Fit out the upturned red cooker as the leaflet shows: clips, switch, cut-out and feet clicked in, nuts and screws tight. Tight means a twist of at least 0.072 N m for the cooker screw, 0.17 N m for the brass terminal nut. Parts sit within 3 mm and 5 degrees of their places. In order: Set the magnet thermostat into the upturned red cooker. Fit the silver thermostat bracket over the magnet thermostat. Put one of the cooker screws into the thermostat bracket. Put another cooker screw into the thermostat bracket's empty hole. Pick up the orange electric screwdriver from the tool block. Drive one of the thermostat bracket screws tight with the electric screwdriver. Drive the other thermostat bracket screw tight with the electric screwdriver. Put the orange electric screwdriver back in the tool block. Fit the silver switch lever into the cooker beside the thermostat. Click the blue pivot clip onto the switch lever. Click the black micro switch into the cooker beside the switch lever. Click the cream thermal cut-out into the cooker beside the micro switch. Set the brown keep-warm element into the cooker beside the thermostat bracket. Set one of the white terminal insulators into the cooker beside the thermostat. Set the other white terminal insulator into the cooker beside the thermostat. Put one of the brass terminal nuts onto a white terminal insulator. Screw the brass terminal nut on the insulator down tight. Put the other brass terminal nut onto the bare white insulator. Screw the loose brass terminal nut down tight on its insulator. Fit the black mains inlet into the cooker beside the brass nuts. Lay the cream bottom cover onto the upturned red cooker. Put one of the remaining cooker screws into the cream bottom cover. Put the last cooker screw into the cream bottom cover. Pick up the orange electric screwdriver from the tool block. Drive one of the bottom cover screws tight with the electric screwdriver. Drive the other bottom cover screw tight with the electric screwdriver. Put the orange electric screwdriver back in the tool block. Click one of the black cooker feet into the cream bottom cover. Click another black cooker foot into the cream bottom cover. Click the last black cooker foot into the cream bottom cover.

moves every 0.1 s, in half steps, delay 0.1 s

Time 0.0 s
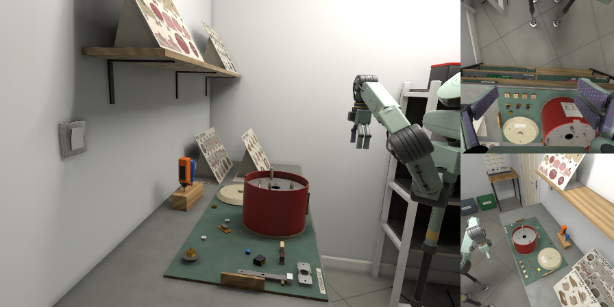C513 R631554535500600500487500401120e634537457

hold
R500494500
R500480500e500482500
R500464500e500464500
R500454500e500454500
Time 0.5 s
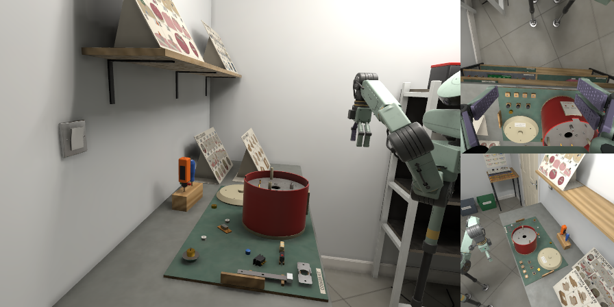C513 R631550535500600500487500401120e634535457

R500452500e500454502
R500456500e500456502
R500466500e500462498
R500482500e500476496
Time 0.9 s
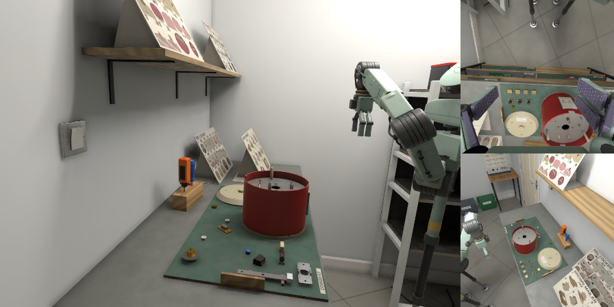C513 R631541535500600500487500401120e634525457

hold
hold
R500500500
hold
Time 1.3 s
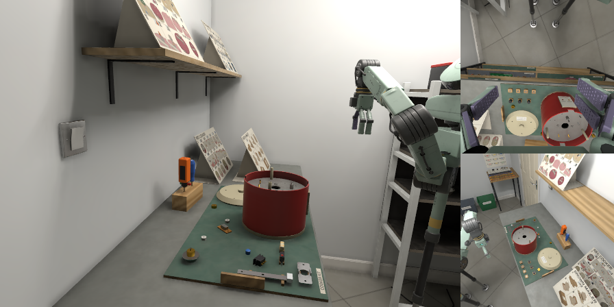C513 R631539535500600500487500401120e634522457

E499500
E486503
E460509
E431516
E414520
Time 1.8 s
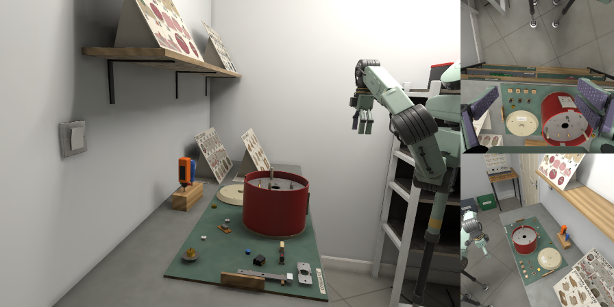C513 R631539535500600500487500401120e634522457

E418519
E444513
hold
hold
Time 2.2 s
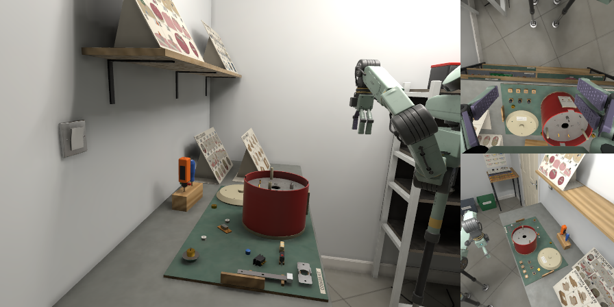C513 R631539535500600500487500401120e634522457

hold
hold
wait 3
B505503500
B513510500
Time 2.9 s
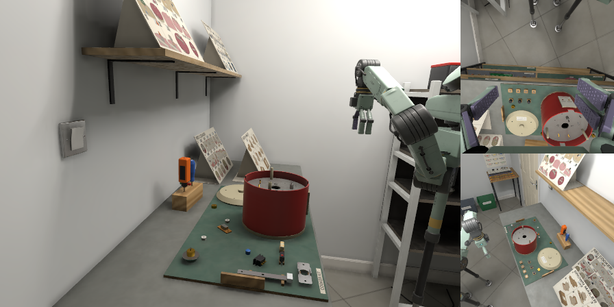C513 R631539535500600500487500401120e634522457

B523517499
B533524499
B541529499
B547534499
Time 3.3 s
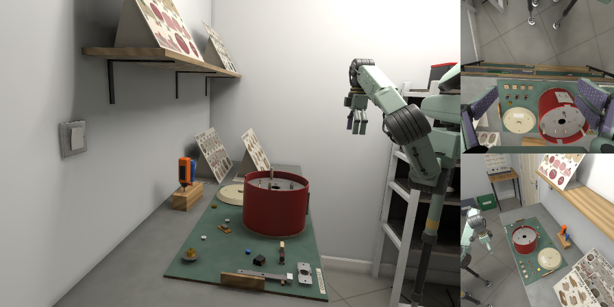C513 R622539530500600500487500401120e624522452

B550537499
B552539499
B551538498
B548535498
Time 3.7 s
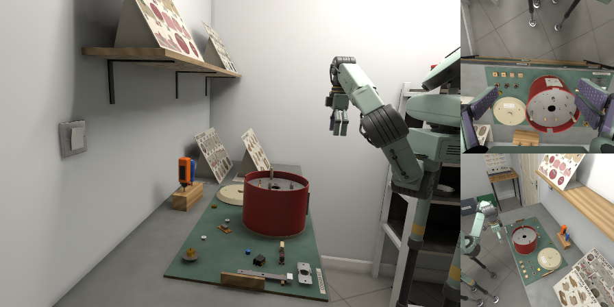C513 R598539518500600500486500401120e601522439

B546532499
B539528499
B531523499
B521516500
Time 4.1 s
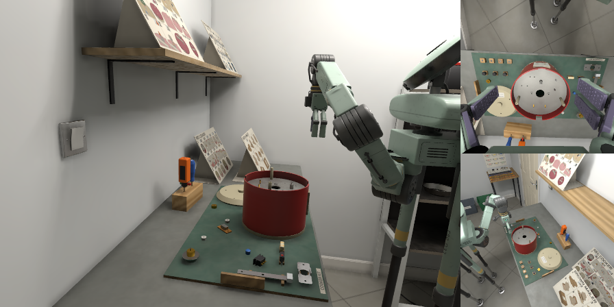C513 R576540507500600500486500401120e579522428

B511508500
hold
hold
hold
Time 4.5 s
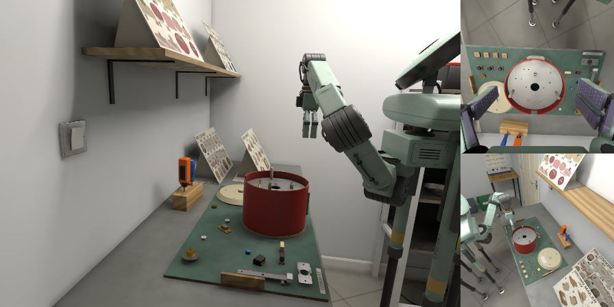C513 R570540503500600500486500401120e572523425

hold
hold
hold
hold
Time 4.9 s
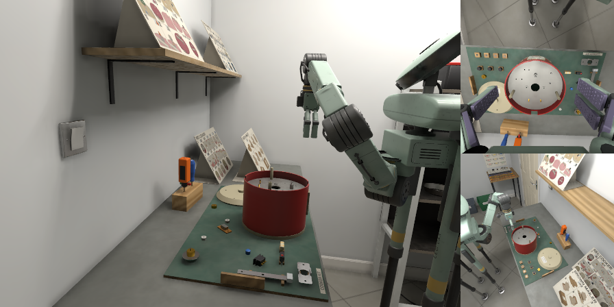C513 R571539504500600500486500401120e573522425

R481514490500494500500
R459530476500488500460
R438546462500480500460
R422558453500472500460
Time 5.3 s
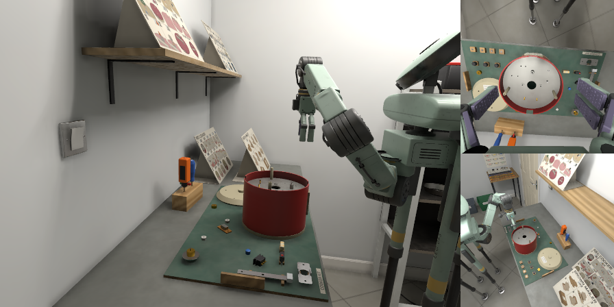C513 R565544500500600500492500400118e572525423

R413564448500466500460e508542455
R413564448500464500460e513536460
R413562448499460503460
R415560449499460503460
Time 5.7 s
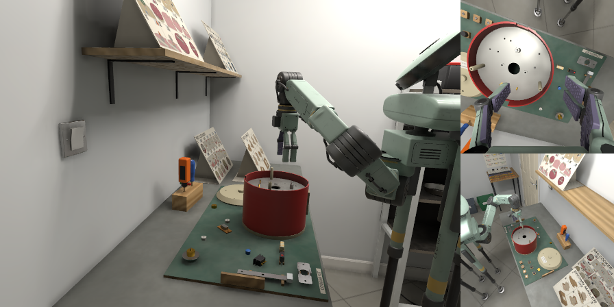C513 R546558489501600500518500402086e573534414

R414562452501458502464
R413562450501456502500
R413562450499456503500
R413562450499454503500
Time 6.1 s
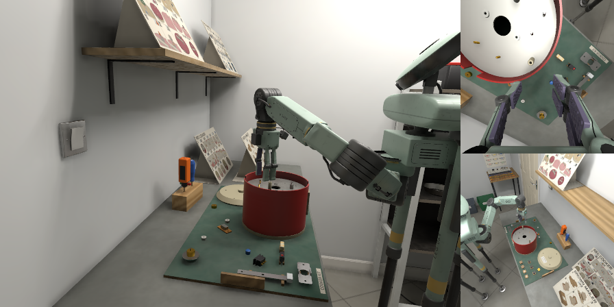C513 R528571478501600500547500412049e574541408

R413562448499454503500
R413562450499456503500
R413562450498456501500
R414560452501456502500
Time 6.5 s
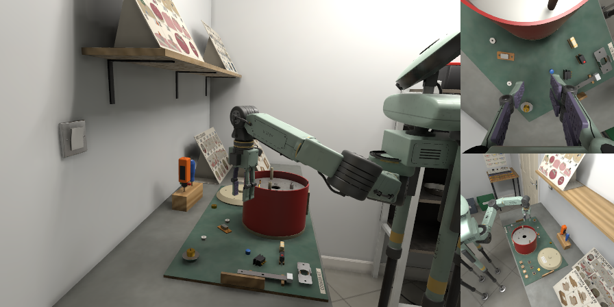C513 R509585467501600500574500432045e572547407

R413560450501458502500
R411562449499458503500
R411562449499460503500
R412562451499464503500
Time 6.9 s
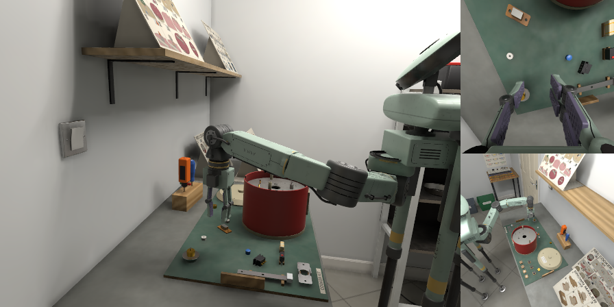C513 R491598456501600500591499458045e567553410

R415560454499470503500
R425552460499476503500
R446536469499482503500
R463522481499488503500
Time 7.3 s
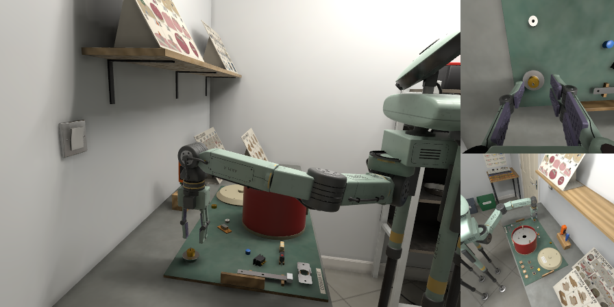C513 R474611447501600500598499478045e559560417

R482510491
hold
hold
R498498501
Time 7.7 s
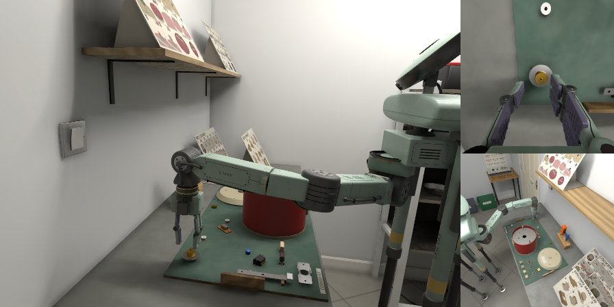C513 R471613445501600500598499482045e557561420

hold
R501502502
R508512503
R515522503
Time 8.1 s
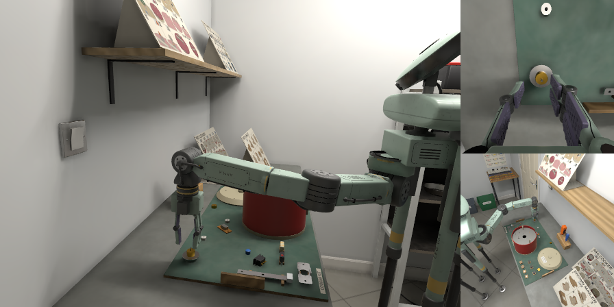C513 R471613445500600500598500482045e557561419

R513532503
R503532501
R500530500
R500520500
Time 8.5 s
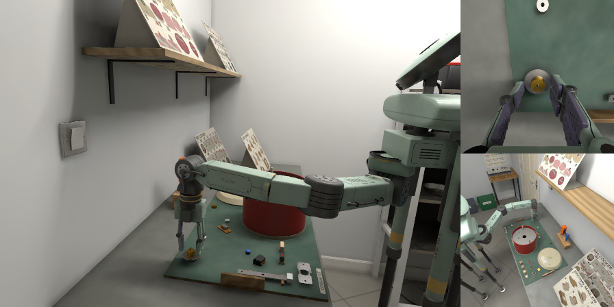C513 R473620445500600500598500482045e559564417

R499510498
hold
R500500500
R500498500500500500470
hold
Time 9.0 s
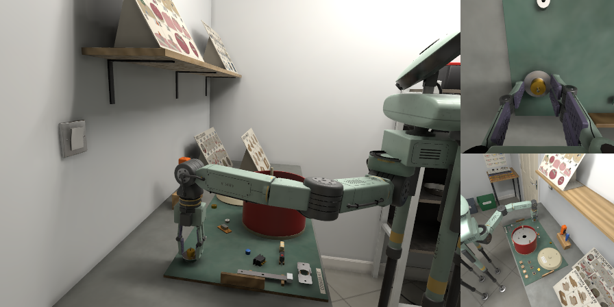C513 R473622445500600500598500482045e559565417

R500500500
hold
hold
hold
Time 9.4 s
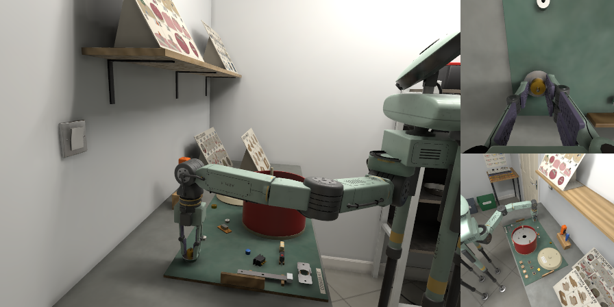C513 R473622445500600500598500482025e559565417

hold
hold
hold
hold
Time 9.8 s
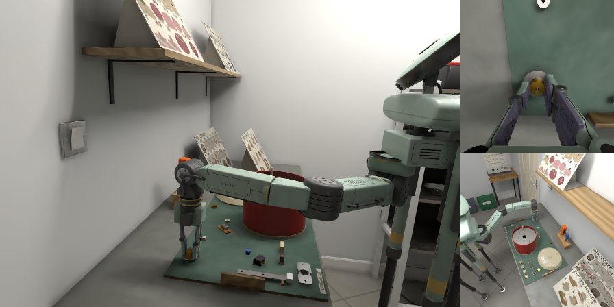C513 R473622445500600500598500482024e559565417

hold
hold
R500472500
R504442503
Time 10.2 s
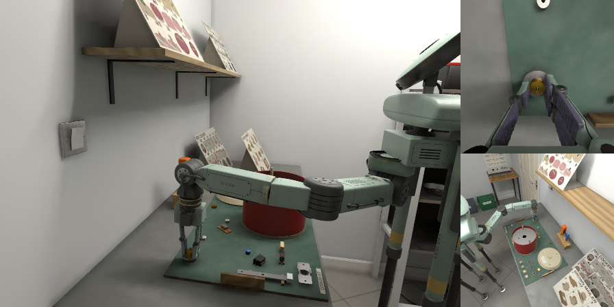C513 R473621445500600500598500482024e559565417

R513414511
R526406525
R550412544
R570424561
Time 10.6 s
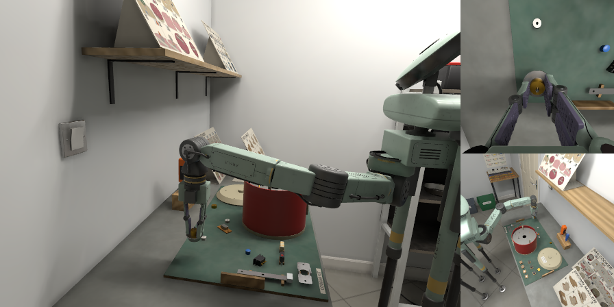C513 R477603449500600500598500482024e560557417

R578432568
R581430573
R582430572
R581430570
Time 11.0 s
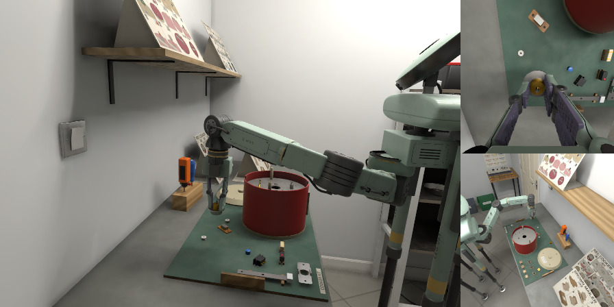C513 R494588464499600500598501482024e566548414

R581432570
R580436571
R583446574
R587458577
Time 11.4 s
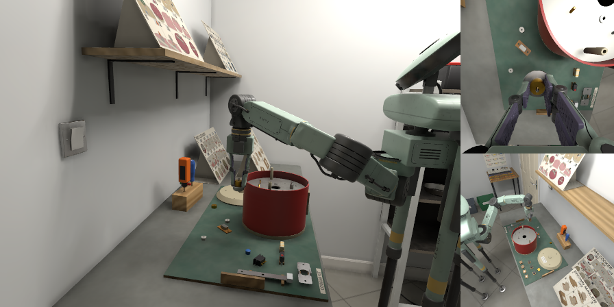C513 R511573479499600500598501482024e569539415

R588470578
R590478582
R591492581e492482524
R588510578e476504524
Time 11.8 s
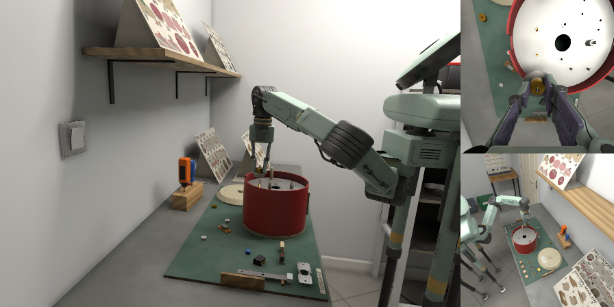C513 R530567496499600499598501482024e571532418

R575538567e472518519
R555562550
R531560529
R513546511
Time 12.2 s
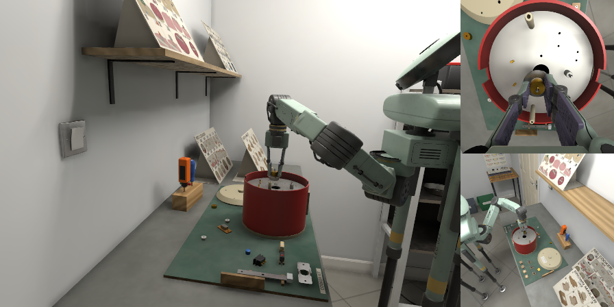C513 R545576508500600499598500482024e566533423

R504526503
hold
hold
hold
R502504499
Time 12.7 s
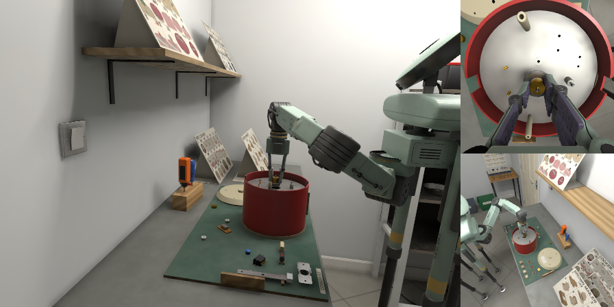C513 R545581509500600500598500482024e565535422

R504510498
R502514499
R500514500
R500512500
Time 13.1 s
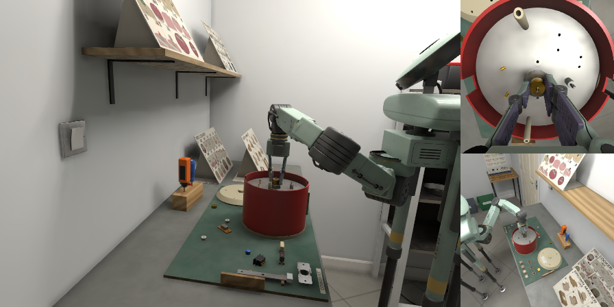C513 R546583509500600500598500482024e565536422

R500512500
R500514500
R500514500
hold
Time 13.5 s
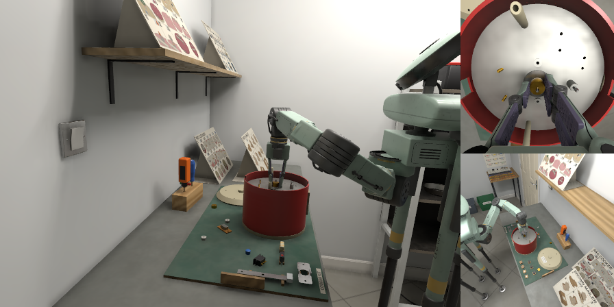C513 R546586509500600500598500482024e564537421

hold
R500502500500500500510
hold
hold
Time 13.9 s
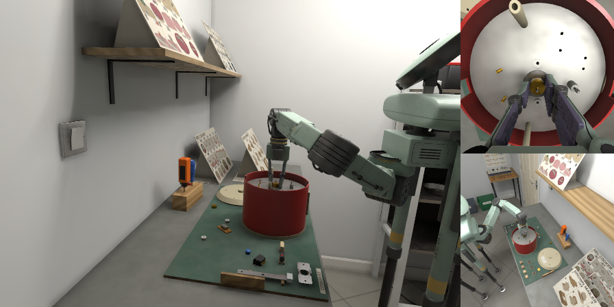C513 R546587509500600500598500482028e564538421

hold
R500496500
R500472500
R501444497
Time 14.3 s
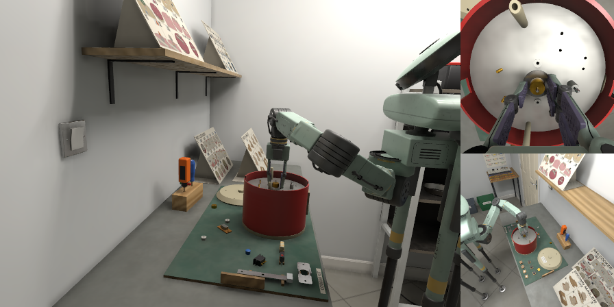C513 R546586509500600500598500482034e564538421

R502418483
R504410464500500500522
R508430433
R512468406
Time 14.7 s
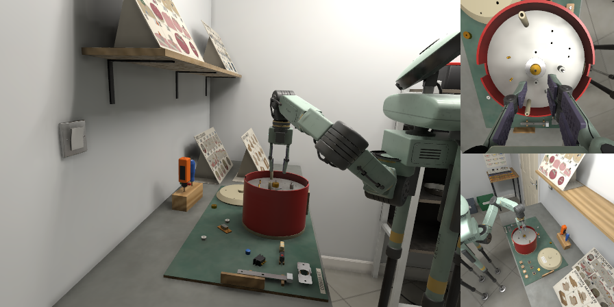C513 R547569504500600501598501482038e568533420

R515508389
R515536386e568550413
R515552386e591536415
R517558385e611522422
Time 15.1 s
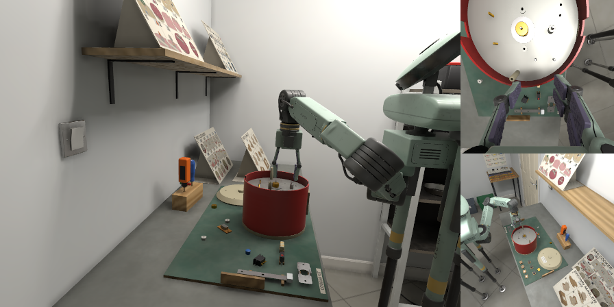C513 R550572480499600501598501482056e581540404

R515564393e606526436
R513570403e600528450
R513580408e600532458
R513586408e591540467
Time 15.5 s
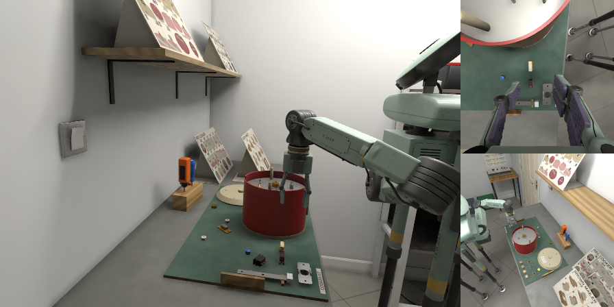C513 R553586457500600501598500482056e604546389

R512586410e593530475
R512584410e587530482
R513582417e573546485
R510576432
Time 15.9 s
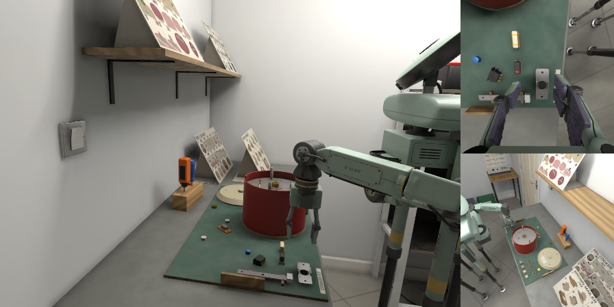C513 R556605438500600501598500482056e624554383

R505564457
R502544481
R500524496
hold
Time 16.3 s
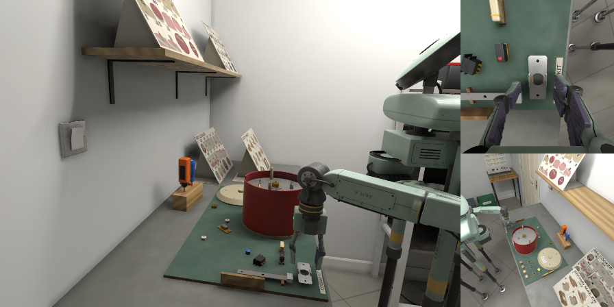C513 R557618430500600501598500482056e633563381

hold
hold
hold
R501516502
R502532504
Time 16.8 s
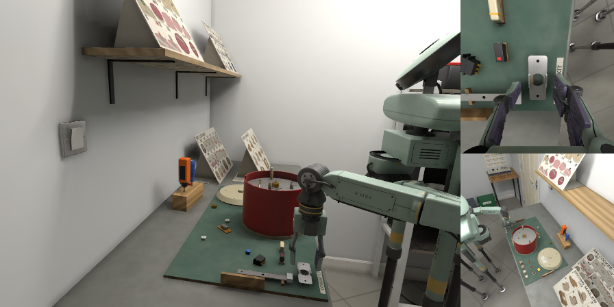C513 R557618430500600500598500482056e633563381

R502534504
R501524502
R500512500
hold
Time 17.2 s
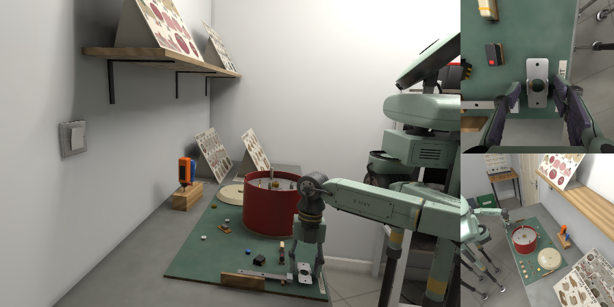C513 R557624430500600500598500482056e633566381

hold
R500500500500500500470
hold
hold
hold
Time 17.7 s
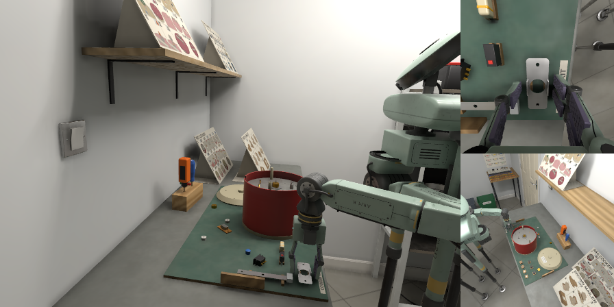C513 R557624430500600500598500482052e633567381

hold
hold
hold
hold
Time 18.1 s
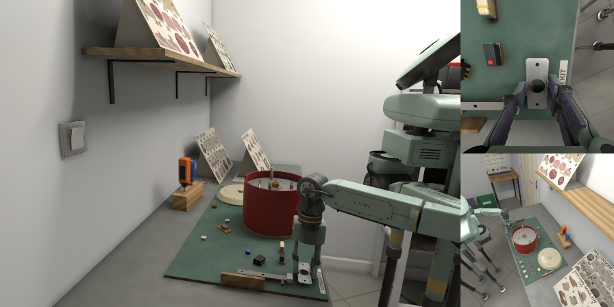C513 R557624430500600500598500482036e633567381

hold
hold
hold
hold
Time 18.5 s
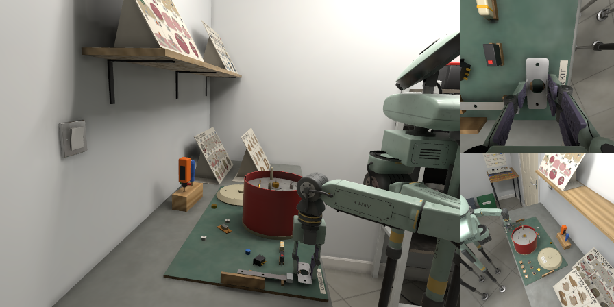C513 R557624430500600500598500482035e633567381

R500474500
R499448503
R498430517
R495422534
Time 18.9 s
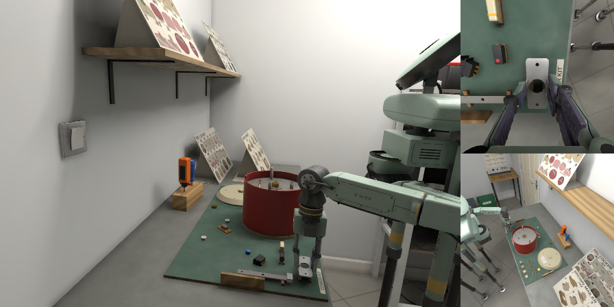C513 R557617431500600500598500482035e633564381

R493416551
R489410566
R490406573
R490406573
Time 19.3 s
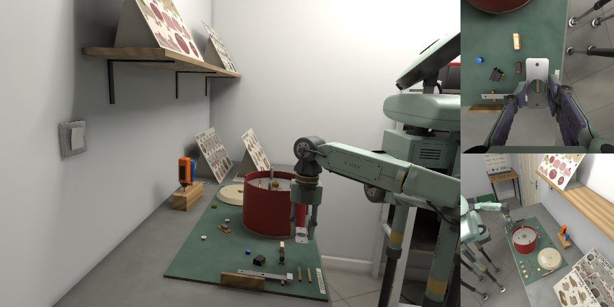C513 R555598443500600500598500482035e624552383

R491408570
R489414571
R489436578e424468532
R487462588500498500500e416478537
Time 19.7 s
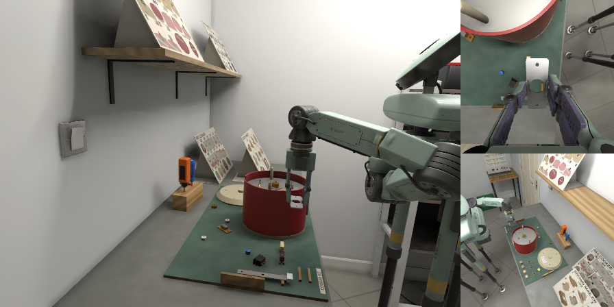C513 R553579458500600500598500482035e612538390

R484476600e417464549
R484478612e402474559
R483478619e389490569
R482482617e393498576
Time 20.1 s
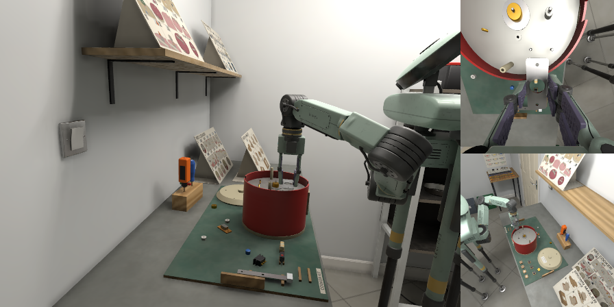C513 R550573481500600499598500482035e592532400

R484484612e402502580
R487492601e416506577
R490518582e440510558
R491544556e463510537
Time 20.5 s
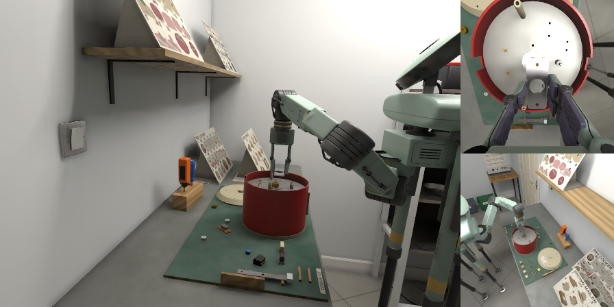C513 R547571504500600499598500482035e571532418

R494548528503500501500
R497540508
R500524500
hold
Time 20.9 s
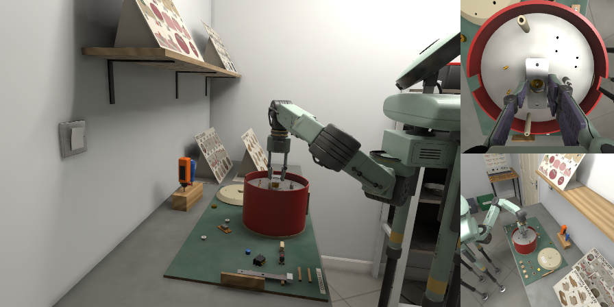C513 R546580509500600500598500483035e565534423

hold
hold
R501508497
R501514497
R500516500
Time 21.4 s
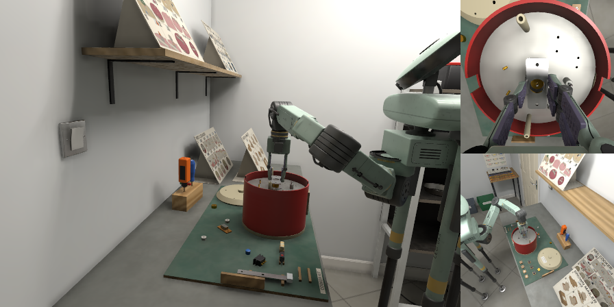C513 R546581509500600500598500482035e565535422

R500516500
R500516500
R500514500
R500514500
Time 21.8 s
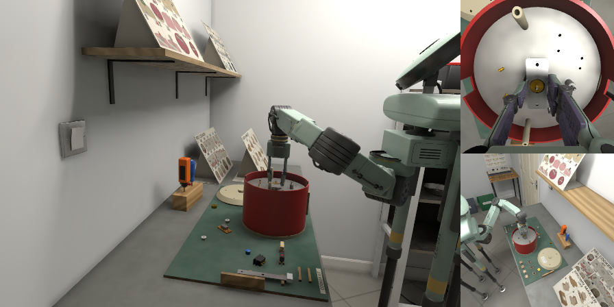C513 R546585509500600500598500482035e565537422

R500514500
hold
hold
R500502500500500500513
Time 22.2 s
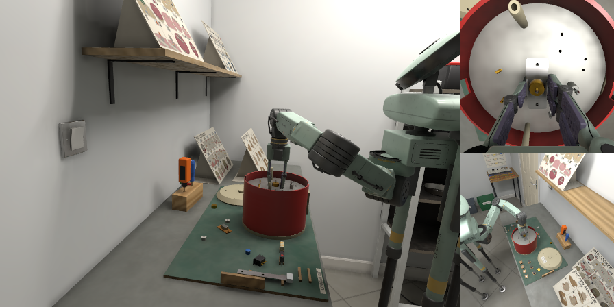C513 R546587509500600500598500482035e564538421

hold
hold
hold
R500496500
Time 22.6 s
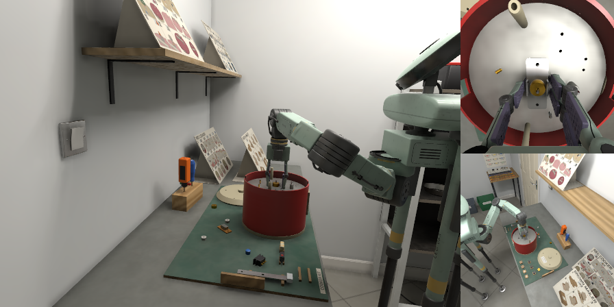C513 R546587509500600500598500482049e564538421

R500474500
R501448502500498500500
R509424509500492500500e498480519
R520414521500486500470e491480530
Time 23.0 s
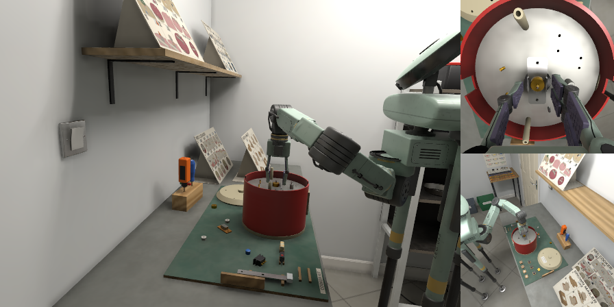C513 R546581509500600500599500483048e565535422

R539428541500480500500e491470543
R559454557500476500500e480476558
R573492571498474501500e466496565
R577526575499474498500e458508571
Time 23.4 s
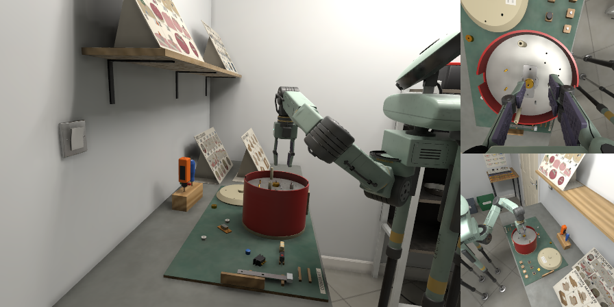C513 R554567517499600501600501497036e563530431

R577542575499472498500e458516576
R577546575500470500500e460518584
R576548573502468499500e466518587
R570552570502468499500e467526589
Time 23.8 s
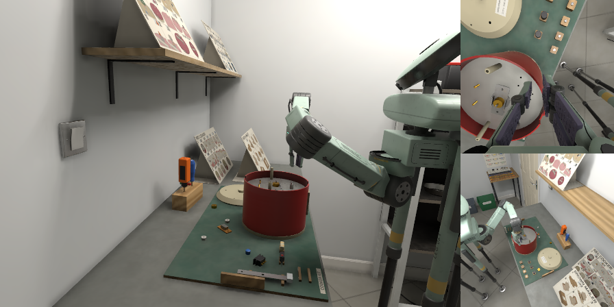C513 R571574533499600499598501518018e554533448

R552568552502472499500e476526567
R534590536502472499500e473544548
R515604515502472499500e472562524
R505616504502474499500e477560507
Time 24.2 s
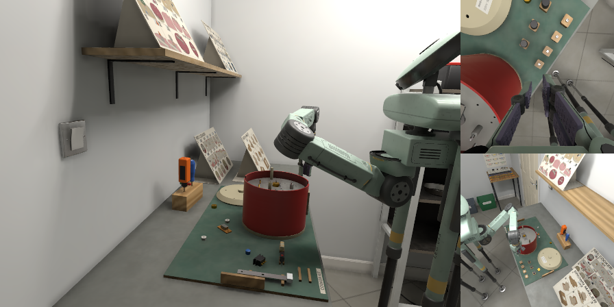C513 R583588545499600499592501539018e548539463

R500610500502478499500e484546499
R499592498502482499500
R499570498500488500500
R499544498501494502500
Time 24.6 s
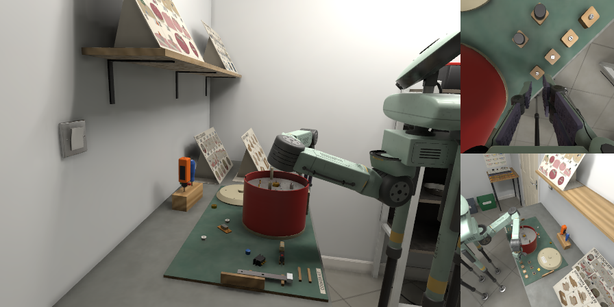C513 R583612546500600500584500554018e544549465

R500520500
hold
hold
hold
R500514500
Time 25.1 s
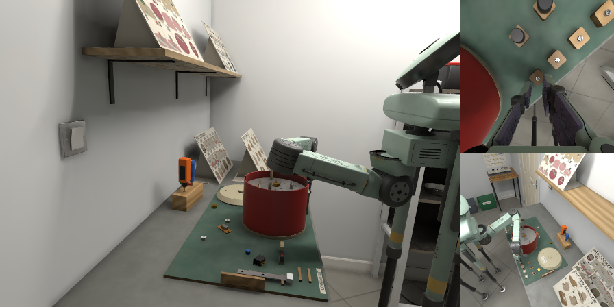C513 R583618546500600500583500556018e543551465

R499528503
R499528503
R500520500
R502510499
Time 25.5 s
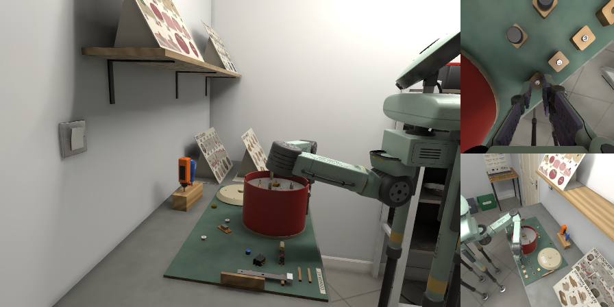C513 R583622546500600500583500556018e543553466

hold
R500506500499498498500
hold
hold
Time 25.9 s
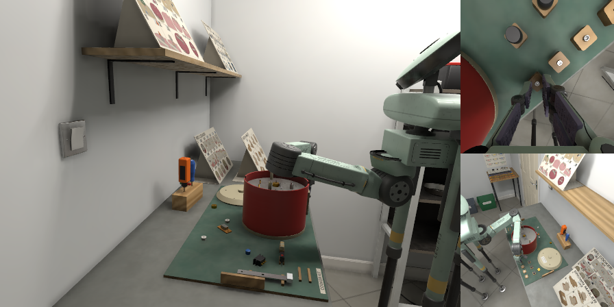C513 R583623546500600500582500557018e543553466

R500504500
R500504500500500500491
hold
hold
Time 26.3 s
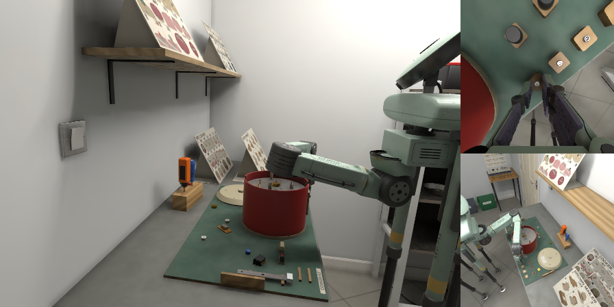C513 R583623546500600500582500557015e543553466

R499502498499500498496
R499502498500502500497
hold
R500502500500500500500
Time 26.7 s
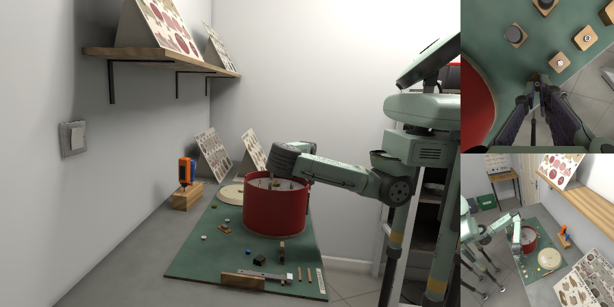C513 R583623546500600501583500556008e543554465

hold
hold
R502484499
R502462499500498500500
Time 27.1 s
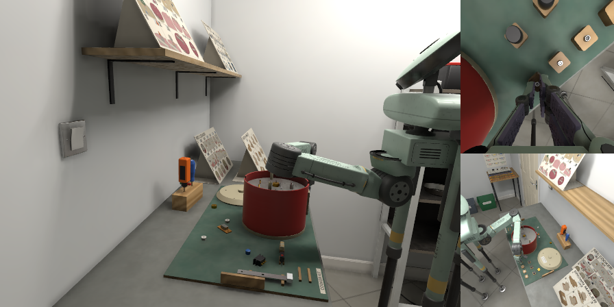C513 R583623546500600500582500557008e543554465

R500428500500486500500
R500404500498472501500
R498386501500460500500e520444492
R496382497500452500500e512470494
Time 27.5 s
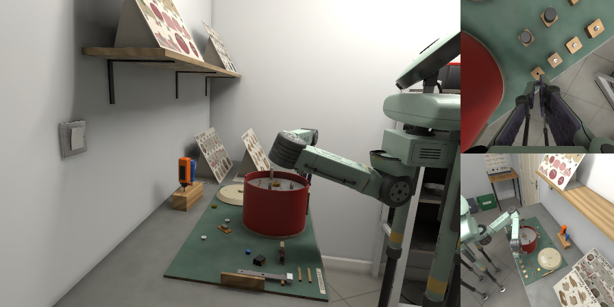C513 R583606546499600500573500568008e545546464

R487386489499448498500e512474489
R475390482499444498500e522456473
R455410465498444501500e528454450
R438426449498442501500
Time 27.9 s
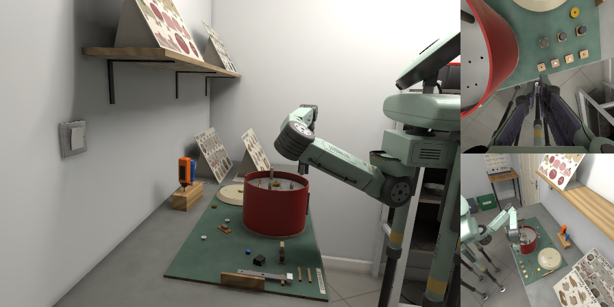C513 R579582543500600501542499591008e549538460

R424440440500442500500
R418448437500442500500
R416470433500446500500
R420498436498452501500
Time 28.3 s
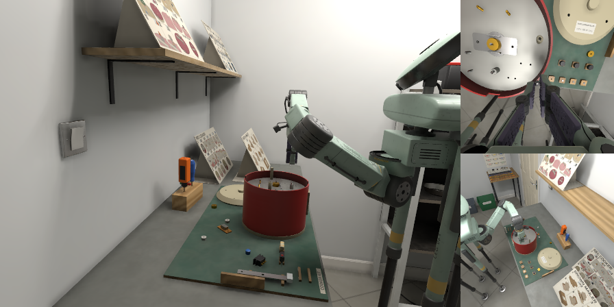C513 R563569530500600501500499600008e556531444

R430536446498456501500
R450564460498464501500e504526460
R473566478498476501500
R490550494500486500500
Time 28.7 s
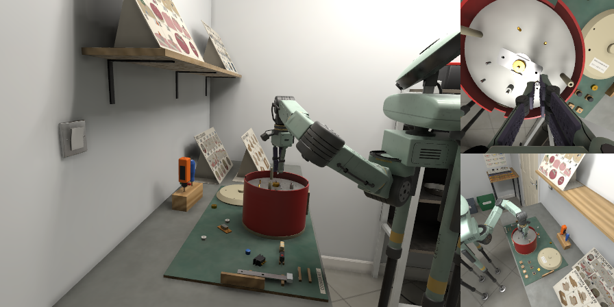C513 R550578519500600500470500595008e559534432

R500526500
R500506500
hold
hold
R500504500
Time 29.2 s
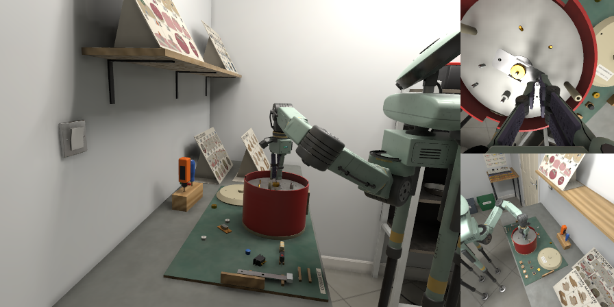C513 R549583519500600500466500594008e559537431

R500508500
R499510498
R499510498
R500510500
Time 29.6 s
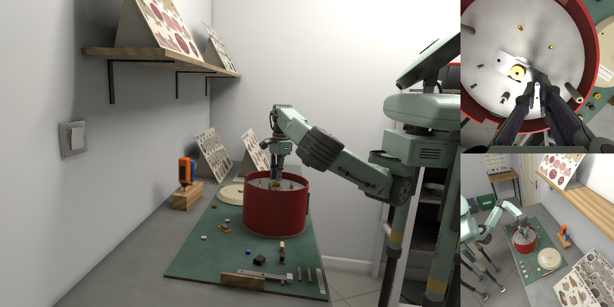C513 R549584519500600500467500594008e559537430

R501510502
hold
hold
R500494500500500500500
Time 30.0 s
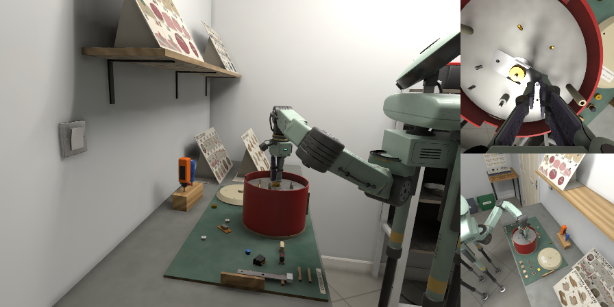C513 R549585519500600500467500594008e559538430

R500482500
R500482500
hold
hold
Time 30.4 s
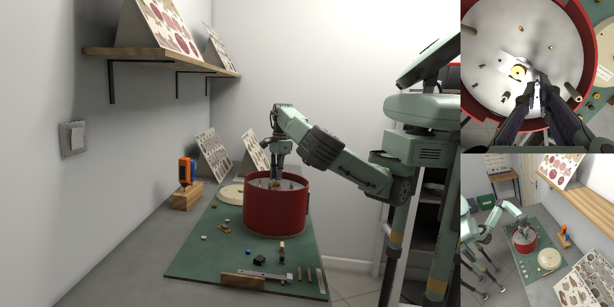C513 R549583519499600500467500594008e559536430

hold
R500504500
R498508501
R498512501
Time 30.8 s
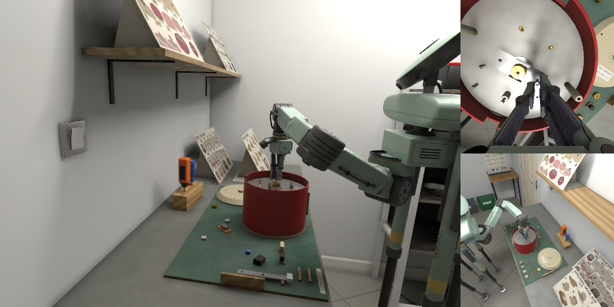C513 R549583519500600500467500594008e559536430

R501512502
R501510502
R500508500
hold
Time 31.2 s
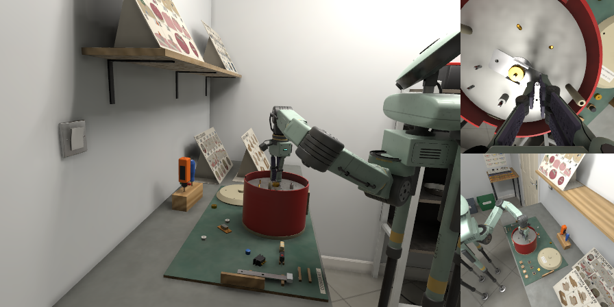C513 R549586519500600500467500594008e559537430

R500502500
hold
hold
R500502500500500500508
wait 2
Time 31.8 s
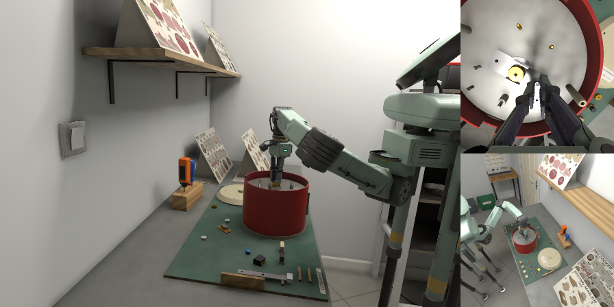C513 R549586519500600500467500594008e559537430

hold
hold
hold
R500486500
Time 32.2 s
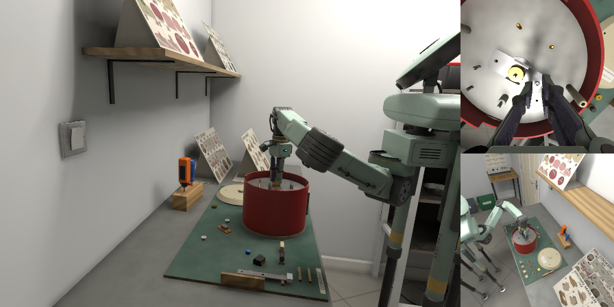C513 R549586519500600500467500594016e559538430

R500462500
R509444509500504500500
R524438524500510500500
R538454543500512500503e488480547
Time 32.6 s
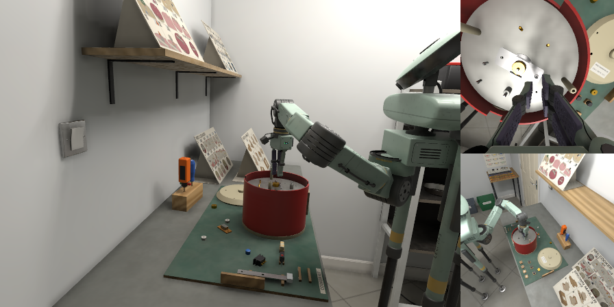C513 R550577520500600500469500595016e560534431

R553482558498514501500e466510565
R564508571500518500500e463516576
R573520580499522498500e472502584
R573528577499522498500e480494583
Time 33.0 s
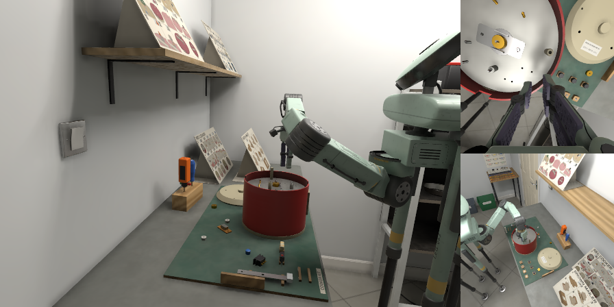C513 R562574534499600500480500598019e554534444

R564538566500520500500e475516578
R551556555502520499500e467546571
R541580544502522499500e469556557
R536598540502522499500e476550549
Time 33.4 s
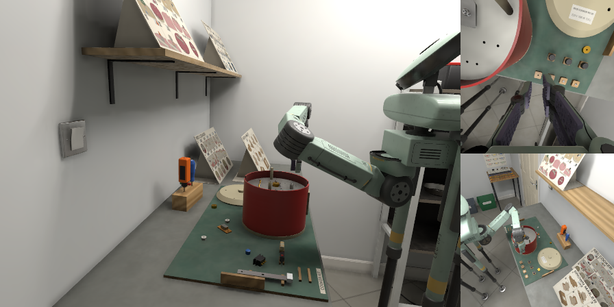C513 R575584548500600499496501600019e549537462

R536608540502524499500e481548550
R535604538502522499500e485544550
R534598534502518499500e488546551
R525578527502512499500
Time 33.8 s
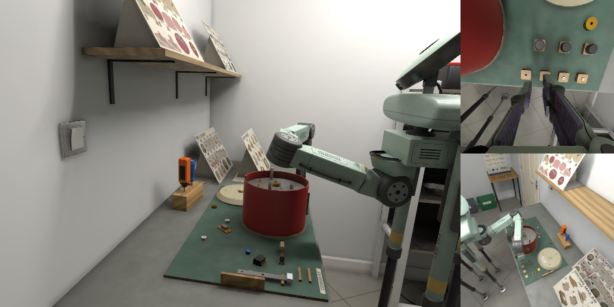C513 R583607556500600499513501599019e544548474

R515556517502508499500
R506532508
hold
hold
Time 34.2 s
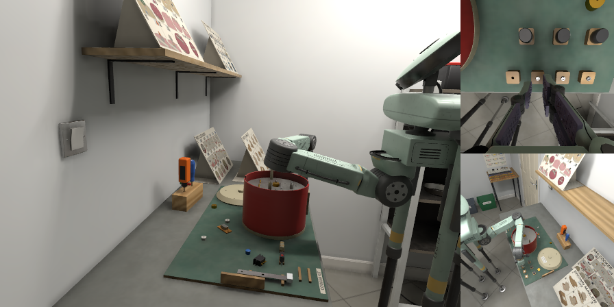C513 R586618559500600500518500598019e543554480

hold
R500500500
R500508500
R500522500
R501530502
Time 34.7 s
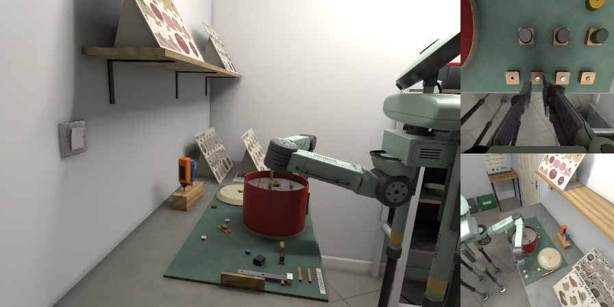C513 R586618559500600500518500598019e543554480

R500526500
R500516500
hold
hold
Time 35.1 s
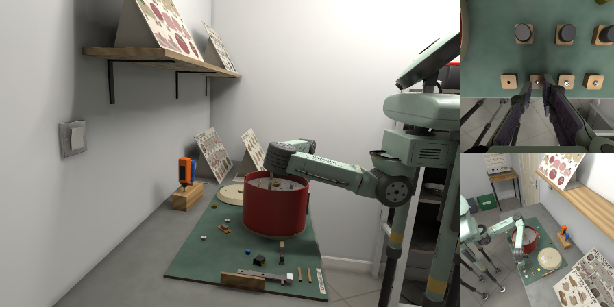C513 R586623559500600500518500598019e543556480

R498504501500502500491
R498504501500502500491
R500504500500500500491
R500502500
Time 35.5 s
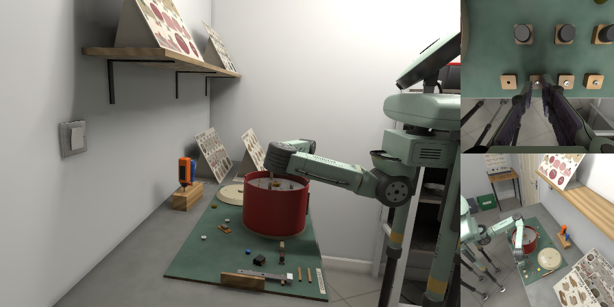C513 R586623559500600500518500598014e543556480

hold
R500502500500500500497
hold
hold
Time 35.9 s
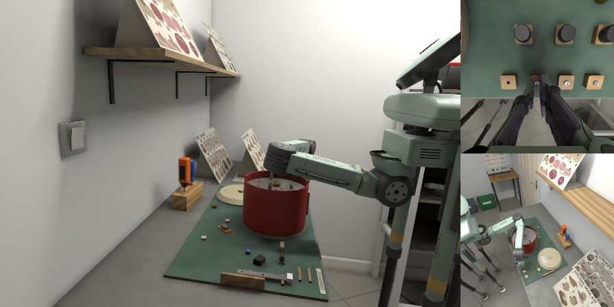C513 R586623559500600500518500598009e543556480

hold
hold
R500486500
R499468498
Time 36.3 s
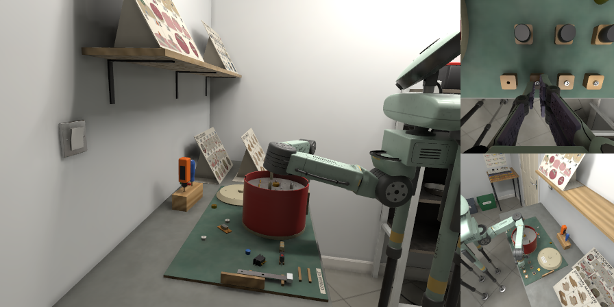C513 R586623559500600500518500598008e543556480

R495442496
R492420488
R484402477
R477394465e509462452
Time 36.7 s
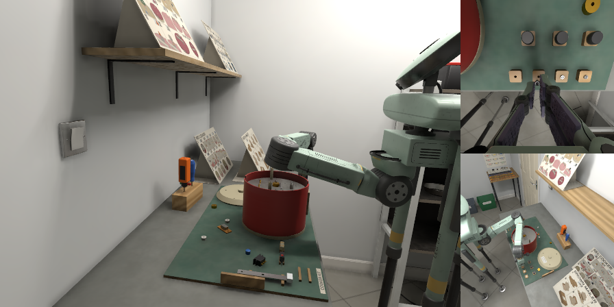C513 R585612558500600500518500598008e544550478

R474394459e511468456
R472394458
R467406454
R462420443
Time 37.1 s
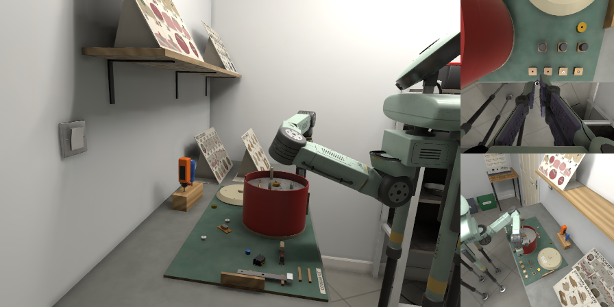C513 R580588550500600501518499598008e546543467

R452440428
R443456415e509514417
R436468407e524502402
R435474405e535494398
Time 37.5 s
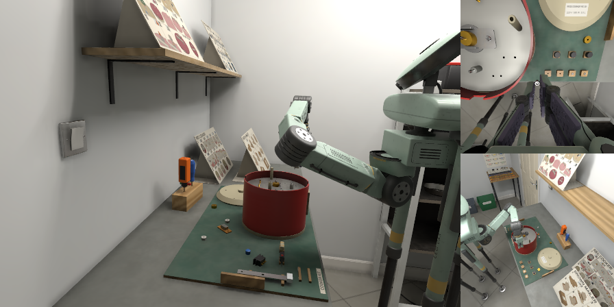C513 R570574535500600501518499598008e549541452

R436472402e549482398
R438476406e548490410
R438494410e549496416
R444518418e544506428
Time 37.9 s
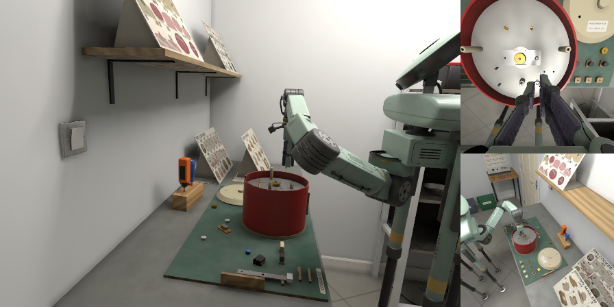C513 R556569515500600501518499598008e558539430

R456544437e529524442
R472564458e523524457
R485560481e523504470
R496540493e515496485
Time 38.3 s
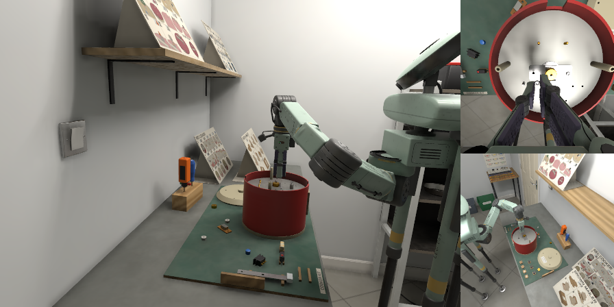C513 R547577501500600501518499598008e565543416

R500520500
hold
hold
hold
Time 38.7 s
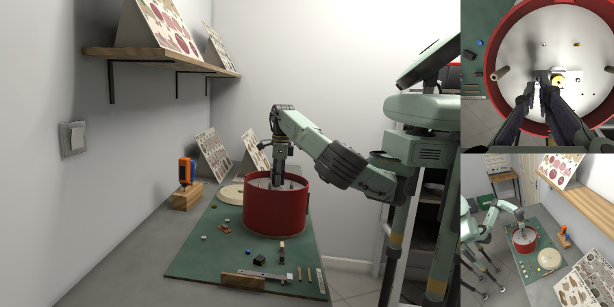C513 R546583500500600500518500598008e567543415

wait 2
R500504500
R499508498
R499510498
R500510500
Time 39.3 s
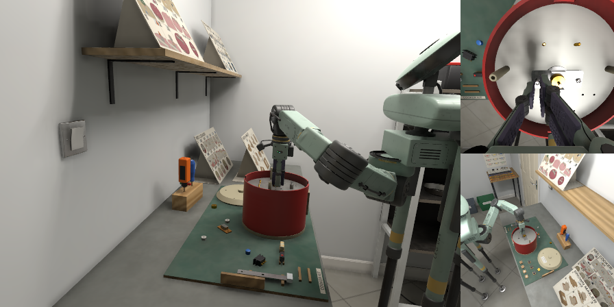C513 R546583500500600500518500598008e567543414

R500510500
R500510500
hold
R500502500
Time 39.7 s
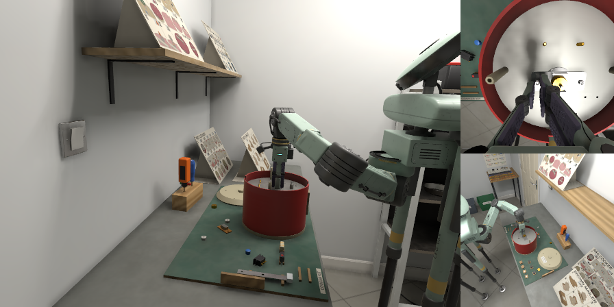C513 R546586500500600500518500598008e567544414

hold
hold
R500502500500500500508
hold
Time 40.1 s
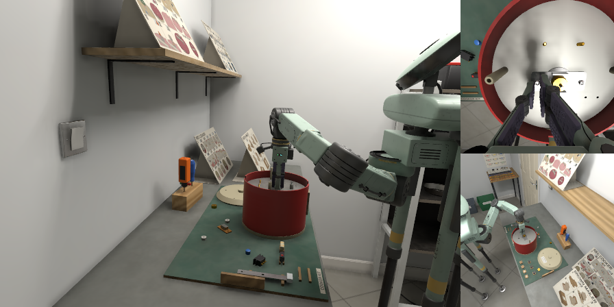C513 R546586500500600500518500598008e567544414

hold
hold
R500486500
R500460500
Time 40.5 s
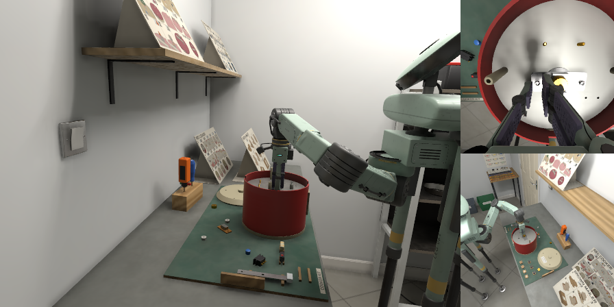C513 R546586500500600500518500598016e567544414

R493430504502500508500
R481404512504500521500
R462398526505500531540
R439414543506500537540
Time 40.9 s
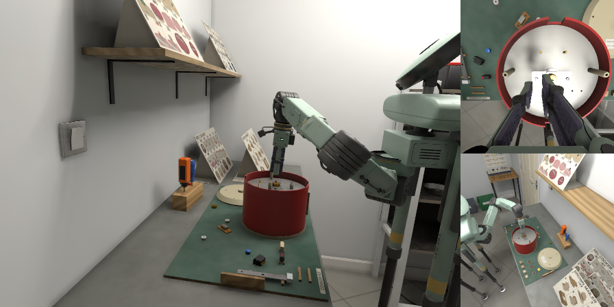C513 R543569501490599502518500598016e569537416

R417440557508500541540
R404474563508500546538e471498540
R400500568510500549500e454526537
R398516568511500551500e444552536
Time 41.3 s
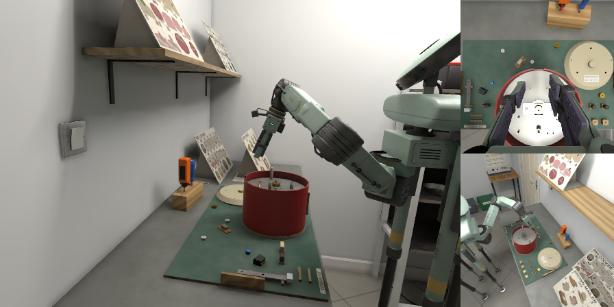C513 R525559513460592507518500598045e567531424

R400522568511500551500e452548534
R399524570511502551500e463538533
R403524568510502549500e458550537
R401526569509500547500e456556545
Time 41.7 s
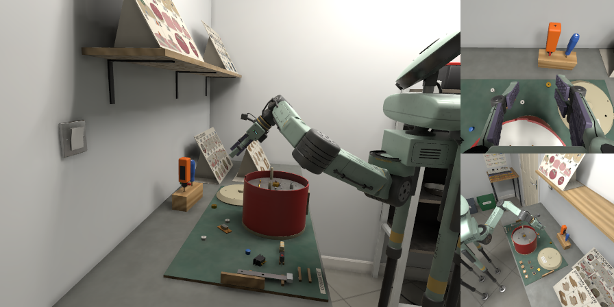C513 R504563528431571512518500598062e557539432

R404526567509500543500
R411522564508502537500
R428518553506502529500
R450516537503502519500
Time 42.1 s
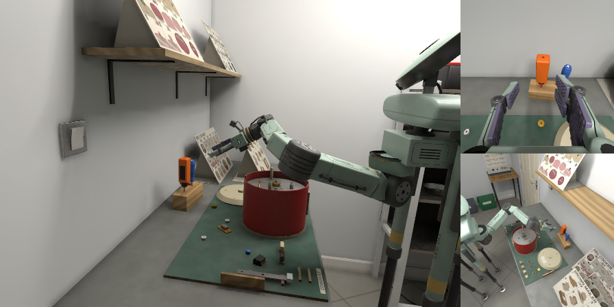C513 R484567541414548515518500598062e549548442

R471510522501502511500
hold
R496502502501500502500
hold
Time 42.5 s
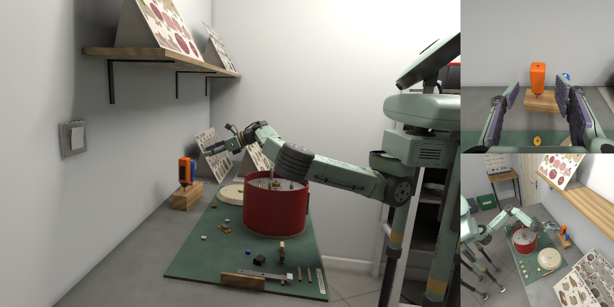C513 R478569545411542516518501598062e547551447

R500502500
hold
hold
R502502499
hold
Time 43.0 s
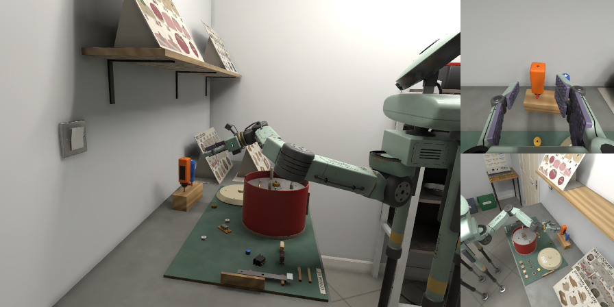C513 R478569545411542516518500598062e547551447

hold
hold
R475512504500504500500
R449522506500510500500
R432532508500514500500
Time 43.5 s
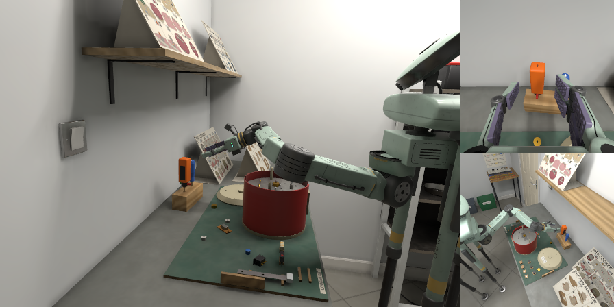C513 R477570546411542517519500598062e546552446

R429532510500514500500
R437530512
R444526513
R455520514501502502500e491514522
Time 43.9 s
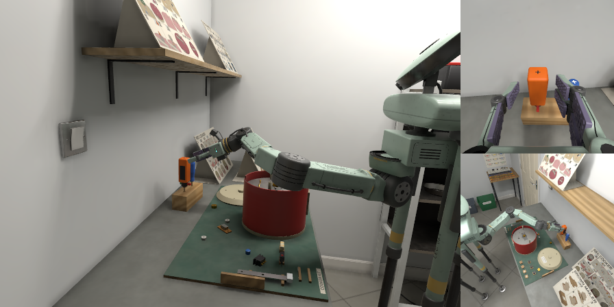C513 R462576548413543524527500596062e545558448

R465516511e495508516
R477512507
R486508503
R493502504
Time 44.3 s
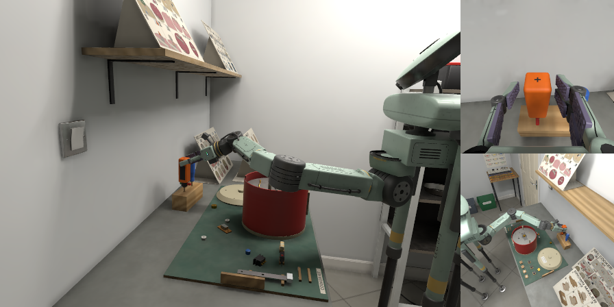C513 R454580550413542525527500596062e543560452

hold
R500500500
R500500500500500500460
R500500500500500500460
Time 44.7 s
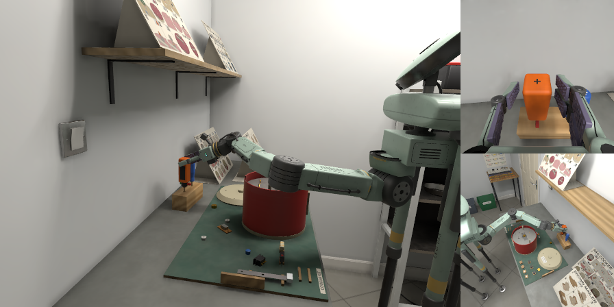C513 R454581550413542525527500596062e543561452

R500500500500500500460
R500500500500500500464
hold
hold
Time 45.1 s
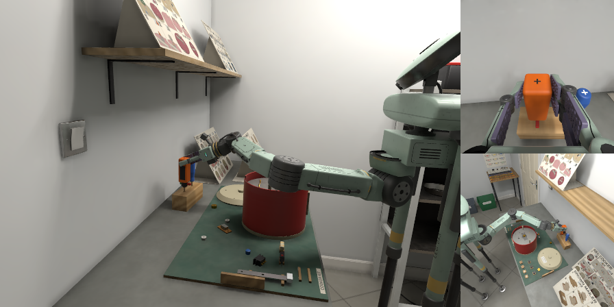C513 R454581550413542525527500596042e543561452

hold
hold
hold
hold
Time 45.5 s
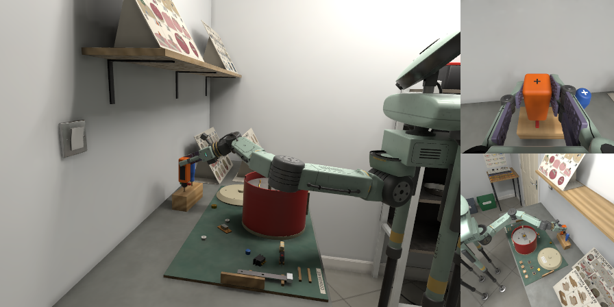C513 R454581550413542525527500596042e543561452

R500482500
R500462500
R502440499
R502432499
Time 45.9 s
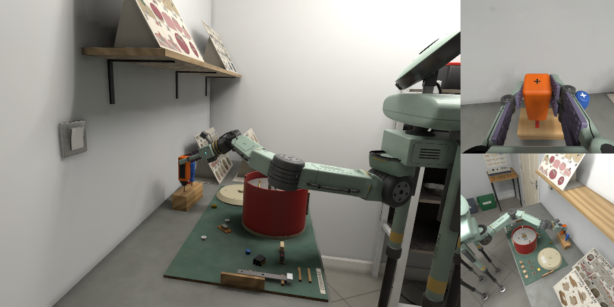C513 R453577550413542525527500596041e543559453

R502430499
R502432499
R510436497501502502500
R521438493501506502500
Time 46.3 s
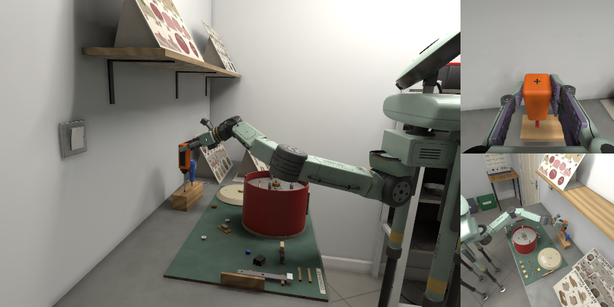C513 R454563550413543525528500596041e544552454

R551446481500510500500e519468459
R581450469500514500500e528470432
R603452465501518502500e536474416
R611454463500522500500
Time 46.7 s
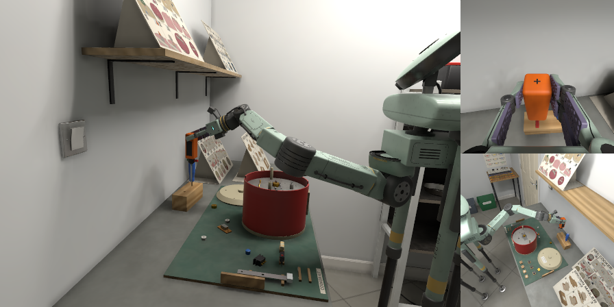C513 R464551546415542531534500594041e548546445

R615456461499524498500
R614456459500524500500
R615454461500526500500
R615454461500528500500
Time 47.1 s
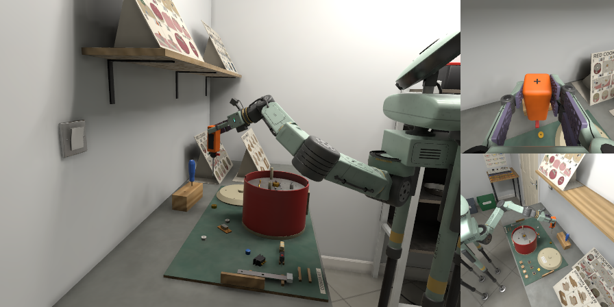C513 R488542538421542545549500587041e558543427

R615454461500528500500
R610456461500526500500
R609466462500524500500
R610476464500524500500
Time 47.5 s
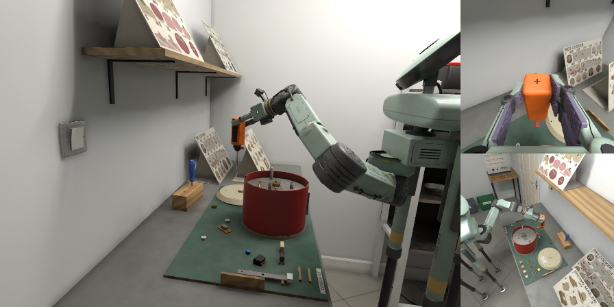C513 R513532530432542559566500575041e567545413

R611480463500522500500
R615484461500522500500
R599504465500518500500
R577522471502514499500
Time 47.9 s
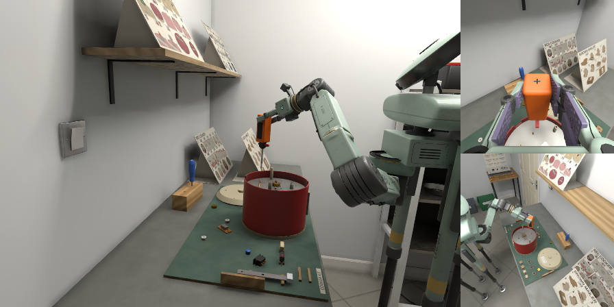C513 R537527521442542570577501564041e575551403

R548534484502510499500
R521536493500508500500
R506524499
hold
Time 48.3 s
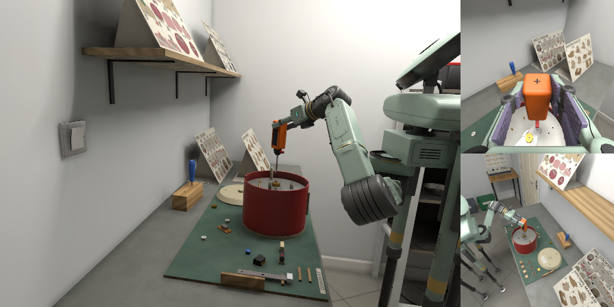C513 R549534518448542574582501557041e579560398

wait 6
R499498498
hold
hold
hold
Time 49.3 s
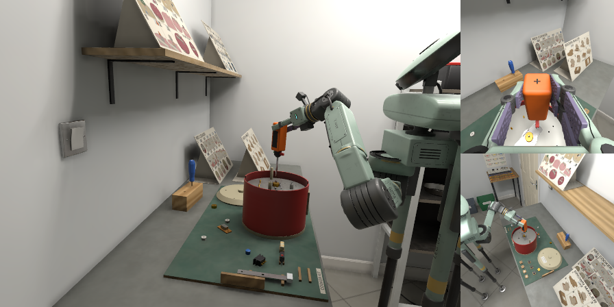C513 R549535517448542574582501557041e579561398

R500506500499500498500
R500514500
R500516500
R500514500
R501510497
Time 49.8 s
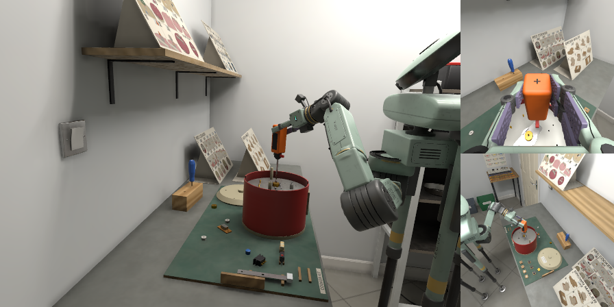C513 R549537518449543574582500557041e579562398

R503508496
R502510499
R502512499
R500514500
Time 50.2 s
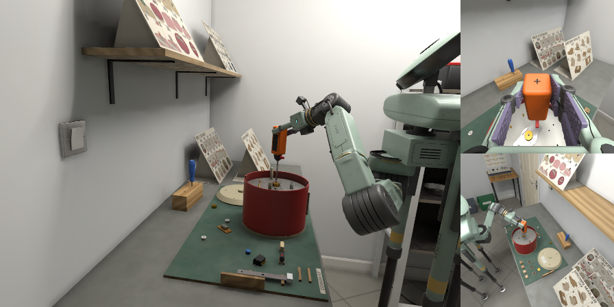C513 R549538517448542575582500557041e579564397

hold
hold
R499514503
hold
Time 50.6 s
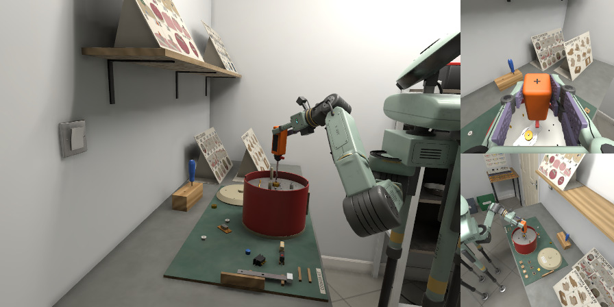C513 R549538517448541575582500557041e580565396

R499514503
hold
R499514503
hold
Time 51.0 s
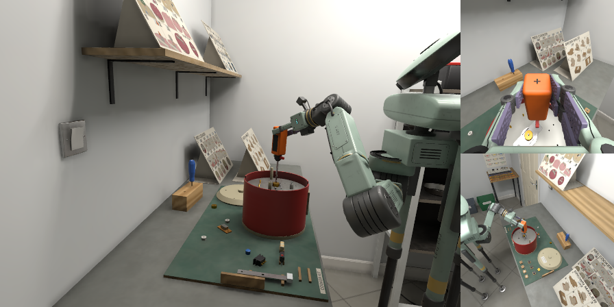C513 R549538517448541575582500557041e580565396

R499514503
hold
R499514503
hold
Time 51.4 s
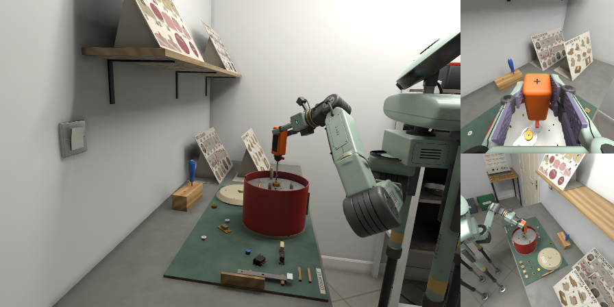C513 R549539517448541575582500557041e580565396

R499514503
hold
R499514503
hold
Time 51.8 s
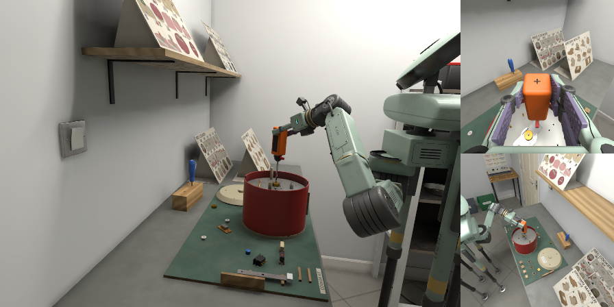C513 R549539517448541575582500557041e580565396

R499514503
hold
R499514503
hold
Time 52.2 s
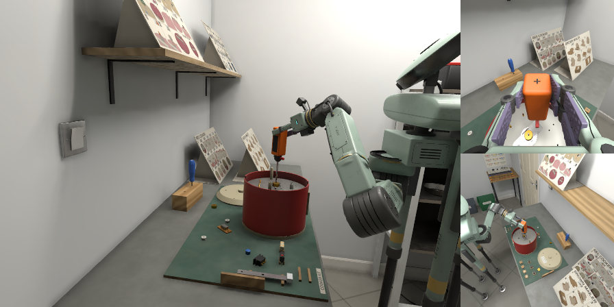C513 R549539517448541575582500557041e580565396

hold
hold
hold
hold
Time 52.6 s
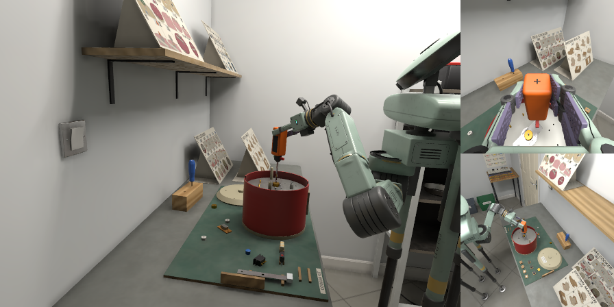C513 R549539517448541575582500557041e580565396

hold
hold
hold
hold
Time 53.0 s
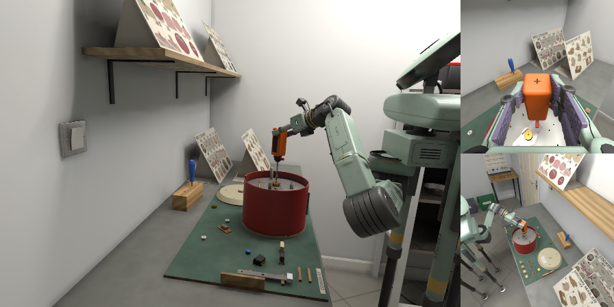C513 R549539517448541575582500557041e580565396

hold
hold
hold
hold
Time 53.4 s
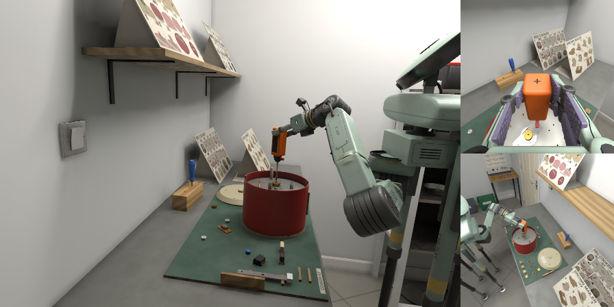C513 R549539517447541574581500558041e580564396

hold
hold
R502508504496502500500
R500506504495500498500
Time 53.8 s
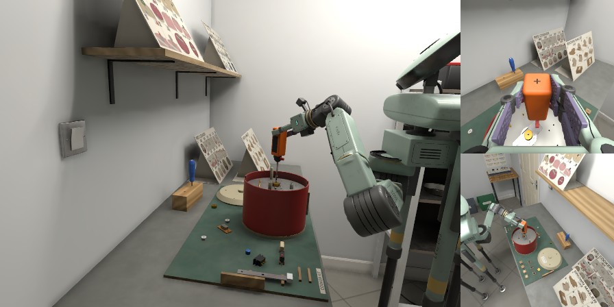C513 R549539517447541574581500559041e580564396

R500502504496498497500
R499500503497496499500
R499496503
R499492503
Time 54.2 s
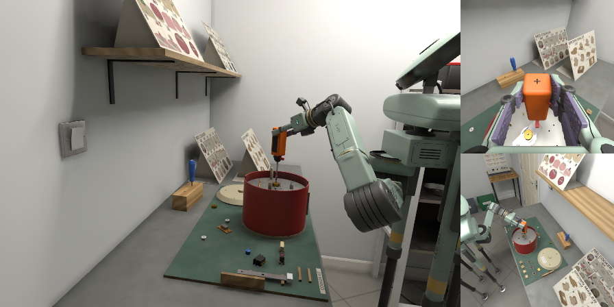C513 R549539517445542572580501560041e580562397

R500484500
R501474497
R502460495
R497446486e494480510
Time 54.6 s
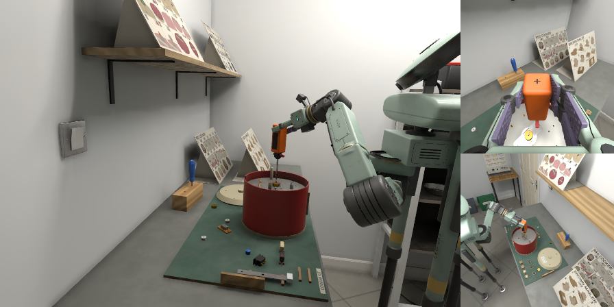C513 R549536517445543572580501560041e580559397

R492444459500502500500
R487458432500504500500
R486496421503504501500
R487532430503504501500
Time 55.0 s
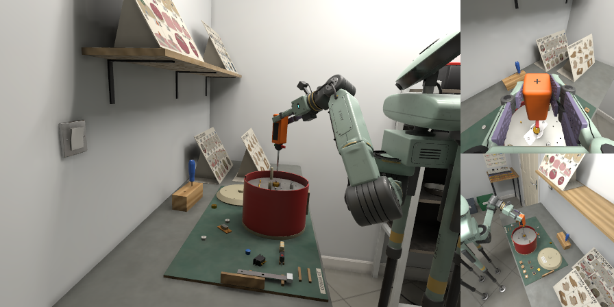C513 R547526507447543573581501559041e581559397

R491544457
R497540481
R500524496
hold
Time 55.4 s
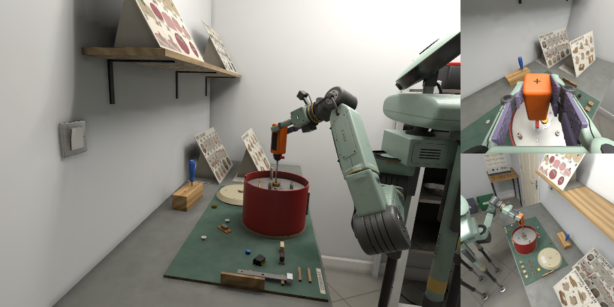C513 R545534499448542574582500558041e585574393

hold
R502500499500502500500
hold
hold
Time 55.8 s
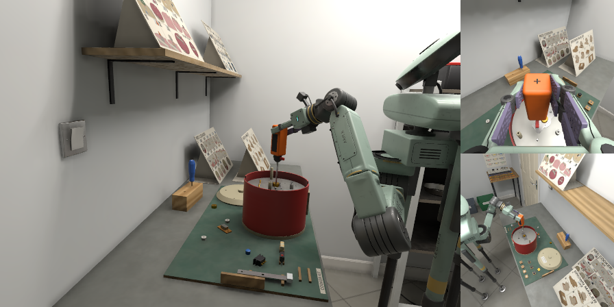C513 R545535499448543574582500557041e585575392

R500506500
R500514500
R500516500
R499512498
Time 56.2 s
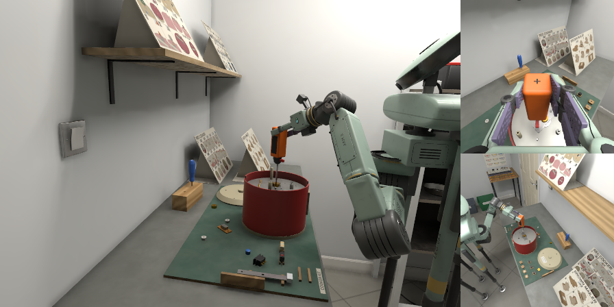C513 R545537499448543574582500557041e585576392

R501510497
R503508496
R502510499
R500512500
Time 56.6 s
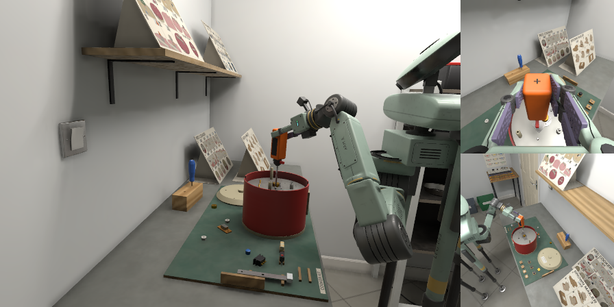C513 R546538498448542575582500557041e586579392

R500514500496500497500
hold
hold
hold
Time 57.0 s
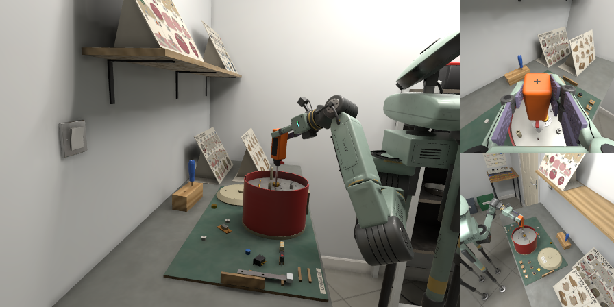C513 R546538498448541575582500557041e587580392

R499514503
hold
R499514503
hold
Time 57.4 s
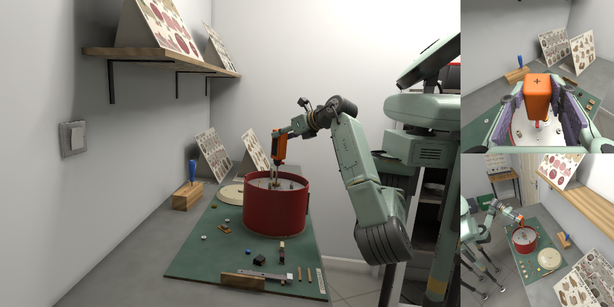C513 R546539498448541575582500557041e587580392

hold
R499514503
hold
hold
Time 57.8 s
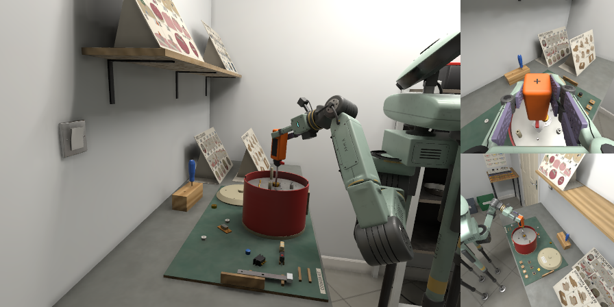C513 R546539498448541575582500557041e587580392

R498514501
hold
R499514503
R499514503
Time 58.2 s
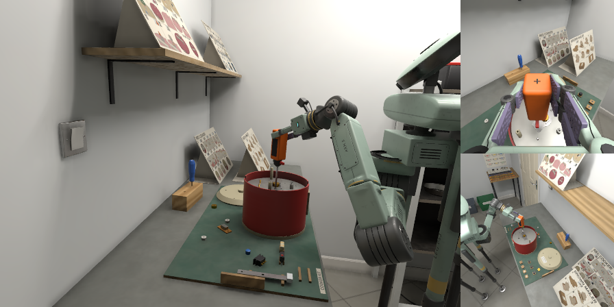C513 R546539498448541575582500557041e587580392

hold
hold
R501514502
hold
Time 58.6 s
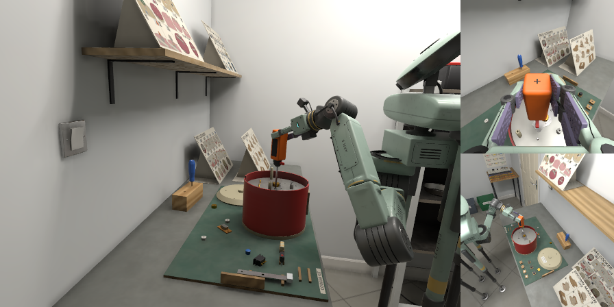C513 R546539498448541575582500557041e587580392

R499514503
hold
hold
hold
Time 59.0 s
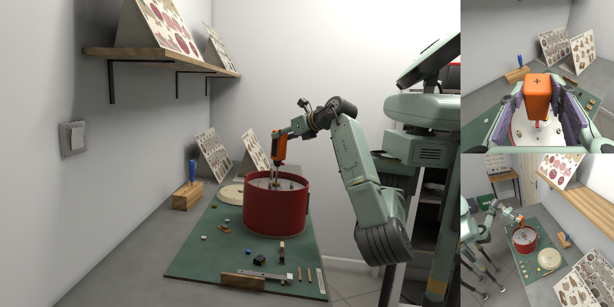C513 R546539498448541575582500557041e587580392

hold
hold
hold
hold
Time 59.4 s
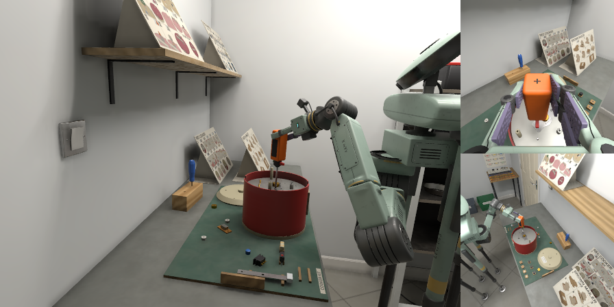C513 R546540498448541574582500558041e587580392

hold
hold
hold
hold
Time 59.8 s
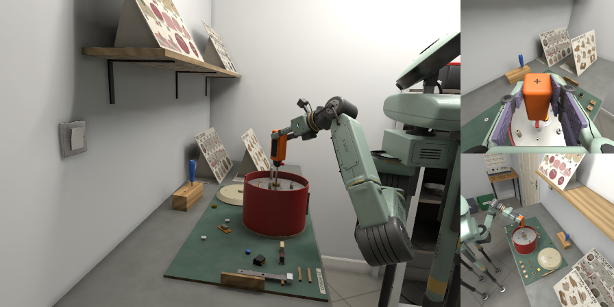C513 R545540498447541574581500559041e587580392

hold
hold
R502508504495502498500
R500506504496500497500
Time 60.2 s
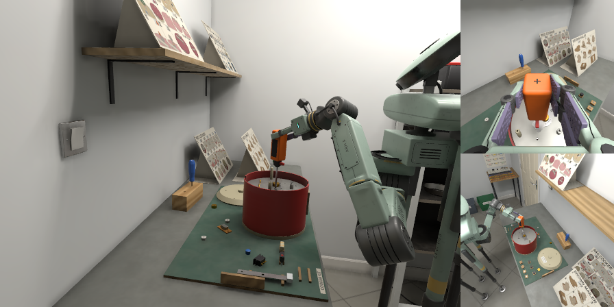C513 R546540498446541574581500559041e587580391

R499502503496498497500
R499500503496496497500
R499496503
R501492502
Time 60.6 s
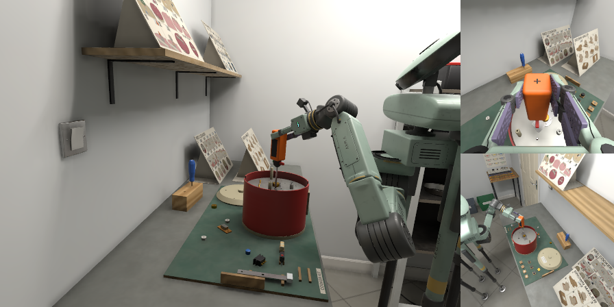C513 R545539499445543572580500561041e587578391

R502484499
R502476499
R496462502501498502500
R488452506501496502500
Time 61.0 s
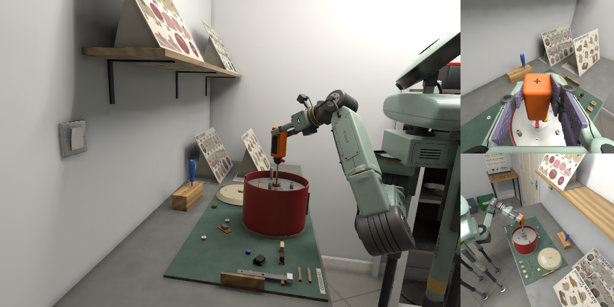C513 R545536499445544571579500561041e586574392

R466454517501492502500
R442466532501490502500
R420488546502486499500
R406506553502484499500e457462538
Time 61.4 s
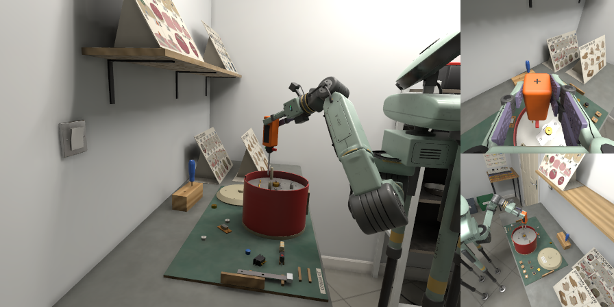C513 R536527504441543568576501565041e583562395

R399514557501482502500e453464544
R401516556501480502500e455462548
R404522554501478502500e458464549
R411528550501480502500e459474548
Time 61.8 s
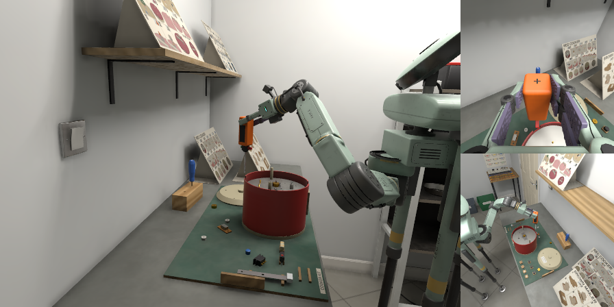C513 R514530516432543559566500575041e573554404

R409536550501478502500e456480554
R403540552500478500500
R402542555500478500500
R404542554501478502500
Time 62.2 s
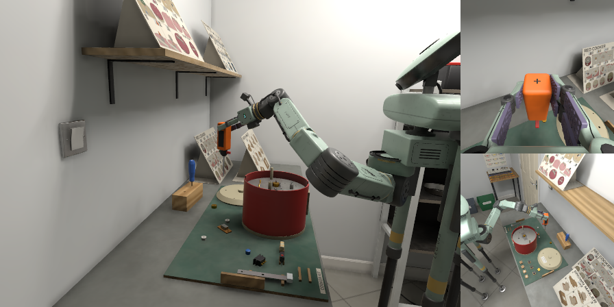C513 R494538528424544548553500585041e563549416

R402542555501478502500
R401542556500478500500
R401542558500478500500
R405544556501482502500
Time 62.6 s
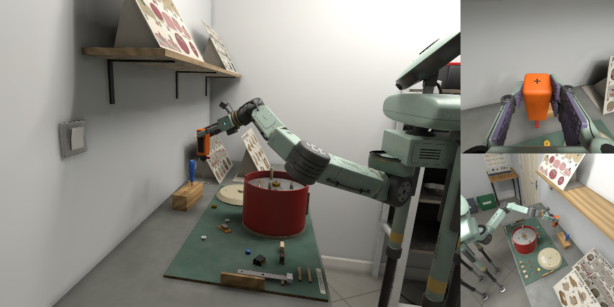C513 R472548539417544535539500592041e553547434

R415544549501486502500
R426544540501488502500
R456540527500490500500
R482534514
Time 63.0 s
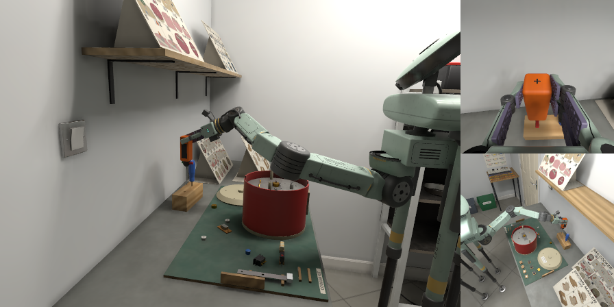C513 R454557549413543526528500596041e545551453

R495520503
hold
hold
hold
hold
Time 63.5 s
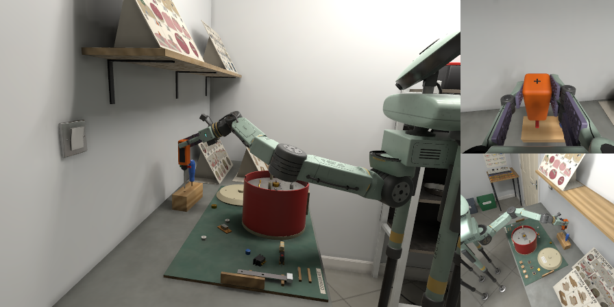C513 R453561550413543524527500596041e544553455

R503508501499500503500
R504518500
R502526499
R502530499
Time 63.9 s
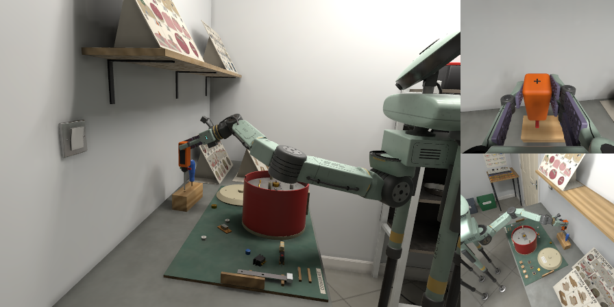C513 R454564550413543524527501596041e544554455

R500538500
R500546500
R502554499
R502550499e497520495
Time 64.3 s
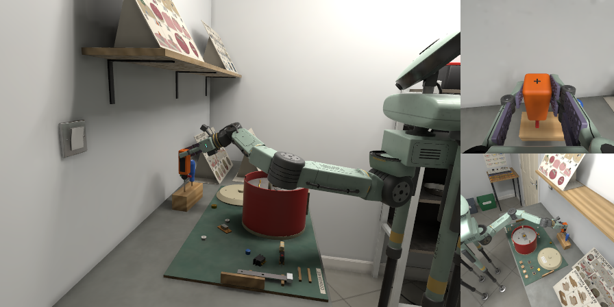C513 R454573550413542524527501596041e543559454

R502538499e498514496
R502522499e499508498
R502510499
hold
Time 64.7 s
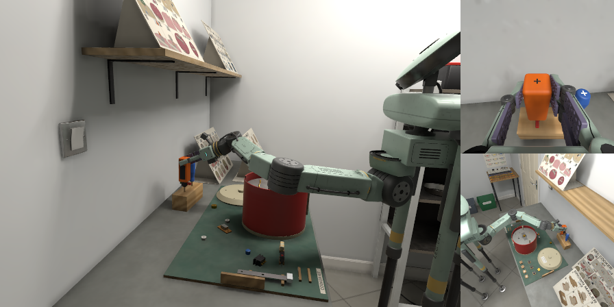C513 R454581550413542524527501596041e543563453

R500498500
hold
R500500500500500500521
hold
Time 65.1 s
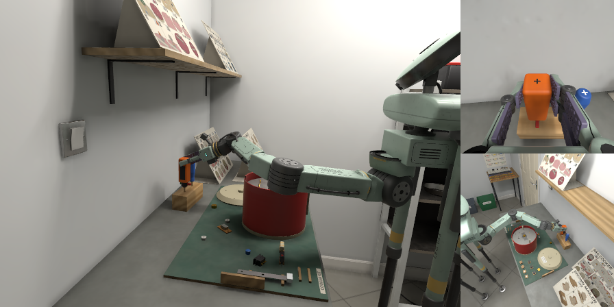C513 R454581550413542524527501596041e543563453

hold
hold
hold
hold
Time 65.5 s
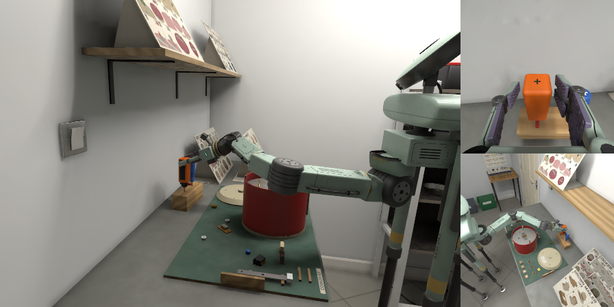C513 R454581550413542524527501596063e543563453

R504498498
R521490493
R544478489
R560470485
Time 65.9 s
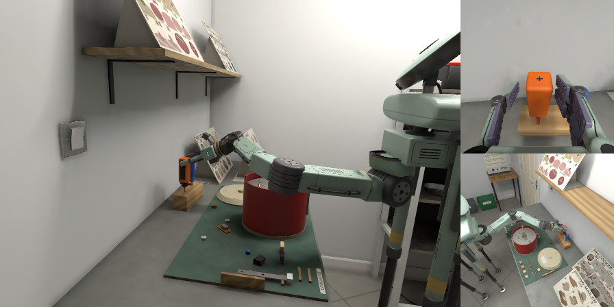C513 R457579549413542524527501596063e543563451

R565470478
R553486464498498496500
R539504444497498490474e520488447
R538520417496498484500e530488428
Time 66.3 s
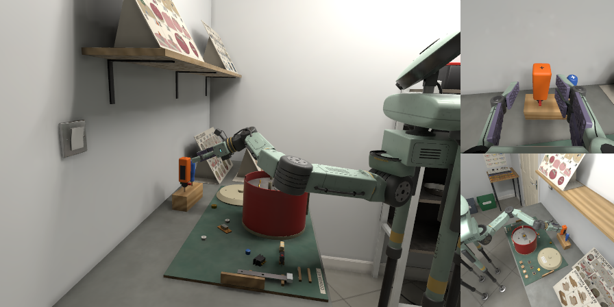C513 R469575543413544524527501596063e546559443

R547526395493498479500
R552526387493498474500
R555528384492498471500
R555530384491498469500
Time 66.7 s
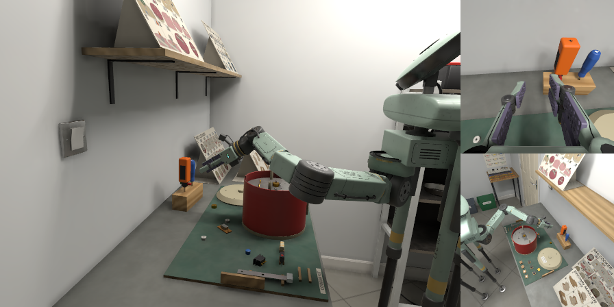C513 R479580521421558521526501597037e554558426

R553530385491496469500
R554530387491496466500
R556528386491496466500
R555528384493496465500
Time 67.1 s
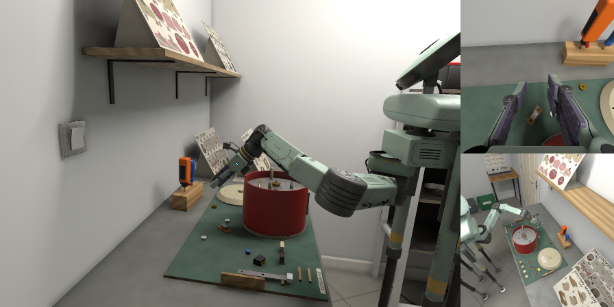C513 R491586496436575515524501597037e567558409

R554528387492496463500
R555528384492496463500
R556526386491498464500
R557528383491498464500
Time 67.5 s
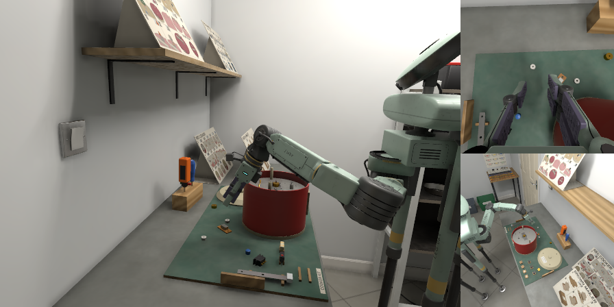C513 R503592472456589509522500598037e580560397

R555528384493496465500
R554528387494496467500
R555528384493496470500
R553530389494498471500
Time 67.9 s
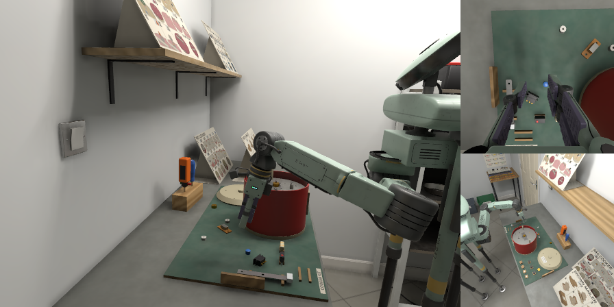C513 R515598447479598504520500598037e594561389

R550536396495498473500
R537558420495498478500
R525576449495498482500e518532491
R512570476496498488500e504532495
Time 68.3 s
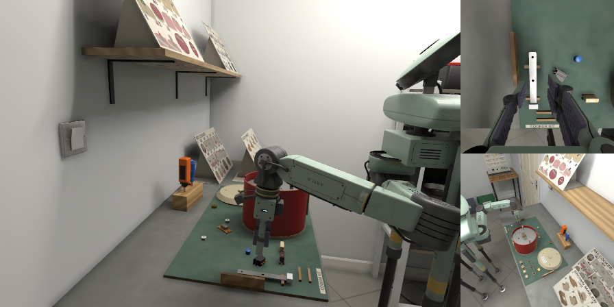C513 R525608428496600501518500598037e604564385

R503546492499498494500e499522498
R502524499e497514499
R500508500e500502500
Re500498500
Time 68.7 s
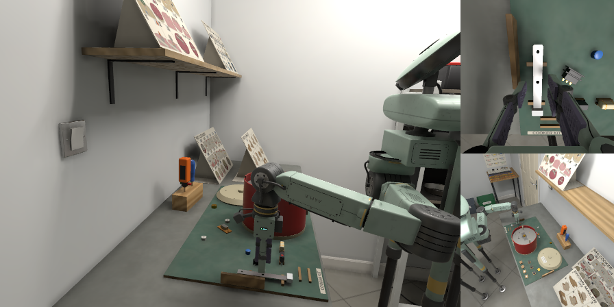C513 R526617426500600500517499598037e605570384

hold
hold
R503520501
R505536502
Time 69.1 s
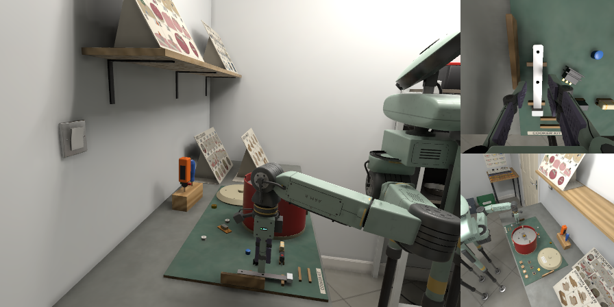C513 R526618426500600500517500598037e605569384

R503534501
R502526499
R500512500
R500504500
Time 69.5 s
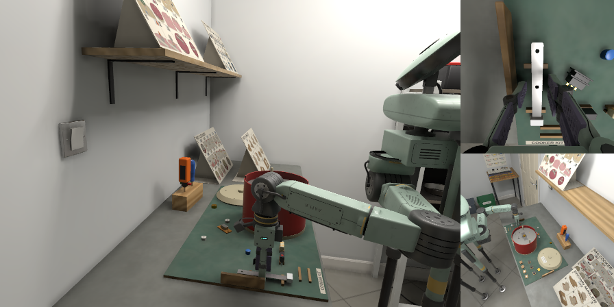C513 R526624426500600500517500598037e606573384

hold
R500500500500500500473
hold
hold
hold
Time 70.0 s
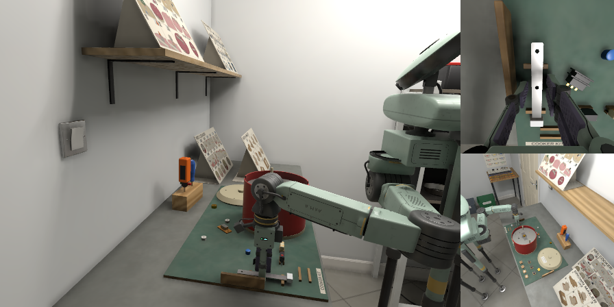C513 R526625426500600500517500598028e606573384

hold
hold
hold
hold
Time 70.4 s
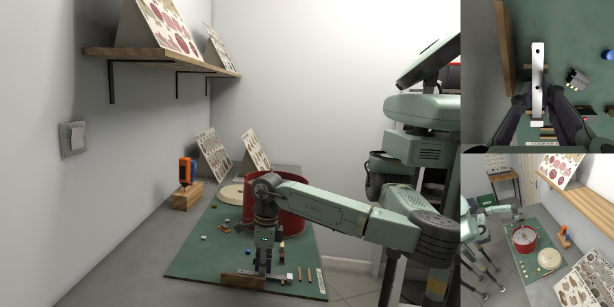C513 R526625426500600500517500598018e606573384

hold
hold
hold
hold
R500474500
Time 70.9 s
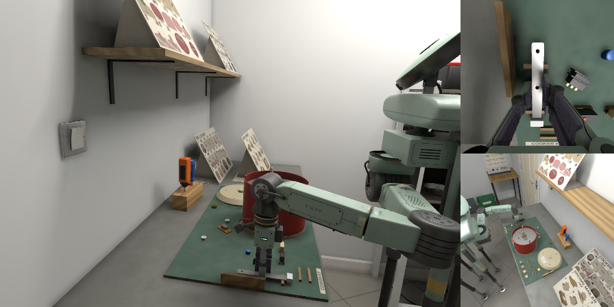C513 R526625426500600500517500598017e606573384

R501446502
R506422517e500440504
R517412536e498420510
R526412563e493428513
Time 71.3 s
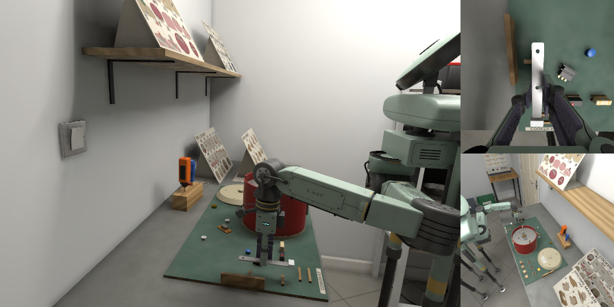C513 R527612428500600500517500598017e605566384

R532422580
R536424587
R538424586
R539422588
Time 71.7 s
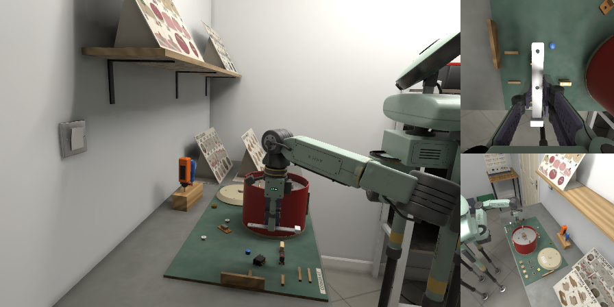C513 R535594445500600500517500598017e603552387

R536424587
R537430589
R539434593e458458537
R540442594e456462541
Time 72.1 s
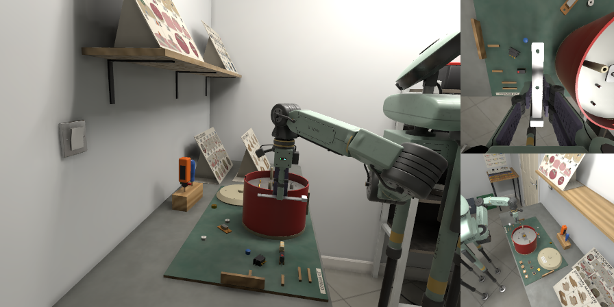C513 R543578464500600500517500598017e597540394

R541448601e458454549
R544454603e454454555
R543458606e436474560
R541480601e426494561
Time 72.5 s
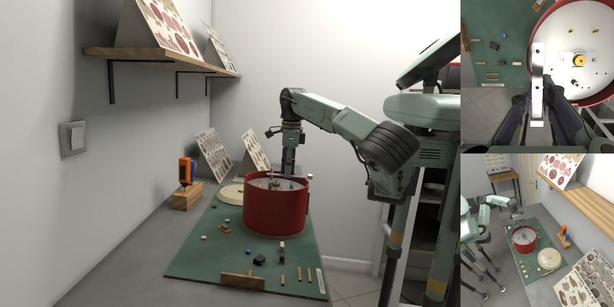C513 R552567486500600499517501598017e588530404

R539506593e423512560
R531538574e438518546
R523562553e457518531
R513560529e466530513
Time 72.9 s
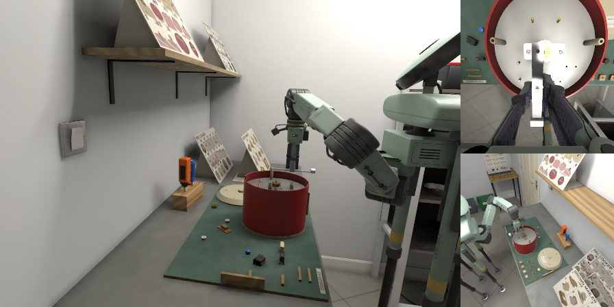C513 R560571504500600500517500598017e573530417

R503544510e468544503
R500524500e479534499
R500508500
hold
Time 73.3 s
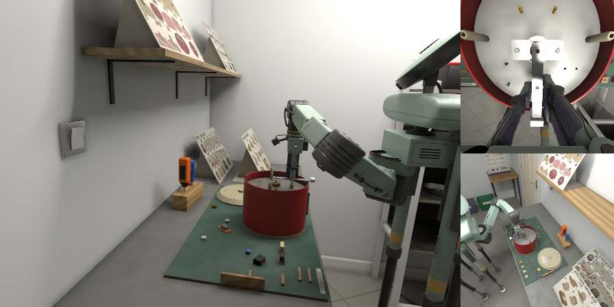C513 R561579507500600500517500598017e567537419

hold
R499504498
R499510498
R500512500
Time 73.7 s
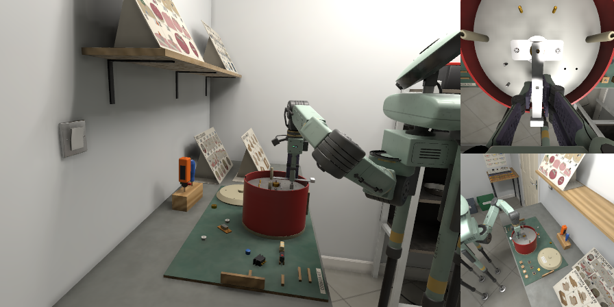C513 R561580507500600500517500598017e566537419

R500512500
R500512500
R500512500
R500512500
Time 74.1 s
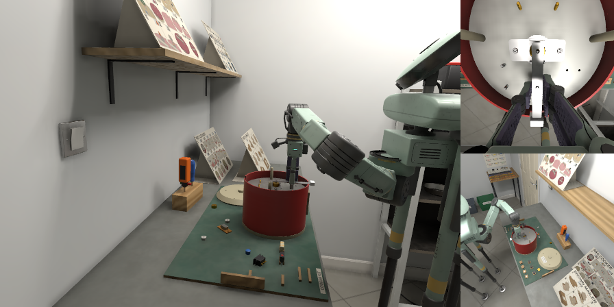C513 R561582507500600500517500598017e566539418

R500510500
R500506500
hold
hold
R500504500500500500513
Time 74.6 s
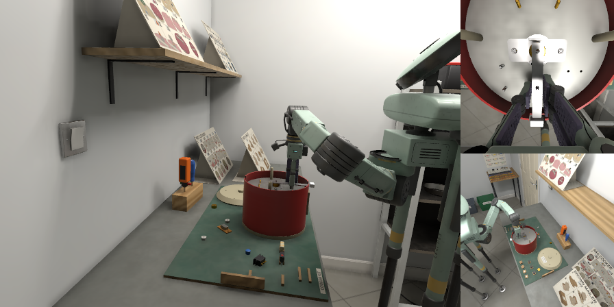C513 R561584507500600500517500598017e566539418

hold
hold
hold
hold
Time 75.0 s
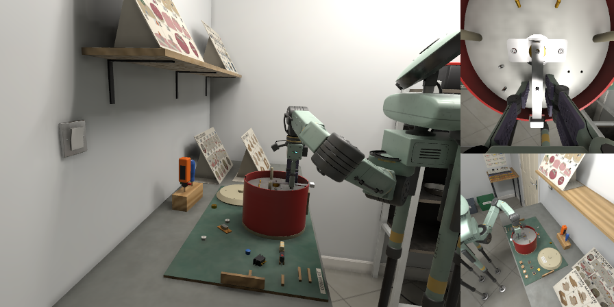C513 R561584507500600500517500598031e566539418

hold
R500484500
R500458500
R494438492500500500505
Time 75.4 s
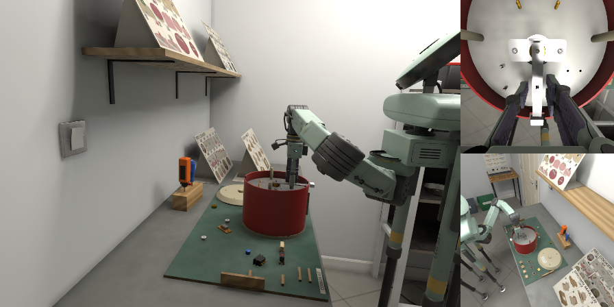C513 R561582507500600500517500598030e566539418

R481434476
R461450455
R445480434
R432500416
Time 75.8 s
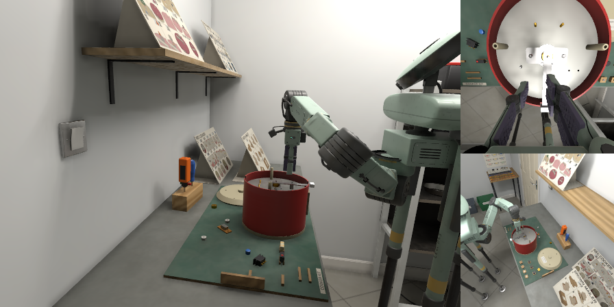C513 R555570500500600501517499598030e569536416

R425508408e542518451
R423510407e547506456
R425510408e547494464
R432522416e534504471
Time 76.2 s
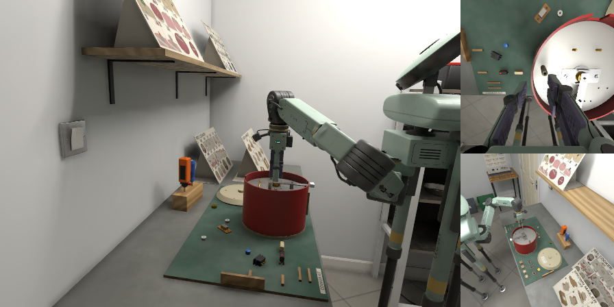C513 R539571480501600501517499598035e577541406

R440542427
R453566443e518524477
R463586454e522518477
R470600464e516530478
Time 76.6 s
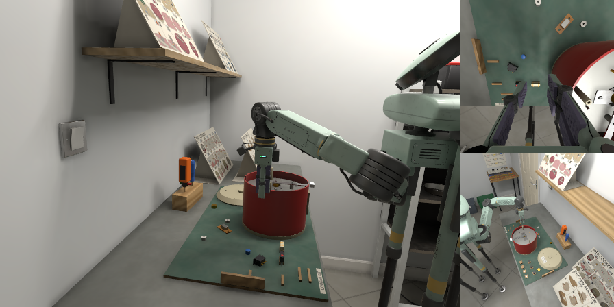C513 R527582465501600501517499599035e583544400

R474610466
R474616466
R475606470
R482586478
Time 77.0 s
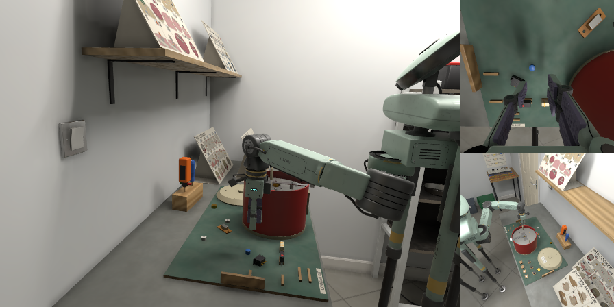C513 R521606458501600500517499598035e585554395

R488562486
R494536492
hold
hold
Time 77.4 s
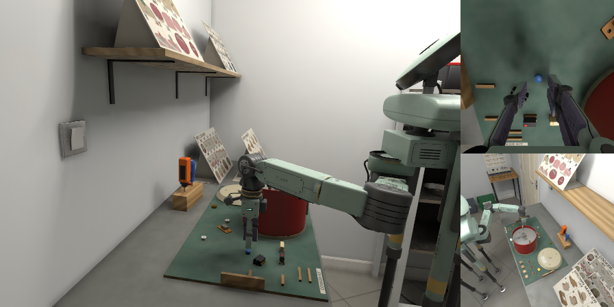C513 R519618455501600500517500598035e585561394

hold
R500500500
R498512501
R496532505
R496540505
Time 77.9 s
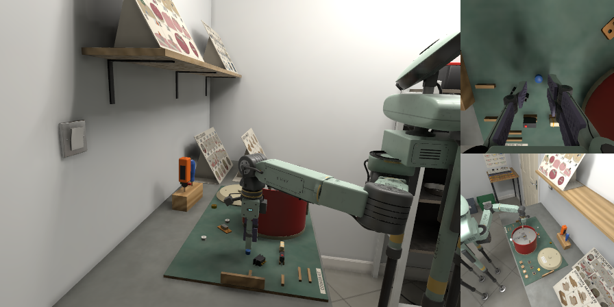C513 R519618455500600500517500598035e585561394

R497534504
R499522503
R500510500
hold
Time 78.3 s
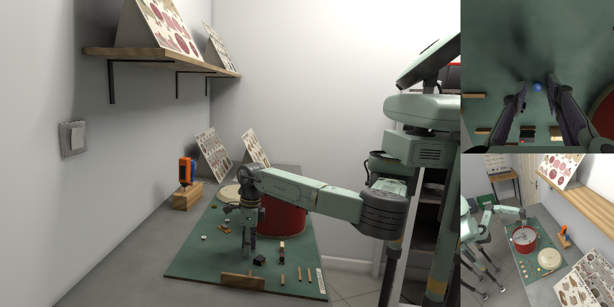C513 R518625456500600500517500598035e584565394

hold
R500500500498500501472
R500500500
hold
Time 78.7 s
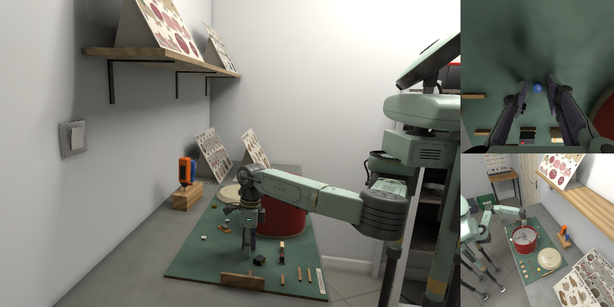C513 R518626456500600500517500598034e584565394

hold
hold
hold
hold
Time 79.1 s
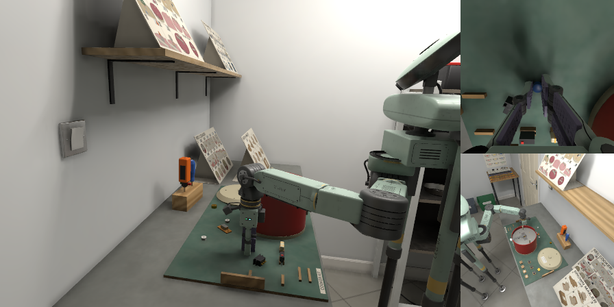C513 R518626456500600500517500598014e584564394

hold
hold
hold
hold
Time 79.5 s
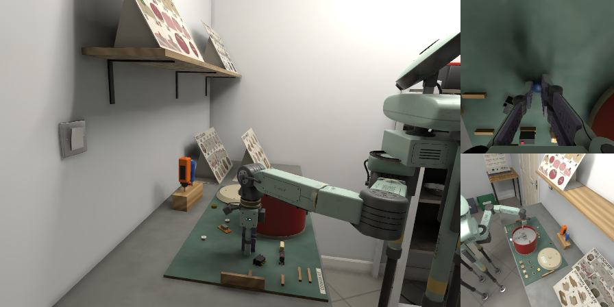C513 R518626456500600500517500598014e584564394

hold
R500472500
R501442502
R509420509
R517406520
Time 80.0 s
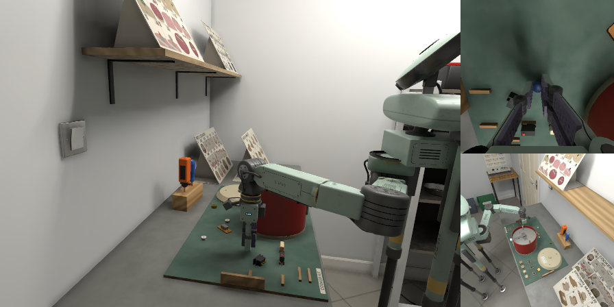C513 R518620456500600500517500598014e584561394

R525396532e497452513
R532390540
R535386541
R535390541
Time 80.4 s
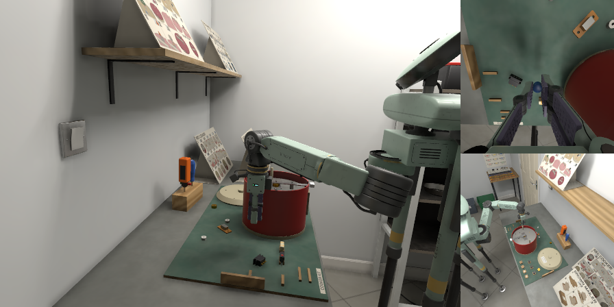C513 R523597462499600500517500598014e584550397

R537402546
R542424550
R549442560
R556462565
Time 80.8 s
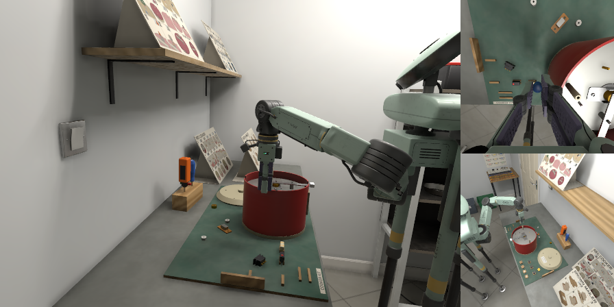C513 R532576472499600499517501598014e584538402

R568476580
R575486589e469482536
R577488593e455494544
R573494588e449498549
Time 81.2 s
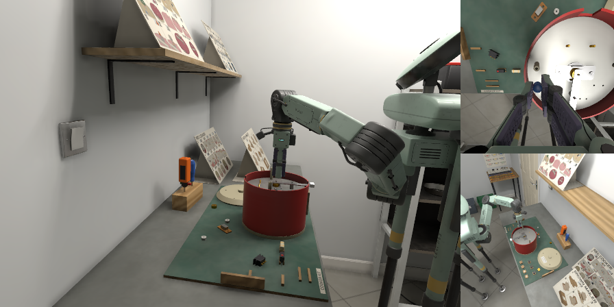C513 R546570489499600499517501598014e581531409

R565514577e448508547
R548534558e461510534
R526544534
R508540512
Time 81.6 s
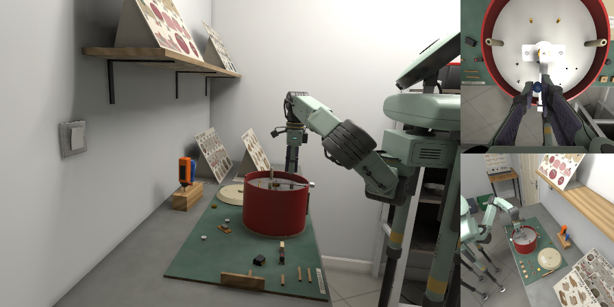C513 R559573505499600499517501598014e571531418

R501524502
R500508500
hold
hold
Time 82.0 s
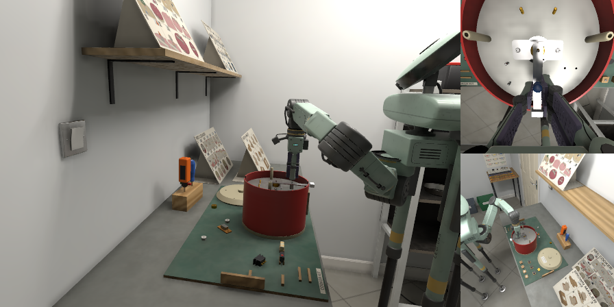C513 R561578507500600500517500598014e570533418

R499504498
R499508498
R500510500
R500512500
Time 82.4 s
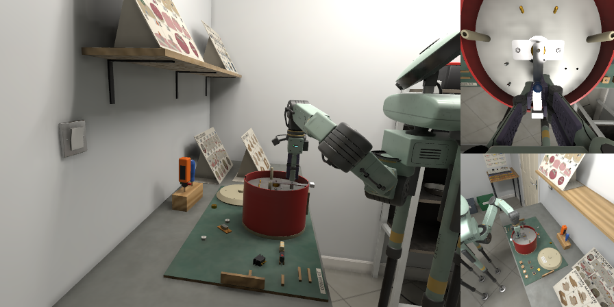C513 R561579506500600500517500598014e570533418

R500512500
R500512500
R500516500
R500520500
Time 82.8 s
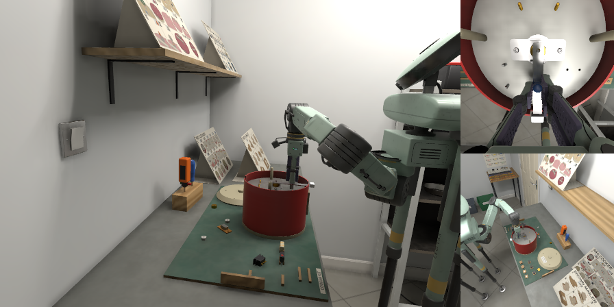C513 R561582507500600500517500598014e569534418

R500526500
R500532500
hold
hold
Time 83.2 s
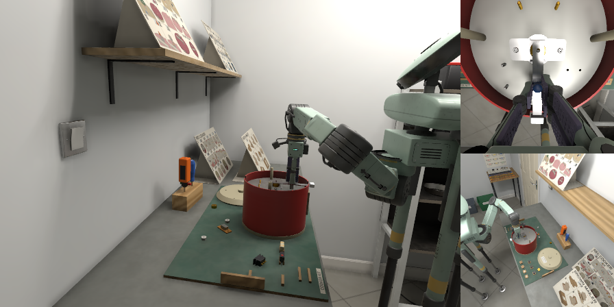C513 R561582507499600500517500599014e569534418

R498518501
R498510501
R498508501
hold
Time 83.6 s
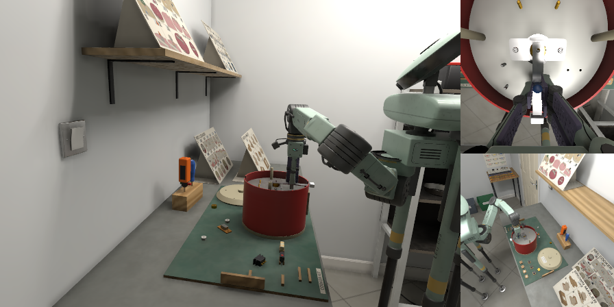C513 R561582507500600500517500599013e569534418

hold
R498502501
R498498501
R498496501
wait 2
R498496501500500500510
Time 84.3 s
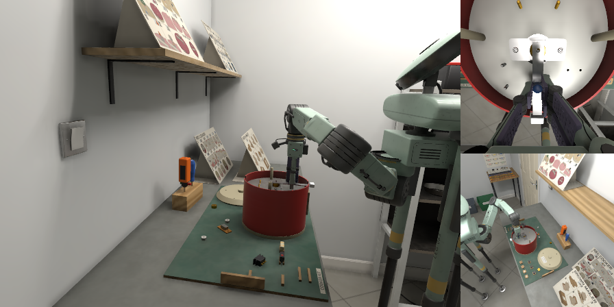C513 R561582507500600499517501598013e569534418

hold
hold
hold
R500486500500502500500
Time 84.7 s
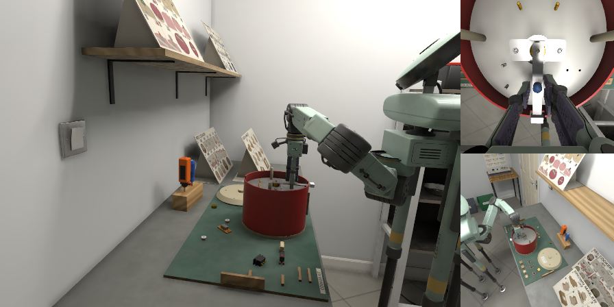C513 R561582507500600499517501598024e569534418

R500462500500504500500
R498444488500512500500
R491440466500522500500
R484460443500532500510
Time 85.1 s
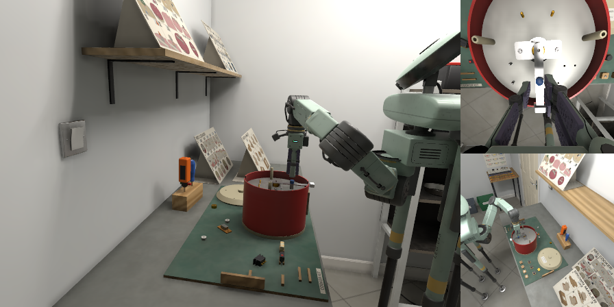C513 R560573505500600499524501597024e570532418

R477490422500540500500
R474516410500546500500e536552434
R472526402500552500500e564532428
R473528399498558501500e581514434
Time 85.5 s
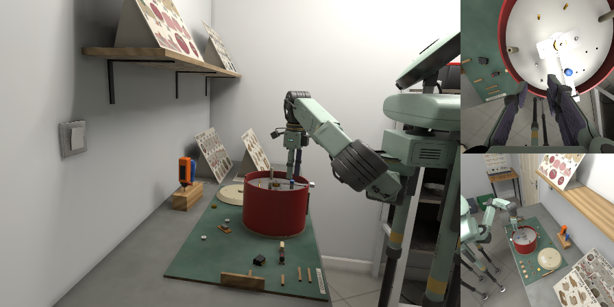C513 R555572488500600500553500585034e575541407

R472526402498560501500e582508442
R474532410497560499500e575508452
R477540422500556500500e563512465
R482558435500556500500e560512469
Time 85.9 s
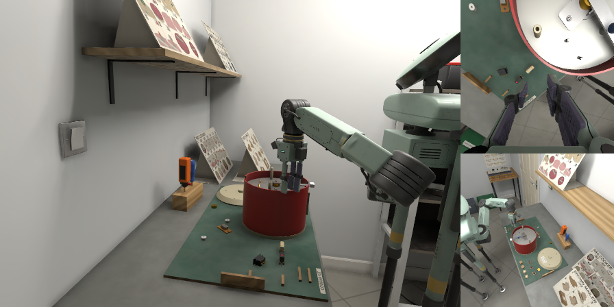C513 R550578467500600500583500555034e592545395

R484578443498558501500e551522472
R485590449498558501500e542526476
R486594451500556500500e533544476
R486592451500552500500e526560476
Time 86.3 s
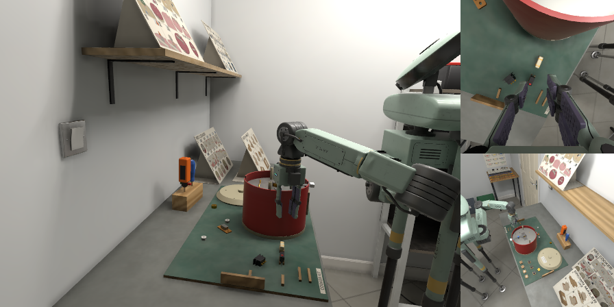C513 R546595455500600500599500516034e603549388

R487586453501544502500e521568480
R491576464499536503500
R494556480498524501500
R497530495498512501500
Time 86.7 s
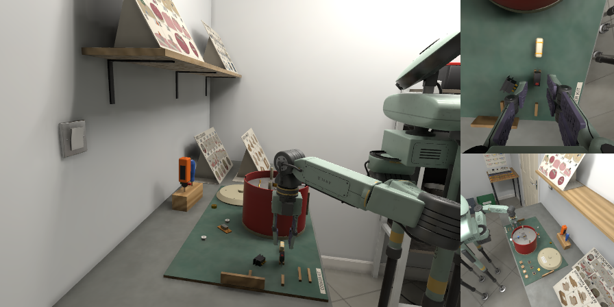C513 R544613446500600500599500485034e608563384

R499512498
R500502500500500500500
R500500500
hold
R500510500
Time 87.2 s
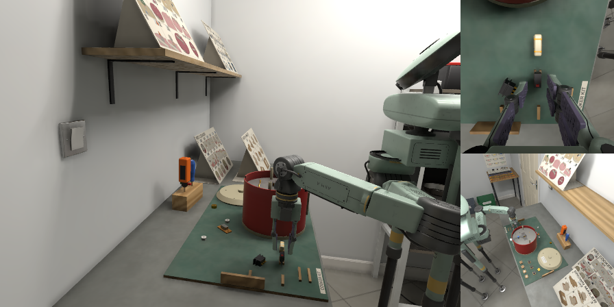C513 R543616446500600500598500482034e608565384

R500526500
R501534502
R503530501
R500518500
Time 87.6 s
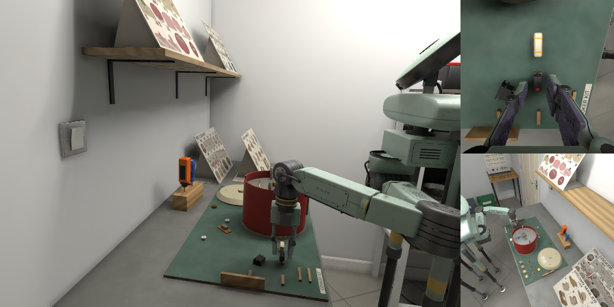C513 R544620446500600500598500482034e608567383

R500508500
hold
R500500500500500500473
hold
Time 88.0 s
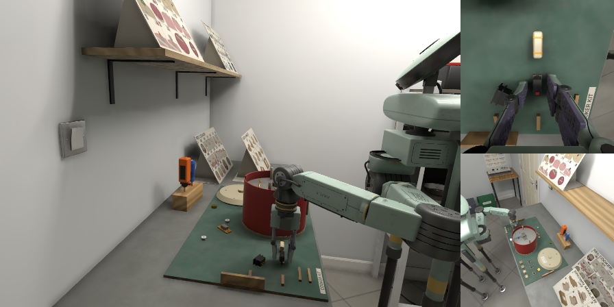C513 R544623446500600500598500482034e608569383

hold
hold
hold
hold
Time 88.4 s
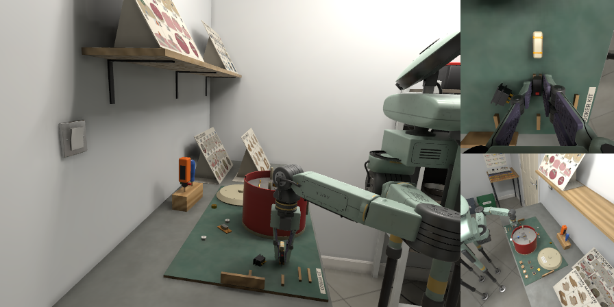C513 R544623446500600500598500482015e608569383

hold
hold
hold
hold
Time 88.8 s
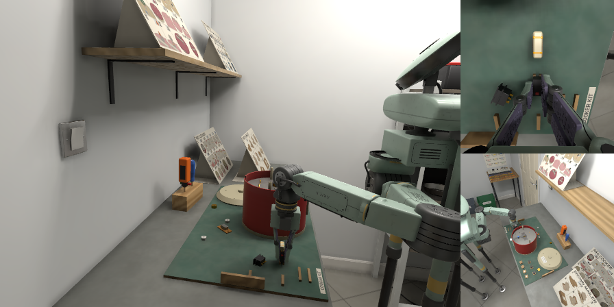C513 R544623446500600500598500482013e608569383

hold
hold
R500480500
R500456500
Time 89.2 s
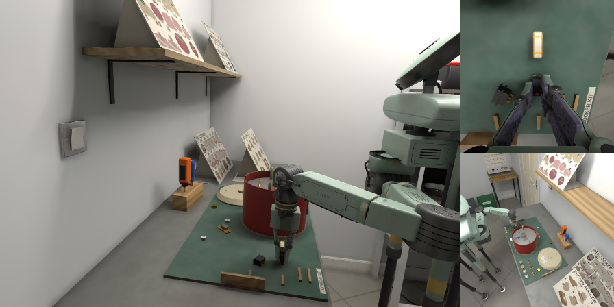C513 R544623446500600500598500482013e608569383

R504434507
R507418519
R512406537e486428516
R517402550e486406525
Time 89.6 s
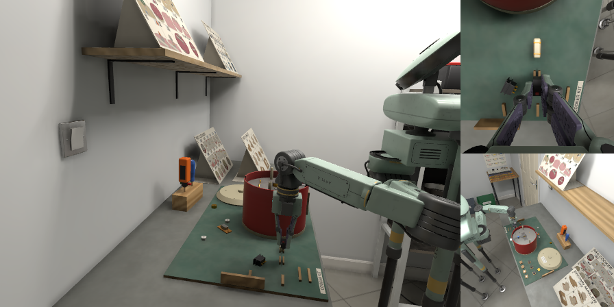C513 R544610448500600500598500482013e607561384

R519400558e482414530
R521398561e476430533
R520400561e472442533
R521412561e465456532
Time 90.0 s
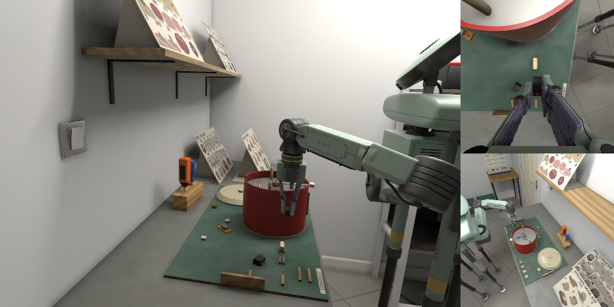C513 R548587460500600499598500482013e603543390

R523440571
R528464585
R534480602e441464551
R538484613e416486559
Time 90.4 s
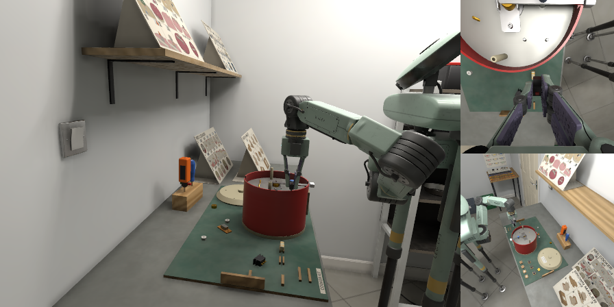C513 R553573475500600499598500482013e596533398

R537486616e399502570
R538486618e395506584
R537494607e412500586
R531508590e428504578
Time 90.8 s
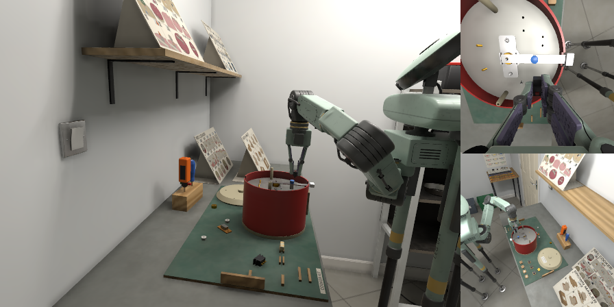C513 R562570500500600499598500482013e576531414

R521536561e442524553
R510560537e460532527
R504560516e480526506
R502544504e492518497
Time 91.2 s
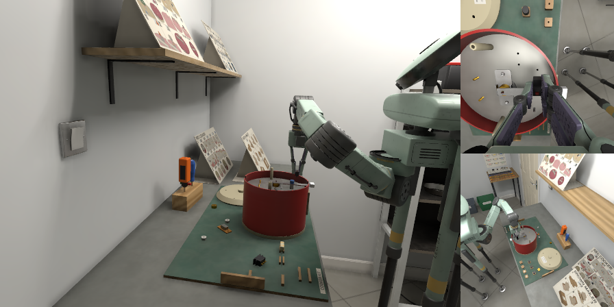C513 R567577514500600499598500482013e563534426

R500524500
R499508498
hold
hold
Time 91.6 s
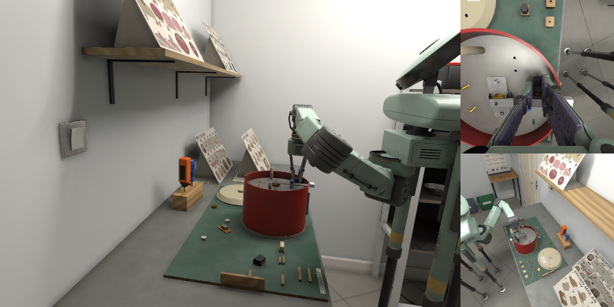C513 R567583515500600500598500482013e562536426

R500506500
R500510500
R500510500
R500510500
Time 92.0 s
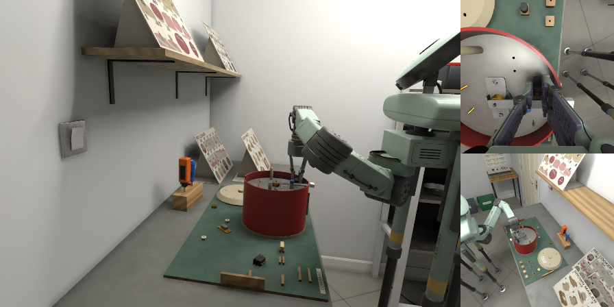C513 R567584515500600500598500482013e562537426

R500510500
R500510500
R500514500
R500520500
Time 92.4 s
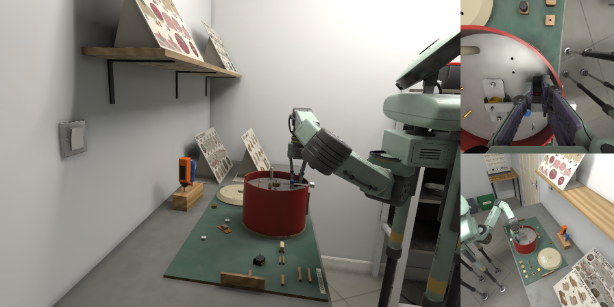C513 R567586515500600500598500482013e561538425

R500526500
R500532500
hold
hold
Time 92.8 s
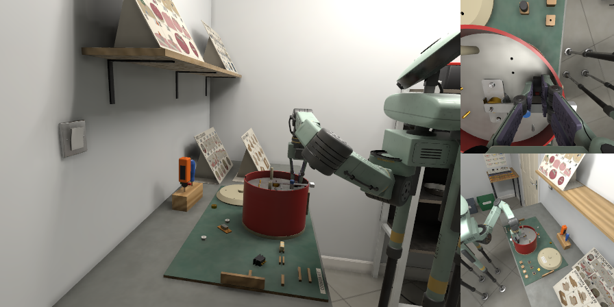C513 R567587515500600500598500483013e561538425

R500520500
R500510500
R500502500
R500498500
R500496500
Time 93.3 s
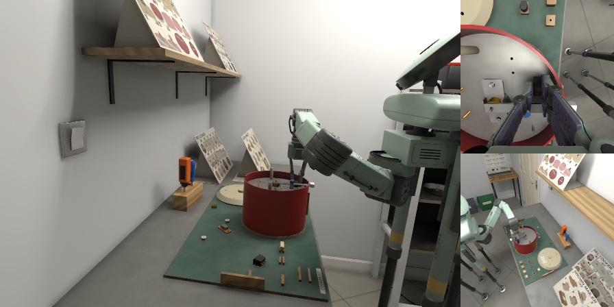C513 R567587515500600500598500483013e562538425

hold
hold
R500496500499500498510
R500496500500500500509
hold
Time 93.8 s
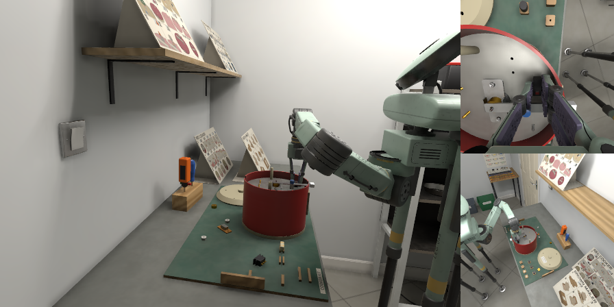C513 R567586515500600500598500483017e562538425

hold
R500486500
R500460500
R497434495499488498500
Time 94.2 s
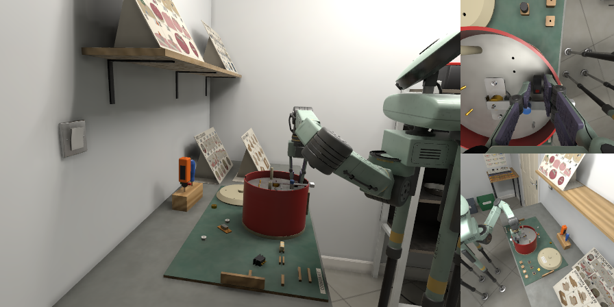C513 R567584515500600500598500482022e562537425

R494416483499464498500
R487422466500446500511e538468478
R479440446498436501500e545478461
R474470432498432501500
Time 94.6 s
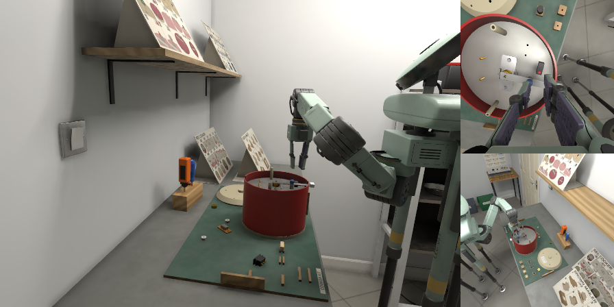C513 R565567509500600500599500512025e568530423

R472496429500430500500
R473514431500430500500e548512444
R475522434500430500500e533528451
R474524437500428500500
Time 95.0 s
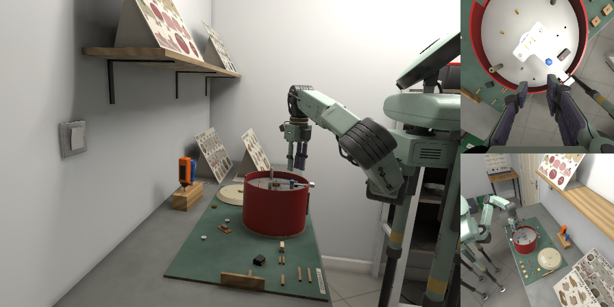C513 R559567494500600500580500560033e579529411

R477522438498430501500
R477522438497430499500
R477522442500430500500e543510469
R476522440500428500500e534522469
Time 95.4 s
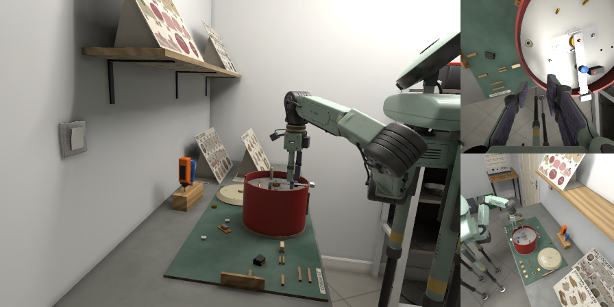C513 R554572481500600500538500593033e590531402

R477522442498430501500e535516473
R478524444498432501500e527522475
R479532446498430501500e528520476
R483544455500430500500e534508483
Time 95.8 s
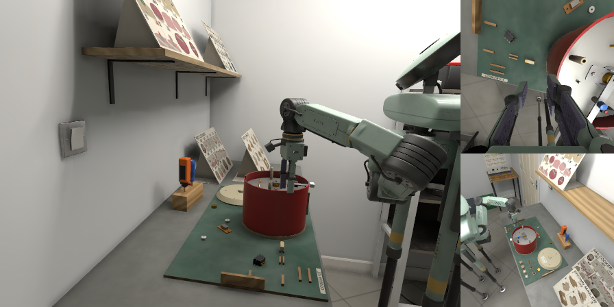C513 R549577468500600500485500599033e598536396

R488556468500430500500e529504487
R493564481498430501500e511522486
R496572493498428501500e503522487
R499578498500430500500e496530488
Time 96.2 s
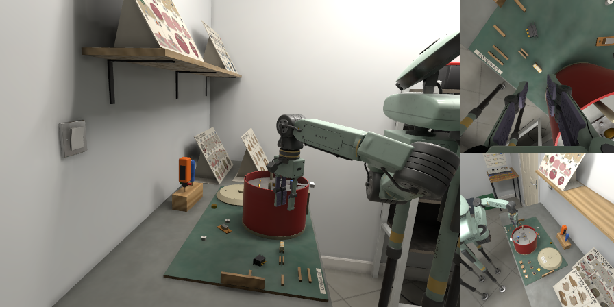C513 R547590462500600500437500578033e603539392

R502580499500432500500e494536488
R500582500500434500500e494528492
R500580500498440501500e495512496
R500568500499452503500
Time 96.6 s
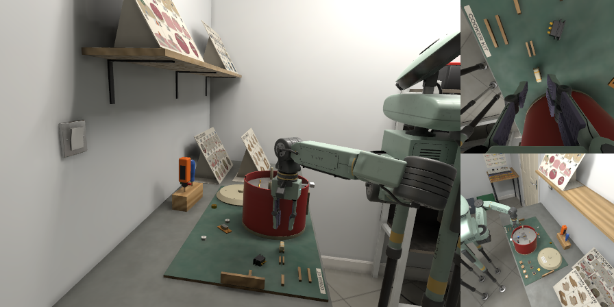C513 R546608462501600500407501538033e601545390

R501548502501468502500
R500528500500482500500
R500510500500494500500
R500502500
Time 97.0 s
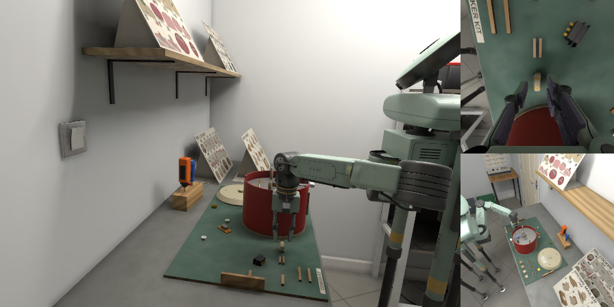C513 R547617462500600500402500518033e600546390

hold
hold
R501514502
R502528504
R499530503
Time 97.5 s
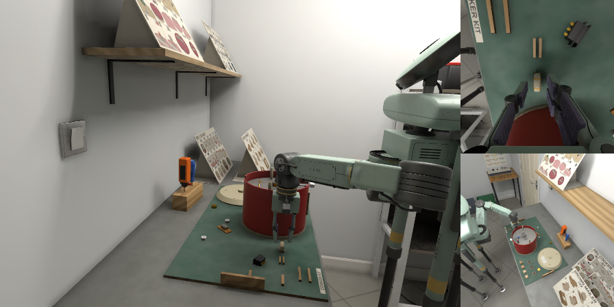C513 R547618462500600500402500518033e600547390

R498522501
R500512500
hold
hold
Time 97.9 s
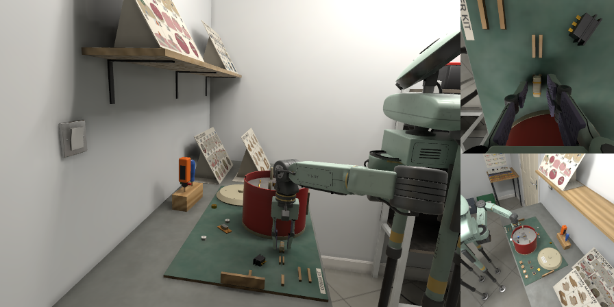C513 R547623462500600500402500518033e599549390

R500500500500500500474
hold
hold
hold
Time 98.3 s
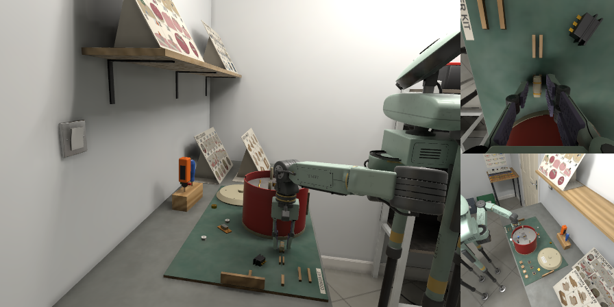C513 R547623462500600500402500518027e599549390

hold
hold
hold
hold
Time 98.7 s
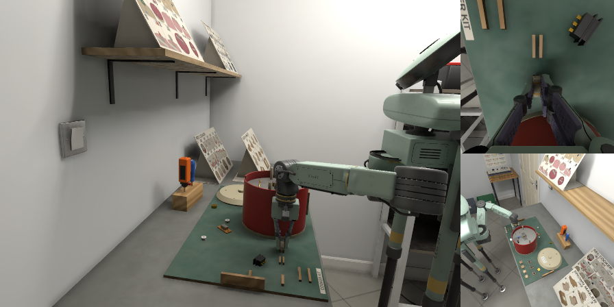C513 R547623462500600500402500518012e599549390

hold
hold
hold
hold
R500478500
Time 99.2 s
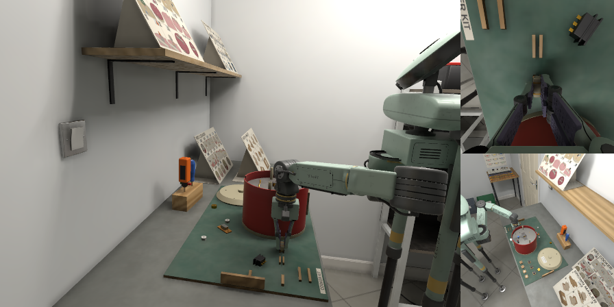C513 R547623462500600500402500518012e599549390

R500454500
R500422500
R500398500e514472506
R500382500e504492503
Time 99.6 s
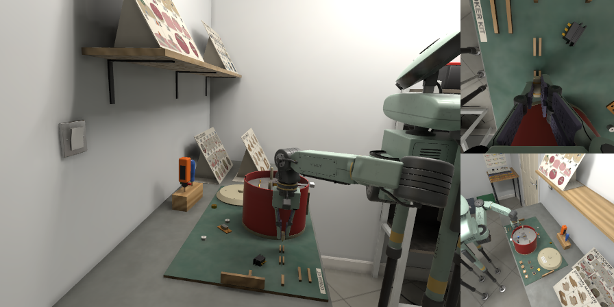C513 R547611462500600500402500518012e601545391

R499378503500504500500e497488506
R502384512500518500500e488474515
R504394525499534498500e477470521
R506416537499550498500
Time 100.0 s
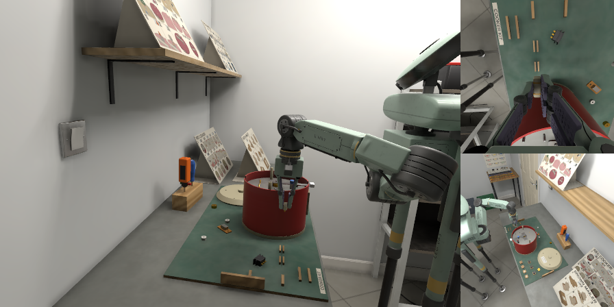C513 R547585464499600500404499526012e601541392

R507440544499562498500
R509458547500570500500e457490527
R508466550502572499500e455496526
R508470550500570500500
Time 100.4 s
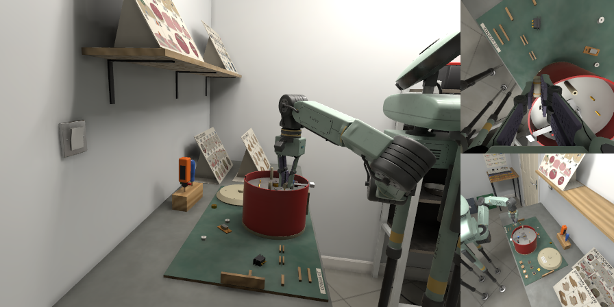C513 R549573473500600500426500567012e593537398

R508472550500570500500
R510472549500570500500
R509472547500570500500
R510472549500570500500
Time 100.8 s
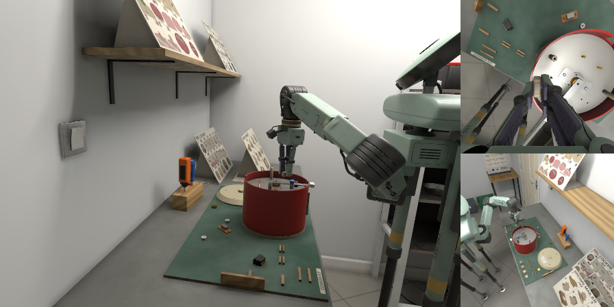C513 R551566484499600500471500596012e582537404

R510472549499568498500e454496542
R509472547499568498500e461490543
R509474547500570500500e475478540
R510478549502570499500e474484541
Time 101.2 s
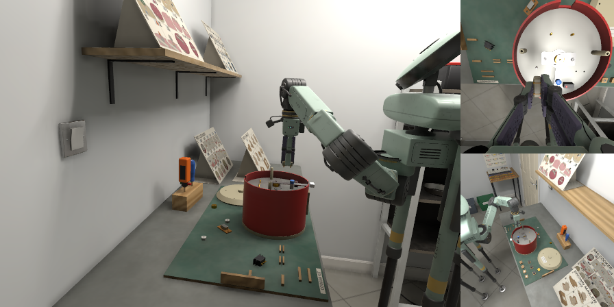C513 R553560495500600499523501597012e571537414

R509484547502568499500
R508492550500570500500e467500544
R508498550500570500500e476492541
R510504549501572502500e470504542
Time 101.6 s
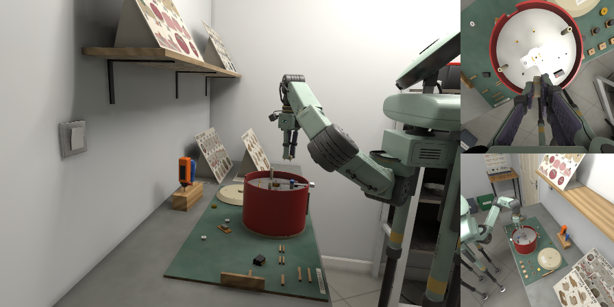C513 R554557505500600499568500573012e565535423

R509512547503570501500e462518544
R509522547502570499500e475508538
R509530547500568500500e476510537
R510542549500570500500e477512534
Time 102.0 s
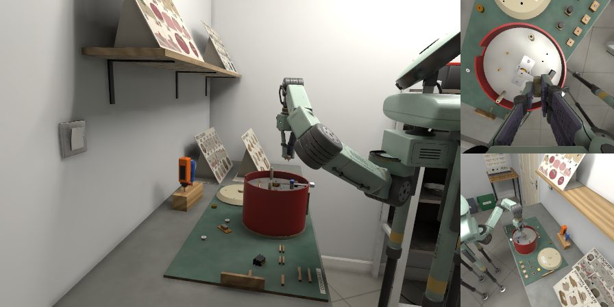C513 R556561516500600500596500528012e558536432

R507558544500564500500e480516526
R506576533502548499500e479532515
R504582521502530499500
R502568508
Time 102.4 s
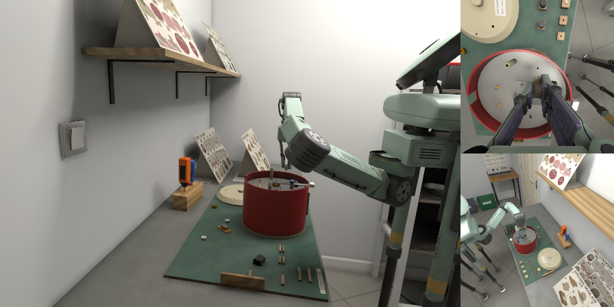C513 R558574524500600500599500487012e553540439

R501546502501504502500
R500522500
hold
R500500500
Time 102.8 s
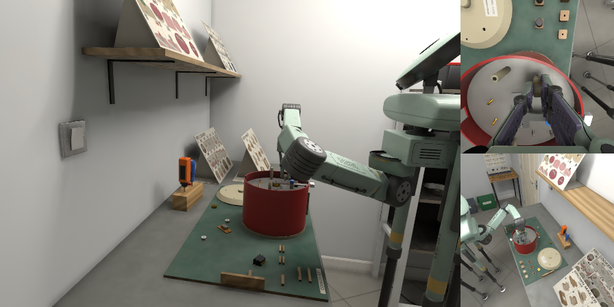C513 R558583525499600500598501483012e551546438

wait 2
R500504500
R500510500
R499512498
R499510498
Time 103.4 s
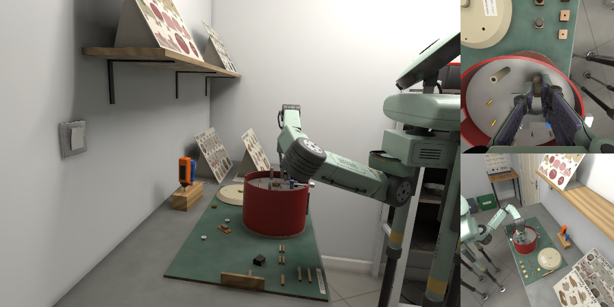C513 R558584525500600500599500483012e551546438

R500508500
R500510500
R500516500
R500520500
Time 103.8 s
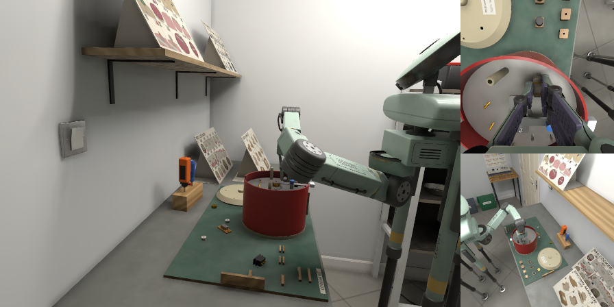C513 R558586525500600500599501483012e551547438

R500524500
R500530500499500498500
R500530500
R500528500
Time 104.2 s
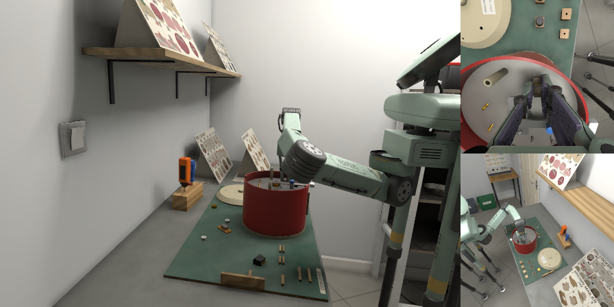C513 R558587525499600501599501483012e551548438

R500520500
R500510500
R500502500
R500496500
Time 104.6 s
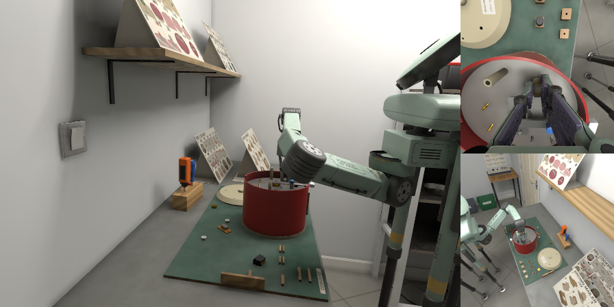C513 R558587525499600501599501483012e551548438

hold
hold
R500496500500500500510
R500496500500500500509
hold
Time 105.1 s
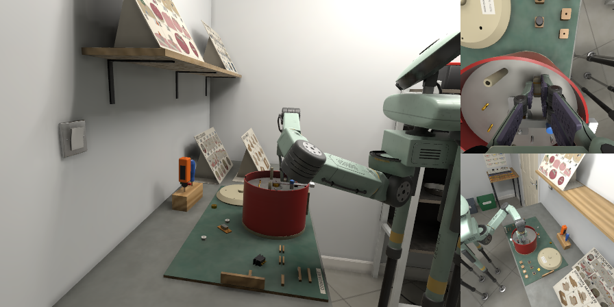C513 R558587525499600500599501483013e551548437

hold
R500486500
R500460500
R495430498500496500500
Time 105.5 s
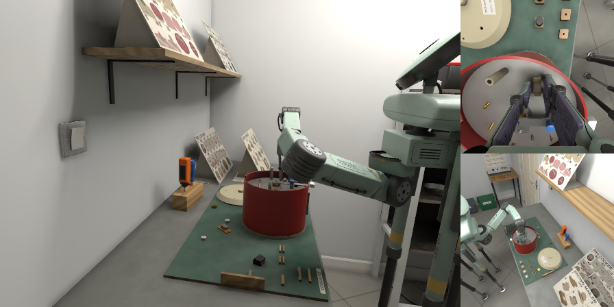C513 R558585525500600500599500483021e551547438

R487406493499490498500
R467400483499486498515
R440410470500482500500
R415434458500476500500
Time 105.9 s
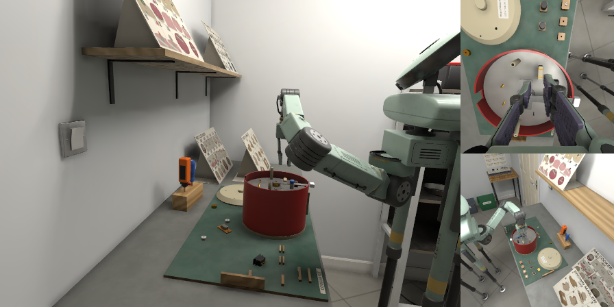C513 R555567523500600500599500489022e554538439

R400470450498474501500
R395506449498474501500e515496472
R396536448498472501500e517500467
R399554449499470503500e508514471
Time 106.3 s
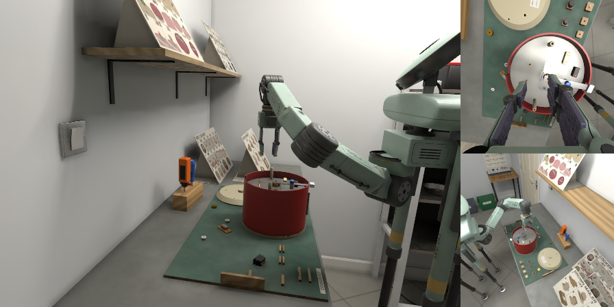C513 R535558514501600500600499507036e557535435

R401562452499470503500
R402566454501470502500
R403568451501470502500
R412578456499470503500
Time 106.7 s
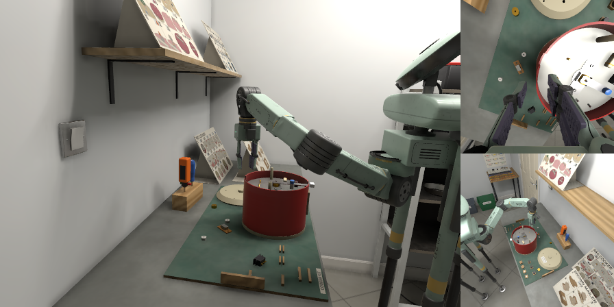C513 R514570503501600500596499529036e557540430

R431592466498472501500
R451610476498474501500
R476620488499476503500
R494620497499478503500
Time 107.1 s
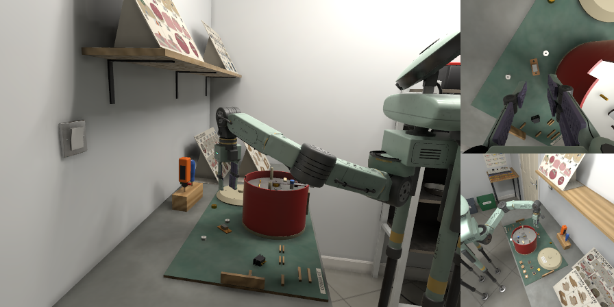C513 R499589496501600500588499548036e555549429

R500610500501482502500
R500592500500486500500
R500562500500490500500
R502536499
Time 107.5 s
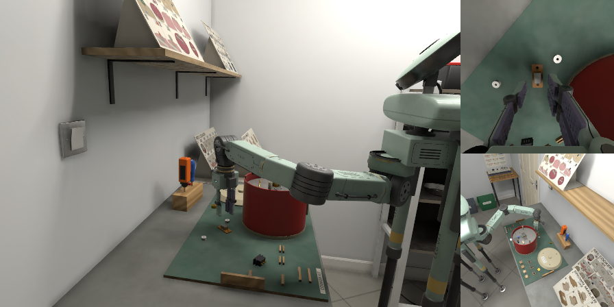C513 R498613495500600500580500560036e554560425

hold
R500502500
hold
hold
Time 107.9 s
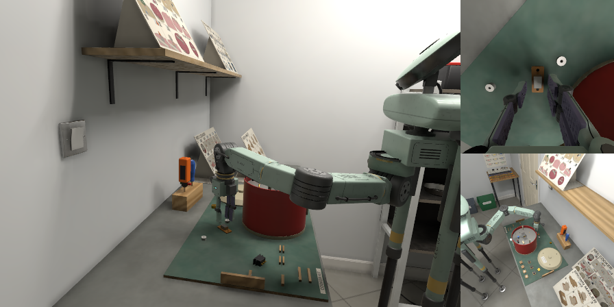C513 R498617495500600500579500562036e554562425

R502518499
R504536498
R503538496
R502526499
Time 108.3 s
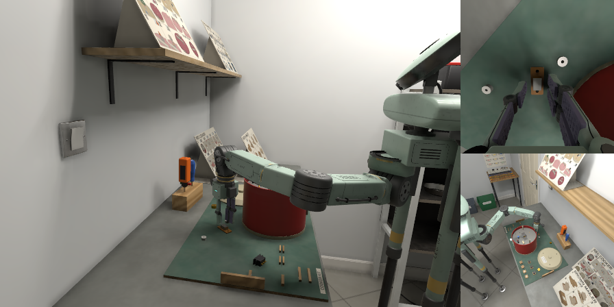C513 R498621495500600500579500562036e554563424

R500512500
hold
hold
R500500500500500500472
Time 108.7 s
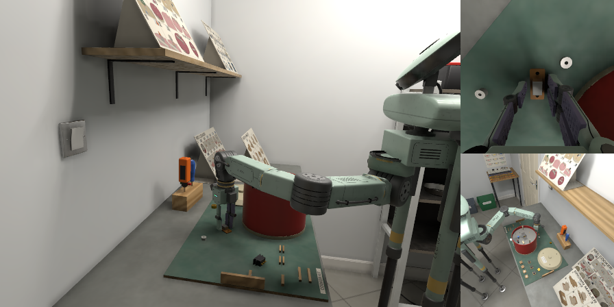C513 R498625495500600500579500562036e554565424

hold
hold
hold
hold
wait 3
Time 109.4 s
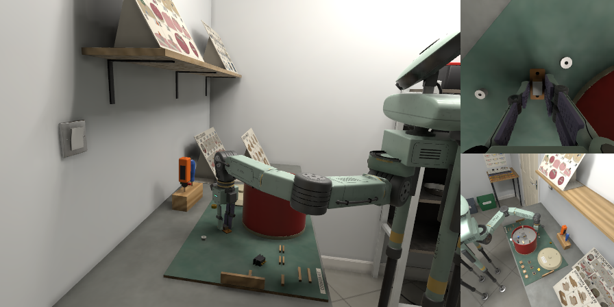C513 R498625495500600500579500562022e554565424

hold
hold
hold
hold
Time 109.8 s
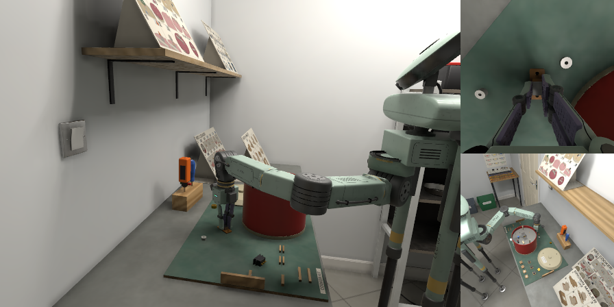C513 R498625495500600500579500562015e554565424

hold
hold
R500472500500498500500
R500440500500494500500
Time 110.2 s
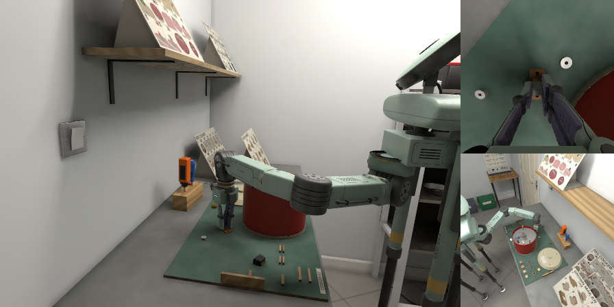C513 R498625495500600500579500562015e554565424

R500406500500490500500
R501384502500484500500
R500374500500480500500
R504372500500478500500
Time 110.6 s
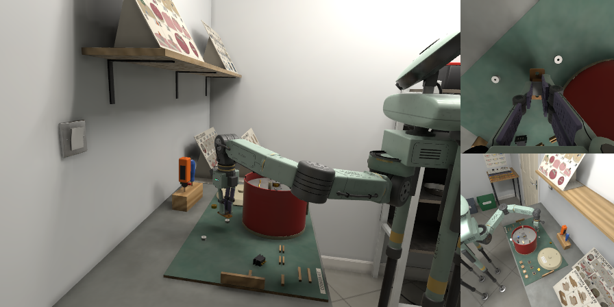C513 R498606495500600500574500567015e555556425

R518382500500476500500e513444511
R536396500499476498500
R568418496499474498500
R597440495500474500500
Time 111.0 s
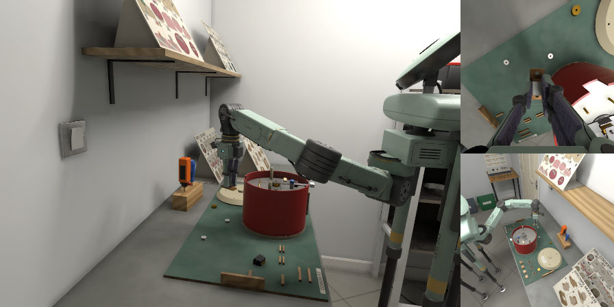C513 R502580495500600500561500579015e558543427

R611452492500474500500
R618456493501472497500
R618458493500474496500
R618462493498474496500
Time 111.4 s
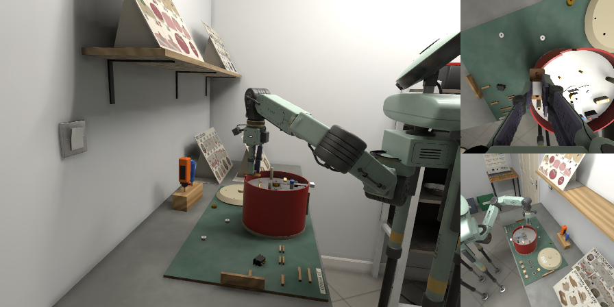C513 R525569494499600500544500590015e569534419

R614488495498476496500
R604522496501478497500
R576560495501482497500e515532463
R546582497501484497500e487558471
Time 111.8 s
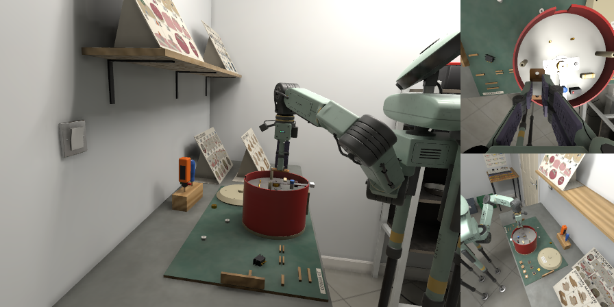C513 R549566493499600500527501596015e581528411

R520574499501490497500e484548481
R507550501501494497500
R503524501
hold
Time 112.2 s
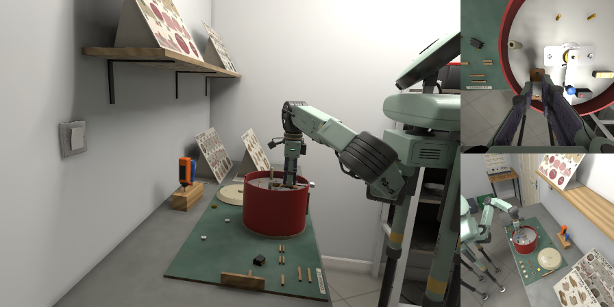C513 R555580492501600500519500598015e579537407

hold
R500500500
hold
R498506501
R498510501
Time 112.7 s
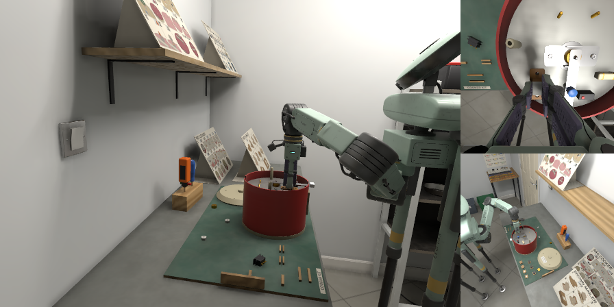C513 R555581492501600500518500598015e579537407

R500512500
R500512500
R499512498
R500512500
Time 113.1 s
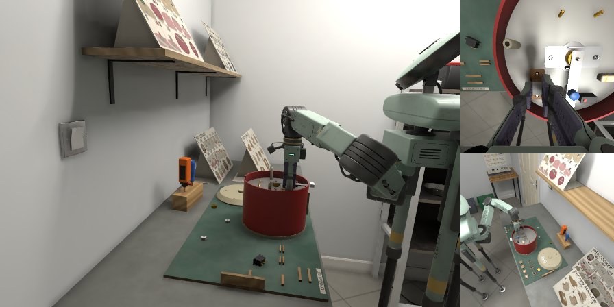C513 R555584492501600500518500598015e578538406

R500512500
R500512500
hold
hold
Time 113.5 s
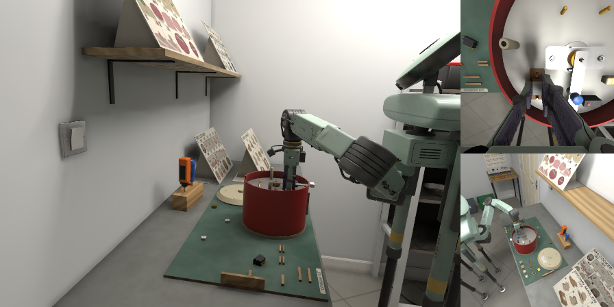C513 R555586492501600500518500598015e578539406

R500504500500500500510
R500504500500500500509
R500502500
hold
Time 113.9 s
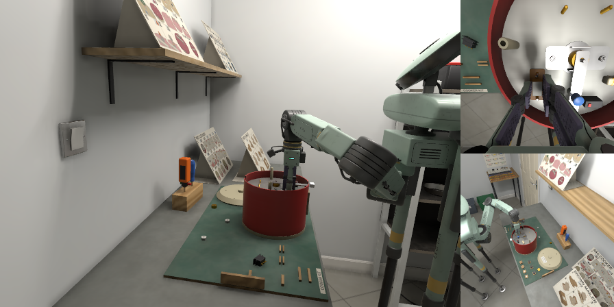C513 R555587492501600500518500598022e578539406

R500494500
R500470500
R497442499
R485418497
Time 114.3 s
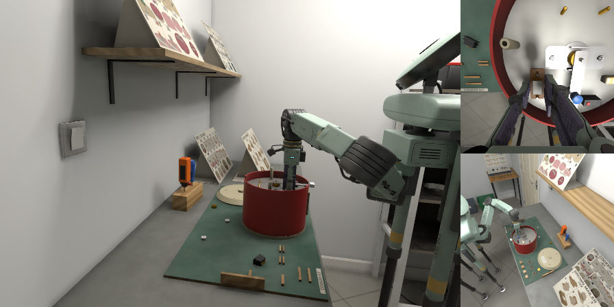C513 R555584492501600500518500598024e579538406

R468408494500500500513
R437428487
R407460481
R389502476
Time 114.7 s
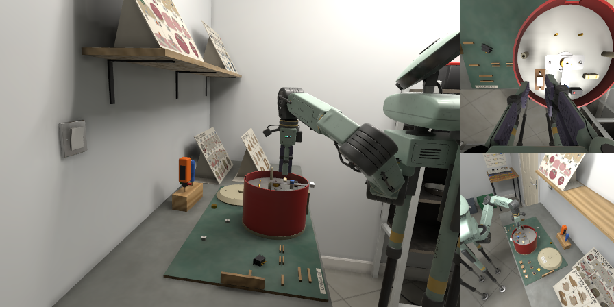C513 R548567490500600500518500598031e579532410

R383532475
R383546475
R383550475
R386554476
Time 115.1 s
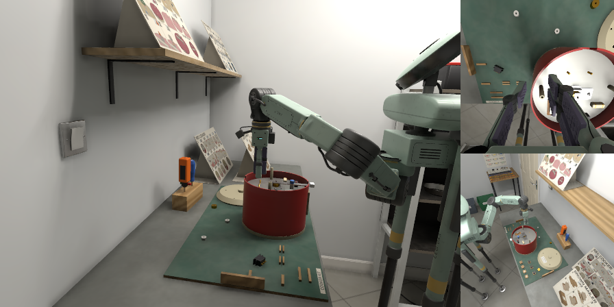C513 R524571485502600500518499598037e571537414

R391558477
R406576479500498504500
R418596481
R426606484e468558512
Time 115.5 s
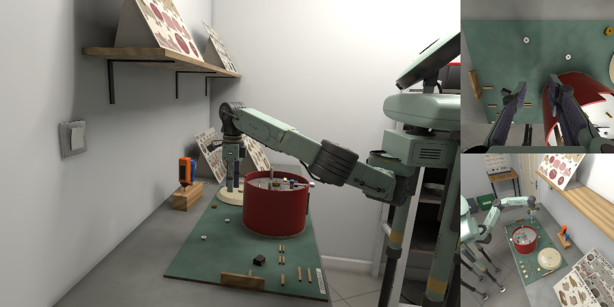C513 R501584480501600500518499598037e563544419

R427606486e468560517
R433602487e474558516
R442594487
R462576492
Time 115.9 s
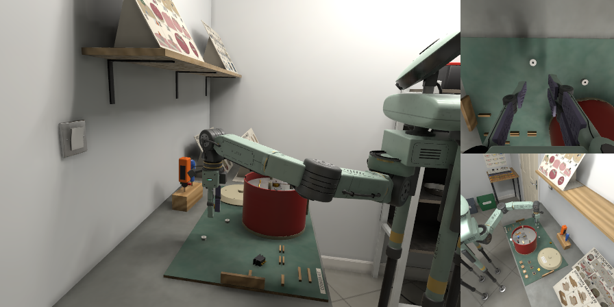C513 R486605477501600501517499599037e556557422

R482554496
R495528498
hold
hold
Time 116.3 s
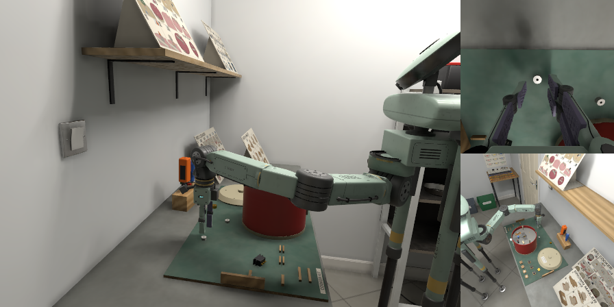C513 R481617476500600500517500598037e554563424

hold
R499522503
R499542503
R500542500
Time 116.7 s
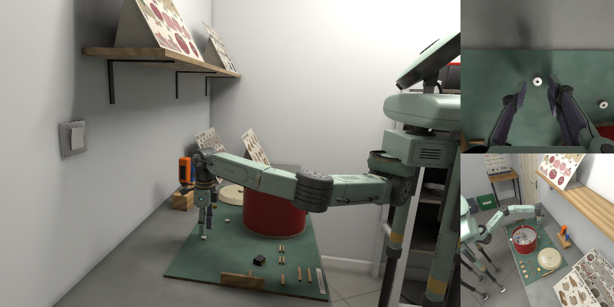C513 R481620476500600500517500598037e554563423

R499528498
R500514500
R500506500
hold
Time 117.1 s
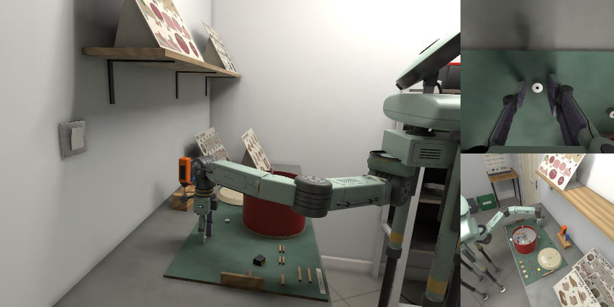C513 R480626476500600500517500598037e554567423

R500500500500500500471
hold
hold
hold
hold
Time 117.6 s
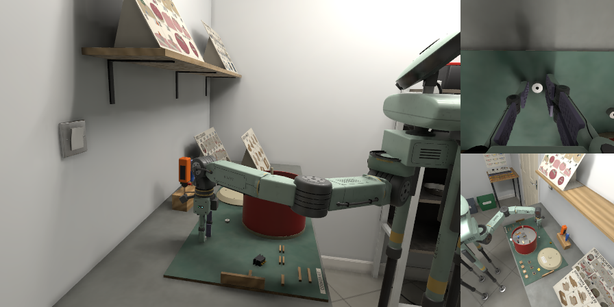C513 R480626476500600500517500598025e554567423

hold
hold
hold
hold
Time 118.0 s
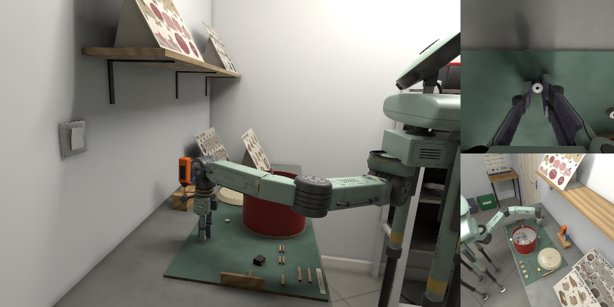C513 R480626476500600500517500598016e554567423

hold
hold
hold
R500474500
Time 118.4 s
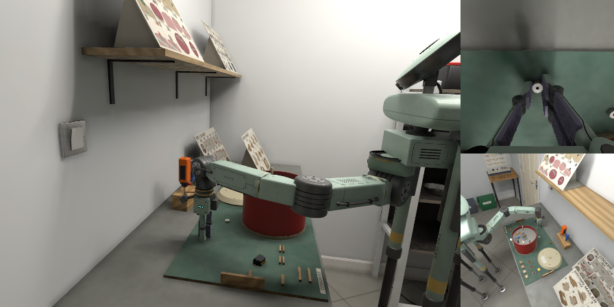C513 R480626476500600500517500598016e554567423

R503446501
R513426507
R526420516
R543410527
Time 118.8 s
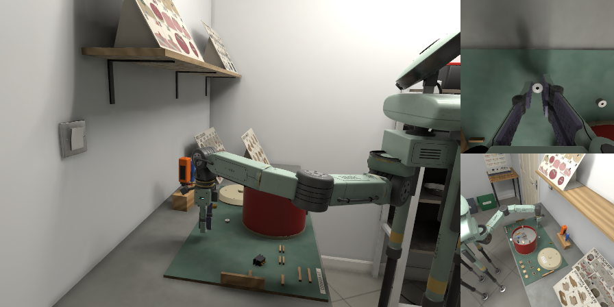C513 R481616476500600500517500598016e555562423

R559406535
R565402538
R565404538
R565408538
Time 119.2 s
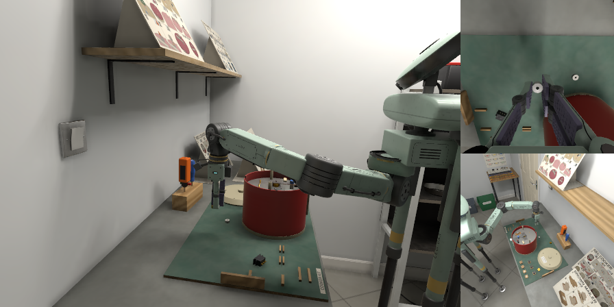C513 R493596483499600500517500598016e558551422

R565414538
R569434541
R575458545
R583470552e507480505
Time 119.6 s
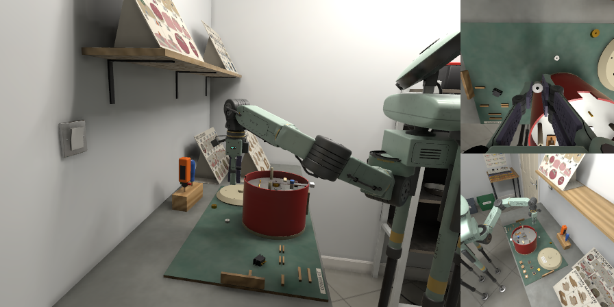C513 R507578492499600500518500598016e561541423

R587478554
R578502547
R561528536
R536540522
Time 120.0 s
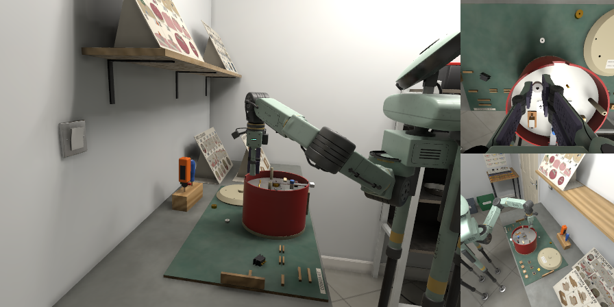C513 R525574502499600500518501598016e563536424

R514540511
R504524503
hold
hold
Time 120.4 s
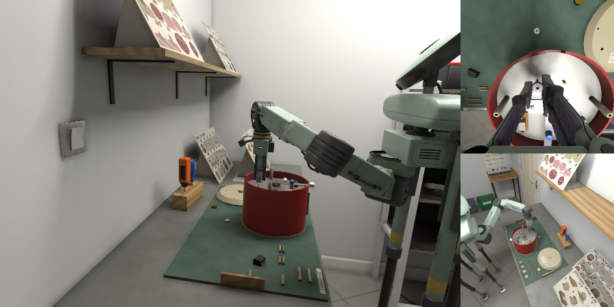C513 R530581505500600500517500598016e563539423

R498504501
R497510499
R500518500
R500520500
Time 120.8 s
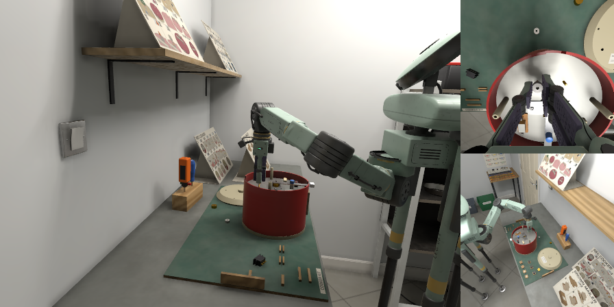C513 R529582505500600500517500598016e562539423

R500522500
R500522500
R500514500
R500504500
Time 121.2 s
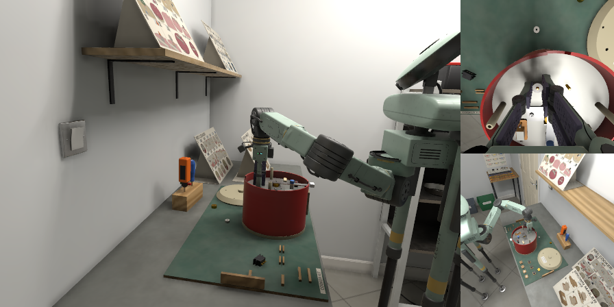C513 R529587505500600500517500598016e562541422

hold
hold
R500502500500500500510
hold
hold
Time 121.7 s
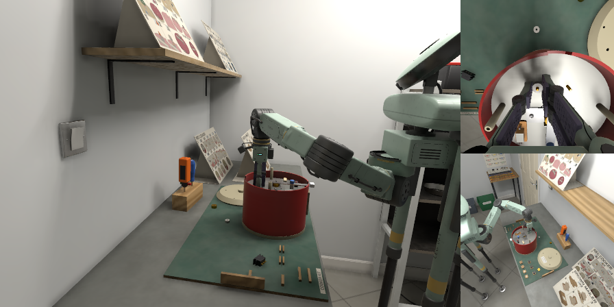C513 R529587505500600500517500598017e562541422

hold
R500484500
R500458500
R488428502500496500500
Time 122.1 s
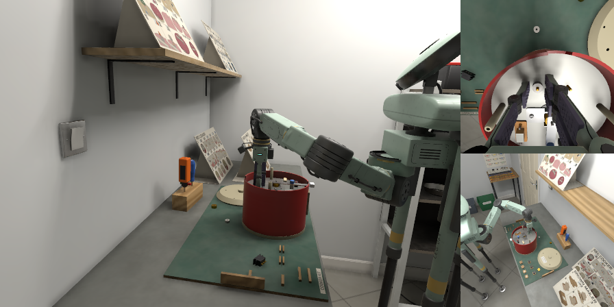C513 R529586505500600500517500598026e562541422

R467408506500494500500
R438416510500492500511
R406442515500490500500
R391488516500488500500
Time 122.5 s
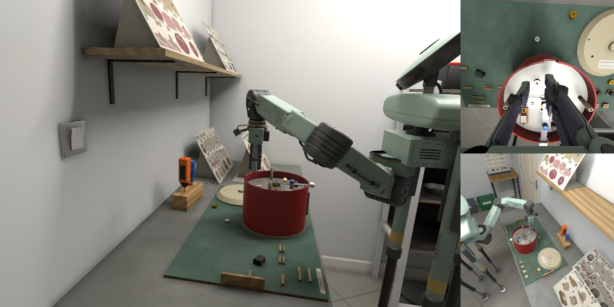C513 R522569506500600501514499599026e562533429

R394538517498488501500
R421580512498488501500
R452610507499486503500
R479626502499486503500e481560481
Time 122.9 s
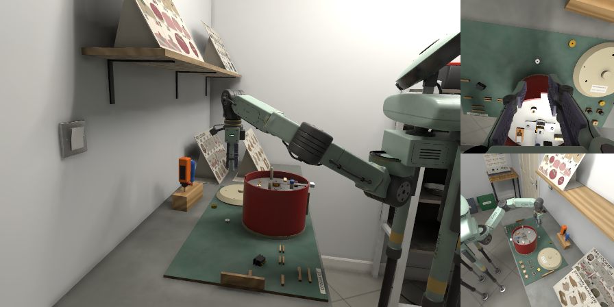C513 R502574510501600500505500600037e554537441

R493630499501488502500
R499630498501488502500
R500616500501490502500
R501594502500494500500
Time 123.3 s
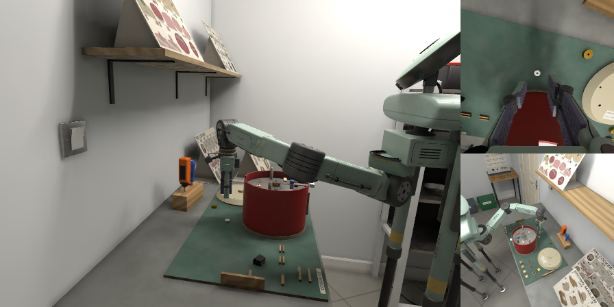C513 R499602510500600500495500600037e551549436

R500566500500496500500
R502536499
R502514499
hold
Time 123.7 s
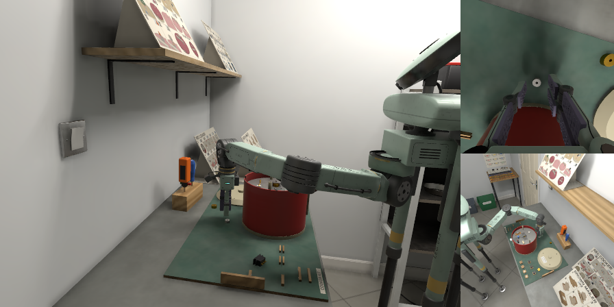C513 R499617510500600500492500600037e549556435

hold
hold
R506518499
R511538499
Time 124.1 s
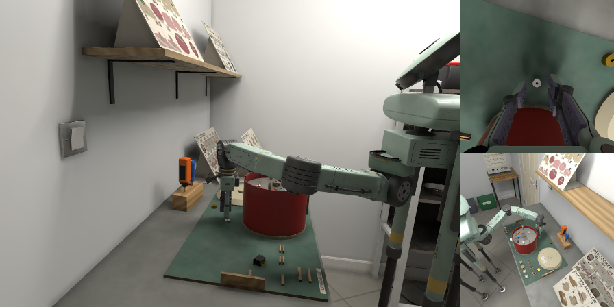C513 R499618510500600500492500600037e549556435

R508542498
R502530499
R500516500
hold
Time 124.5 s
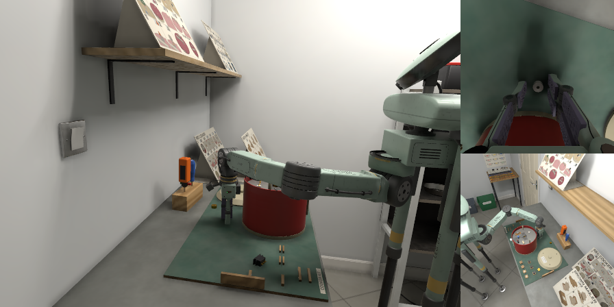C513 R501625510500600500492500600037e549560434

hold
R500500500500500500471
hold
hold
hold
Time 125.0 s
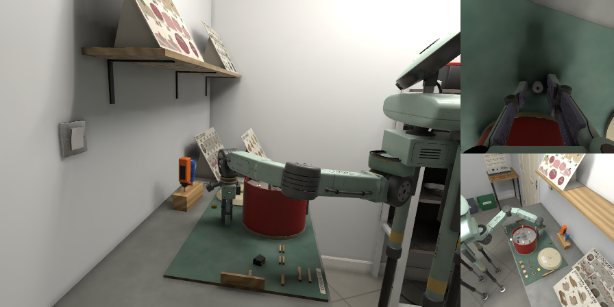C513 R501626510500600500492500600031e549560434

hold
hold
hold
hold
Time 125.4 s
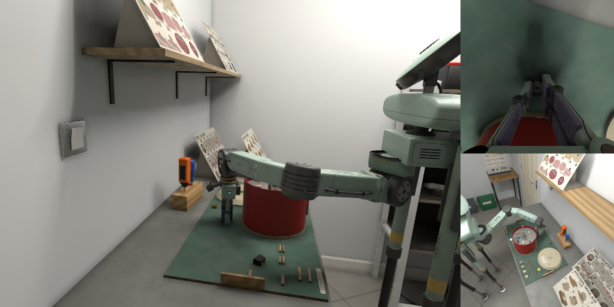C513 R501626510500600500492500600016e549560434

hold
hold
hold
hold
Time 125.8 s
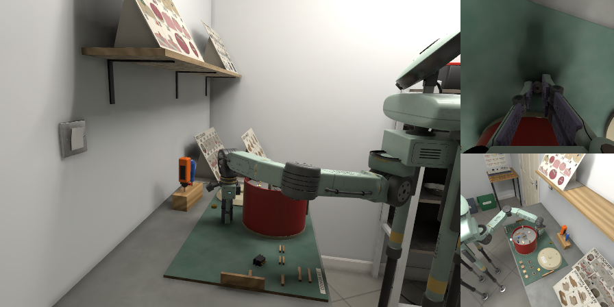C513 R501626510500600500492500600016e549560434

R500472500
R500438500
R500404500
R500384500
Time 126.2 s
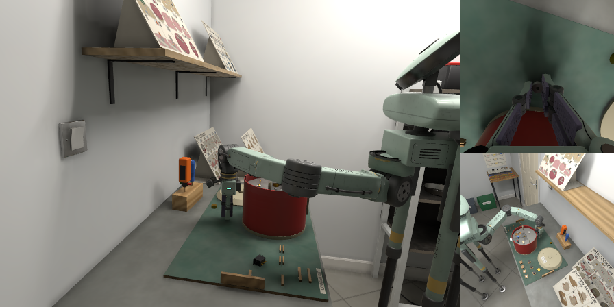C513 R501619510500600500492500600016e550557434

R500374500
R503378501
R511390503
R522404507e512460514
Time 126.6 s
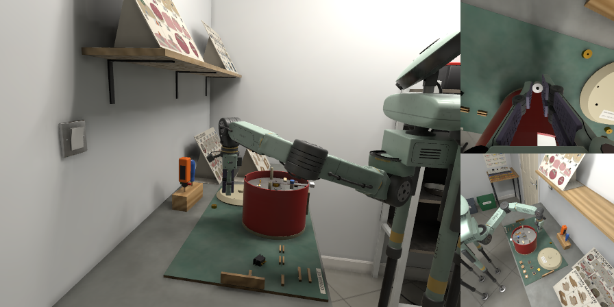C513 R501593510500600500492500600016e552544436

R543426514e513468504
R566446520
R589462524
R602474528
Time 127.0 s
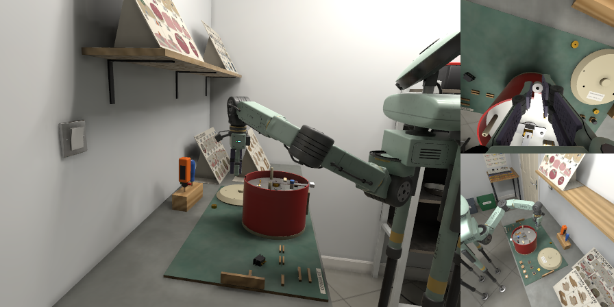C513 R510576512500600500492500600016e556536437

R594502526
R576528521
R545542513
R519540506
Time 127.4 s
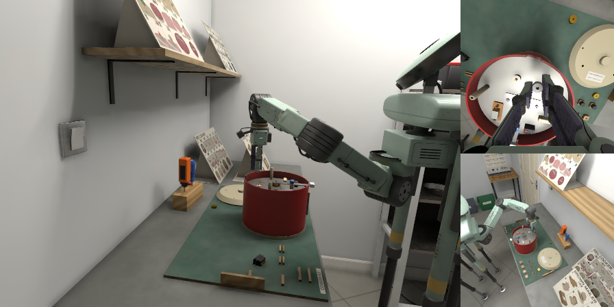C513 R529576518499600500492500600016e559532435

R505526502
hold
hold
hold
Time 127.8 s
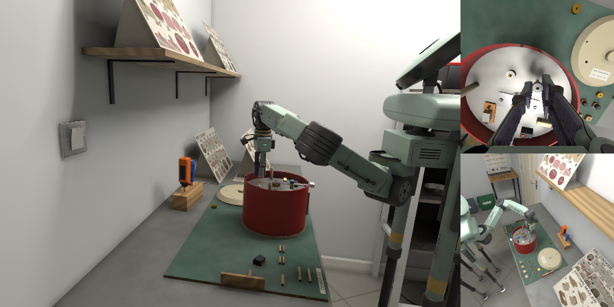C513 R532581519500600500492500600016e559534434

R498506501
R498512501
R500516500
R500520500
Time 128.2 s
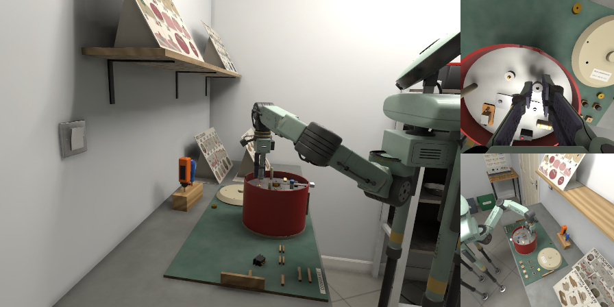C513 R532583519500600500492500600016e558535434

R500524500
R500522500
R499512498
hold
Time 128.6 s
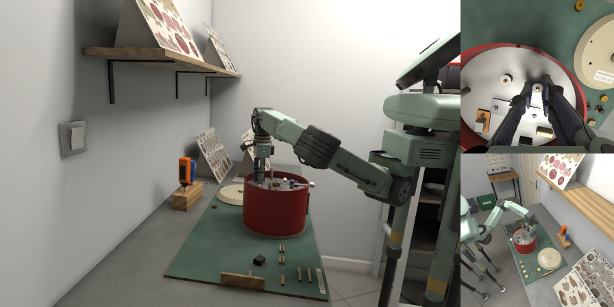C513 R532587519500600500492500600016e558536433

R500502500
hold
R500502500500500500510
hold
hold
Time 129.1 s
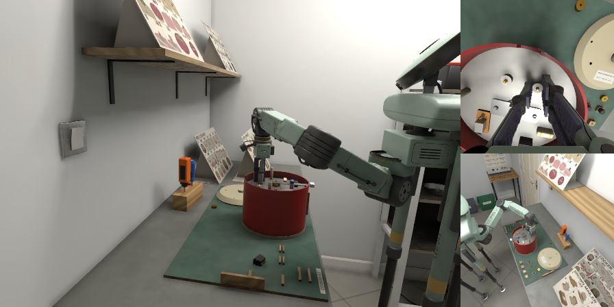C513 R532587519500600500492500600017e558537433

hold
R500496500
R500472500
R498446501
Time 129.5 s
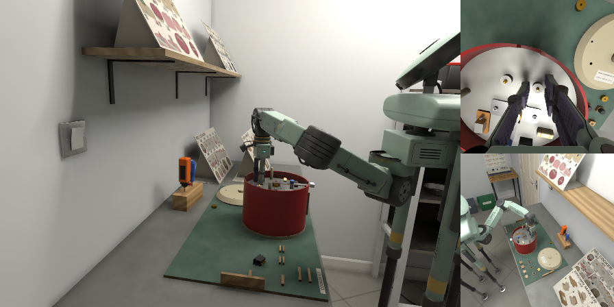C513 R532587518500600500492500600026e558537433

R494434505500496500500e498486519
R483436511500494500518e484506526
R459466521500494500500e474514541
R437494535500494500500
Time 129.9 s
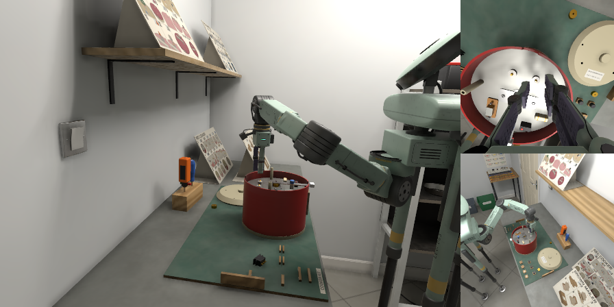C513 R530574520500600500489500599028e557534436

R418514547500492500500
R409526550498488501500
R421536543499490503500
R437548535501490502500
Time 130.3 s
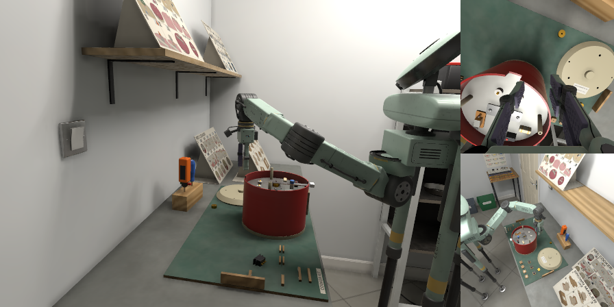C513 R514576528501600500483500599044e551537450

R443570529501490502500
R440592531501488502500
R439606534501488502500
R441608533501488502500
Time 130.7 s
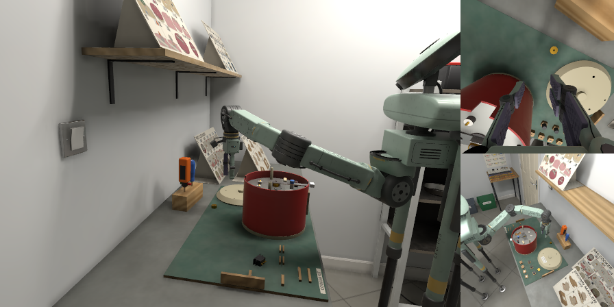C513 R500590535501600500475500597044e546545460

R444600531499488503500
R448590529499490503500
R464568521
R479546511502498504500
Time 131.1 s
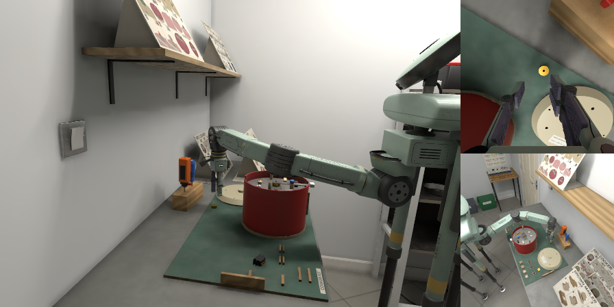C513 R488611542501600499467501594044e542556471

R489522506
R496510502
R500502500500500500500
hold
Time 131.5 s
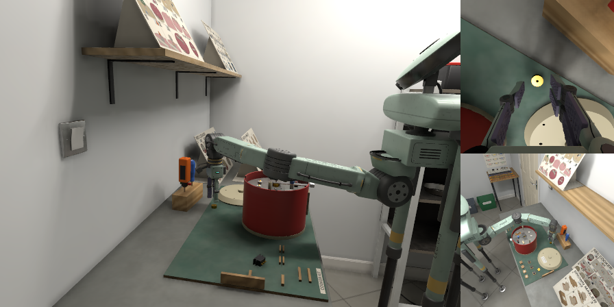C513 R485617544500600500466500594044e541559473

hold
R500522500
R500542500
R500542500
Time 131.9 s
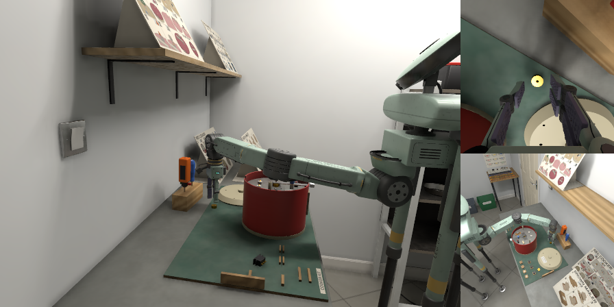C513 R486619544500600500466500594044e541560473

R500528500
R500516500
hold
hold
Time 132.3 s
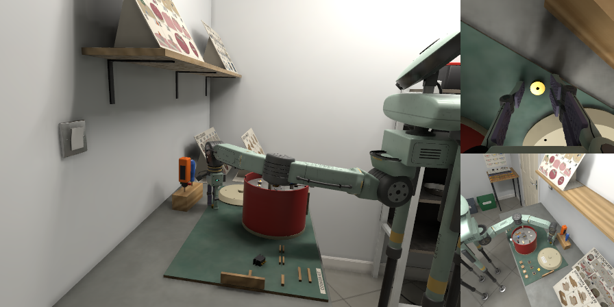C513 R486626544500600500466500594044e541563472

R500498500500500500470
hold
hold
hold
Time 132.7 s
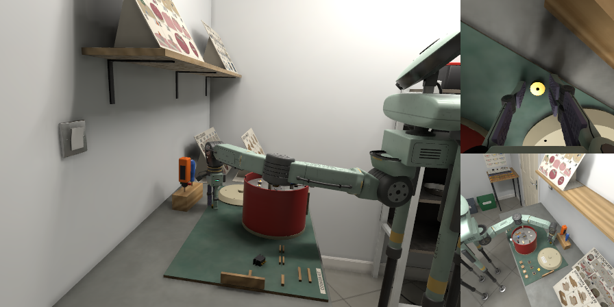C513 R485626544500600500466500594037e541563472

hold
hold
hold
hold
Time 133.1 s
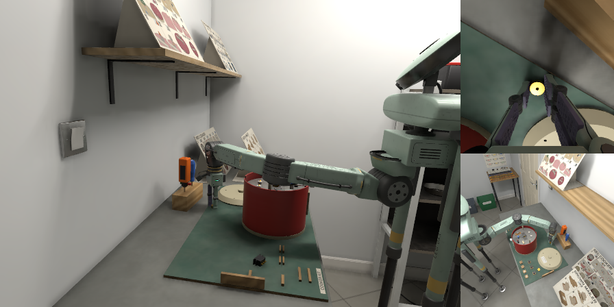C513 R485626544500600500466500594024e541563472

hold
hold
R500472500500496500500
R502440499500490500500
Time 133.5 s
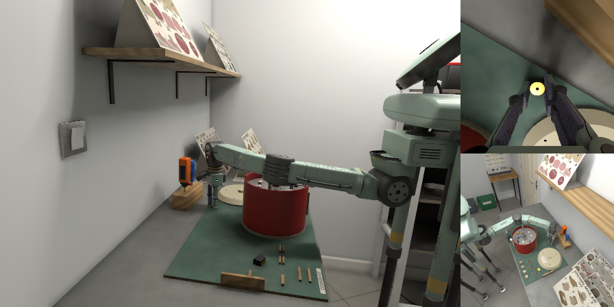C513 R485626544500600500466500594023e541563472

R512410489500480500500
R527396477500468500500
R539392466500458500500
R547396460499452498500
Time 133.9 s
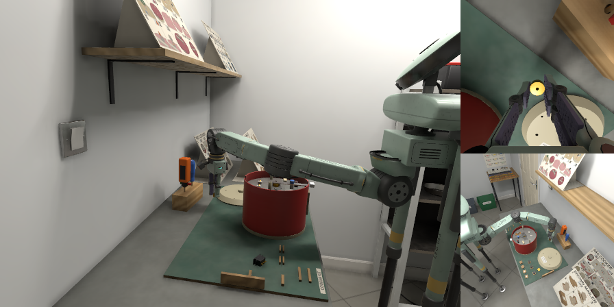C513 R488609542499600500453500588023e543554469

R550398456499448498500
R550402456499446498500e525446453
R556410451501446497500
R562424446501448497500
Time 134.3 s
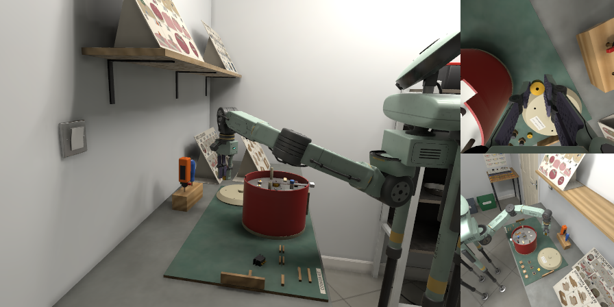C513 R499586533499600500423499564023e548541458

R572430438499446498500e536466430
R576440434499446498500e535478428
R580460429499448498500e544478419
R582486428500452496500e552476417
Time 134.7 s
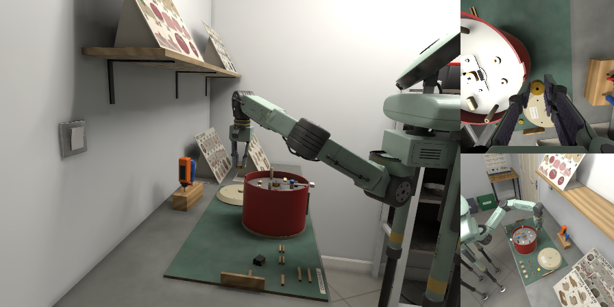C513 R513571520498600500404498529023e556532443

R571526436500458496500e547492422
R554556452501464497500
R529562474499476498500
R512548489499486498500
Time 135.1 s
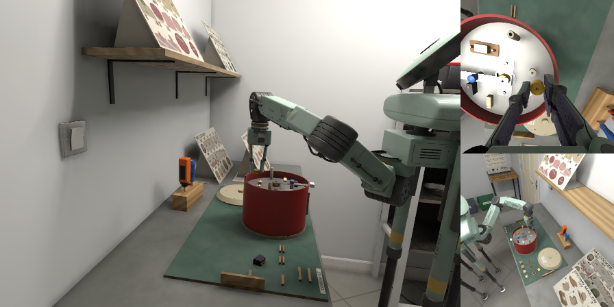C513 R528575507499600500400499498023e566530426

R504526498
hold
hold
hold
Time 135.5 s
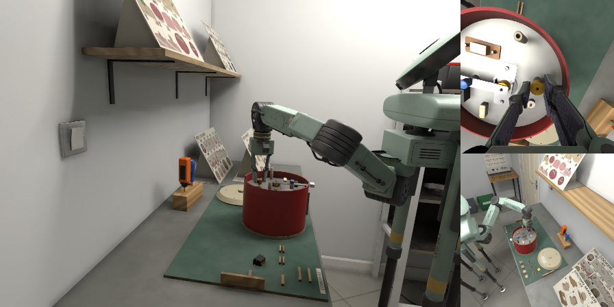C513 R530581505500600500400500492023e566532424

R499504498
R499510498
R500514500
R500514500
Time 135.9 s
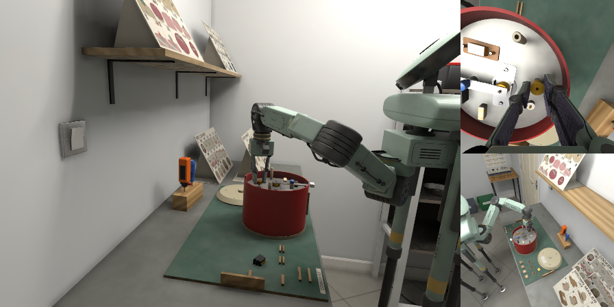C513 R530583505500600500400500492023e566532423

R500508500
hold
hold
R498504501500544500500
R498504501500586500500e478542496
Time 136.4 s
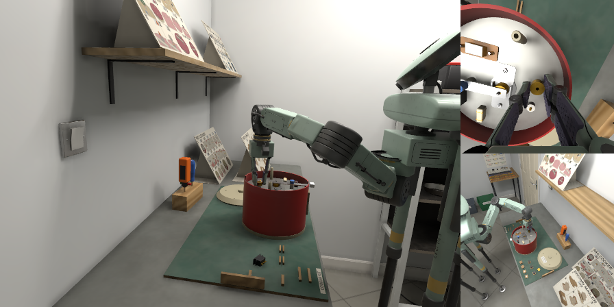C513 R530584505500600500400500492023e566533423

R498504501500606500500
R500502500500608500500
R500502500500606500500
R500502500500604500500
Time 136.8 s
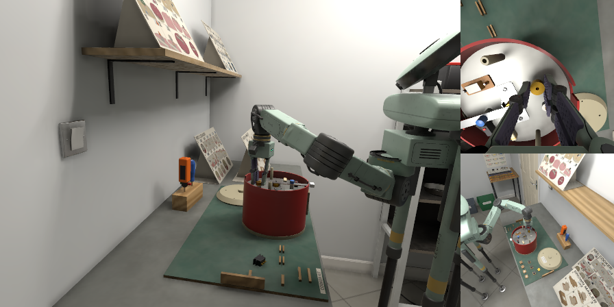C513 R530584505500600500419500559023e562541423

R500502500500608500500e493518499
R502502499500608500500
R502502499499606498500e500500500
R502502499499606498500
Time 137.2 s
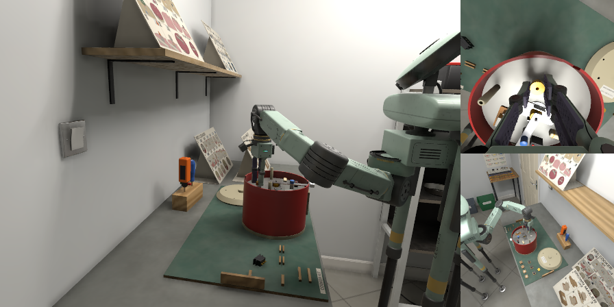C513 R529584505499600500483500599023e559546423

R502502499499606498500e502496499
R501502497500606500500e502498499
R501502497500608500500e505492497
R501502497499608498500
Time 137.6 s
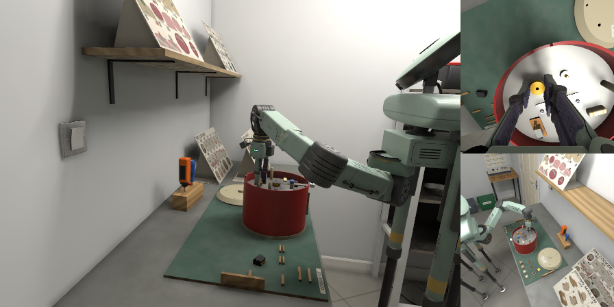C513 R529584506500600501558500582023e559546423

R501502497497606499500e498502501
R501502497498606501500e500500500
R501502497500608500500e504494498
R500502496500608500500e502498499
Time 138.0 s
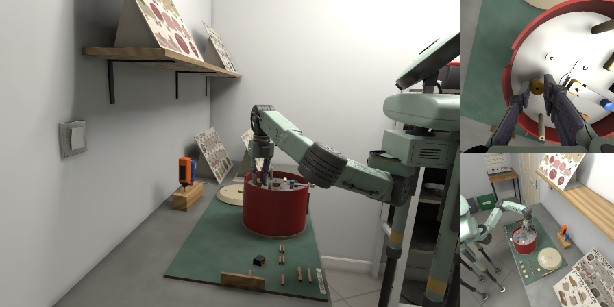C513 R530584506500600501599500517023e559546423

R500502496498606501500e502496499
R500502496498606501500e500500500
R500502496498606501500e496506502
R498502496498604501500e500500500
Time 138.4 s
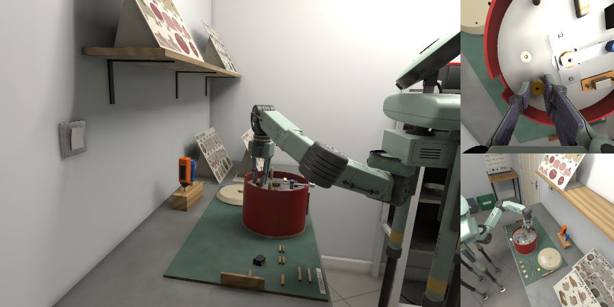C513 R530584506500600501581501441023e559546423

R498502496498606501500e500500500
R498502496498606501500e502498499
R498502496498606501500e500500500
R498502496500608500500e504494498
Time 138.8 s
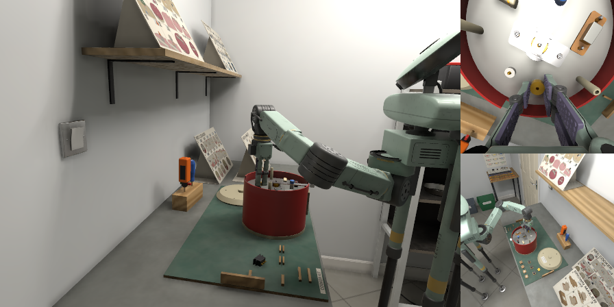C513 R530584506500600501517500401023e559546423

R498502496500608500500
R498502496498606501500e496506502
R497502499498604501500e500500500
R497502499500598500500
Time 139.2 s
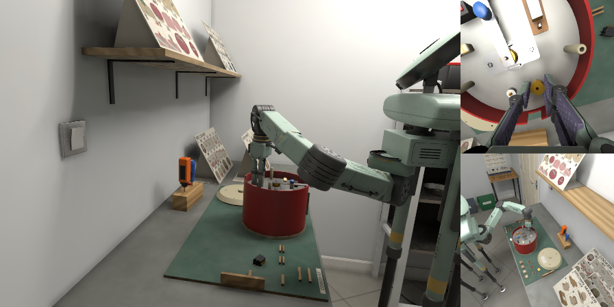C513 R530584505500600500442501419023e559547423

R497502499500562500500
hold
hold
hold
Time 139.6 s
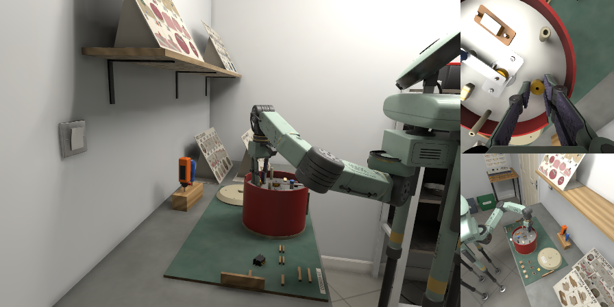C513 R530584505501600500411501454023e558549424

R499502498501500502510
R499502498501500502508
hold
hold
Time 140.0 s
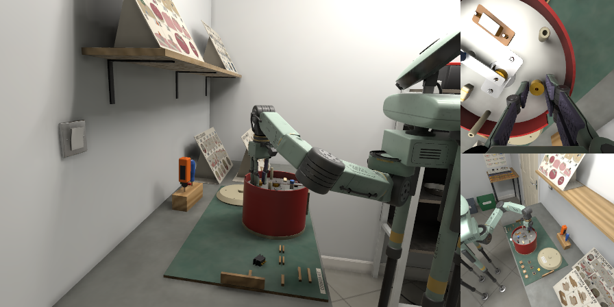C513 R530584505500600501411500454031e558549423

R498500501498476501500
R499500503500434500500
R501500502500404500500e517460498
R500500500500394500500
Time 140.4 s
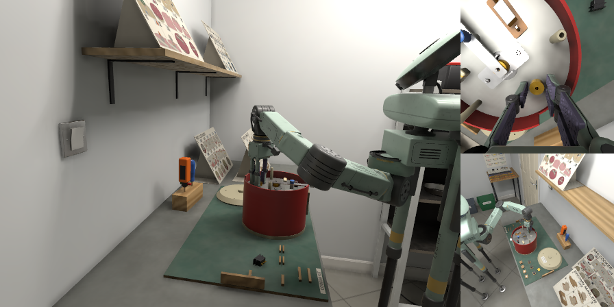C513 R530584505500600500431500428031e559547423

R500498500500394500500
R500500500500392500500
R500500500500394500500e511482499
R500500500502394499500e502500499
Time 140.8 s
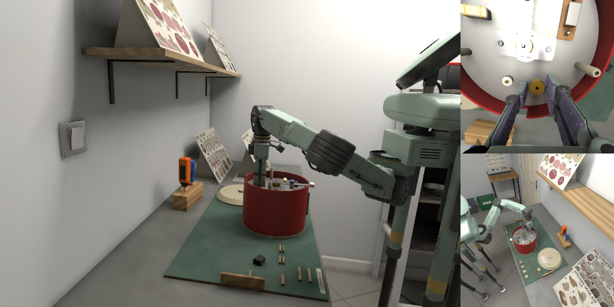C513 R530584505500600499504499400031e563538423

R500500500502392499500e499504498
R500500500500392500500e500498500
R500500500500394500500e500500500
R500500500500394500500e497506499
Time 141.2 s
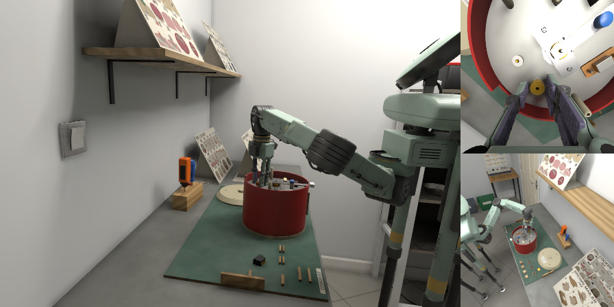C513 R530584505500600500575500434031e563537423

R500500500500392500500e502498499
R500500500500392500500e500500500
R500500500500394500500e502498499
R500500500500394500500e498504501
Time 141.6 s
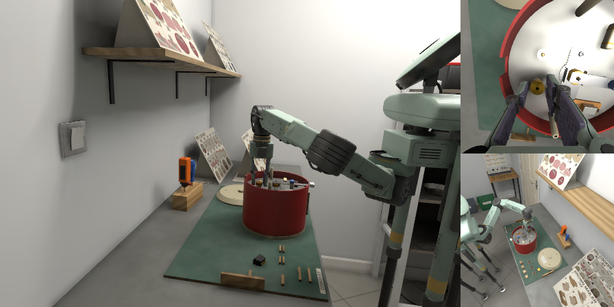C513 R530584505500600500600500508031e563538423

R500500500500392500500e501496502
R500500500500392500500e498502501
R500500500500394500500e498504501
R500500500500394500500e498502501
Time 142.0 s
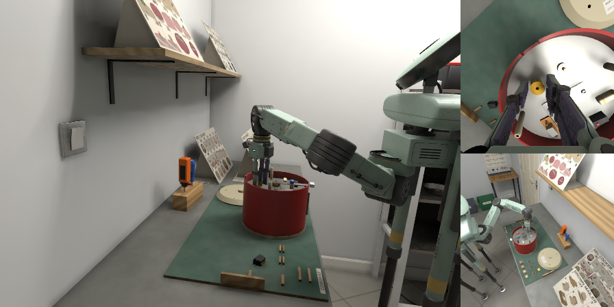C513 R530584505500600500563500577031e563538423

R500498500500392500500e501496502
R500500500500392500500e501496502
R500502500500392500500e503496501
R500500500500392500500e500498500
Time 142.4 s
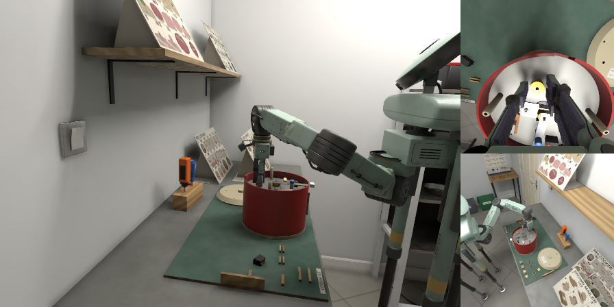C513 R530584505500600500488500599031e563537423

R500500500500392500500e496506500
R500500500500394500500e502498499
R500500500500414500483
R500498500500458500500
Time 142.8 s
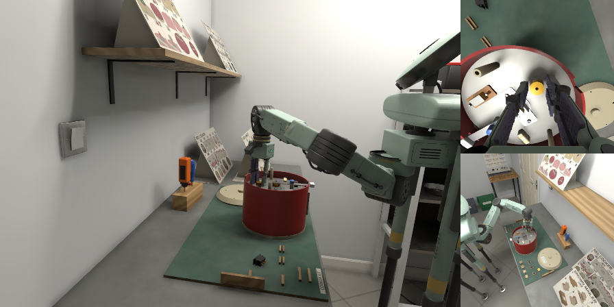C513 R530584505500600500421500562031e563537423

R500500500
hold
hold
R498500501500500500500
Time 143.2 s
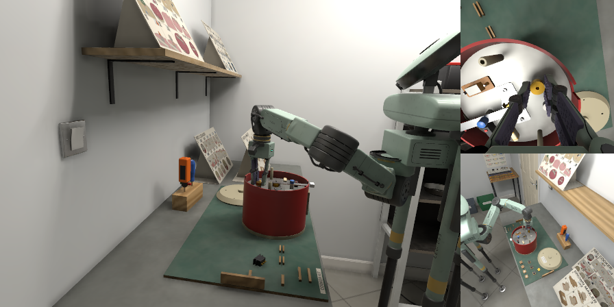C513 R530584505500600500415500553023e565535423

hold
hold
R498500501500526500500
R498500501500568500500
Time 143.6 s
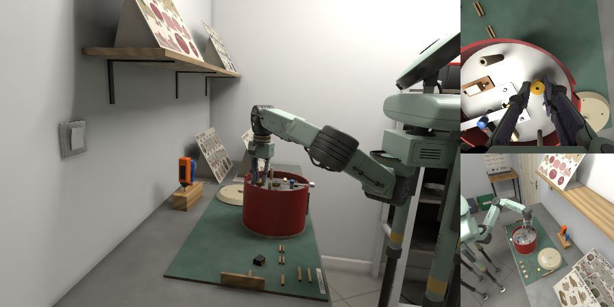C513 R530584505500600500416500555023e565535423

R498500501500598500500e477546499
R498500501500610500500
R498500501500612500500
R500500500500610500500e491520500
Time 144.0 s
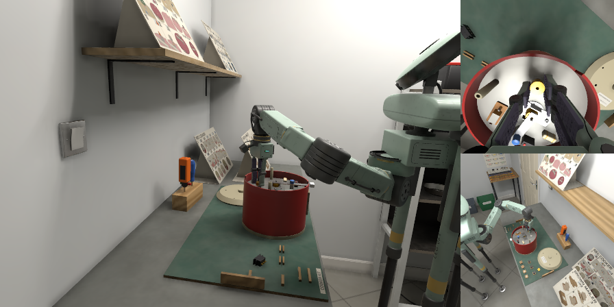C513 R530584505500600500472500596023e561543423

R500500500500608500500e496510500
R500500500500610500500e502498499
R500500500500610500500e498502501
R500500500500608500500e502496499
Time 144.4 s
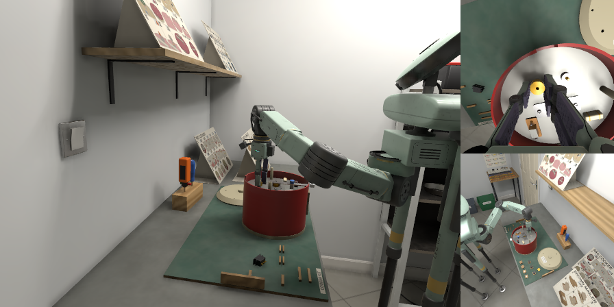C513 R530584505500600500550500587023e559546423

R500500500500608500500e500500500
R500500500500608500500e503494501
R500500500500610500500e498502501
R500500500500608500500e496506502
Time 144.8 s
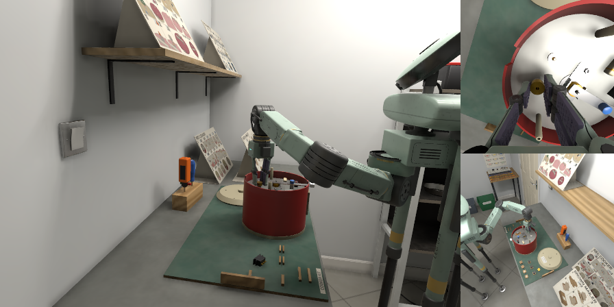C513 R530584505500600500597500523023e559545423

R500500500500608500500e498504501
R500500500500608500500e500500500
R500500500500610500500e500500500
R500500500500608500500e500500500
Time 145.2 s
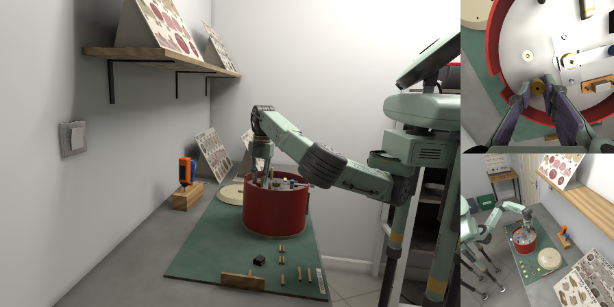C513 R530584506500600500584500446023e559546423

R500500500500608500500e501498502
R500500500500608500500e500500500
R499500498500608500500e500498500
R499500498500606500500e502496499
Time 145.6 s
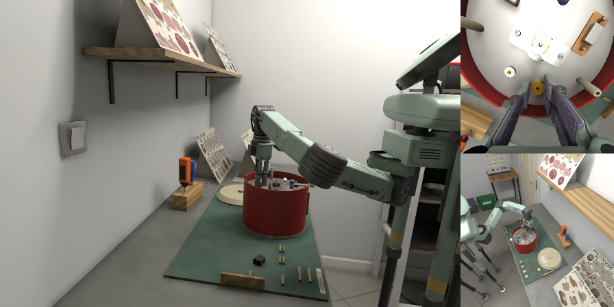C513 R530584506500600500519500402023e559546423

R499500498500608500500e501498502
R500500500500610500500
R500500500500608500500e496506502
R500500500500608500500e498500501
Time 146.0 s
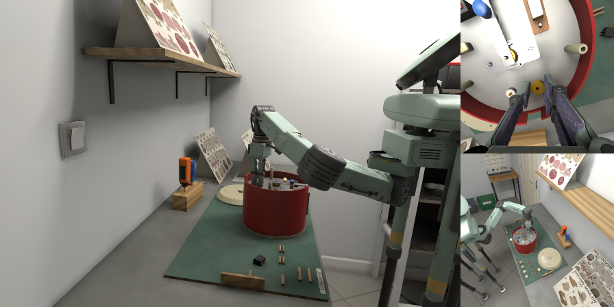C513 R530584505500600500442500419023e559547423

R499500498500582500500
R497500499500540500500
hold
hold
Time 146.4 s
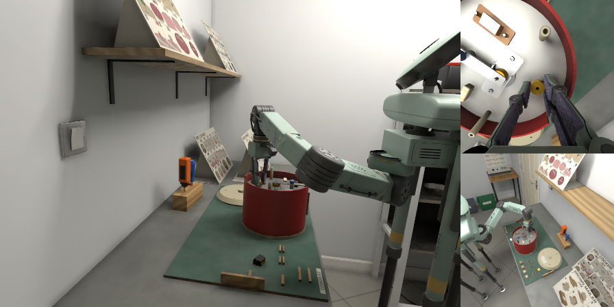C513 R530584505500600500411500455023e558549423

R498500501500500500510
R498500501500500500508
R500500500
hold
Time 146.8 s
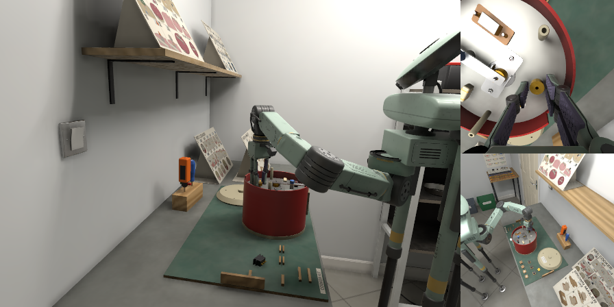C513 R530584506500600500411500455031e558549424

R500500500500492500500
R500500500500454500500
R500500500500414500500
R500500500500398500500e522456495
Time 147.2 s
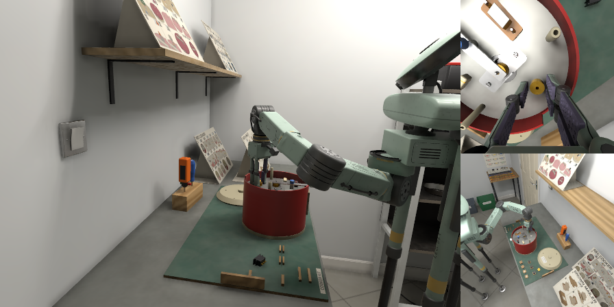C513 R530584505500600500423500436031e558547423

R500500500500392500500
R500498500500394500500
R499498498500392500500e509484500
R500500500500392500500
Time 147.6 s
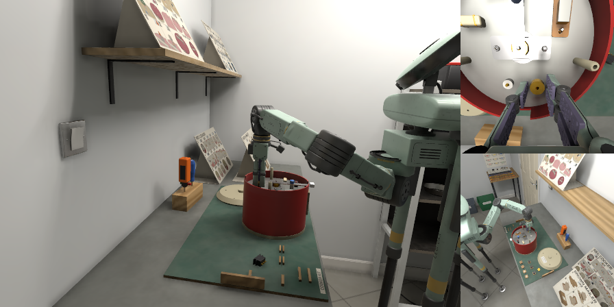C513 R530584505500600500493500400031e563538423

R500500500500394500500e500500500
R500500500500392500500e497506499
R500502500500394500500e496508500
R500500500500394500500e502496499
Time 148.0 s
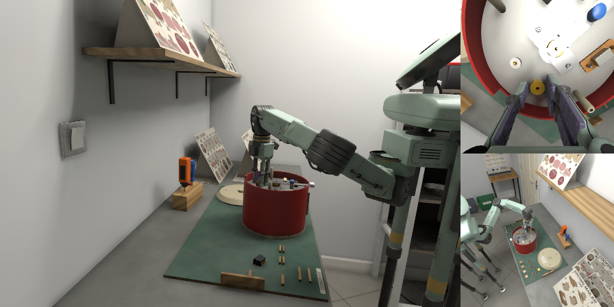C513 R530584505500600500568500427031e563538423

R500498500500394500500e502498499
R500500500500392500500e497506499
R500500500500390500500e500502500
R500500500500390500500e500498500
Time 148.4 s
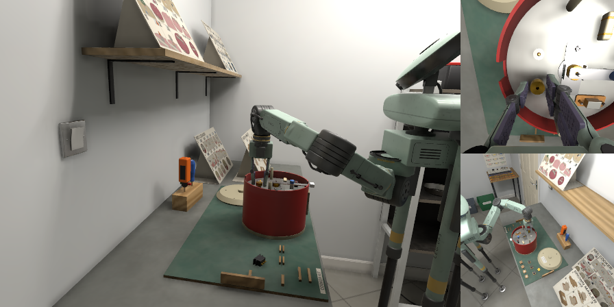C513 R530584505500600500600500496031e563538423

R500500500498390501500e501496502
R500500500500392500500e497506499
R500500500500392500500e502498499
R500500500500394500500e500500500
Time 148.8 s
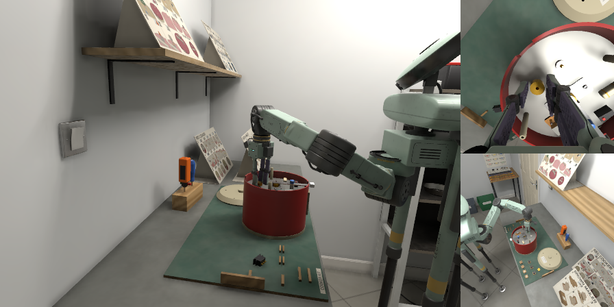C513 R530584505500600500571500570031e563538423

R500500500500390500500e500500500
R500500500500392500500e499504498
R500500500500390500500e503496501
R500500500500390500500e500500500
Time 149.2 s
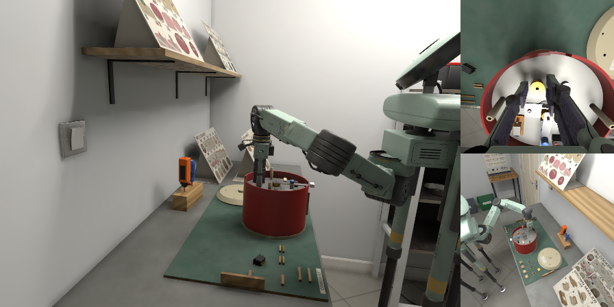C513 R530584505500600500499500600031e563538423

R500500500500392500500e496506500
R500500500500392500500e498500501
R500500500500400500500e503494501
R500500500500436500500
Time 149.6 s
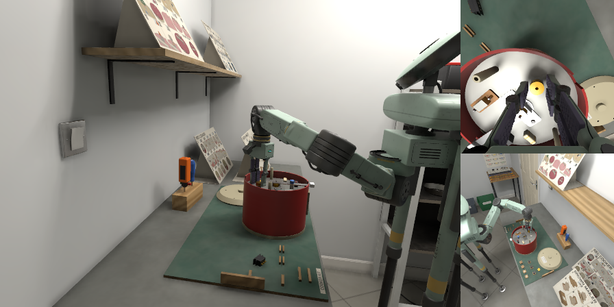C513 R530584505500600500427500568031e563538423

Re498502501
R500500500500496500500
R500500500500500500483
hold
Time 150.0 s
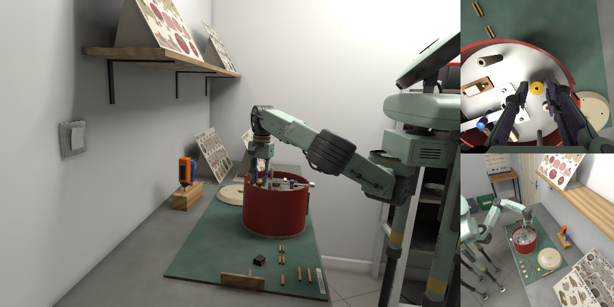C513 R530584505500600500415500553031e563538423

hold
hold
hold
hold
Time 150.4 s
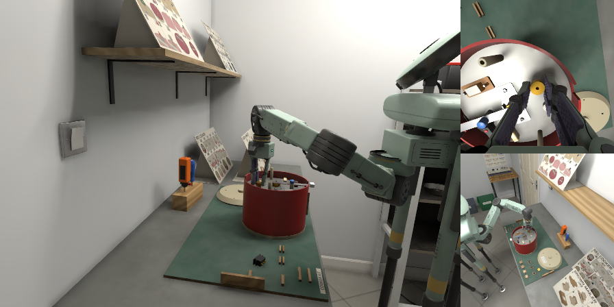C513 R530584505500600500415500553023e563537423

hold
hold
R498500501500508500500
R498500501500546500500
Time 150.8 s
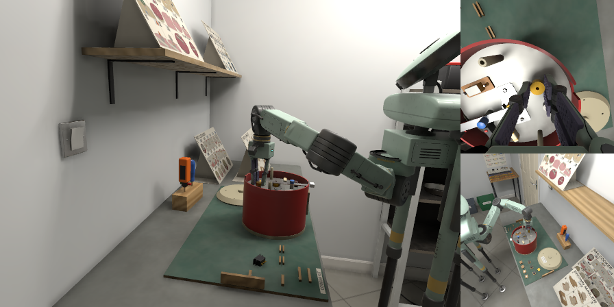C513 R530584505500600500416500554023e563537423

R498500501500586500500
R498500501500604500500
R500500500500606500500
R500500500500610500500e490520503
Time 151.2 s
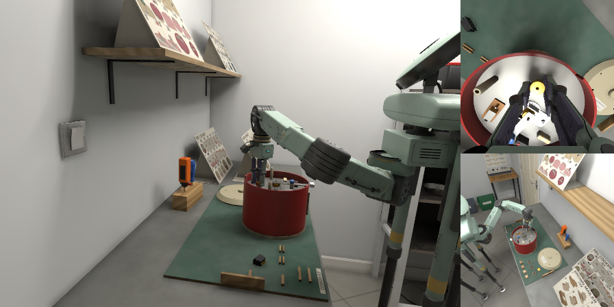C513 R530584505500600500463500593023e561543423

R500500500500608500500e495512503
R500500500500606500500e501498502
R500500500500610500500e498502501
R500500500500608500500e502494499
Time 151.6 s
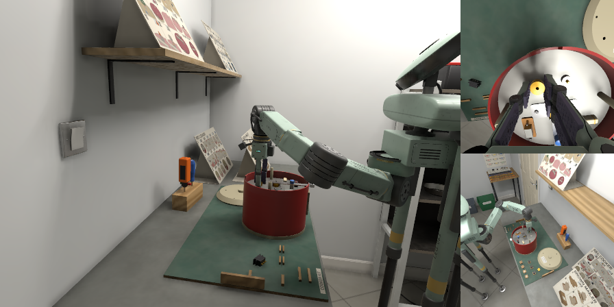C513 R530584505500600500541500591023e559546423

R500500500500608500500e498502501
R500500500500606500500e503494501
R500500500500606500500
R500500500500608500500e502496499
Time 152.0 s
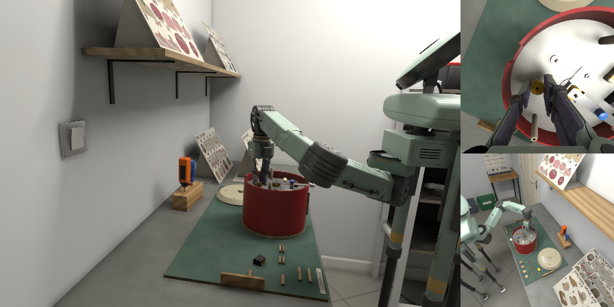C513 R530584506500600500594500534023e559546423

R500500500500610500500
R500500500500610500500e500500500
R499500498500608500500e501498502
R499498498500608500500e503494501
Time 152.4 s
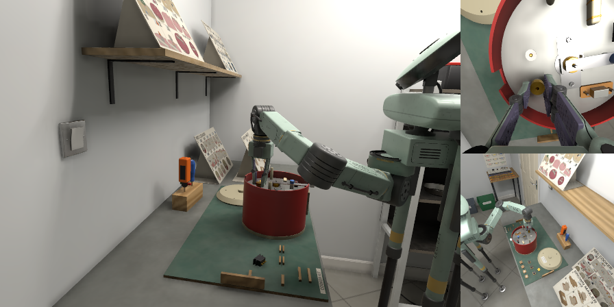C513 R530584506500600500589500454023e559546423

R499498498500608500500e500500500
R499498498500608500500e502496499
R499498498500606500500e500500500
R499498498500606500500e501496502
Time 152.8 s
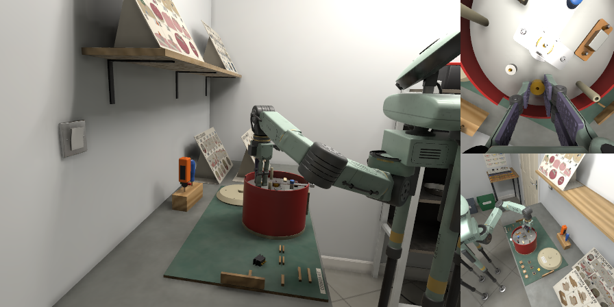C513 R530584506500600500529500404023e559546423

R499498498500608500500e500500500
R499498498500606500500e502496499
R497498499500608500500e500500500
R497498499500608500500
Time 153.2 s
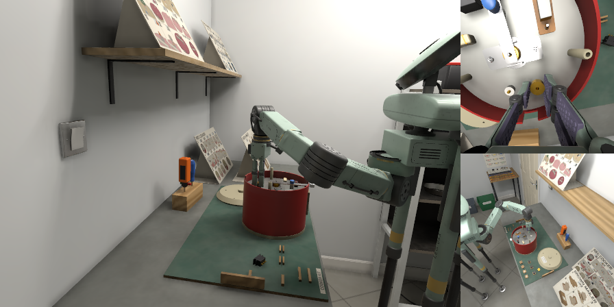C513 R530584505500600500451500413023e559546423

R497498499500600500500
R498498501500562500500
hold
hold
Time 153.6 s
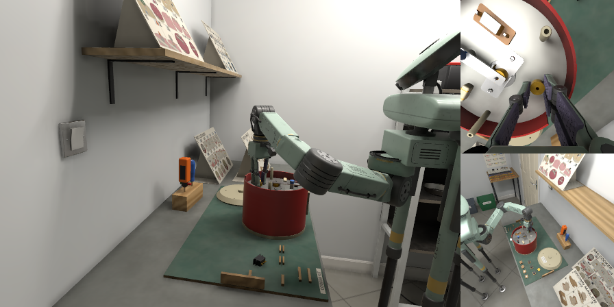C513 R530585505500600500411500455023e557550424

hold
R497498499501500502510
R498498501501500502508
hold
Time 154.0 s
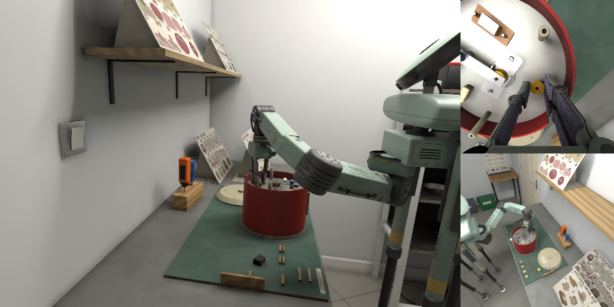C513 R530584505500600500411500455027e557551424

R500500500
R500500500500474500500
R500500500500432500500e513470495
R500500500500402500500
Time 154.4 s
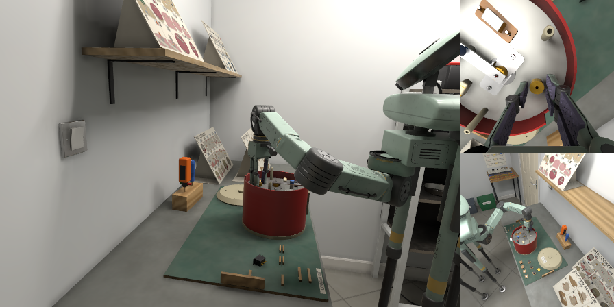C513 R530584506500600500418500443031e557550424

R501500497500394500500
R500500500502392499500
R500500500502392499500e523456497
R500500500500392500500e512476501
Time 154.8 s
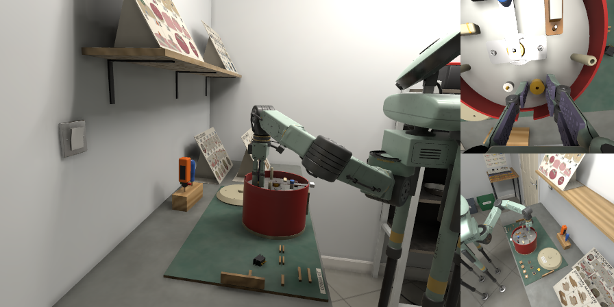C513 R530584506500600500482500402031e561542423

R500500500500390500500e507486501
R498500501500392500500e502500499
R500498500500392500500e502498499
R500500500500394500500e497506499
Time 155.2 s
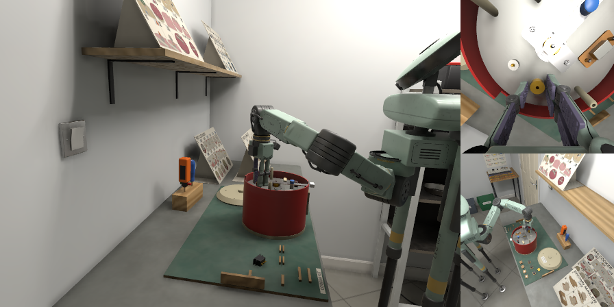C513 R530584505500600500560500420031e563538423

R500500500500394500500e502498499
R500500500500394500500e499502498
R500500500500394500500e504494498
R500500500500392500500e500500500
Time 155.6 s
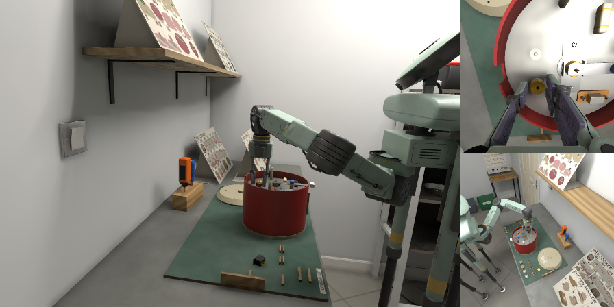C513 R530584505500600500599500486031e563538423

R500500500500390500500e498504501
R500500500500392500500e499504498
R500500500500392500500e502496499
R500500500500392500500e503494501
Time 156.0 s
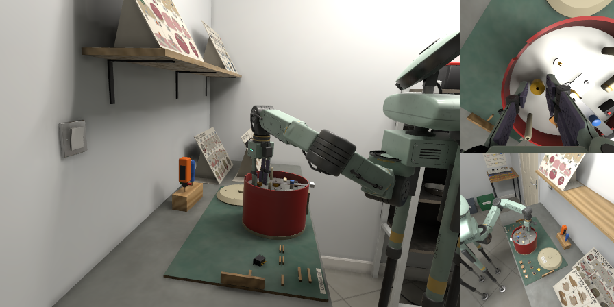C513 R530584505500600500578500562031e563538423

R500500500500390500500e497506499
R500500500500392500500e500500500
R500500500500392500500e500500500
R502500499500392500500e501498502
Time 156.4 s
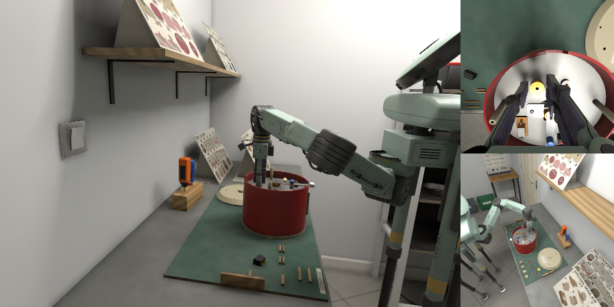C513 R529584505500600500508500600031e563537423

R500500500500394500500e496506502
R500500500500394500500e501496502
R500500500500392500500e498500501
R500500500500414500500
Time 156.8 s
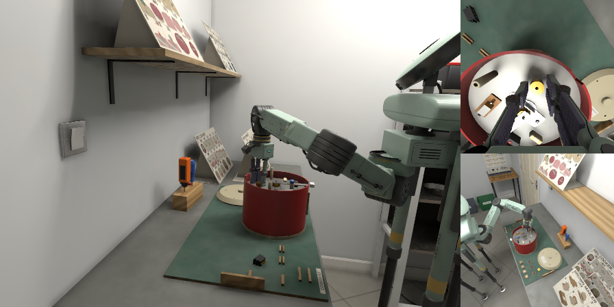C513 R530584505500600500434500575031e563537423

R500500500500462500500
R500500500500490500500
R500500500
R500500500500500500483
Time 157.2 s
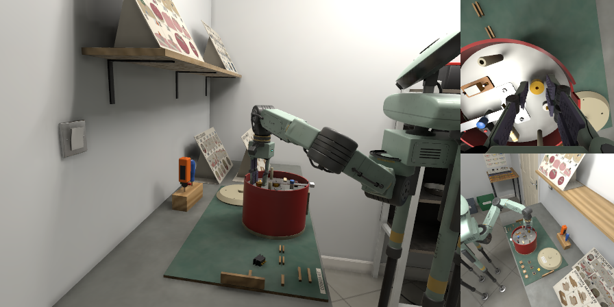C513 R530584506500600500415500553031e564536423

hold
R500500500
hold
hold
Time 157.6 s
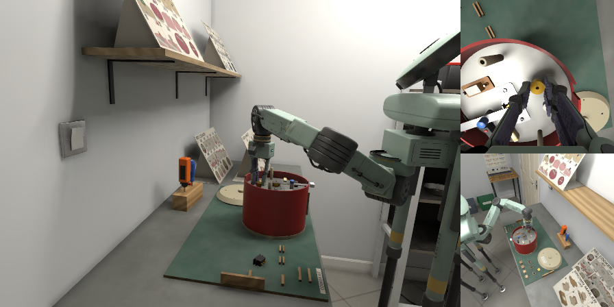C513 R530584505500600500415500553023e564536423

hold
hold
hold
R498500501500526500500e491518500
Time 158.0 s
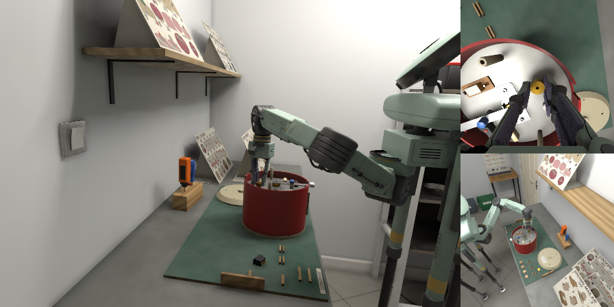C513 R530584505500600500415500553023e564536423

R498500501500568500500
R498500501500598500500
R498500501500606500500
R498500501500608500500e484530504
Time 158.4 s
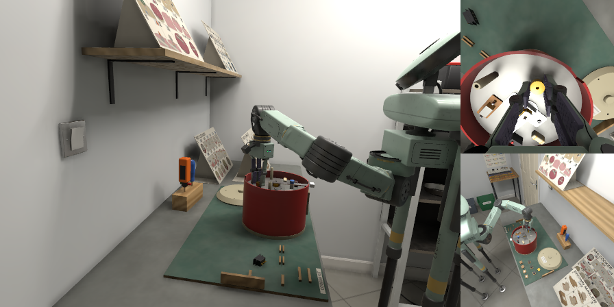C513 R530584505500600500454500589023e561542423

R498500501500608500500e494512501
R500500500500608500500e498502501
R500500500500610500500e500500500
R500500500500608500500
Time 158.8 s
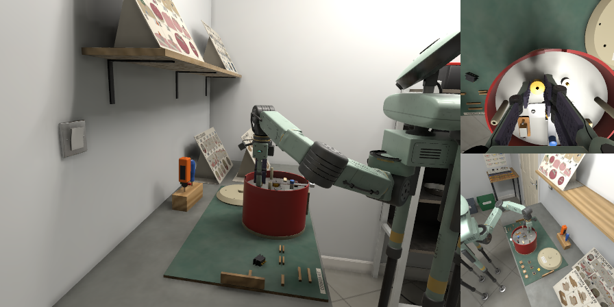C513 R530584505500600500532500595023e559546423

R500500500500610500500e499500503
R500500500500608500500e501498502
R500500500500610500500e503492501
R500500500500606500500e498502501
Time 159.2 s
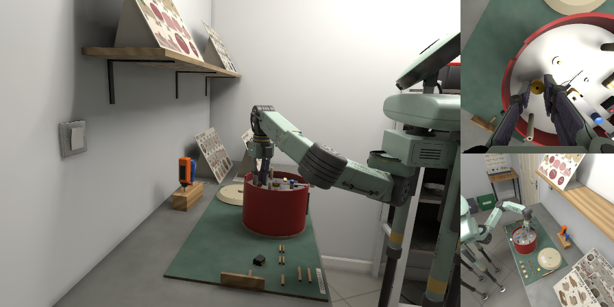C513 R530584505500600500591500542023e559546423

R500500500500608500500e503492501
R500500500500610500500
R500500500500610500500e502496499
R500500500500606500500e500498500
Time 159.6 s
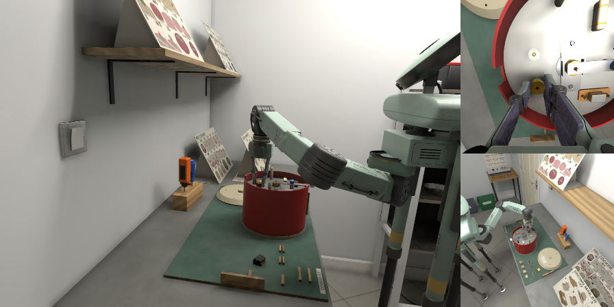C513 R530584505500600500593500463023e559547423

R500500500500606500500e504494498
R500500500500610500500e500502500
R500500500500606500500e502496499
R500500500500608500500
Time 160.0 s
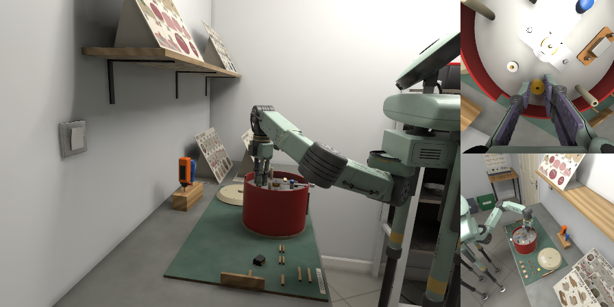C513 R530584506500600500538500407023e559546423

R499500498500608500500e500502500
R499500498500608500500e502500499
R499500498500608500500e504494498
R500500500500606500500e498502501
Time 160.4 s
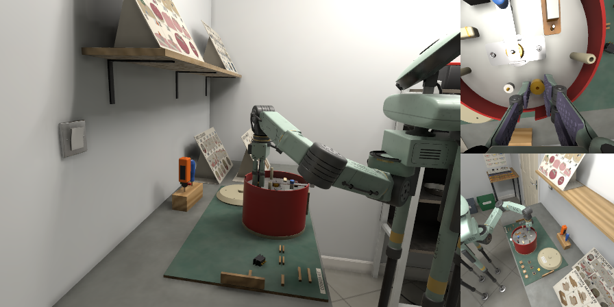C513 R530584506500600500460500408023e559546423

R500500500500608500500
R499498498500586500500
R499498498500542500500
hold
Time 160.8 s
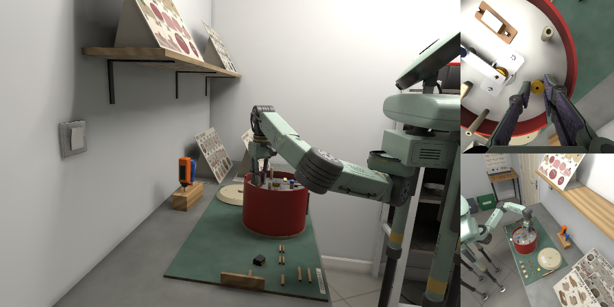C513 R530584505500600500411500454023e557550424

hold
R498498501500500500510
R498498501500500500508
hold
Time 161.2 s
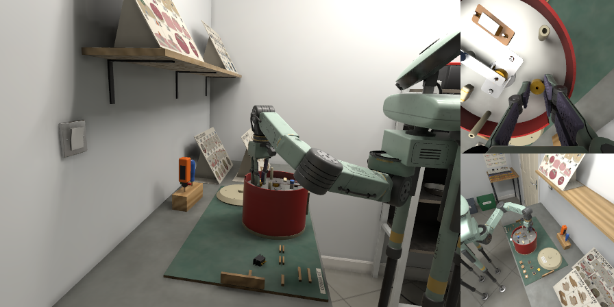C513 R530584506500600500411500455026e557550424

hold
R502502499500492500500
R502502499500454500500e511480494
R500500500500414500500
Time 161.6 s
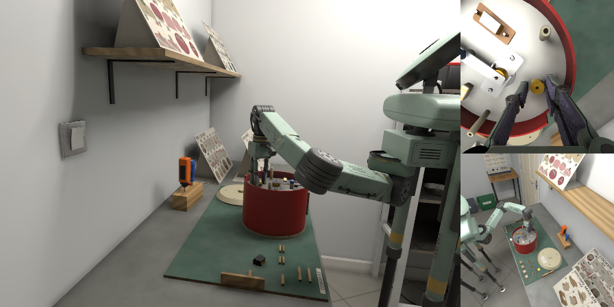C513 R530584505500600500414500449031e557550424

R500498500500396500500
R500500500500392500500
R500500500500392500500e523454497
R500500500501394502500e521462498
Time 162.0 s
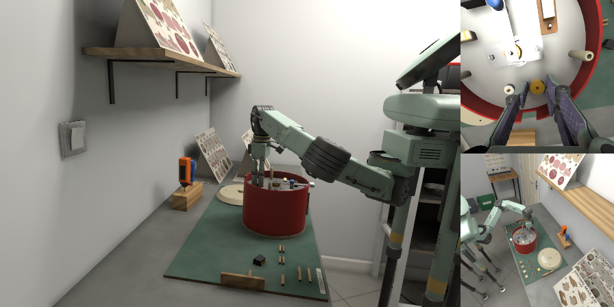C513 R530584506500600499473500404031e561542423

R499500498501392502500e510486497
R500500500500392500500e497506499
R500500500502392499500e499502498
R500500500500394500500e500500500
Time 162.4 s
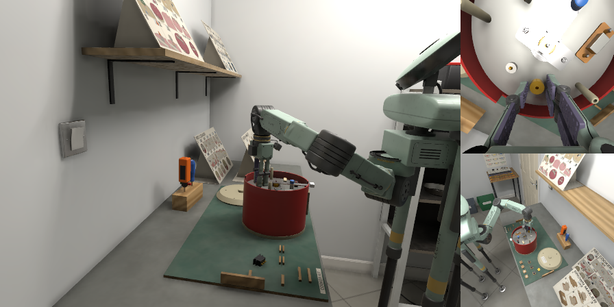C513 R530584505500600500551500414031e563538423

R500498500500392500500e503494501
R498500501500392500500e497506499
R500500500500390500500e502498499
R500500500500392500500e500500500
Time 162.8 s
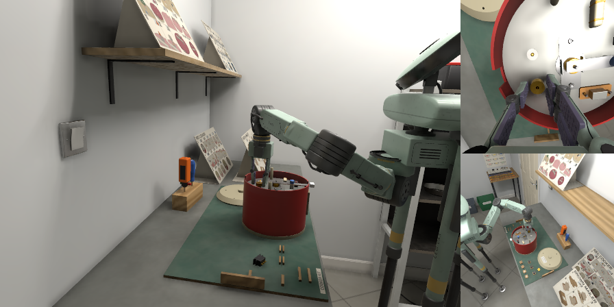C513 R530584505500600500597500477031e563538423

R500498500500392500500e504492500
R500500500500394500500e498502501
R500500500500392500500e498502501
R500502500500392500500e497504499
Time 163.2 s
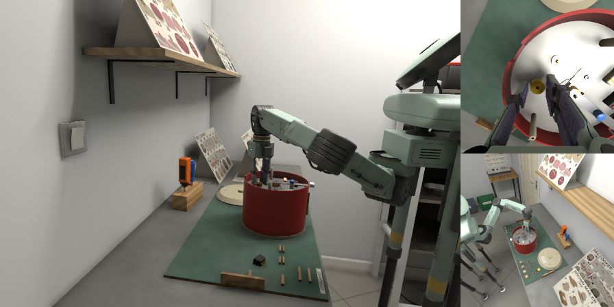C513 R530584505500600500584500555031e563537423

R500500500500392500500e502496499
R500500500500392500500e501498502
R500500500500394500500e498506501
R500500500500394500500e500502500
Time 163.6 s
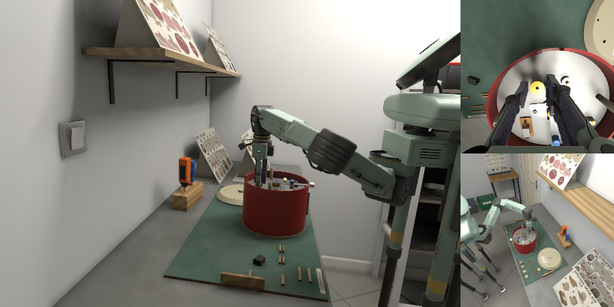C513 R530584505500600500518500598031e563537423

R500500500500392500500e500498500
R500500500500390500500e502496499
R500500500500394500500e496508500
R500500500500398500500e502498499
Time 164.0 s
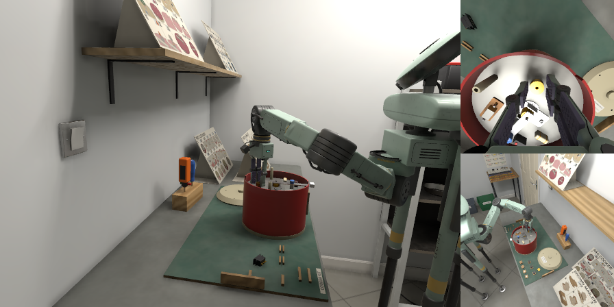C513 R530584505500600500442500581031e563537423

R500500500500436500500
hold
hold
R500500500500500500483
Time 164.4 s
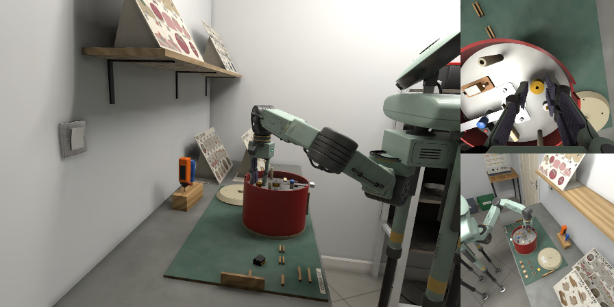C513 R530584505500600500416500554031e564536423

R500500500
hold
hold
hold
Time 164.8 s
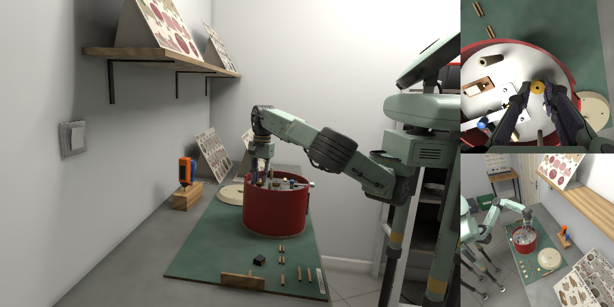C513 R530584505500600500415500553023e564536423

hold
hold
hold
R498500501500508500500
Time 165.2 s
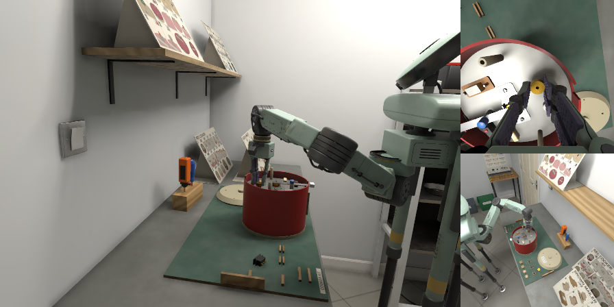C513 R530584505500600500416500554023e564536423

R498500501500546500500
R498500501500584500500
R498500501500606500500
R498500501500608500500e477548503
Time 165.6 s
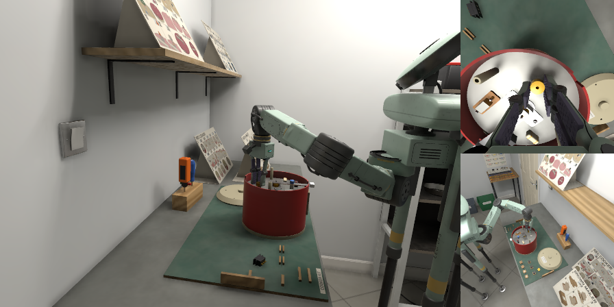C513 R530584505500600500445500583023e562540423

R498500501500608500500e486530503
R500500500500610500500e494512501
R500500500500608500500e500498500
R500500500500608500500e500500500
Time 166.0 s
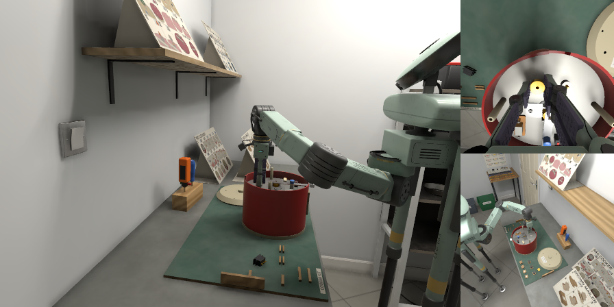C513 R530584505500600500522500598023e559546423

R500500500500610500500e501498502
R500500500500608500500e500500500
R500500500500608500500e502496499
R500500500500608500500e500500500
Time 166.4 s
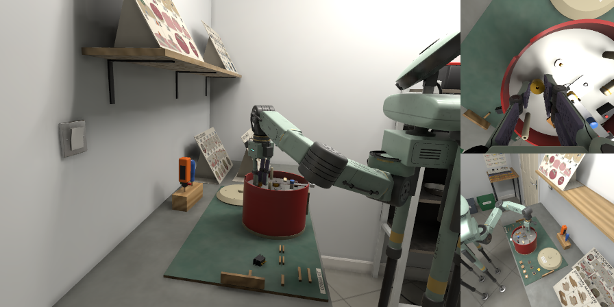C513 R530584505500600500586500551023e559546423

R500500500500610500500e500500500
R500500500500608500500e500500500
R500500500500606500500e496506502
R500500500500608500500e498502501
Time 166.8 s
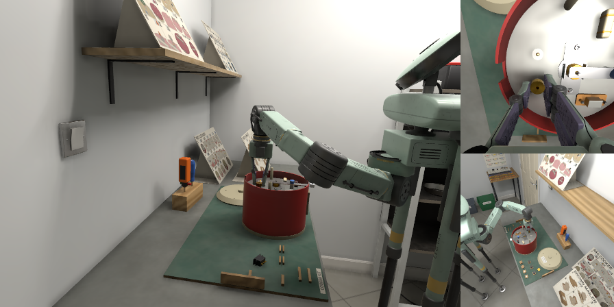C513 R530584505500600500596500473023e559546423

R500500500500608500500e498502501
R500500500500610500500e502496499
R500500500500610500500e500500500
R500500500500610500500e502498499
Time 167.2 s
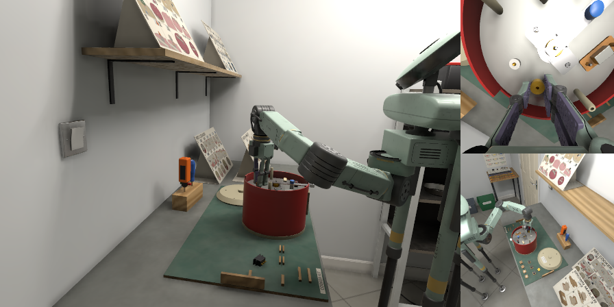C513 R530584506500600500549500413023e559546423

R499500498500612500500e500502500
R497500499500612500500e502498499
R500500500500610500500
R499500498499612503500e500500500
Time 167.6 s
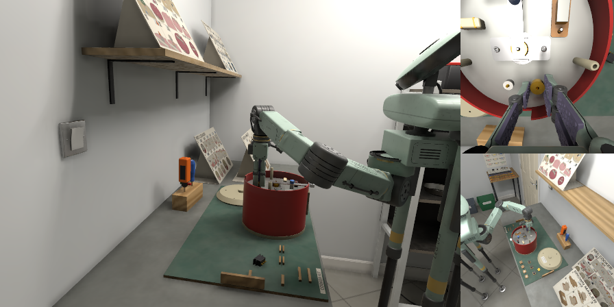C513 R530584505501600500471501404024e559546423

R497500499500612500500e498500501
R500500500500604500500
R498500501501566502500
R498500501500524500500
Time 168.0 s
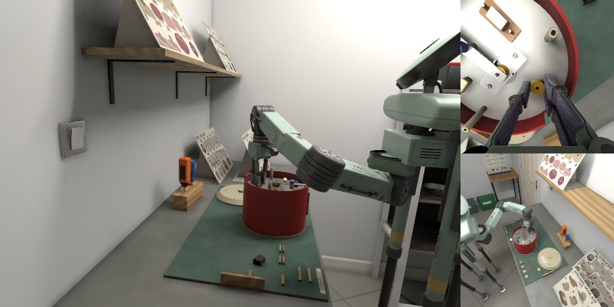C513 R530584505500600500413500450023e558548423

R499500498500506500500
hold
R499500498500500500510
hold
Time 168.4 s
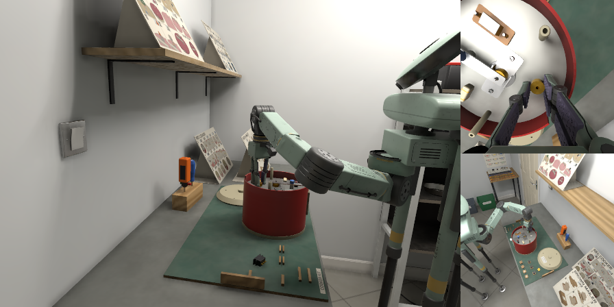C513 R530584506500600500411500455023e557549424

R500500500
hold
R501494502
R500472500500496500500
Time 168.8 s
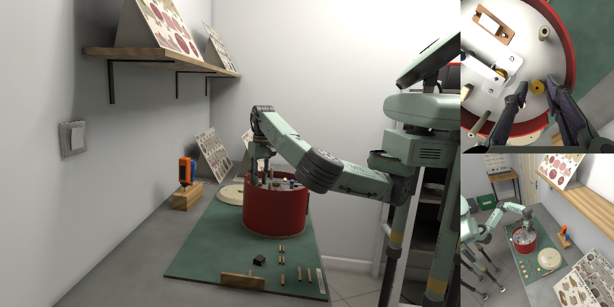C513 R530584505500600500411500455033e557549424

R501446506500488500500
R510426528500470500500
R519424553500452500503
R527448578498442501500e502430564
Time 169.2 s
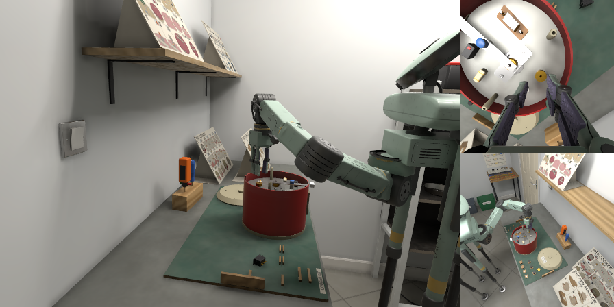C513 R531572510500600500420500441033e558543427

R530484593500440500500e499442568
R532506596500436500500e485472571
R531514594500434500500e473496575
R530518593501432502500e470512576
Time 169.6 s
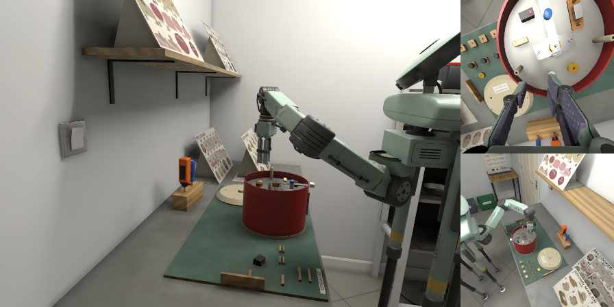C513 R538568529500600499455499411036e556531442

R531518590503432501500e478508575
R529522586502432499500e480512574
R527526583500432500500e488506572
R526540577501432502500e487514565
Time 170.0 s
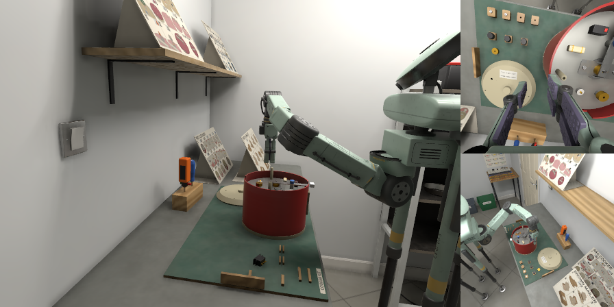C513 R544573549501600499504499400036e551533459

R524552569503432501500e485526557
R522562565503432501500e489522553
R520570564502430499500e489530553
R521570563500432500500e488538556
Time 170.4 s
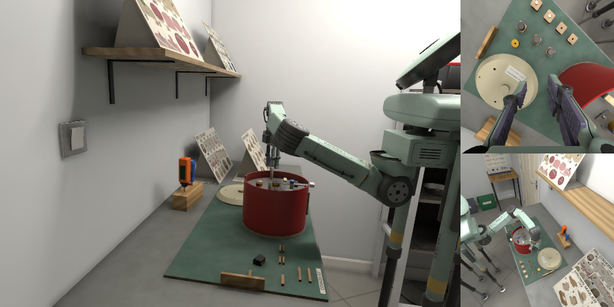C513 R549585564500600500552500415036e548537473

R522574565500432500500e494532557
R521574566501436502500e500524556
R521576566501438502500
R521576561503444501500
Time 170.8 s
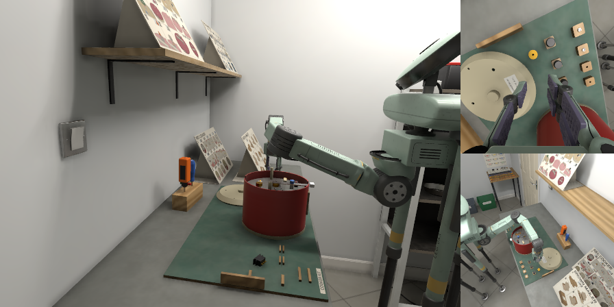C513 R554601578500600499586499450036e547544487

R520576555503450501500
R511562535503464501500
R504542512502480499500
R500522500500490500500
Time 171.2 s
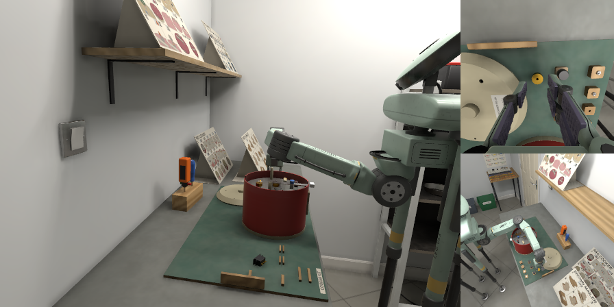C513 R557616588500600500598500480036e548549498

hold
hold
hold
R497522499
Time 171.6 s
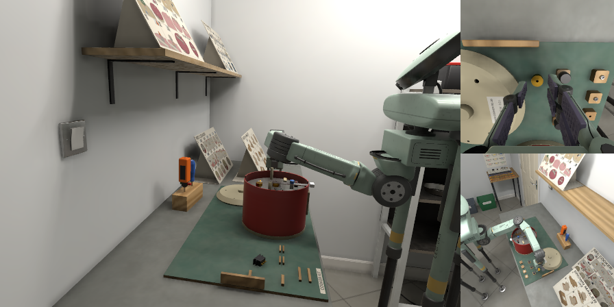C513 R557617588500600499598500483036e548550498

R497542499
R499542498
R502528499
R500514500
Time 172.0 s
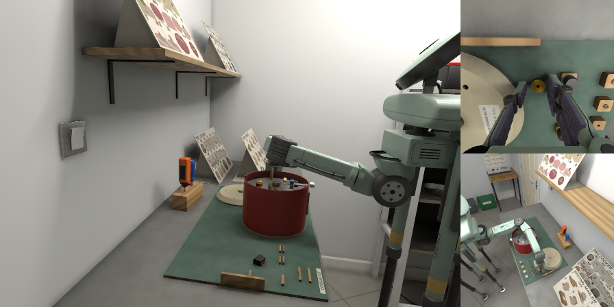C513 R557625587500600499598500482036e547553498

hold
hold
R500500500500500500478
hold
hold
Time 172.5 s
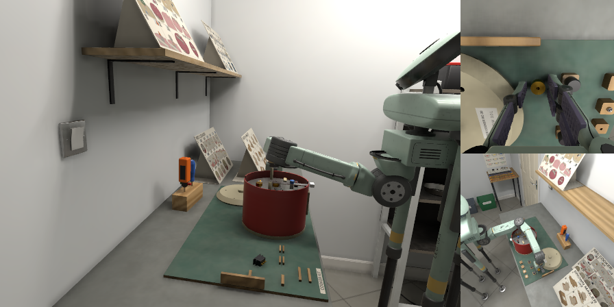C513 R557626587500600500598500482036e547554498

hold
hold
hold
hold
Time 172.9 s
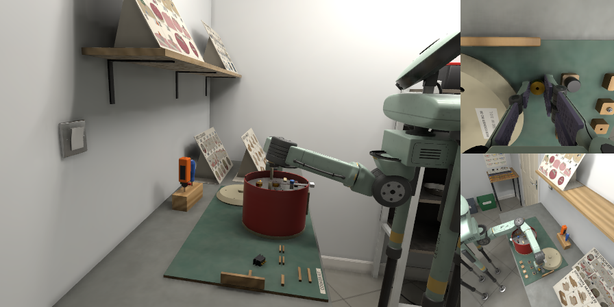C513 R557626587500600500598500482023e547554498

hold
hold
hold
R500472500500496500500
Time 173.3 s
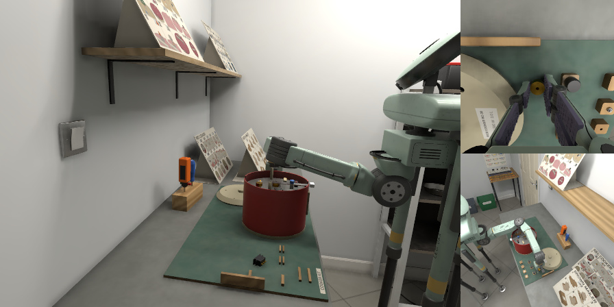C513 R557626587500600500598500482023e547554498

R499444498500488500500
R494418485500472500500
R491406469500458500500
R483408450500448500500e497468445
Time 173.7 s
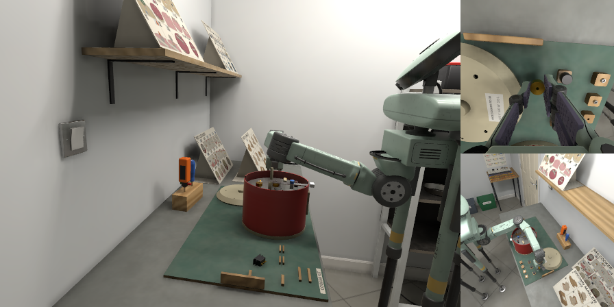C513 R556615586500600500600500493023e548549496

R476420436500444500500e494478436
R473426431499440498500e494482436
R476428431499438498500e497484441
R477430433497434499500e505474439
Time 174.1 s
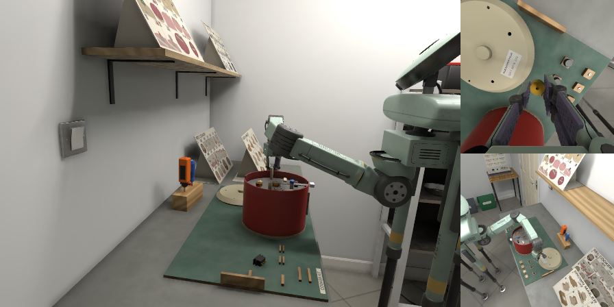C513 R552597574500600501594500533023e547542483

R475432434497434499500e511464443
R477436433499436498500e506482445
R476442431500436500500e506486443
R469448423498434501500
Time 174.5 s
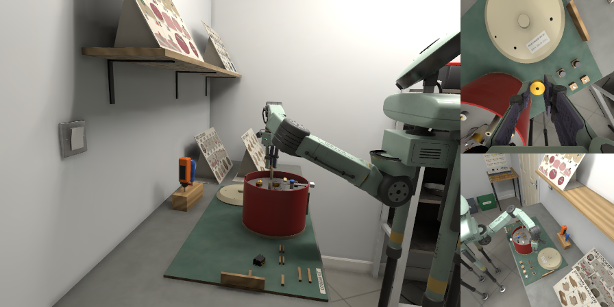C513 R547582559500600501568499574023e548537470

R469454419497436499500
R469460415499436498500e518488430
R468464413499438498500e513504430
R467480409499440498500e518504426
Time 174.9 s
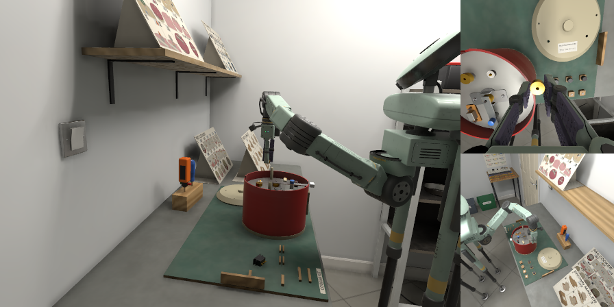C513 R540571542500600500525500597023e552532455

R467500409498442501500e526498424
R471532423498448501500
R480558443500456500500
R488560468499470498500
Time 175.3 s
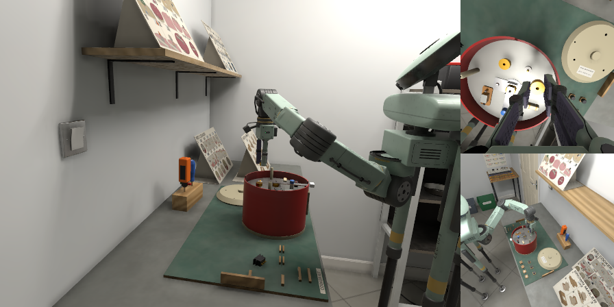C513 R534572523500600501481499598023e557533438

R495544487499482498500
R499522498500492500500
R500506500
hold
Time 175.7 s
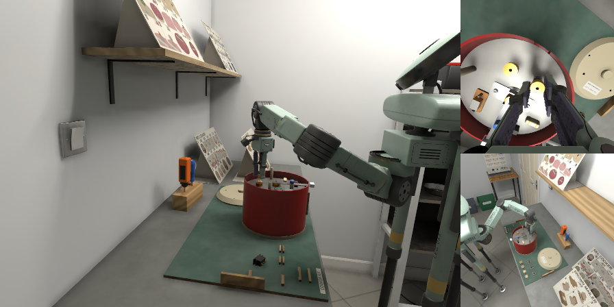C513 R532581519501600500466500594023e558536433

hold
R501500502499490503500
R501502502497480504500
R503502501496472505500e497500504
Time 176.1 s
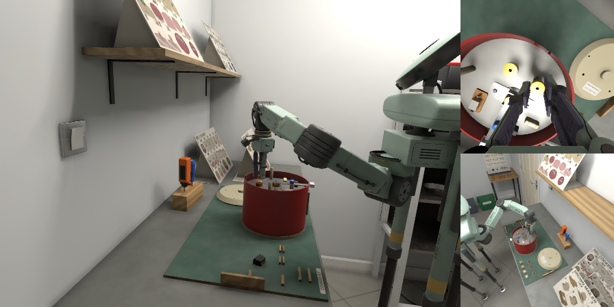C513 R532581519500600500463500593023e558536433

R503502501498470505500e490514503
R501504502498474505500
R501502502499484503500
hold
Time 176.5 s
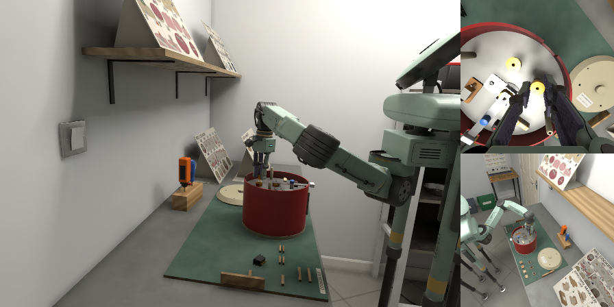C513 R532582519496600498445500584023e557536434

R500498500500498500500
hold
hold
R500506500
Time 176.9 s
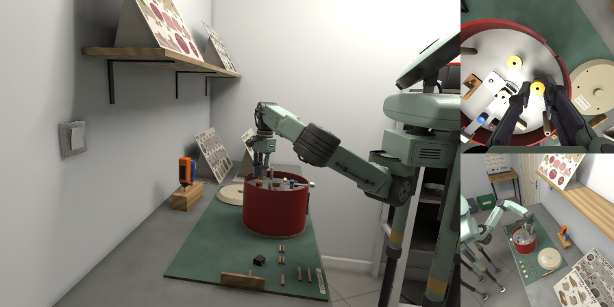C513 R532582519496600498443500582023e558535434

R499510498
R499514498
R500514500
R500510500
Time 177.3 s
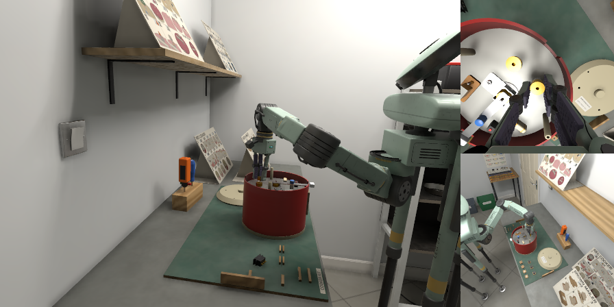C513 R532584519496600498443500582023e558536434

hold
hold
R501498502
R503488501
R503486501
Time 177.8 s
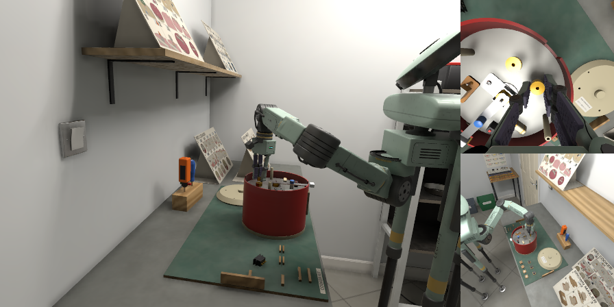C513 R532584519496600498442500582023e558536434

hold
hold
hold
R498504501
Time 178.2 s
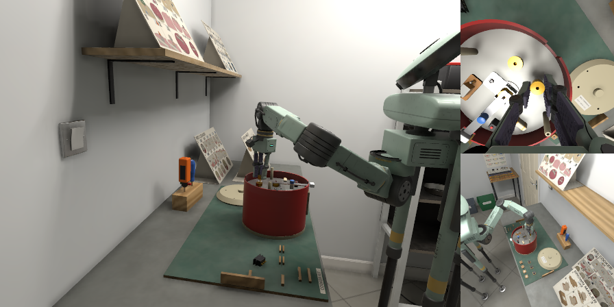C513 R533582519496600498443499582023e558535434

R501510502
R501514502
R500514500
R500510500
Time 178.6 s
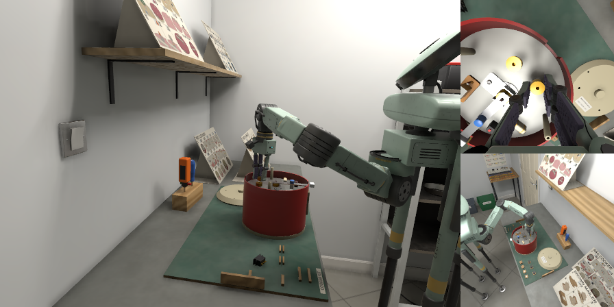C513 R532584519496600498443500582023e558536434

hold
hold
R502496499e496506502
R502488499
R502484499
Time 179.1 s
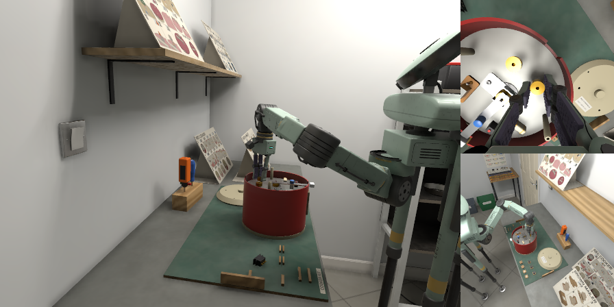C513 R532584519496600498443500582023e557536434

hold
hold
hold
hold
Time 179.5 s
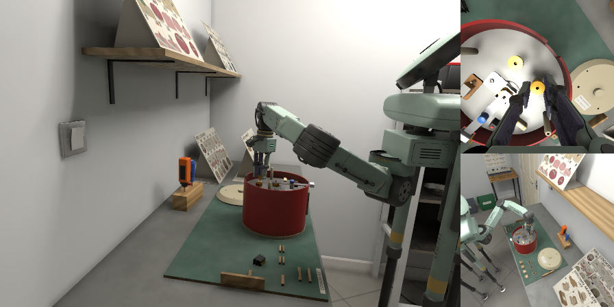C513 R533582519496600498443499582023e557536434

hold
R501506502
R499510503
R499514503
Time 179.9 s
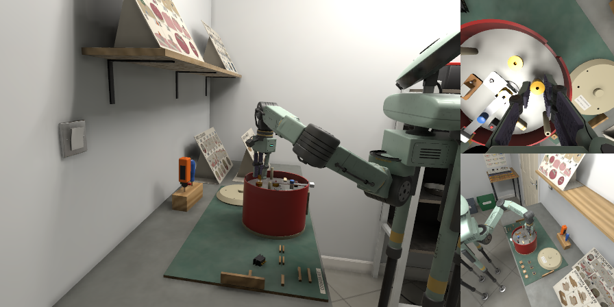C513 R533582519496600498443500582023e557536434

R501514502
R501510502
hold
hold
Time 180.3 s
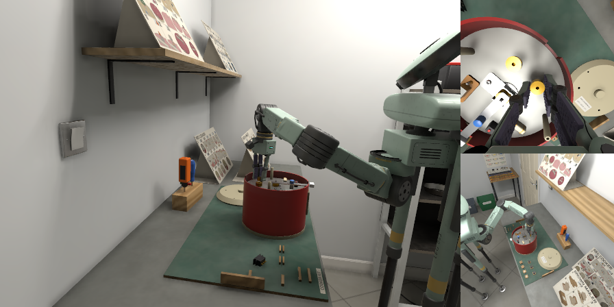C513 R532584519496600498442500582023e557537434

R501498502
R501488502
R501486502
hold
R501486502
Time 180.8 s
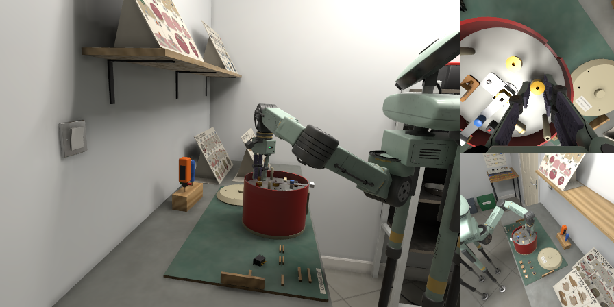C513 R532584519497600498443500582023e557536434

hold
hold
R499506498
R499510498
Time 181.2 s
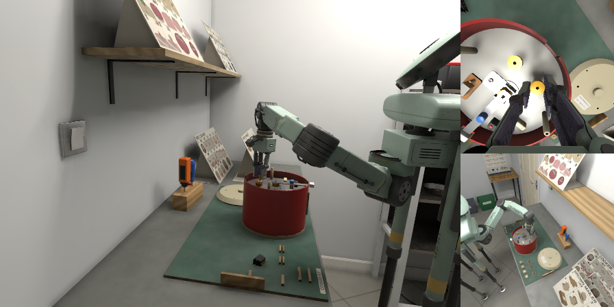C513 R533582520496600498443500582023e557536435

R499514498
R500514500
R502508499
hold
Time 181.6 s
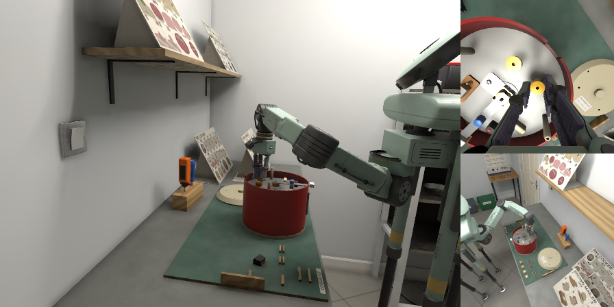C513 R532584519496600498443500582023e557536434

hold
R502496499
R502488499
R502484499
hold
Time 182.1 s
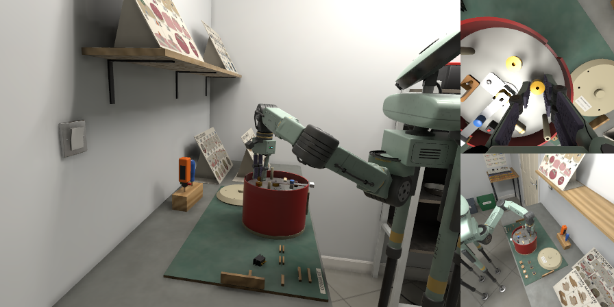C513 R532584519496600498443500582023e557536434

hold
hold
hold
hold
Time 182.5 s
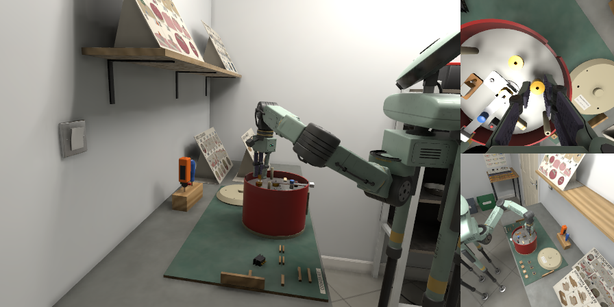C513 R533582519496600498443500582023e557535434

R498506501
R498510501
R498514501
R500514500
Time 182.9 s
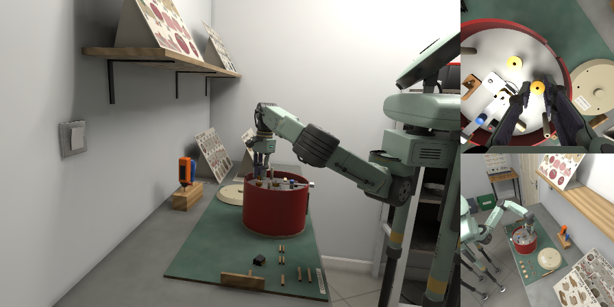C513 R532583519496600498443500582023e557536434

R500510500
hold
hold
R500498500
R500488500
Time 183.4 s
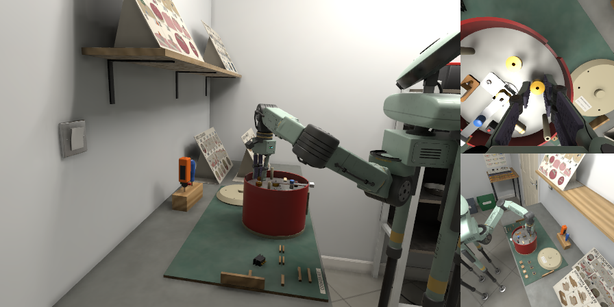C513 R532584519496600498443500582023e557536434

R500486500500500500500
hold
hold
hold
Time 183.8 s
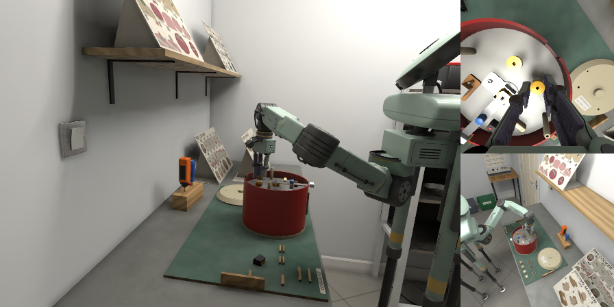C513 R532582519496600498443500582023e557536434

R500504500
R502510499
R502514499
R500514500
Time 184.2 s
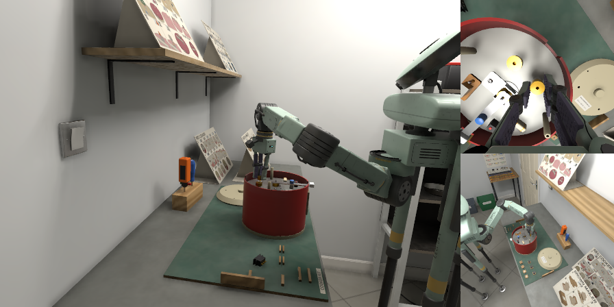C513 R532583519496600498443500582023e557536434

R502508499
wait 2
R502498499
R502488499
R503486501
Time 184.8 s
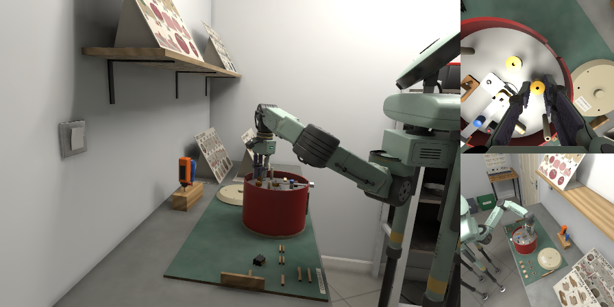C513 R532584519496600498443499582023e557536434

R503486501
hold
hold
R499490498501500497500
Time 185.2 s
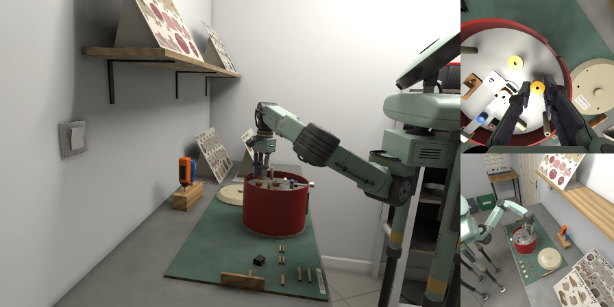C513 R533582519496600498443500582023e558535435

R498484496502500495500
R497492499503500494500
R497506499504500495500
R497510499
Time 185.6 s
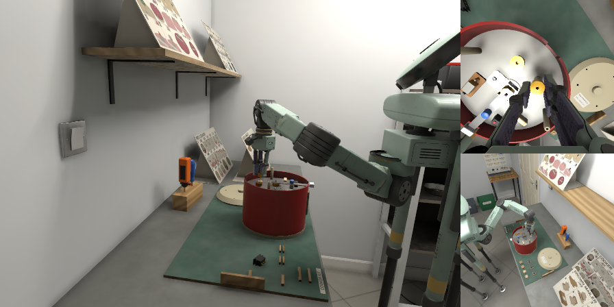C513 R532580519499600499443500582023e557535434

hold
hold
hold
R501504502
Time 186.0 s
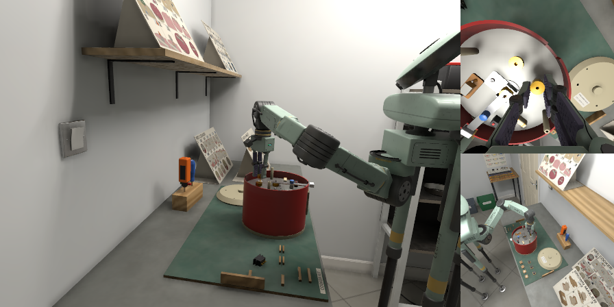C513 R532581519500600500443500582023e557536434

R501510502
R501514502
R500514500
hold
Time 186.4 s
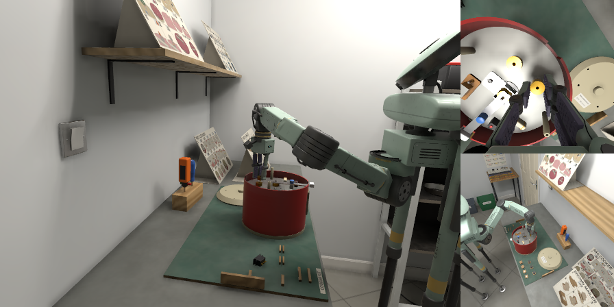C513 R532583519500600500443500582023e557537434

hold
R500502500
hold
R499502498500524500500e491518500
R499502498500568500500
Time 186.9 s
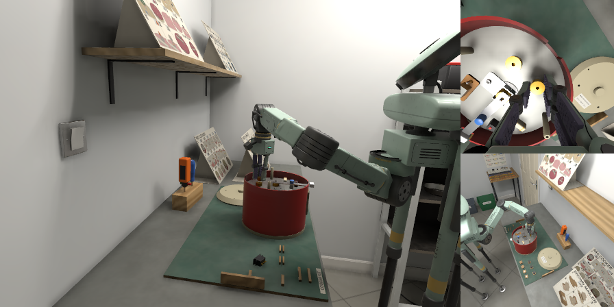C513 R532584519500600500444500583023e557537434

R500502500500600500500
R500502500500610500500
R500502500500612500500e492520502
R500502500500612500500e496510502
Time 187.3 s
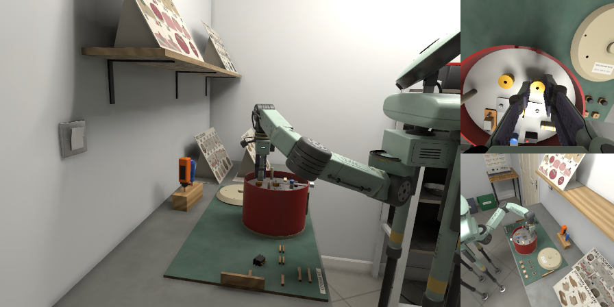C513 R532584519500600500512500599023e553545434

R501502497500612500500e502498499
R501502497500610500500e499504498
R502502499500612500500e497506499
R502502499500610500500e500502500
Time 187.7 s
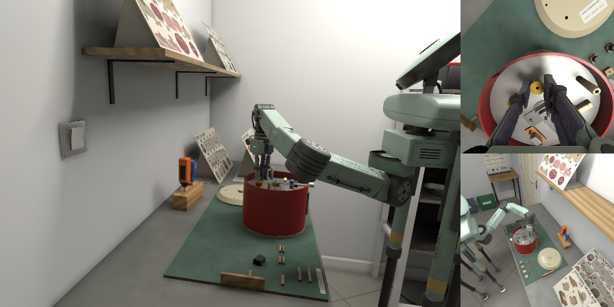C513 R532584520500600500581500558023e553546434

R502502499500612500500e500500500
R501502497500612500500e500500500
R501502497500610500500e502498499
R501502497500612500500e502498499
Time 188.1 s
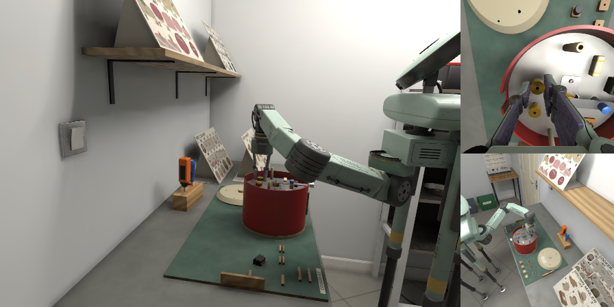C513 R532584520500600500598500478023e553546435

R501502497500608500500e500498500
R501502497500610500500e502496499
R501502497500610500500
R501502497500610500500e499504498
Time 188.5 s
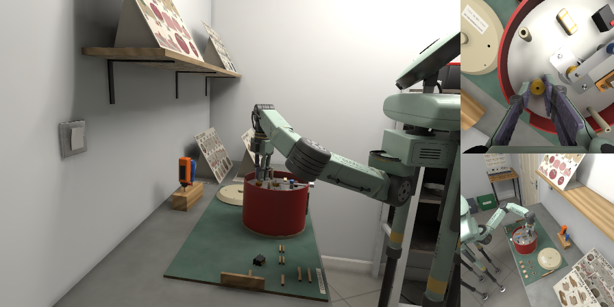C513 R532584520500600500550500413023e553545435

R501502497500608500500e501500497
R501502497500612500500e504494495
R501502497500612500500e501502497
R501502497500610500500e503496496
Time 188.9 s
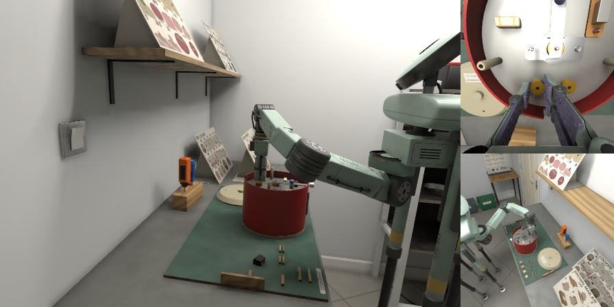C513 R532584520500600500472500404023e553546435

R501502497500612500500
R501502497500612500500e490526503
R499502498500586500500
R499502498500542500500
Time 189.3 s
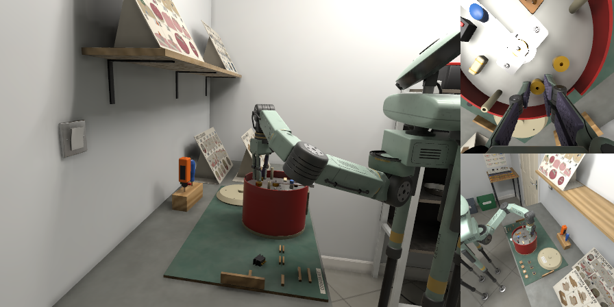C513 R532584520500600500411500454023e552548435

hold
hold
R499502498500498500510
R499502498500498500508
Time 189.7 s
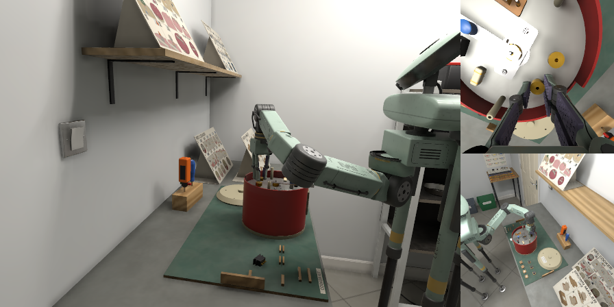C513 R532584520500600500407500465023e551550435

hold
hold
R500498500500494500500
R499500498500456500500
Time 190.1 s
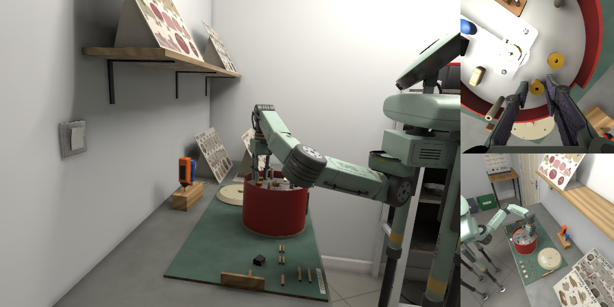C513 R532584519500600500407500463031e551550435

R499500498500418500500
R499500498500400500500
R500500500500398500500e520456494
R500500500500396500500
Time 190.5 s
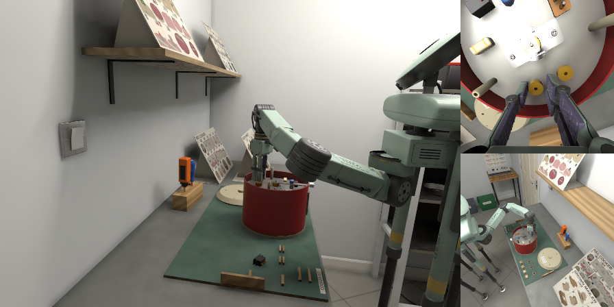C513 R532584519500600500444500417031e553545434

R500498500500396500500
R500500500500394500500e511480499
R500500500500394500500e504494498
R500500500500396500500e499502498
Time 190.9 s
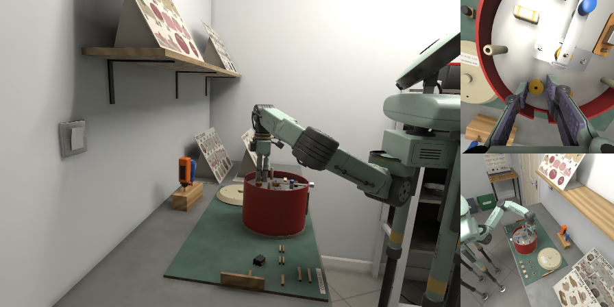C513 R532584519500600500519500402031e557538434

R500500500500396500500e502498499
R500500500500398500500e500502500
R500500500500396500500e502498499
R500500500500394500500e499500498
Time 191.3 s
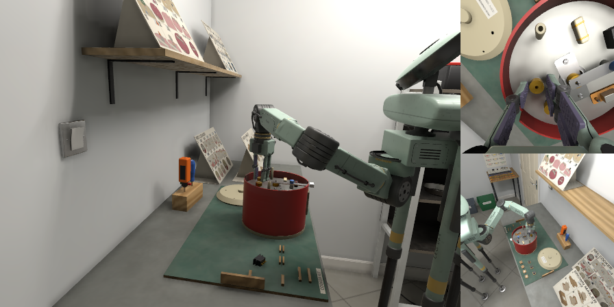C513 R532584519501600500582499443031e557537434

R500500500498394501500e500498500
R500500500500396500500e500502500
R500500500500394500500e502500499
R500500500500398500500e496508500
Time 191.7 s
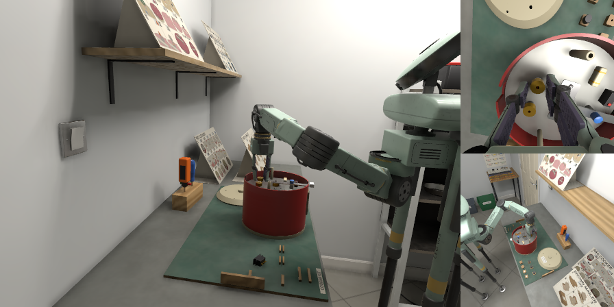C513 R532584519501600500598499518031e557537434

R500500500498394501500e500500500
R500500500498396501500e498502501
R500500500500396500500e502496499
R500500500500394500500e499504498
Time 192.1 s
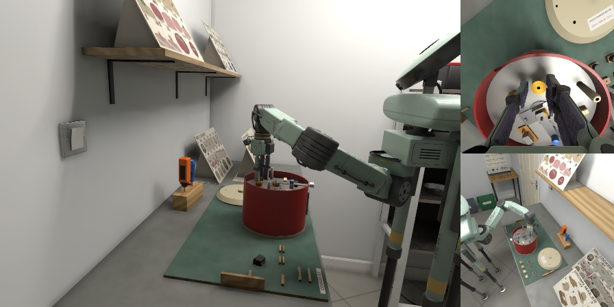C513 R532584519500600500557500582031e557538434

R500500500500396500500e502496499
R500500500500394500500e497506499
R500500500498396501500e502496499
R500500500500396500500e500502500
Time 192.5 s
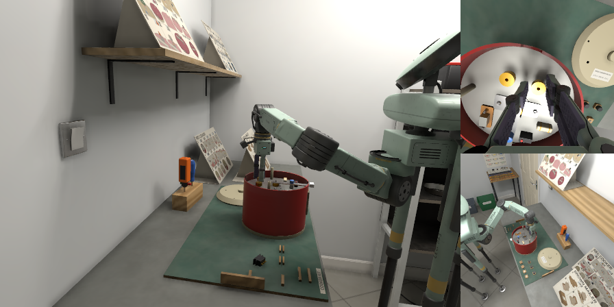C513 R532584519500600500483500599031e557538433

R500500500500394500500e503494501
R500500500500396500500e498504501
R500500500498400501483e501496502
R500500500500438500500
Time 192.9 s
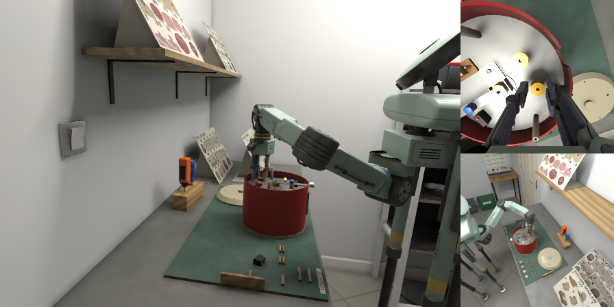C513 R532584519500600500419500558031e557537434

hold
hold
R500500500500500500500
hold
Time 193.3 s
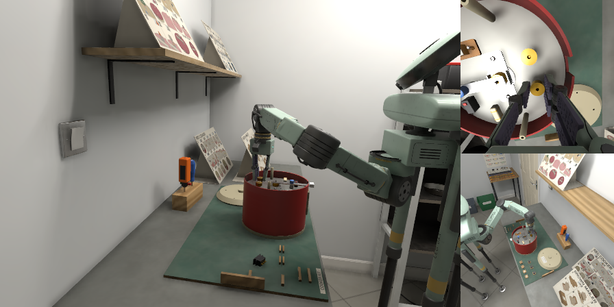C513 R532584519500600500409500542024e557537433

hold
hold
R500500500500508500500
R500500500500544500500
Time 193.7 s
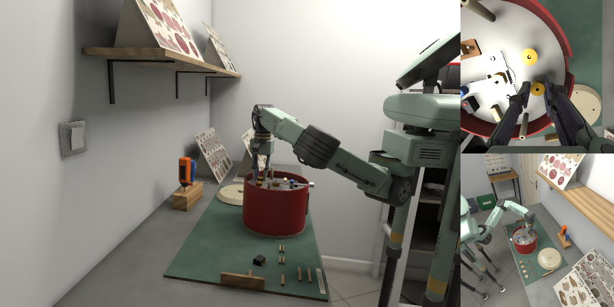C513 R532584519500600500410500543023e557536433

R500500500500582500500
R500500500500600500500
R502500499500604500500e479544504
R502500499500604500500e484536504
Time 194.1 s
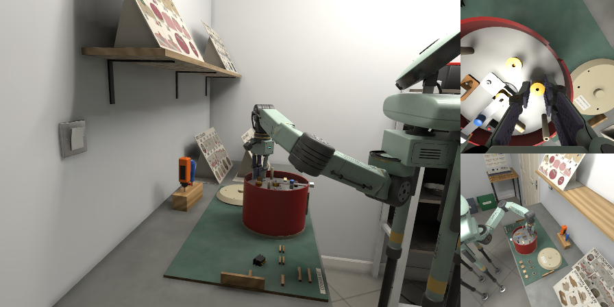C513 R532584519500600500450500586023e555542434

R502500499500604500500e496510500
R504500498500606500500
R503500496499606498500e503498496
R503500496499606498500e502498499
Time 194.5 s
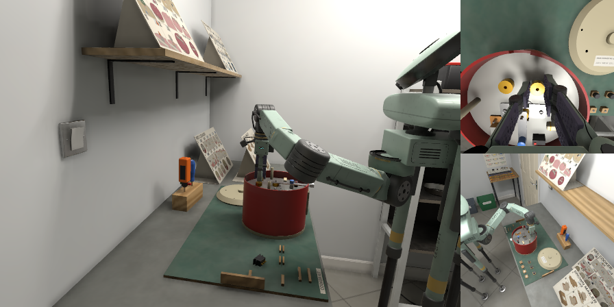C513 R532584520499600500525500597023e552547435

R503500496499604498500e505490497
R502500495499604498500
R502500495497604499500e501500497
R502500495497604499500e502496499
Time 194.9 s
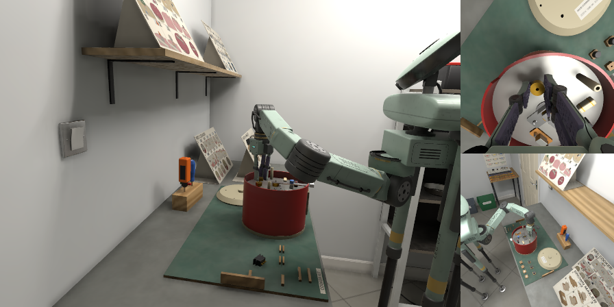C513 R532584520500600501586500552023e553546434

R502500495497606499500e500500500
R501500493497602499500e502496499
R501500493498604501500e501500497
R499500494498604501500e504494498
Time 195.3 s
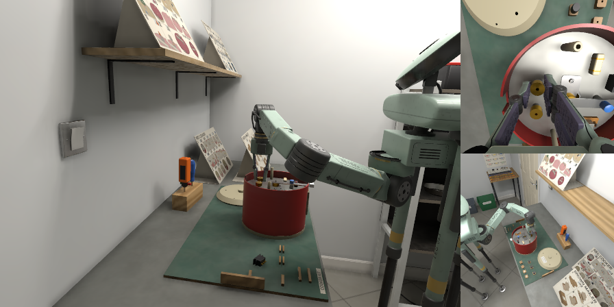C513 R532584520500600501597500475023e553546435

R499500494497604499500
R499500494498604501500e504494498
R499500494498602501500e502494499
R497500495498602501500e502496499
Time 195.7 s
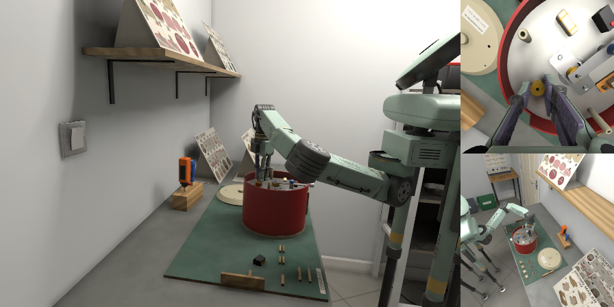C513 R532584520500600501551501414023e553546434

R497500495498606501500e500498500
R498500496498606501500e504492498
R498500496498606501500e502496499
R496500497498604501500e498504501
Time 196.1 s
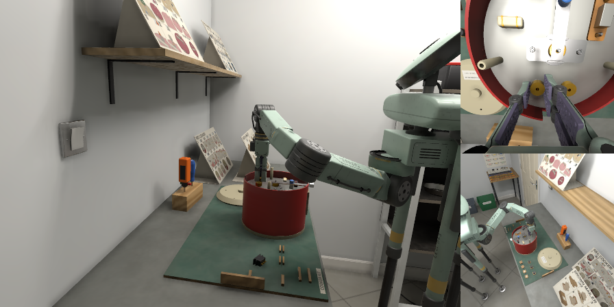C513 R532584519500600500476500403023e553546434

R496500497500604500500e502496499
R496500497500604500500
R497500499500598500500
R497498499500560500500
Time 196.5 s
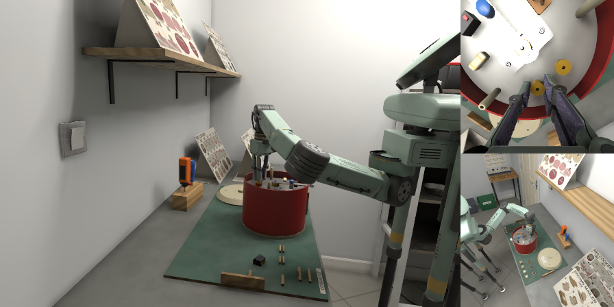C513 R532584519501600500415500447023e552547434

R497498499501524502500
hold
hold
R498498501500498500510
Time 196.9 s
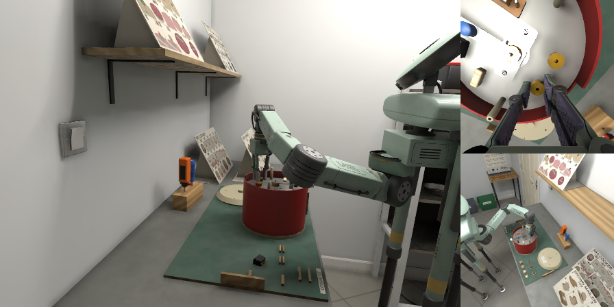C513 R532584519500600500406500465023e551550435

R498498501500498500507
hold
hold
R500502500500492500500
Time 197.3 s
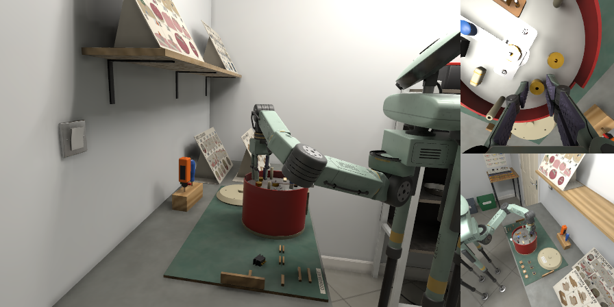C513 R532584519501600500407500464030e551550435

R500502500500456500500
R502500499500418500500e516464492
R502498499500400500500
R500498500498394501500
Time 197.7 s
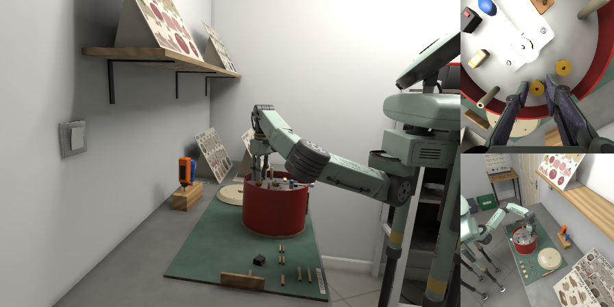C513 R532584519500600500429500430030e553546434

R498500501500396500500
R500500500500394500500
R500500500501394502500e510484497
R500500500500396500500e502498499
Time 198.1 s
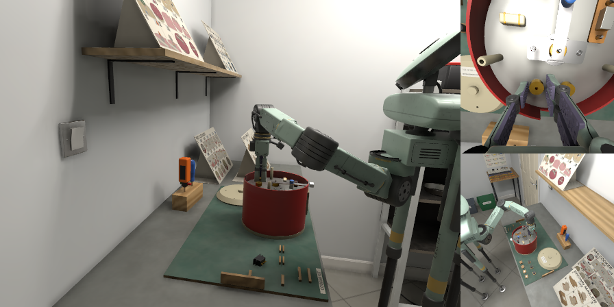C513 R532584519500600500500500400030e557538434

R499500498500398500500e497508499
R500500500500396500500e500500500
R500500500500394500500e498502501
R500500500500394500500e502496499
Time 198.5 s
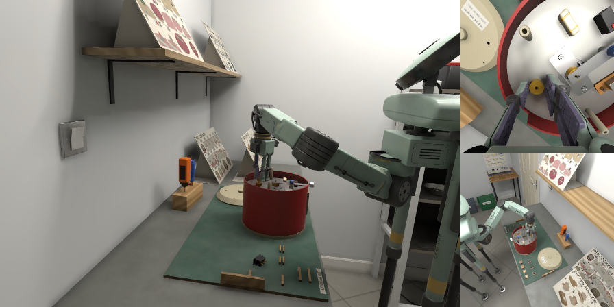C513 R532584519500600500570500429030e557538434

R500500500500396500500e500502500
R500500500500394500500e502498499
R500500500500394500500e498502501
R500500500498398501500e500498500
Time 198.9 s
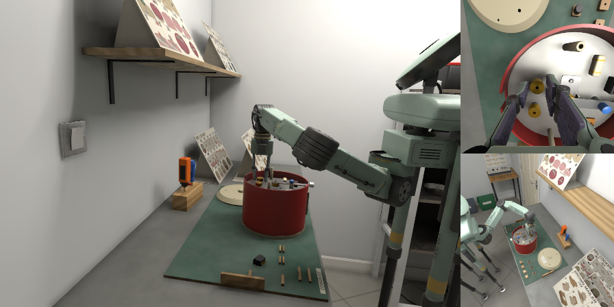C513 R532584519500600500600500499030e557538433

R500500500500394500500e498502501
R500500500500396500500e502498499
R500500500500396500500e500502500
R500500500500394500500e502498499
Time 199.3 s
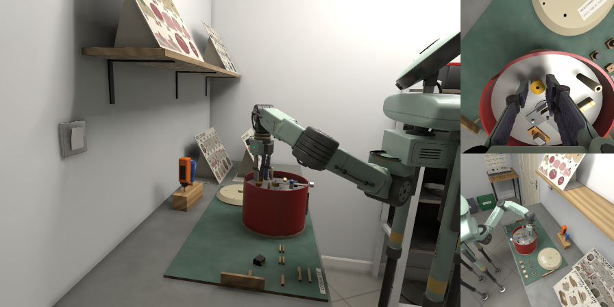C513 R532584519500600500572500569030e557537434

R500500500500394500500e500500500
R500500500498394501500e502496499
R500500500500396500500e498502501
R500500500500396500500e502498499
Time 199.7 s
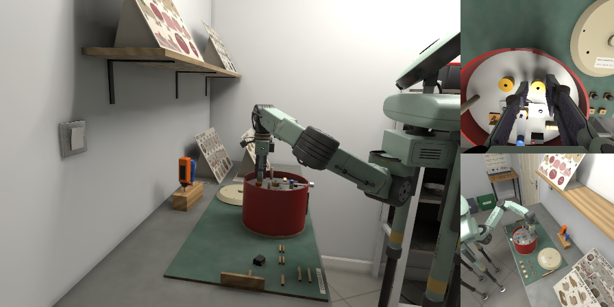C513 R532584519500600500502500600030e557537434

R500500500500396500500e500502500
R500500500500396500500e502498499
R500500500500394500500e498502501
R500500500500402500500
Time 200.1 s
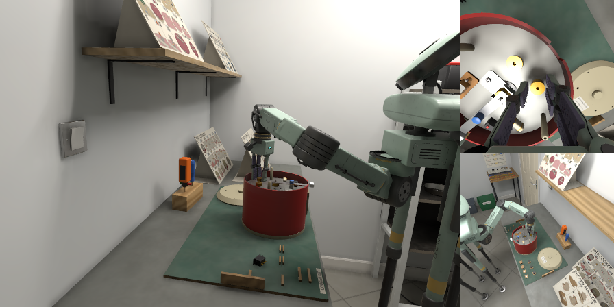C513 R532584519500600500431500572030e557537433

R500500500500438500500
hold
hold
R500500500500500500484
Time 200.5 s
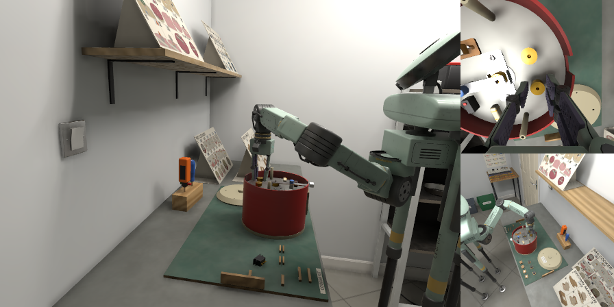C513 R532584519500600500409500542030e558535433

hold
hold
hold
hold
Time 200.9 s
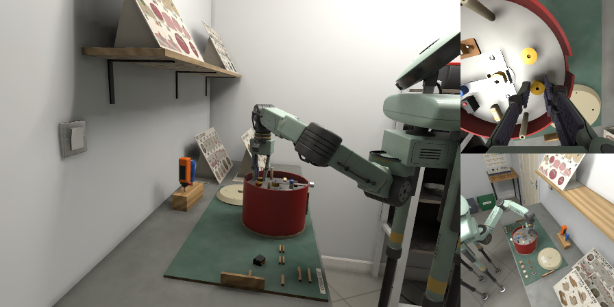C513 R532584519500600500409500542024e558535433

hold
hold
hold
R500500500500508500500
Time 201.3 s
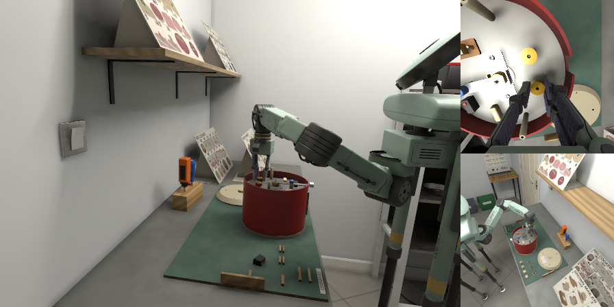C513 R532584519500600500409500542023e558535433

R500500500500544500500e487524500
R500500500500582500500
R502500499500602500500
R502500499500604500500
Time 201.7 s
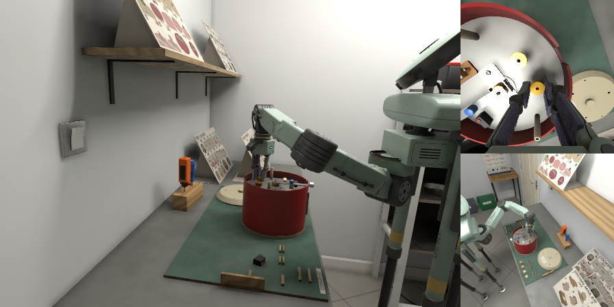C513 R532584519500600500434500575023e556539434

R502500499499604498500
R502500499499604498500e493516504
R502500499499606498500
R502500499500606500500e499504498
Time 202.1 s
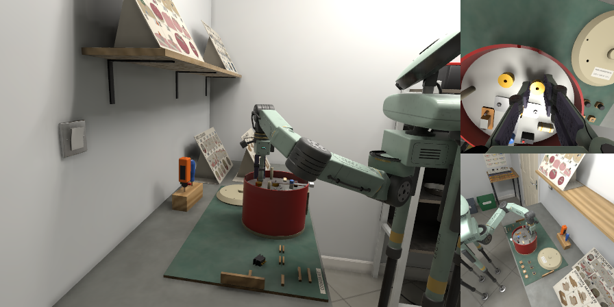C513 R532584519500600500505500600023e553545434

R501500497500606500500e503496496
R503500496500604500500e499504498
R501500497499606498500e500498500
R501500497499606498500e501496502
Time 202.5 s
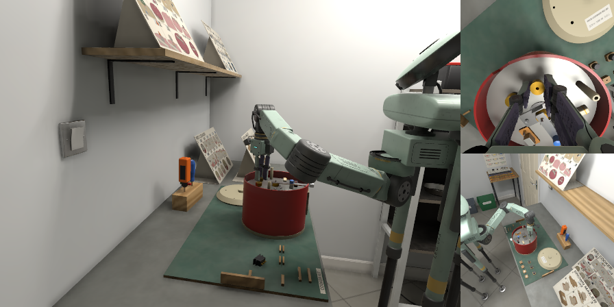C513 R532584519500600501575500567023e553546434

R501500497499604498500e504494498
R501500497500602500500
R501500497498604501500e502496499
R501500497498604501500
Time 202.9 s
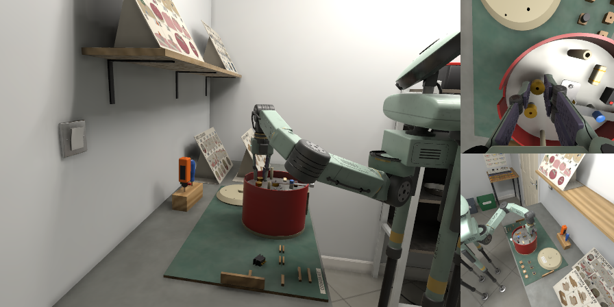C513 R532584520500600501600500495023e553547434

R500500496498604501500e502496499
R500500496500604500500e502496499
R500500496500604500500e504492498
R500500496498604501500e502496499
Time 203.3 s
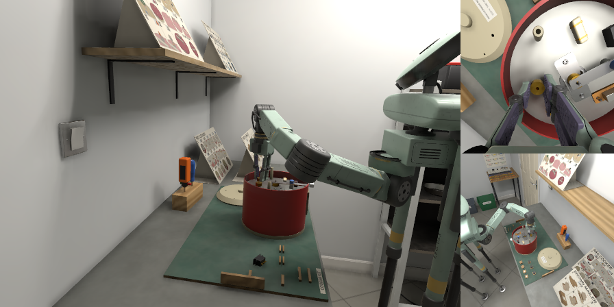C513 R532584520500600501567500426023e553546434

R500500496498604501500e498504501
R500500496500606500500e502498499
R498500496500604500500
R498500496498606501500e501496502
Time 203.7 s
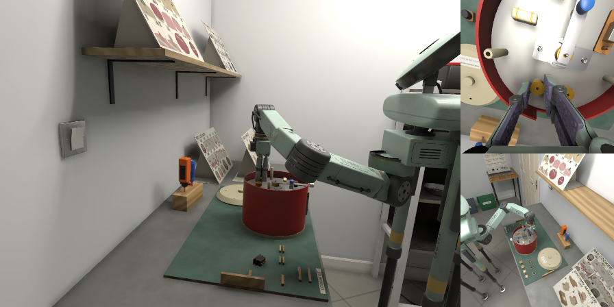C513 R532584519500600500496500400023e553546434

R498500496498606501500e502496499
R499500498500602500500e496506502
R499500498500604500500e500500500
R499500498500596500500
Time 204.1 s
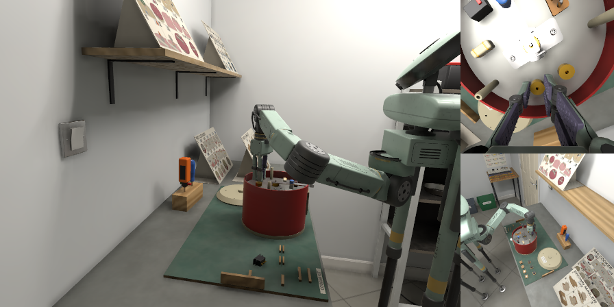C513 R532584519500600500427500432023e552547434

R499500498500562500500
R499500498500522500500
hold
hold
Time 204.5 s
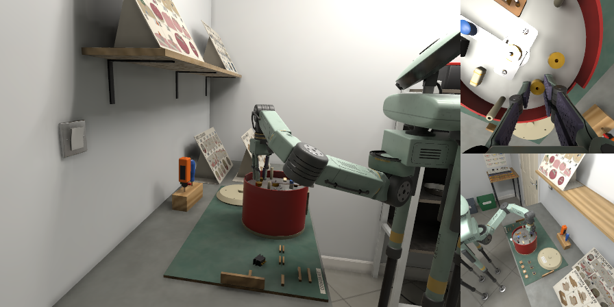C513 R532584519500600500407500464023e552549435

R499500498500498500510
R499500498500498500507
hold
hold
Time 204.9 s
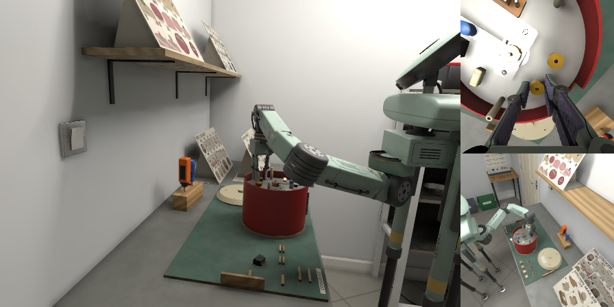C513 R532584519500600500407500464030e552549435

R500500500500492500500
R500500500500456500500
R500500500500418500500e514464497
R500498500498400501500
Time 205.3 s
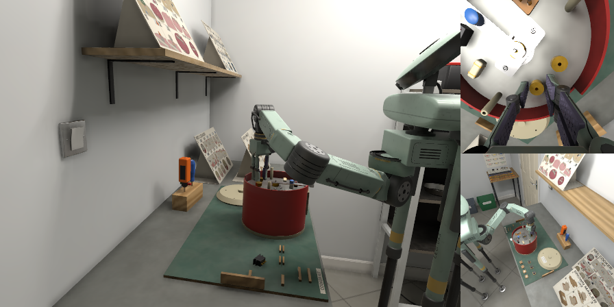C513 R532584519500600500417500444030e552548434

R500498500500398500500
R500500500500398500500
R500500500500394500500e512478498
R500500500500394500500e506490499
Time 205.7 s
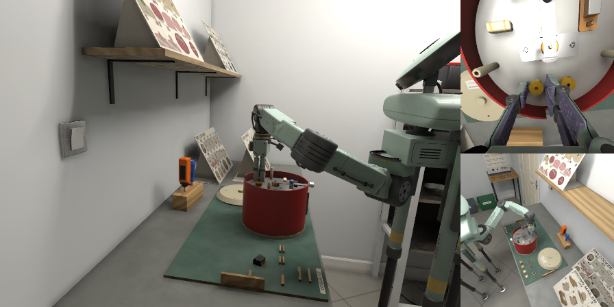C513 R532584519500600499480499402030e556539434

R500500500500396500500e500500500
R500500500500396500500e502496499
R500500500500396500500e499502498
R500500500500394500500e500500500
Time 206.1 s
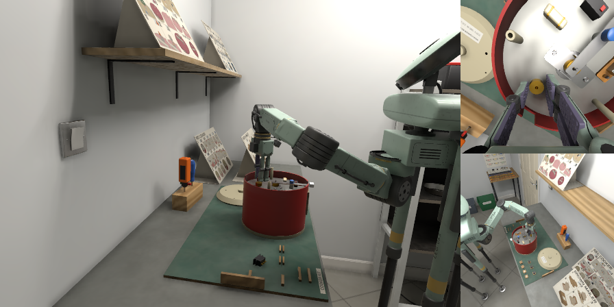C513 R532584519500600500555500416030e557537434

R500500500500396500500e500502500
R500500500498394501500e502498499
R500500500500396500500e500500500
R500500500500394500500e502498499
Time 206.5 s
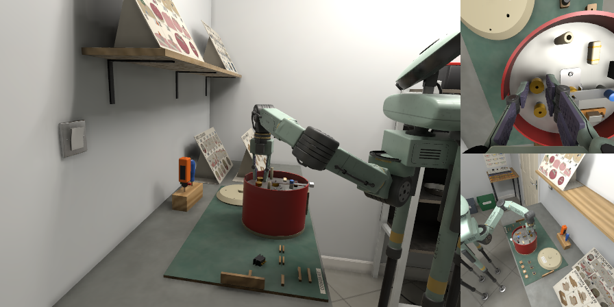C513 R532584519500600500598500479030e557537434

R500500500500394500500e500500500
R500500500498396501500e500500500
R500500500498396501500e494510501
R500500500500394500500e500500500
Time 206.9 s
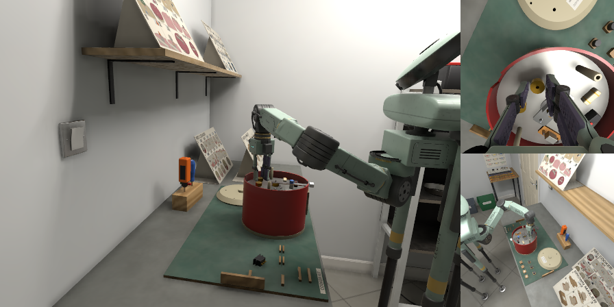C513 R532584519500600500584500554030e557537434

R500500500501396502500e499502498
R500500500500396500500e502496499
R500500500500396500500e498504501
R500500500500396500500e503496501
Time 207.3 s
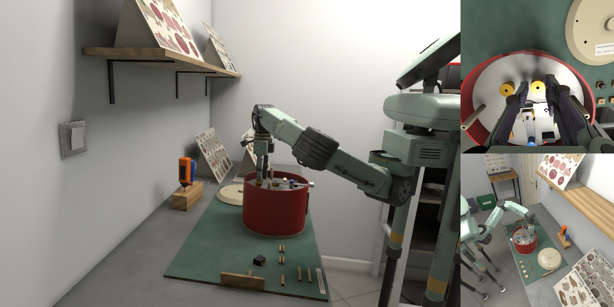C513 R532584519500600500521500598030e557538433

R500500500500394500500e498502501
R500500500500394500500e503494501
R500500500500396500500e498504501
R500500500500396500500e503496501
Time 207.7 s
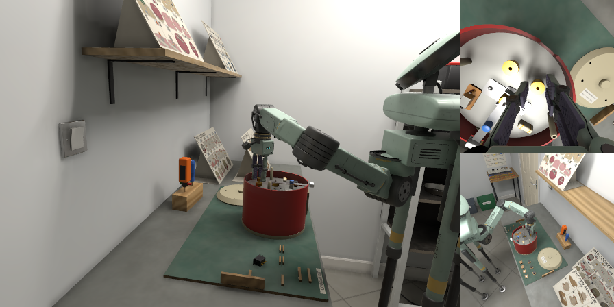C513 R532584519500600500446500584030e557537433

R500500500500402500500e504492500
R500500500500438500500
R500500500500478500500
hold
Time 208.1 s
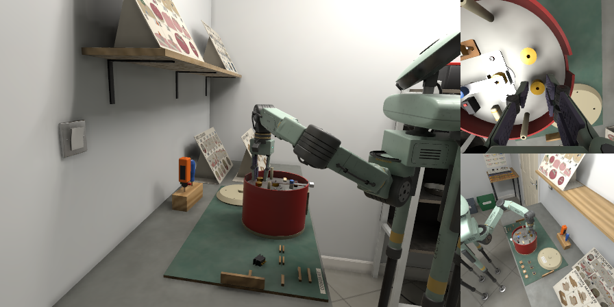C513 R532584519500600500409500542030e558536433

R500500500500500500484
hold
hold
hold
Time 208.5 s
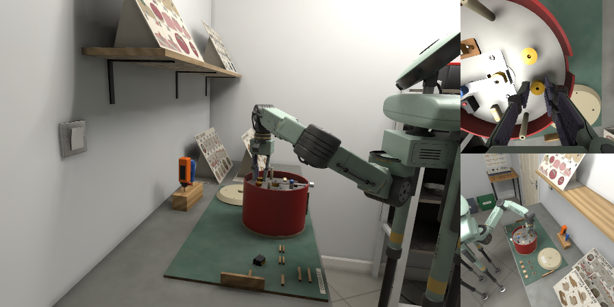C513 R532584519500600500409500542024e558536433

hold
hold
hold
hold
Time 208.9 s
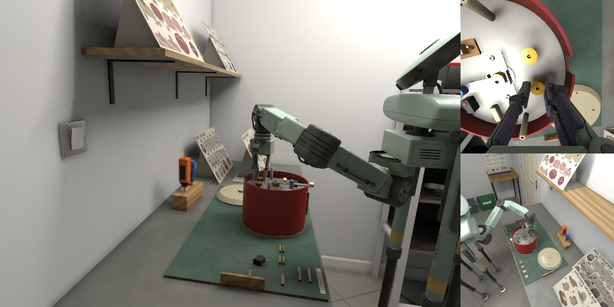C513 R532584519500600500409500542023e558536433

R500500500500508500500
R500500500500544500500e488522499
R500500500500582500500
R500500500500600500500
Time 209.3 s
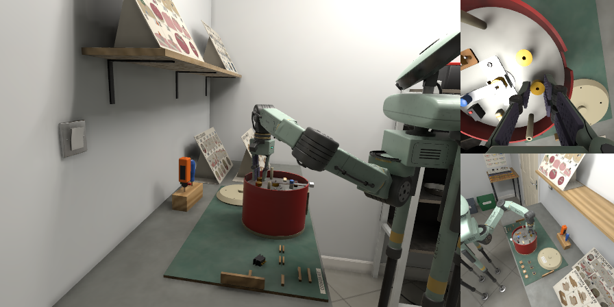C513 R532584519500600500420500561023e557538433

R502500499500606500500
R502500499500606500500
R502500499500604500500e494514501
R502500499499604498500
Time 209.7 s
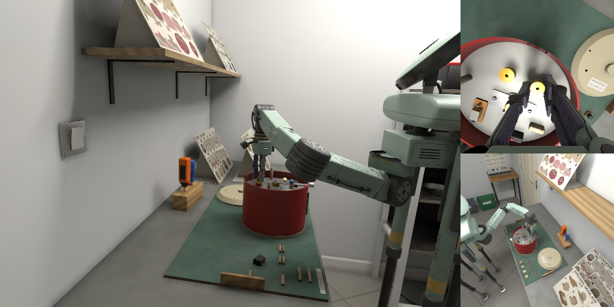C513 R532584519500600500486500599023e553546434

R502500499499604498500e502496499
R504498498499604498500
R504498498500606500500e505490497
R503500496500606500500
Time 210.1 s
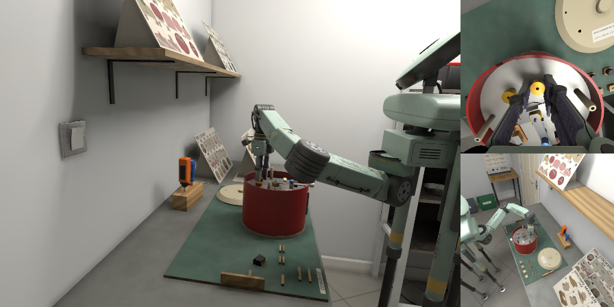C513 R532584519500600500560500580023e552547435

R503498496499604498500e502496499
R503498496497604499500e503492501
R503498496497604499500e498502501
R503498496497606499500e500498500
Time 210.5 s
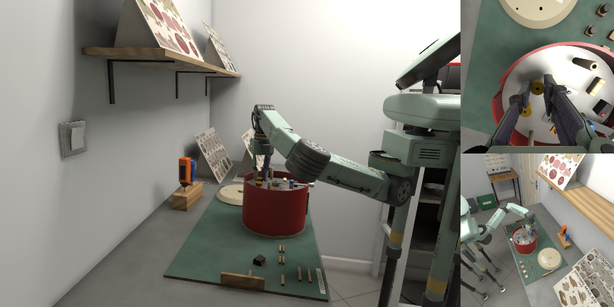C513 R532584520500600500599500515023e553546434

R503498496500606500500e502496499
R501498497500604500500e504494498
R500498496498606501500e498504501
R500498496498606501500e502496499
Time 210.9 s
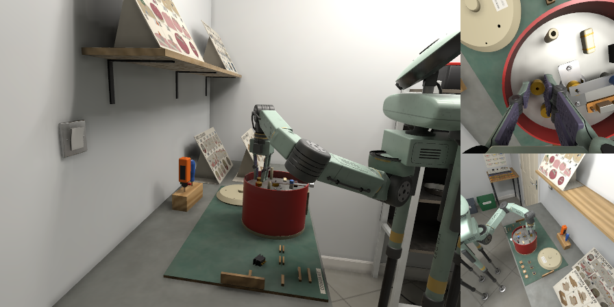C513 R532584520500600501580500440023e553546434

R500498496498602501500e502498499
R500498496500606500500e504494498
R498498496500606500500e502496499
R499498498498604501500e502494499
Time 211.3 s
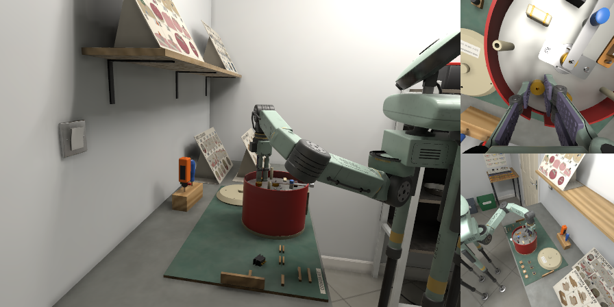C513 R532584519500600500515500401023e553546434

R499498498500604500500e502496499
R499498498500604500500e500502500
R499498498500606500500e502496499
R499498498500604500500
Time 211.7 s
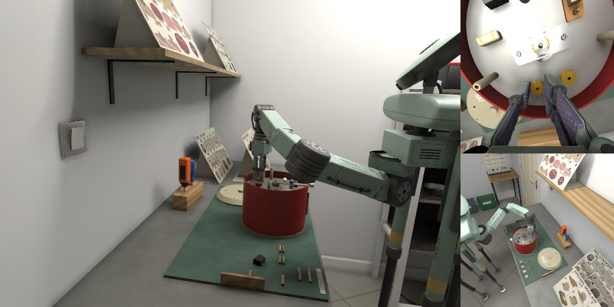C513 R532584519501600500441500419023e553546434

R499498498500598500500
R499498498500562500500
R500498500500524500500
hold
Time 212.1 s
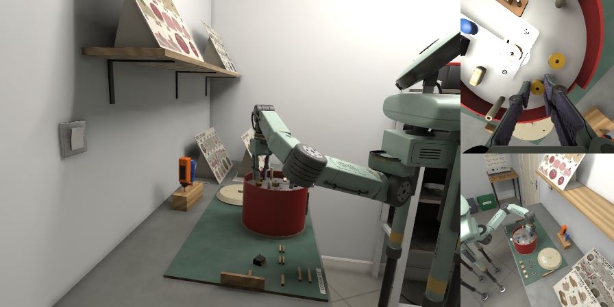C513 R532584519500600500407500464023e551550435

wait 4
R500496500
hold
hold
R500496500500500500510
R500496500500500500507
hold
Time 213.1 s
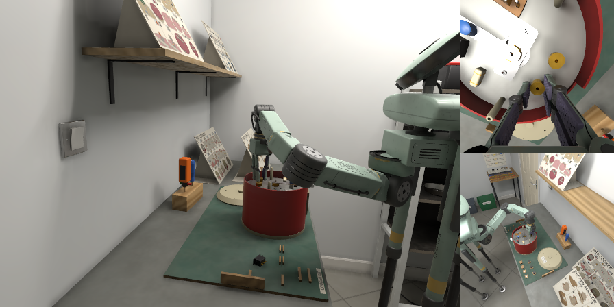C513 R532584519500600500407500464024e551550435

hold
R500502500500476500500
R500502500500434500500e512472494
R500500500500406500500
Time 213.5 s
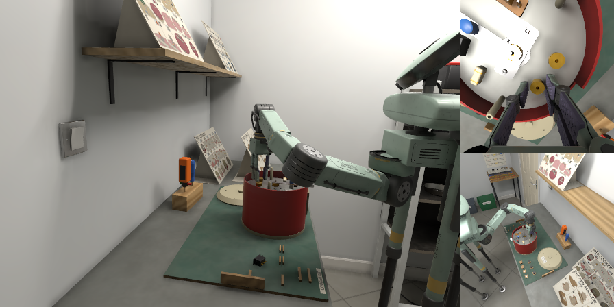C513 R532584519500600500409500458030e551549435

R500498500501398502500
R500500500500394500500
R500500500500396500500
R500500500500394500500e515470499
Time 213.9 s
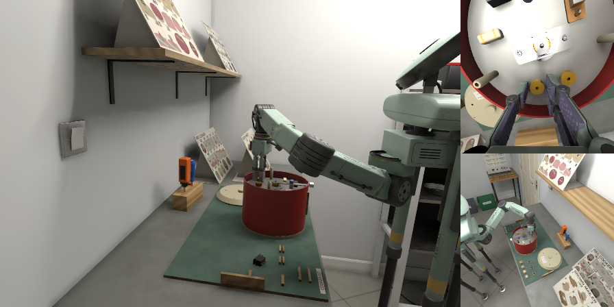C513 R532584519500600500461500408030e555541434

R500498500500396500500e508486498
R500500500500394500500e497506499
R500500500500394500500e499502498
R500500500500394500500e497506499
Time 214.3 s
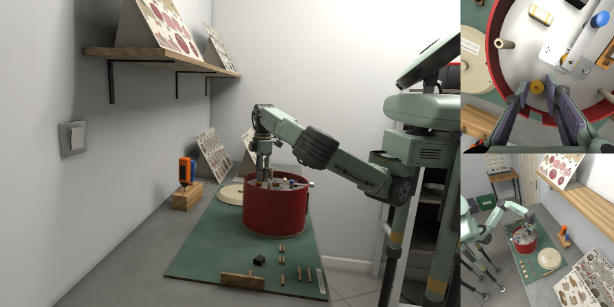C513 R532584519500600500537500407030e557538434

R500500500500394500500e502498499
R500500500500394500500e500502500
R500500500498396501500e503494501
R500500500500396500500e498502501
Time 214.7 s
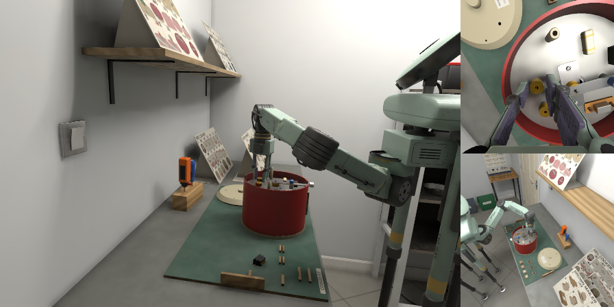C513 R532584519500600500592500461030e557538434

R500500500500394500500e502498499
R500500500500396500500e499504498
R500500500498394501500e502496499
R500500500500396500500e498502501
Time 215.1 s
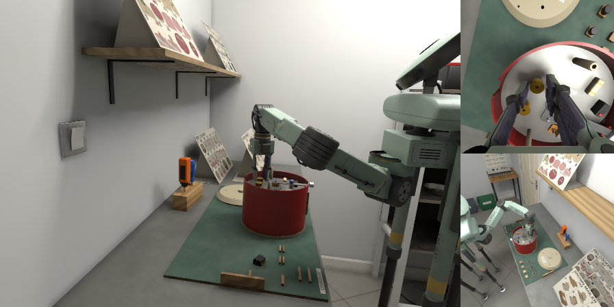C513 R532584519500600500593500537030e557538434

R500500500500394500500e502496499
R500500500500394500500e500502500
R500500500498396501500e503496501
R500500500500398500500e498502501
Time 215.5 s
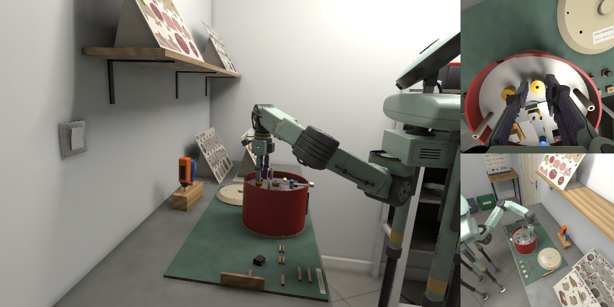C513 R532584519500600500539500592030e557537434

R500500500500396500500e502496499
R500500500500396500500e500500500
R500500500498394501500e500500500
R500500500500396500500e496508500
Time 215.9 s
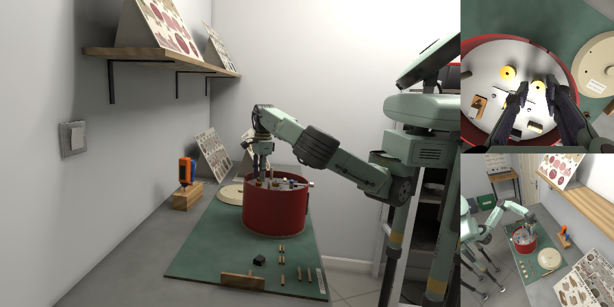C513 R532584519500600500463500593030e557537434

R500500500500394500500e502496499
R500500500500420500500
R500500500500460500500
hold
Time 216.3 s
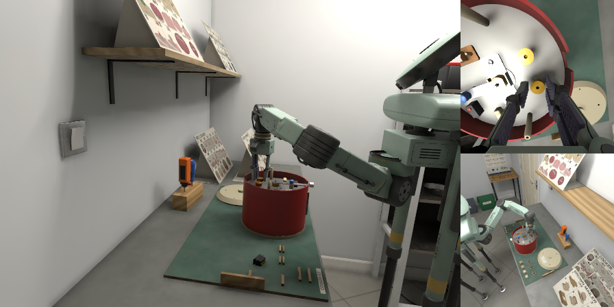C513 R532584519500600500411500546030e558536434

R500500500500500500500
R500500500500502500484
hold
hold
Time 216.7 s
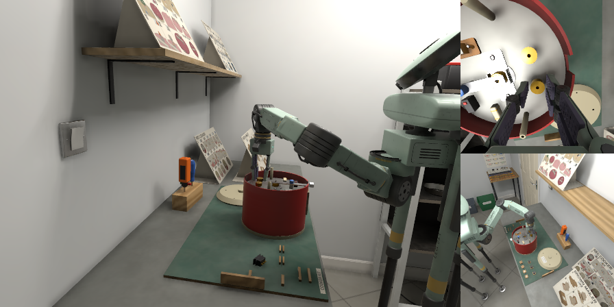C513 R532584519500600500409500542029e558535434

hold
hold
hold
hold
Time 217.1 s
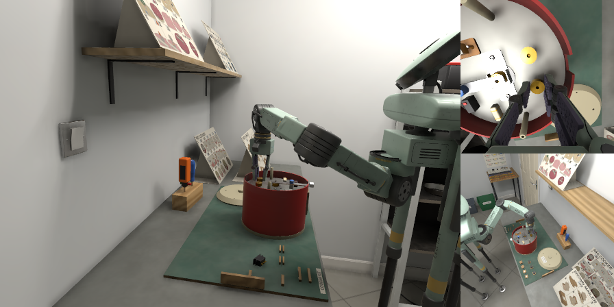C513 R532584519500600500409500542023e558535434

hold
R502500499500522500500
R502500499500564500500
R502500499500594500500
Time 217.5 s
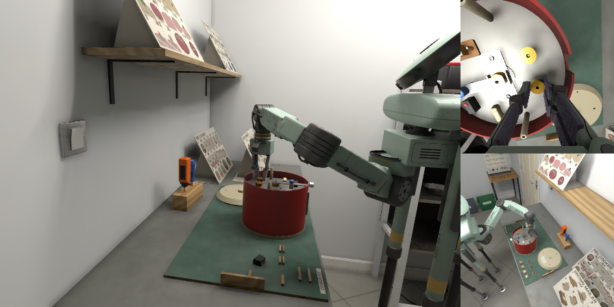C513 R532584519500600500412500548023e558536433

R500500500500606500500e478544505
R500500500500606500500
R502500499500606500500
R502498499500604500500e496508502
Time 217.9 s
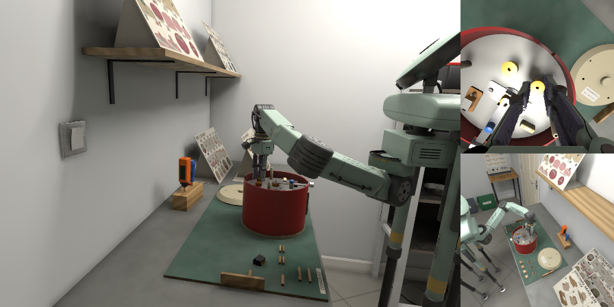C513 R532584519500600500468500595023e554544434

R502498499500606500500
R502498499500602500500e502496499
R502498499500604500500
R502498499500606500500e503494501
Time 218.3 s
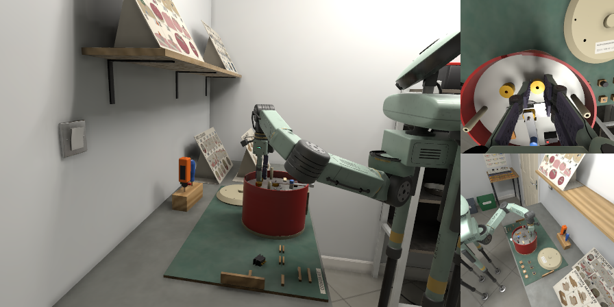C513 R532584519500600500543500590023e553546434

R502498499499604498500e501496502
R502498499499604498500e498502501
R502498499500604500500e500498500
R502498499500606500500e504494498
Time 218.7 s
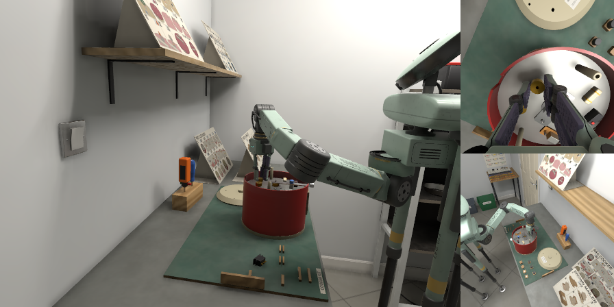C513 R532584519500600500594500534023e553546434

R502498499499604498500e503494501
R502498499499606498500e498504501
R502498499500604500500e500498500
R502498499500606500500e500500500
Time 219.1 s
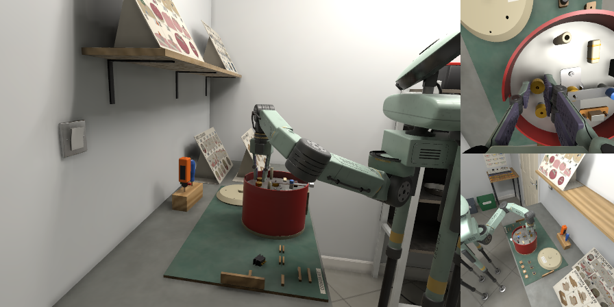C513 R532584519500600500591500458023e553546434

R502498499500606500500e503492501
R502498499500604500500
R502498499500606500500e501496502
R501498497499608498500e501496502
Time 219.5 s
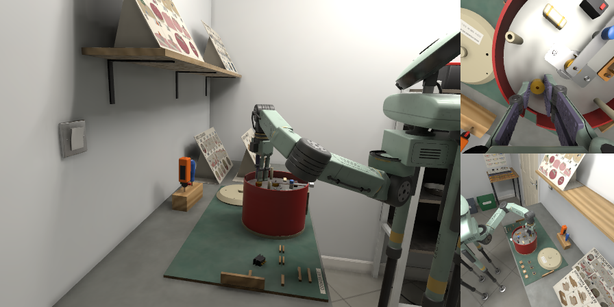C513 R532584519500600500535501406023e553546434

R501498497500610500500e499500503
R502498499500606500500e500500500
R499498498498606501500
R500498500498608501500e497504504
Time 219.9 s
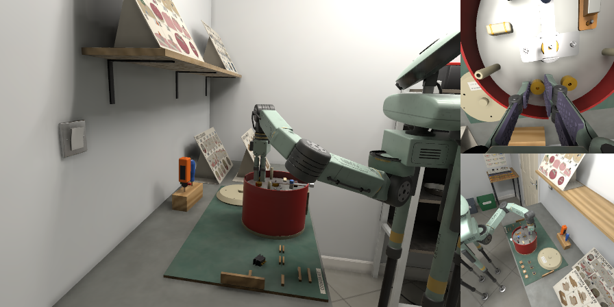C513 R532584519500600501459501409023e553546434

R502500499500606500500e500500500
R500500500500584500500
R500500500499544498500
R500500500500514500500
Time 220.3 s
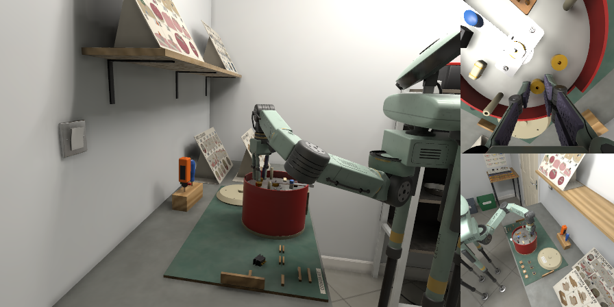C513 R532584519500600500409500459024e552548435

hold
R500500500500500500500
R500500500500500500510
R500500500500500500507
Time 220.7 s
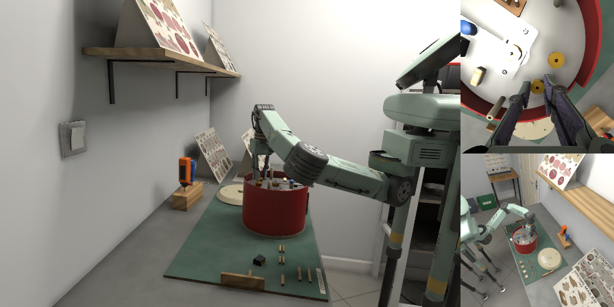C513 R532584519500600500407500464023e552548435

hold
hold
R500500500500476500500
R500500500500432500500
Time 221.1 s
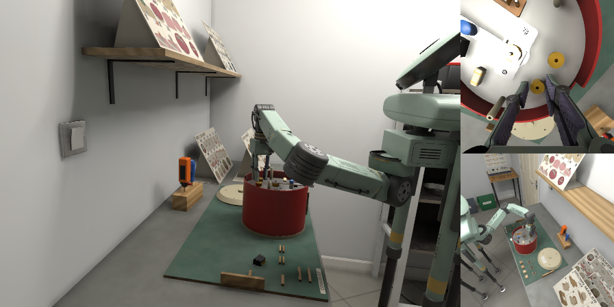C513 R532584519500600500407500464030e552548435

R500498500500400500500
R500498500500392500500e521456493
R500500500500392500500
R500500500500392500500e514470497
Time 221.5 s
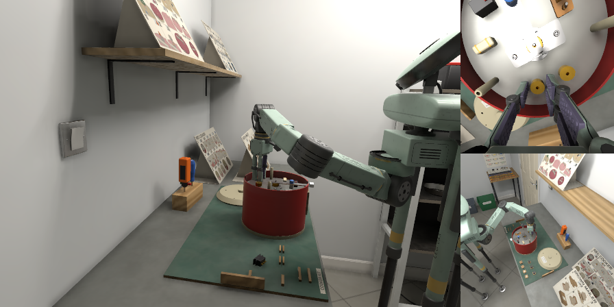C513 R532584519500600500446500416030e555542434

R500500500500392500500e505490497
R500500500500392500500e502498499
R500500500500390500500e502500499
R500500500500390500500e502498499
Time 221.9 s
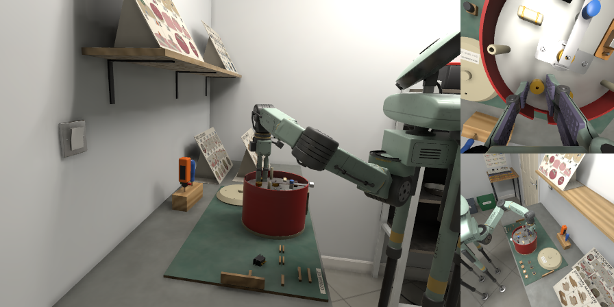C513 R532584519500600500524500403030e557538434

R499500498500392500500e502498499
R499500498500390500500e497506499
R500500500500392500500e500500500
R501500502500390500500e498502501
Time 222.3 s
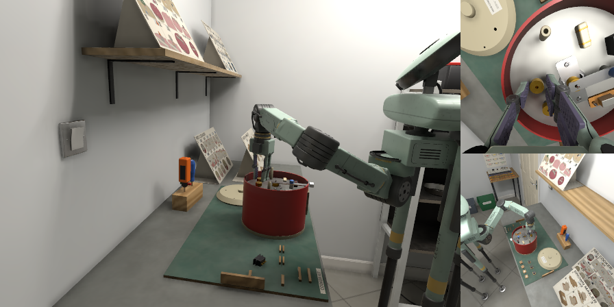C513 R532584519500600500587500450030e557538434

R502500499498392501500e502496499
R500500500500390500500e498502501
R500500500500392500500e500500500
R500500500500394500500e497506499
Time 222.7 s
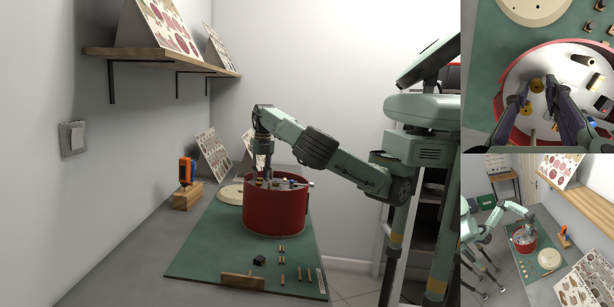C513 R532584519500600500595500530030e557537434

R500500500500392500500e502496499
R500500500500390500500e500500500
R500500500498392501500e503494501
R500500500500392500500e498504501
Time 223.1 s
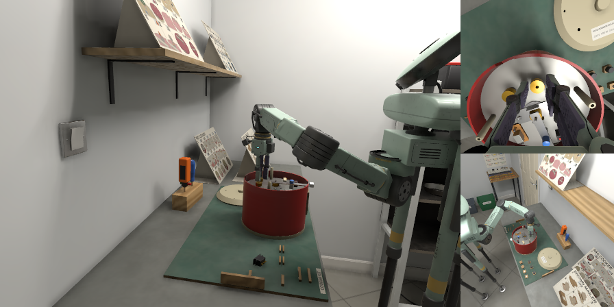C513 R532584519500600500544500590030e557537433

R500500500500392500500e502496499
R500500500500392500500e500500500
R500500500500390500500e498502501
R500500500500394500500e498504501
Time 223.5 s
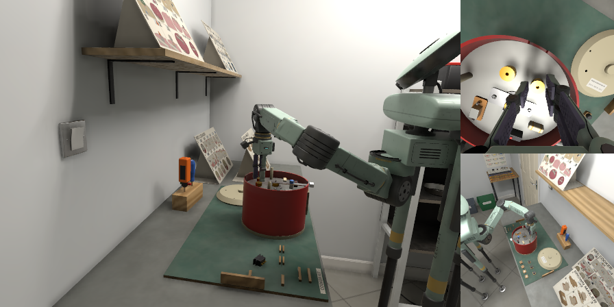C513 R532584519500600500465500594030e557537434

R500500500500390500500e507488501
R500500500500390500500e503494501
R500500500500416500484e500498500
R500500500500458500500
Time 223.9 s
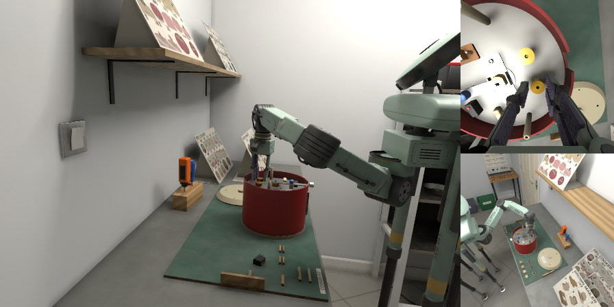C513 R532584519500600500408500540030e558536434

hold
hold
hold
hold
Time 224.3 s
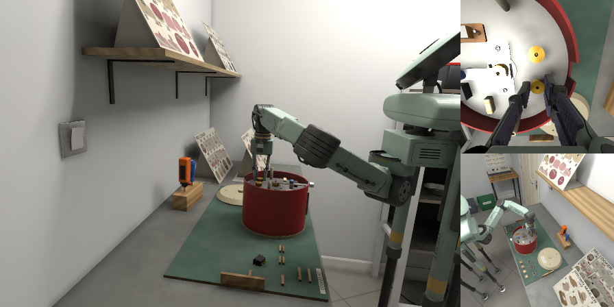C513 R532584519500600500402500522023e558536433

hold
hold
R500500500500524500500
R500500500500568500500
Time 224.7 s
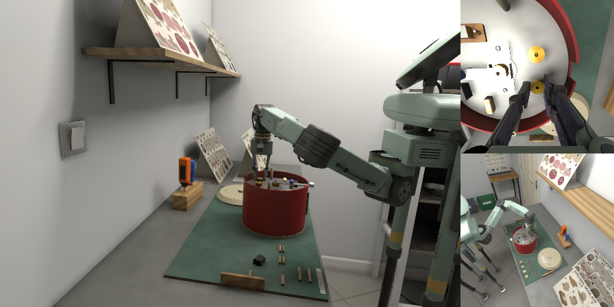C513 R532584519500600500402500522023e558536433

R500500500500600500500e479542504
R501500502500612500500
R502500499500614500500
R503500501500614500500e490520503
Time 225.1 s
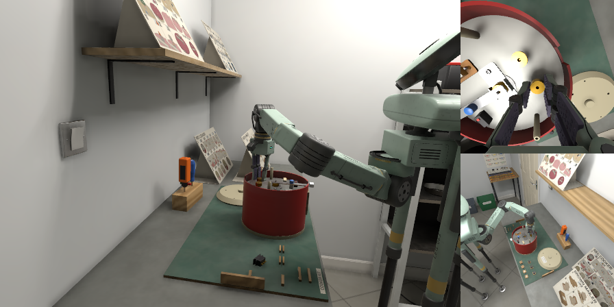C513 R532584519500600500432500574024e554543434

R502500499500612500500e495510503
R502500499499610498500e500498500
R503500501499612498500e500500500
R500500500500612500500e498504501
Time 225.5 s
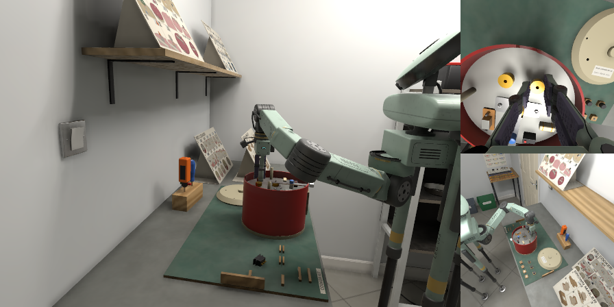C513 R532584519500600500508500600024e553546434

R502500499500614500500e498504501
R502500499500612500500e500500500
R502500499499612498500e500498500
R504500498499614498500e500500500
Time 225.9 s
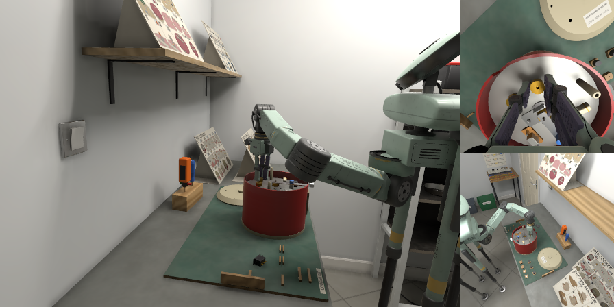C513 R532584519499600500577500563024e553546434

R502500499499614498500e502498499
R502500499499610498500
R502500499499610498500e500500500
R502500499500614500500e500498500
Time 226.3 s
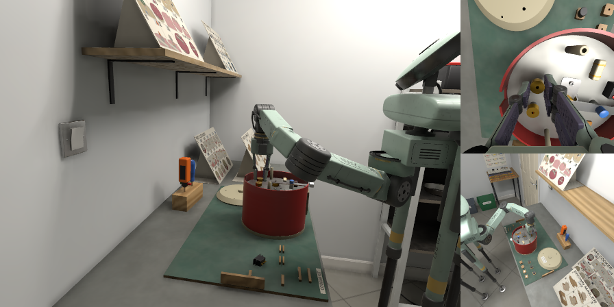C513 R532584519500600500599500487023e553547434

R501500497500612500500e504492498
R502500499499612498500
R502498499497610499500e499500503
R500498496498614501500e500500500
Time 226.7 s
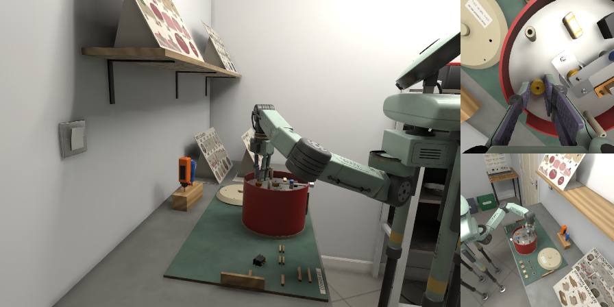C513 R532584520500600500559500419024e553546434

R502500499500612500500e504494498
R501500497499610498500e500500500
R501500497499612498500e501494502
R502500499499614498500e498502501
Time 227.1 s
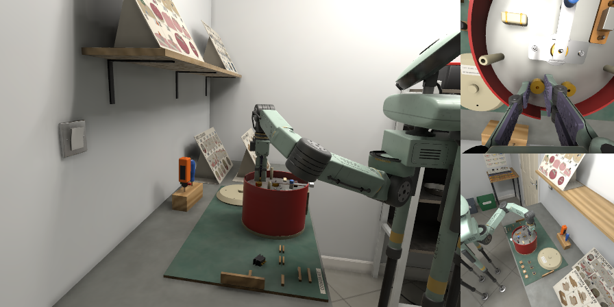C513 R532584519500600500482500402023e553546434

R499500498500612500500
R502500499500612500500
R500500500500588500500
R500500500500544500500
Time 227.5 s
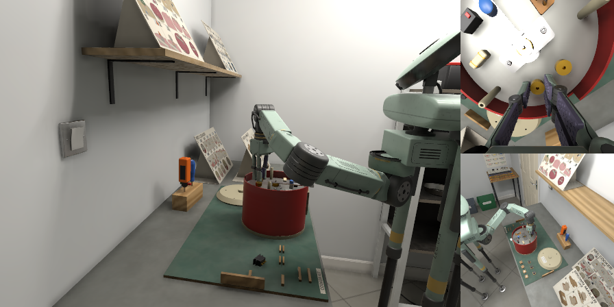C513 R532584519500600500416500446023e551550435

R502500499500512500500
hold
hold
R500500500500500500510
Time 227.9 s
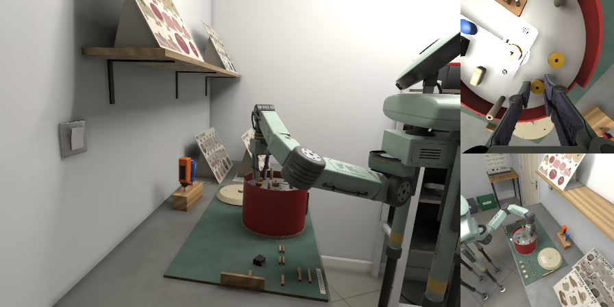C513 R532584519500600500407500464023e550552435

R500500500500500500509
hold
hold
hold
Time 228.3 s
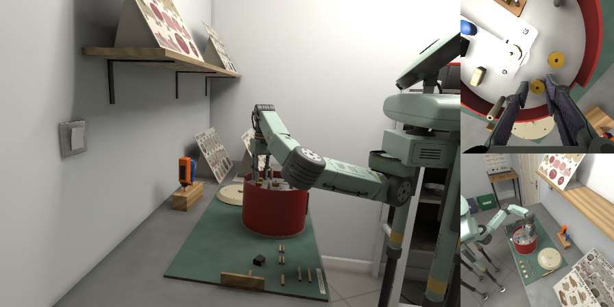C513 R532584519500600500407500464032e550552435

hold
R500484500500496500500
R500456500500492500500
R501430488500482500512
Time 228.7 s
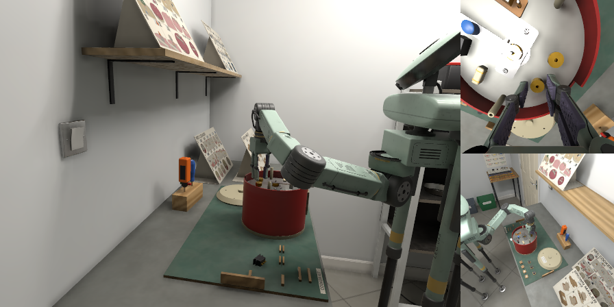C513 R532582519500600500407500462032e551551436

R499414467500466500500e526442489
R496426439500454500500
R494454411500446500500
R491490396499440498500
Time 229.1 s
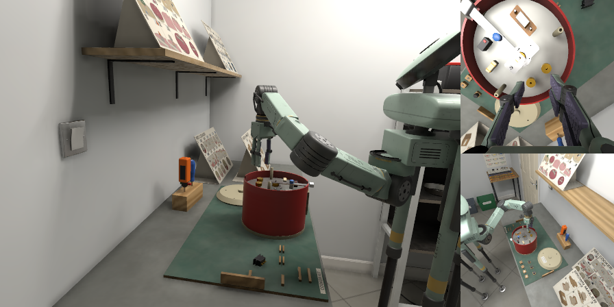C513 R532566510500600500421500439044e556541432

R492516394499438498500
R492526398497438499500
R493528400498436501500e562506428
R494530402500434500500e566506432
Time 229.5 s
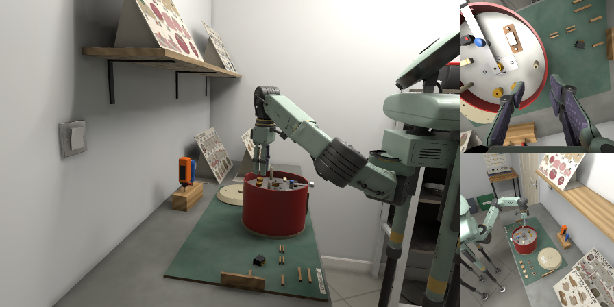C513 R530569487500600500457500410044e567542415

R494534406500436500500e564510440
R492542407499436498500e560512446
R493552413499438498500
R495566424498436501500
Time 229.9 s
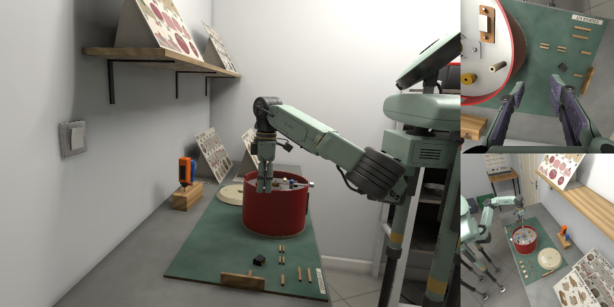C513 R529577467500600500505500400044e581544401

R496580437498436501500
R497592445500438500500
R497596450500442500500
R497596450500446500500
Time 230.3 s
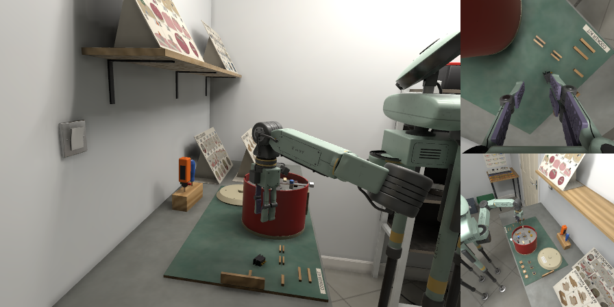C513 R528596453500600500550500414044e591550393

R498592452498452501500
R499580460498462501500
R500556478500476500500
R500532491500488500500
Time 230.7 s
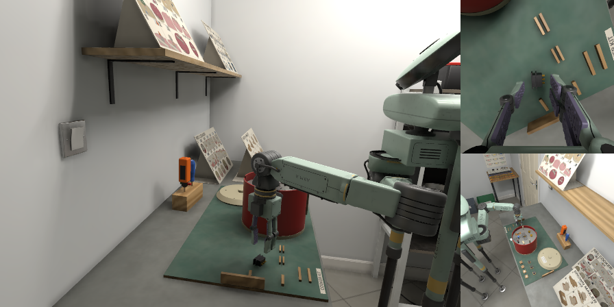C513 R527614444500600500575500434044e598558388

hold
R500502500
hold
hold
R499522498
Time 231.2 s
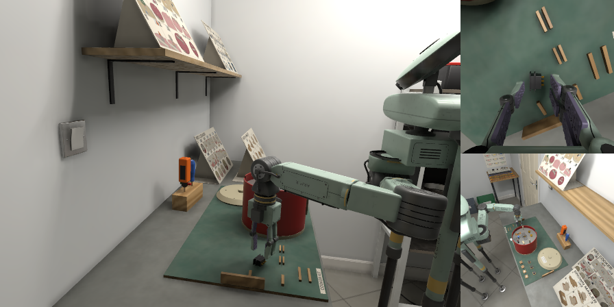C513 R527617443500600500578500437044e598560387

R499540498
R499540498
R500528500
R500514500
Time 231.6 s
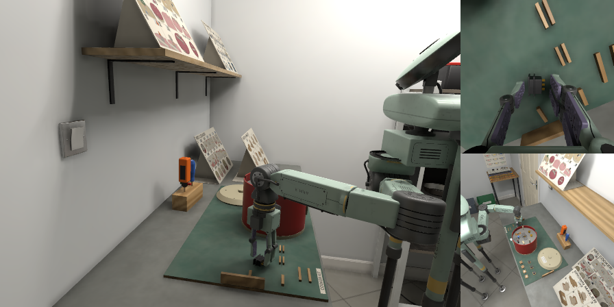C513 R527623443500600500577500437044e598563387

hold
hold
R500500500500500500476
hold
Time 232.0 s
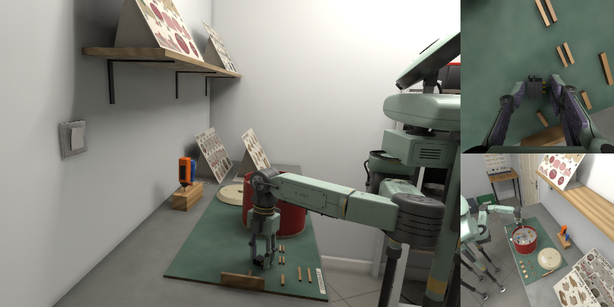C513 R527625443500600500577500437044e598564387

hold
hold
hold
hold
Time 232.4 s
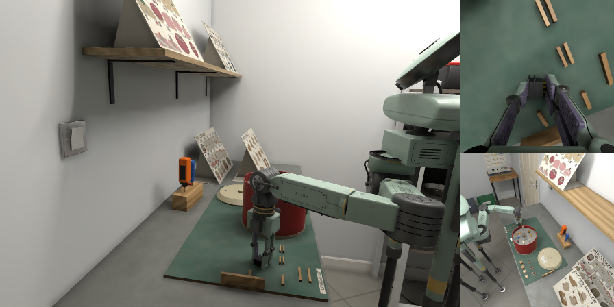C513 R527625443500600500577500437029e598564387

hold
hold
hold
hold
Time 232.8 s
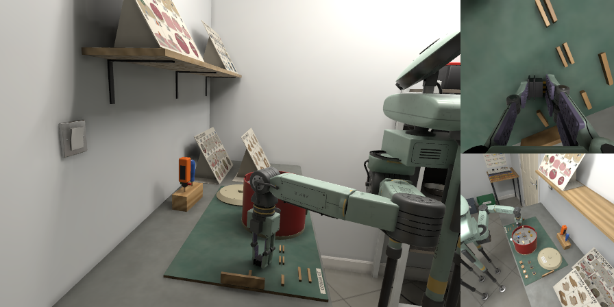C513 R527625443500600500577500437029e598564387

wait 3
R500502500
hold
hold
R500474500
R499446503500498500500
R498424514500494500500
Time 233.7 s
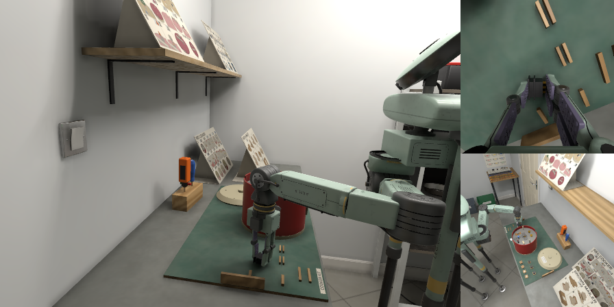C513 R527622443500600500577500437029e598563387

R496418531500490500500
R493410556500486500500
R491406574500484500500
R491406579500482500500
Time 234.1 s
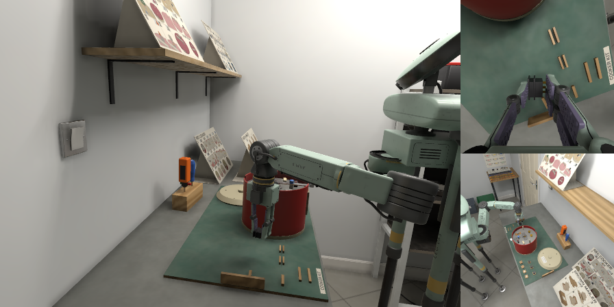C513 R526603452500600500583500444029e594553391

R490406582500480500500
R491408579502480499500
R492416576502482499500
R490432582500482500500
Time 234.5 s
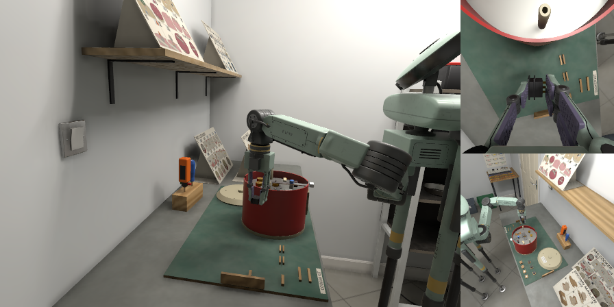C513 R524583469500600500590500456029e584540401

R490454589500482500500e445478560
R487466601500482500500e438486568
R486470613500482500500e430494579
R488470616501482502500e432496587
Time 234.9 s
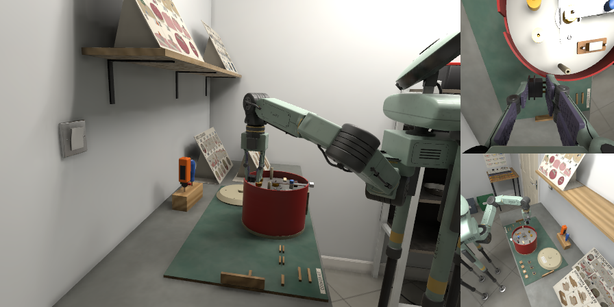C513 R521573489501600499595499469029e573533415

R489478609501484502500e447492584
R489504591501486502500
R491532570501490502500
R494544541503494501500
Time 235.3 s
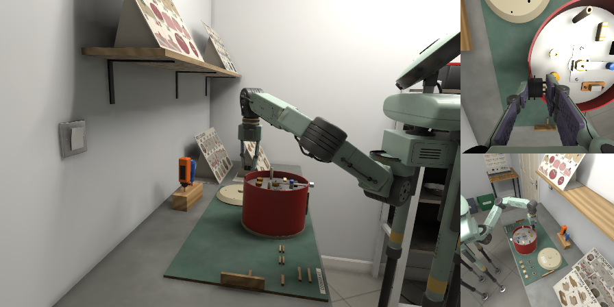C513 R519571511500600499598499480029e561531433

R497540513502496499500
R500524500
hold
hold
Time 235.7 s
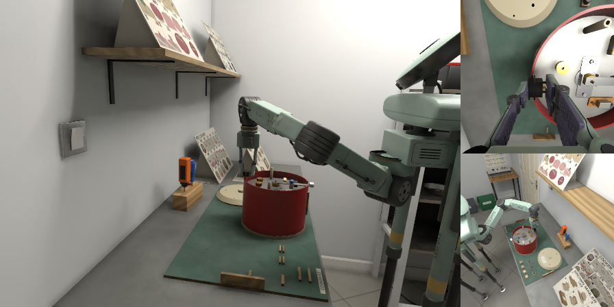C513 R519578515501600500598499483029e558534435

hold
R499502498
R500506500
R500514500
R500520500
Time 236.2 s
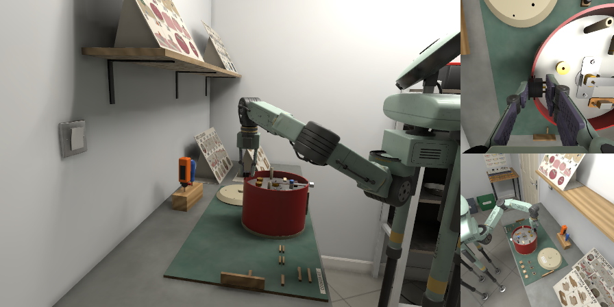C513 R519578515501600500598499482029e558534435

R500522500
R500532500500502500500
R499540498
R497544499
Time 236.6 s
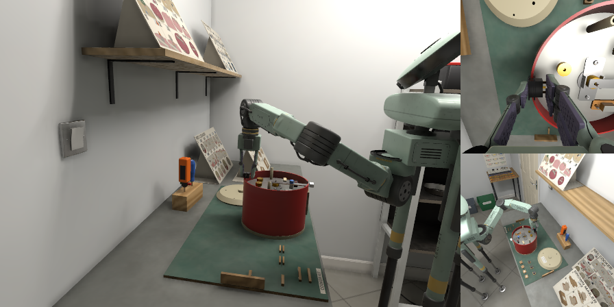C513 R519580515498600499598502481029e558535435

R499534498
hold
hold
R498516496
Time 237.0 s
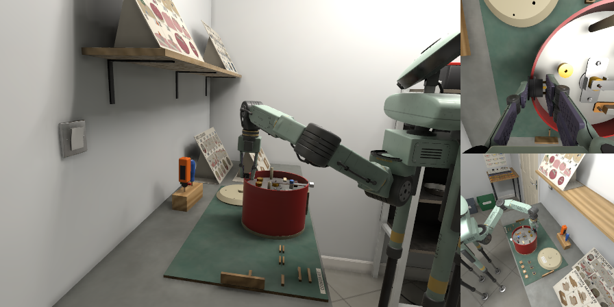C513 R519581515498600500598502482029e557536434

R499498498
R499484498
R499472498
R500480500
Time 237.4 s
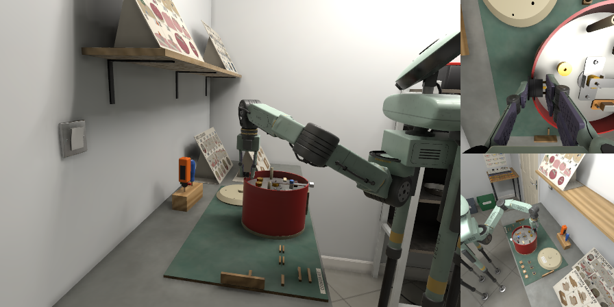C513 R519579515500600500598500482029e557535435

hold
R500500500
hold
hold
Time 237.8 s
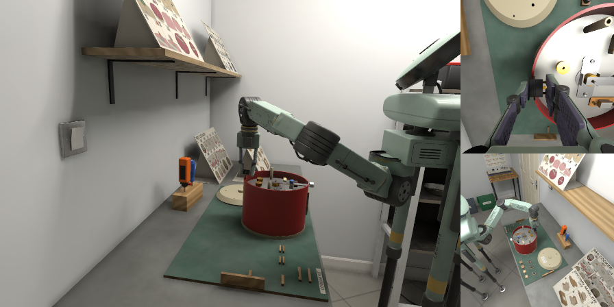C513 R519578515500600500598500482029e558534435

hold
R500504500
R500508500
R499514498
R499520498
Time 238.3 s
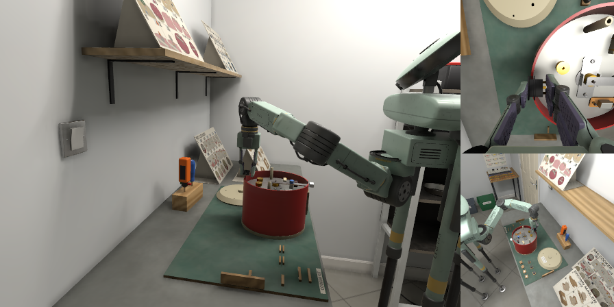C513 R519578515500600500598500482029e558534435

R500522500
R500522500
R500524500
R500532500
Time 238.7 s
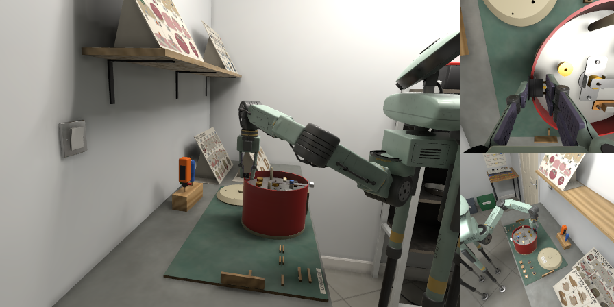C513 R519581514499600500598501482029e557536434

R500534500
hold
hold
R499512498
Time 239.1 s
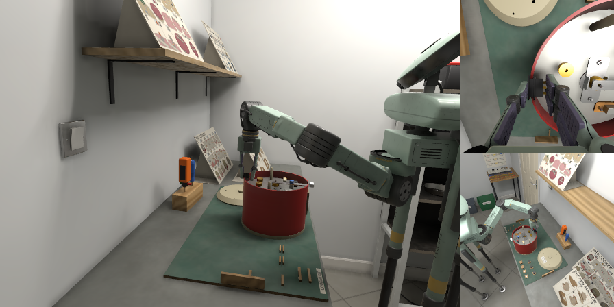C513 R519582515498600500598502481029e557536434

R499494498
R499480498
R500470500
R501480502
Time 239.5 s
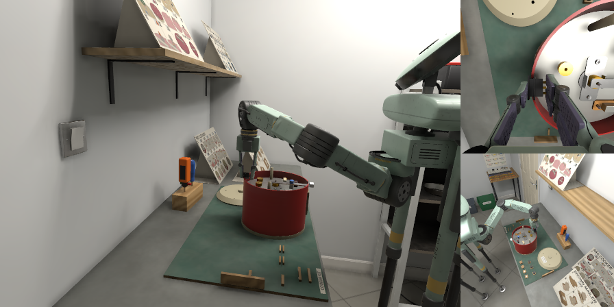C513 R518580514500600500598500482029e558535435

hold
R500500500
hold
hold
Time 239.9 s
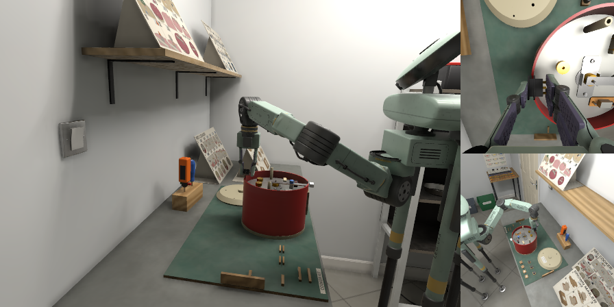C513 R519578515500600500598500482029e558534435

R500504500500502500500
R498508501
R498514501
R500518500
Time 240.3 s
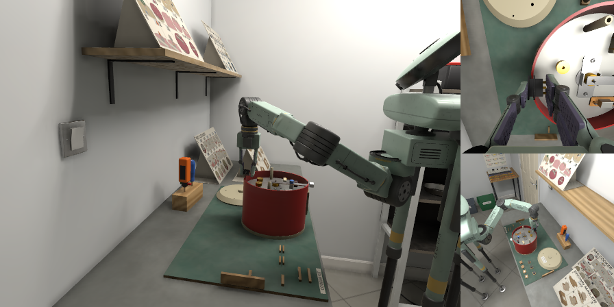C513 R519578515500600500598500481029e558535435

R502522499
R500522500
R500522500
R500528500
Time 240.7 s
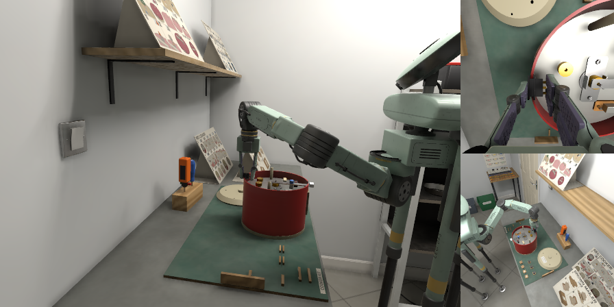C513 R519582515500600500598500481029e557536434

R499530498
hold
hold
R497512499
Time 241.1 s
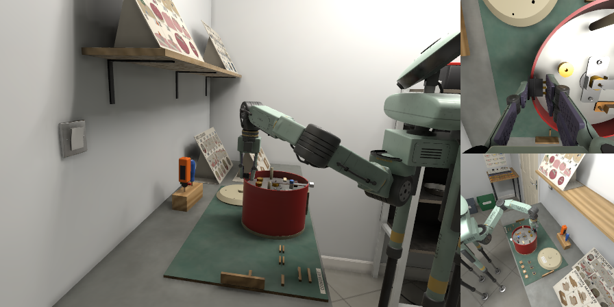C513 R519582515498600500598502481029e557536434

R497494499
R500480500
R503470501
R502478499
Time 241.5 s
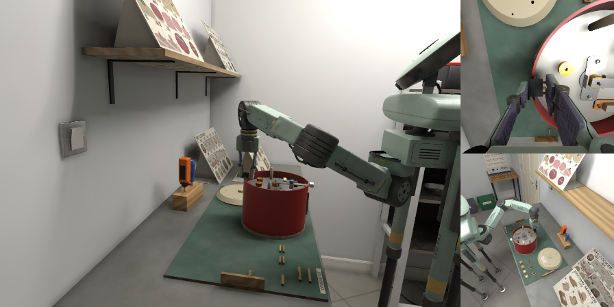C513 R518580515500600500598500481029e557536435

hold
R498500501
hold
hold
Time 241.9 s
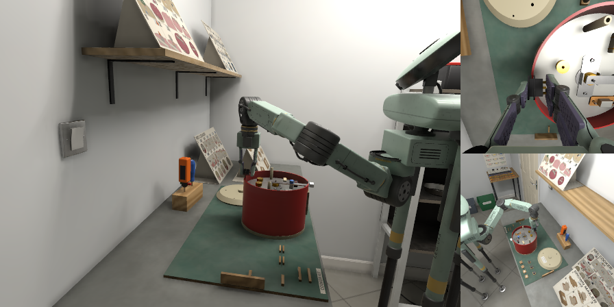C513 R519577515500600500598500481029e558534435

hold
R499504498500502500500
R501508497
R501514497
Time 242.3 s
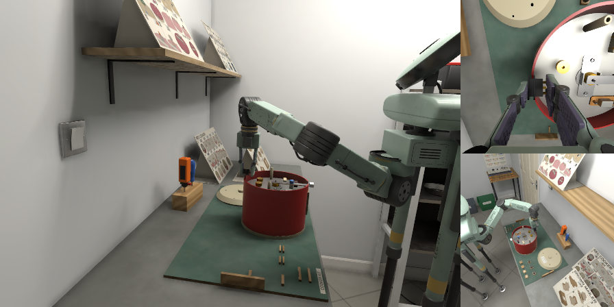C513 R519578514500600500598500480029e558534435

R499520498
R500522500
R500522500
R500522500
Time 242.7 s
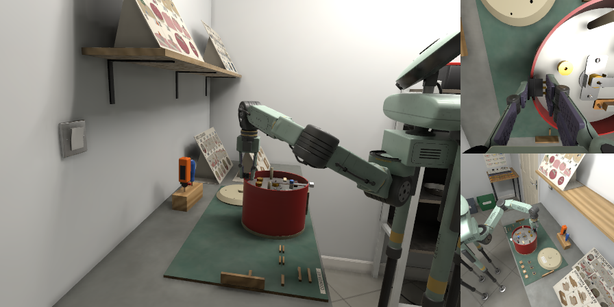C513 R519582514500600500598500480029e557536434

R499530498
R499530498
hold
hold
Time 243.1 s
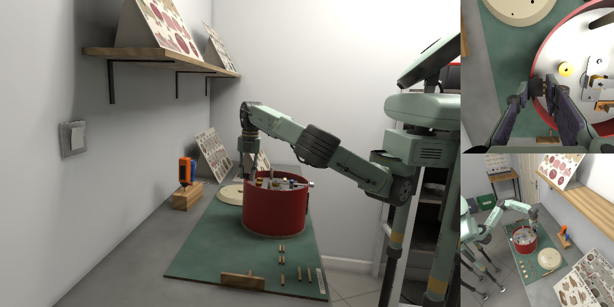C513 R519582515498600500598502480029e557536434

R498512496
R498494496
R499480498
R500470500
R500478500
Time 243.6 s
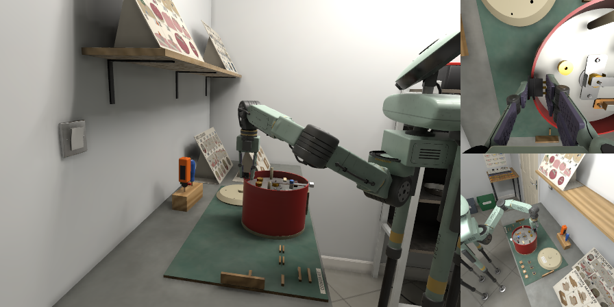C513 R518580514500600500598500480029e557536434

hold
R500500500
hold
hold
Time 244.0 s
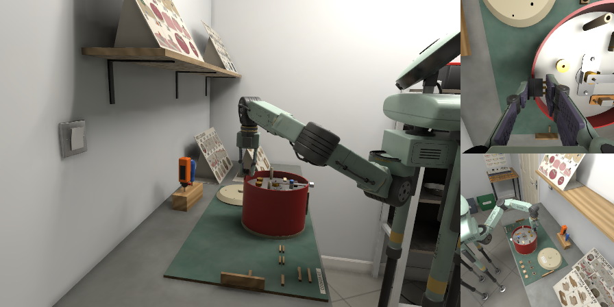C513 R518577514500600500598500480029e558535435

R498504501500502500500
R499508503
R499514503500502500500
R500518500
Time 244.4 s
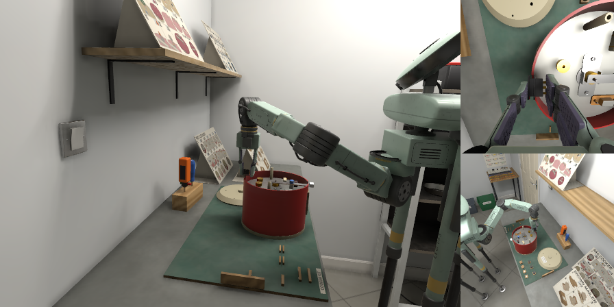C513 R518578514500600500598500479029e557535435

R500522500
R500522500
R500524500
R500528500
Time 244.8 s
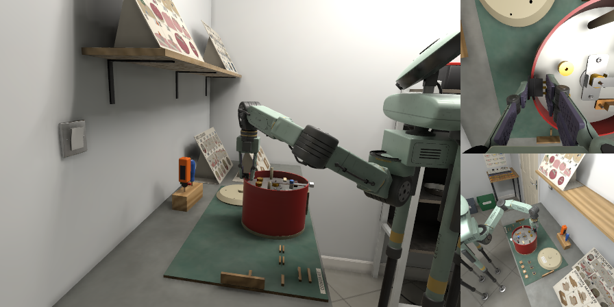C513 R518582515500600500598500478029e557537434

hold
hold
R499512498
R499494498
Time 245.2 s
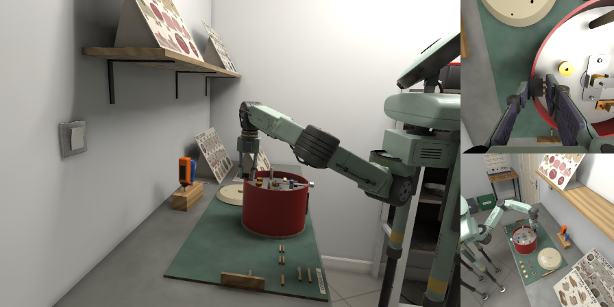C513 R518582515498600500598502479029e557537434

R500480500
R500470500
R500478500
hold
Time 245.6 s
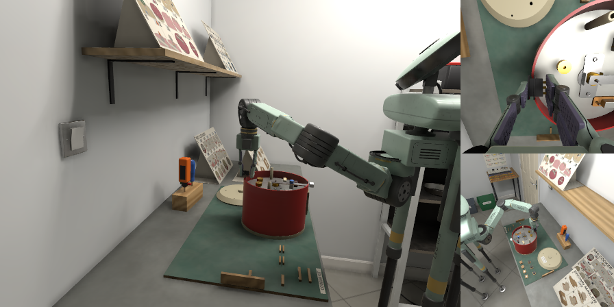C513 R518578514500600500598500479029e557535435

R500500500
hold
hold
R503502501
R503508501
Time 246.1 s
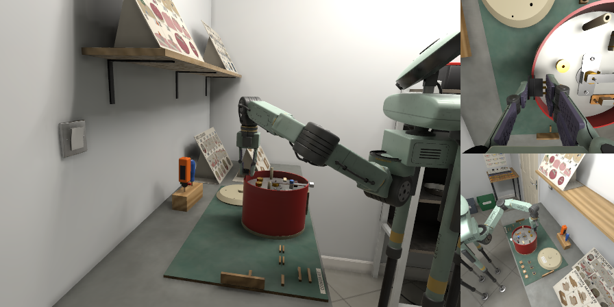C513 R518577514500600500598500479029e557535435

R502514499
R500520500
R500522500
R500522500
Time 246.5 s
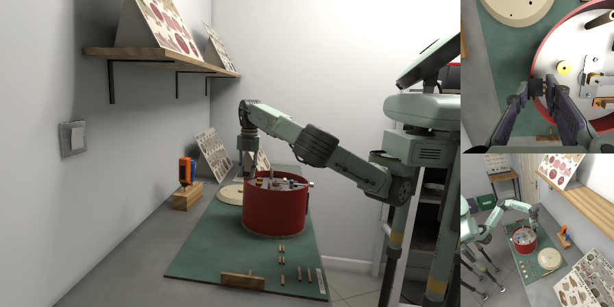C513 R519581514500600500598500478029e557536435

R500522500
R500526500
R500528500
hold
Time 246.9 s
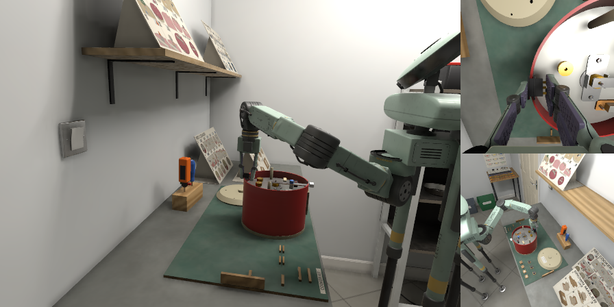C513 R519582514498600500598502479029e557537434

hold
R500510500
R500494500
R500480500
R500470500
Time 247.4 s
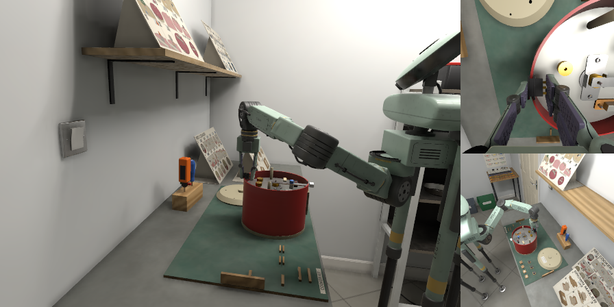C513 R519581515500600500598500479029e557537434

R500478500
R500492500
hold
hold
R500500500510500497500
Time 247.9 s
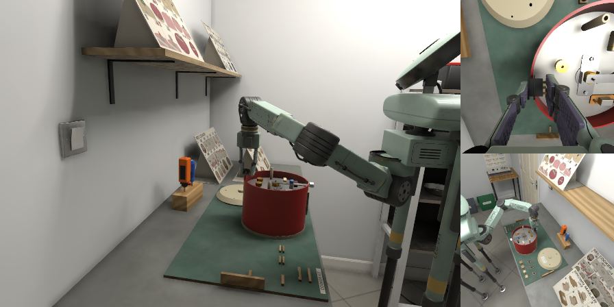C513 R519577514500600500598500478029e558535435

R499502498518500495500
R498504496524498494500
R499504498530498493500
R499502498535498493500
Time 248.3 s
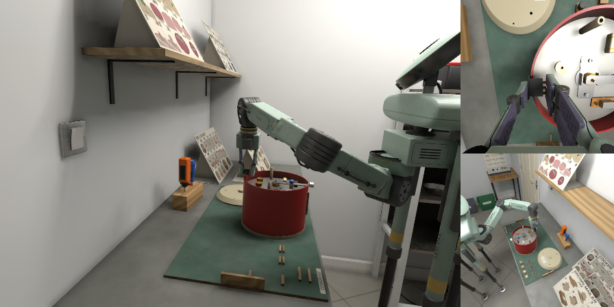C513 R519578514503599511598500479029e558539430

R499502498535498493500
R499504498535498493500
R499504498532500492500e513550460
R499502498527500495500
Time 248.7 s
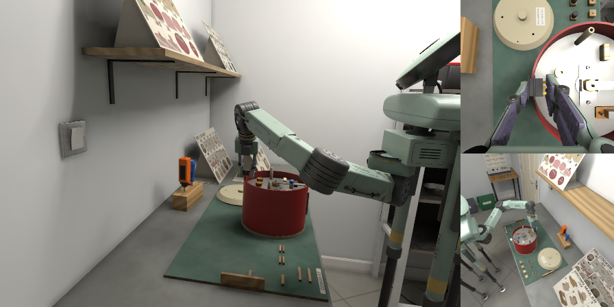C513 R519578514507593536598500480029e560551419

R499502498521498496500
R500502500512498496500
R500500500
hold
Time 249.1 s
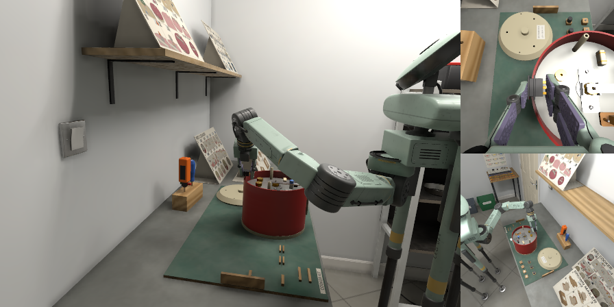C513 R518579513510586550598500481029e562558414

R500500500
hold
R500506500
R500510500
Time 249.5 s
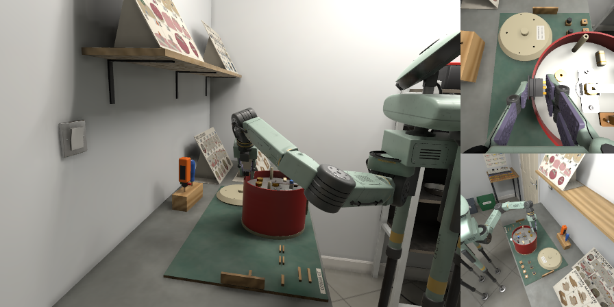C513 R518579513510586550598500481029e562558414

R500510500
R500510500
hold
hold
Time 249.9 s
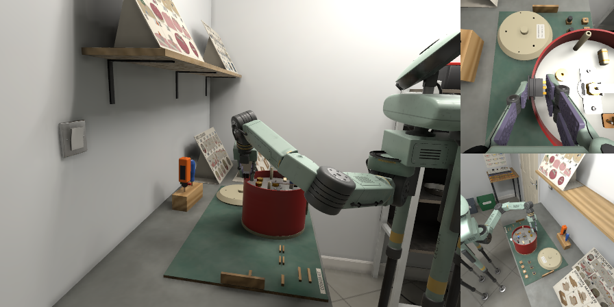C513 R518581514510586550598499481029e562559414

hold
R500506500
R500512500
R500516500
R500514500
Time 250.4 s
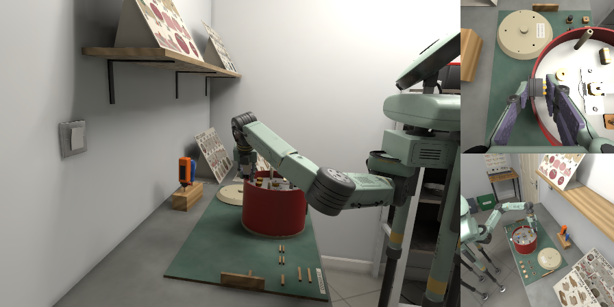C513 R518582514510586550598500481029e562560414

R500512500
R500510500
R500506500
R500504500
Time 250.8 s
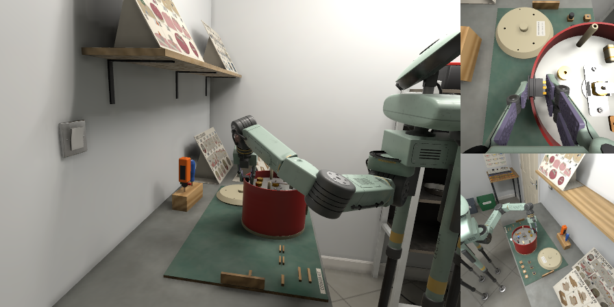C513 R518585514510586550598499481029e562561413

hold
hold
hold
R500502500496500502500
R500502500494500501500
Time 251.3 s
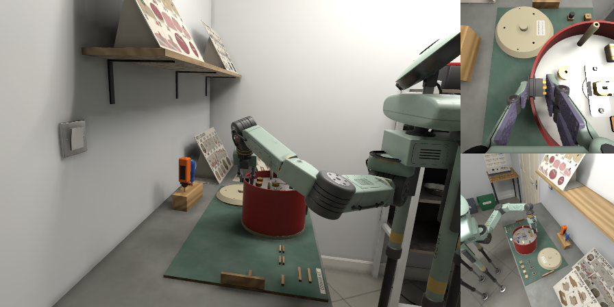C513 R518586514510586550598499481029e562562413

R500502500492500502500
R500504500492500502500
hold
hold
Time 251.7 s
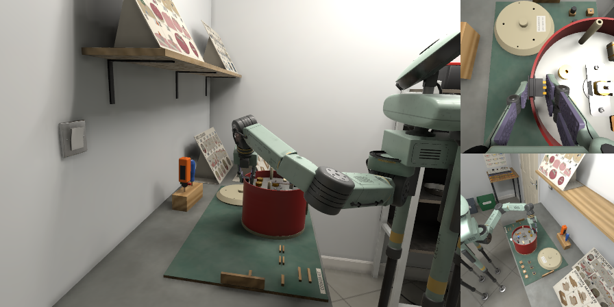C513 R518586514509588546598500481029e562559414

R502502499502502499500
R504500498504502500510
R504500498
hold
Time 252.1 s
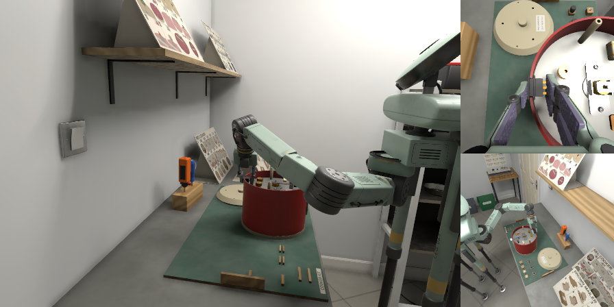C513 R519586513509588546598500481030e562559414

hold
hold
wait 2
R500496500
R500472500
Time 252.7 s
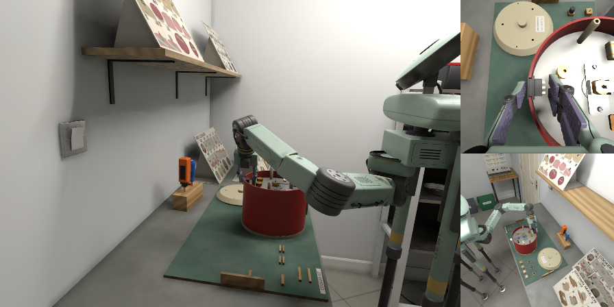C513 R519586513509588547598500480039e562560414

R500444504500498500500
R500416518496492500500
R500406534489484501514
R500428565486478503500
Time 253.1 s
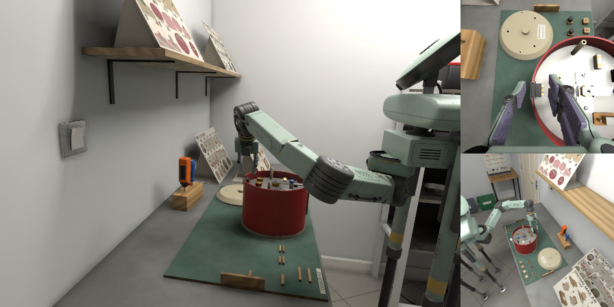C513 R519572516507589545599500485039e561553417

R499466590483474502500e470442585
R498512605482470500500e455480595
R497550603482468500500e452508595
R498568600479466499500e461502599
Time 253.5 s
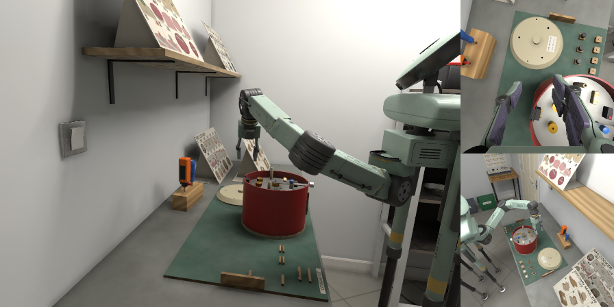C513 R519568535499594533600499505053e555541434

R498574596478466498500e466506608
R499578593480464497500e467522611
R500584592479464495500e475524617
R500586592481466494500
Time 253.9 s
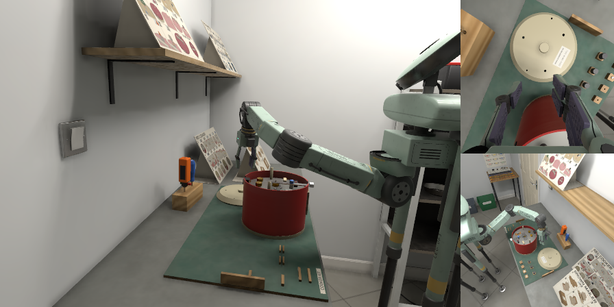C513 R518584556495598517595499531053e547543458

R500586592483468493500
R499584589485472492500
R499576577488478495500
R500562556492484497500
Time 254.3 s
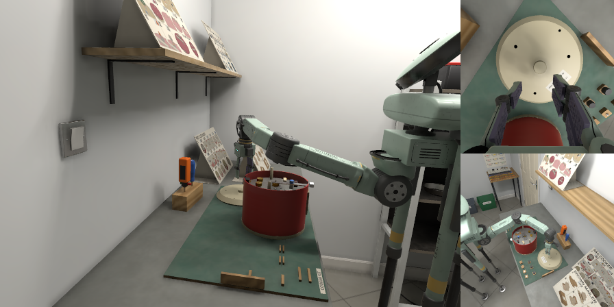C513 R518602575499600503586499551053e545549485

R500544534496490497500
R498522514
hold
hold
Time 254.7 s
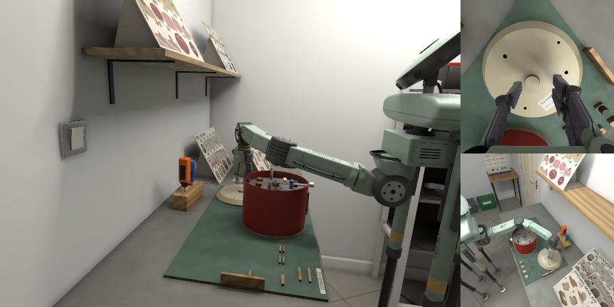C513 R518609582501600500583500556053e546554496

hold
R495512487
R493524477
R494534480
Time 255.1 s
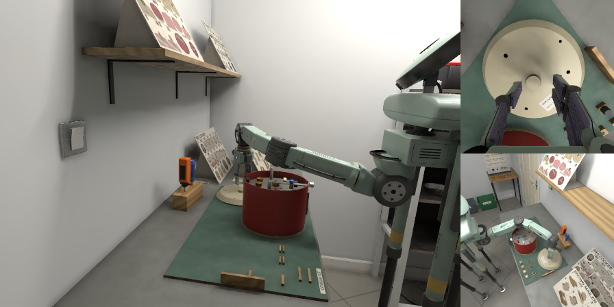C513 R518611580500600500583500556053e546554495

R499538494
R500536500
R499524498
R499512498
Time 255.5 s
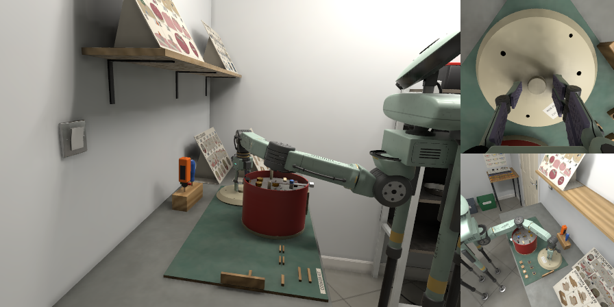C513 R517618579500600500583500556053e544557492

hold
hold
R500500500500500500464
hold
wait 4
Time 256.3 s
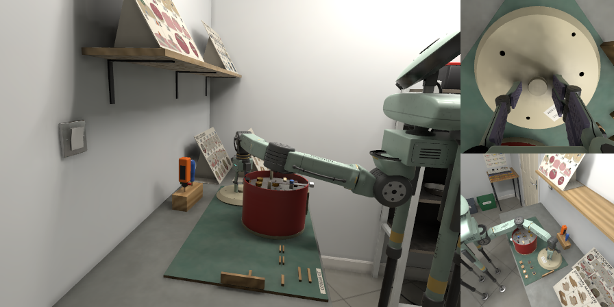C513 R517619578500600500583500556053e544558492

hold
hold
hold
hold
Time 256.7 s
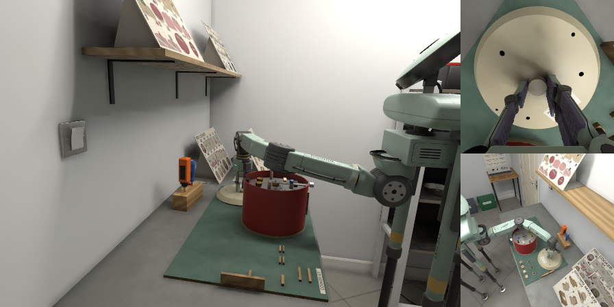C513 R517619579500600500583500556033e544558492

hold
hold
hold
hold
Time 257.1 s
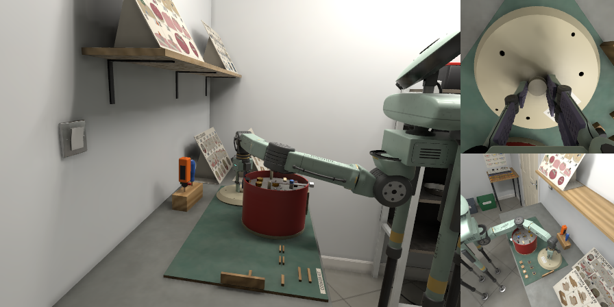C513 R517619579500600500583500556033e544558492

R500470500
R500438500
R502406499
R504390495
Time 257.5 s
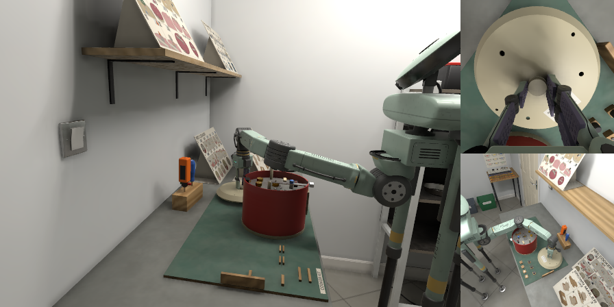C513 R517613578500600500583500556032e545555492

R504374491
R505374488
R506378486
R510394479
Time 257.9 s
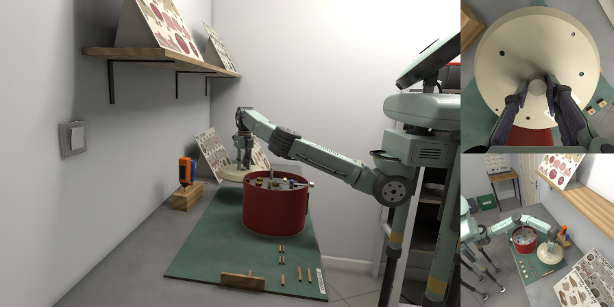C513 R518587577500600501583499556032e549543493

R518412457
R526430433
R533452415
R538470408
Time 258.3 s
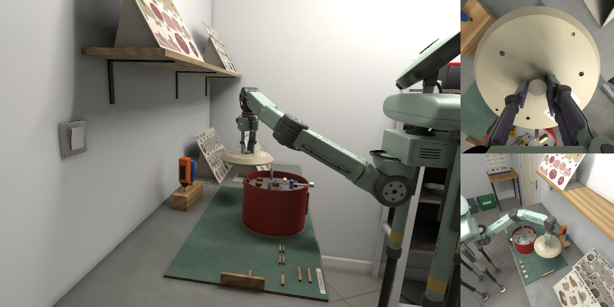C513 R522567568500600501583500556032e552533486

R544478394
R547480386499502498500
R548482380
R549482380
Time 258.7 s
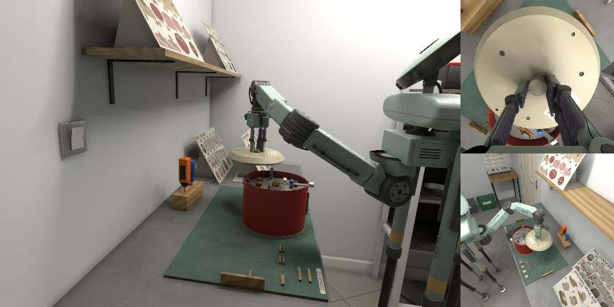C513 R531561546499600501583500556032e553528462

R549482382
R548486388
R542504402
R530526424
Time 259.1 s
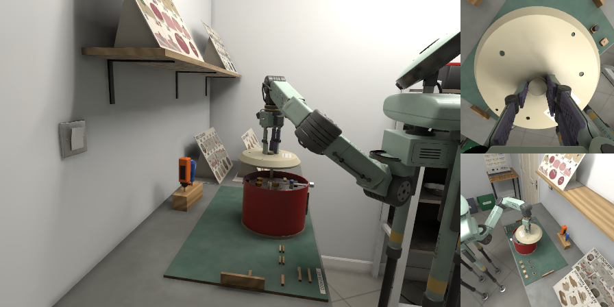C513 R541558521499600501583500555032e561528437

R517538455e508532455
R508540480
R503524496
R500508500
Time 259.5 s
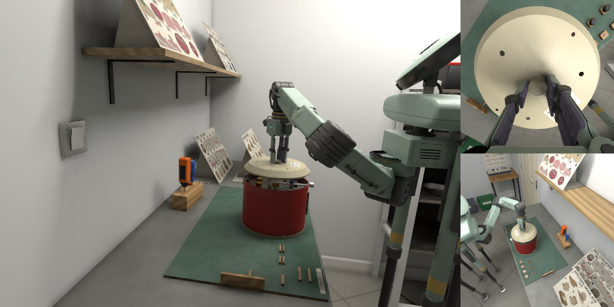C513 R546564510500600501583500555032e564533426

hold
hold
R500504500
R500512500
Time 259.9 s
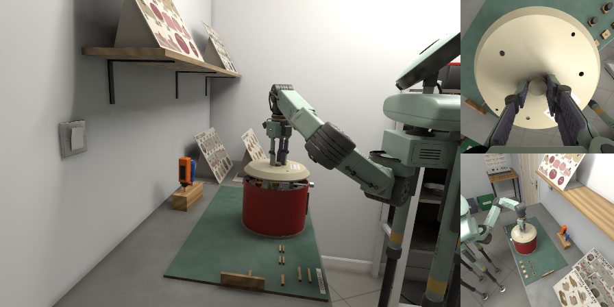C513 R546566510500600501583500556032e563534426

R500518500
R500520500
R500520500
R500520500
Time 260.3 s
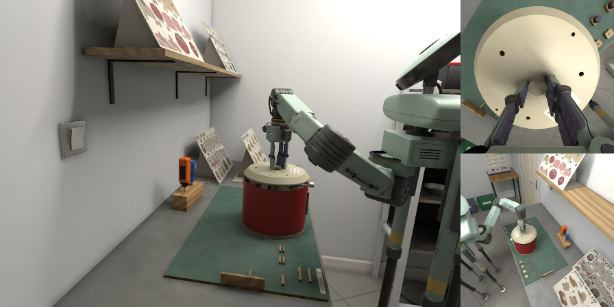C513 R546570510500600500583500556032e563535425

R500522500
R500522500
R500512500
hold
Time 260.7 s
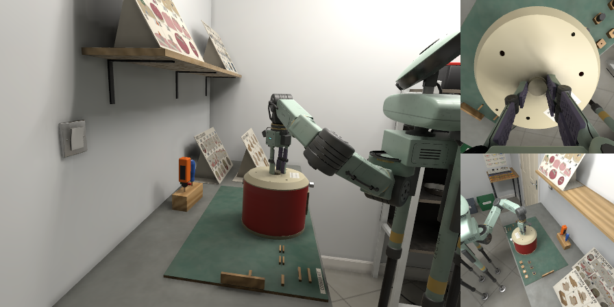C513 R546574510500600501583500556032e562538424

hold
R500506500500500500515
hold
hold
hold
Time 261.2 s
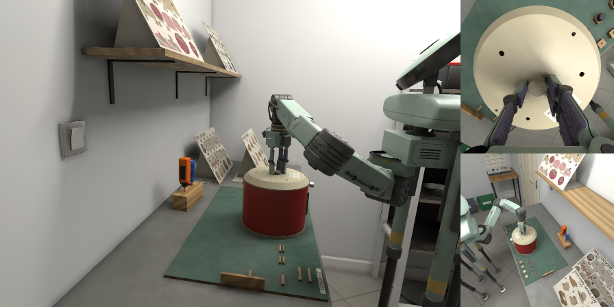C513 R546574510500600500583500555039e562538424

hold
hold
R499486498
R499458498
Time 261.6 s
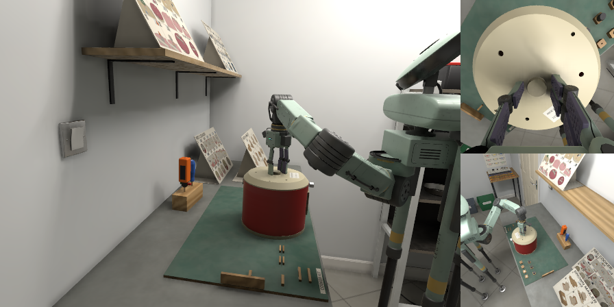C513 R546574510500600500583500555047e562538424

R508432512500494500500
R524418533500488500500
R539430559500482500470e503444557
R553470576498478501500e480470571
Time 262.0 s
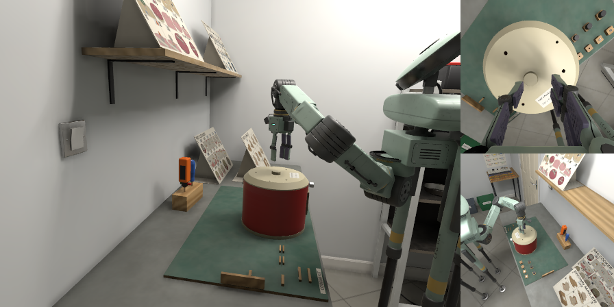C513 R549559514500600501580499560047e564530429

R559510589500476500500e460502579
R561542592500474500500e457514578
R563560591500472500500e458522585
R562562590502470499500e460526588
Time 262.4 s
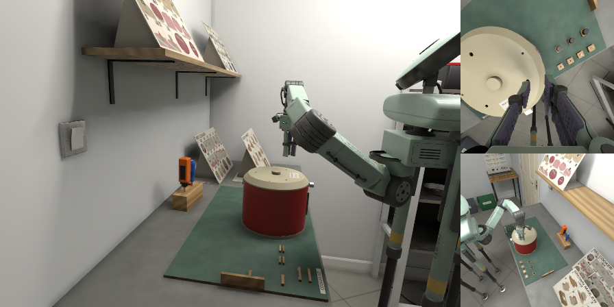C513 R562563533500600500567501574020e558528445

R562568590502468499500e465528593
R557574585502468499500e467540593
R552582574502470499500e475540583
R546596566502472499500e483534572
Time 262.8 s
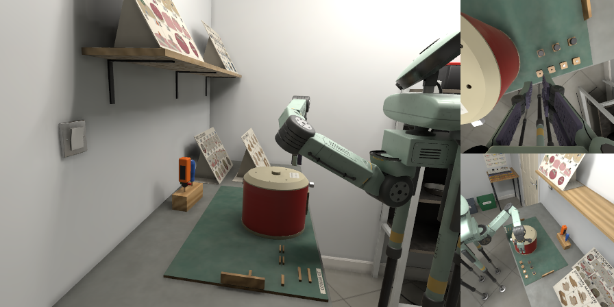C513 R575578552500600500548500588018e550534465

R539604559502472499500e480554571
R537606555503472501500e483558567
R537608555502474499500e492546567
R534600552500480500500e498534562
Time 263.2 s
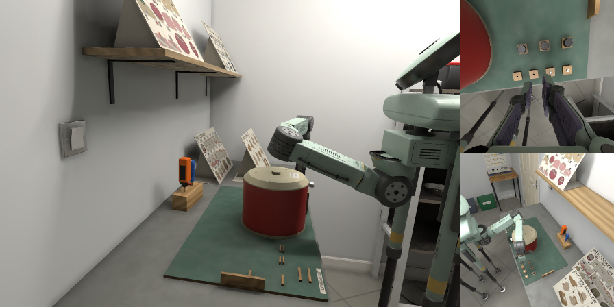C513 R584600565500600500529500596018e546544481

R525584539500484500500e500530547
R513562520503490501500e499524525
R504536507503494501500
R501514502
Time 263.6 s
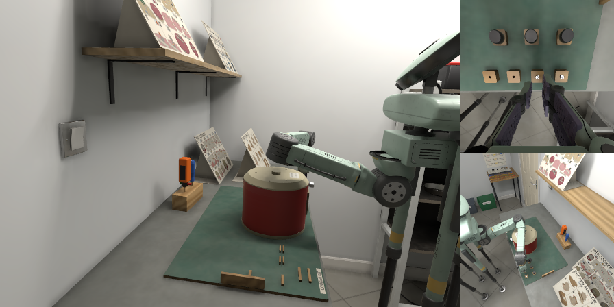C513 R588617572500600499519501598018e546550492

hold
hold
hold
R497514499
R497528499
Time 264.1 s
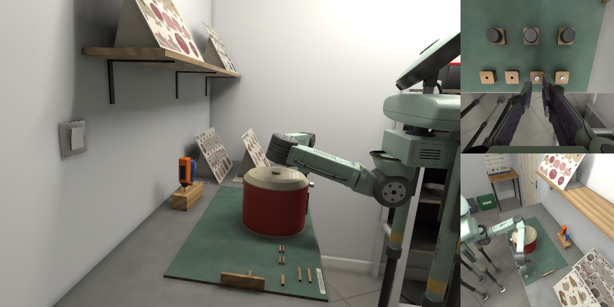C513 R588618572500600500518500598018e546551492

R499530498
R502522499
R500510500
hold
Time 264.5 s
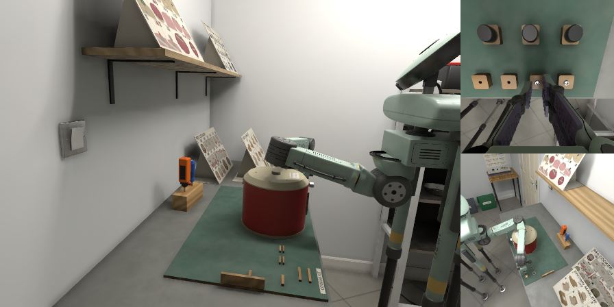C513 R588623572500600500518500598017e546553492

R500502500500500500490
R500502500
hold
hold
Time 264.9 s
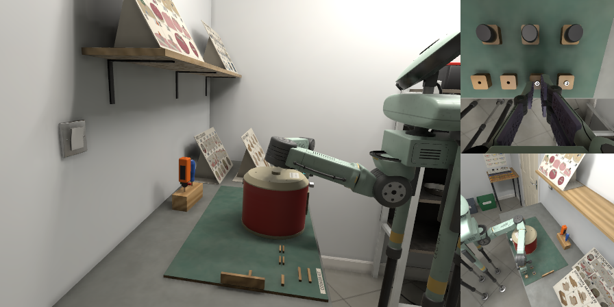C513 R588623572500600500518500598009e545553493

hold
hold
R500484500
R499464498
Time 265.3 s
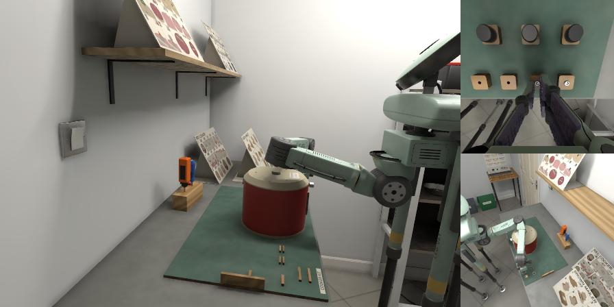C513 R588623572500600500518500598008e545553493

R493446495
R484436486
R466424468
R448418452
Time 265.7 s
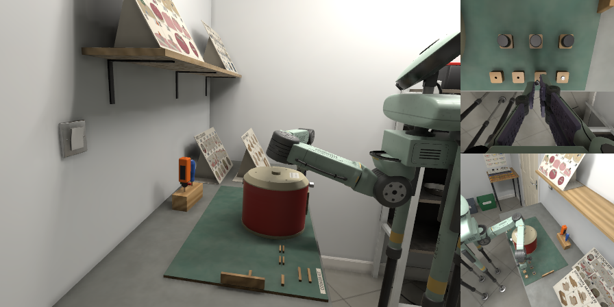C513 R586611569500600500518500598008e546548489

R438410444e498476422
R436408441
R436410441
R434410442
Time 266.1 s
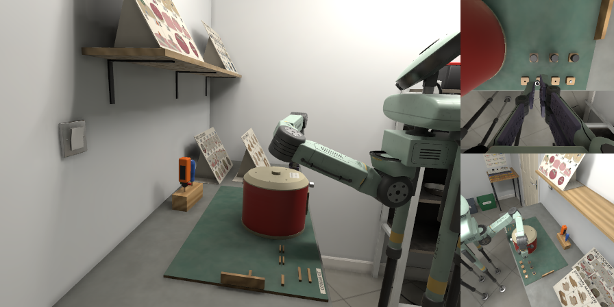C513 R573591557500600501518499598008e546543473

R437414443
R440418445
R440426445
R438436444e508494460
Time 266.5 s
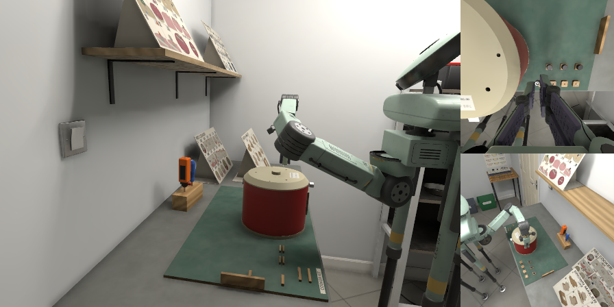C513 R559572545500600501518499598008e549537460

R442466449
R451494458
R471520474
R486530489
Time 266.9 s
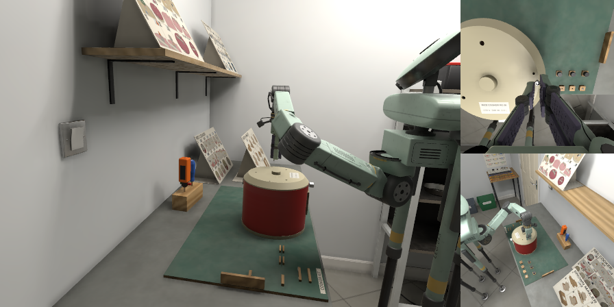C513 R548567534500600500518500598008e550538451

R495524496
R499508498
hold
hold
R500504500
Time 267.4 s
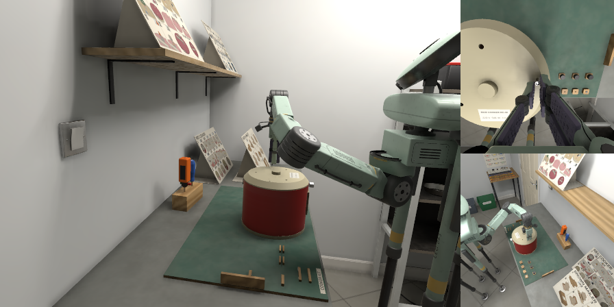C513 R547571534500600500518500598008e550540449

R500508500
R500510500
R498510501
R498510501
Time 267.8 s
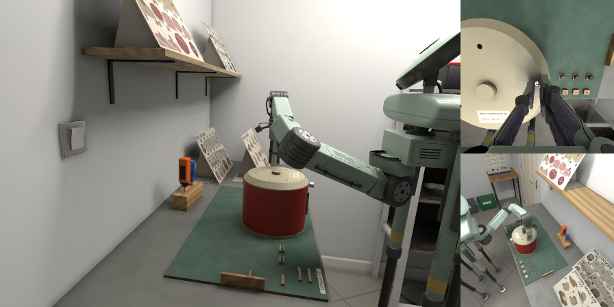C513 R547572534500600500518500598008e550541449

R500510500
hold
R500502500
hold
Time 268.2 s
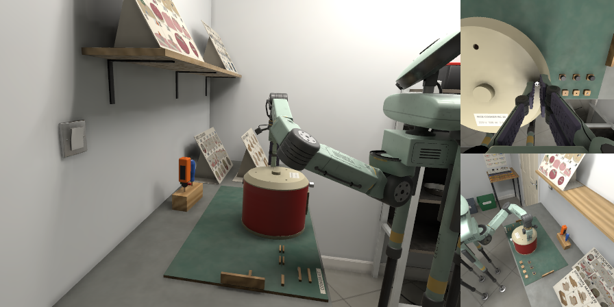C513 R547574534500600500518500598008e549542448

hold
R500502500500500500507
hold
hold
hold
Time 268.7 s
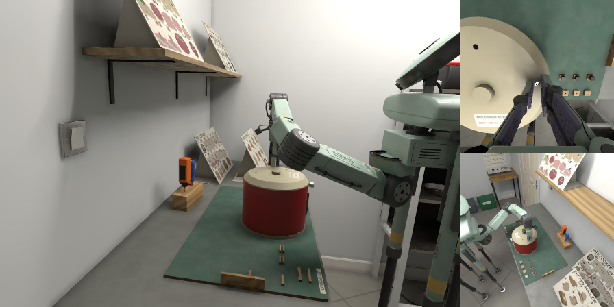C513 R547574534500600500518500598016e549542448

R502486499
R503464501
R510454511500496500500
R521462527500492500500
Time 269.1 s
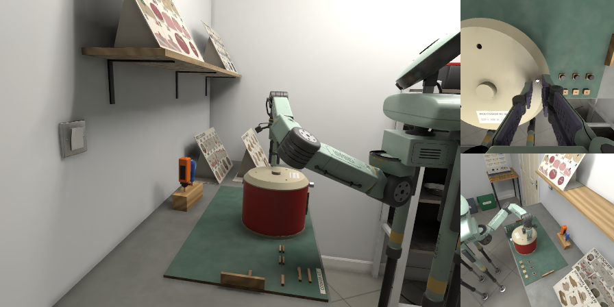C513 R547571534500600500518500598015e550540449

R536490544500490500503
R547528557500488500500e493496547
R556558565500484500500
R558572569500480500500
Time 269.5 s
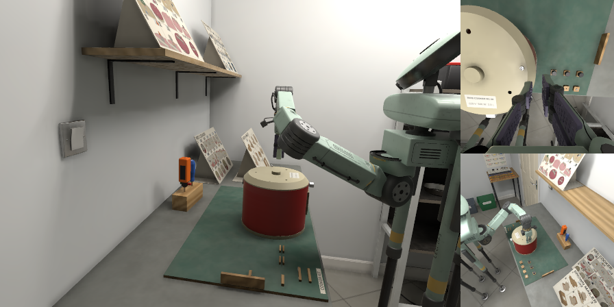C513 R554568543500600500511500599019e550535457

R561578570500478500500
R561578570502476499500e492514567
R563582573502474499500e483544581
R562582572502476499500e486548586
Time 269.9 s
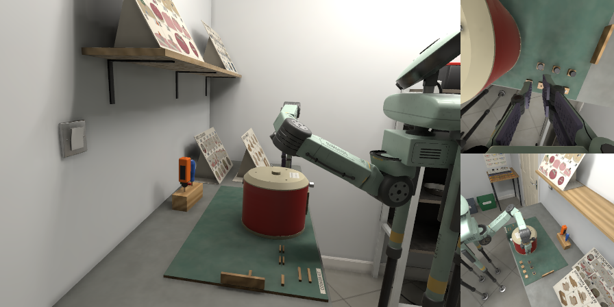C513 R567585558500600499495501600018e548537471

R563582573502476499500e497534585
R562580572503478501500
R558578569503480501500
R554572565502482499500
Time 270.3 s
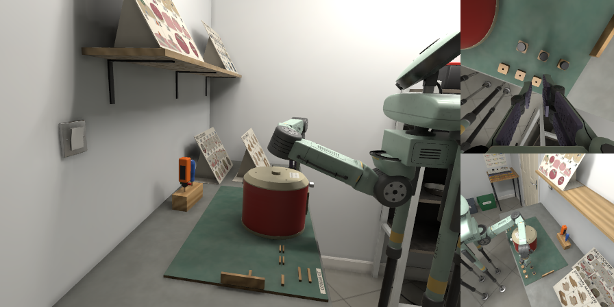C513 R581602573500600499477501597018e547545490

R543560552502488499500
R526546534503492501500
R513528516
R503512505502498499500
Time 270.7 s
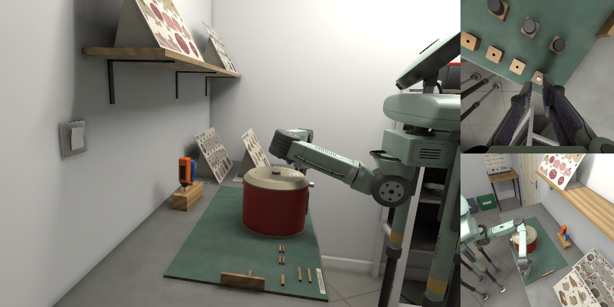C513 R590616584500600499468500595018e550549503

R500502500
R499500498500500500500
hold
R500508500
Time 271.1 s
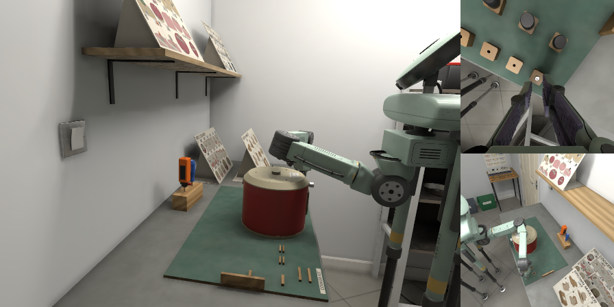C513 R591617585500600500467500594018e550550504

R500522500
R499528498
R497524499
R498516501
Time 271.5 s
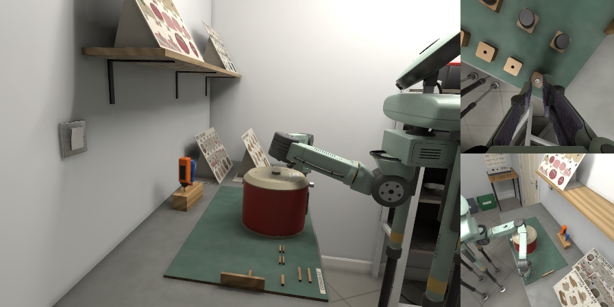C513 R591621585500600500467500594018e550551504

hold
hold
R502502499500500500491
R502502499500500500489
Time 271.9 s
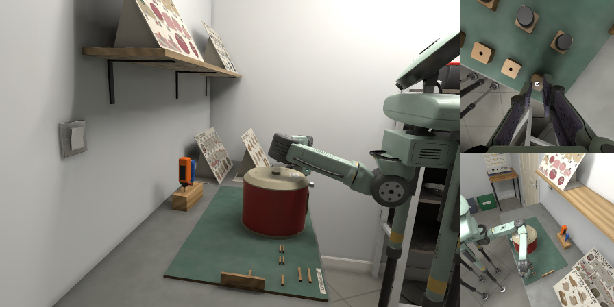C513 R590623585500600500467500594018e550552505

hold
hold
hold
hold
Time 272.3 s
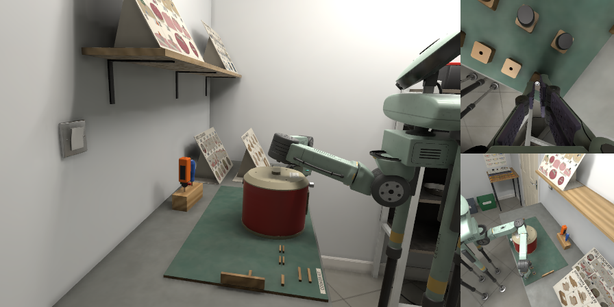C513 R591623585500600500467500594008e550552505

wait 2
R500484500
R499464498
R495436494
R489418483
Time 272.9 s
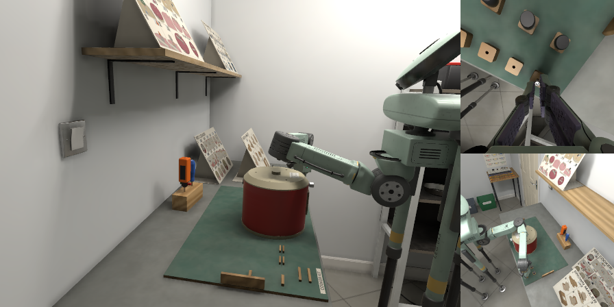C513 R590618584500600500467500594008e550550504

R479414459e494466449
R466420434e486472426
R456422419
R455424417
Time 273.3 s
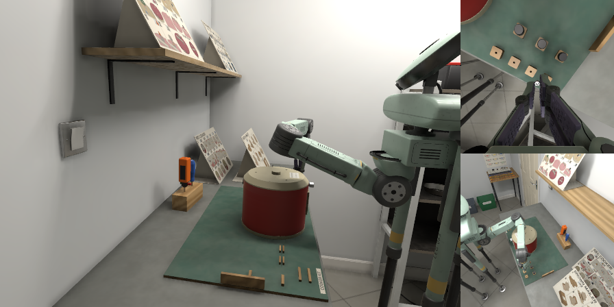C513 R585600574500600501467499594008e549543493

R454424416
R454424416
R453422414e504486412
R451424415
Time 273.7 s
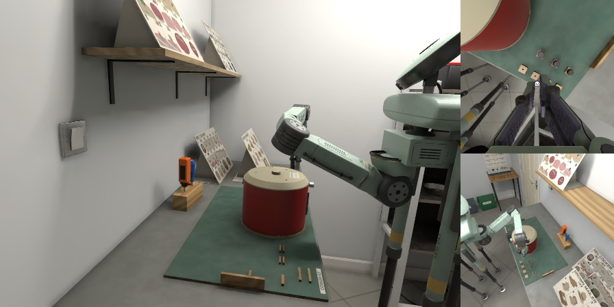C513 R575583556500600501467499594008e548537473

R451432413
R452442412
R450454407e512510419
R443462399e514520414
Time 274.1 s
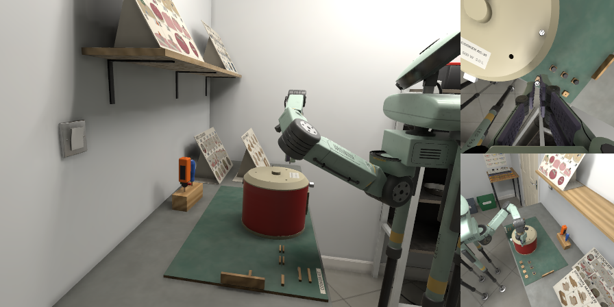C513 R565569537500600501467499594008e551535454

R441468395e526510410
R440468393e542494406
R443466394e551486411
R441468395e555484420
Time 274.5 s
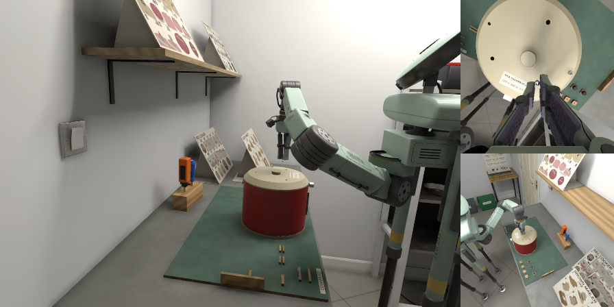C513 R552561515500600501467499594008e556537434

R444482401e559484427
R450502407e552496435
R457534421e538516442
R469560444e536514452
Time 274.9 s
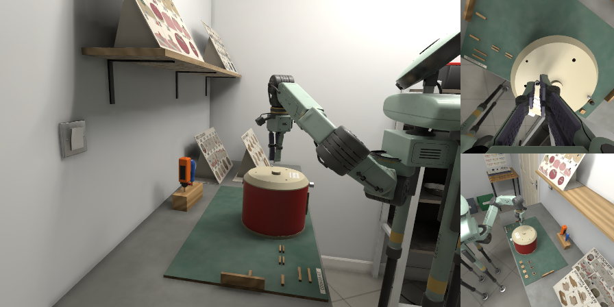C513 R541559494500600501467500594008e568535418

R483560471e526508468
R494544489
R499524498
hold
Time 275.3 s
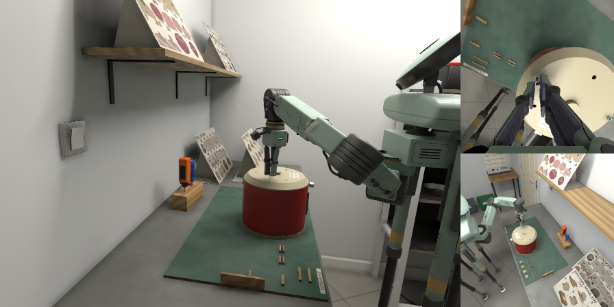C513 R538570488500600500467500594008e573538410

hold
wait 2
R500502500
R500506500
R499510498
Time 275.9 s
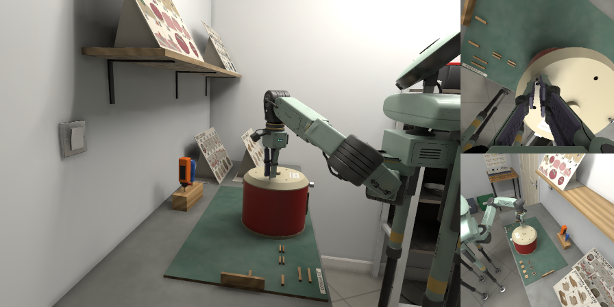C513 R538571488500600500467500594008e573539410

R497512499
R500512500
R500510500
hold
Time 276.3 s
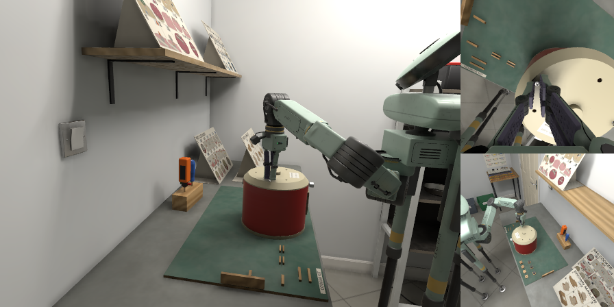C513 R538574488500600500467500594008e573540410

R500502500
hold
hold
R500502500500500500508
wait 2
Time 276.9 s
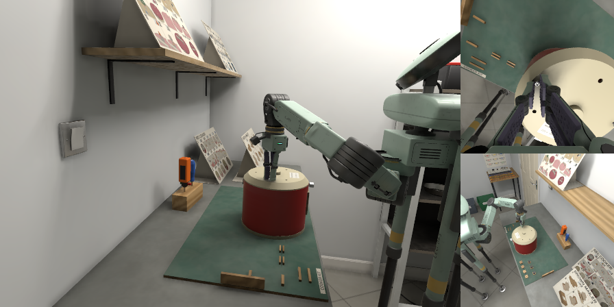C513 R538574488500600500467500594011e573540409

hold
R498484501
R498458501497502504500
R486434512496508513540
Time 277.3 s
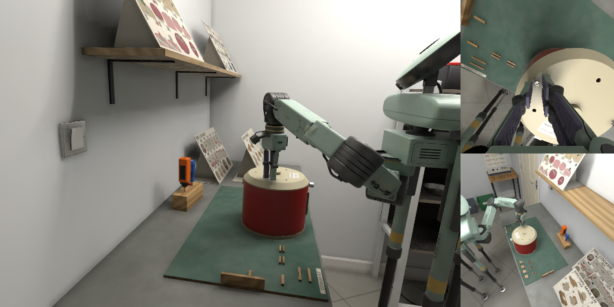C513 R538571488500600500467500594016e573540410

R466422531493512522540
R443436550491518530540
R424474566492520536540
R411502575493522542533
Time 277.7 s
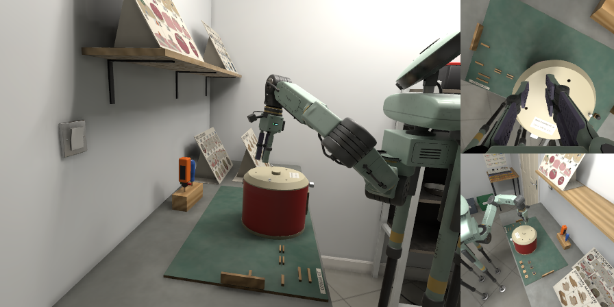C513 R529558496482598495477500597033e572530418

R407520577494524546500e457514547
R406526580496526549500e447540541
R408528579498528548500e454542533
R409526581499528550500e452556529
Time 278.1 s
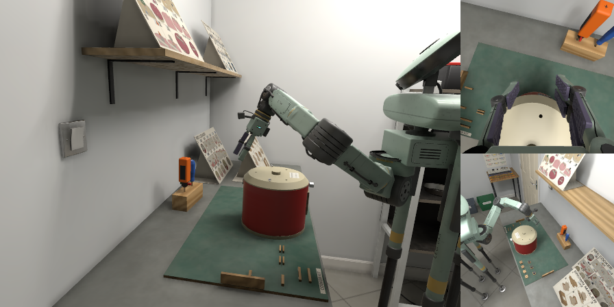C513 R509561512451587497494500600062e563532429

R410526583502526551500e457556527
R410528583505526549500e468548521
R408526584508526546500
R411526580509524543500
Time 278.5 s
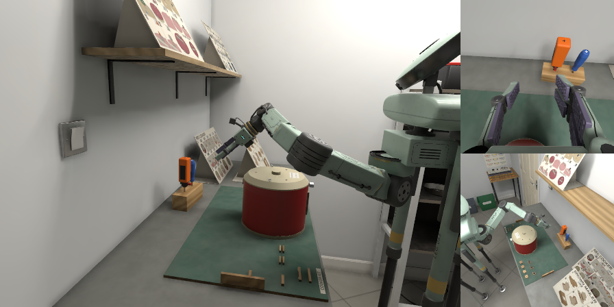C513 R490567529424565510513500599062e554542436

R417526574508520537500
R432522564508516528500
R454516546505512518500
R473510525504508512500
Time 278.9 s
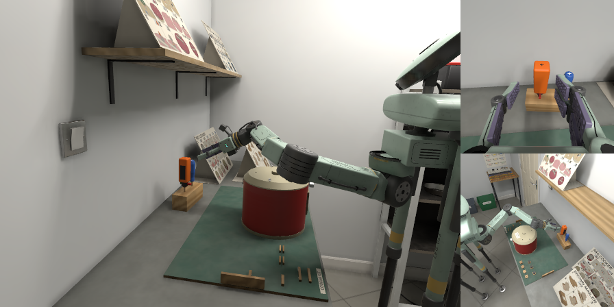C513 R473571544414545522525500597062e548551442

R489506510
hold
hold
hold
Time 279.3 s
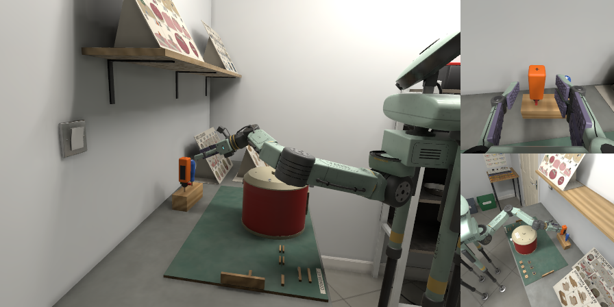C513 R471572546413542525528500596062e547553444

R488506502
R476512506
R469518509
R464520509
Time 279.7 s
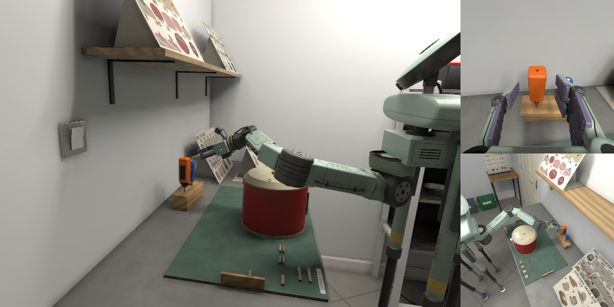C513 R468574547413542525528500596062e546554445

R458522510
R453524513
R457522513
R467516510
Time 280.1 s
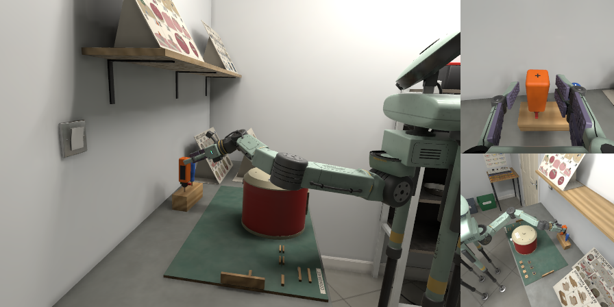C513 R458579550413542525528500596062e544558450

R479510507
R486506503
R492504502
Re500492504
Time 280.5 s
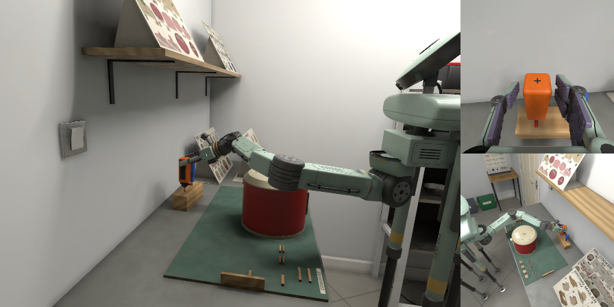C513 R454581551413542525528500596062e543560453

hold
R502498499500498500460
R502498499500500500460
R500500500500500500460
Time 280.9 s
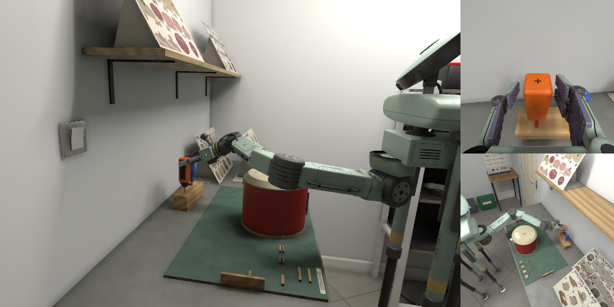C513 R454581551413542525527500596059e543559453

R500500500500500500464
hold
hold
hold
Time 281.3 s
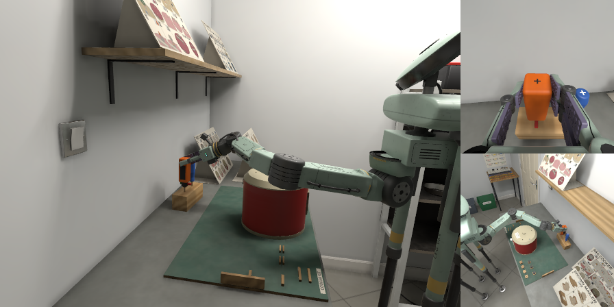C513 R454581551413542525528500596042e543559453

hold
hold
hold
hold
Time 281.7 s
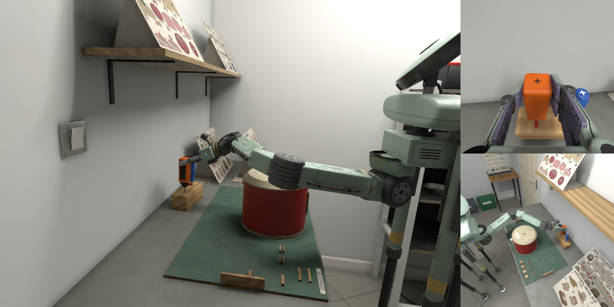C513 R454581551413542525528500596042e543559453

hold
R500482500
R500462500
R501440502
R501432502
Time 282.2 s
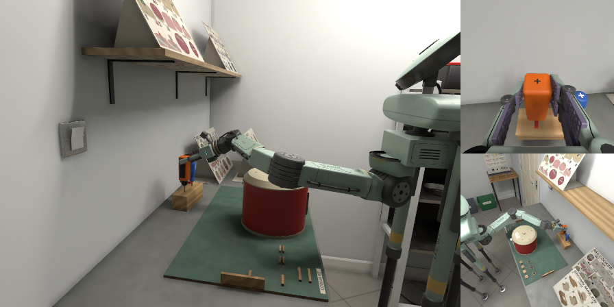C513 R453577551413543525528500596041e543558453

R500432500
R503432501
R511442499
R525448496
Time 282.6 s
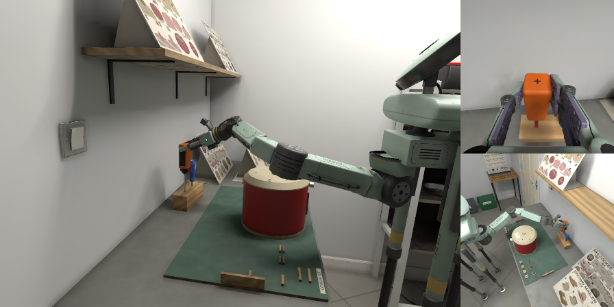C513 R454563551413543525528500596041e545551455

R553452489501502502500
R579454484502504499500
R598452481500504500500
R609452480500504500500e519484454
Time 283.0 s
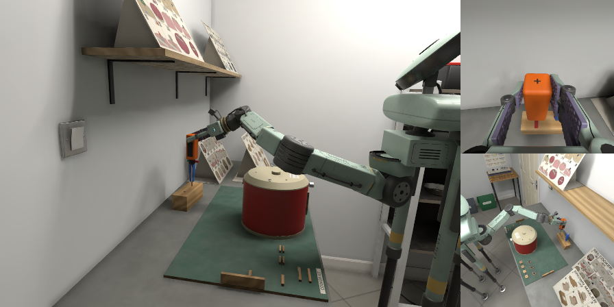C513 R464553549413542527529500596041e548545450

R611450479500506500500e516492458
R608450478500506500500
R611446479500506500500e514492470
R612446478502506499500e509502478
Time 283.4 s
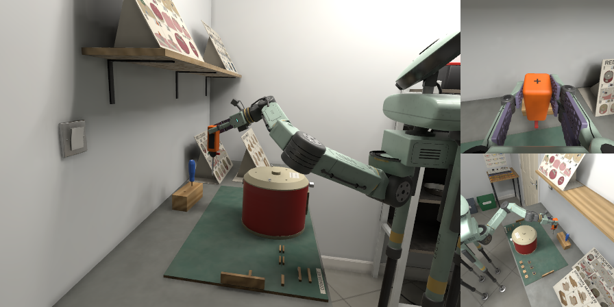C513 R488542545415542530533500594041e552541440

R611450476502506499500e513492477
R611450476500506500500
R611448479501506502500
R611448479500506500500
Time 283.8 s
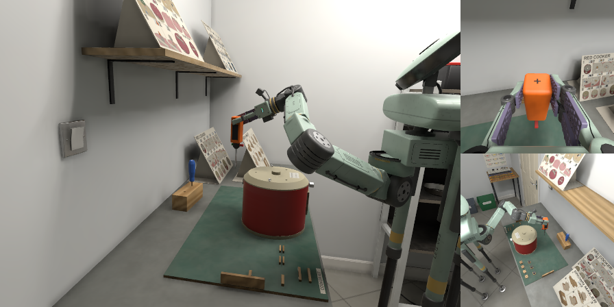C513 R512531540416542535538499593041e555539435

R611448479500506500500
R603454481502504499500
R588470484502504499500
R570490487
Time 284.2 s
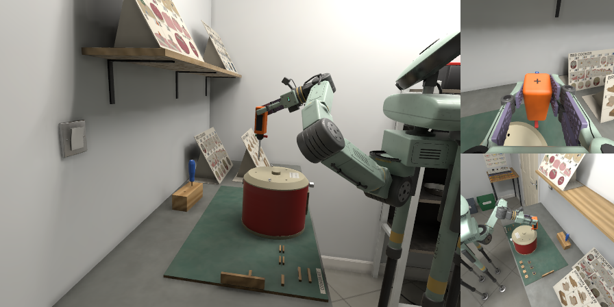C513 R536521535418542538542499591041e560531433

R545512490500502500500e500498500
R522524495e495510498
R506520499
hold
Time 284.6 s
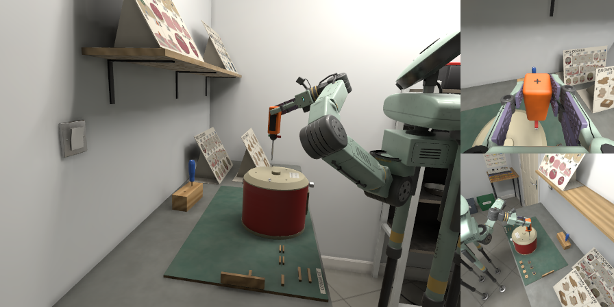C513 R546522533418542540543498590041e561530433

hold
R502498499
R502500499
R502506499
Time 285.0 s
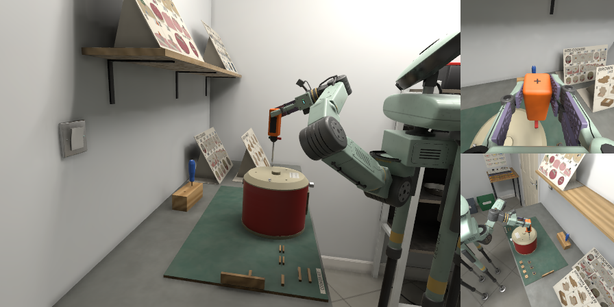C513 R547523533419542540543498590041e561531433

R500514500
R500514500
R502514499
R502510499
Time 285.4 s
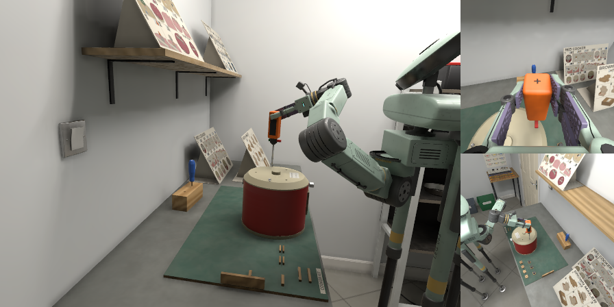C513 R547526533419542540543498590041e561532432

R504508498
R504508498
R502510499
hold
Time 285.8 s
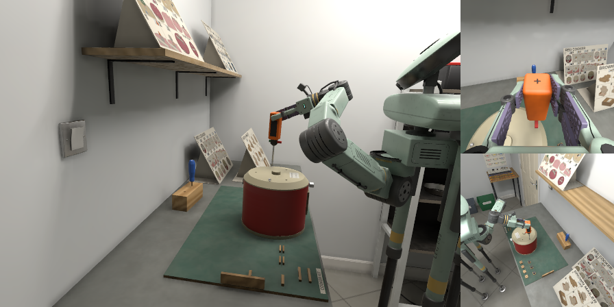C513 R547527533418541540543498590041e561532432

R498512501
hold
hold
hold
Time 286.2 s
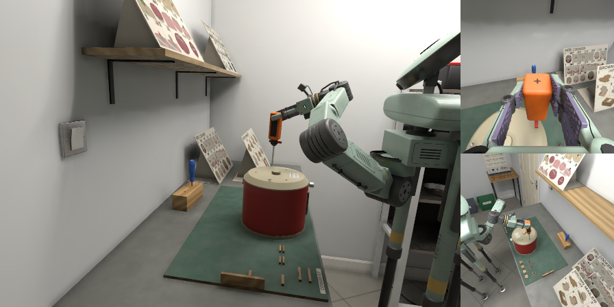C513 R548527533418541540543498590041e561532432

hold
R498512501
hold
hold
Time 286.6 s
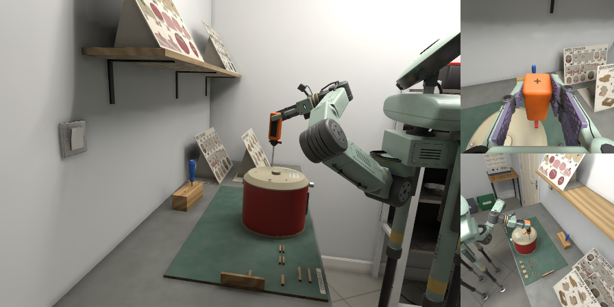C513 R548527533418541540543498590041e561532432

hold
R498512501
hold
hold
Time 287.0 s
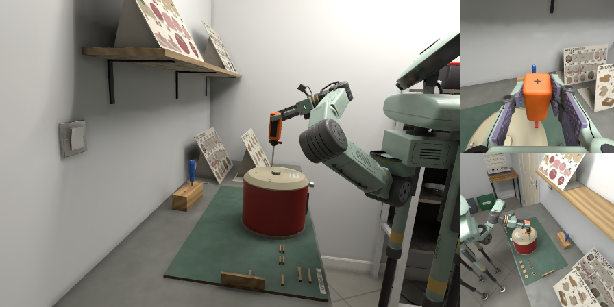C513 R548527533418540540543498590041e561532432

R496512502
hold
R498512501
hold
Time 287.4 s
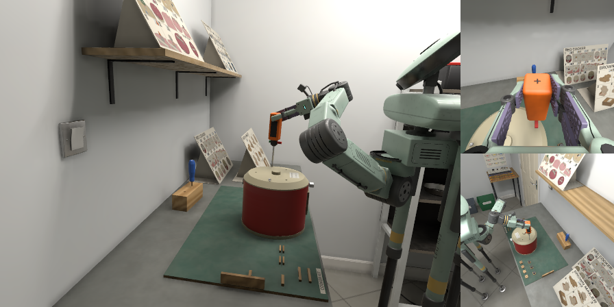C513 R547527533418541540543498590041e561532432

R498512501
hold
R498514501
hold
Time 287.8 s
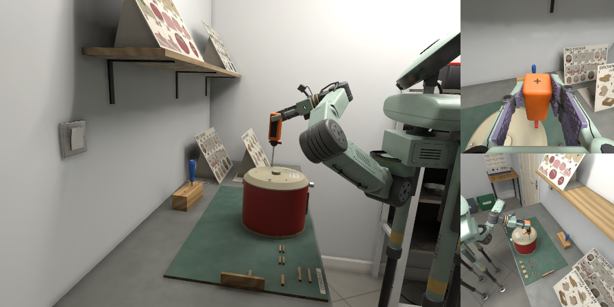C513 R548527533418541540543498590041e561532432

hold
hold
hold
hold
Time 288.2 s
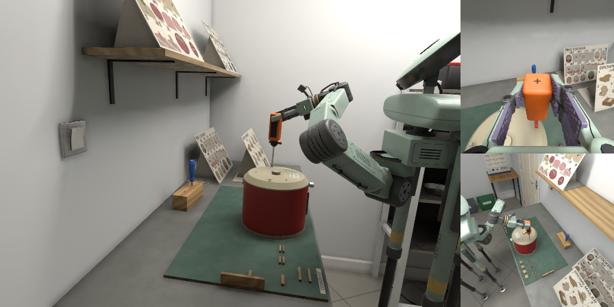C513 R548528533418540540543498590041e561532432

hold
hold
hold
hold
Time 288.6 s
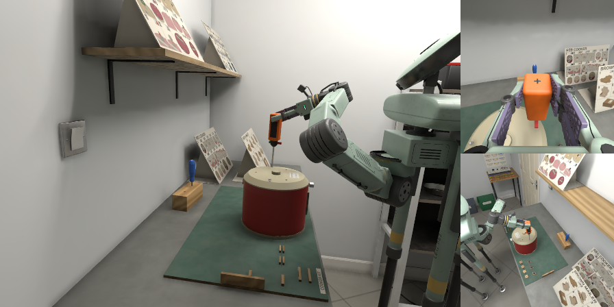C513 R547528533417541539542498591041e561532432

hold
hold
hold
hold
R497508504496502497500
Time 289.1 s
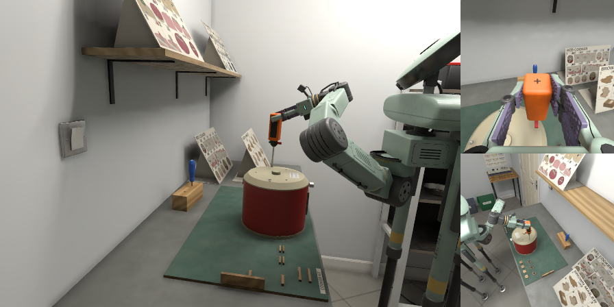C513 R547528533417541538541498591041e561532432

R497504504496500497500
R497502504496498497500
R496500502499496498500
R498496501
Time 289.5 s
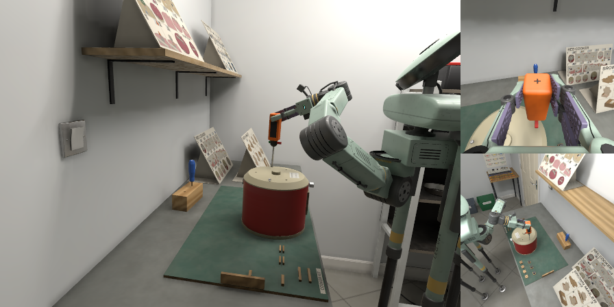C513 R547528533417542537540499592041e561530433

R498492501
R500484500
R502474499
R501464493
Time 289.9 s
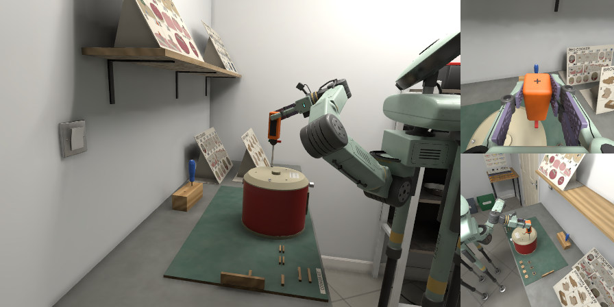C513 R547525533417542536539498592041e562529434

R498458483
R491468457500502500500
R487482430e501544450
R481494402501502502500e513562421
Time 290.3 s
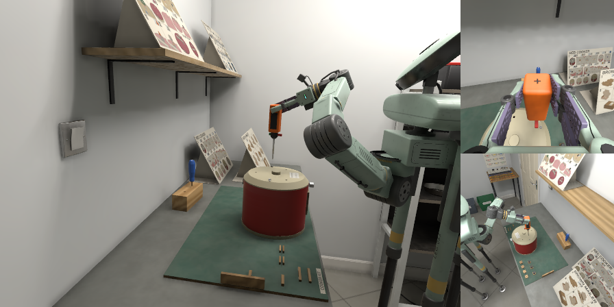C513 R546518527417543537540499592041e563529431

R478498388501502502500e539564397
R477498377500502500500e567562382
R480500382500502500500e566566401
R481504397500502500500e548570428
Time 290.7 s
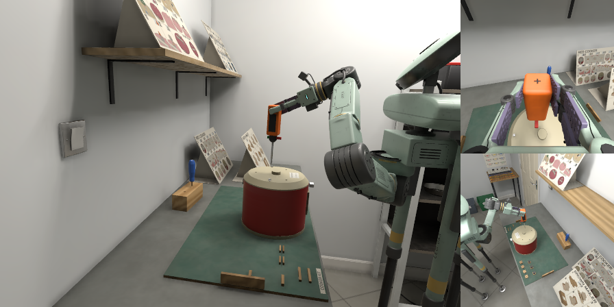C513 R541518502418542539542498591041e571543410

R484510416500502500500e528568454
R489518449
R494526476
R499520494
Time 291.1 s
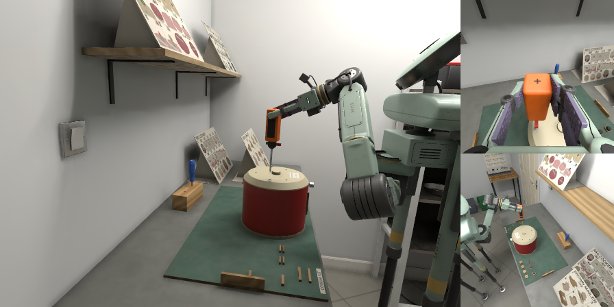C513 R538521487418542540543498590041e578557399

hold
hold
hold
R500506500
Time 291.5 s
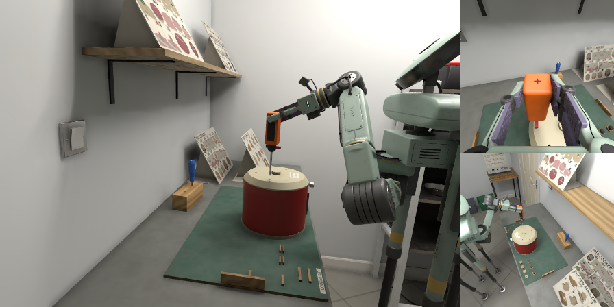C513 R538523487418542539543498590041e579560398

R500514500
R500516500
R502512499
R504510498
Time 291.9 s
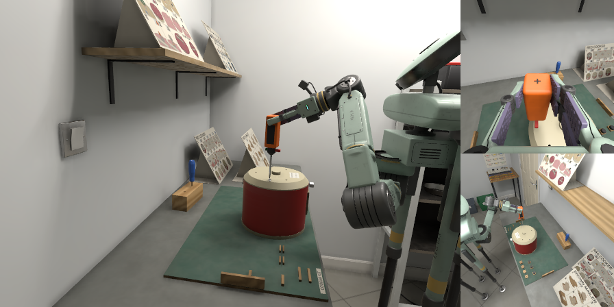C513 R538526487418542540543498590041e579562397

R504508498
R502510499
R500512500
hold
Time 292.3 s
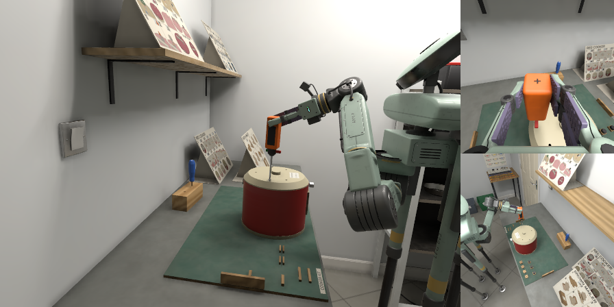C513 R539526486418541540543498590041e579563397

R499512503
hold
hold
R498514501498502496500
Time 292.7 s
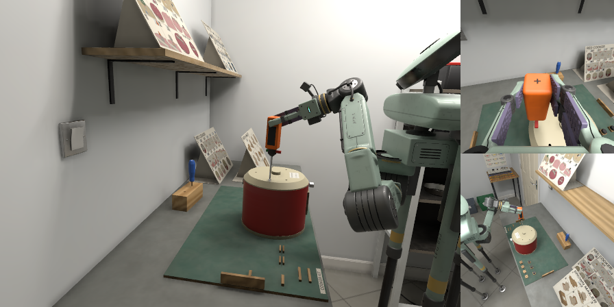C513 R539527486418541540543498590041e580563397

hold
hold
hold
R497514504
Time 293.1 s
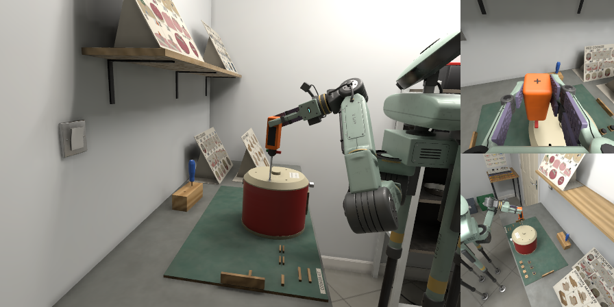C513 R539527486418540540543498590041e580564397

hold
hold
hold
hold
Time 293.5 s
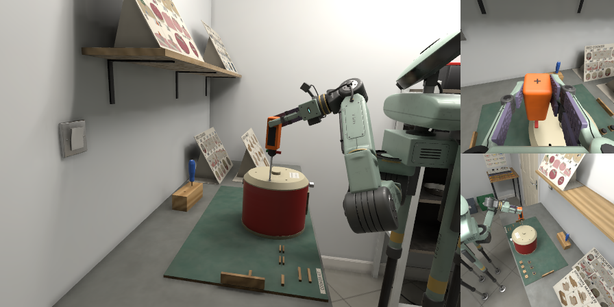C513 R539527486418541540543498590041e580564397

hold
R498514501
hold
hold
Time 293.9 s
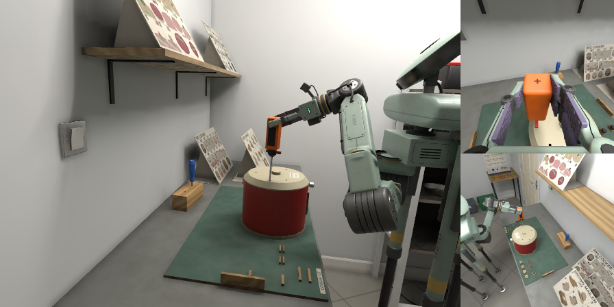C513 R539527486418540540543498590041e580564397

R497514504
hold
hold
hold
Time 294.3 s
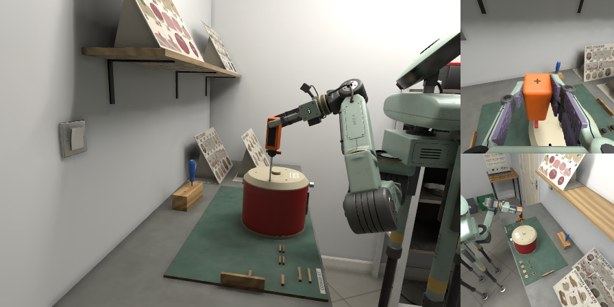C513 R539527486418540540543498590041e580564396

hold
hold
hold
hold
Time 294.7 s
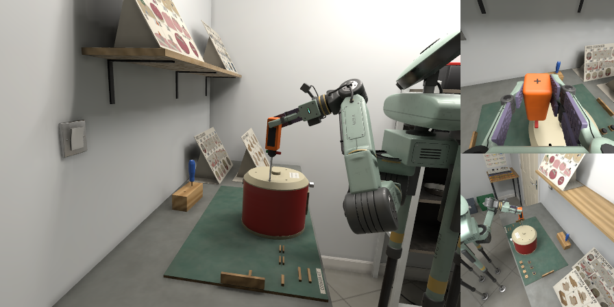C513 R539528486418541540543499590042e580564397

hold
hold
hold
hold
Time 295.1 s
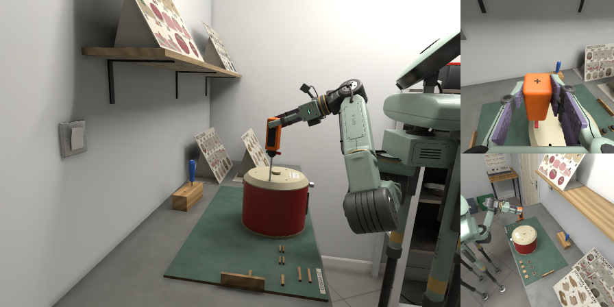C513 R539528486418541540543498590041e580564397

hold
hold
R499510503
hold
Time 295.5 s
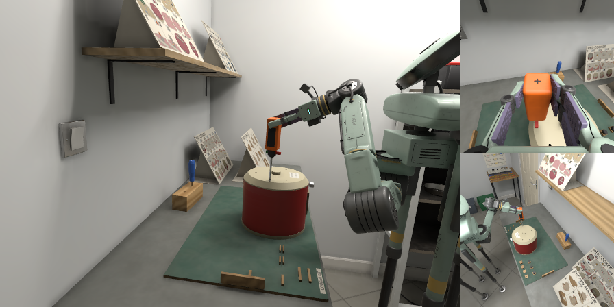C513 R539528486417541539542498591041e580564396

hold
hold
R499508503496502497500
R497504504496500497500
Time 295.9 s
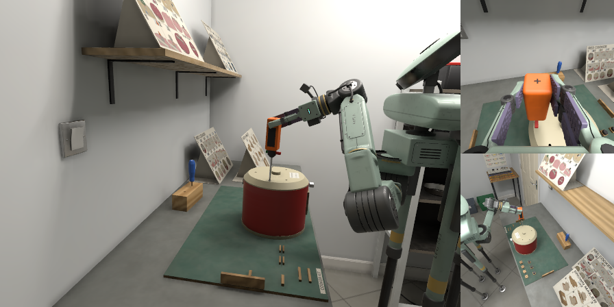C513 R539528486417541538541498591041e580564396

R497502504498498496500
R497498504499496498500
R499496503
R498490501
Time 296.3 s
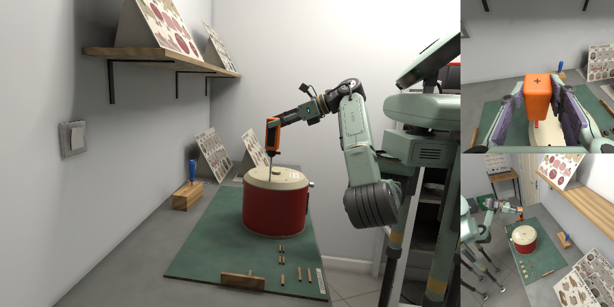C513 R538528487417542536539499592041e580561397

R500482500
R500476500
R497468504
R489460510
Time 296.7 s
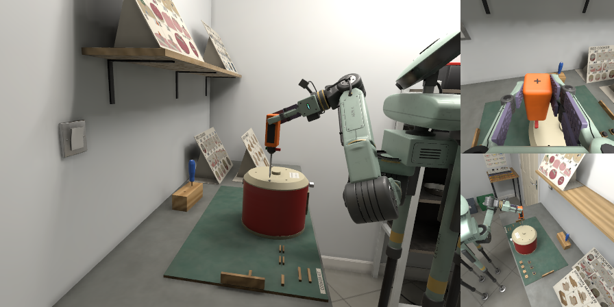C513 R538524487417542536539498592041e580559398

R473470521500498500500
R453490536e472480528
R432514551501498502500
R418528563501496502500
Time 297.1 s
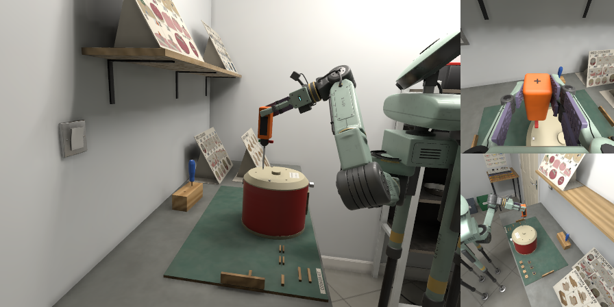C513 R530519493417543535538498592041e576552402

R413534567
R411540568500496500500
R412544566
R411548568501496502500e452510552
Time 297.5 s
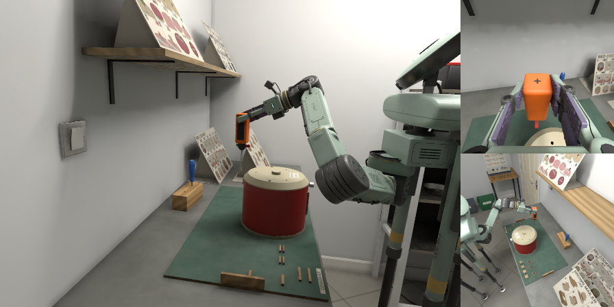C513 R511527507416543533535498593041e567551410

R413548567501496502500e452512556
R411548568500496500500e454512560
R411548568500496500500
R411548568501496502500
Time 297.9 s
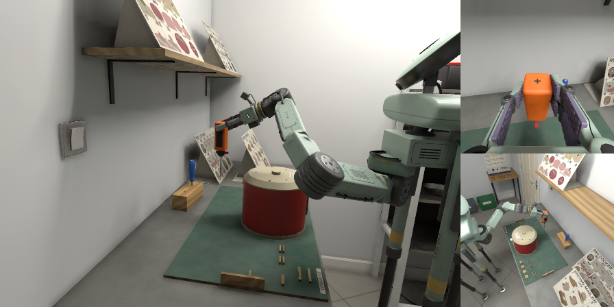C513 R491538522415543530532499595041e557553422

R413546567501496502500
R415546566
R413546567500496500500
R411548568
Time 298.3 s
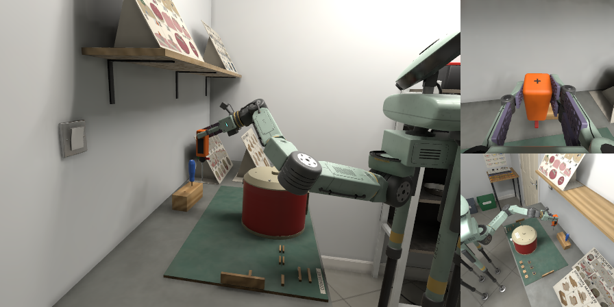C513 R472548536414543527530499595041e549556437

R420544564501498502500
R433538553501498502500
R454534537
R477528521
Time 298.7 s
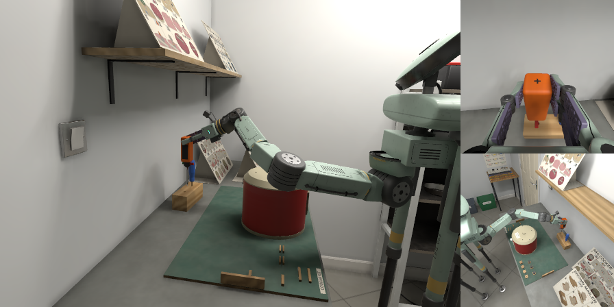C513 R455558549413543525527499596041e543559453

R492516506
R498504501
hold
hold
hold
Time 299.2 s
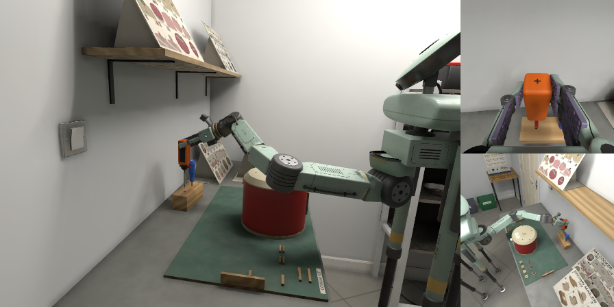C513 R453561551413542526528499596041e542562456

Re503482496
Re509458491
Re510456493
hold
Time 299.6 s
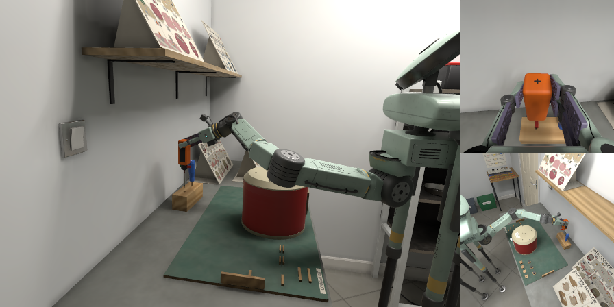C513 R453561551413542525528499596041e543557455

hold
hold
R502498499
R504506498
R504518498
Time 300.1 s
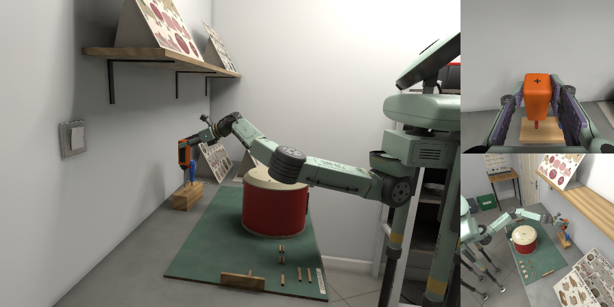C513 R453561550413542526528499596041e544555455

R504526498
R502530499
R500540500
R500548500
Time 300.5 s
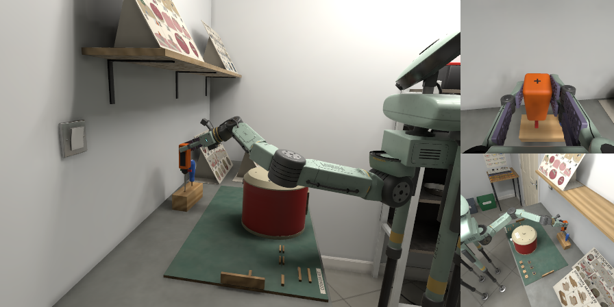C513 R454566550413542526528499596041e543558454

R502552499e497520495
R502552499e497522495
R502538499e498516496
R502524499
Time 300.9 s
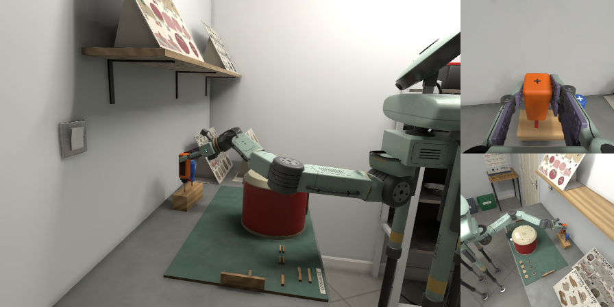C513 R454577550413542526528499596041e543563452

R502508499
hold
hold
hold
R501500502499500498520
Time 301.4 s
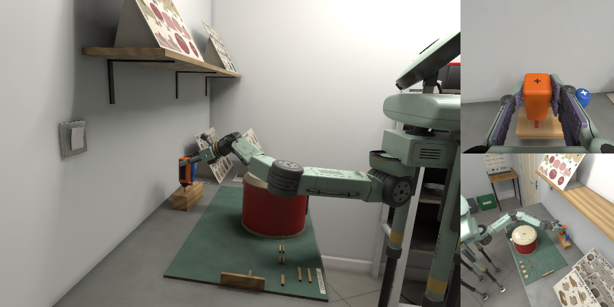C513 R454581550413542526528499596041e543565452

hold
hold
hold
hold
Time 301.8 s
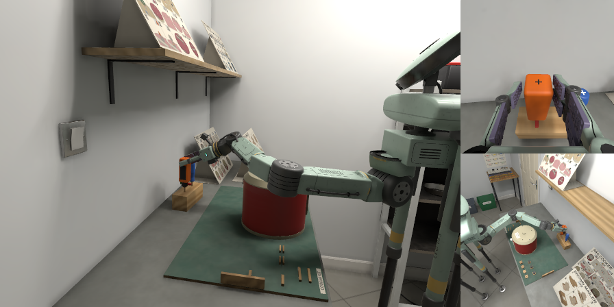C513 R454580551413542526528499596057e543564452

hold
R504498498
R520490492
R543480487
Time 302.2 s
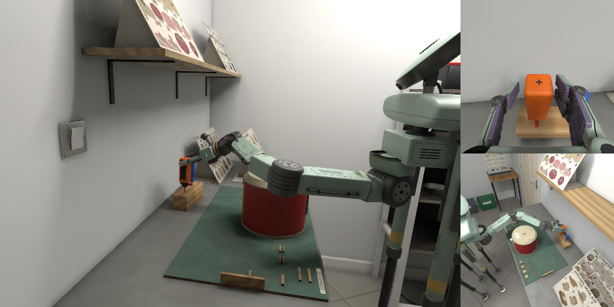C513 R455580550413543525528499596062e543564452

R561470482
R567470481
R567486490500504496500
R564508503497512490480
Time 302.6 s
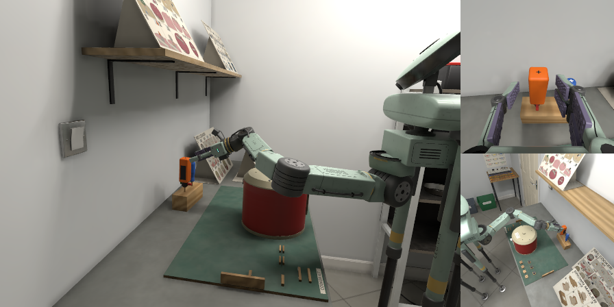C513 R468574547413542526528499596062e545561445

R578520511493524481500e512488471
R599526517490532476500e515484468
R606526517487536475500e513492469
R608528516484540472500
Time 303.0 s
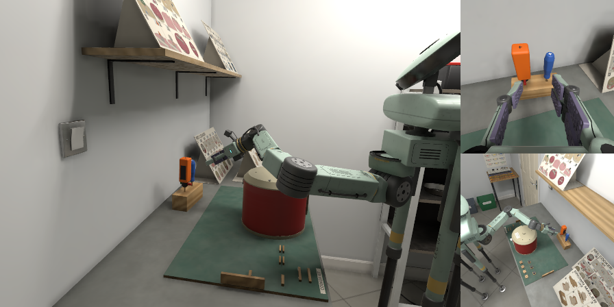C513 R486579549426555538545499589046e547559439

R607530515480544470500
R607528515478546471500
R607526515476548472500
R602526515474546475500
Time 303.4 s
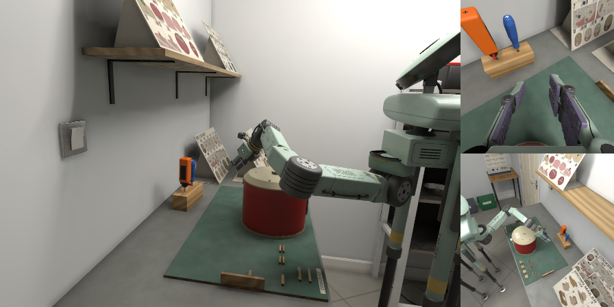C513 R509584552453574548571500570042e549558435

R601526513471546479500
R604526514469548480500
R603526512466548482500
R601526513466548486500
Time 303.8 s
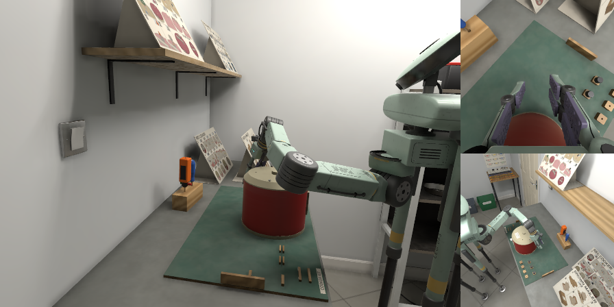C513 R531590555481589542591500542042e548556440

R603526512465546489500
R605530511466544491500
R595544509468542494500
R586562510470542498500
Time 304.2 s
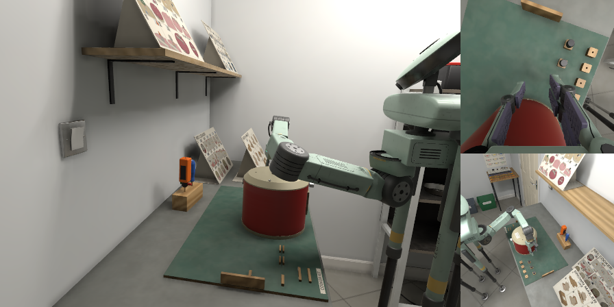C513 R553596557498598521600500510042e545552453

R562574506473536500500e489518571
R538578503479528502500
R521566501485520501500
R506542499492512502500
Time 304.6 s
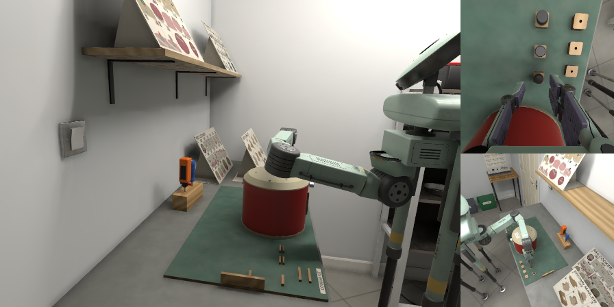C513 R565612558500600503599500485042e542555468

R500520500
hold
R500500500
hold
R500502500
R500516500
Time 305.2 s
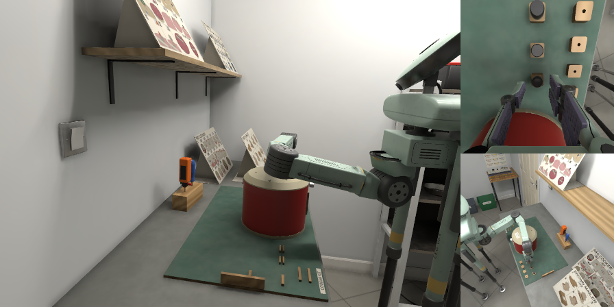C513 R565616558500600501598500482042e542557471

R502528499
R502530499
R500522500500500500500
R500512500
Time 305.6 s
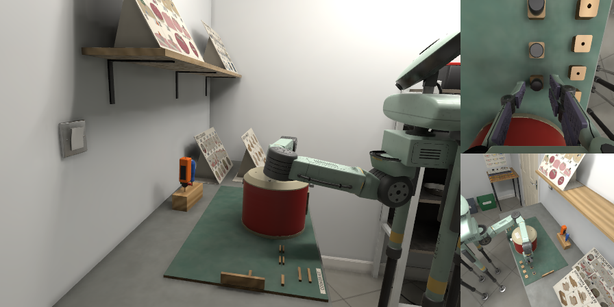C513 R565621558500600501598500482042e542559471

hold
hold
R500500500500500500470
hold
hold
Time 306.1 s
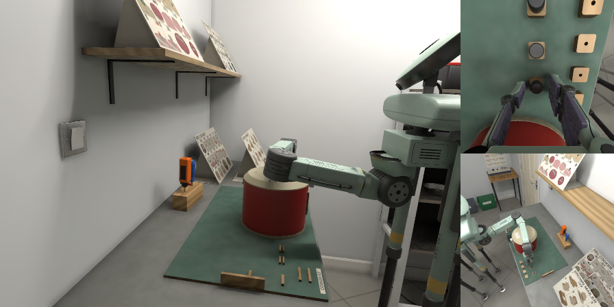C513 R565622558500600500598500482042e541559471

hold
hold
hold
hold
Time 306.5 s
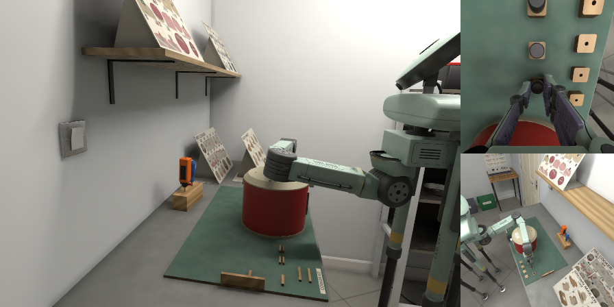C513 R565622558500600500598500482021e541559471

hold
hold
hold
hold
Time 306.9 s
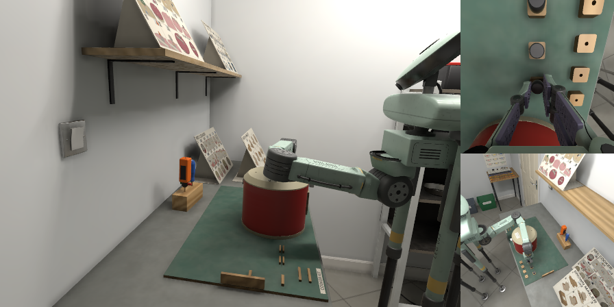C513 R565623558500600500598500482020e541559471

hold
R500478500499498498500
R500452500499492498500
R499424498500474500500
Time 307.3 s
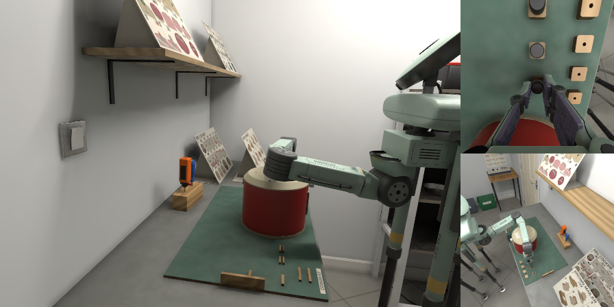C513 R565619558501600500599499483020e542559471

R500408496500458500500
R498404488500448500500
R494406480498442501500
R493406474498436501500
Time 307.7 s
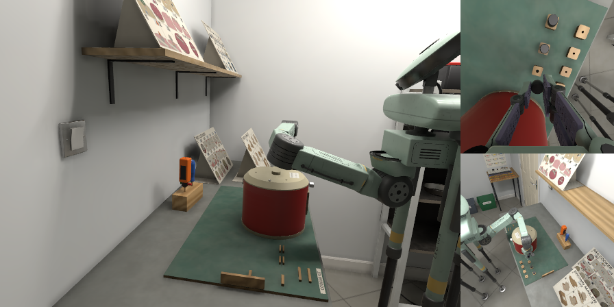C513 R565600556500600501599500516020e544548469

R495408473500436500500e523448475
R495412473500436500500e512472480
R493420470499438498500e514474479
R491430460499438498500e522464464
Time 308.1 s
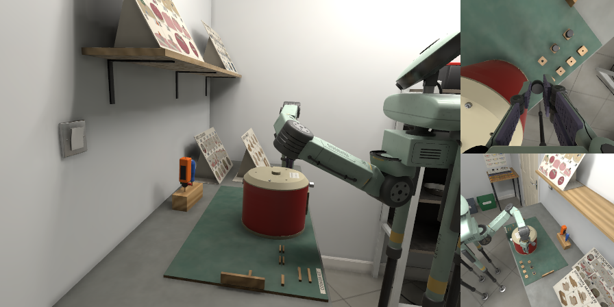C513 R564580550500600501580500560020e549537463

R488440446498440501500e525466449
R485448431498442501500e515490443
R484458425498444501500e516498435
R483472423499450498500e522496430
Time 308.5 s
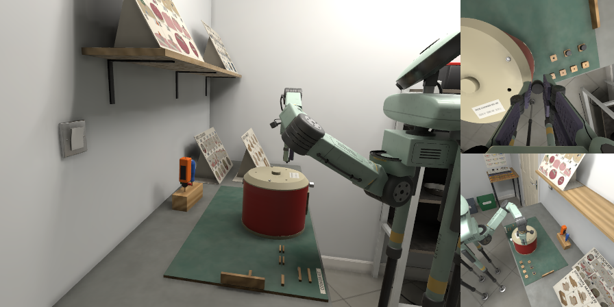C513 R561567538499600500547500588020e553532453

R487488430499460498500
R491510453497472499500
R493526474498480501500
R498522492
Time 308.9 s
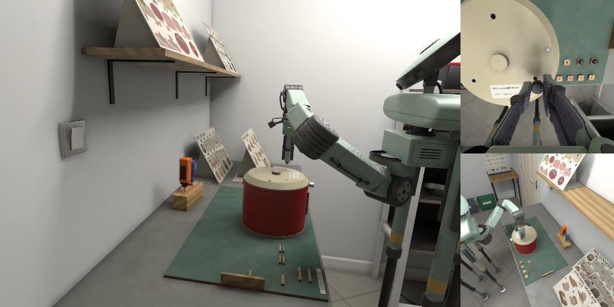C513 R559566525500600500521500598020e558531439

R499508498500498500500
hold
hold
R500508500
R500516500
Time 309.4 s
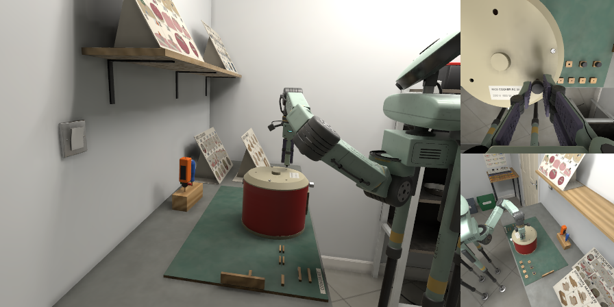C513 R558568525500600500518500598020e558532438

R498516501
R500514500
R500512500
R500512500
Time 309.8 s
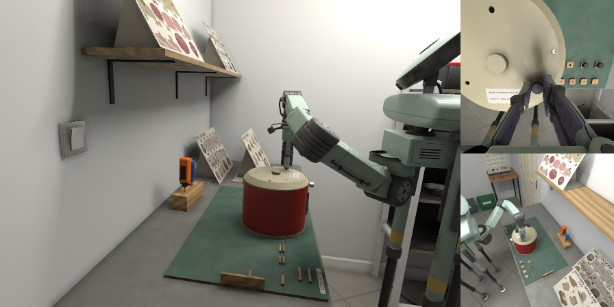C513 R558571525500600500518500598020e558533437

R500516500
R500518500
R500524500
R500530500
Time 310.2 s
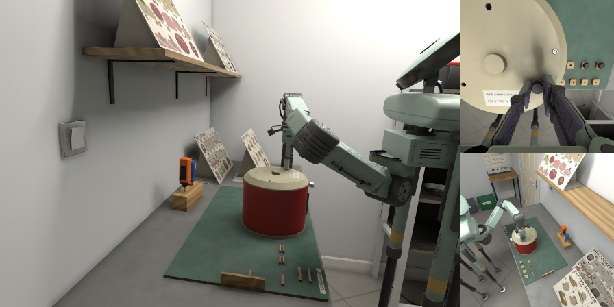C513 R558573525499600500518500598020e557534437

R500530500
R500528500
R500520500
R500514500
R500512500
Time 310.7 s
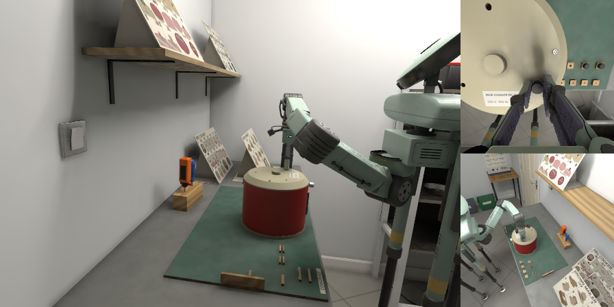C513 R558573525499600500518500598020e557534437

hold
hold
R500504500
R500496500
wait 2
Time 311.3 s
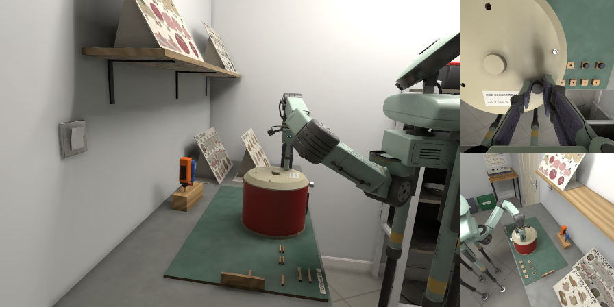C513 R558573525500600500518500598020e558534437

R500496500500500500511
hold
hold
hold
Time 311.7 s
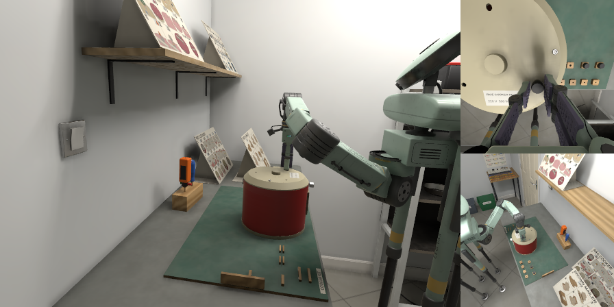C513 R558573524500600500518500598027e558533437

R500496500
R500476500
R502456504
R506454520
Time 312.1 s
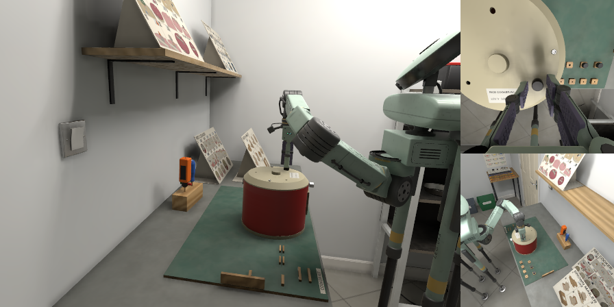C513 R558569525500600500518500598031e558532437

R508466541500500500510e494478546
R512498563e474504567
R515528578e461524581
R516546584e468520582
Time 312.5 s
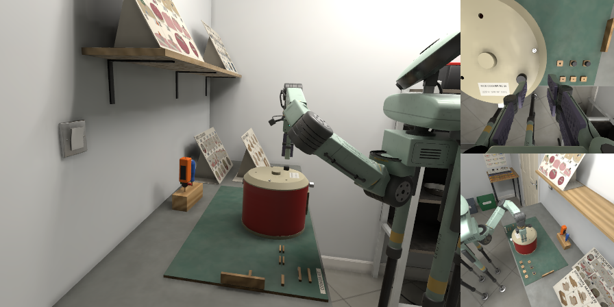C513 R560565535500600500519500598039e556529446

R517552586500500500500e480510578
R515558573e486512564
R511566560
R509580552
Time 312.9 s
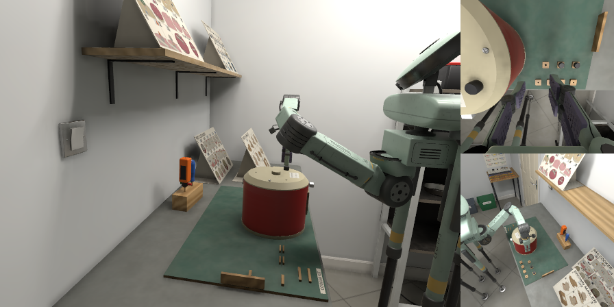C513 R564577552500600499518501598041e551533463

R511598555
R511606555
R511608555
R511598551e485548550
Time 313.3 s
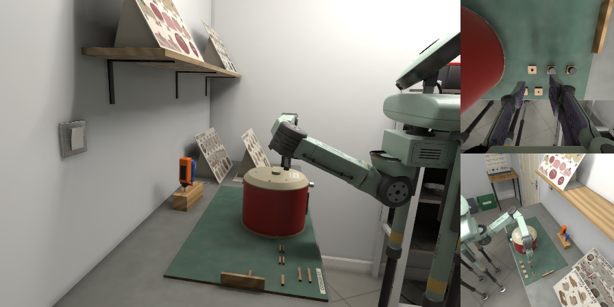C513 R566598564500600499518501598041e547539475

R509588547
R507568535
R503544519
R501522506
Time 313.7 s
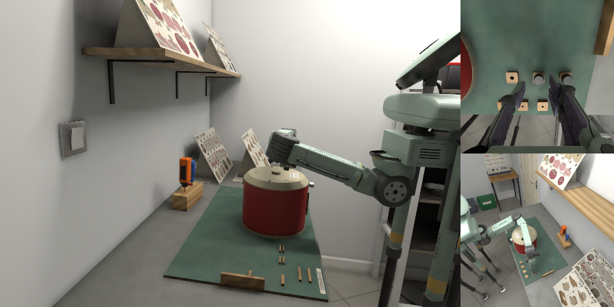C513 R568615572500600499518501598041e545548485

hold
hold
hold
R500516500
R500530500
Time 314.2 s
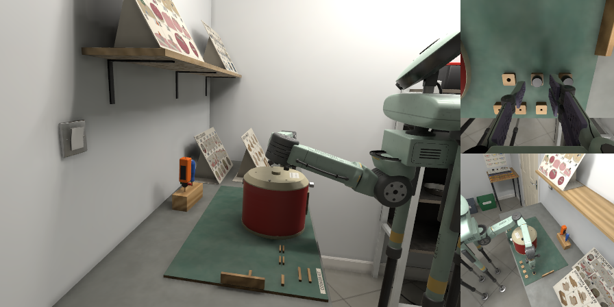C513 R568616573500600500518500598041e545549486

R499530498
R499522498
hold
hold
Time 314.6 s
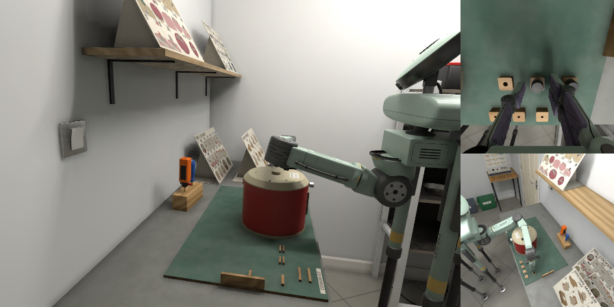C513 R568622573500600500519500598041e544552486

hold
R500500500500500500470
hold
hold
hold
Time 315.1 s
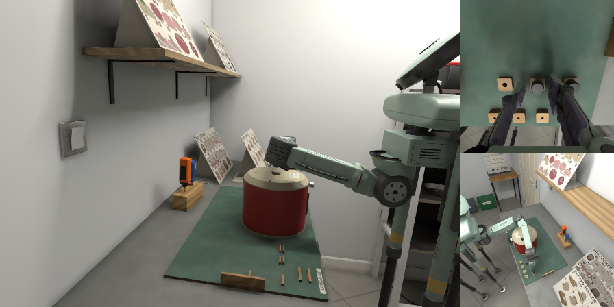C513 R568622573500600500519500598036e544552486

hold
hold
hold
hold
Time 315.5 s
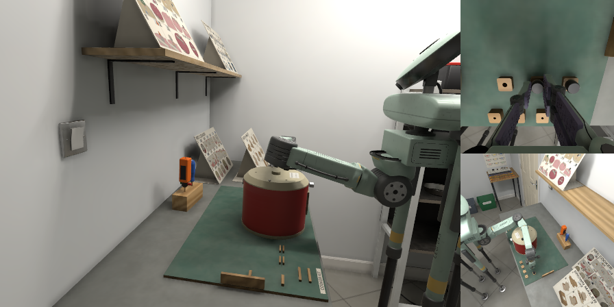C513 R568622573500600500519500598020e544552486

hold
hold
hold
hold
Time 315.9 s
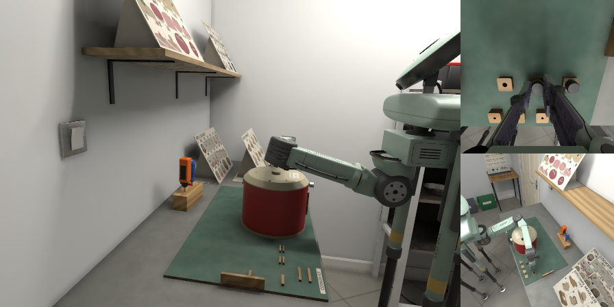C513 R568622573500600500519500598020e544552486

R500480500
R499454498
R498424488
R496402475
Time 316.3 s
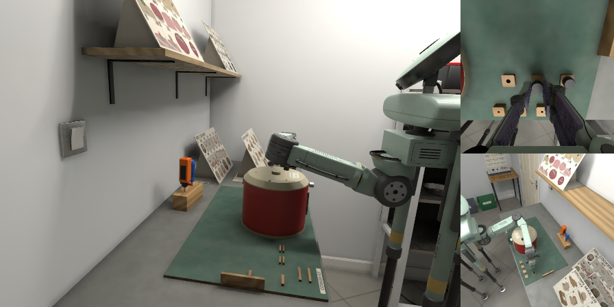C513 R568616572500600500518500598020e545550485

R492394459
R490390446e505474448
R489392443e499494451
R487392439e506484450
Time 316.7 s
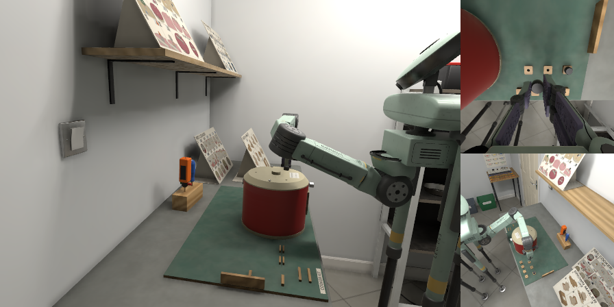C513 R566592563500600501519499598020e547541476

R487400430e512472444
R486408420
R483422410
R479434403e525478413
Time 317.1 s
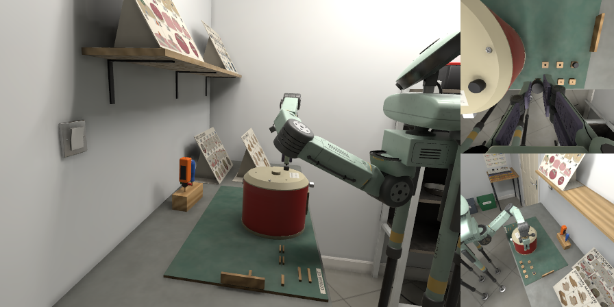C513 R563571547499600501519499598020e549537463

R479450394e527486405
R478462388e526502403
R475466382e527516405
R475468378e539512401
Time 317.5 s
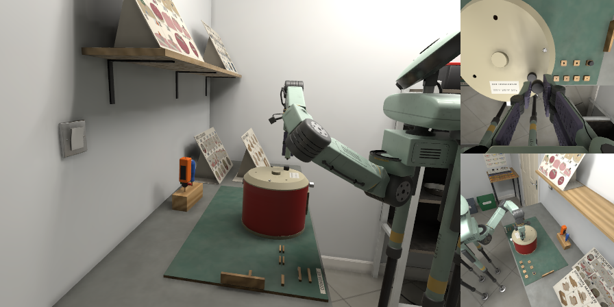C513 R558561524499600501518499598020e554534443

R476476380e561492396
R479490389e567492403
R481524406e565504412
R485554427e548524428
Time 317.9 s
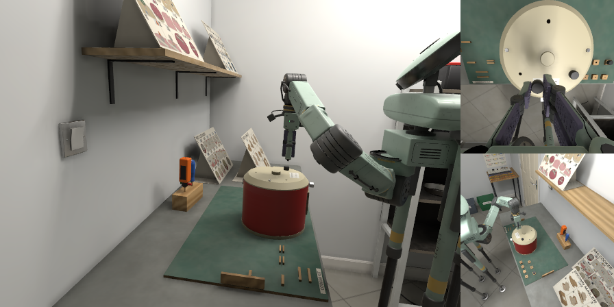C513 R554557500500600501519500598020e566535421

R490558455e527528452
R497544481e518512475
R500524496e512498489
hold
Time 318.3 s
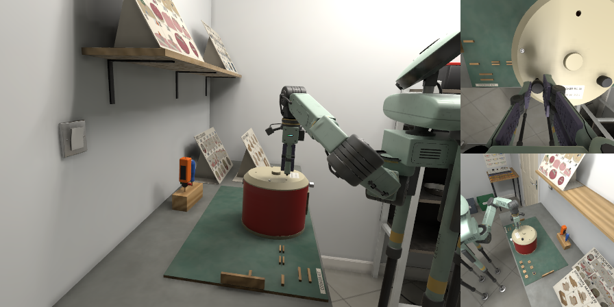C513 R552568491500600500519500598020e573539410

hold
hold
R500510500
R500518500
R499516498
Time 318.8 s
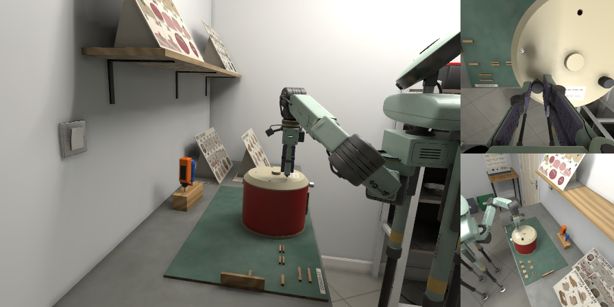C513 R552569491500600500519500598020e574539410

R500512500
R500512500
R500512500
R500516500
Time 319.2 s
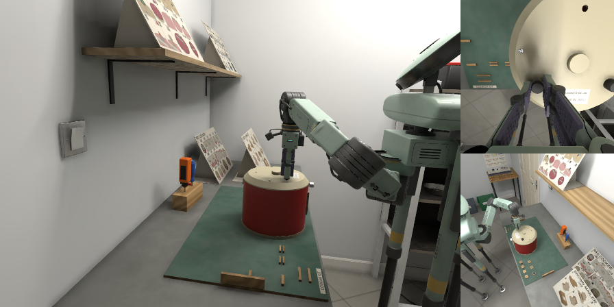C513 R552572491500600500519500598020e574541409

R500518500
R500526500
R500530500
hold
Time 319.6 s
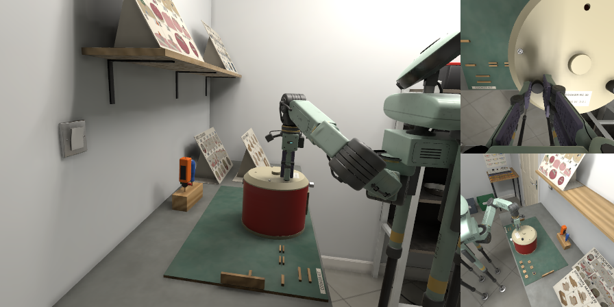C513 R552573491499600500518500598020e574541409

hold
R500522500
R500514500
R500512500
hold
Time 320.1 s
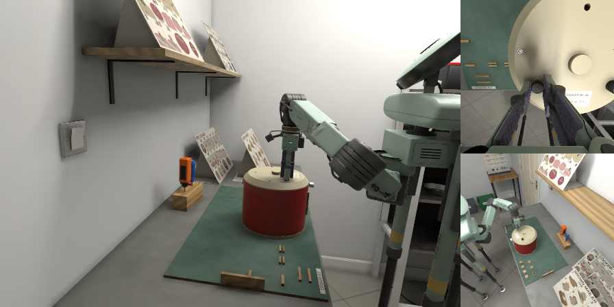C513 R552573491499600500518500598020e574541409

hold
R500504500
R500498500
R500496500
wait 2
R500496500500500500511
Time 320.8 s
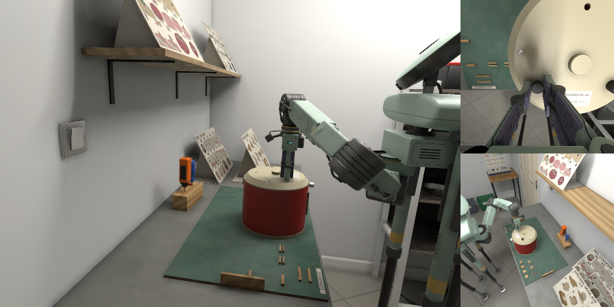C513 R552573491500600500518500598020e574541409

hold
hold
hold
R500488500
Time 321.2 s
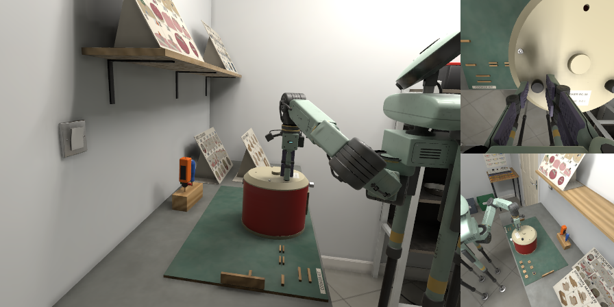C513 R552573491499600500518500598031e574541409

R500462500
R503444514
R507442535
R512462562499500498510
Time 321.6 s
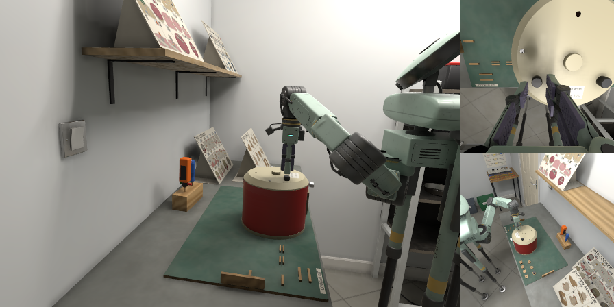C513 R552565492500600500518500598031e574537411

R517490586
R519512603e461470577
R520520613e440496592
R522524617e432510603
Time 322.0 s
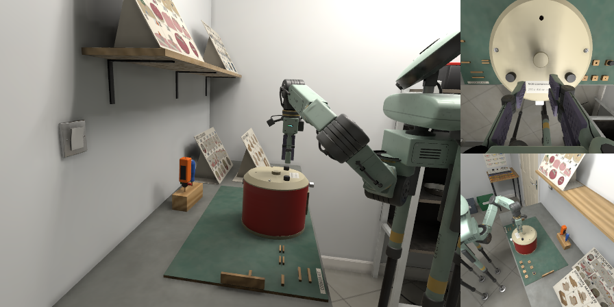C513 R555562509500600499518501598041e568528425

R522526617e437518609
R522526612e453510605
R520530604503500501500e460518602
R517536595e464530591
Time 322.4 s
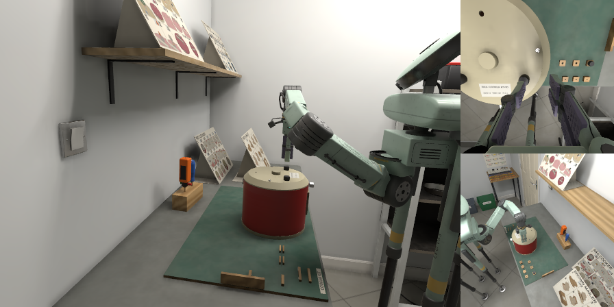C513 R560567534501600499518501598041e555530448

R516548588e473530584
R515562582e482522574
R515576578e486524568
R514584579e487530570
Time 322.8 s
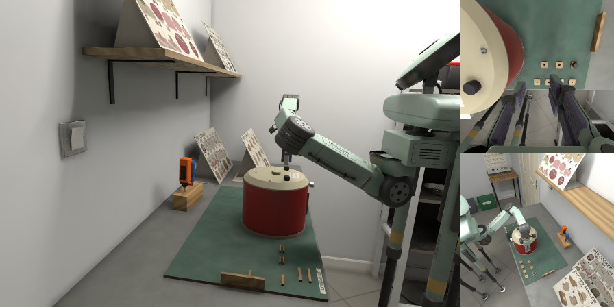C513 R564577554500600499518501598041e549535467

R513588581e488536574
R516592584
R515592582
R515588578
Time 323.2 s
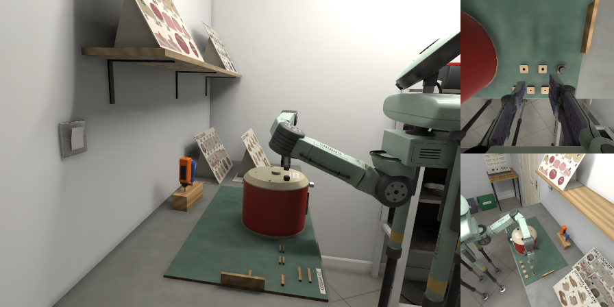C513 R567595571500600499518501598041e547542484

R513582572
R510566554
R506554533
R501534515
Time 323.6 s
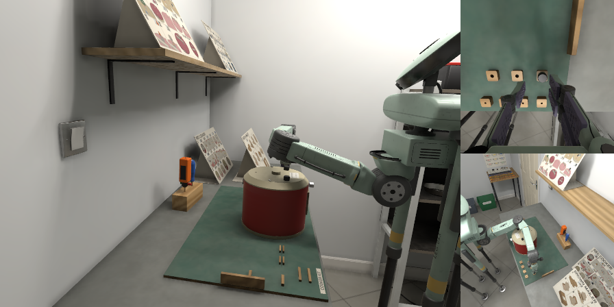C513 R570612586500600499518501598041e548549499

R499514503
hold
hold
hold
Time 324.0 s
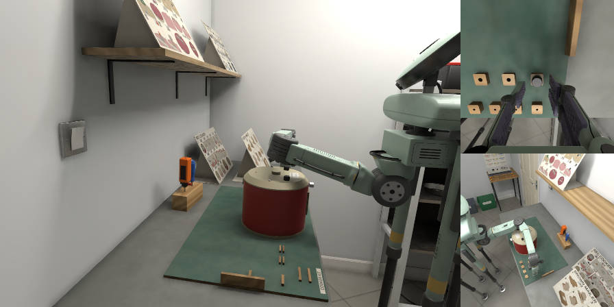C513 R570616588500600500518500598041e548552500

R500516500
R499532498
R499532498
R500522500
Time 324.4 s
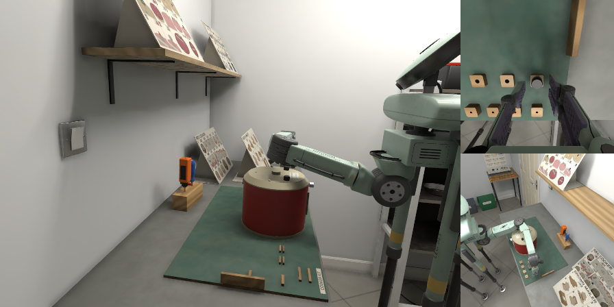C513 R570619588500600500518500598041e548553500

R500512500
R500504500
hold
R500500500500500500470
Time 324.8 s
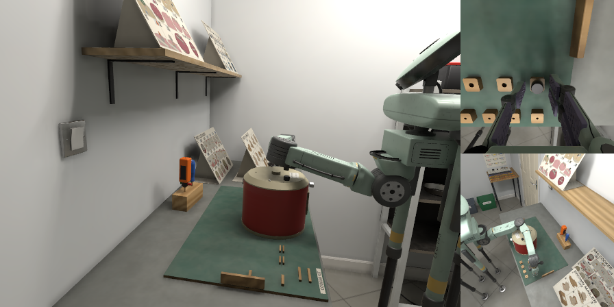C513 R570623588500600500518500598041e547555500

hold
hold
hold
hold
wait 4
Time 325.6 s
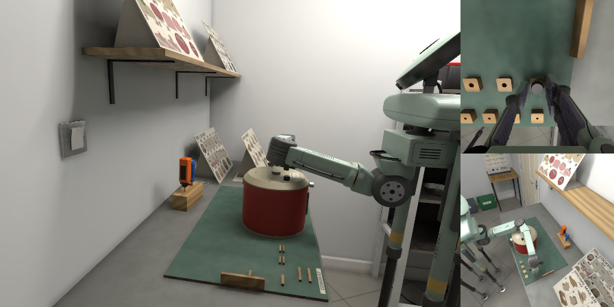C513 R570623588500600500518500598027e547555500

hold
hold
hold
hold
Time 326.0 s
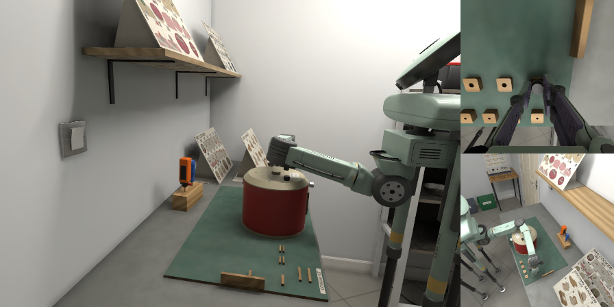C513 R570623588500600500518500598020e547555500

hold
hold
hold
R500478500
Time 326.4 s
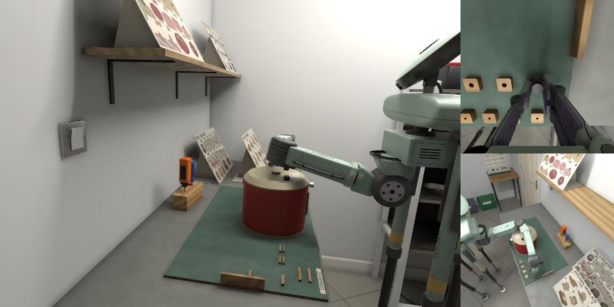C513 R570623588500600500518500598020e547555500

R499456498
R494436489
R485426476
R471418452e495466446
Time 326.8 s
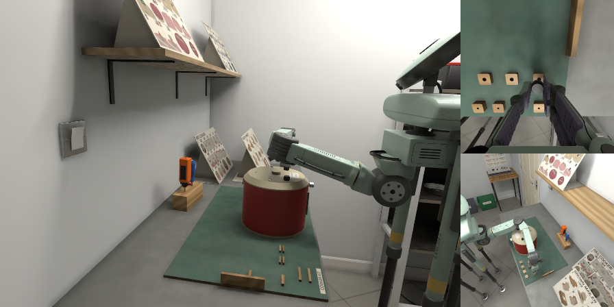C513 R569612586500600500518500598020e548551499

R460418431e492470428
R454418420
R452418421
R452418421
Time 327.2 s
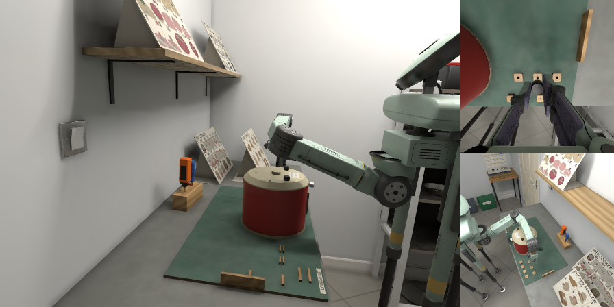C513 R561594571500600501518499598020e547543484

R452418419
R452420421
R452420421
R457432425
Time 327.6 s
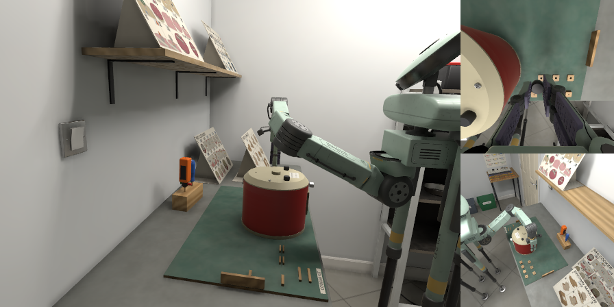C513 R550576554500600501518499598020e549536467

R456444428
R450458420e508502442
R444470410
R441476402
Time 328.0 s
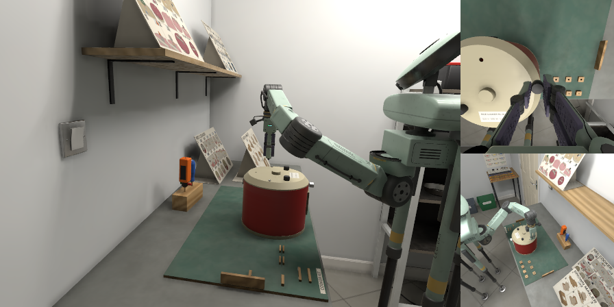C513 R540565536500600501518499598020e552534454

R444480405
R451498417
R462522434
R474534459
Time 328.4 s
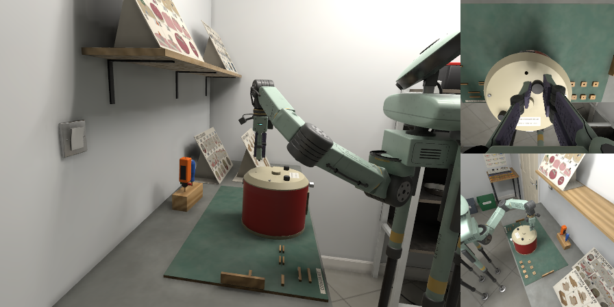C513 R529563517501600501518499598020e555536440

R489534483
R498522496
R500510500
hold
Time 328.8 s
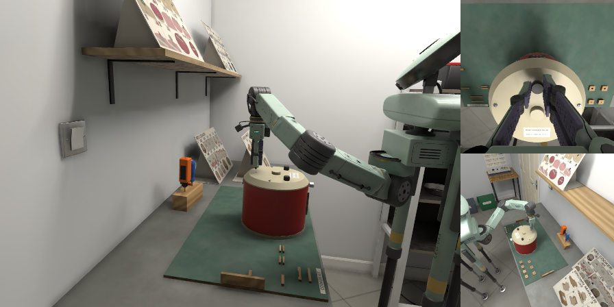C513 R526568513500600500518500598020e555540434

hold
R500508500
R499514498
R499516498
R500512500e504496495
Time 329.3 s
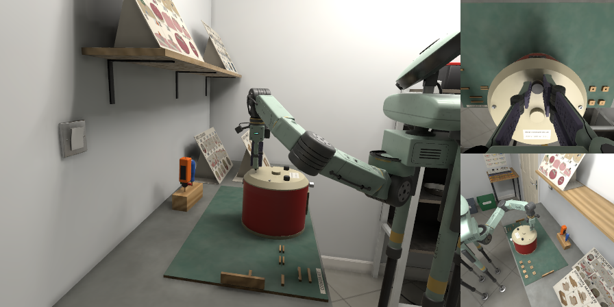C513 R526570513500600500518500598020e555541434

R501512502e509486495
R500512500e509486495
R500514500e505496493
R500518500
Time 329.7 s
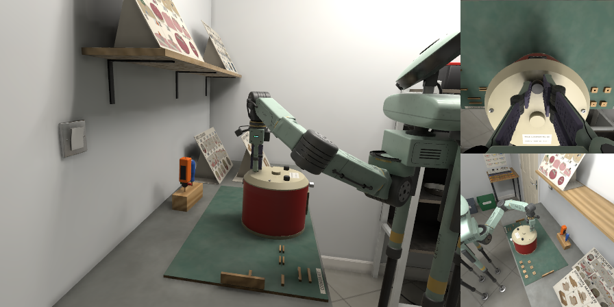C513 R526573513500600500518500598020e556540433

R500526500
R500532500
hold
hold
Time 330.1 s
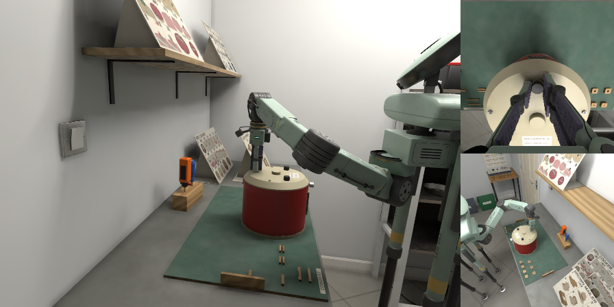C513 R526573513499600500518500598020e556539432

R500522500
R500514500
R500512500
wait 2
R500504500
R500498500
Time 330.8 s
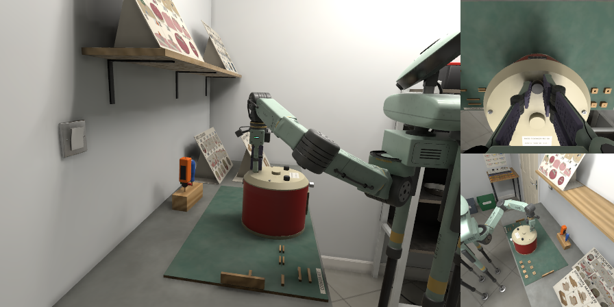C513 R526573513499600500518500598020e557539432

R500496500
hold
hold
R500496500500500500511
hold
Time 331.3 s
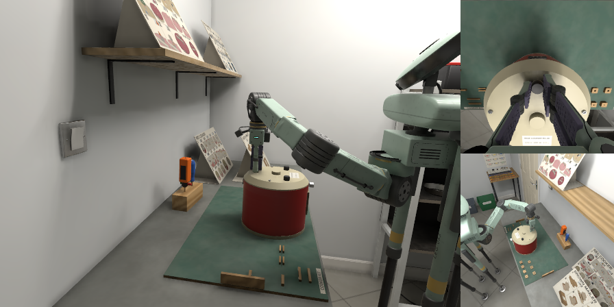C513 R526573513500600500518500598020e557539432

hold
hold
hold
hold
R500488500
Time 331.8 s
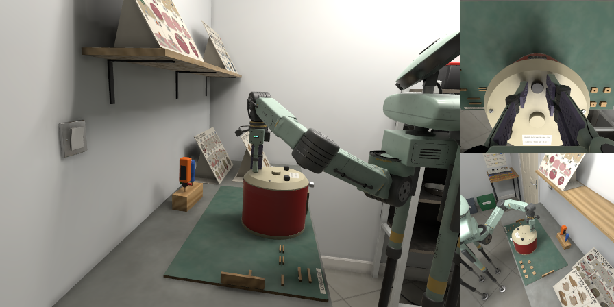C513 R526573513500600500518500598031e557539433

R500466500
R490444503
R473428505
R451434510500500500529
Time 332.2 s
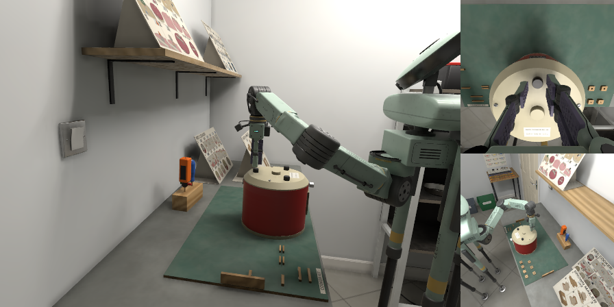C513 R525566513500600500518500598031e557536435

R429454514
R420492514
R422524515
R441538512
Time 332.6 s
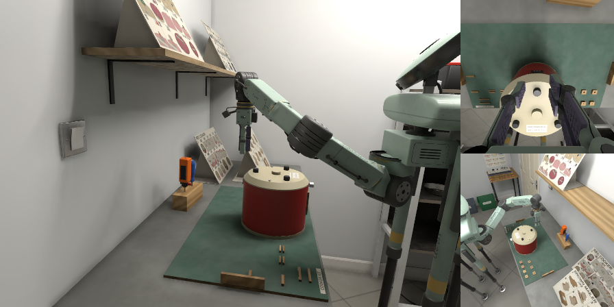C513 R512556516501600500518500598045e555532446

R461536507
R481524503
R492512502
hold
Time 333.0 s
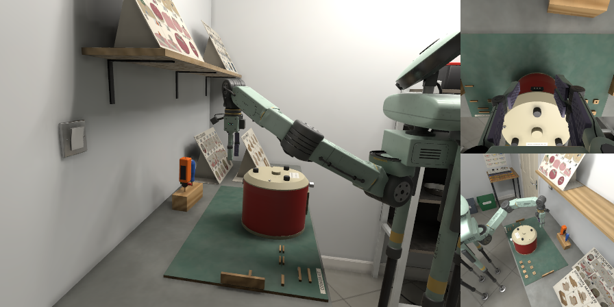C513 R503563518501600500518500598060e552535450

hold
hold
hold
hold
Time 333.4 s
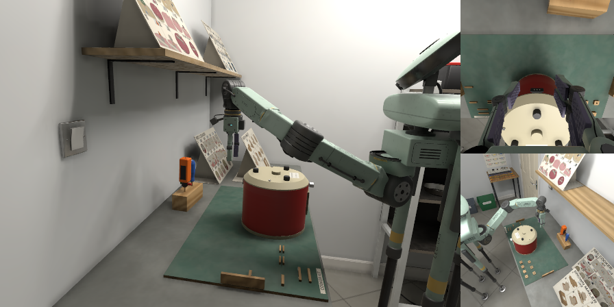C513 R502563518500600500518500598060e552536450

hold
hold
hold
hold
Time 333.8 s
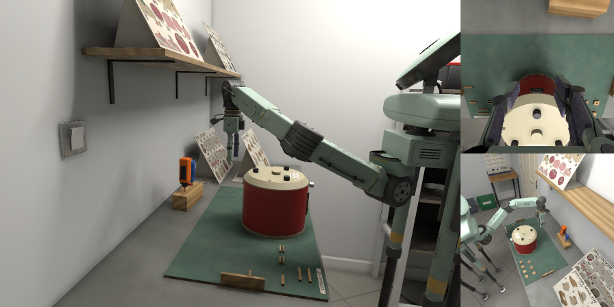C513 R502563518500600500518500598060e552536450

done
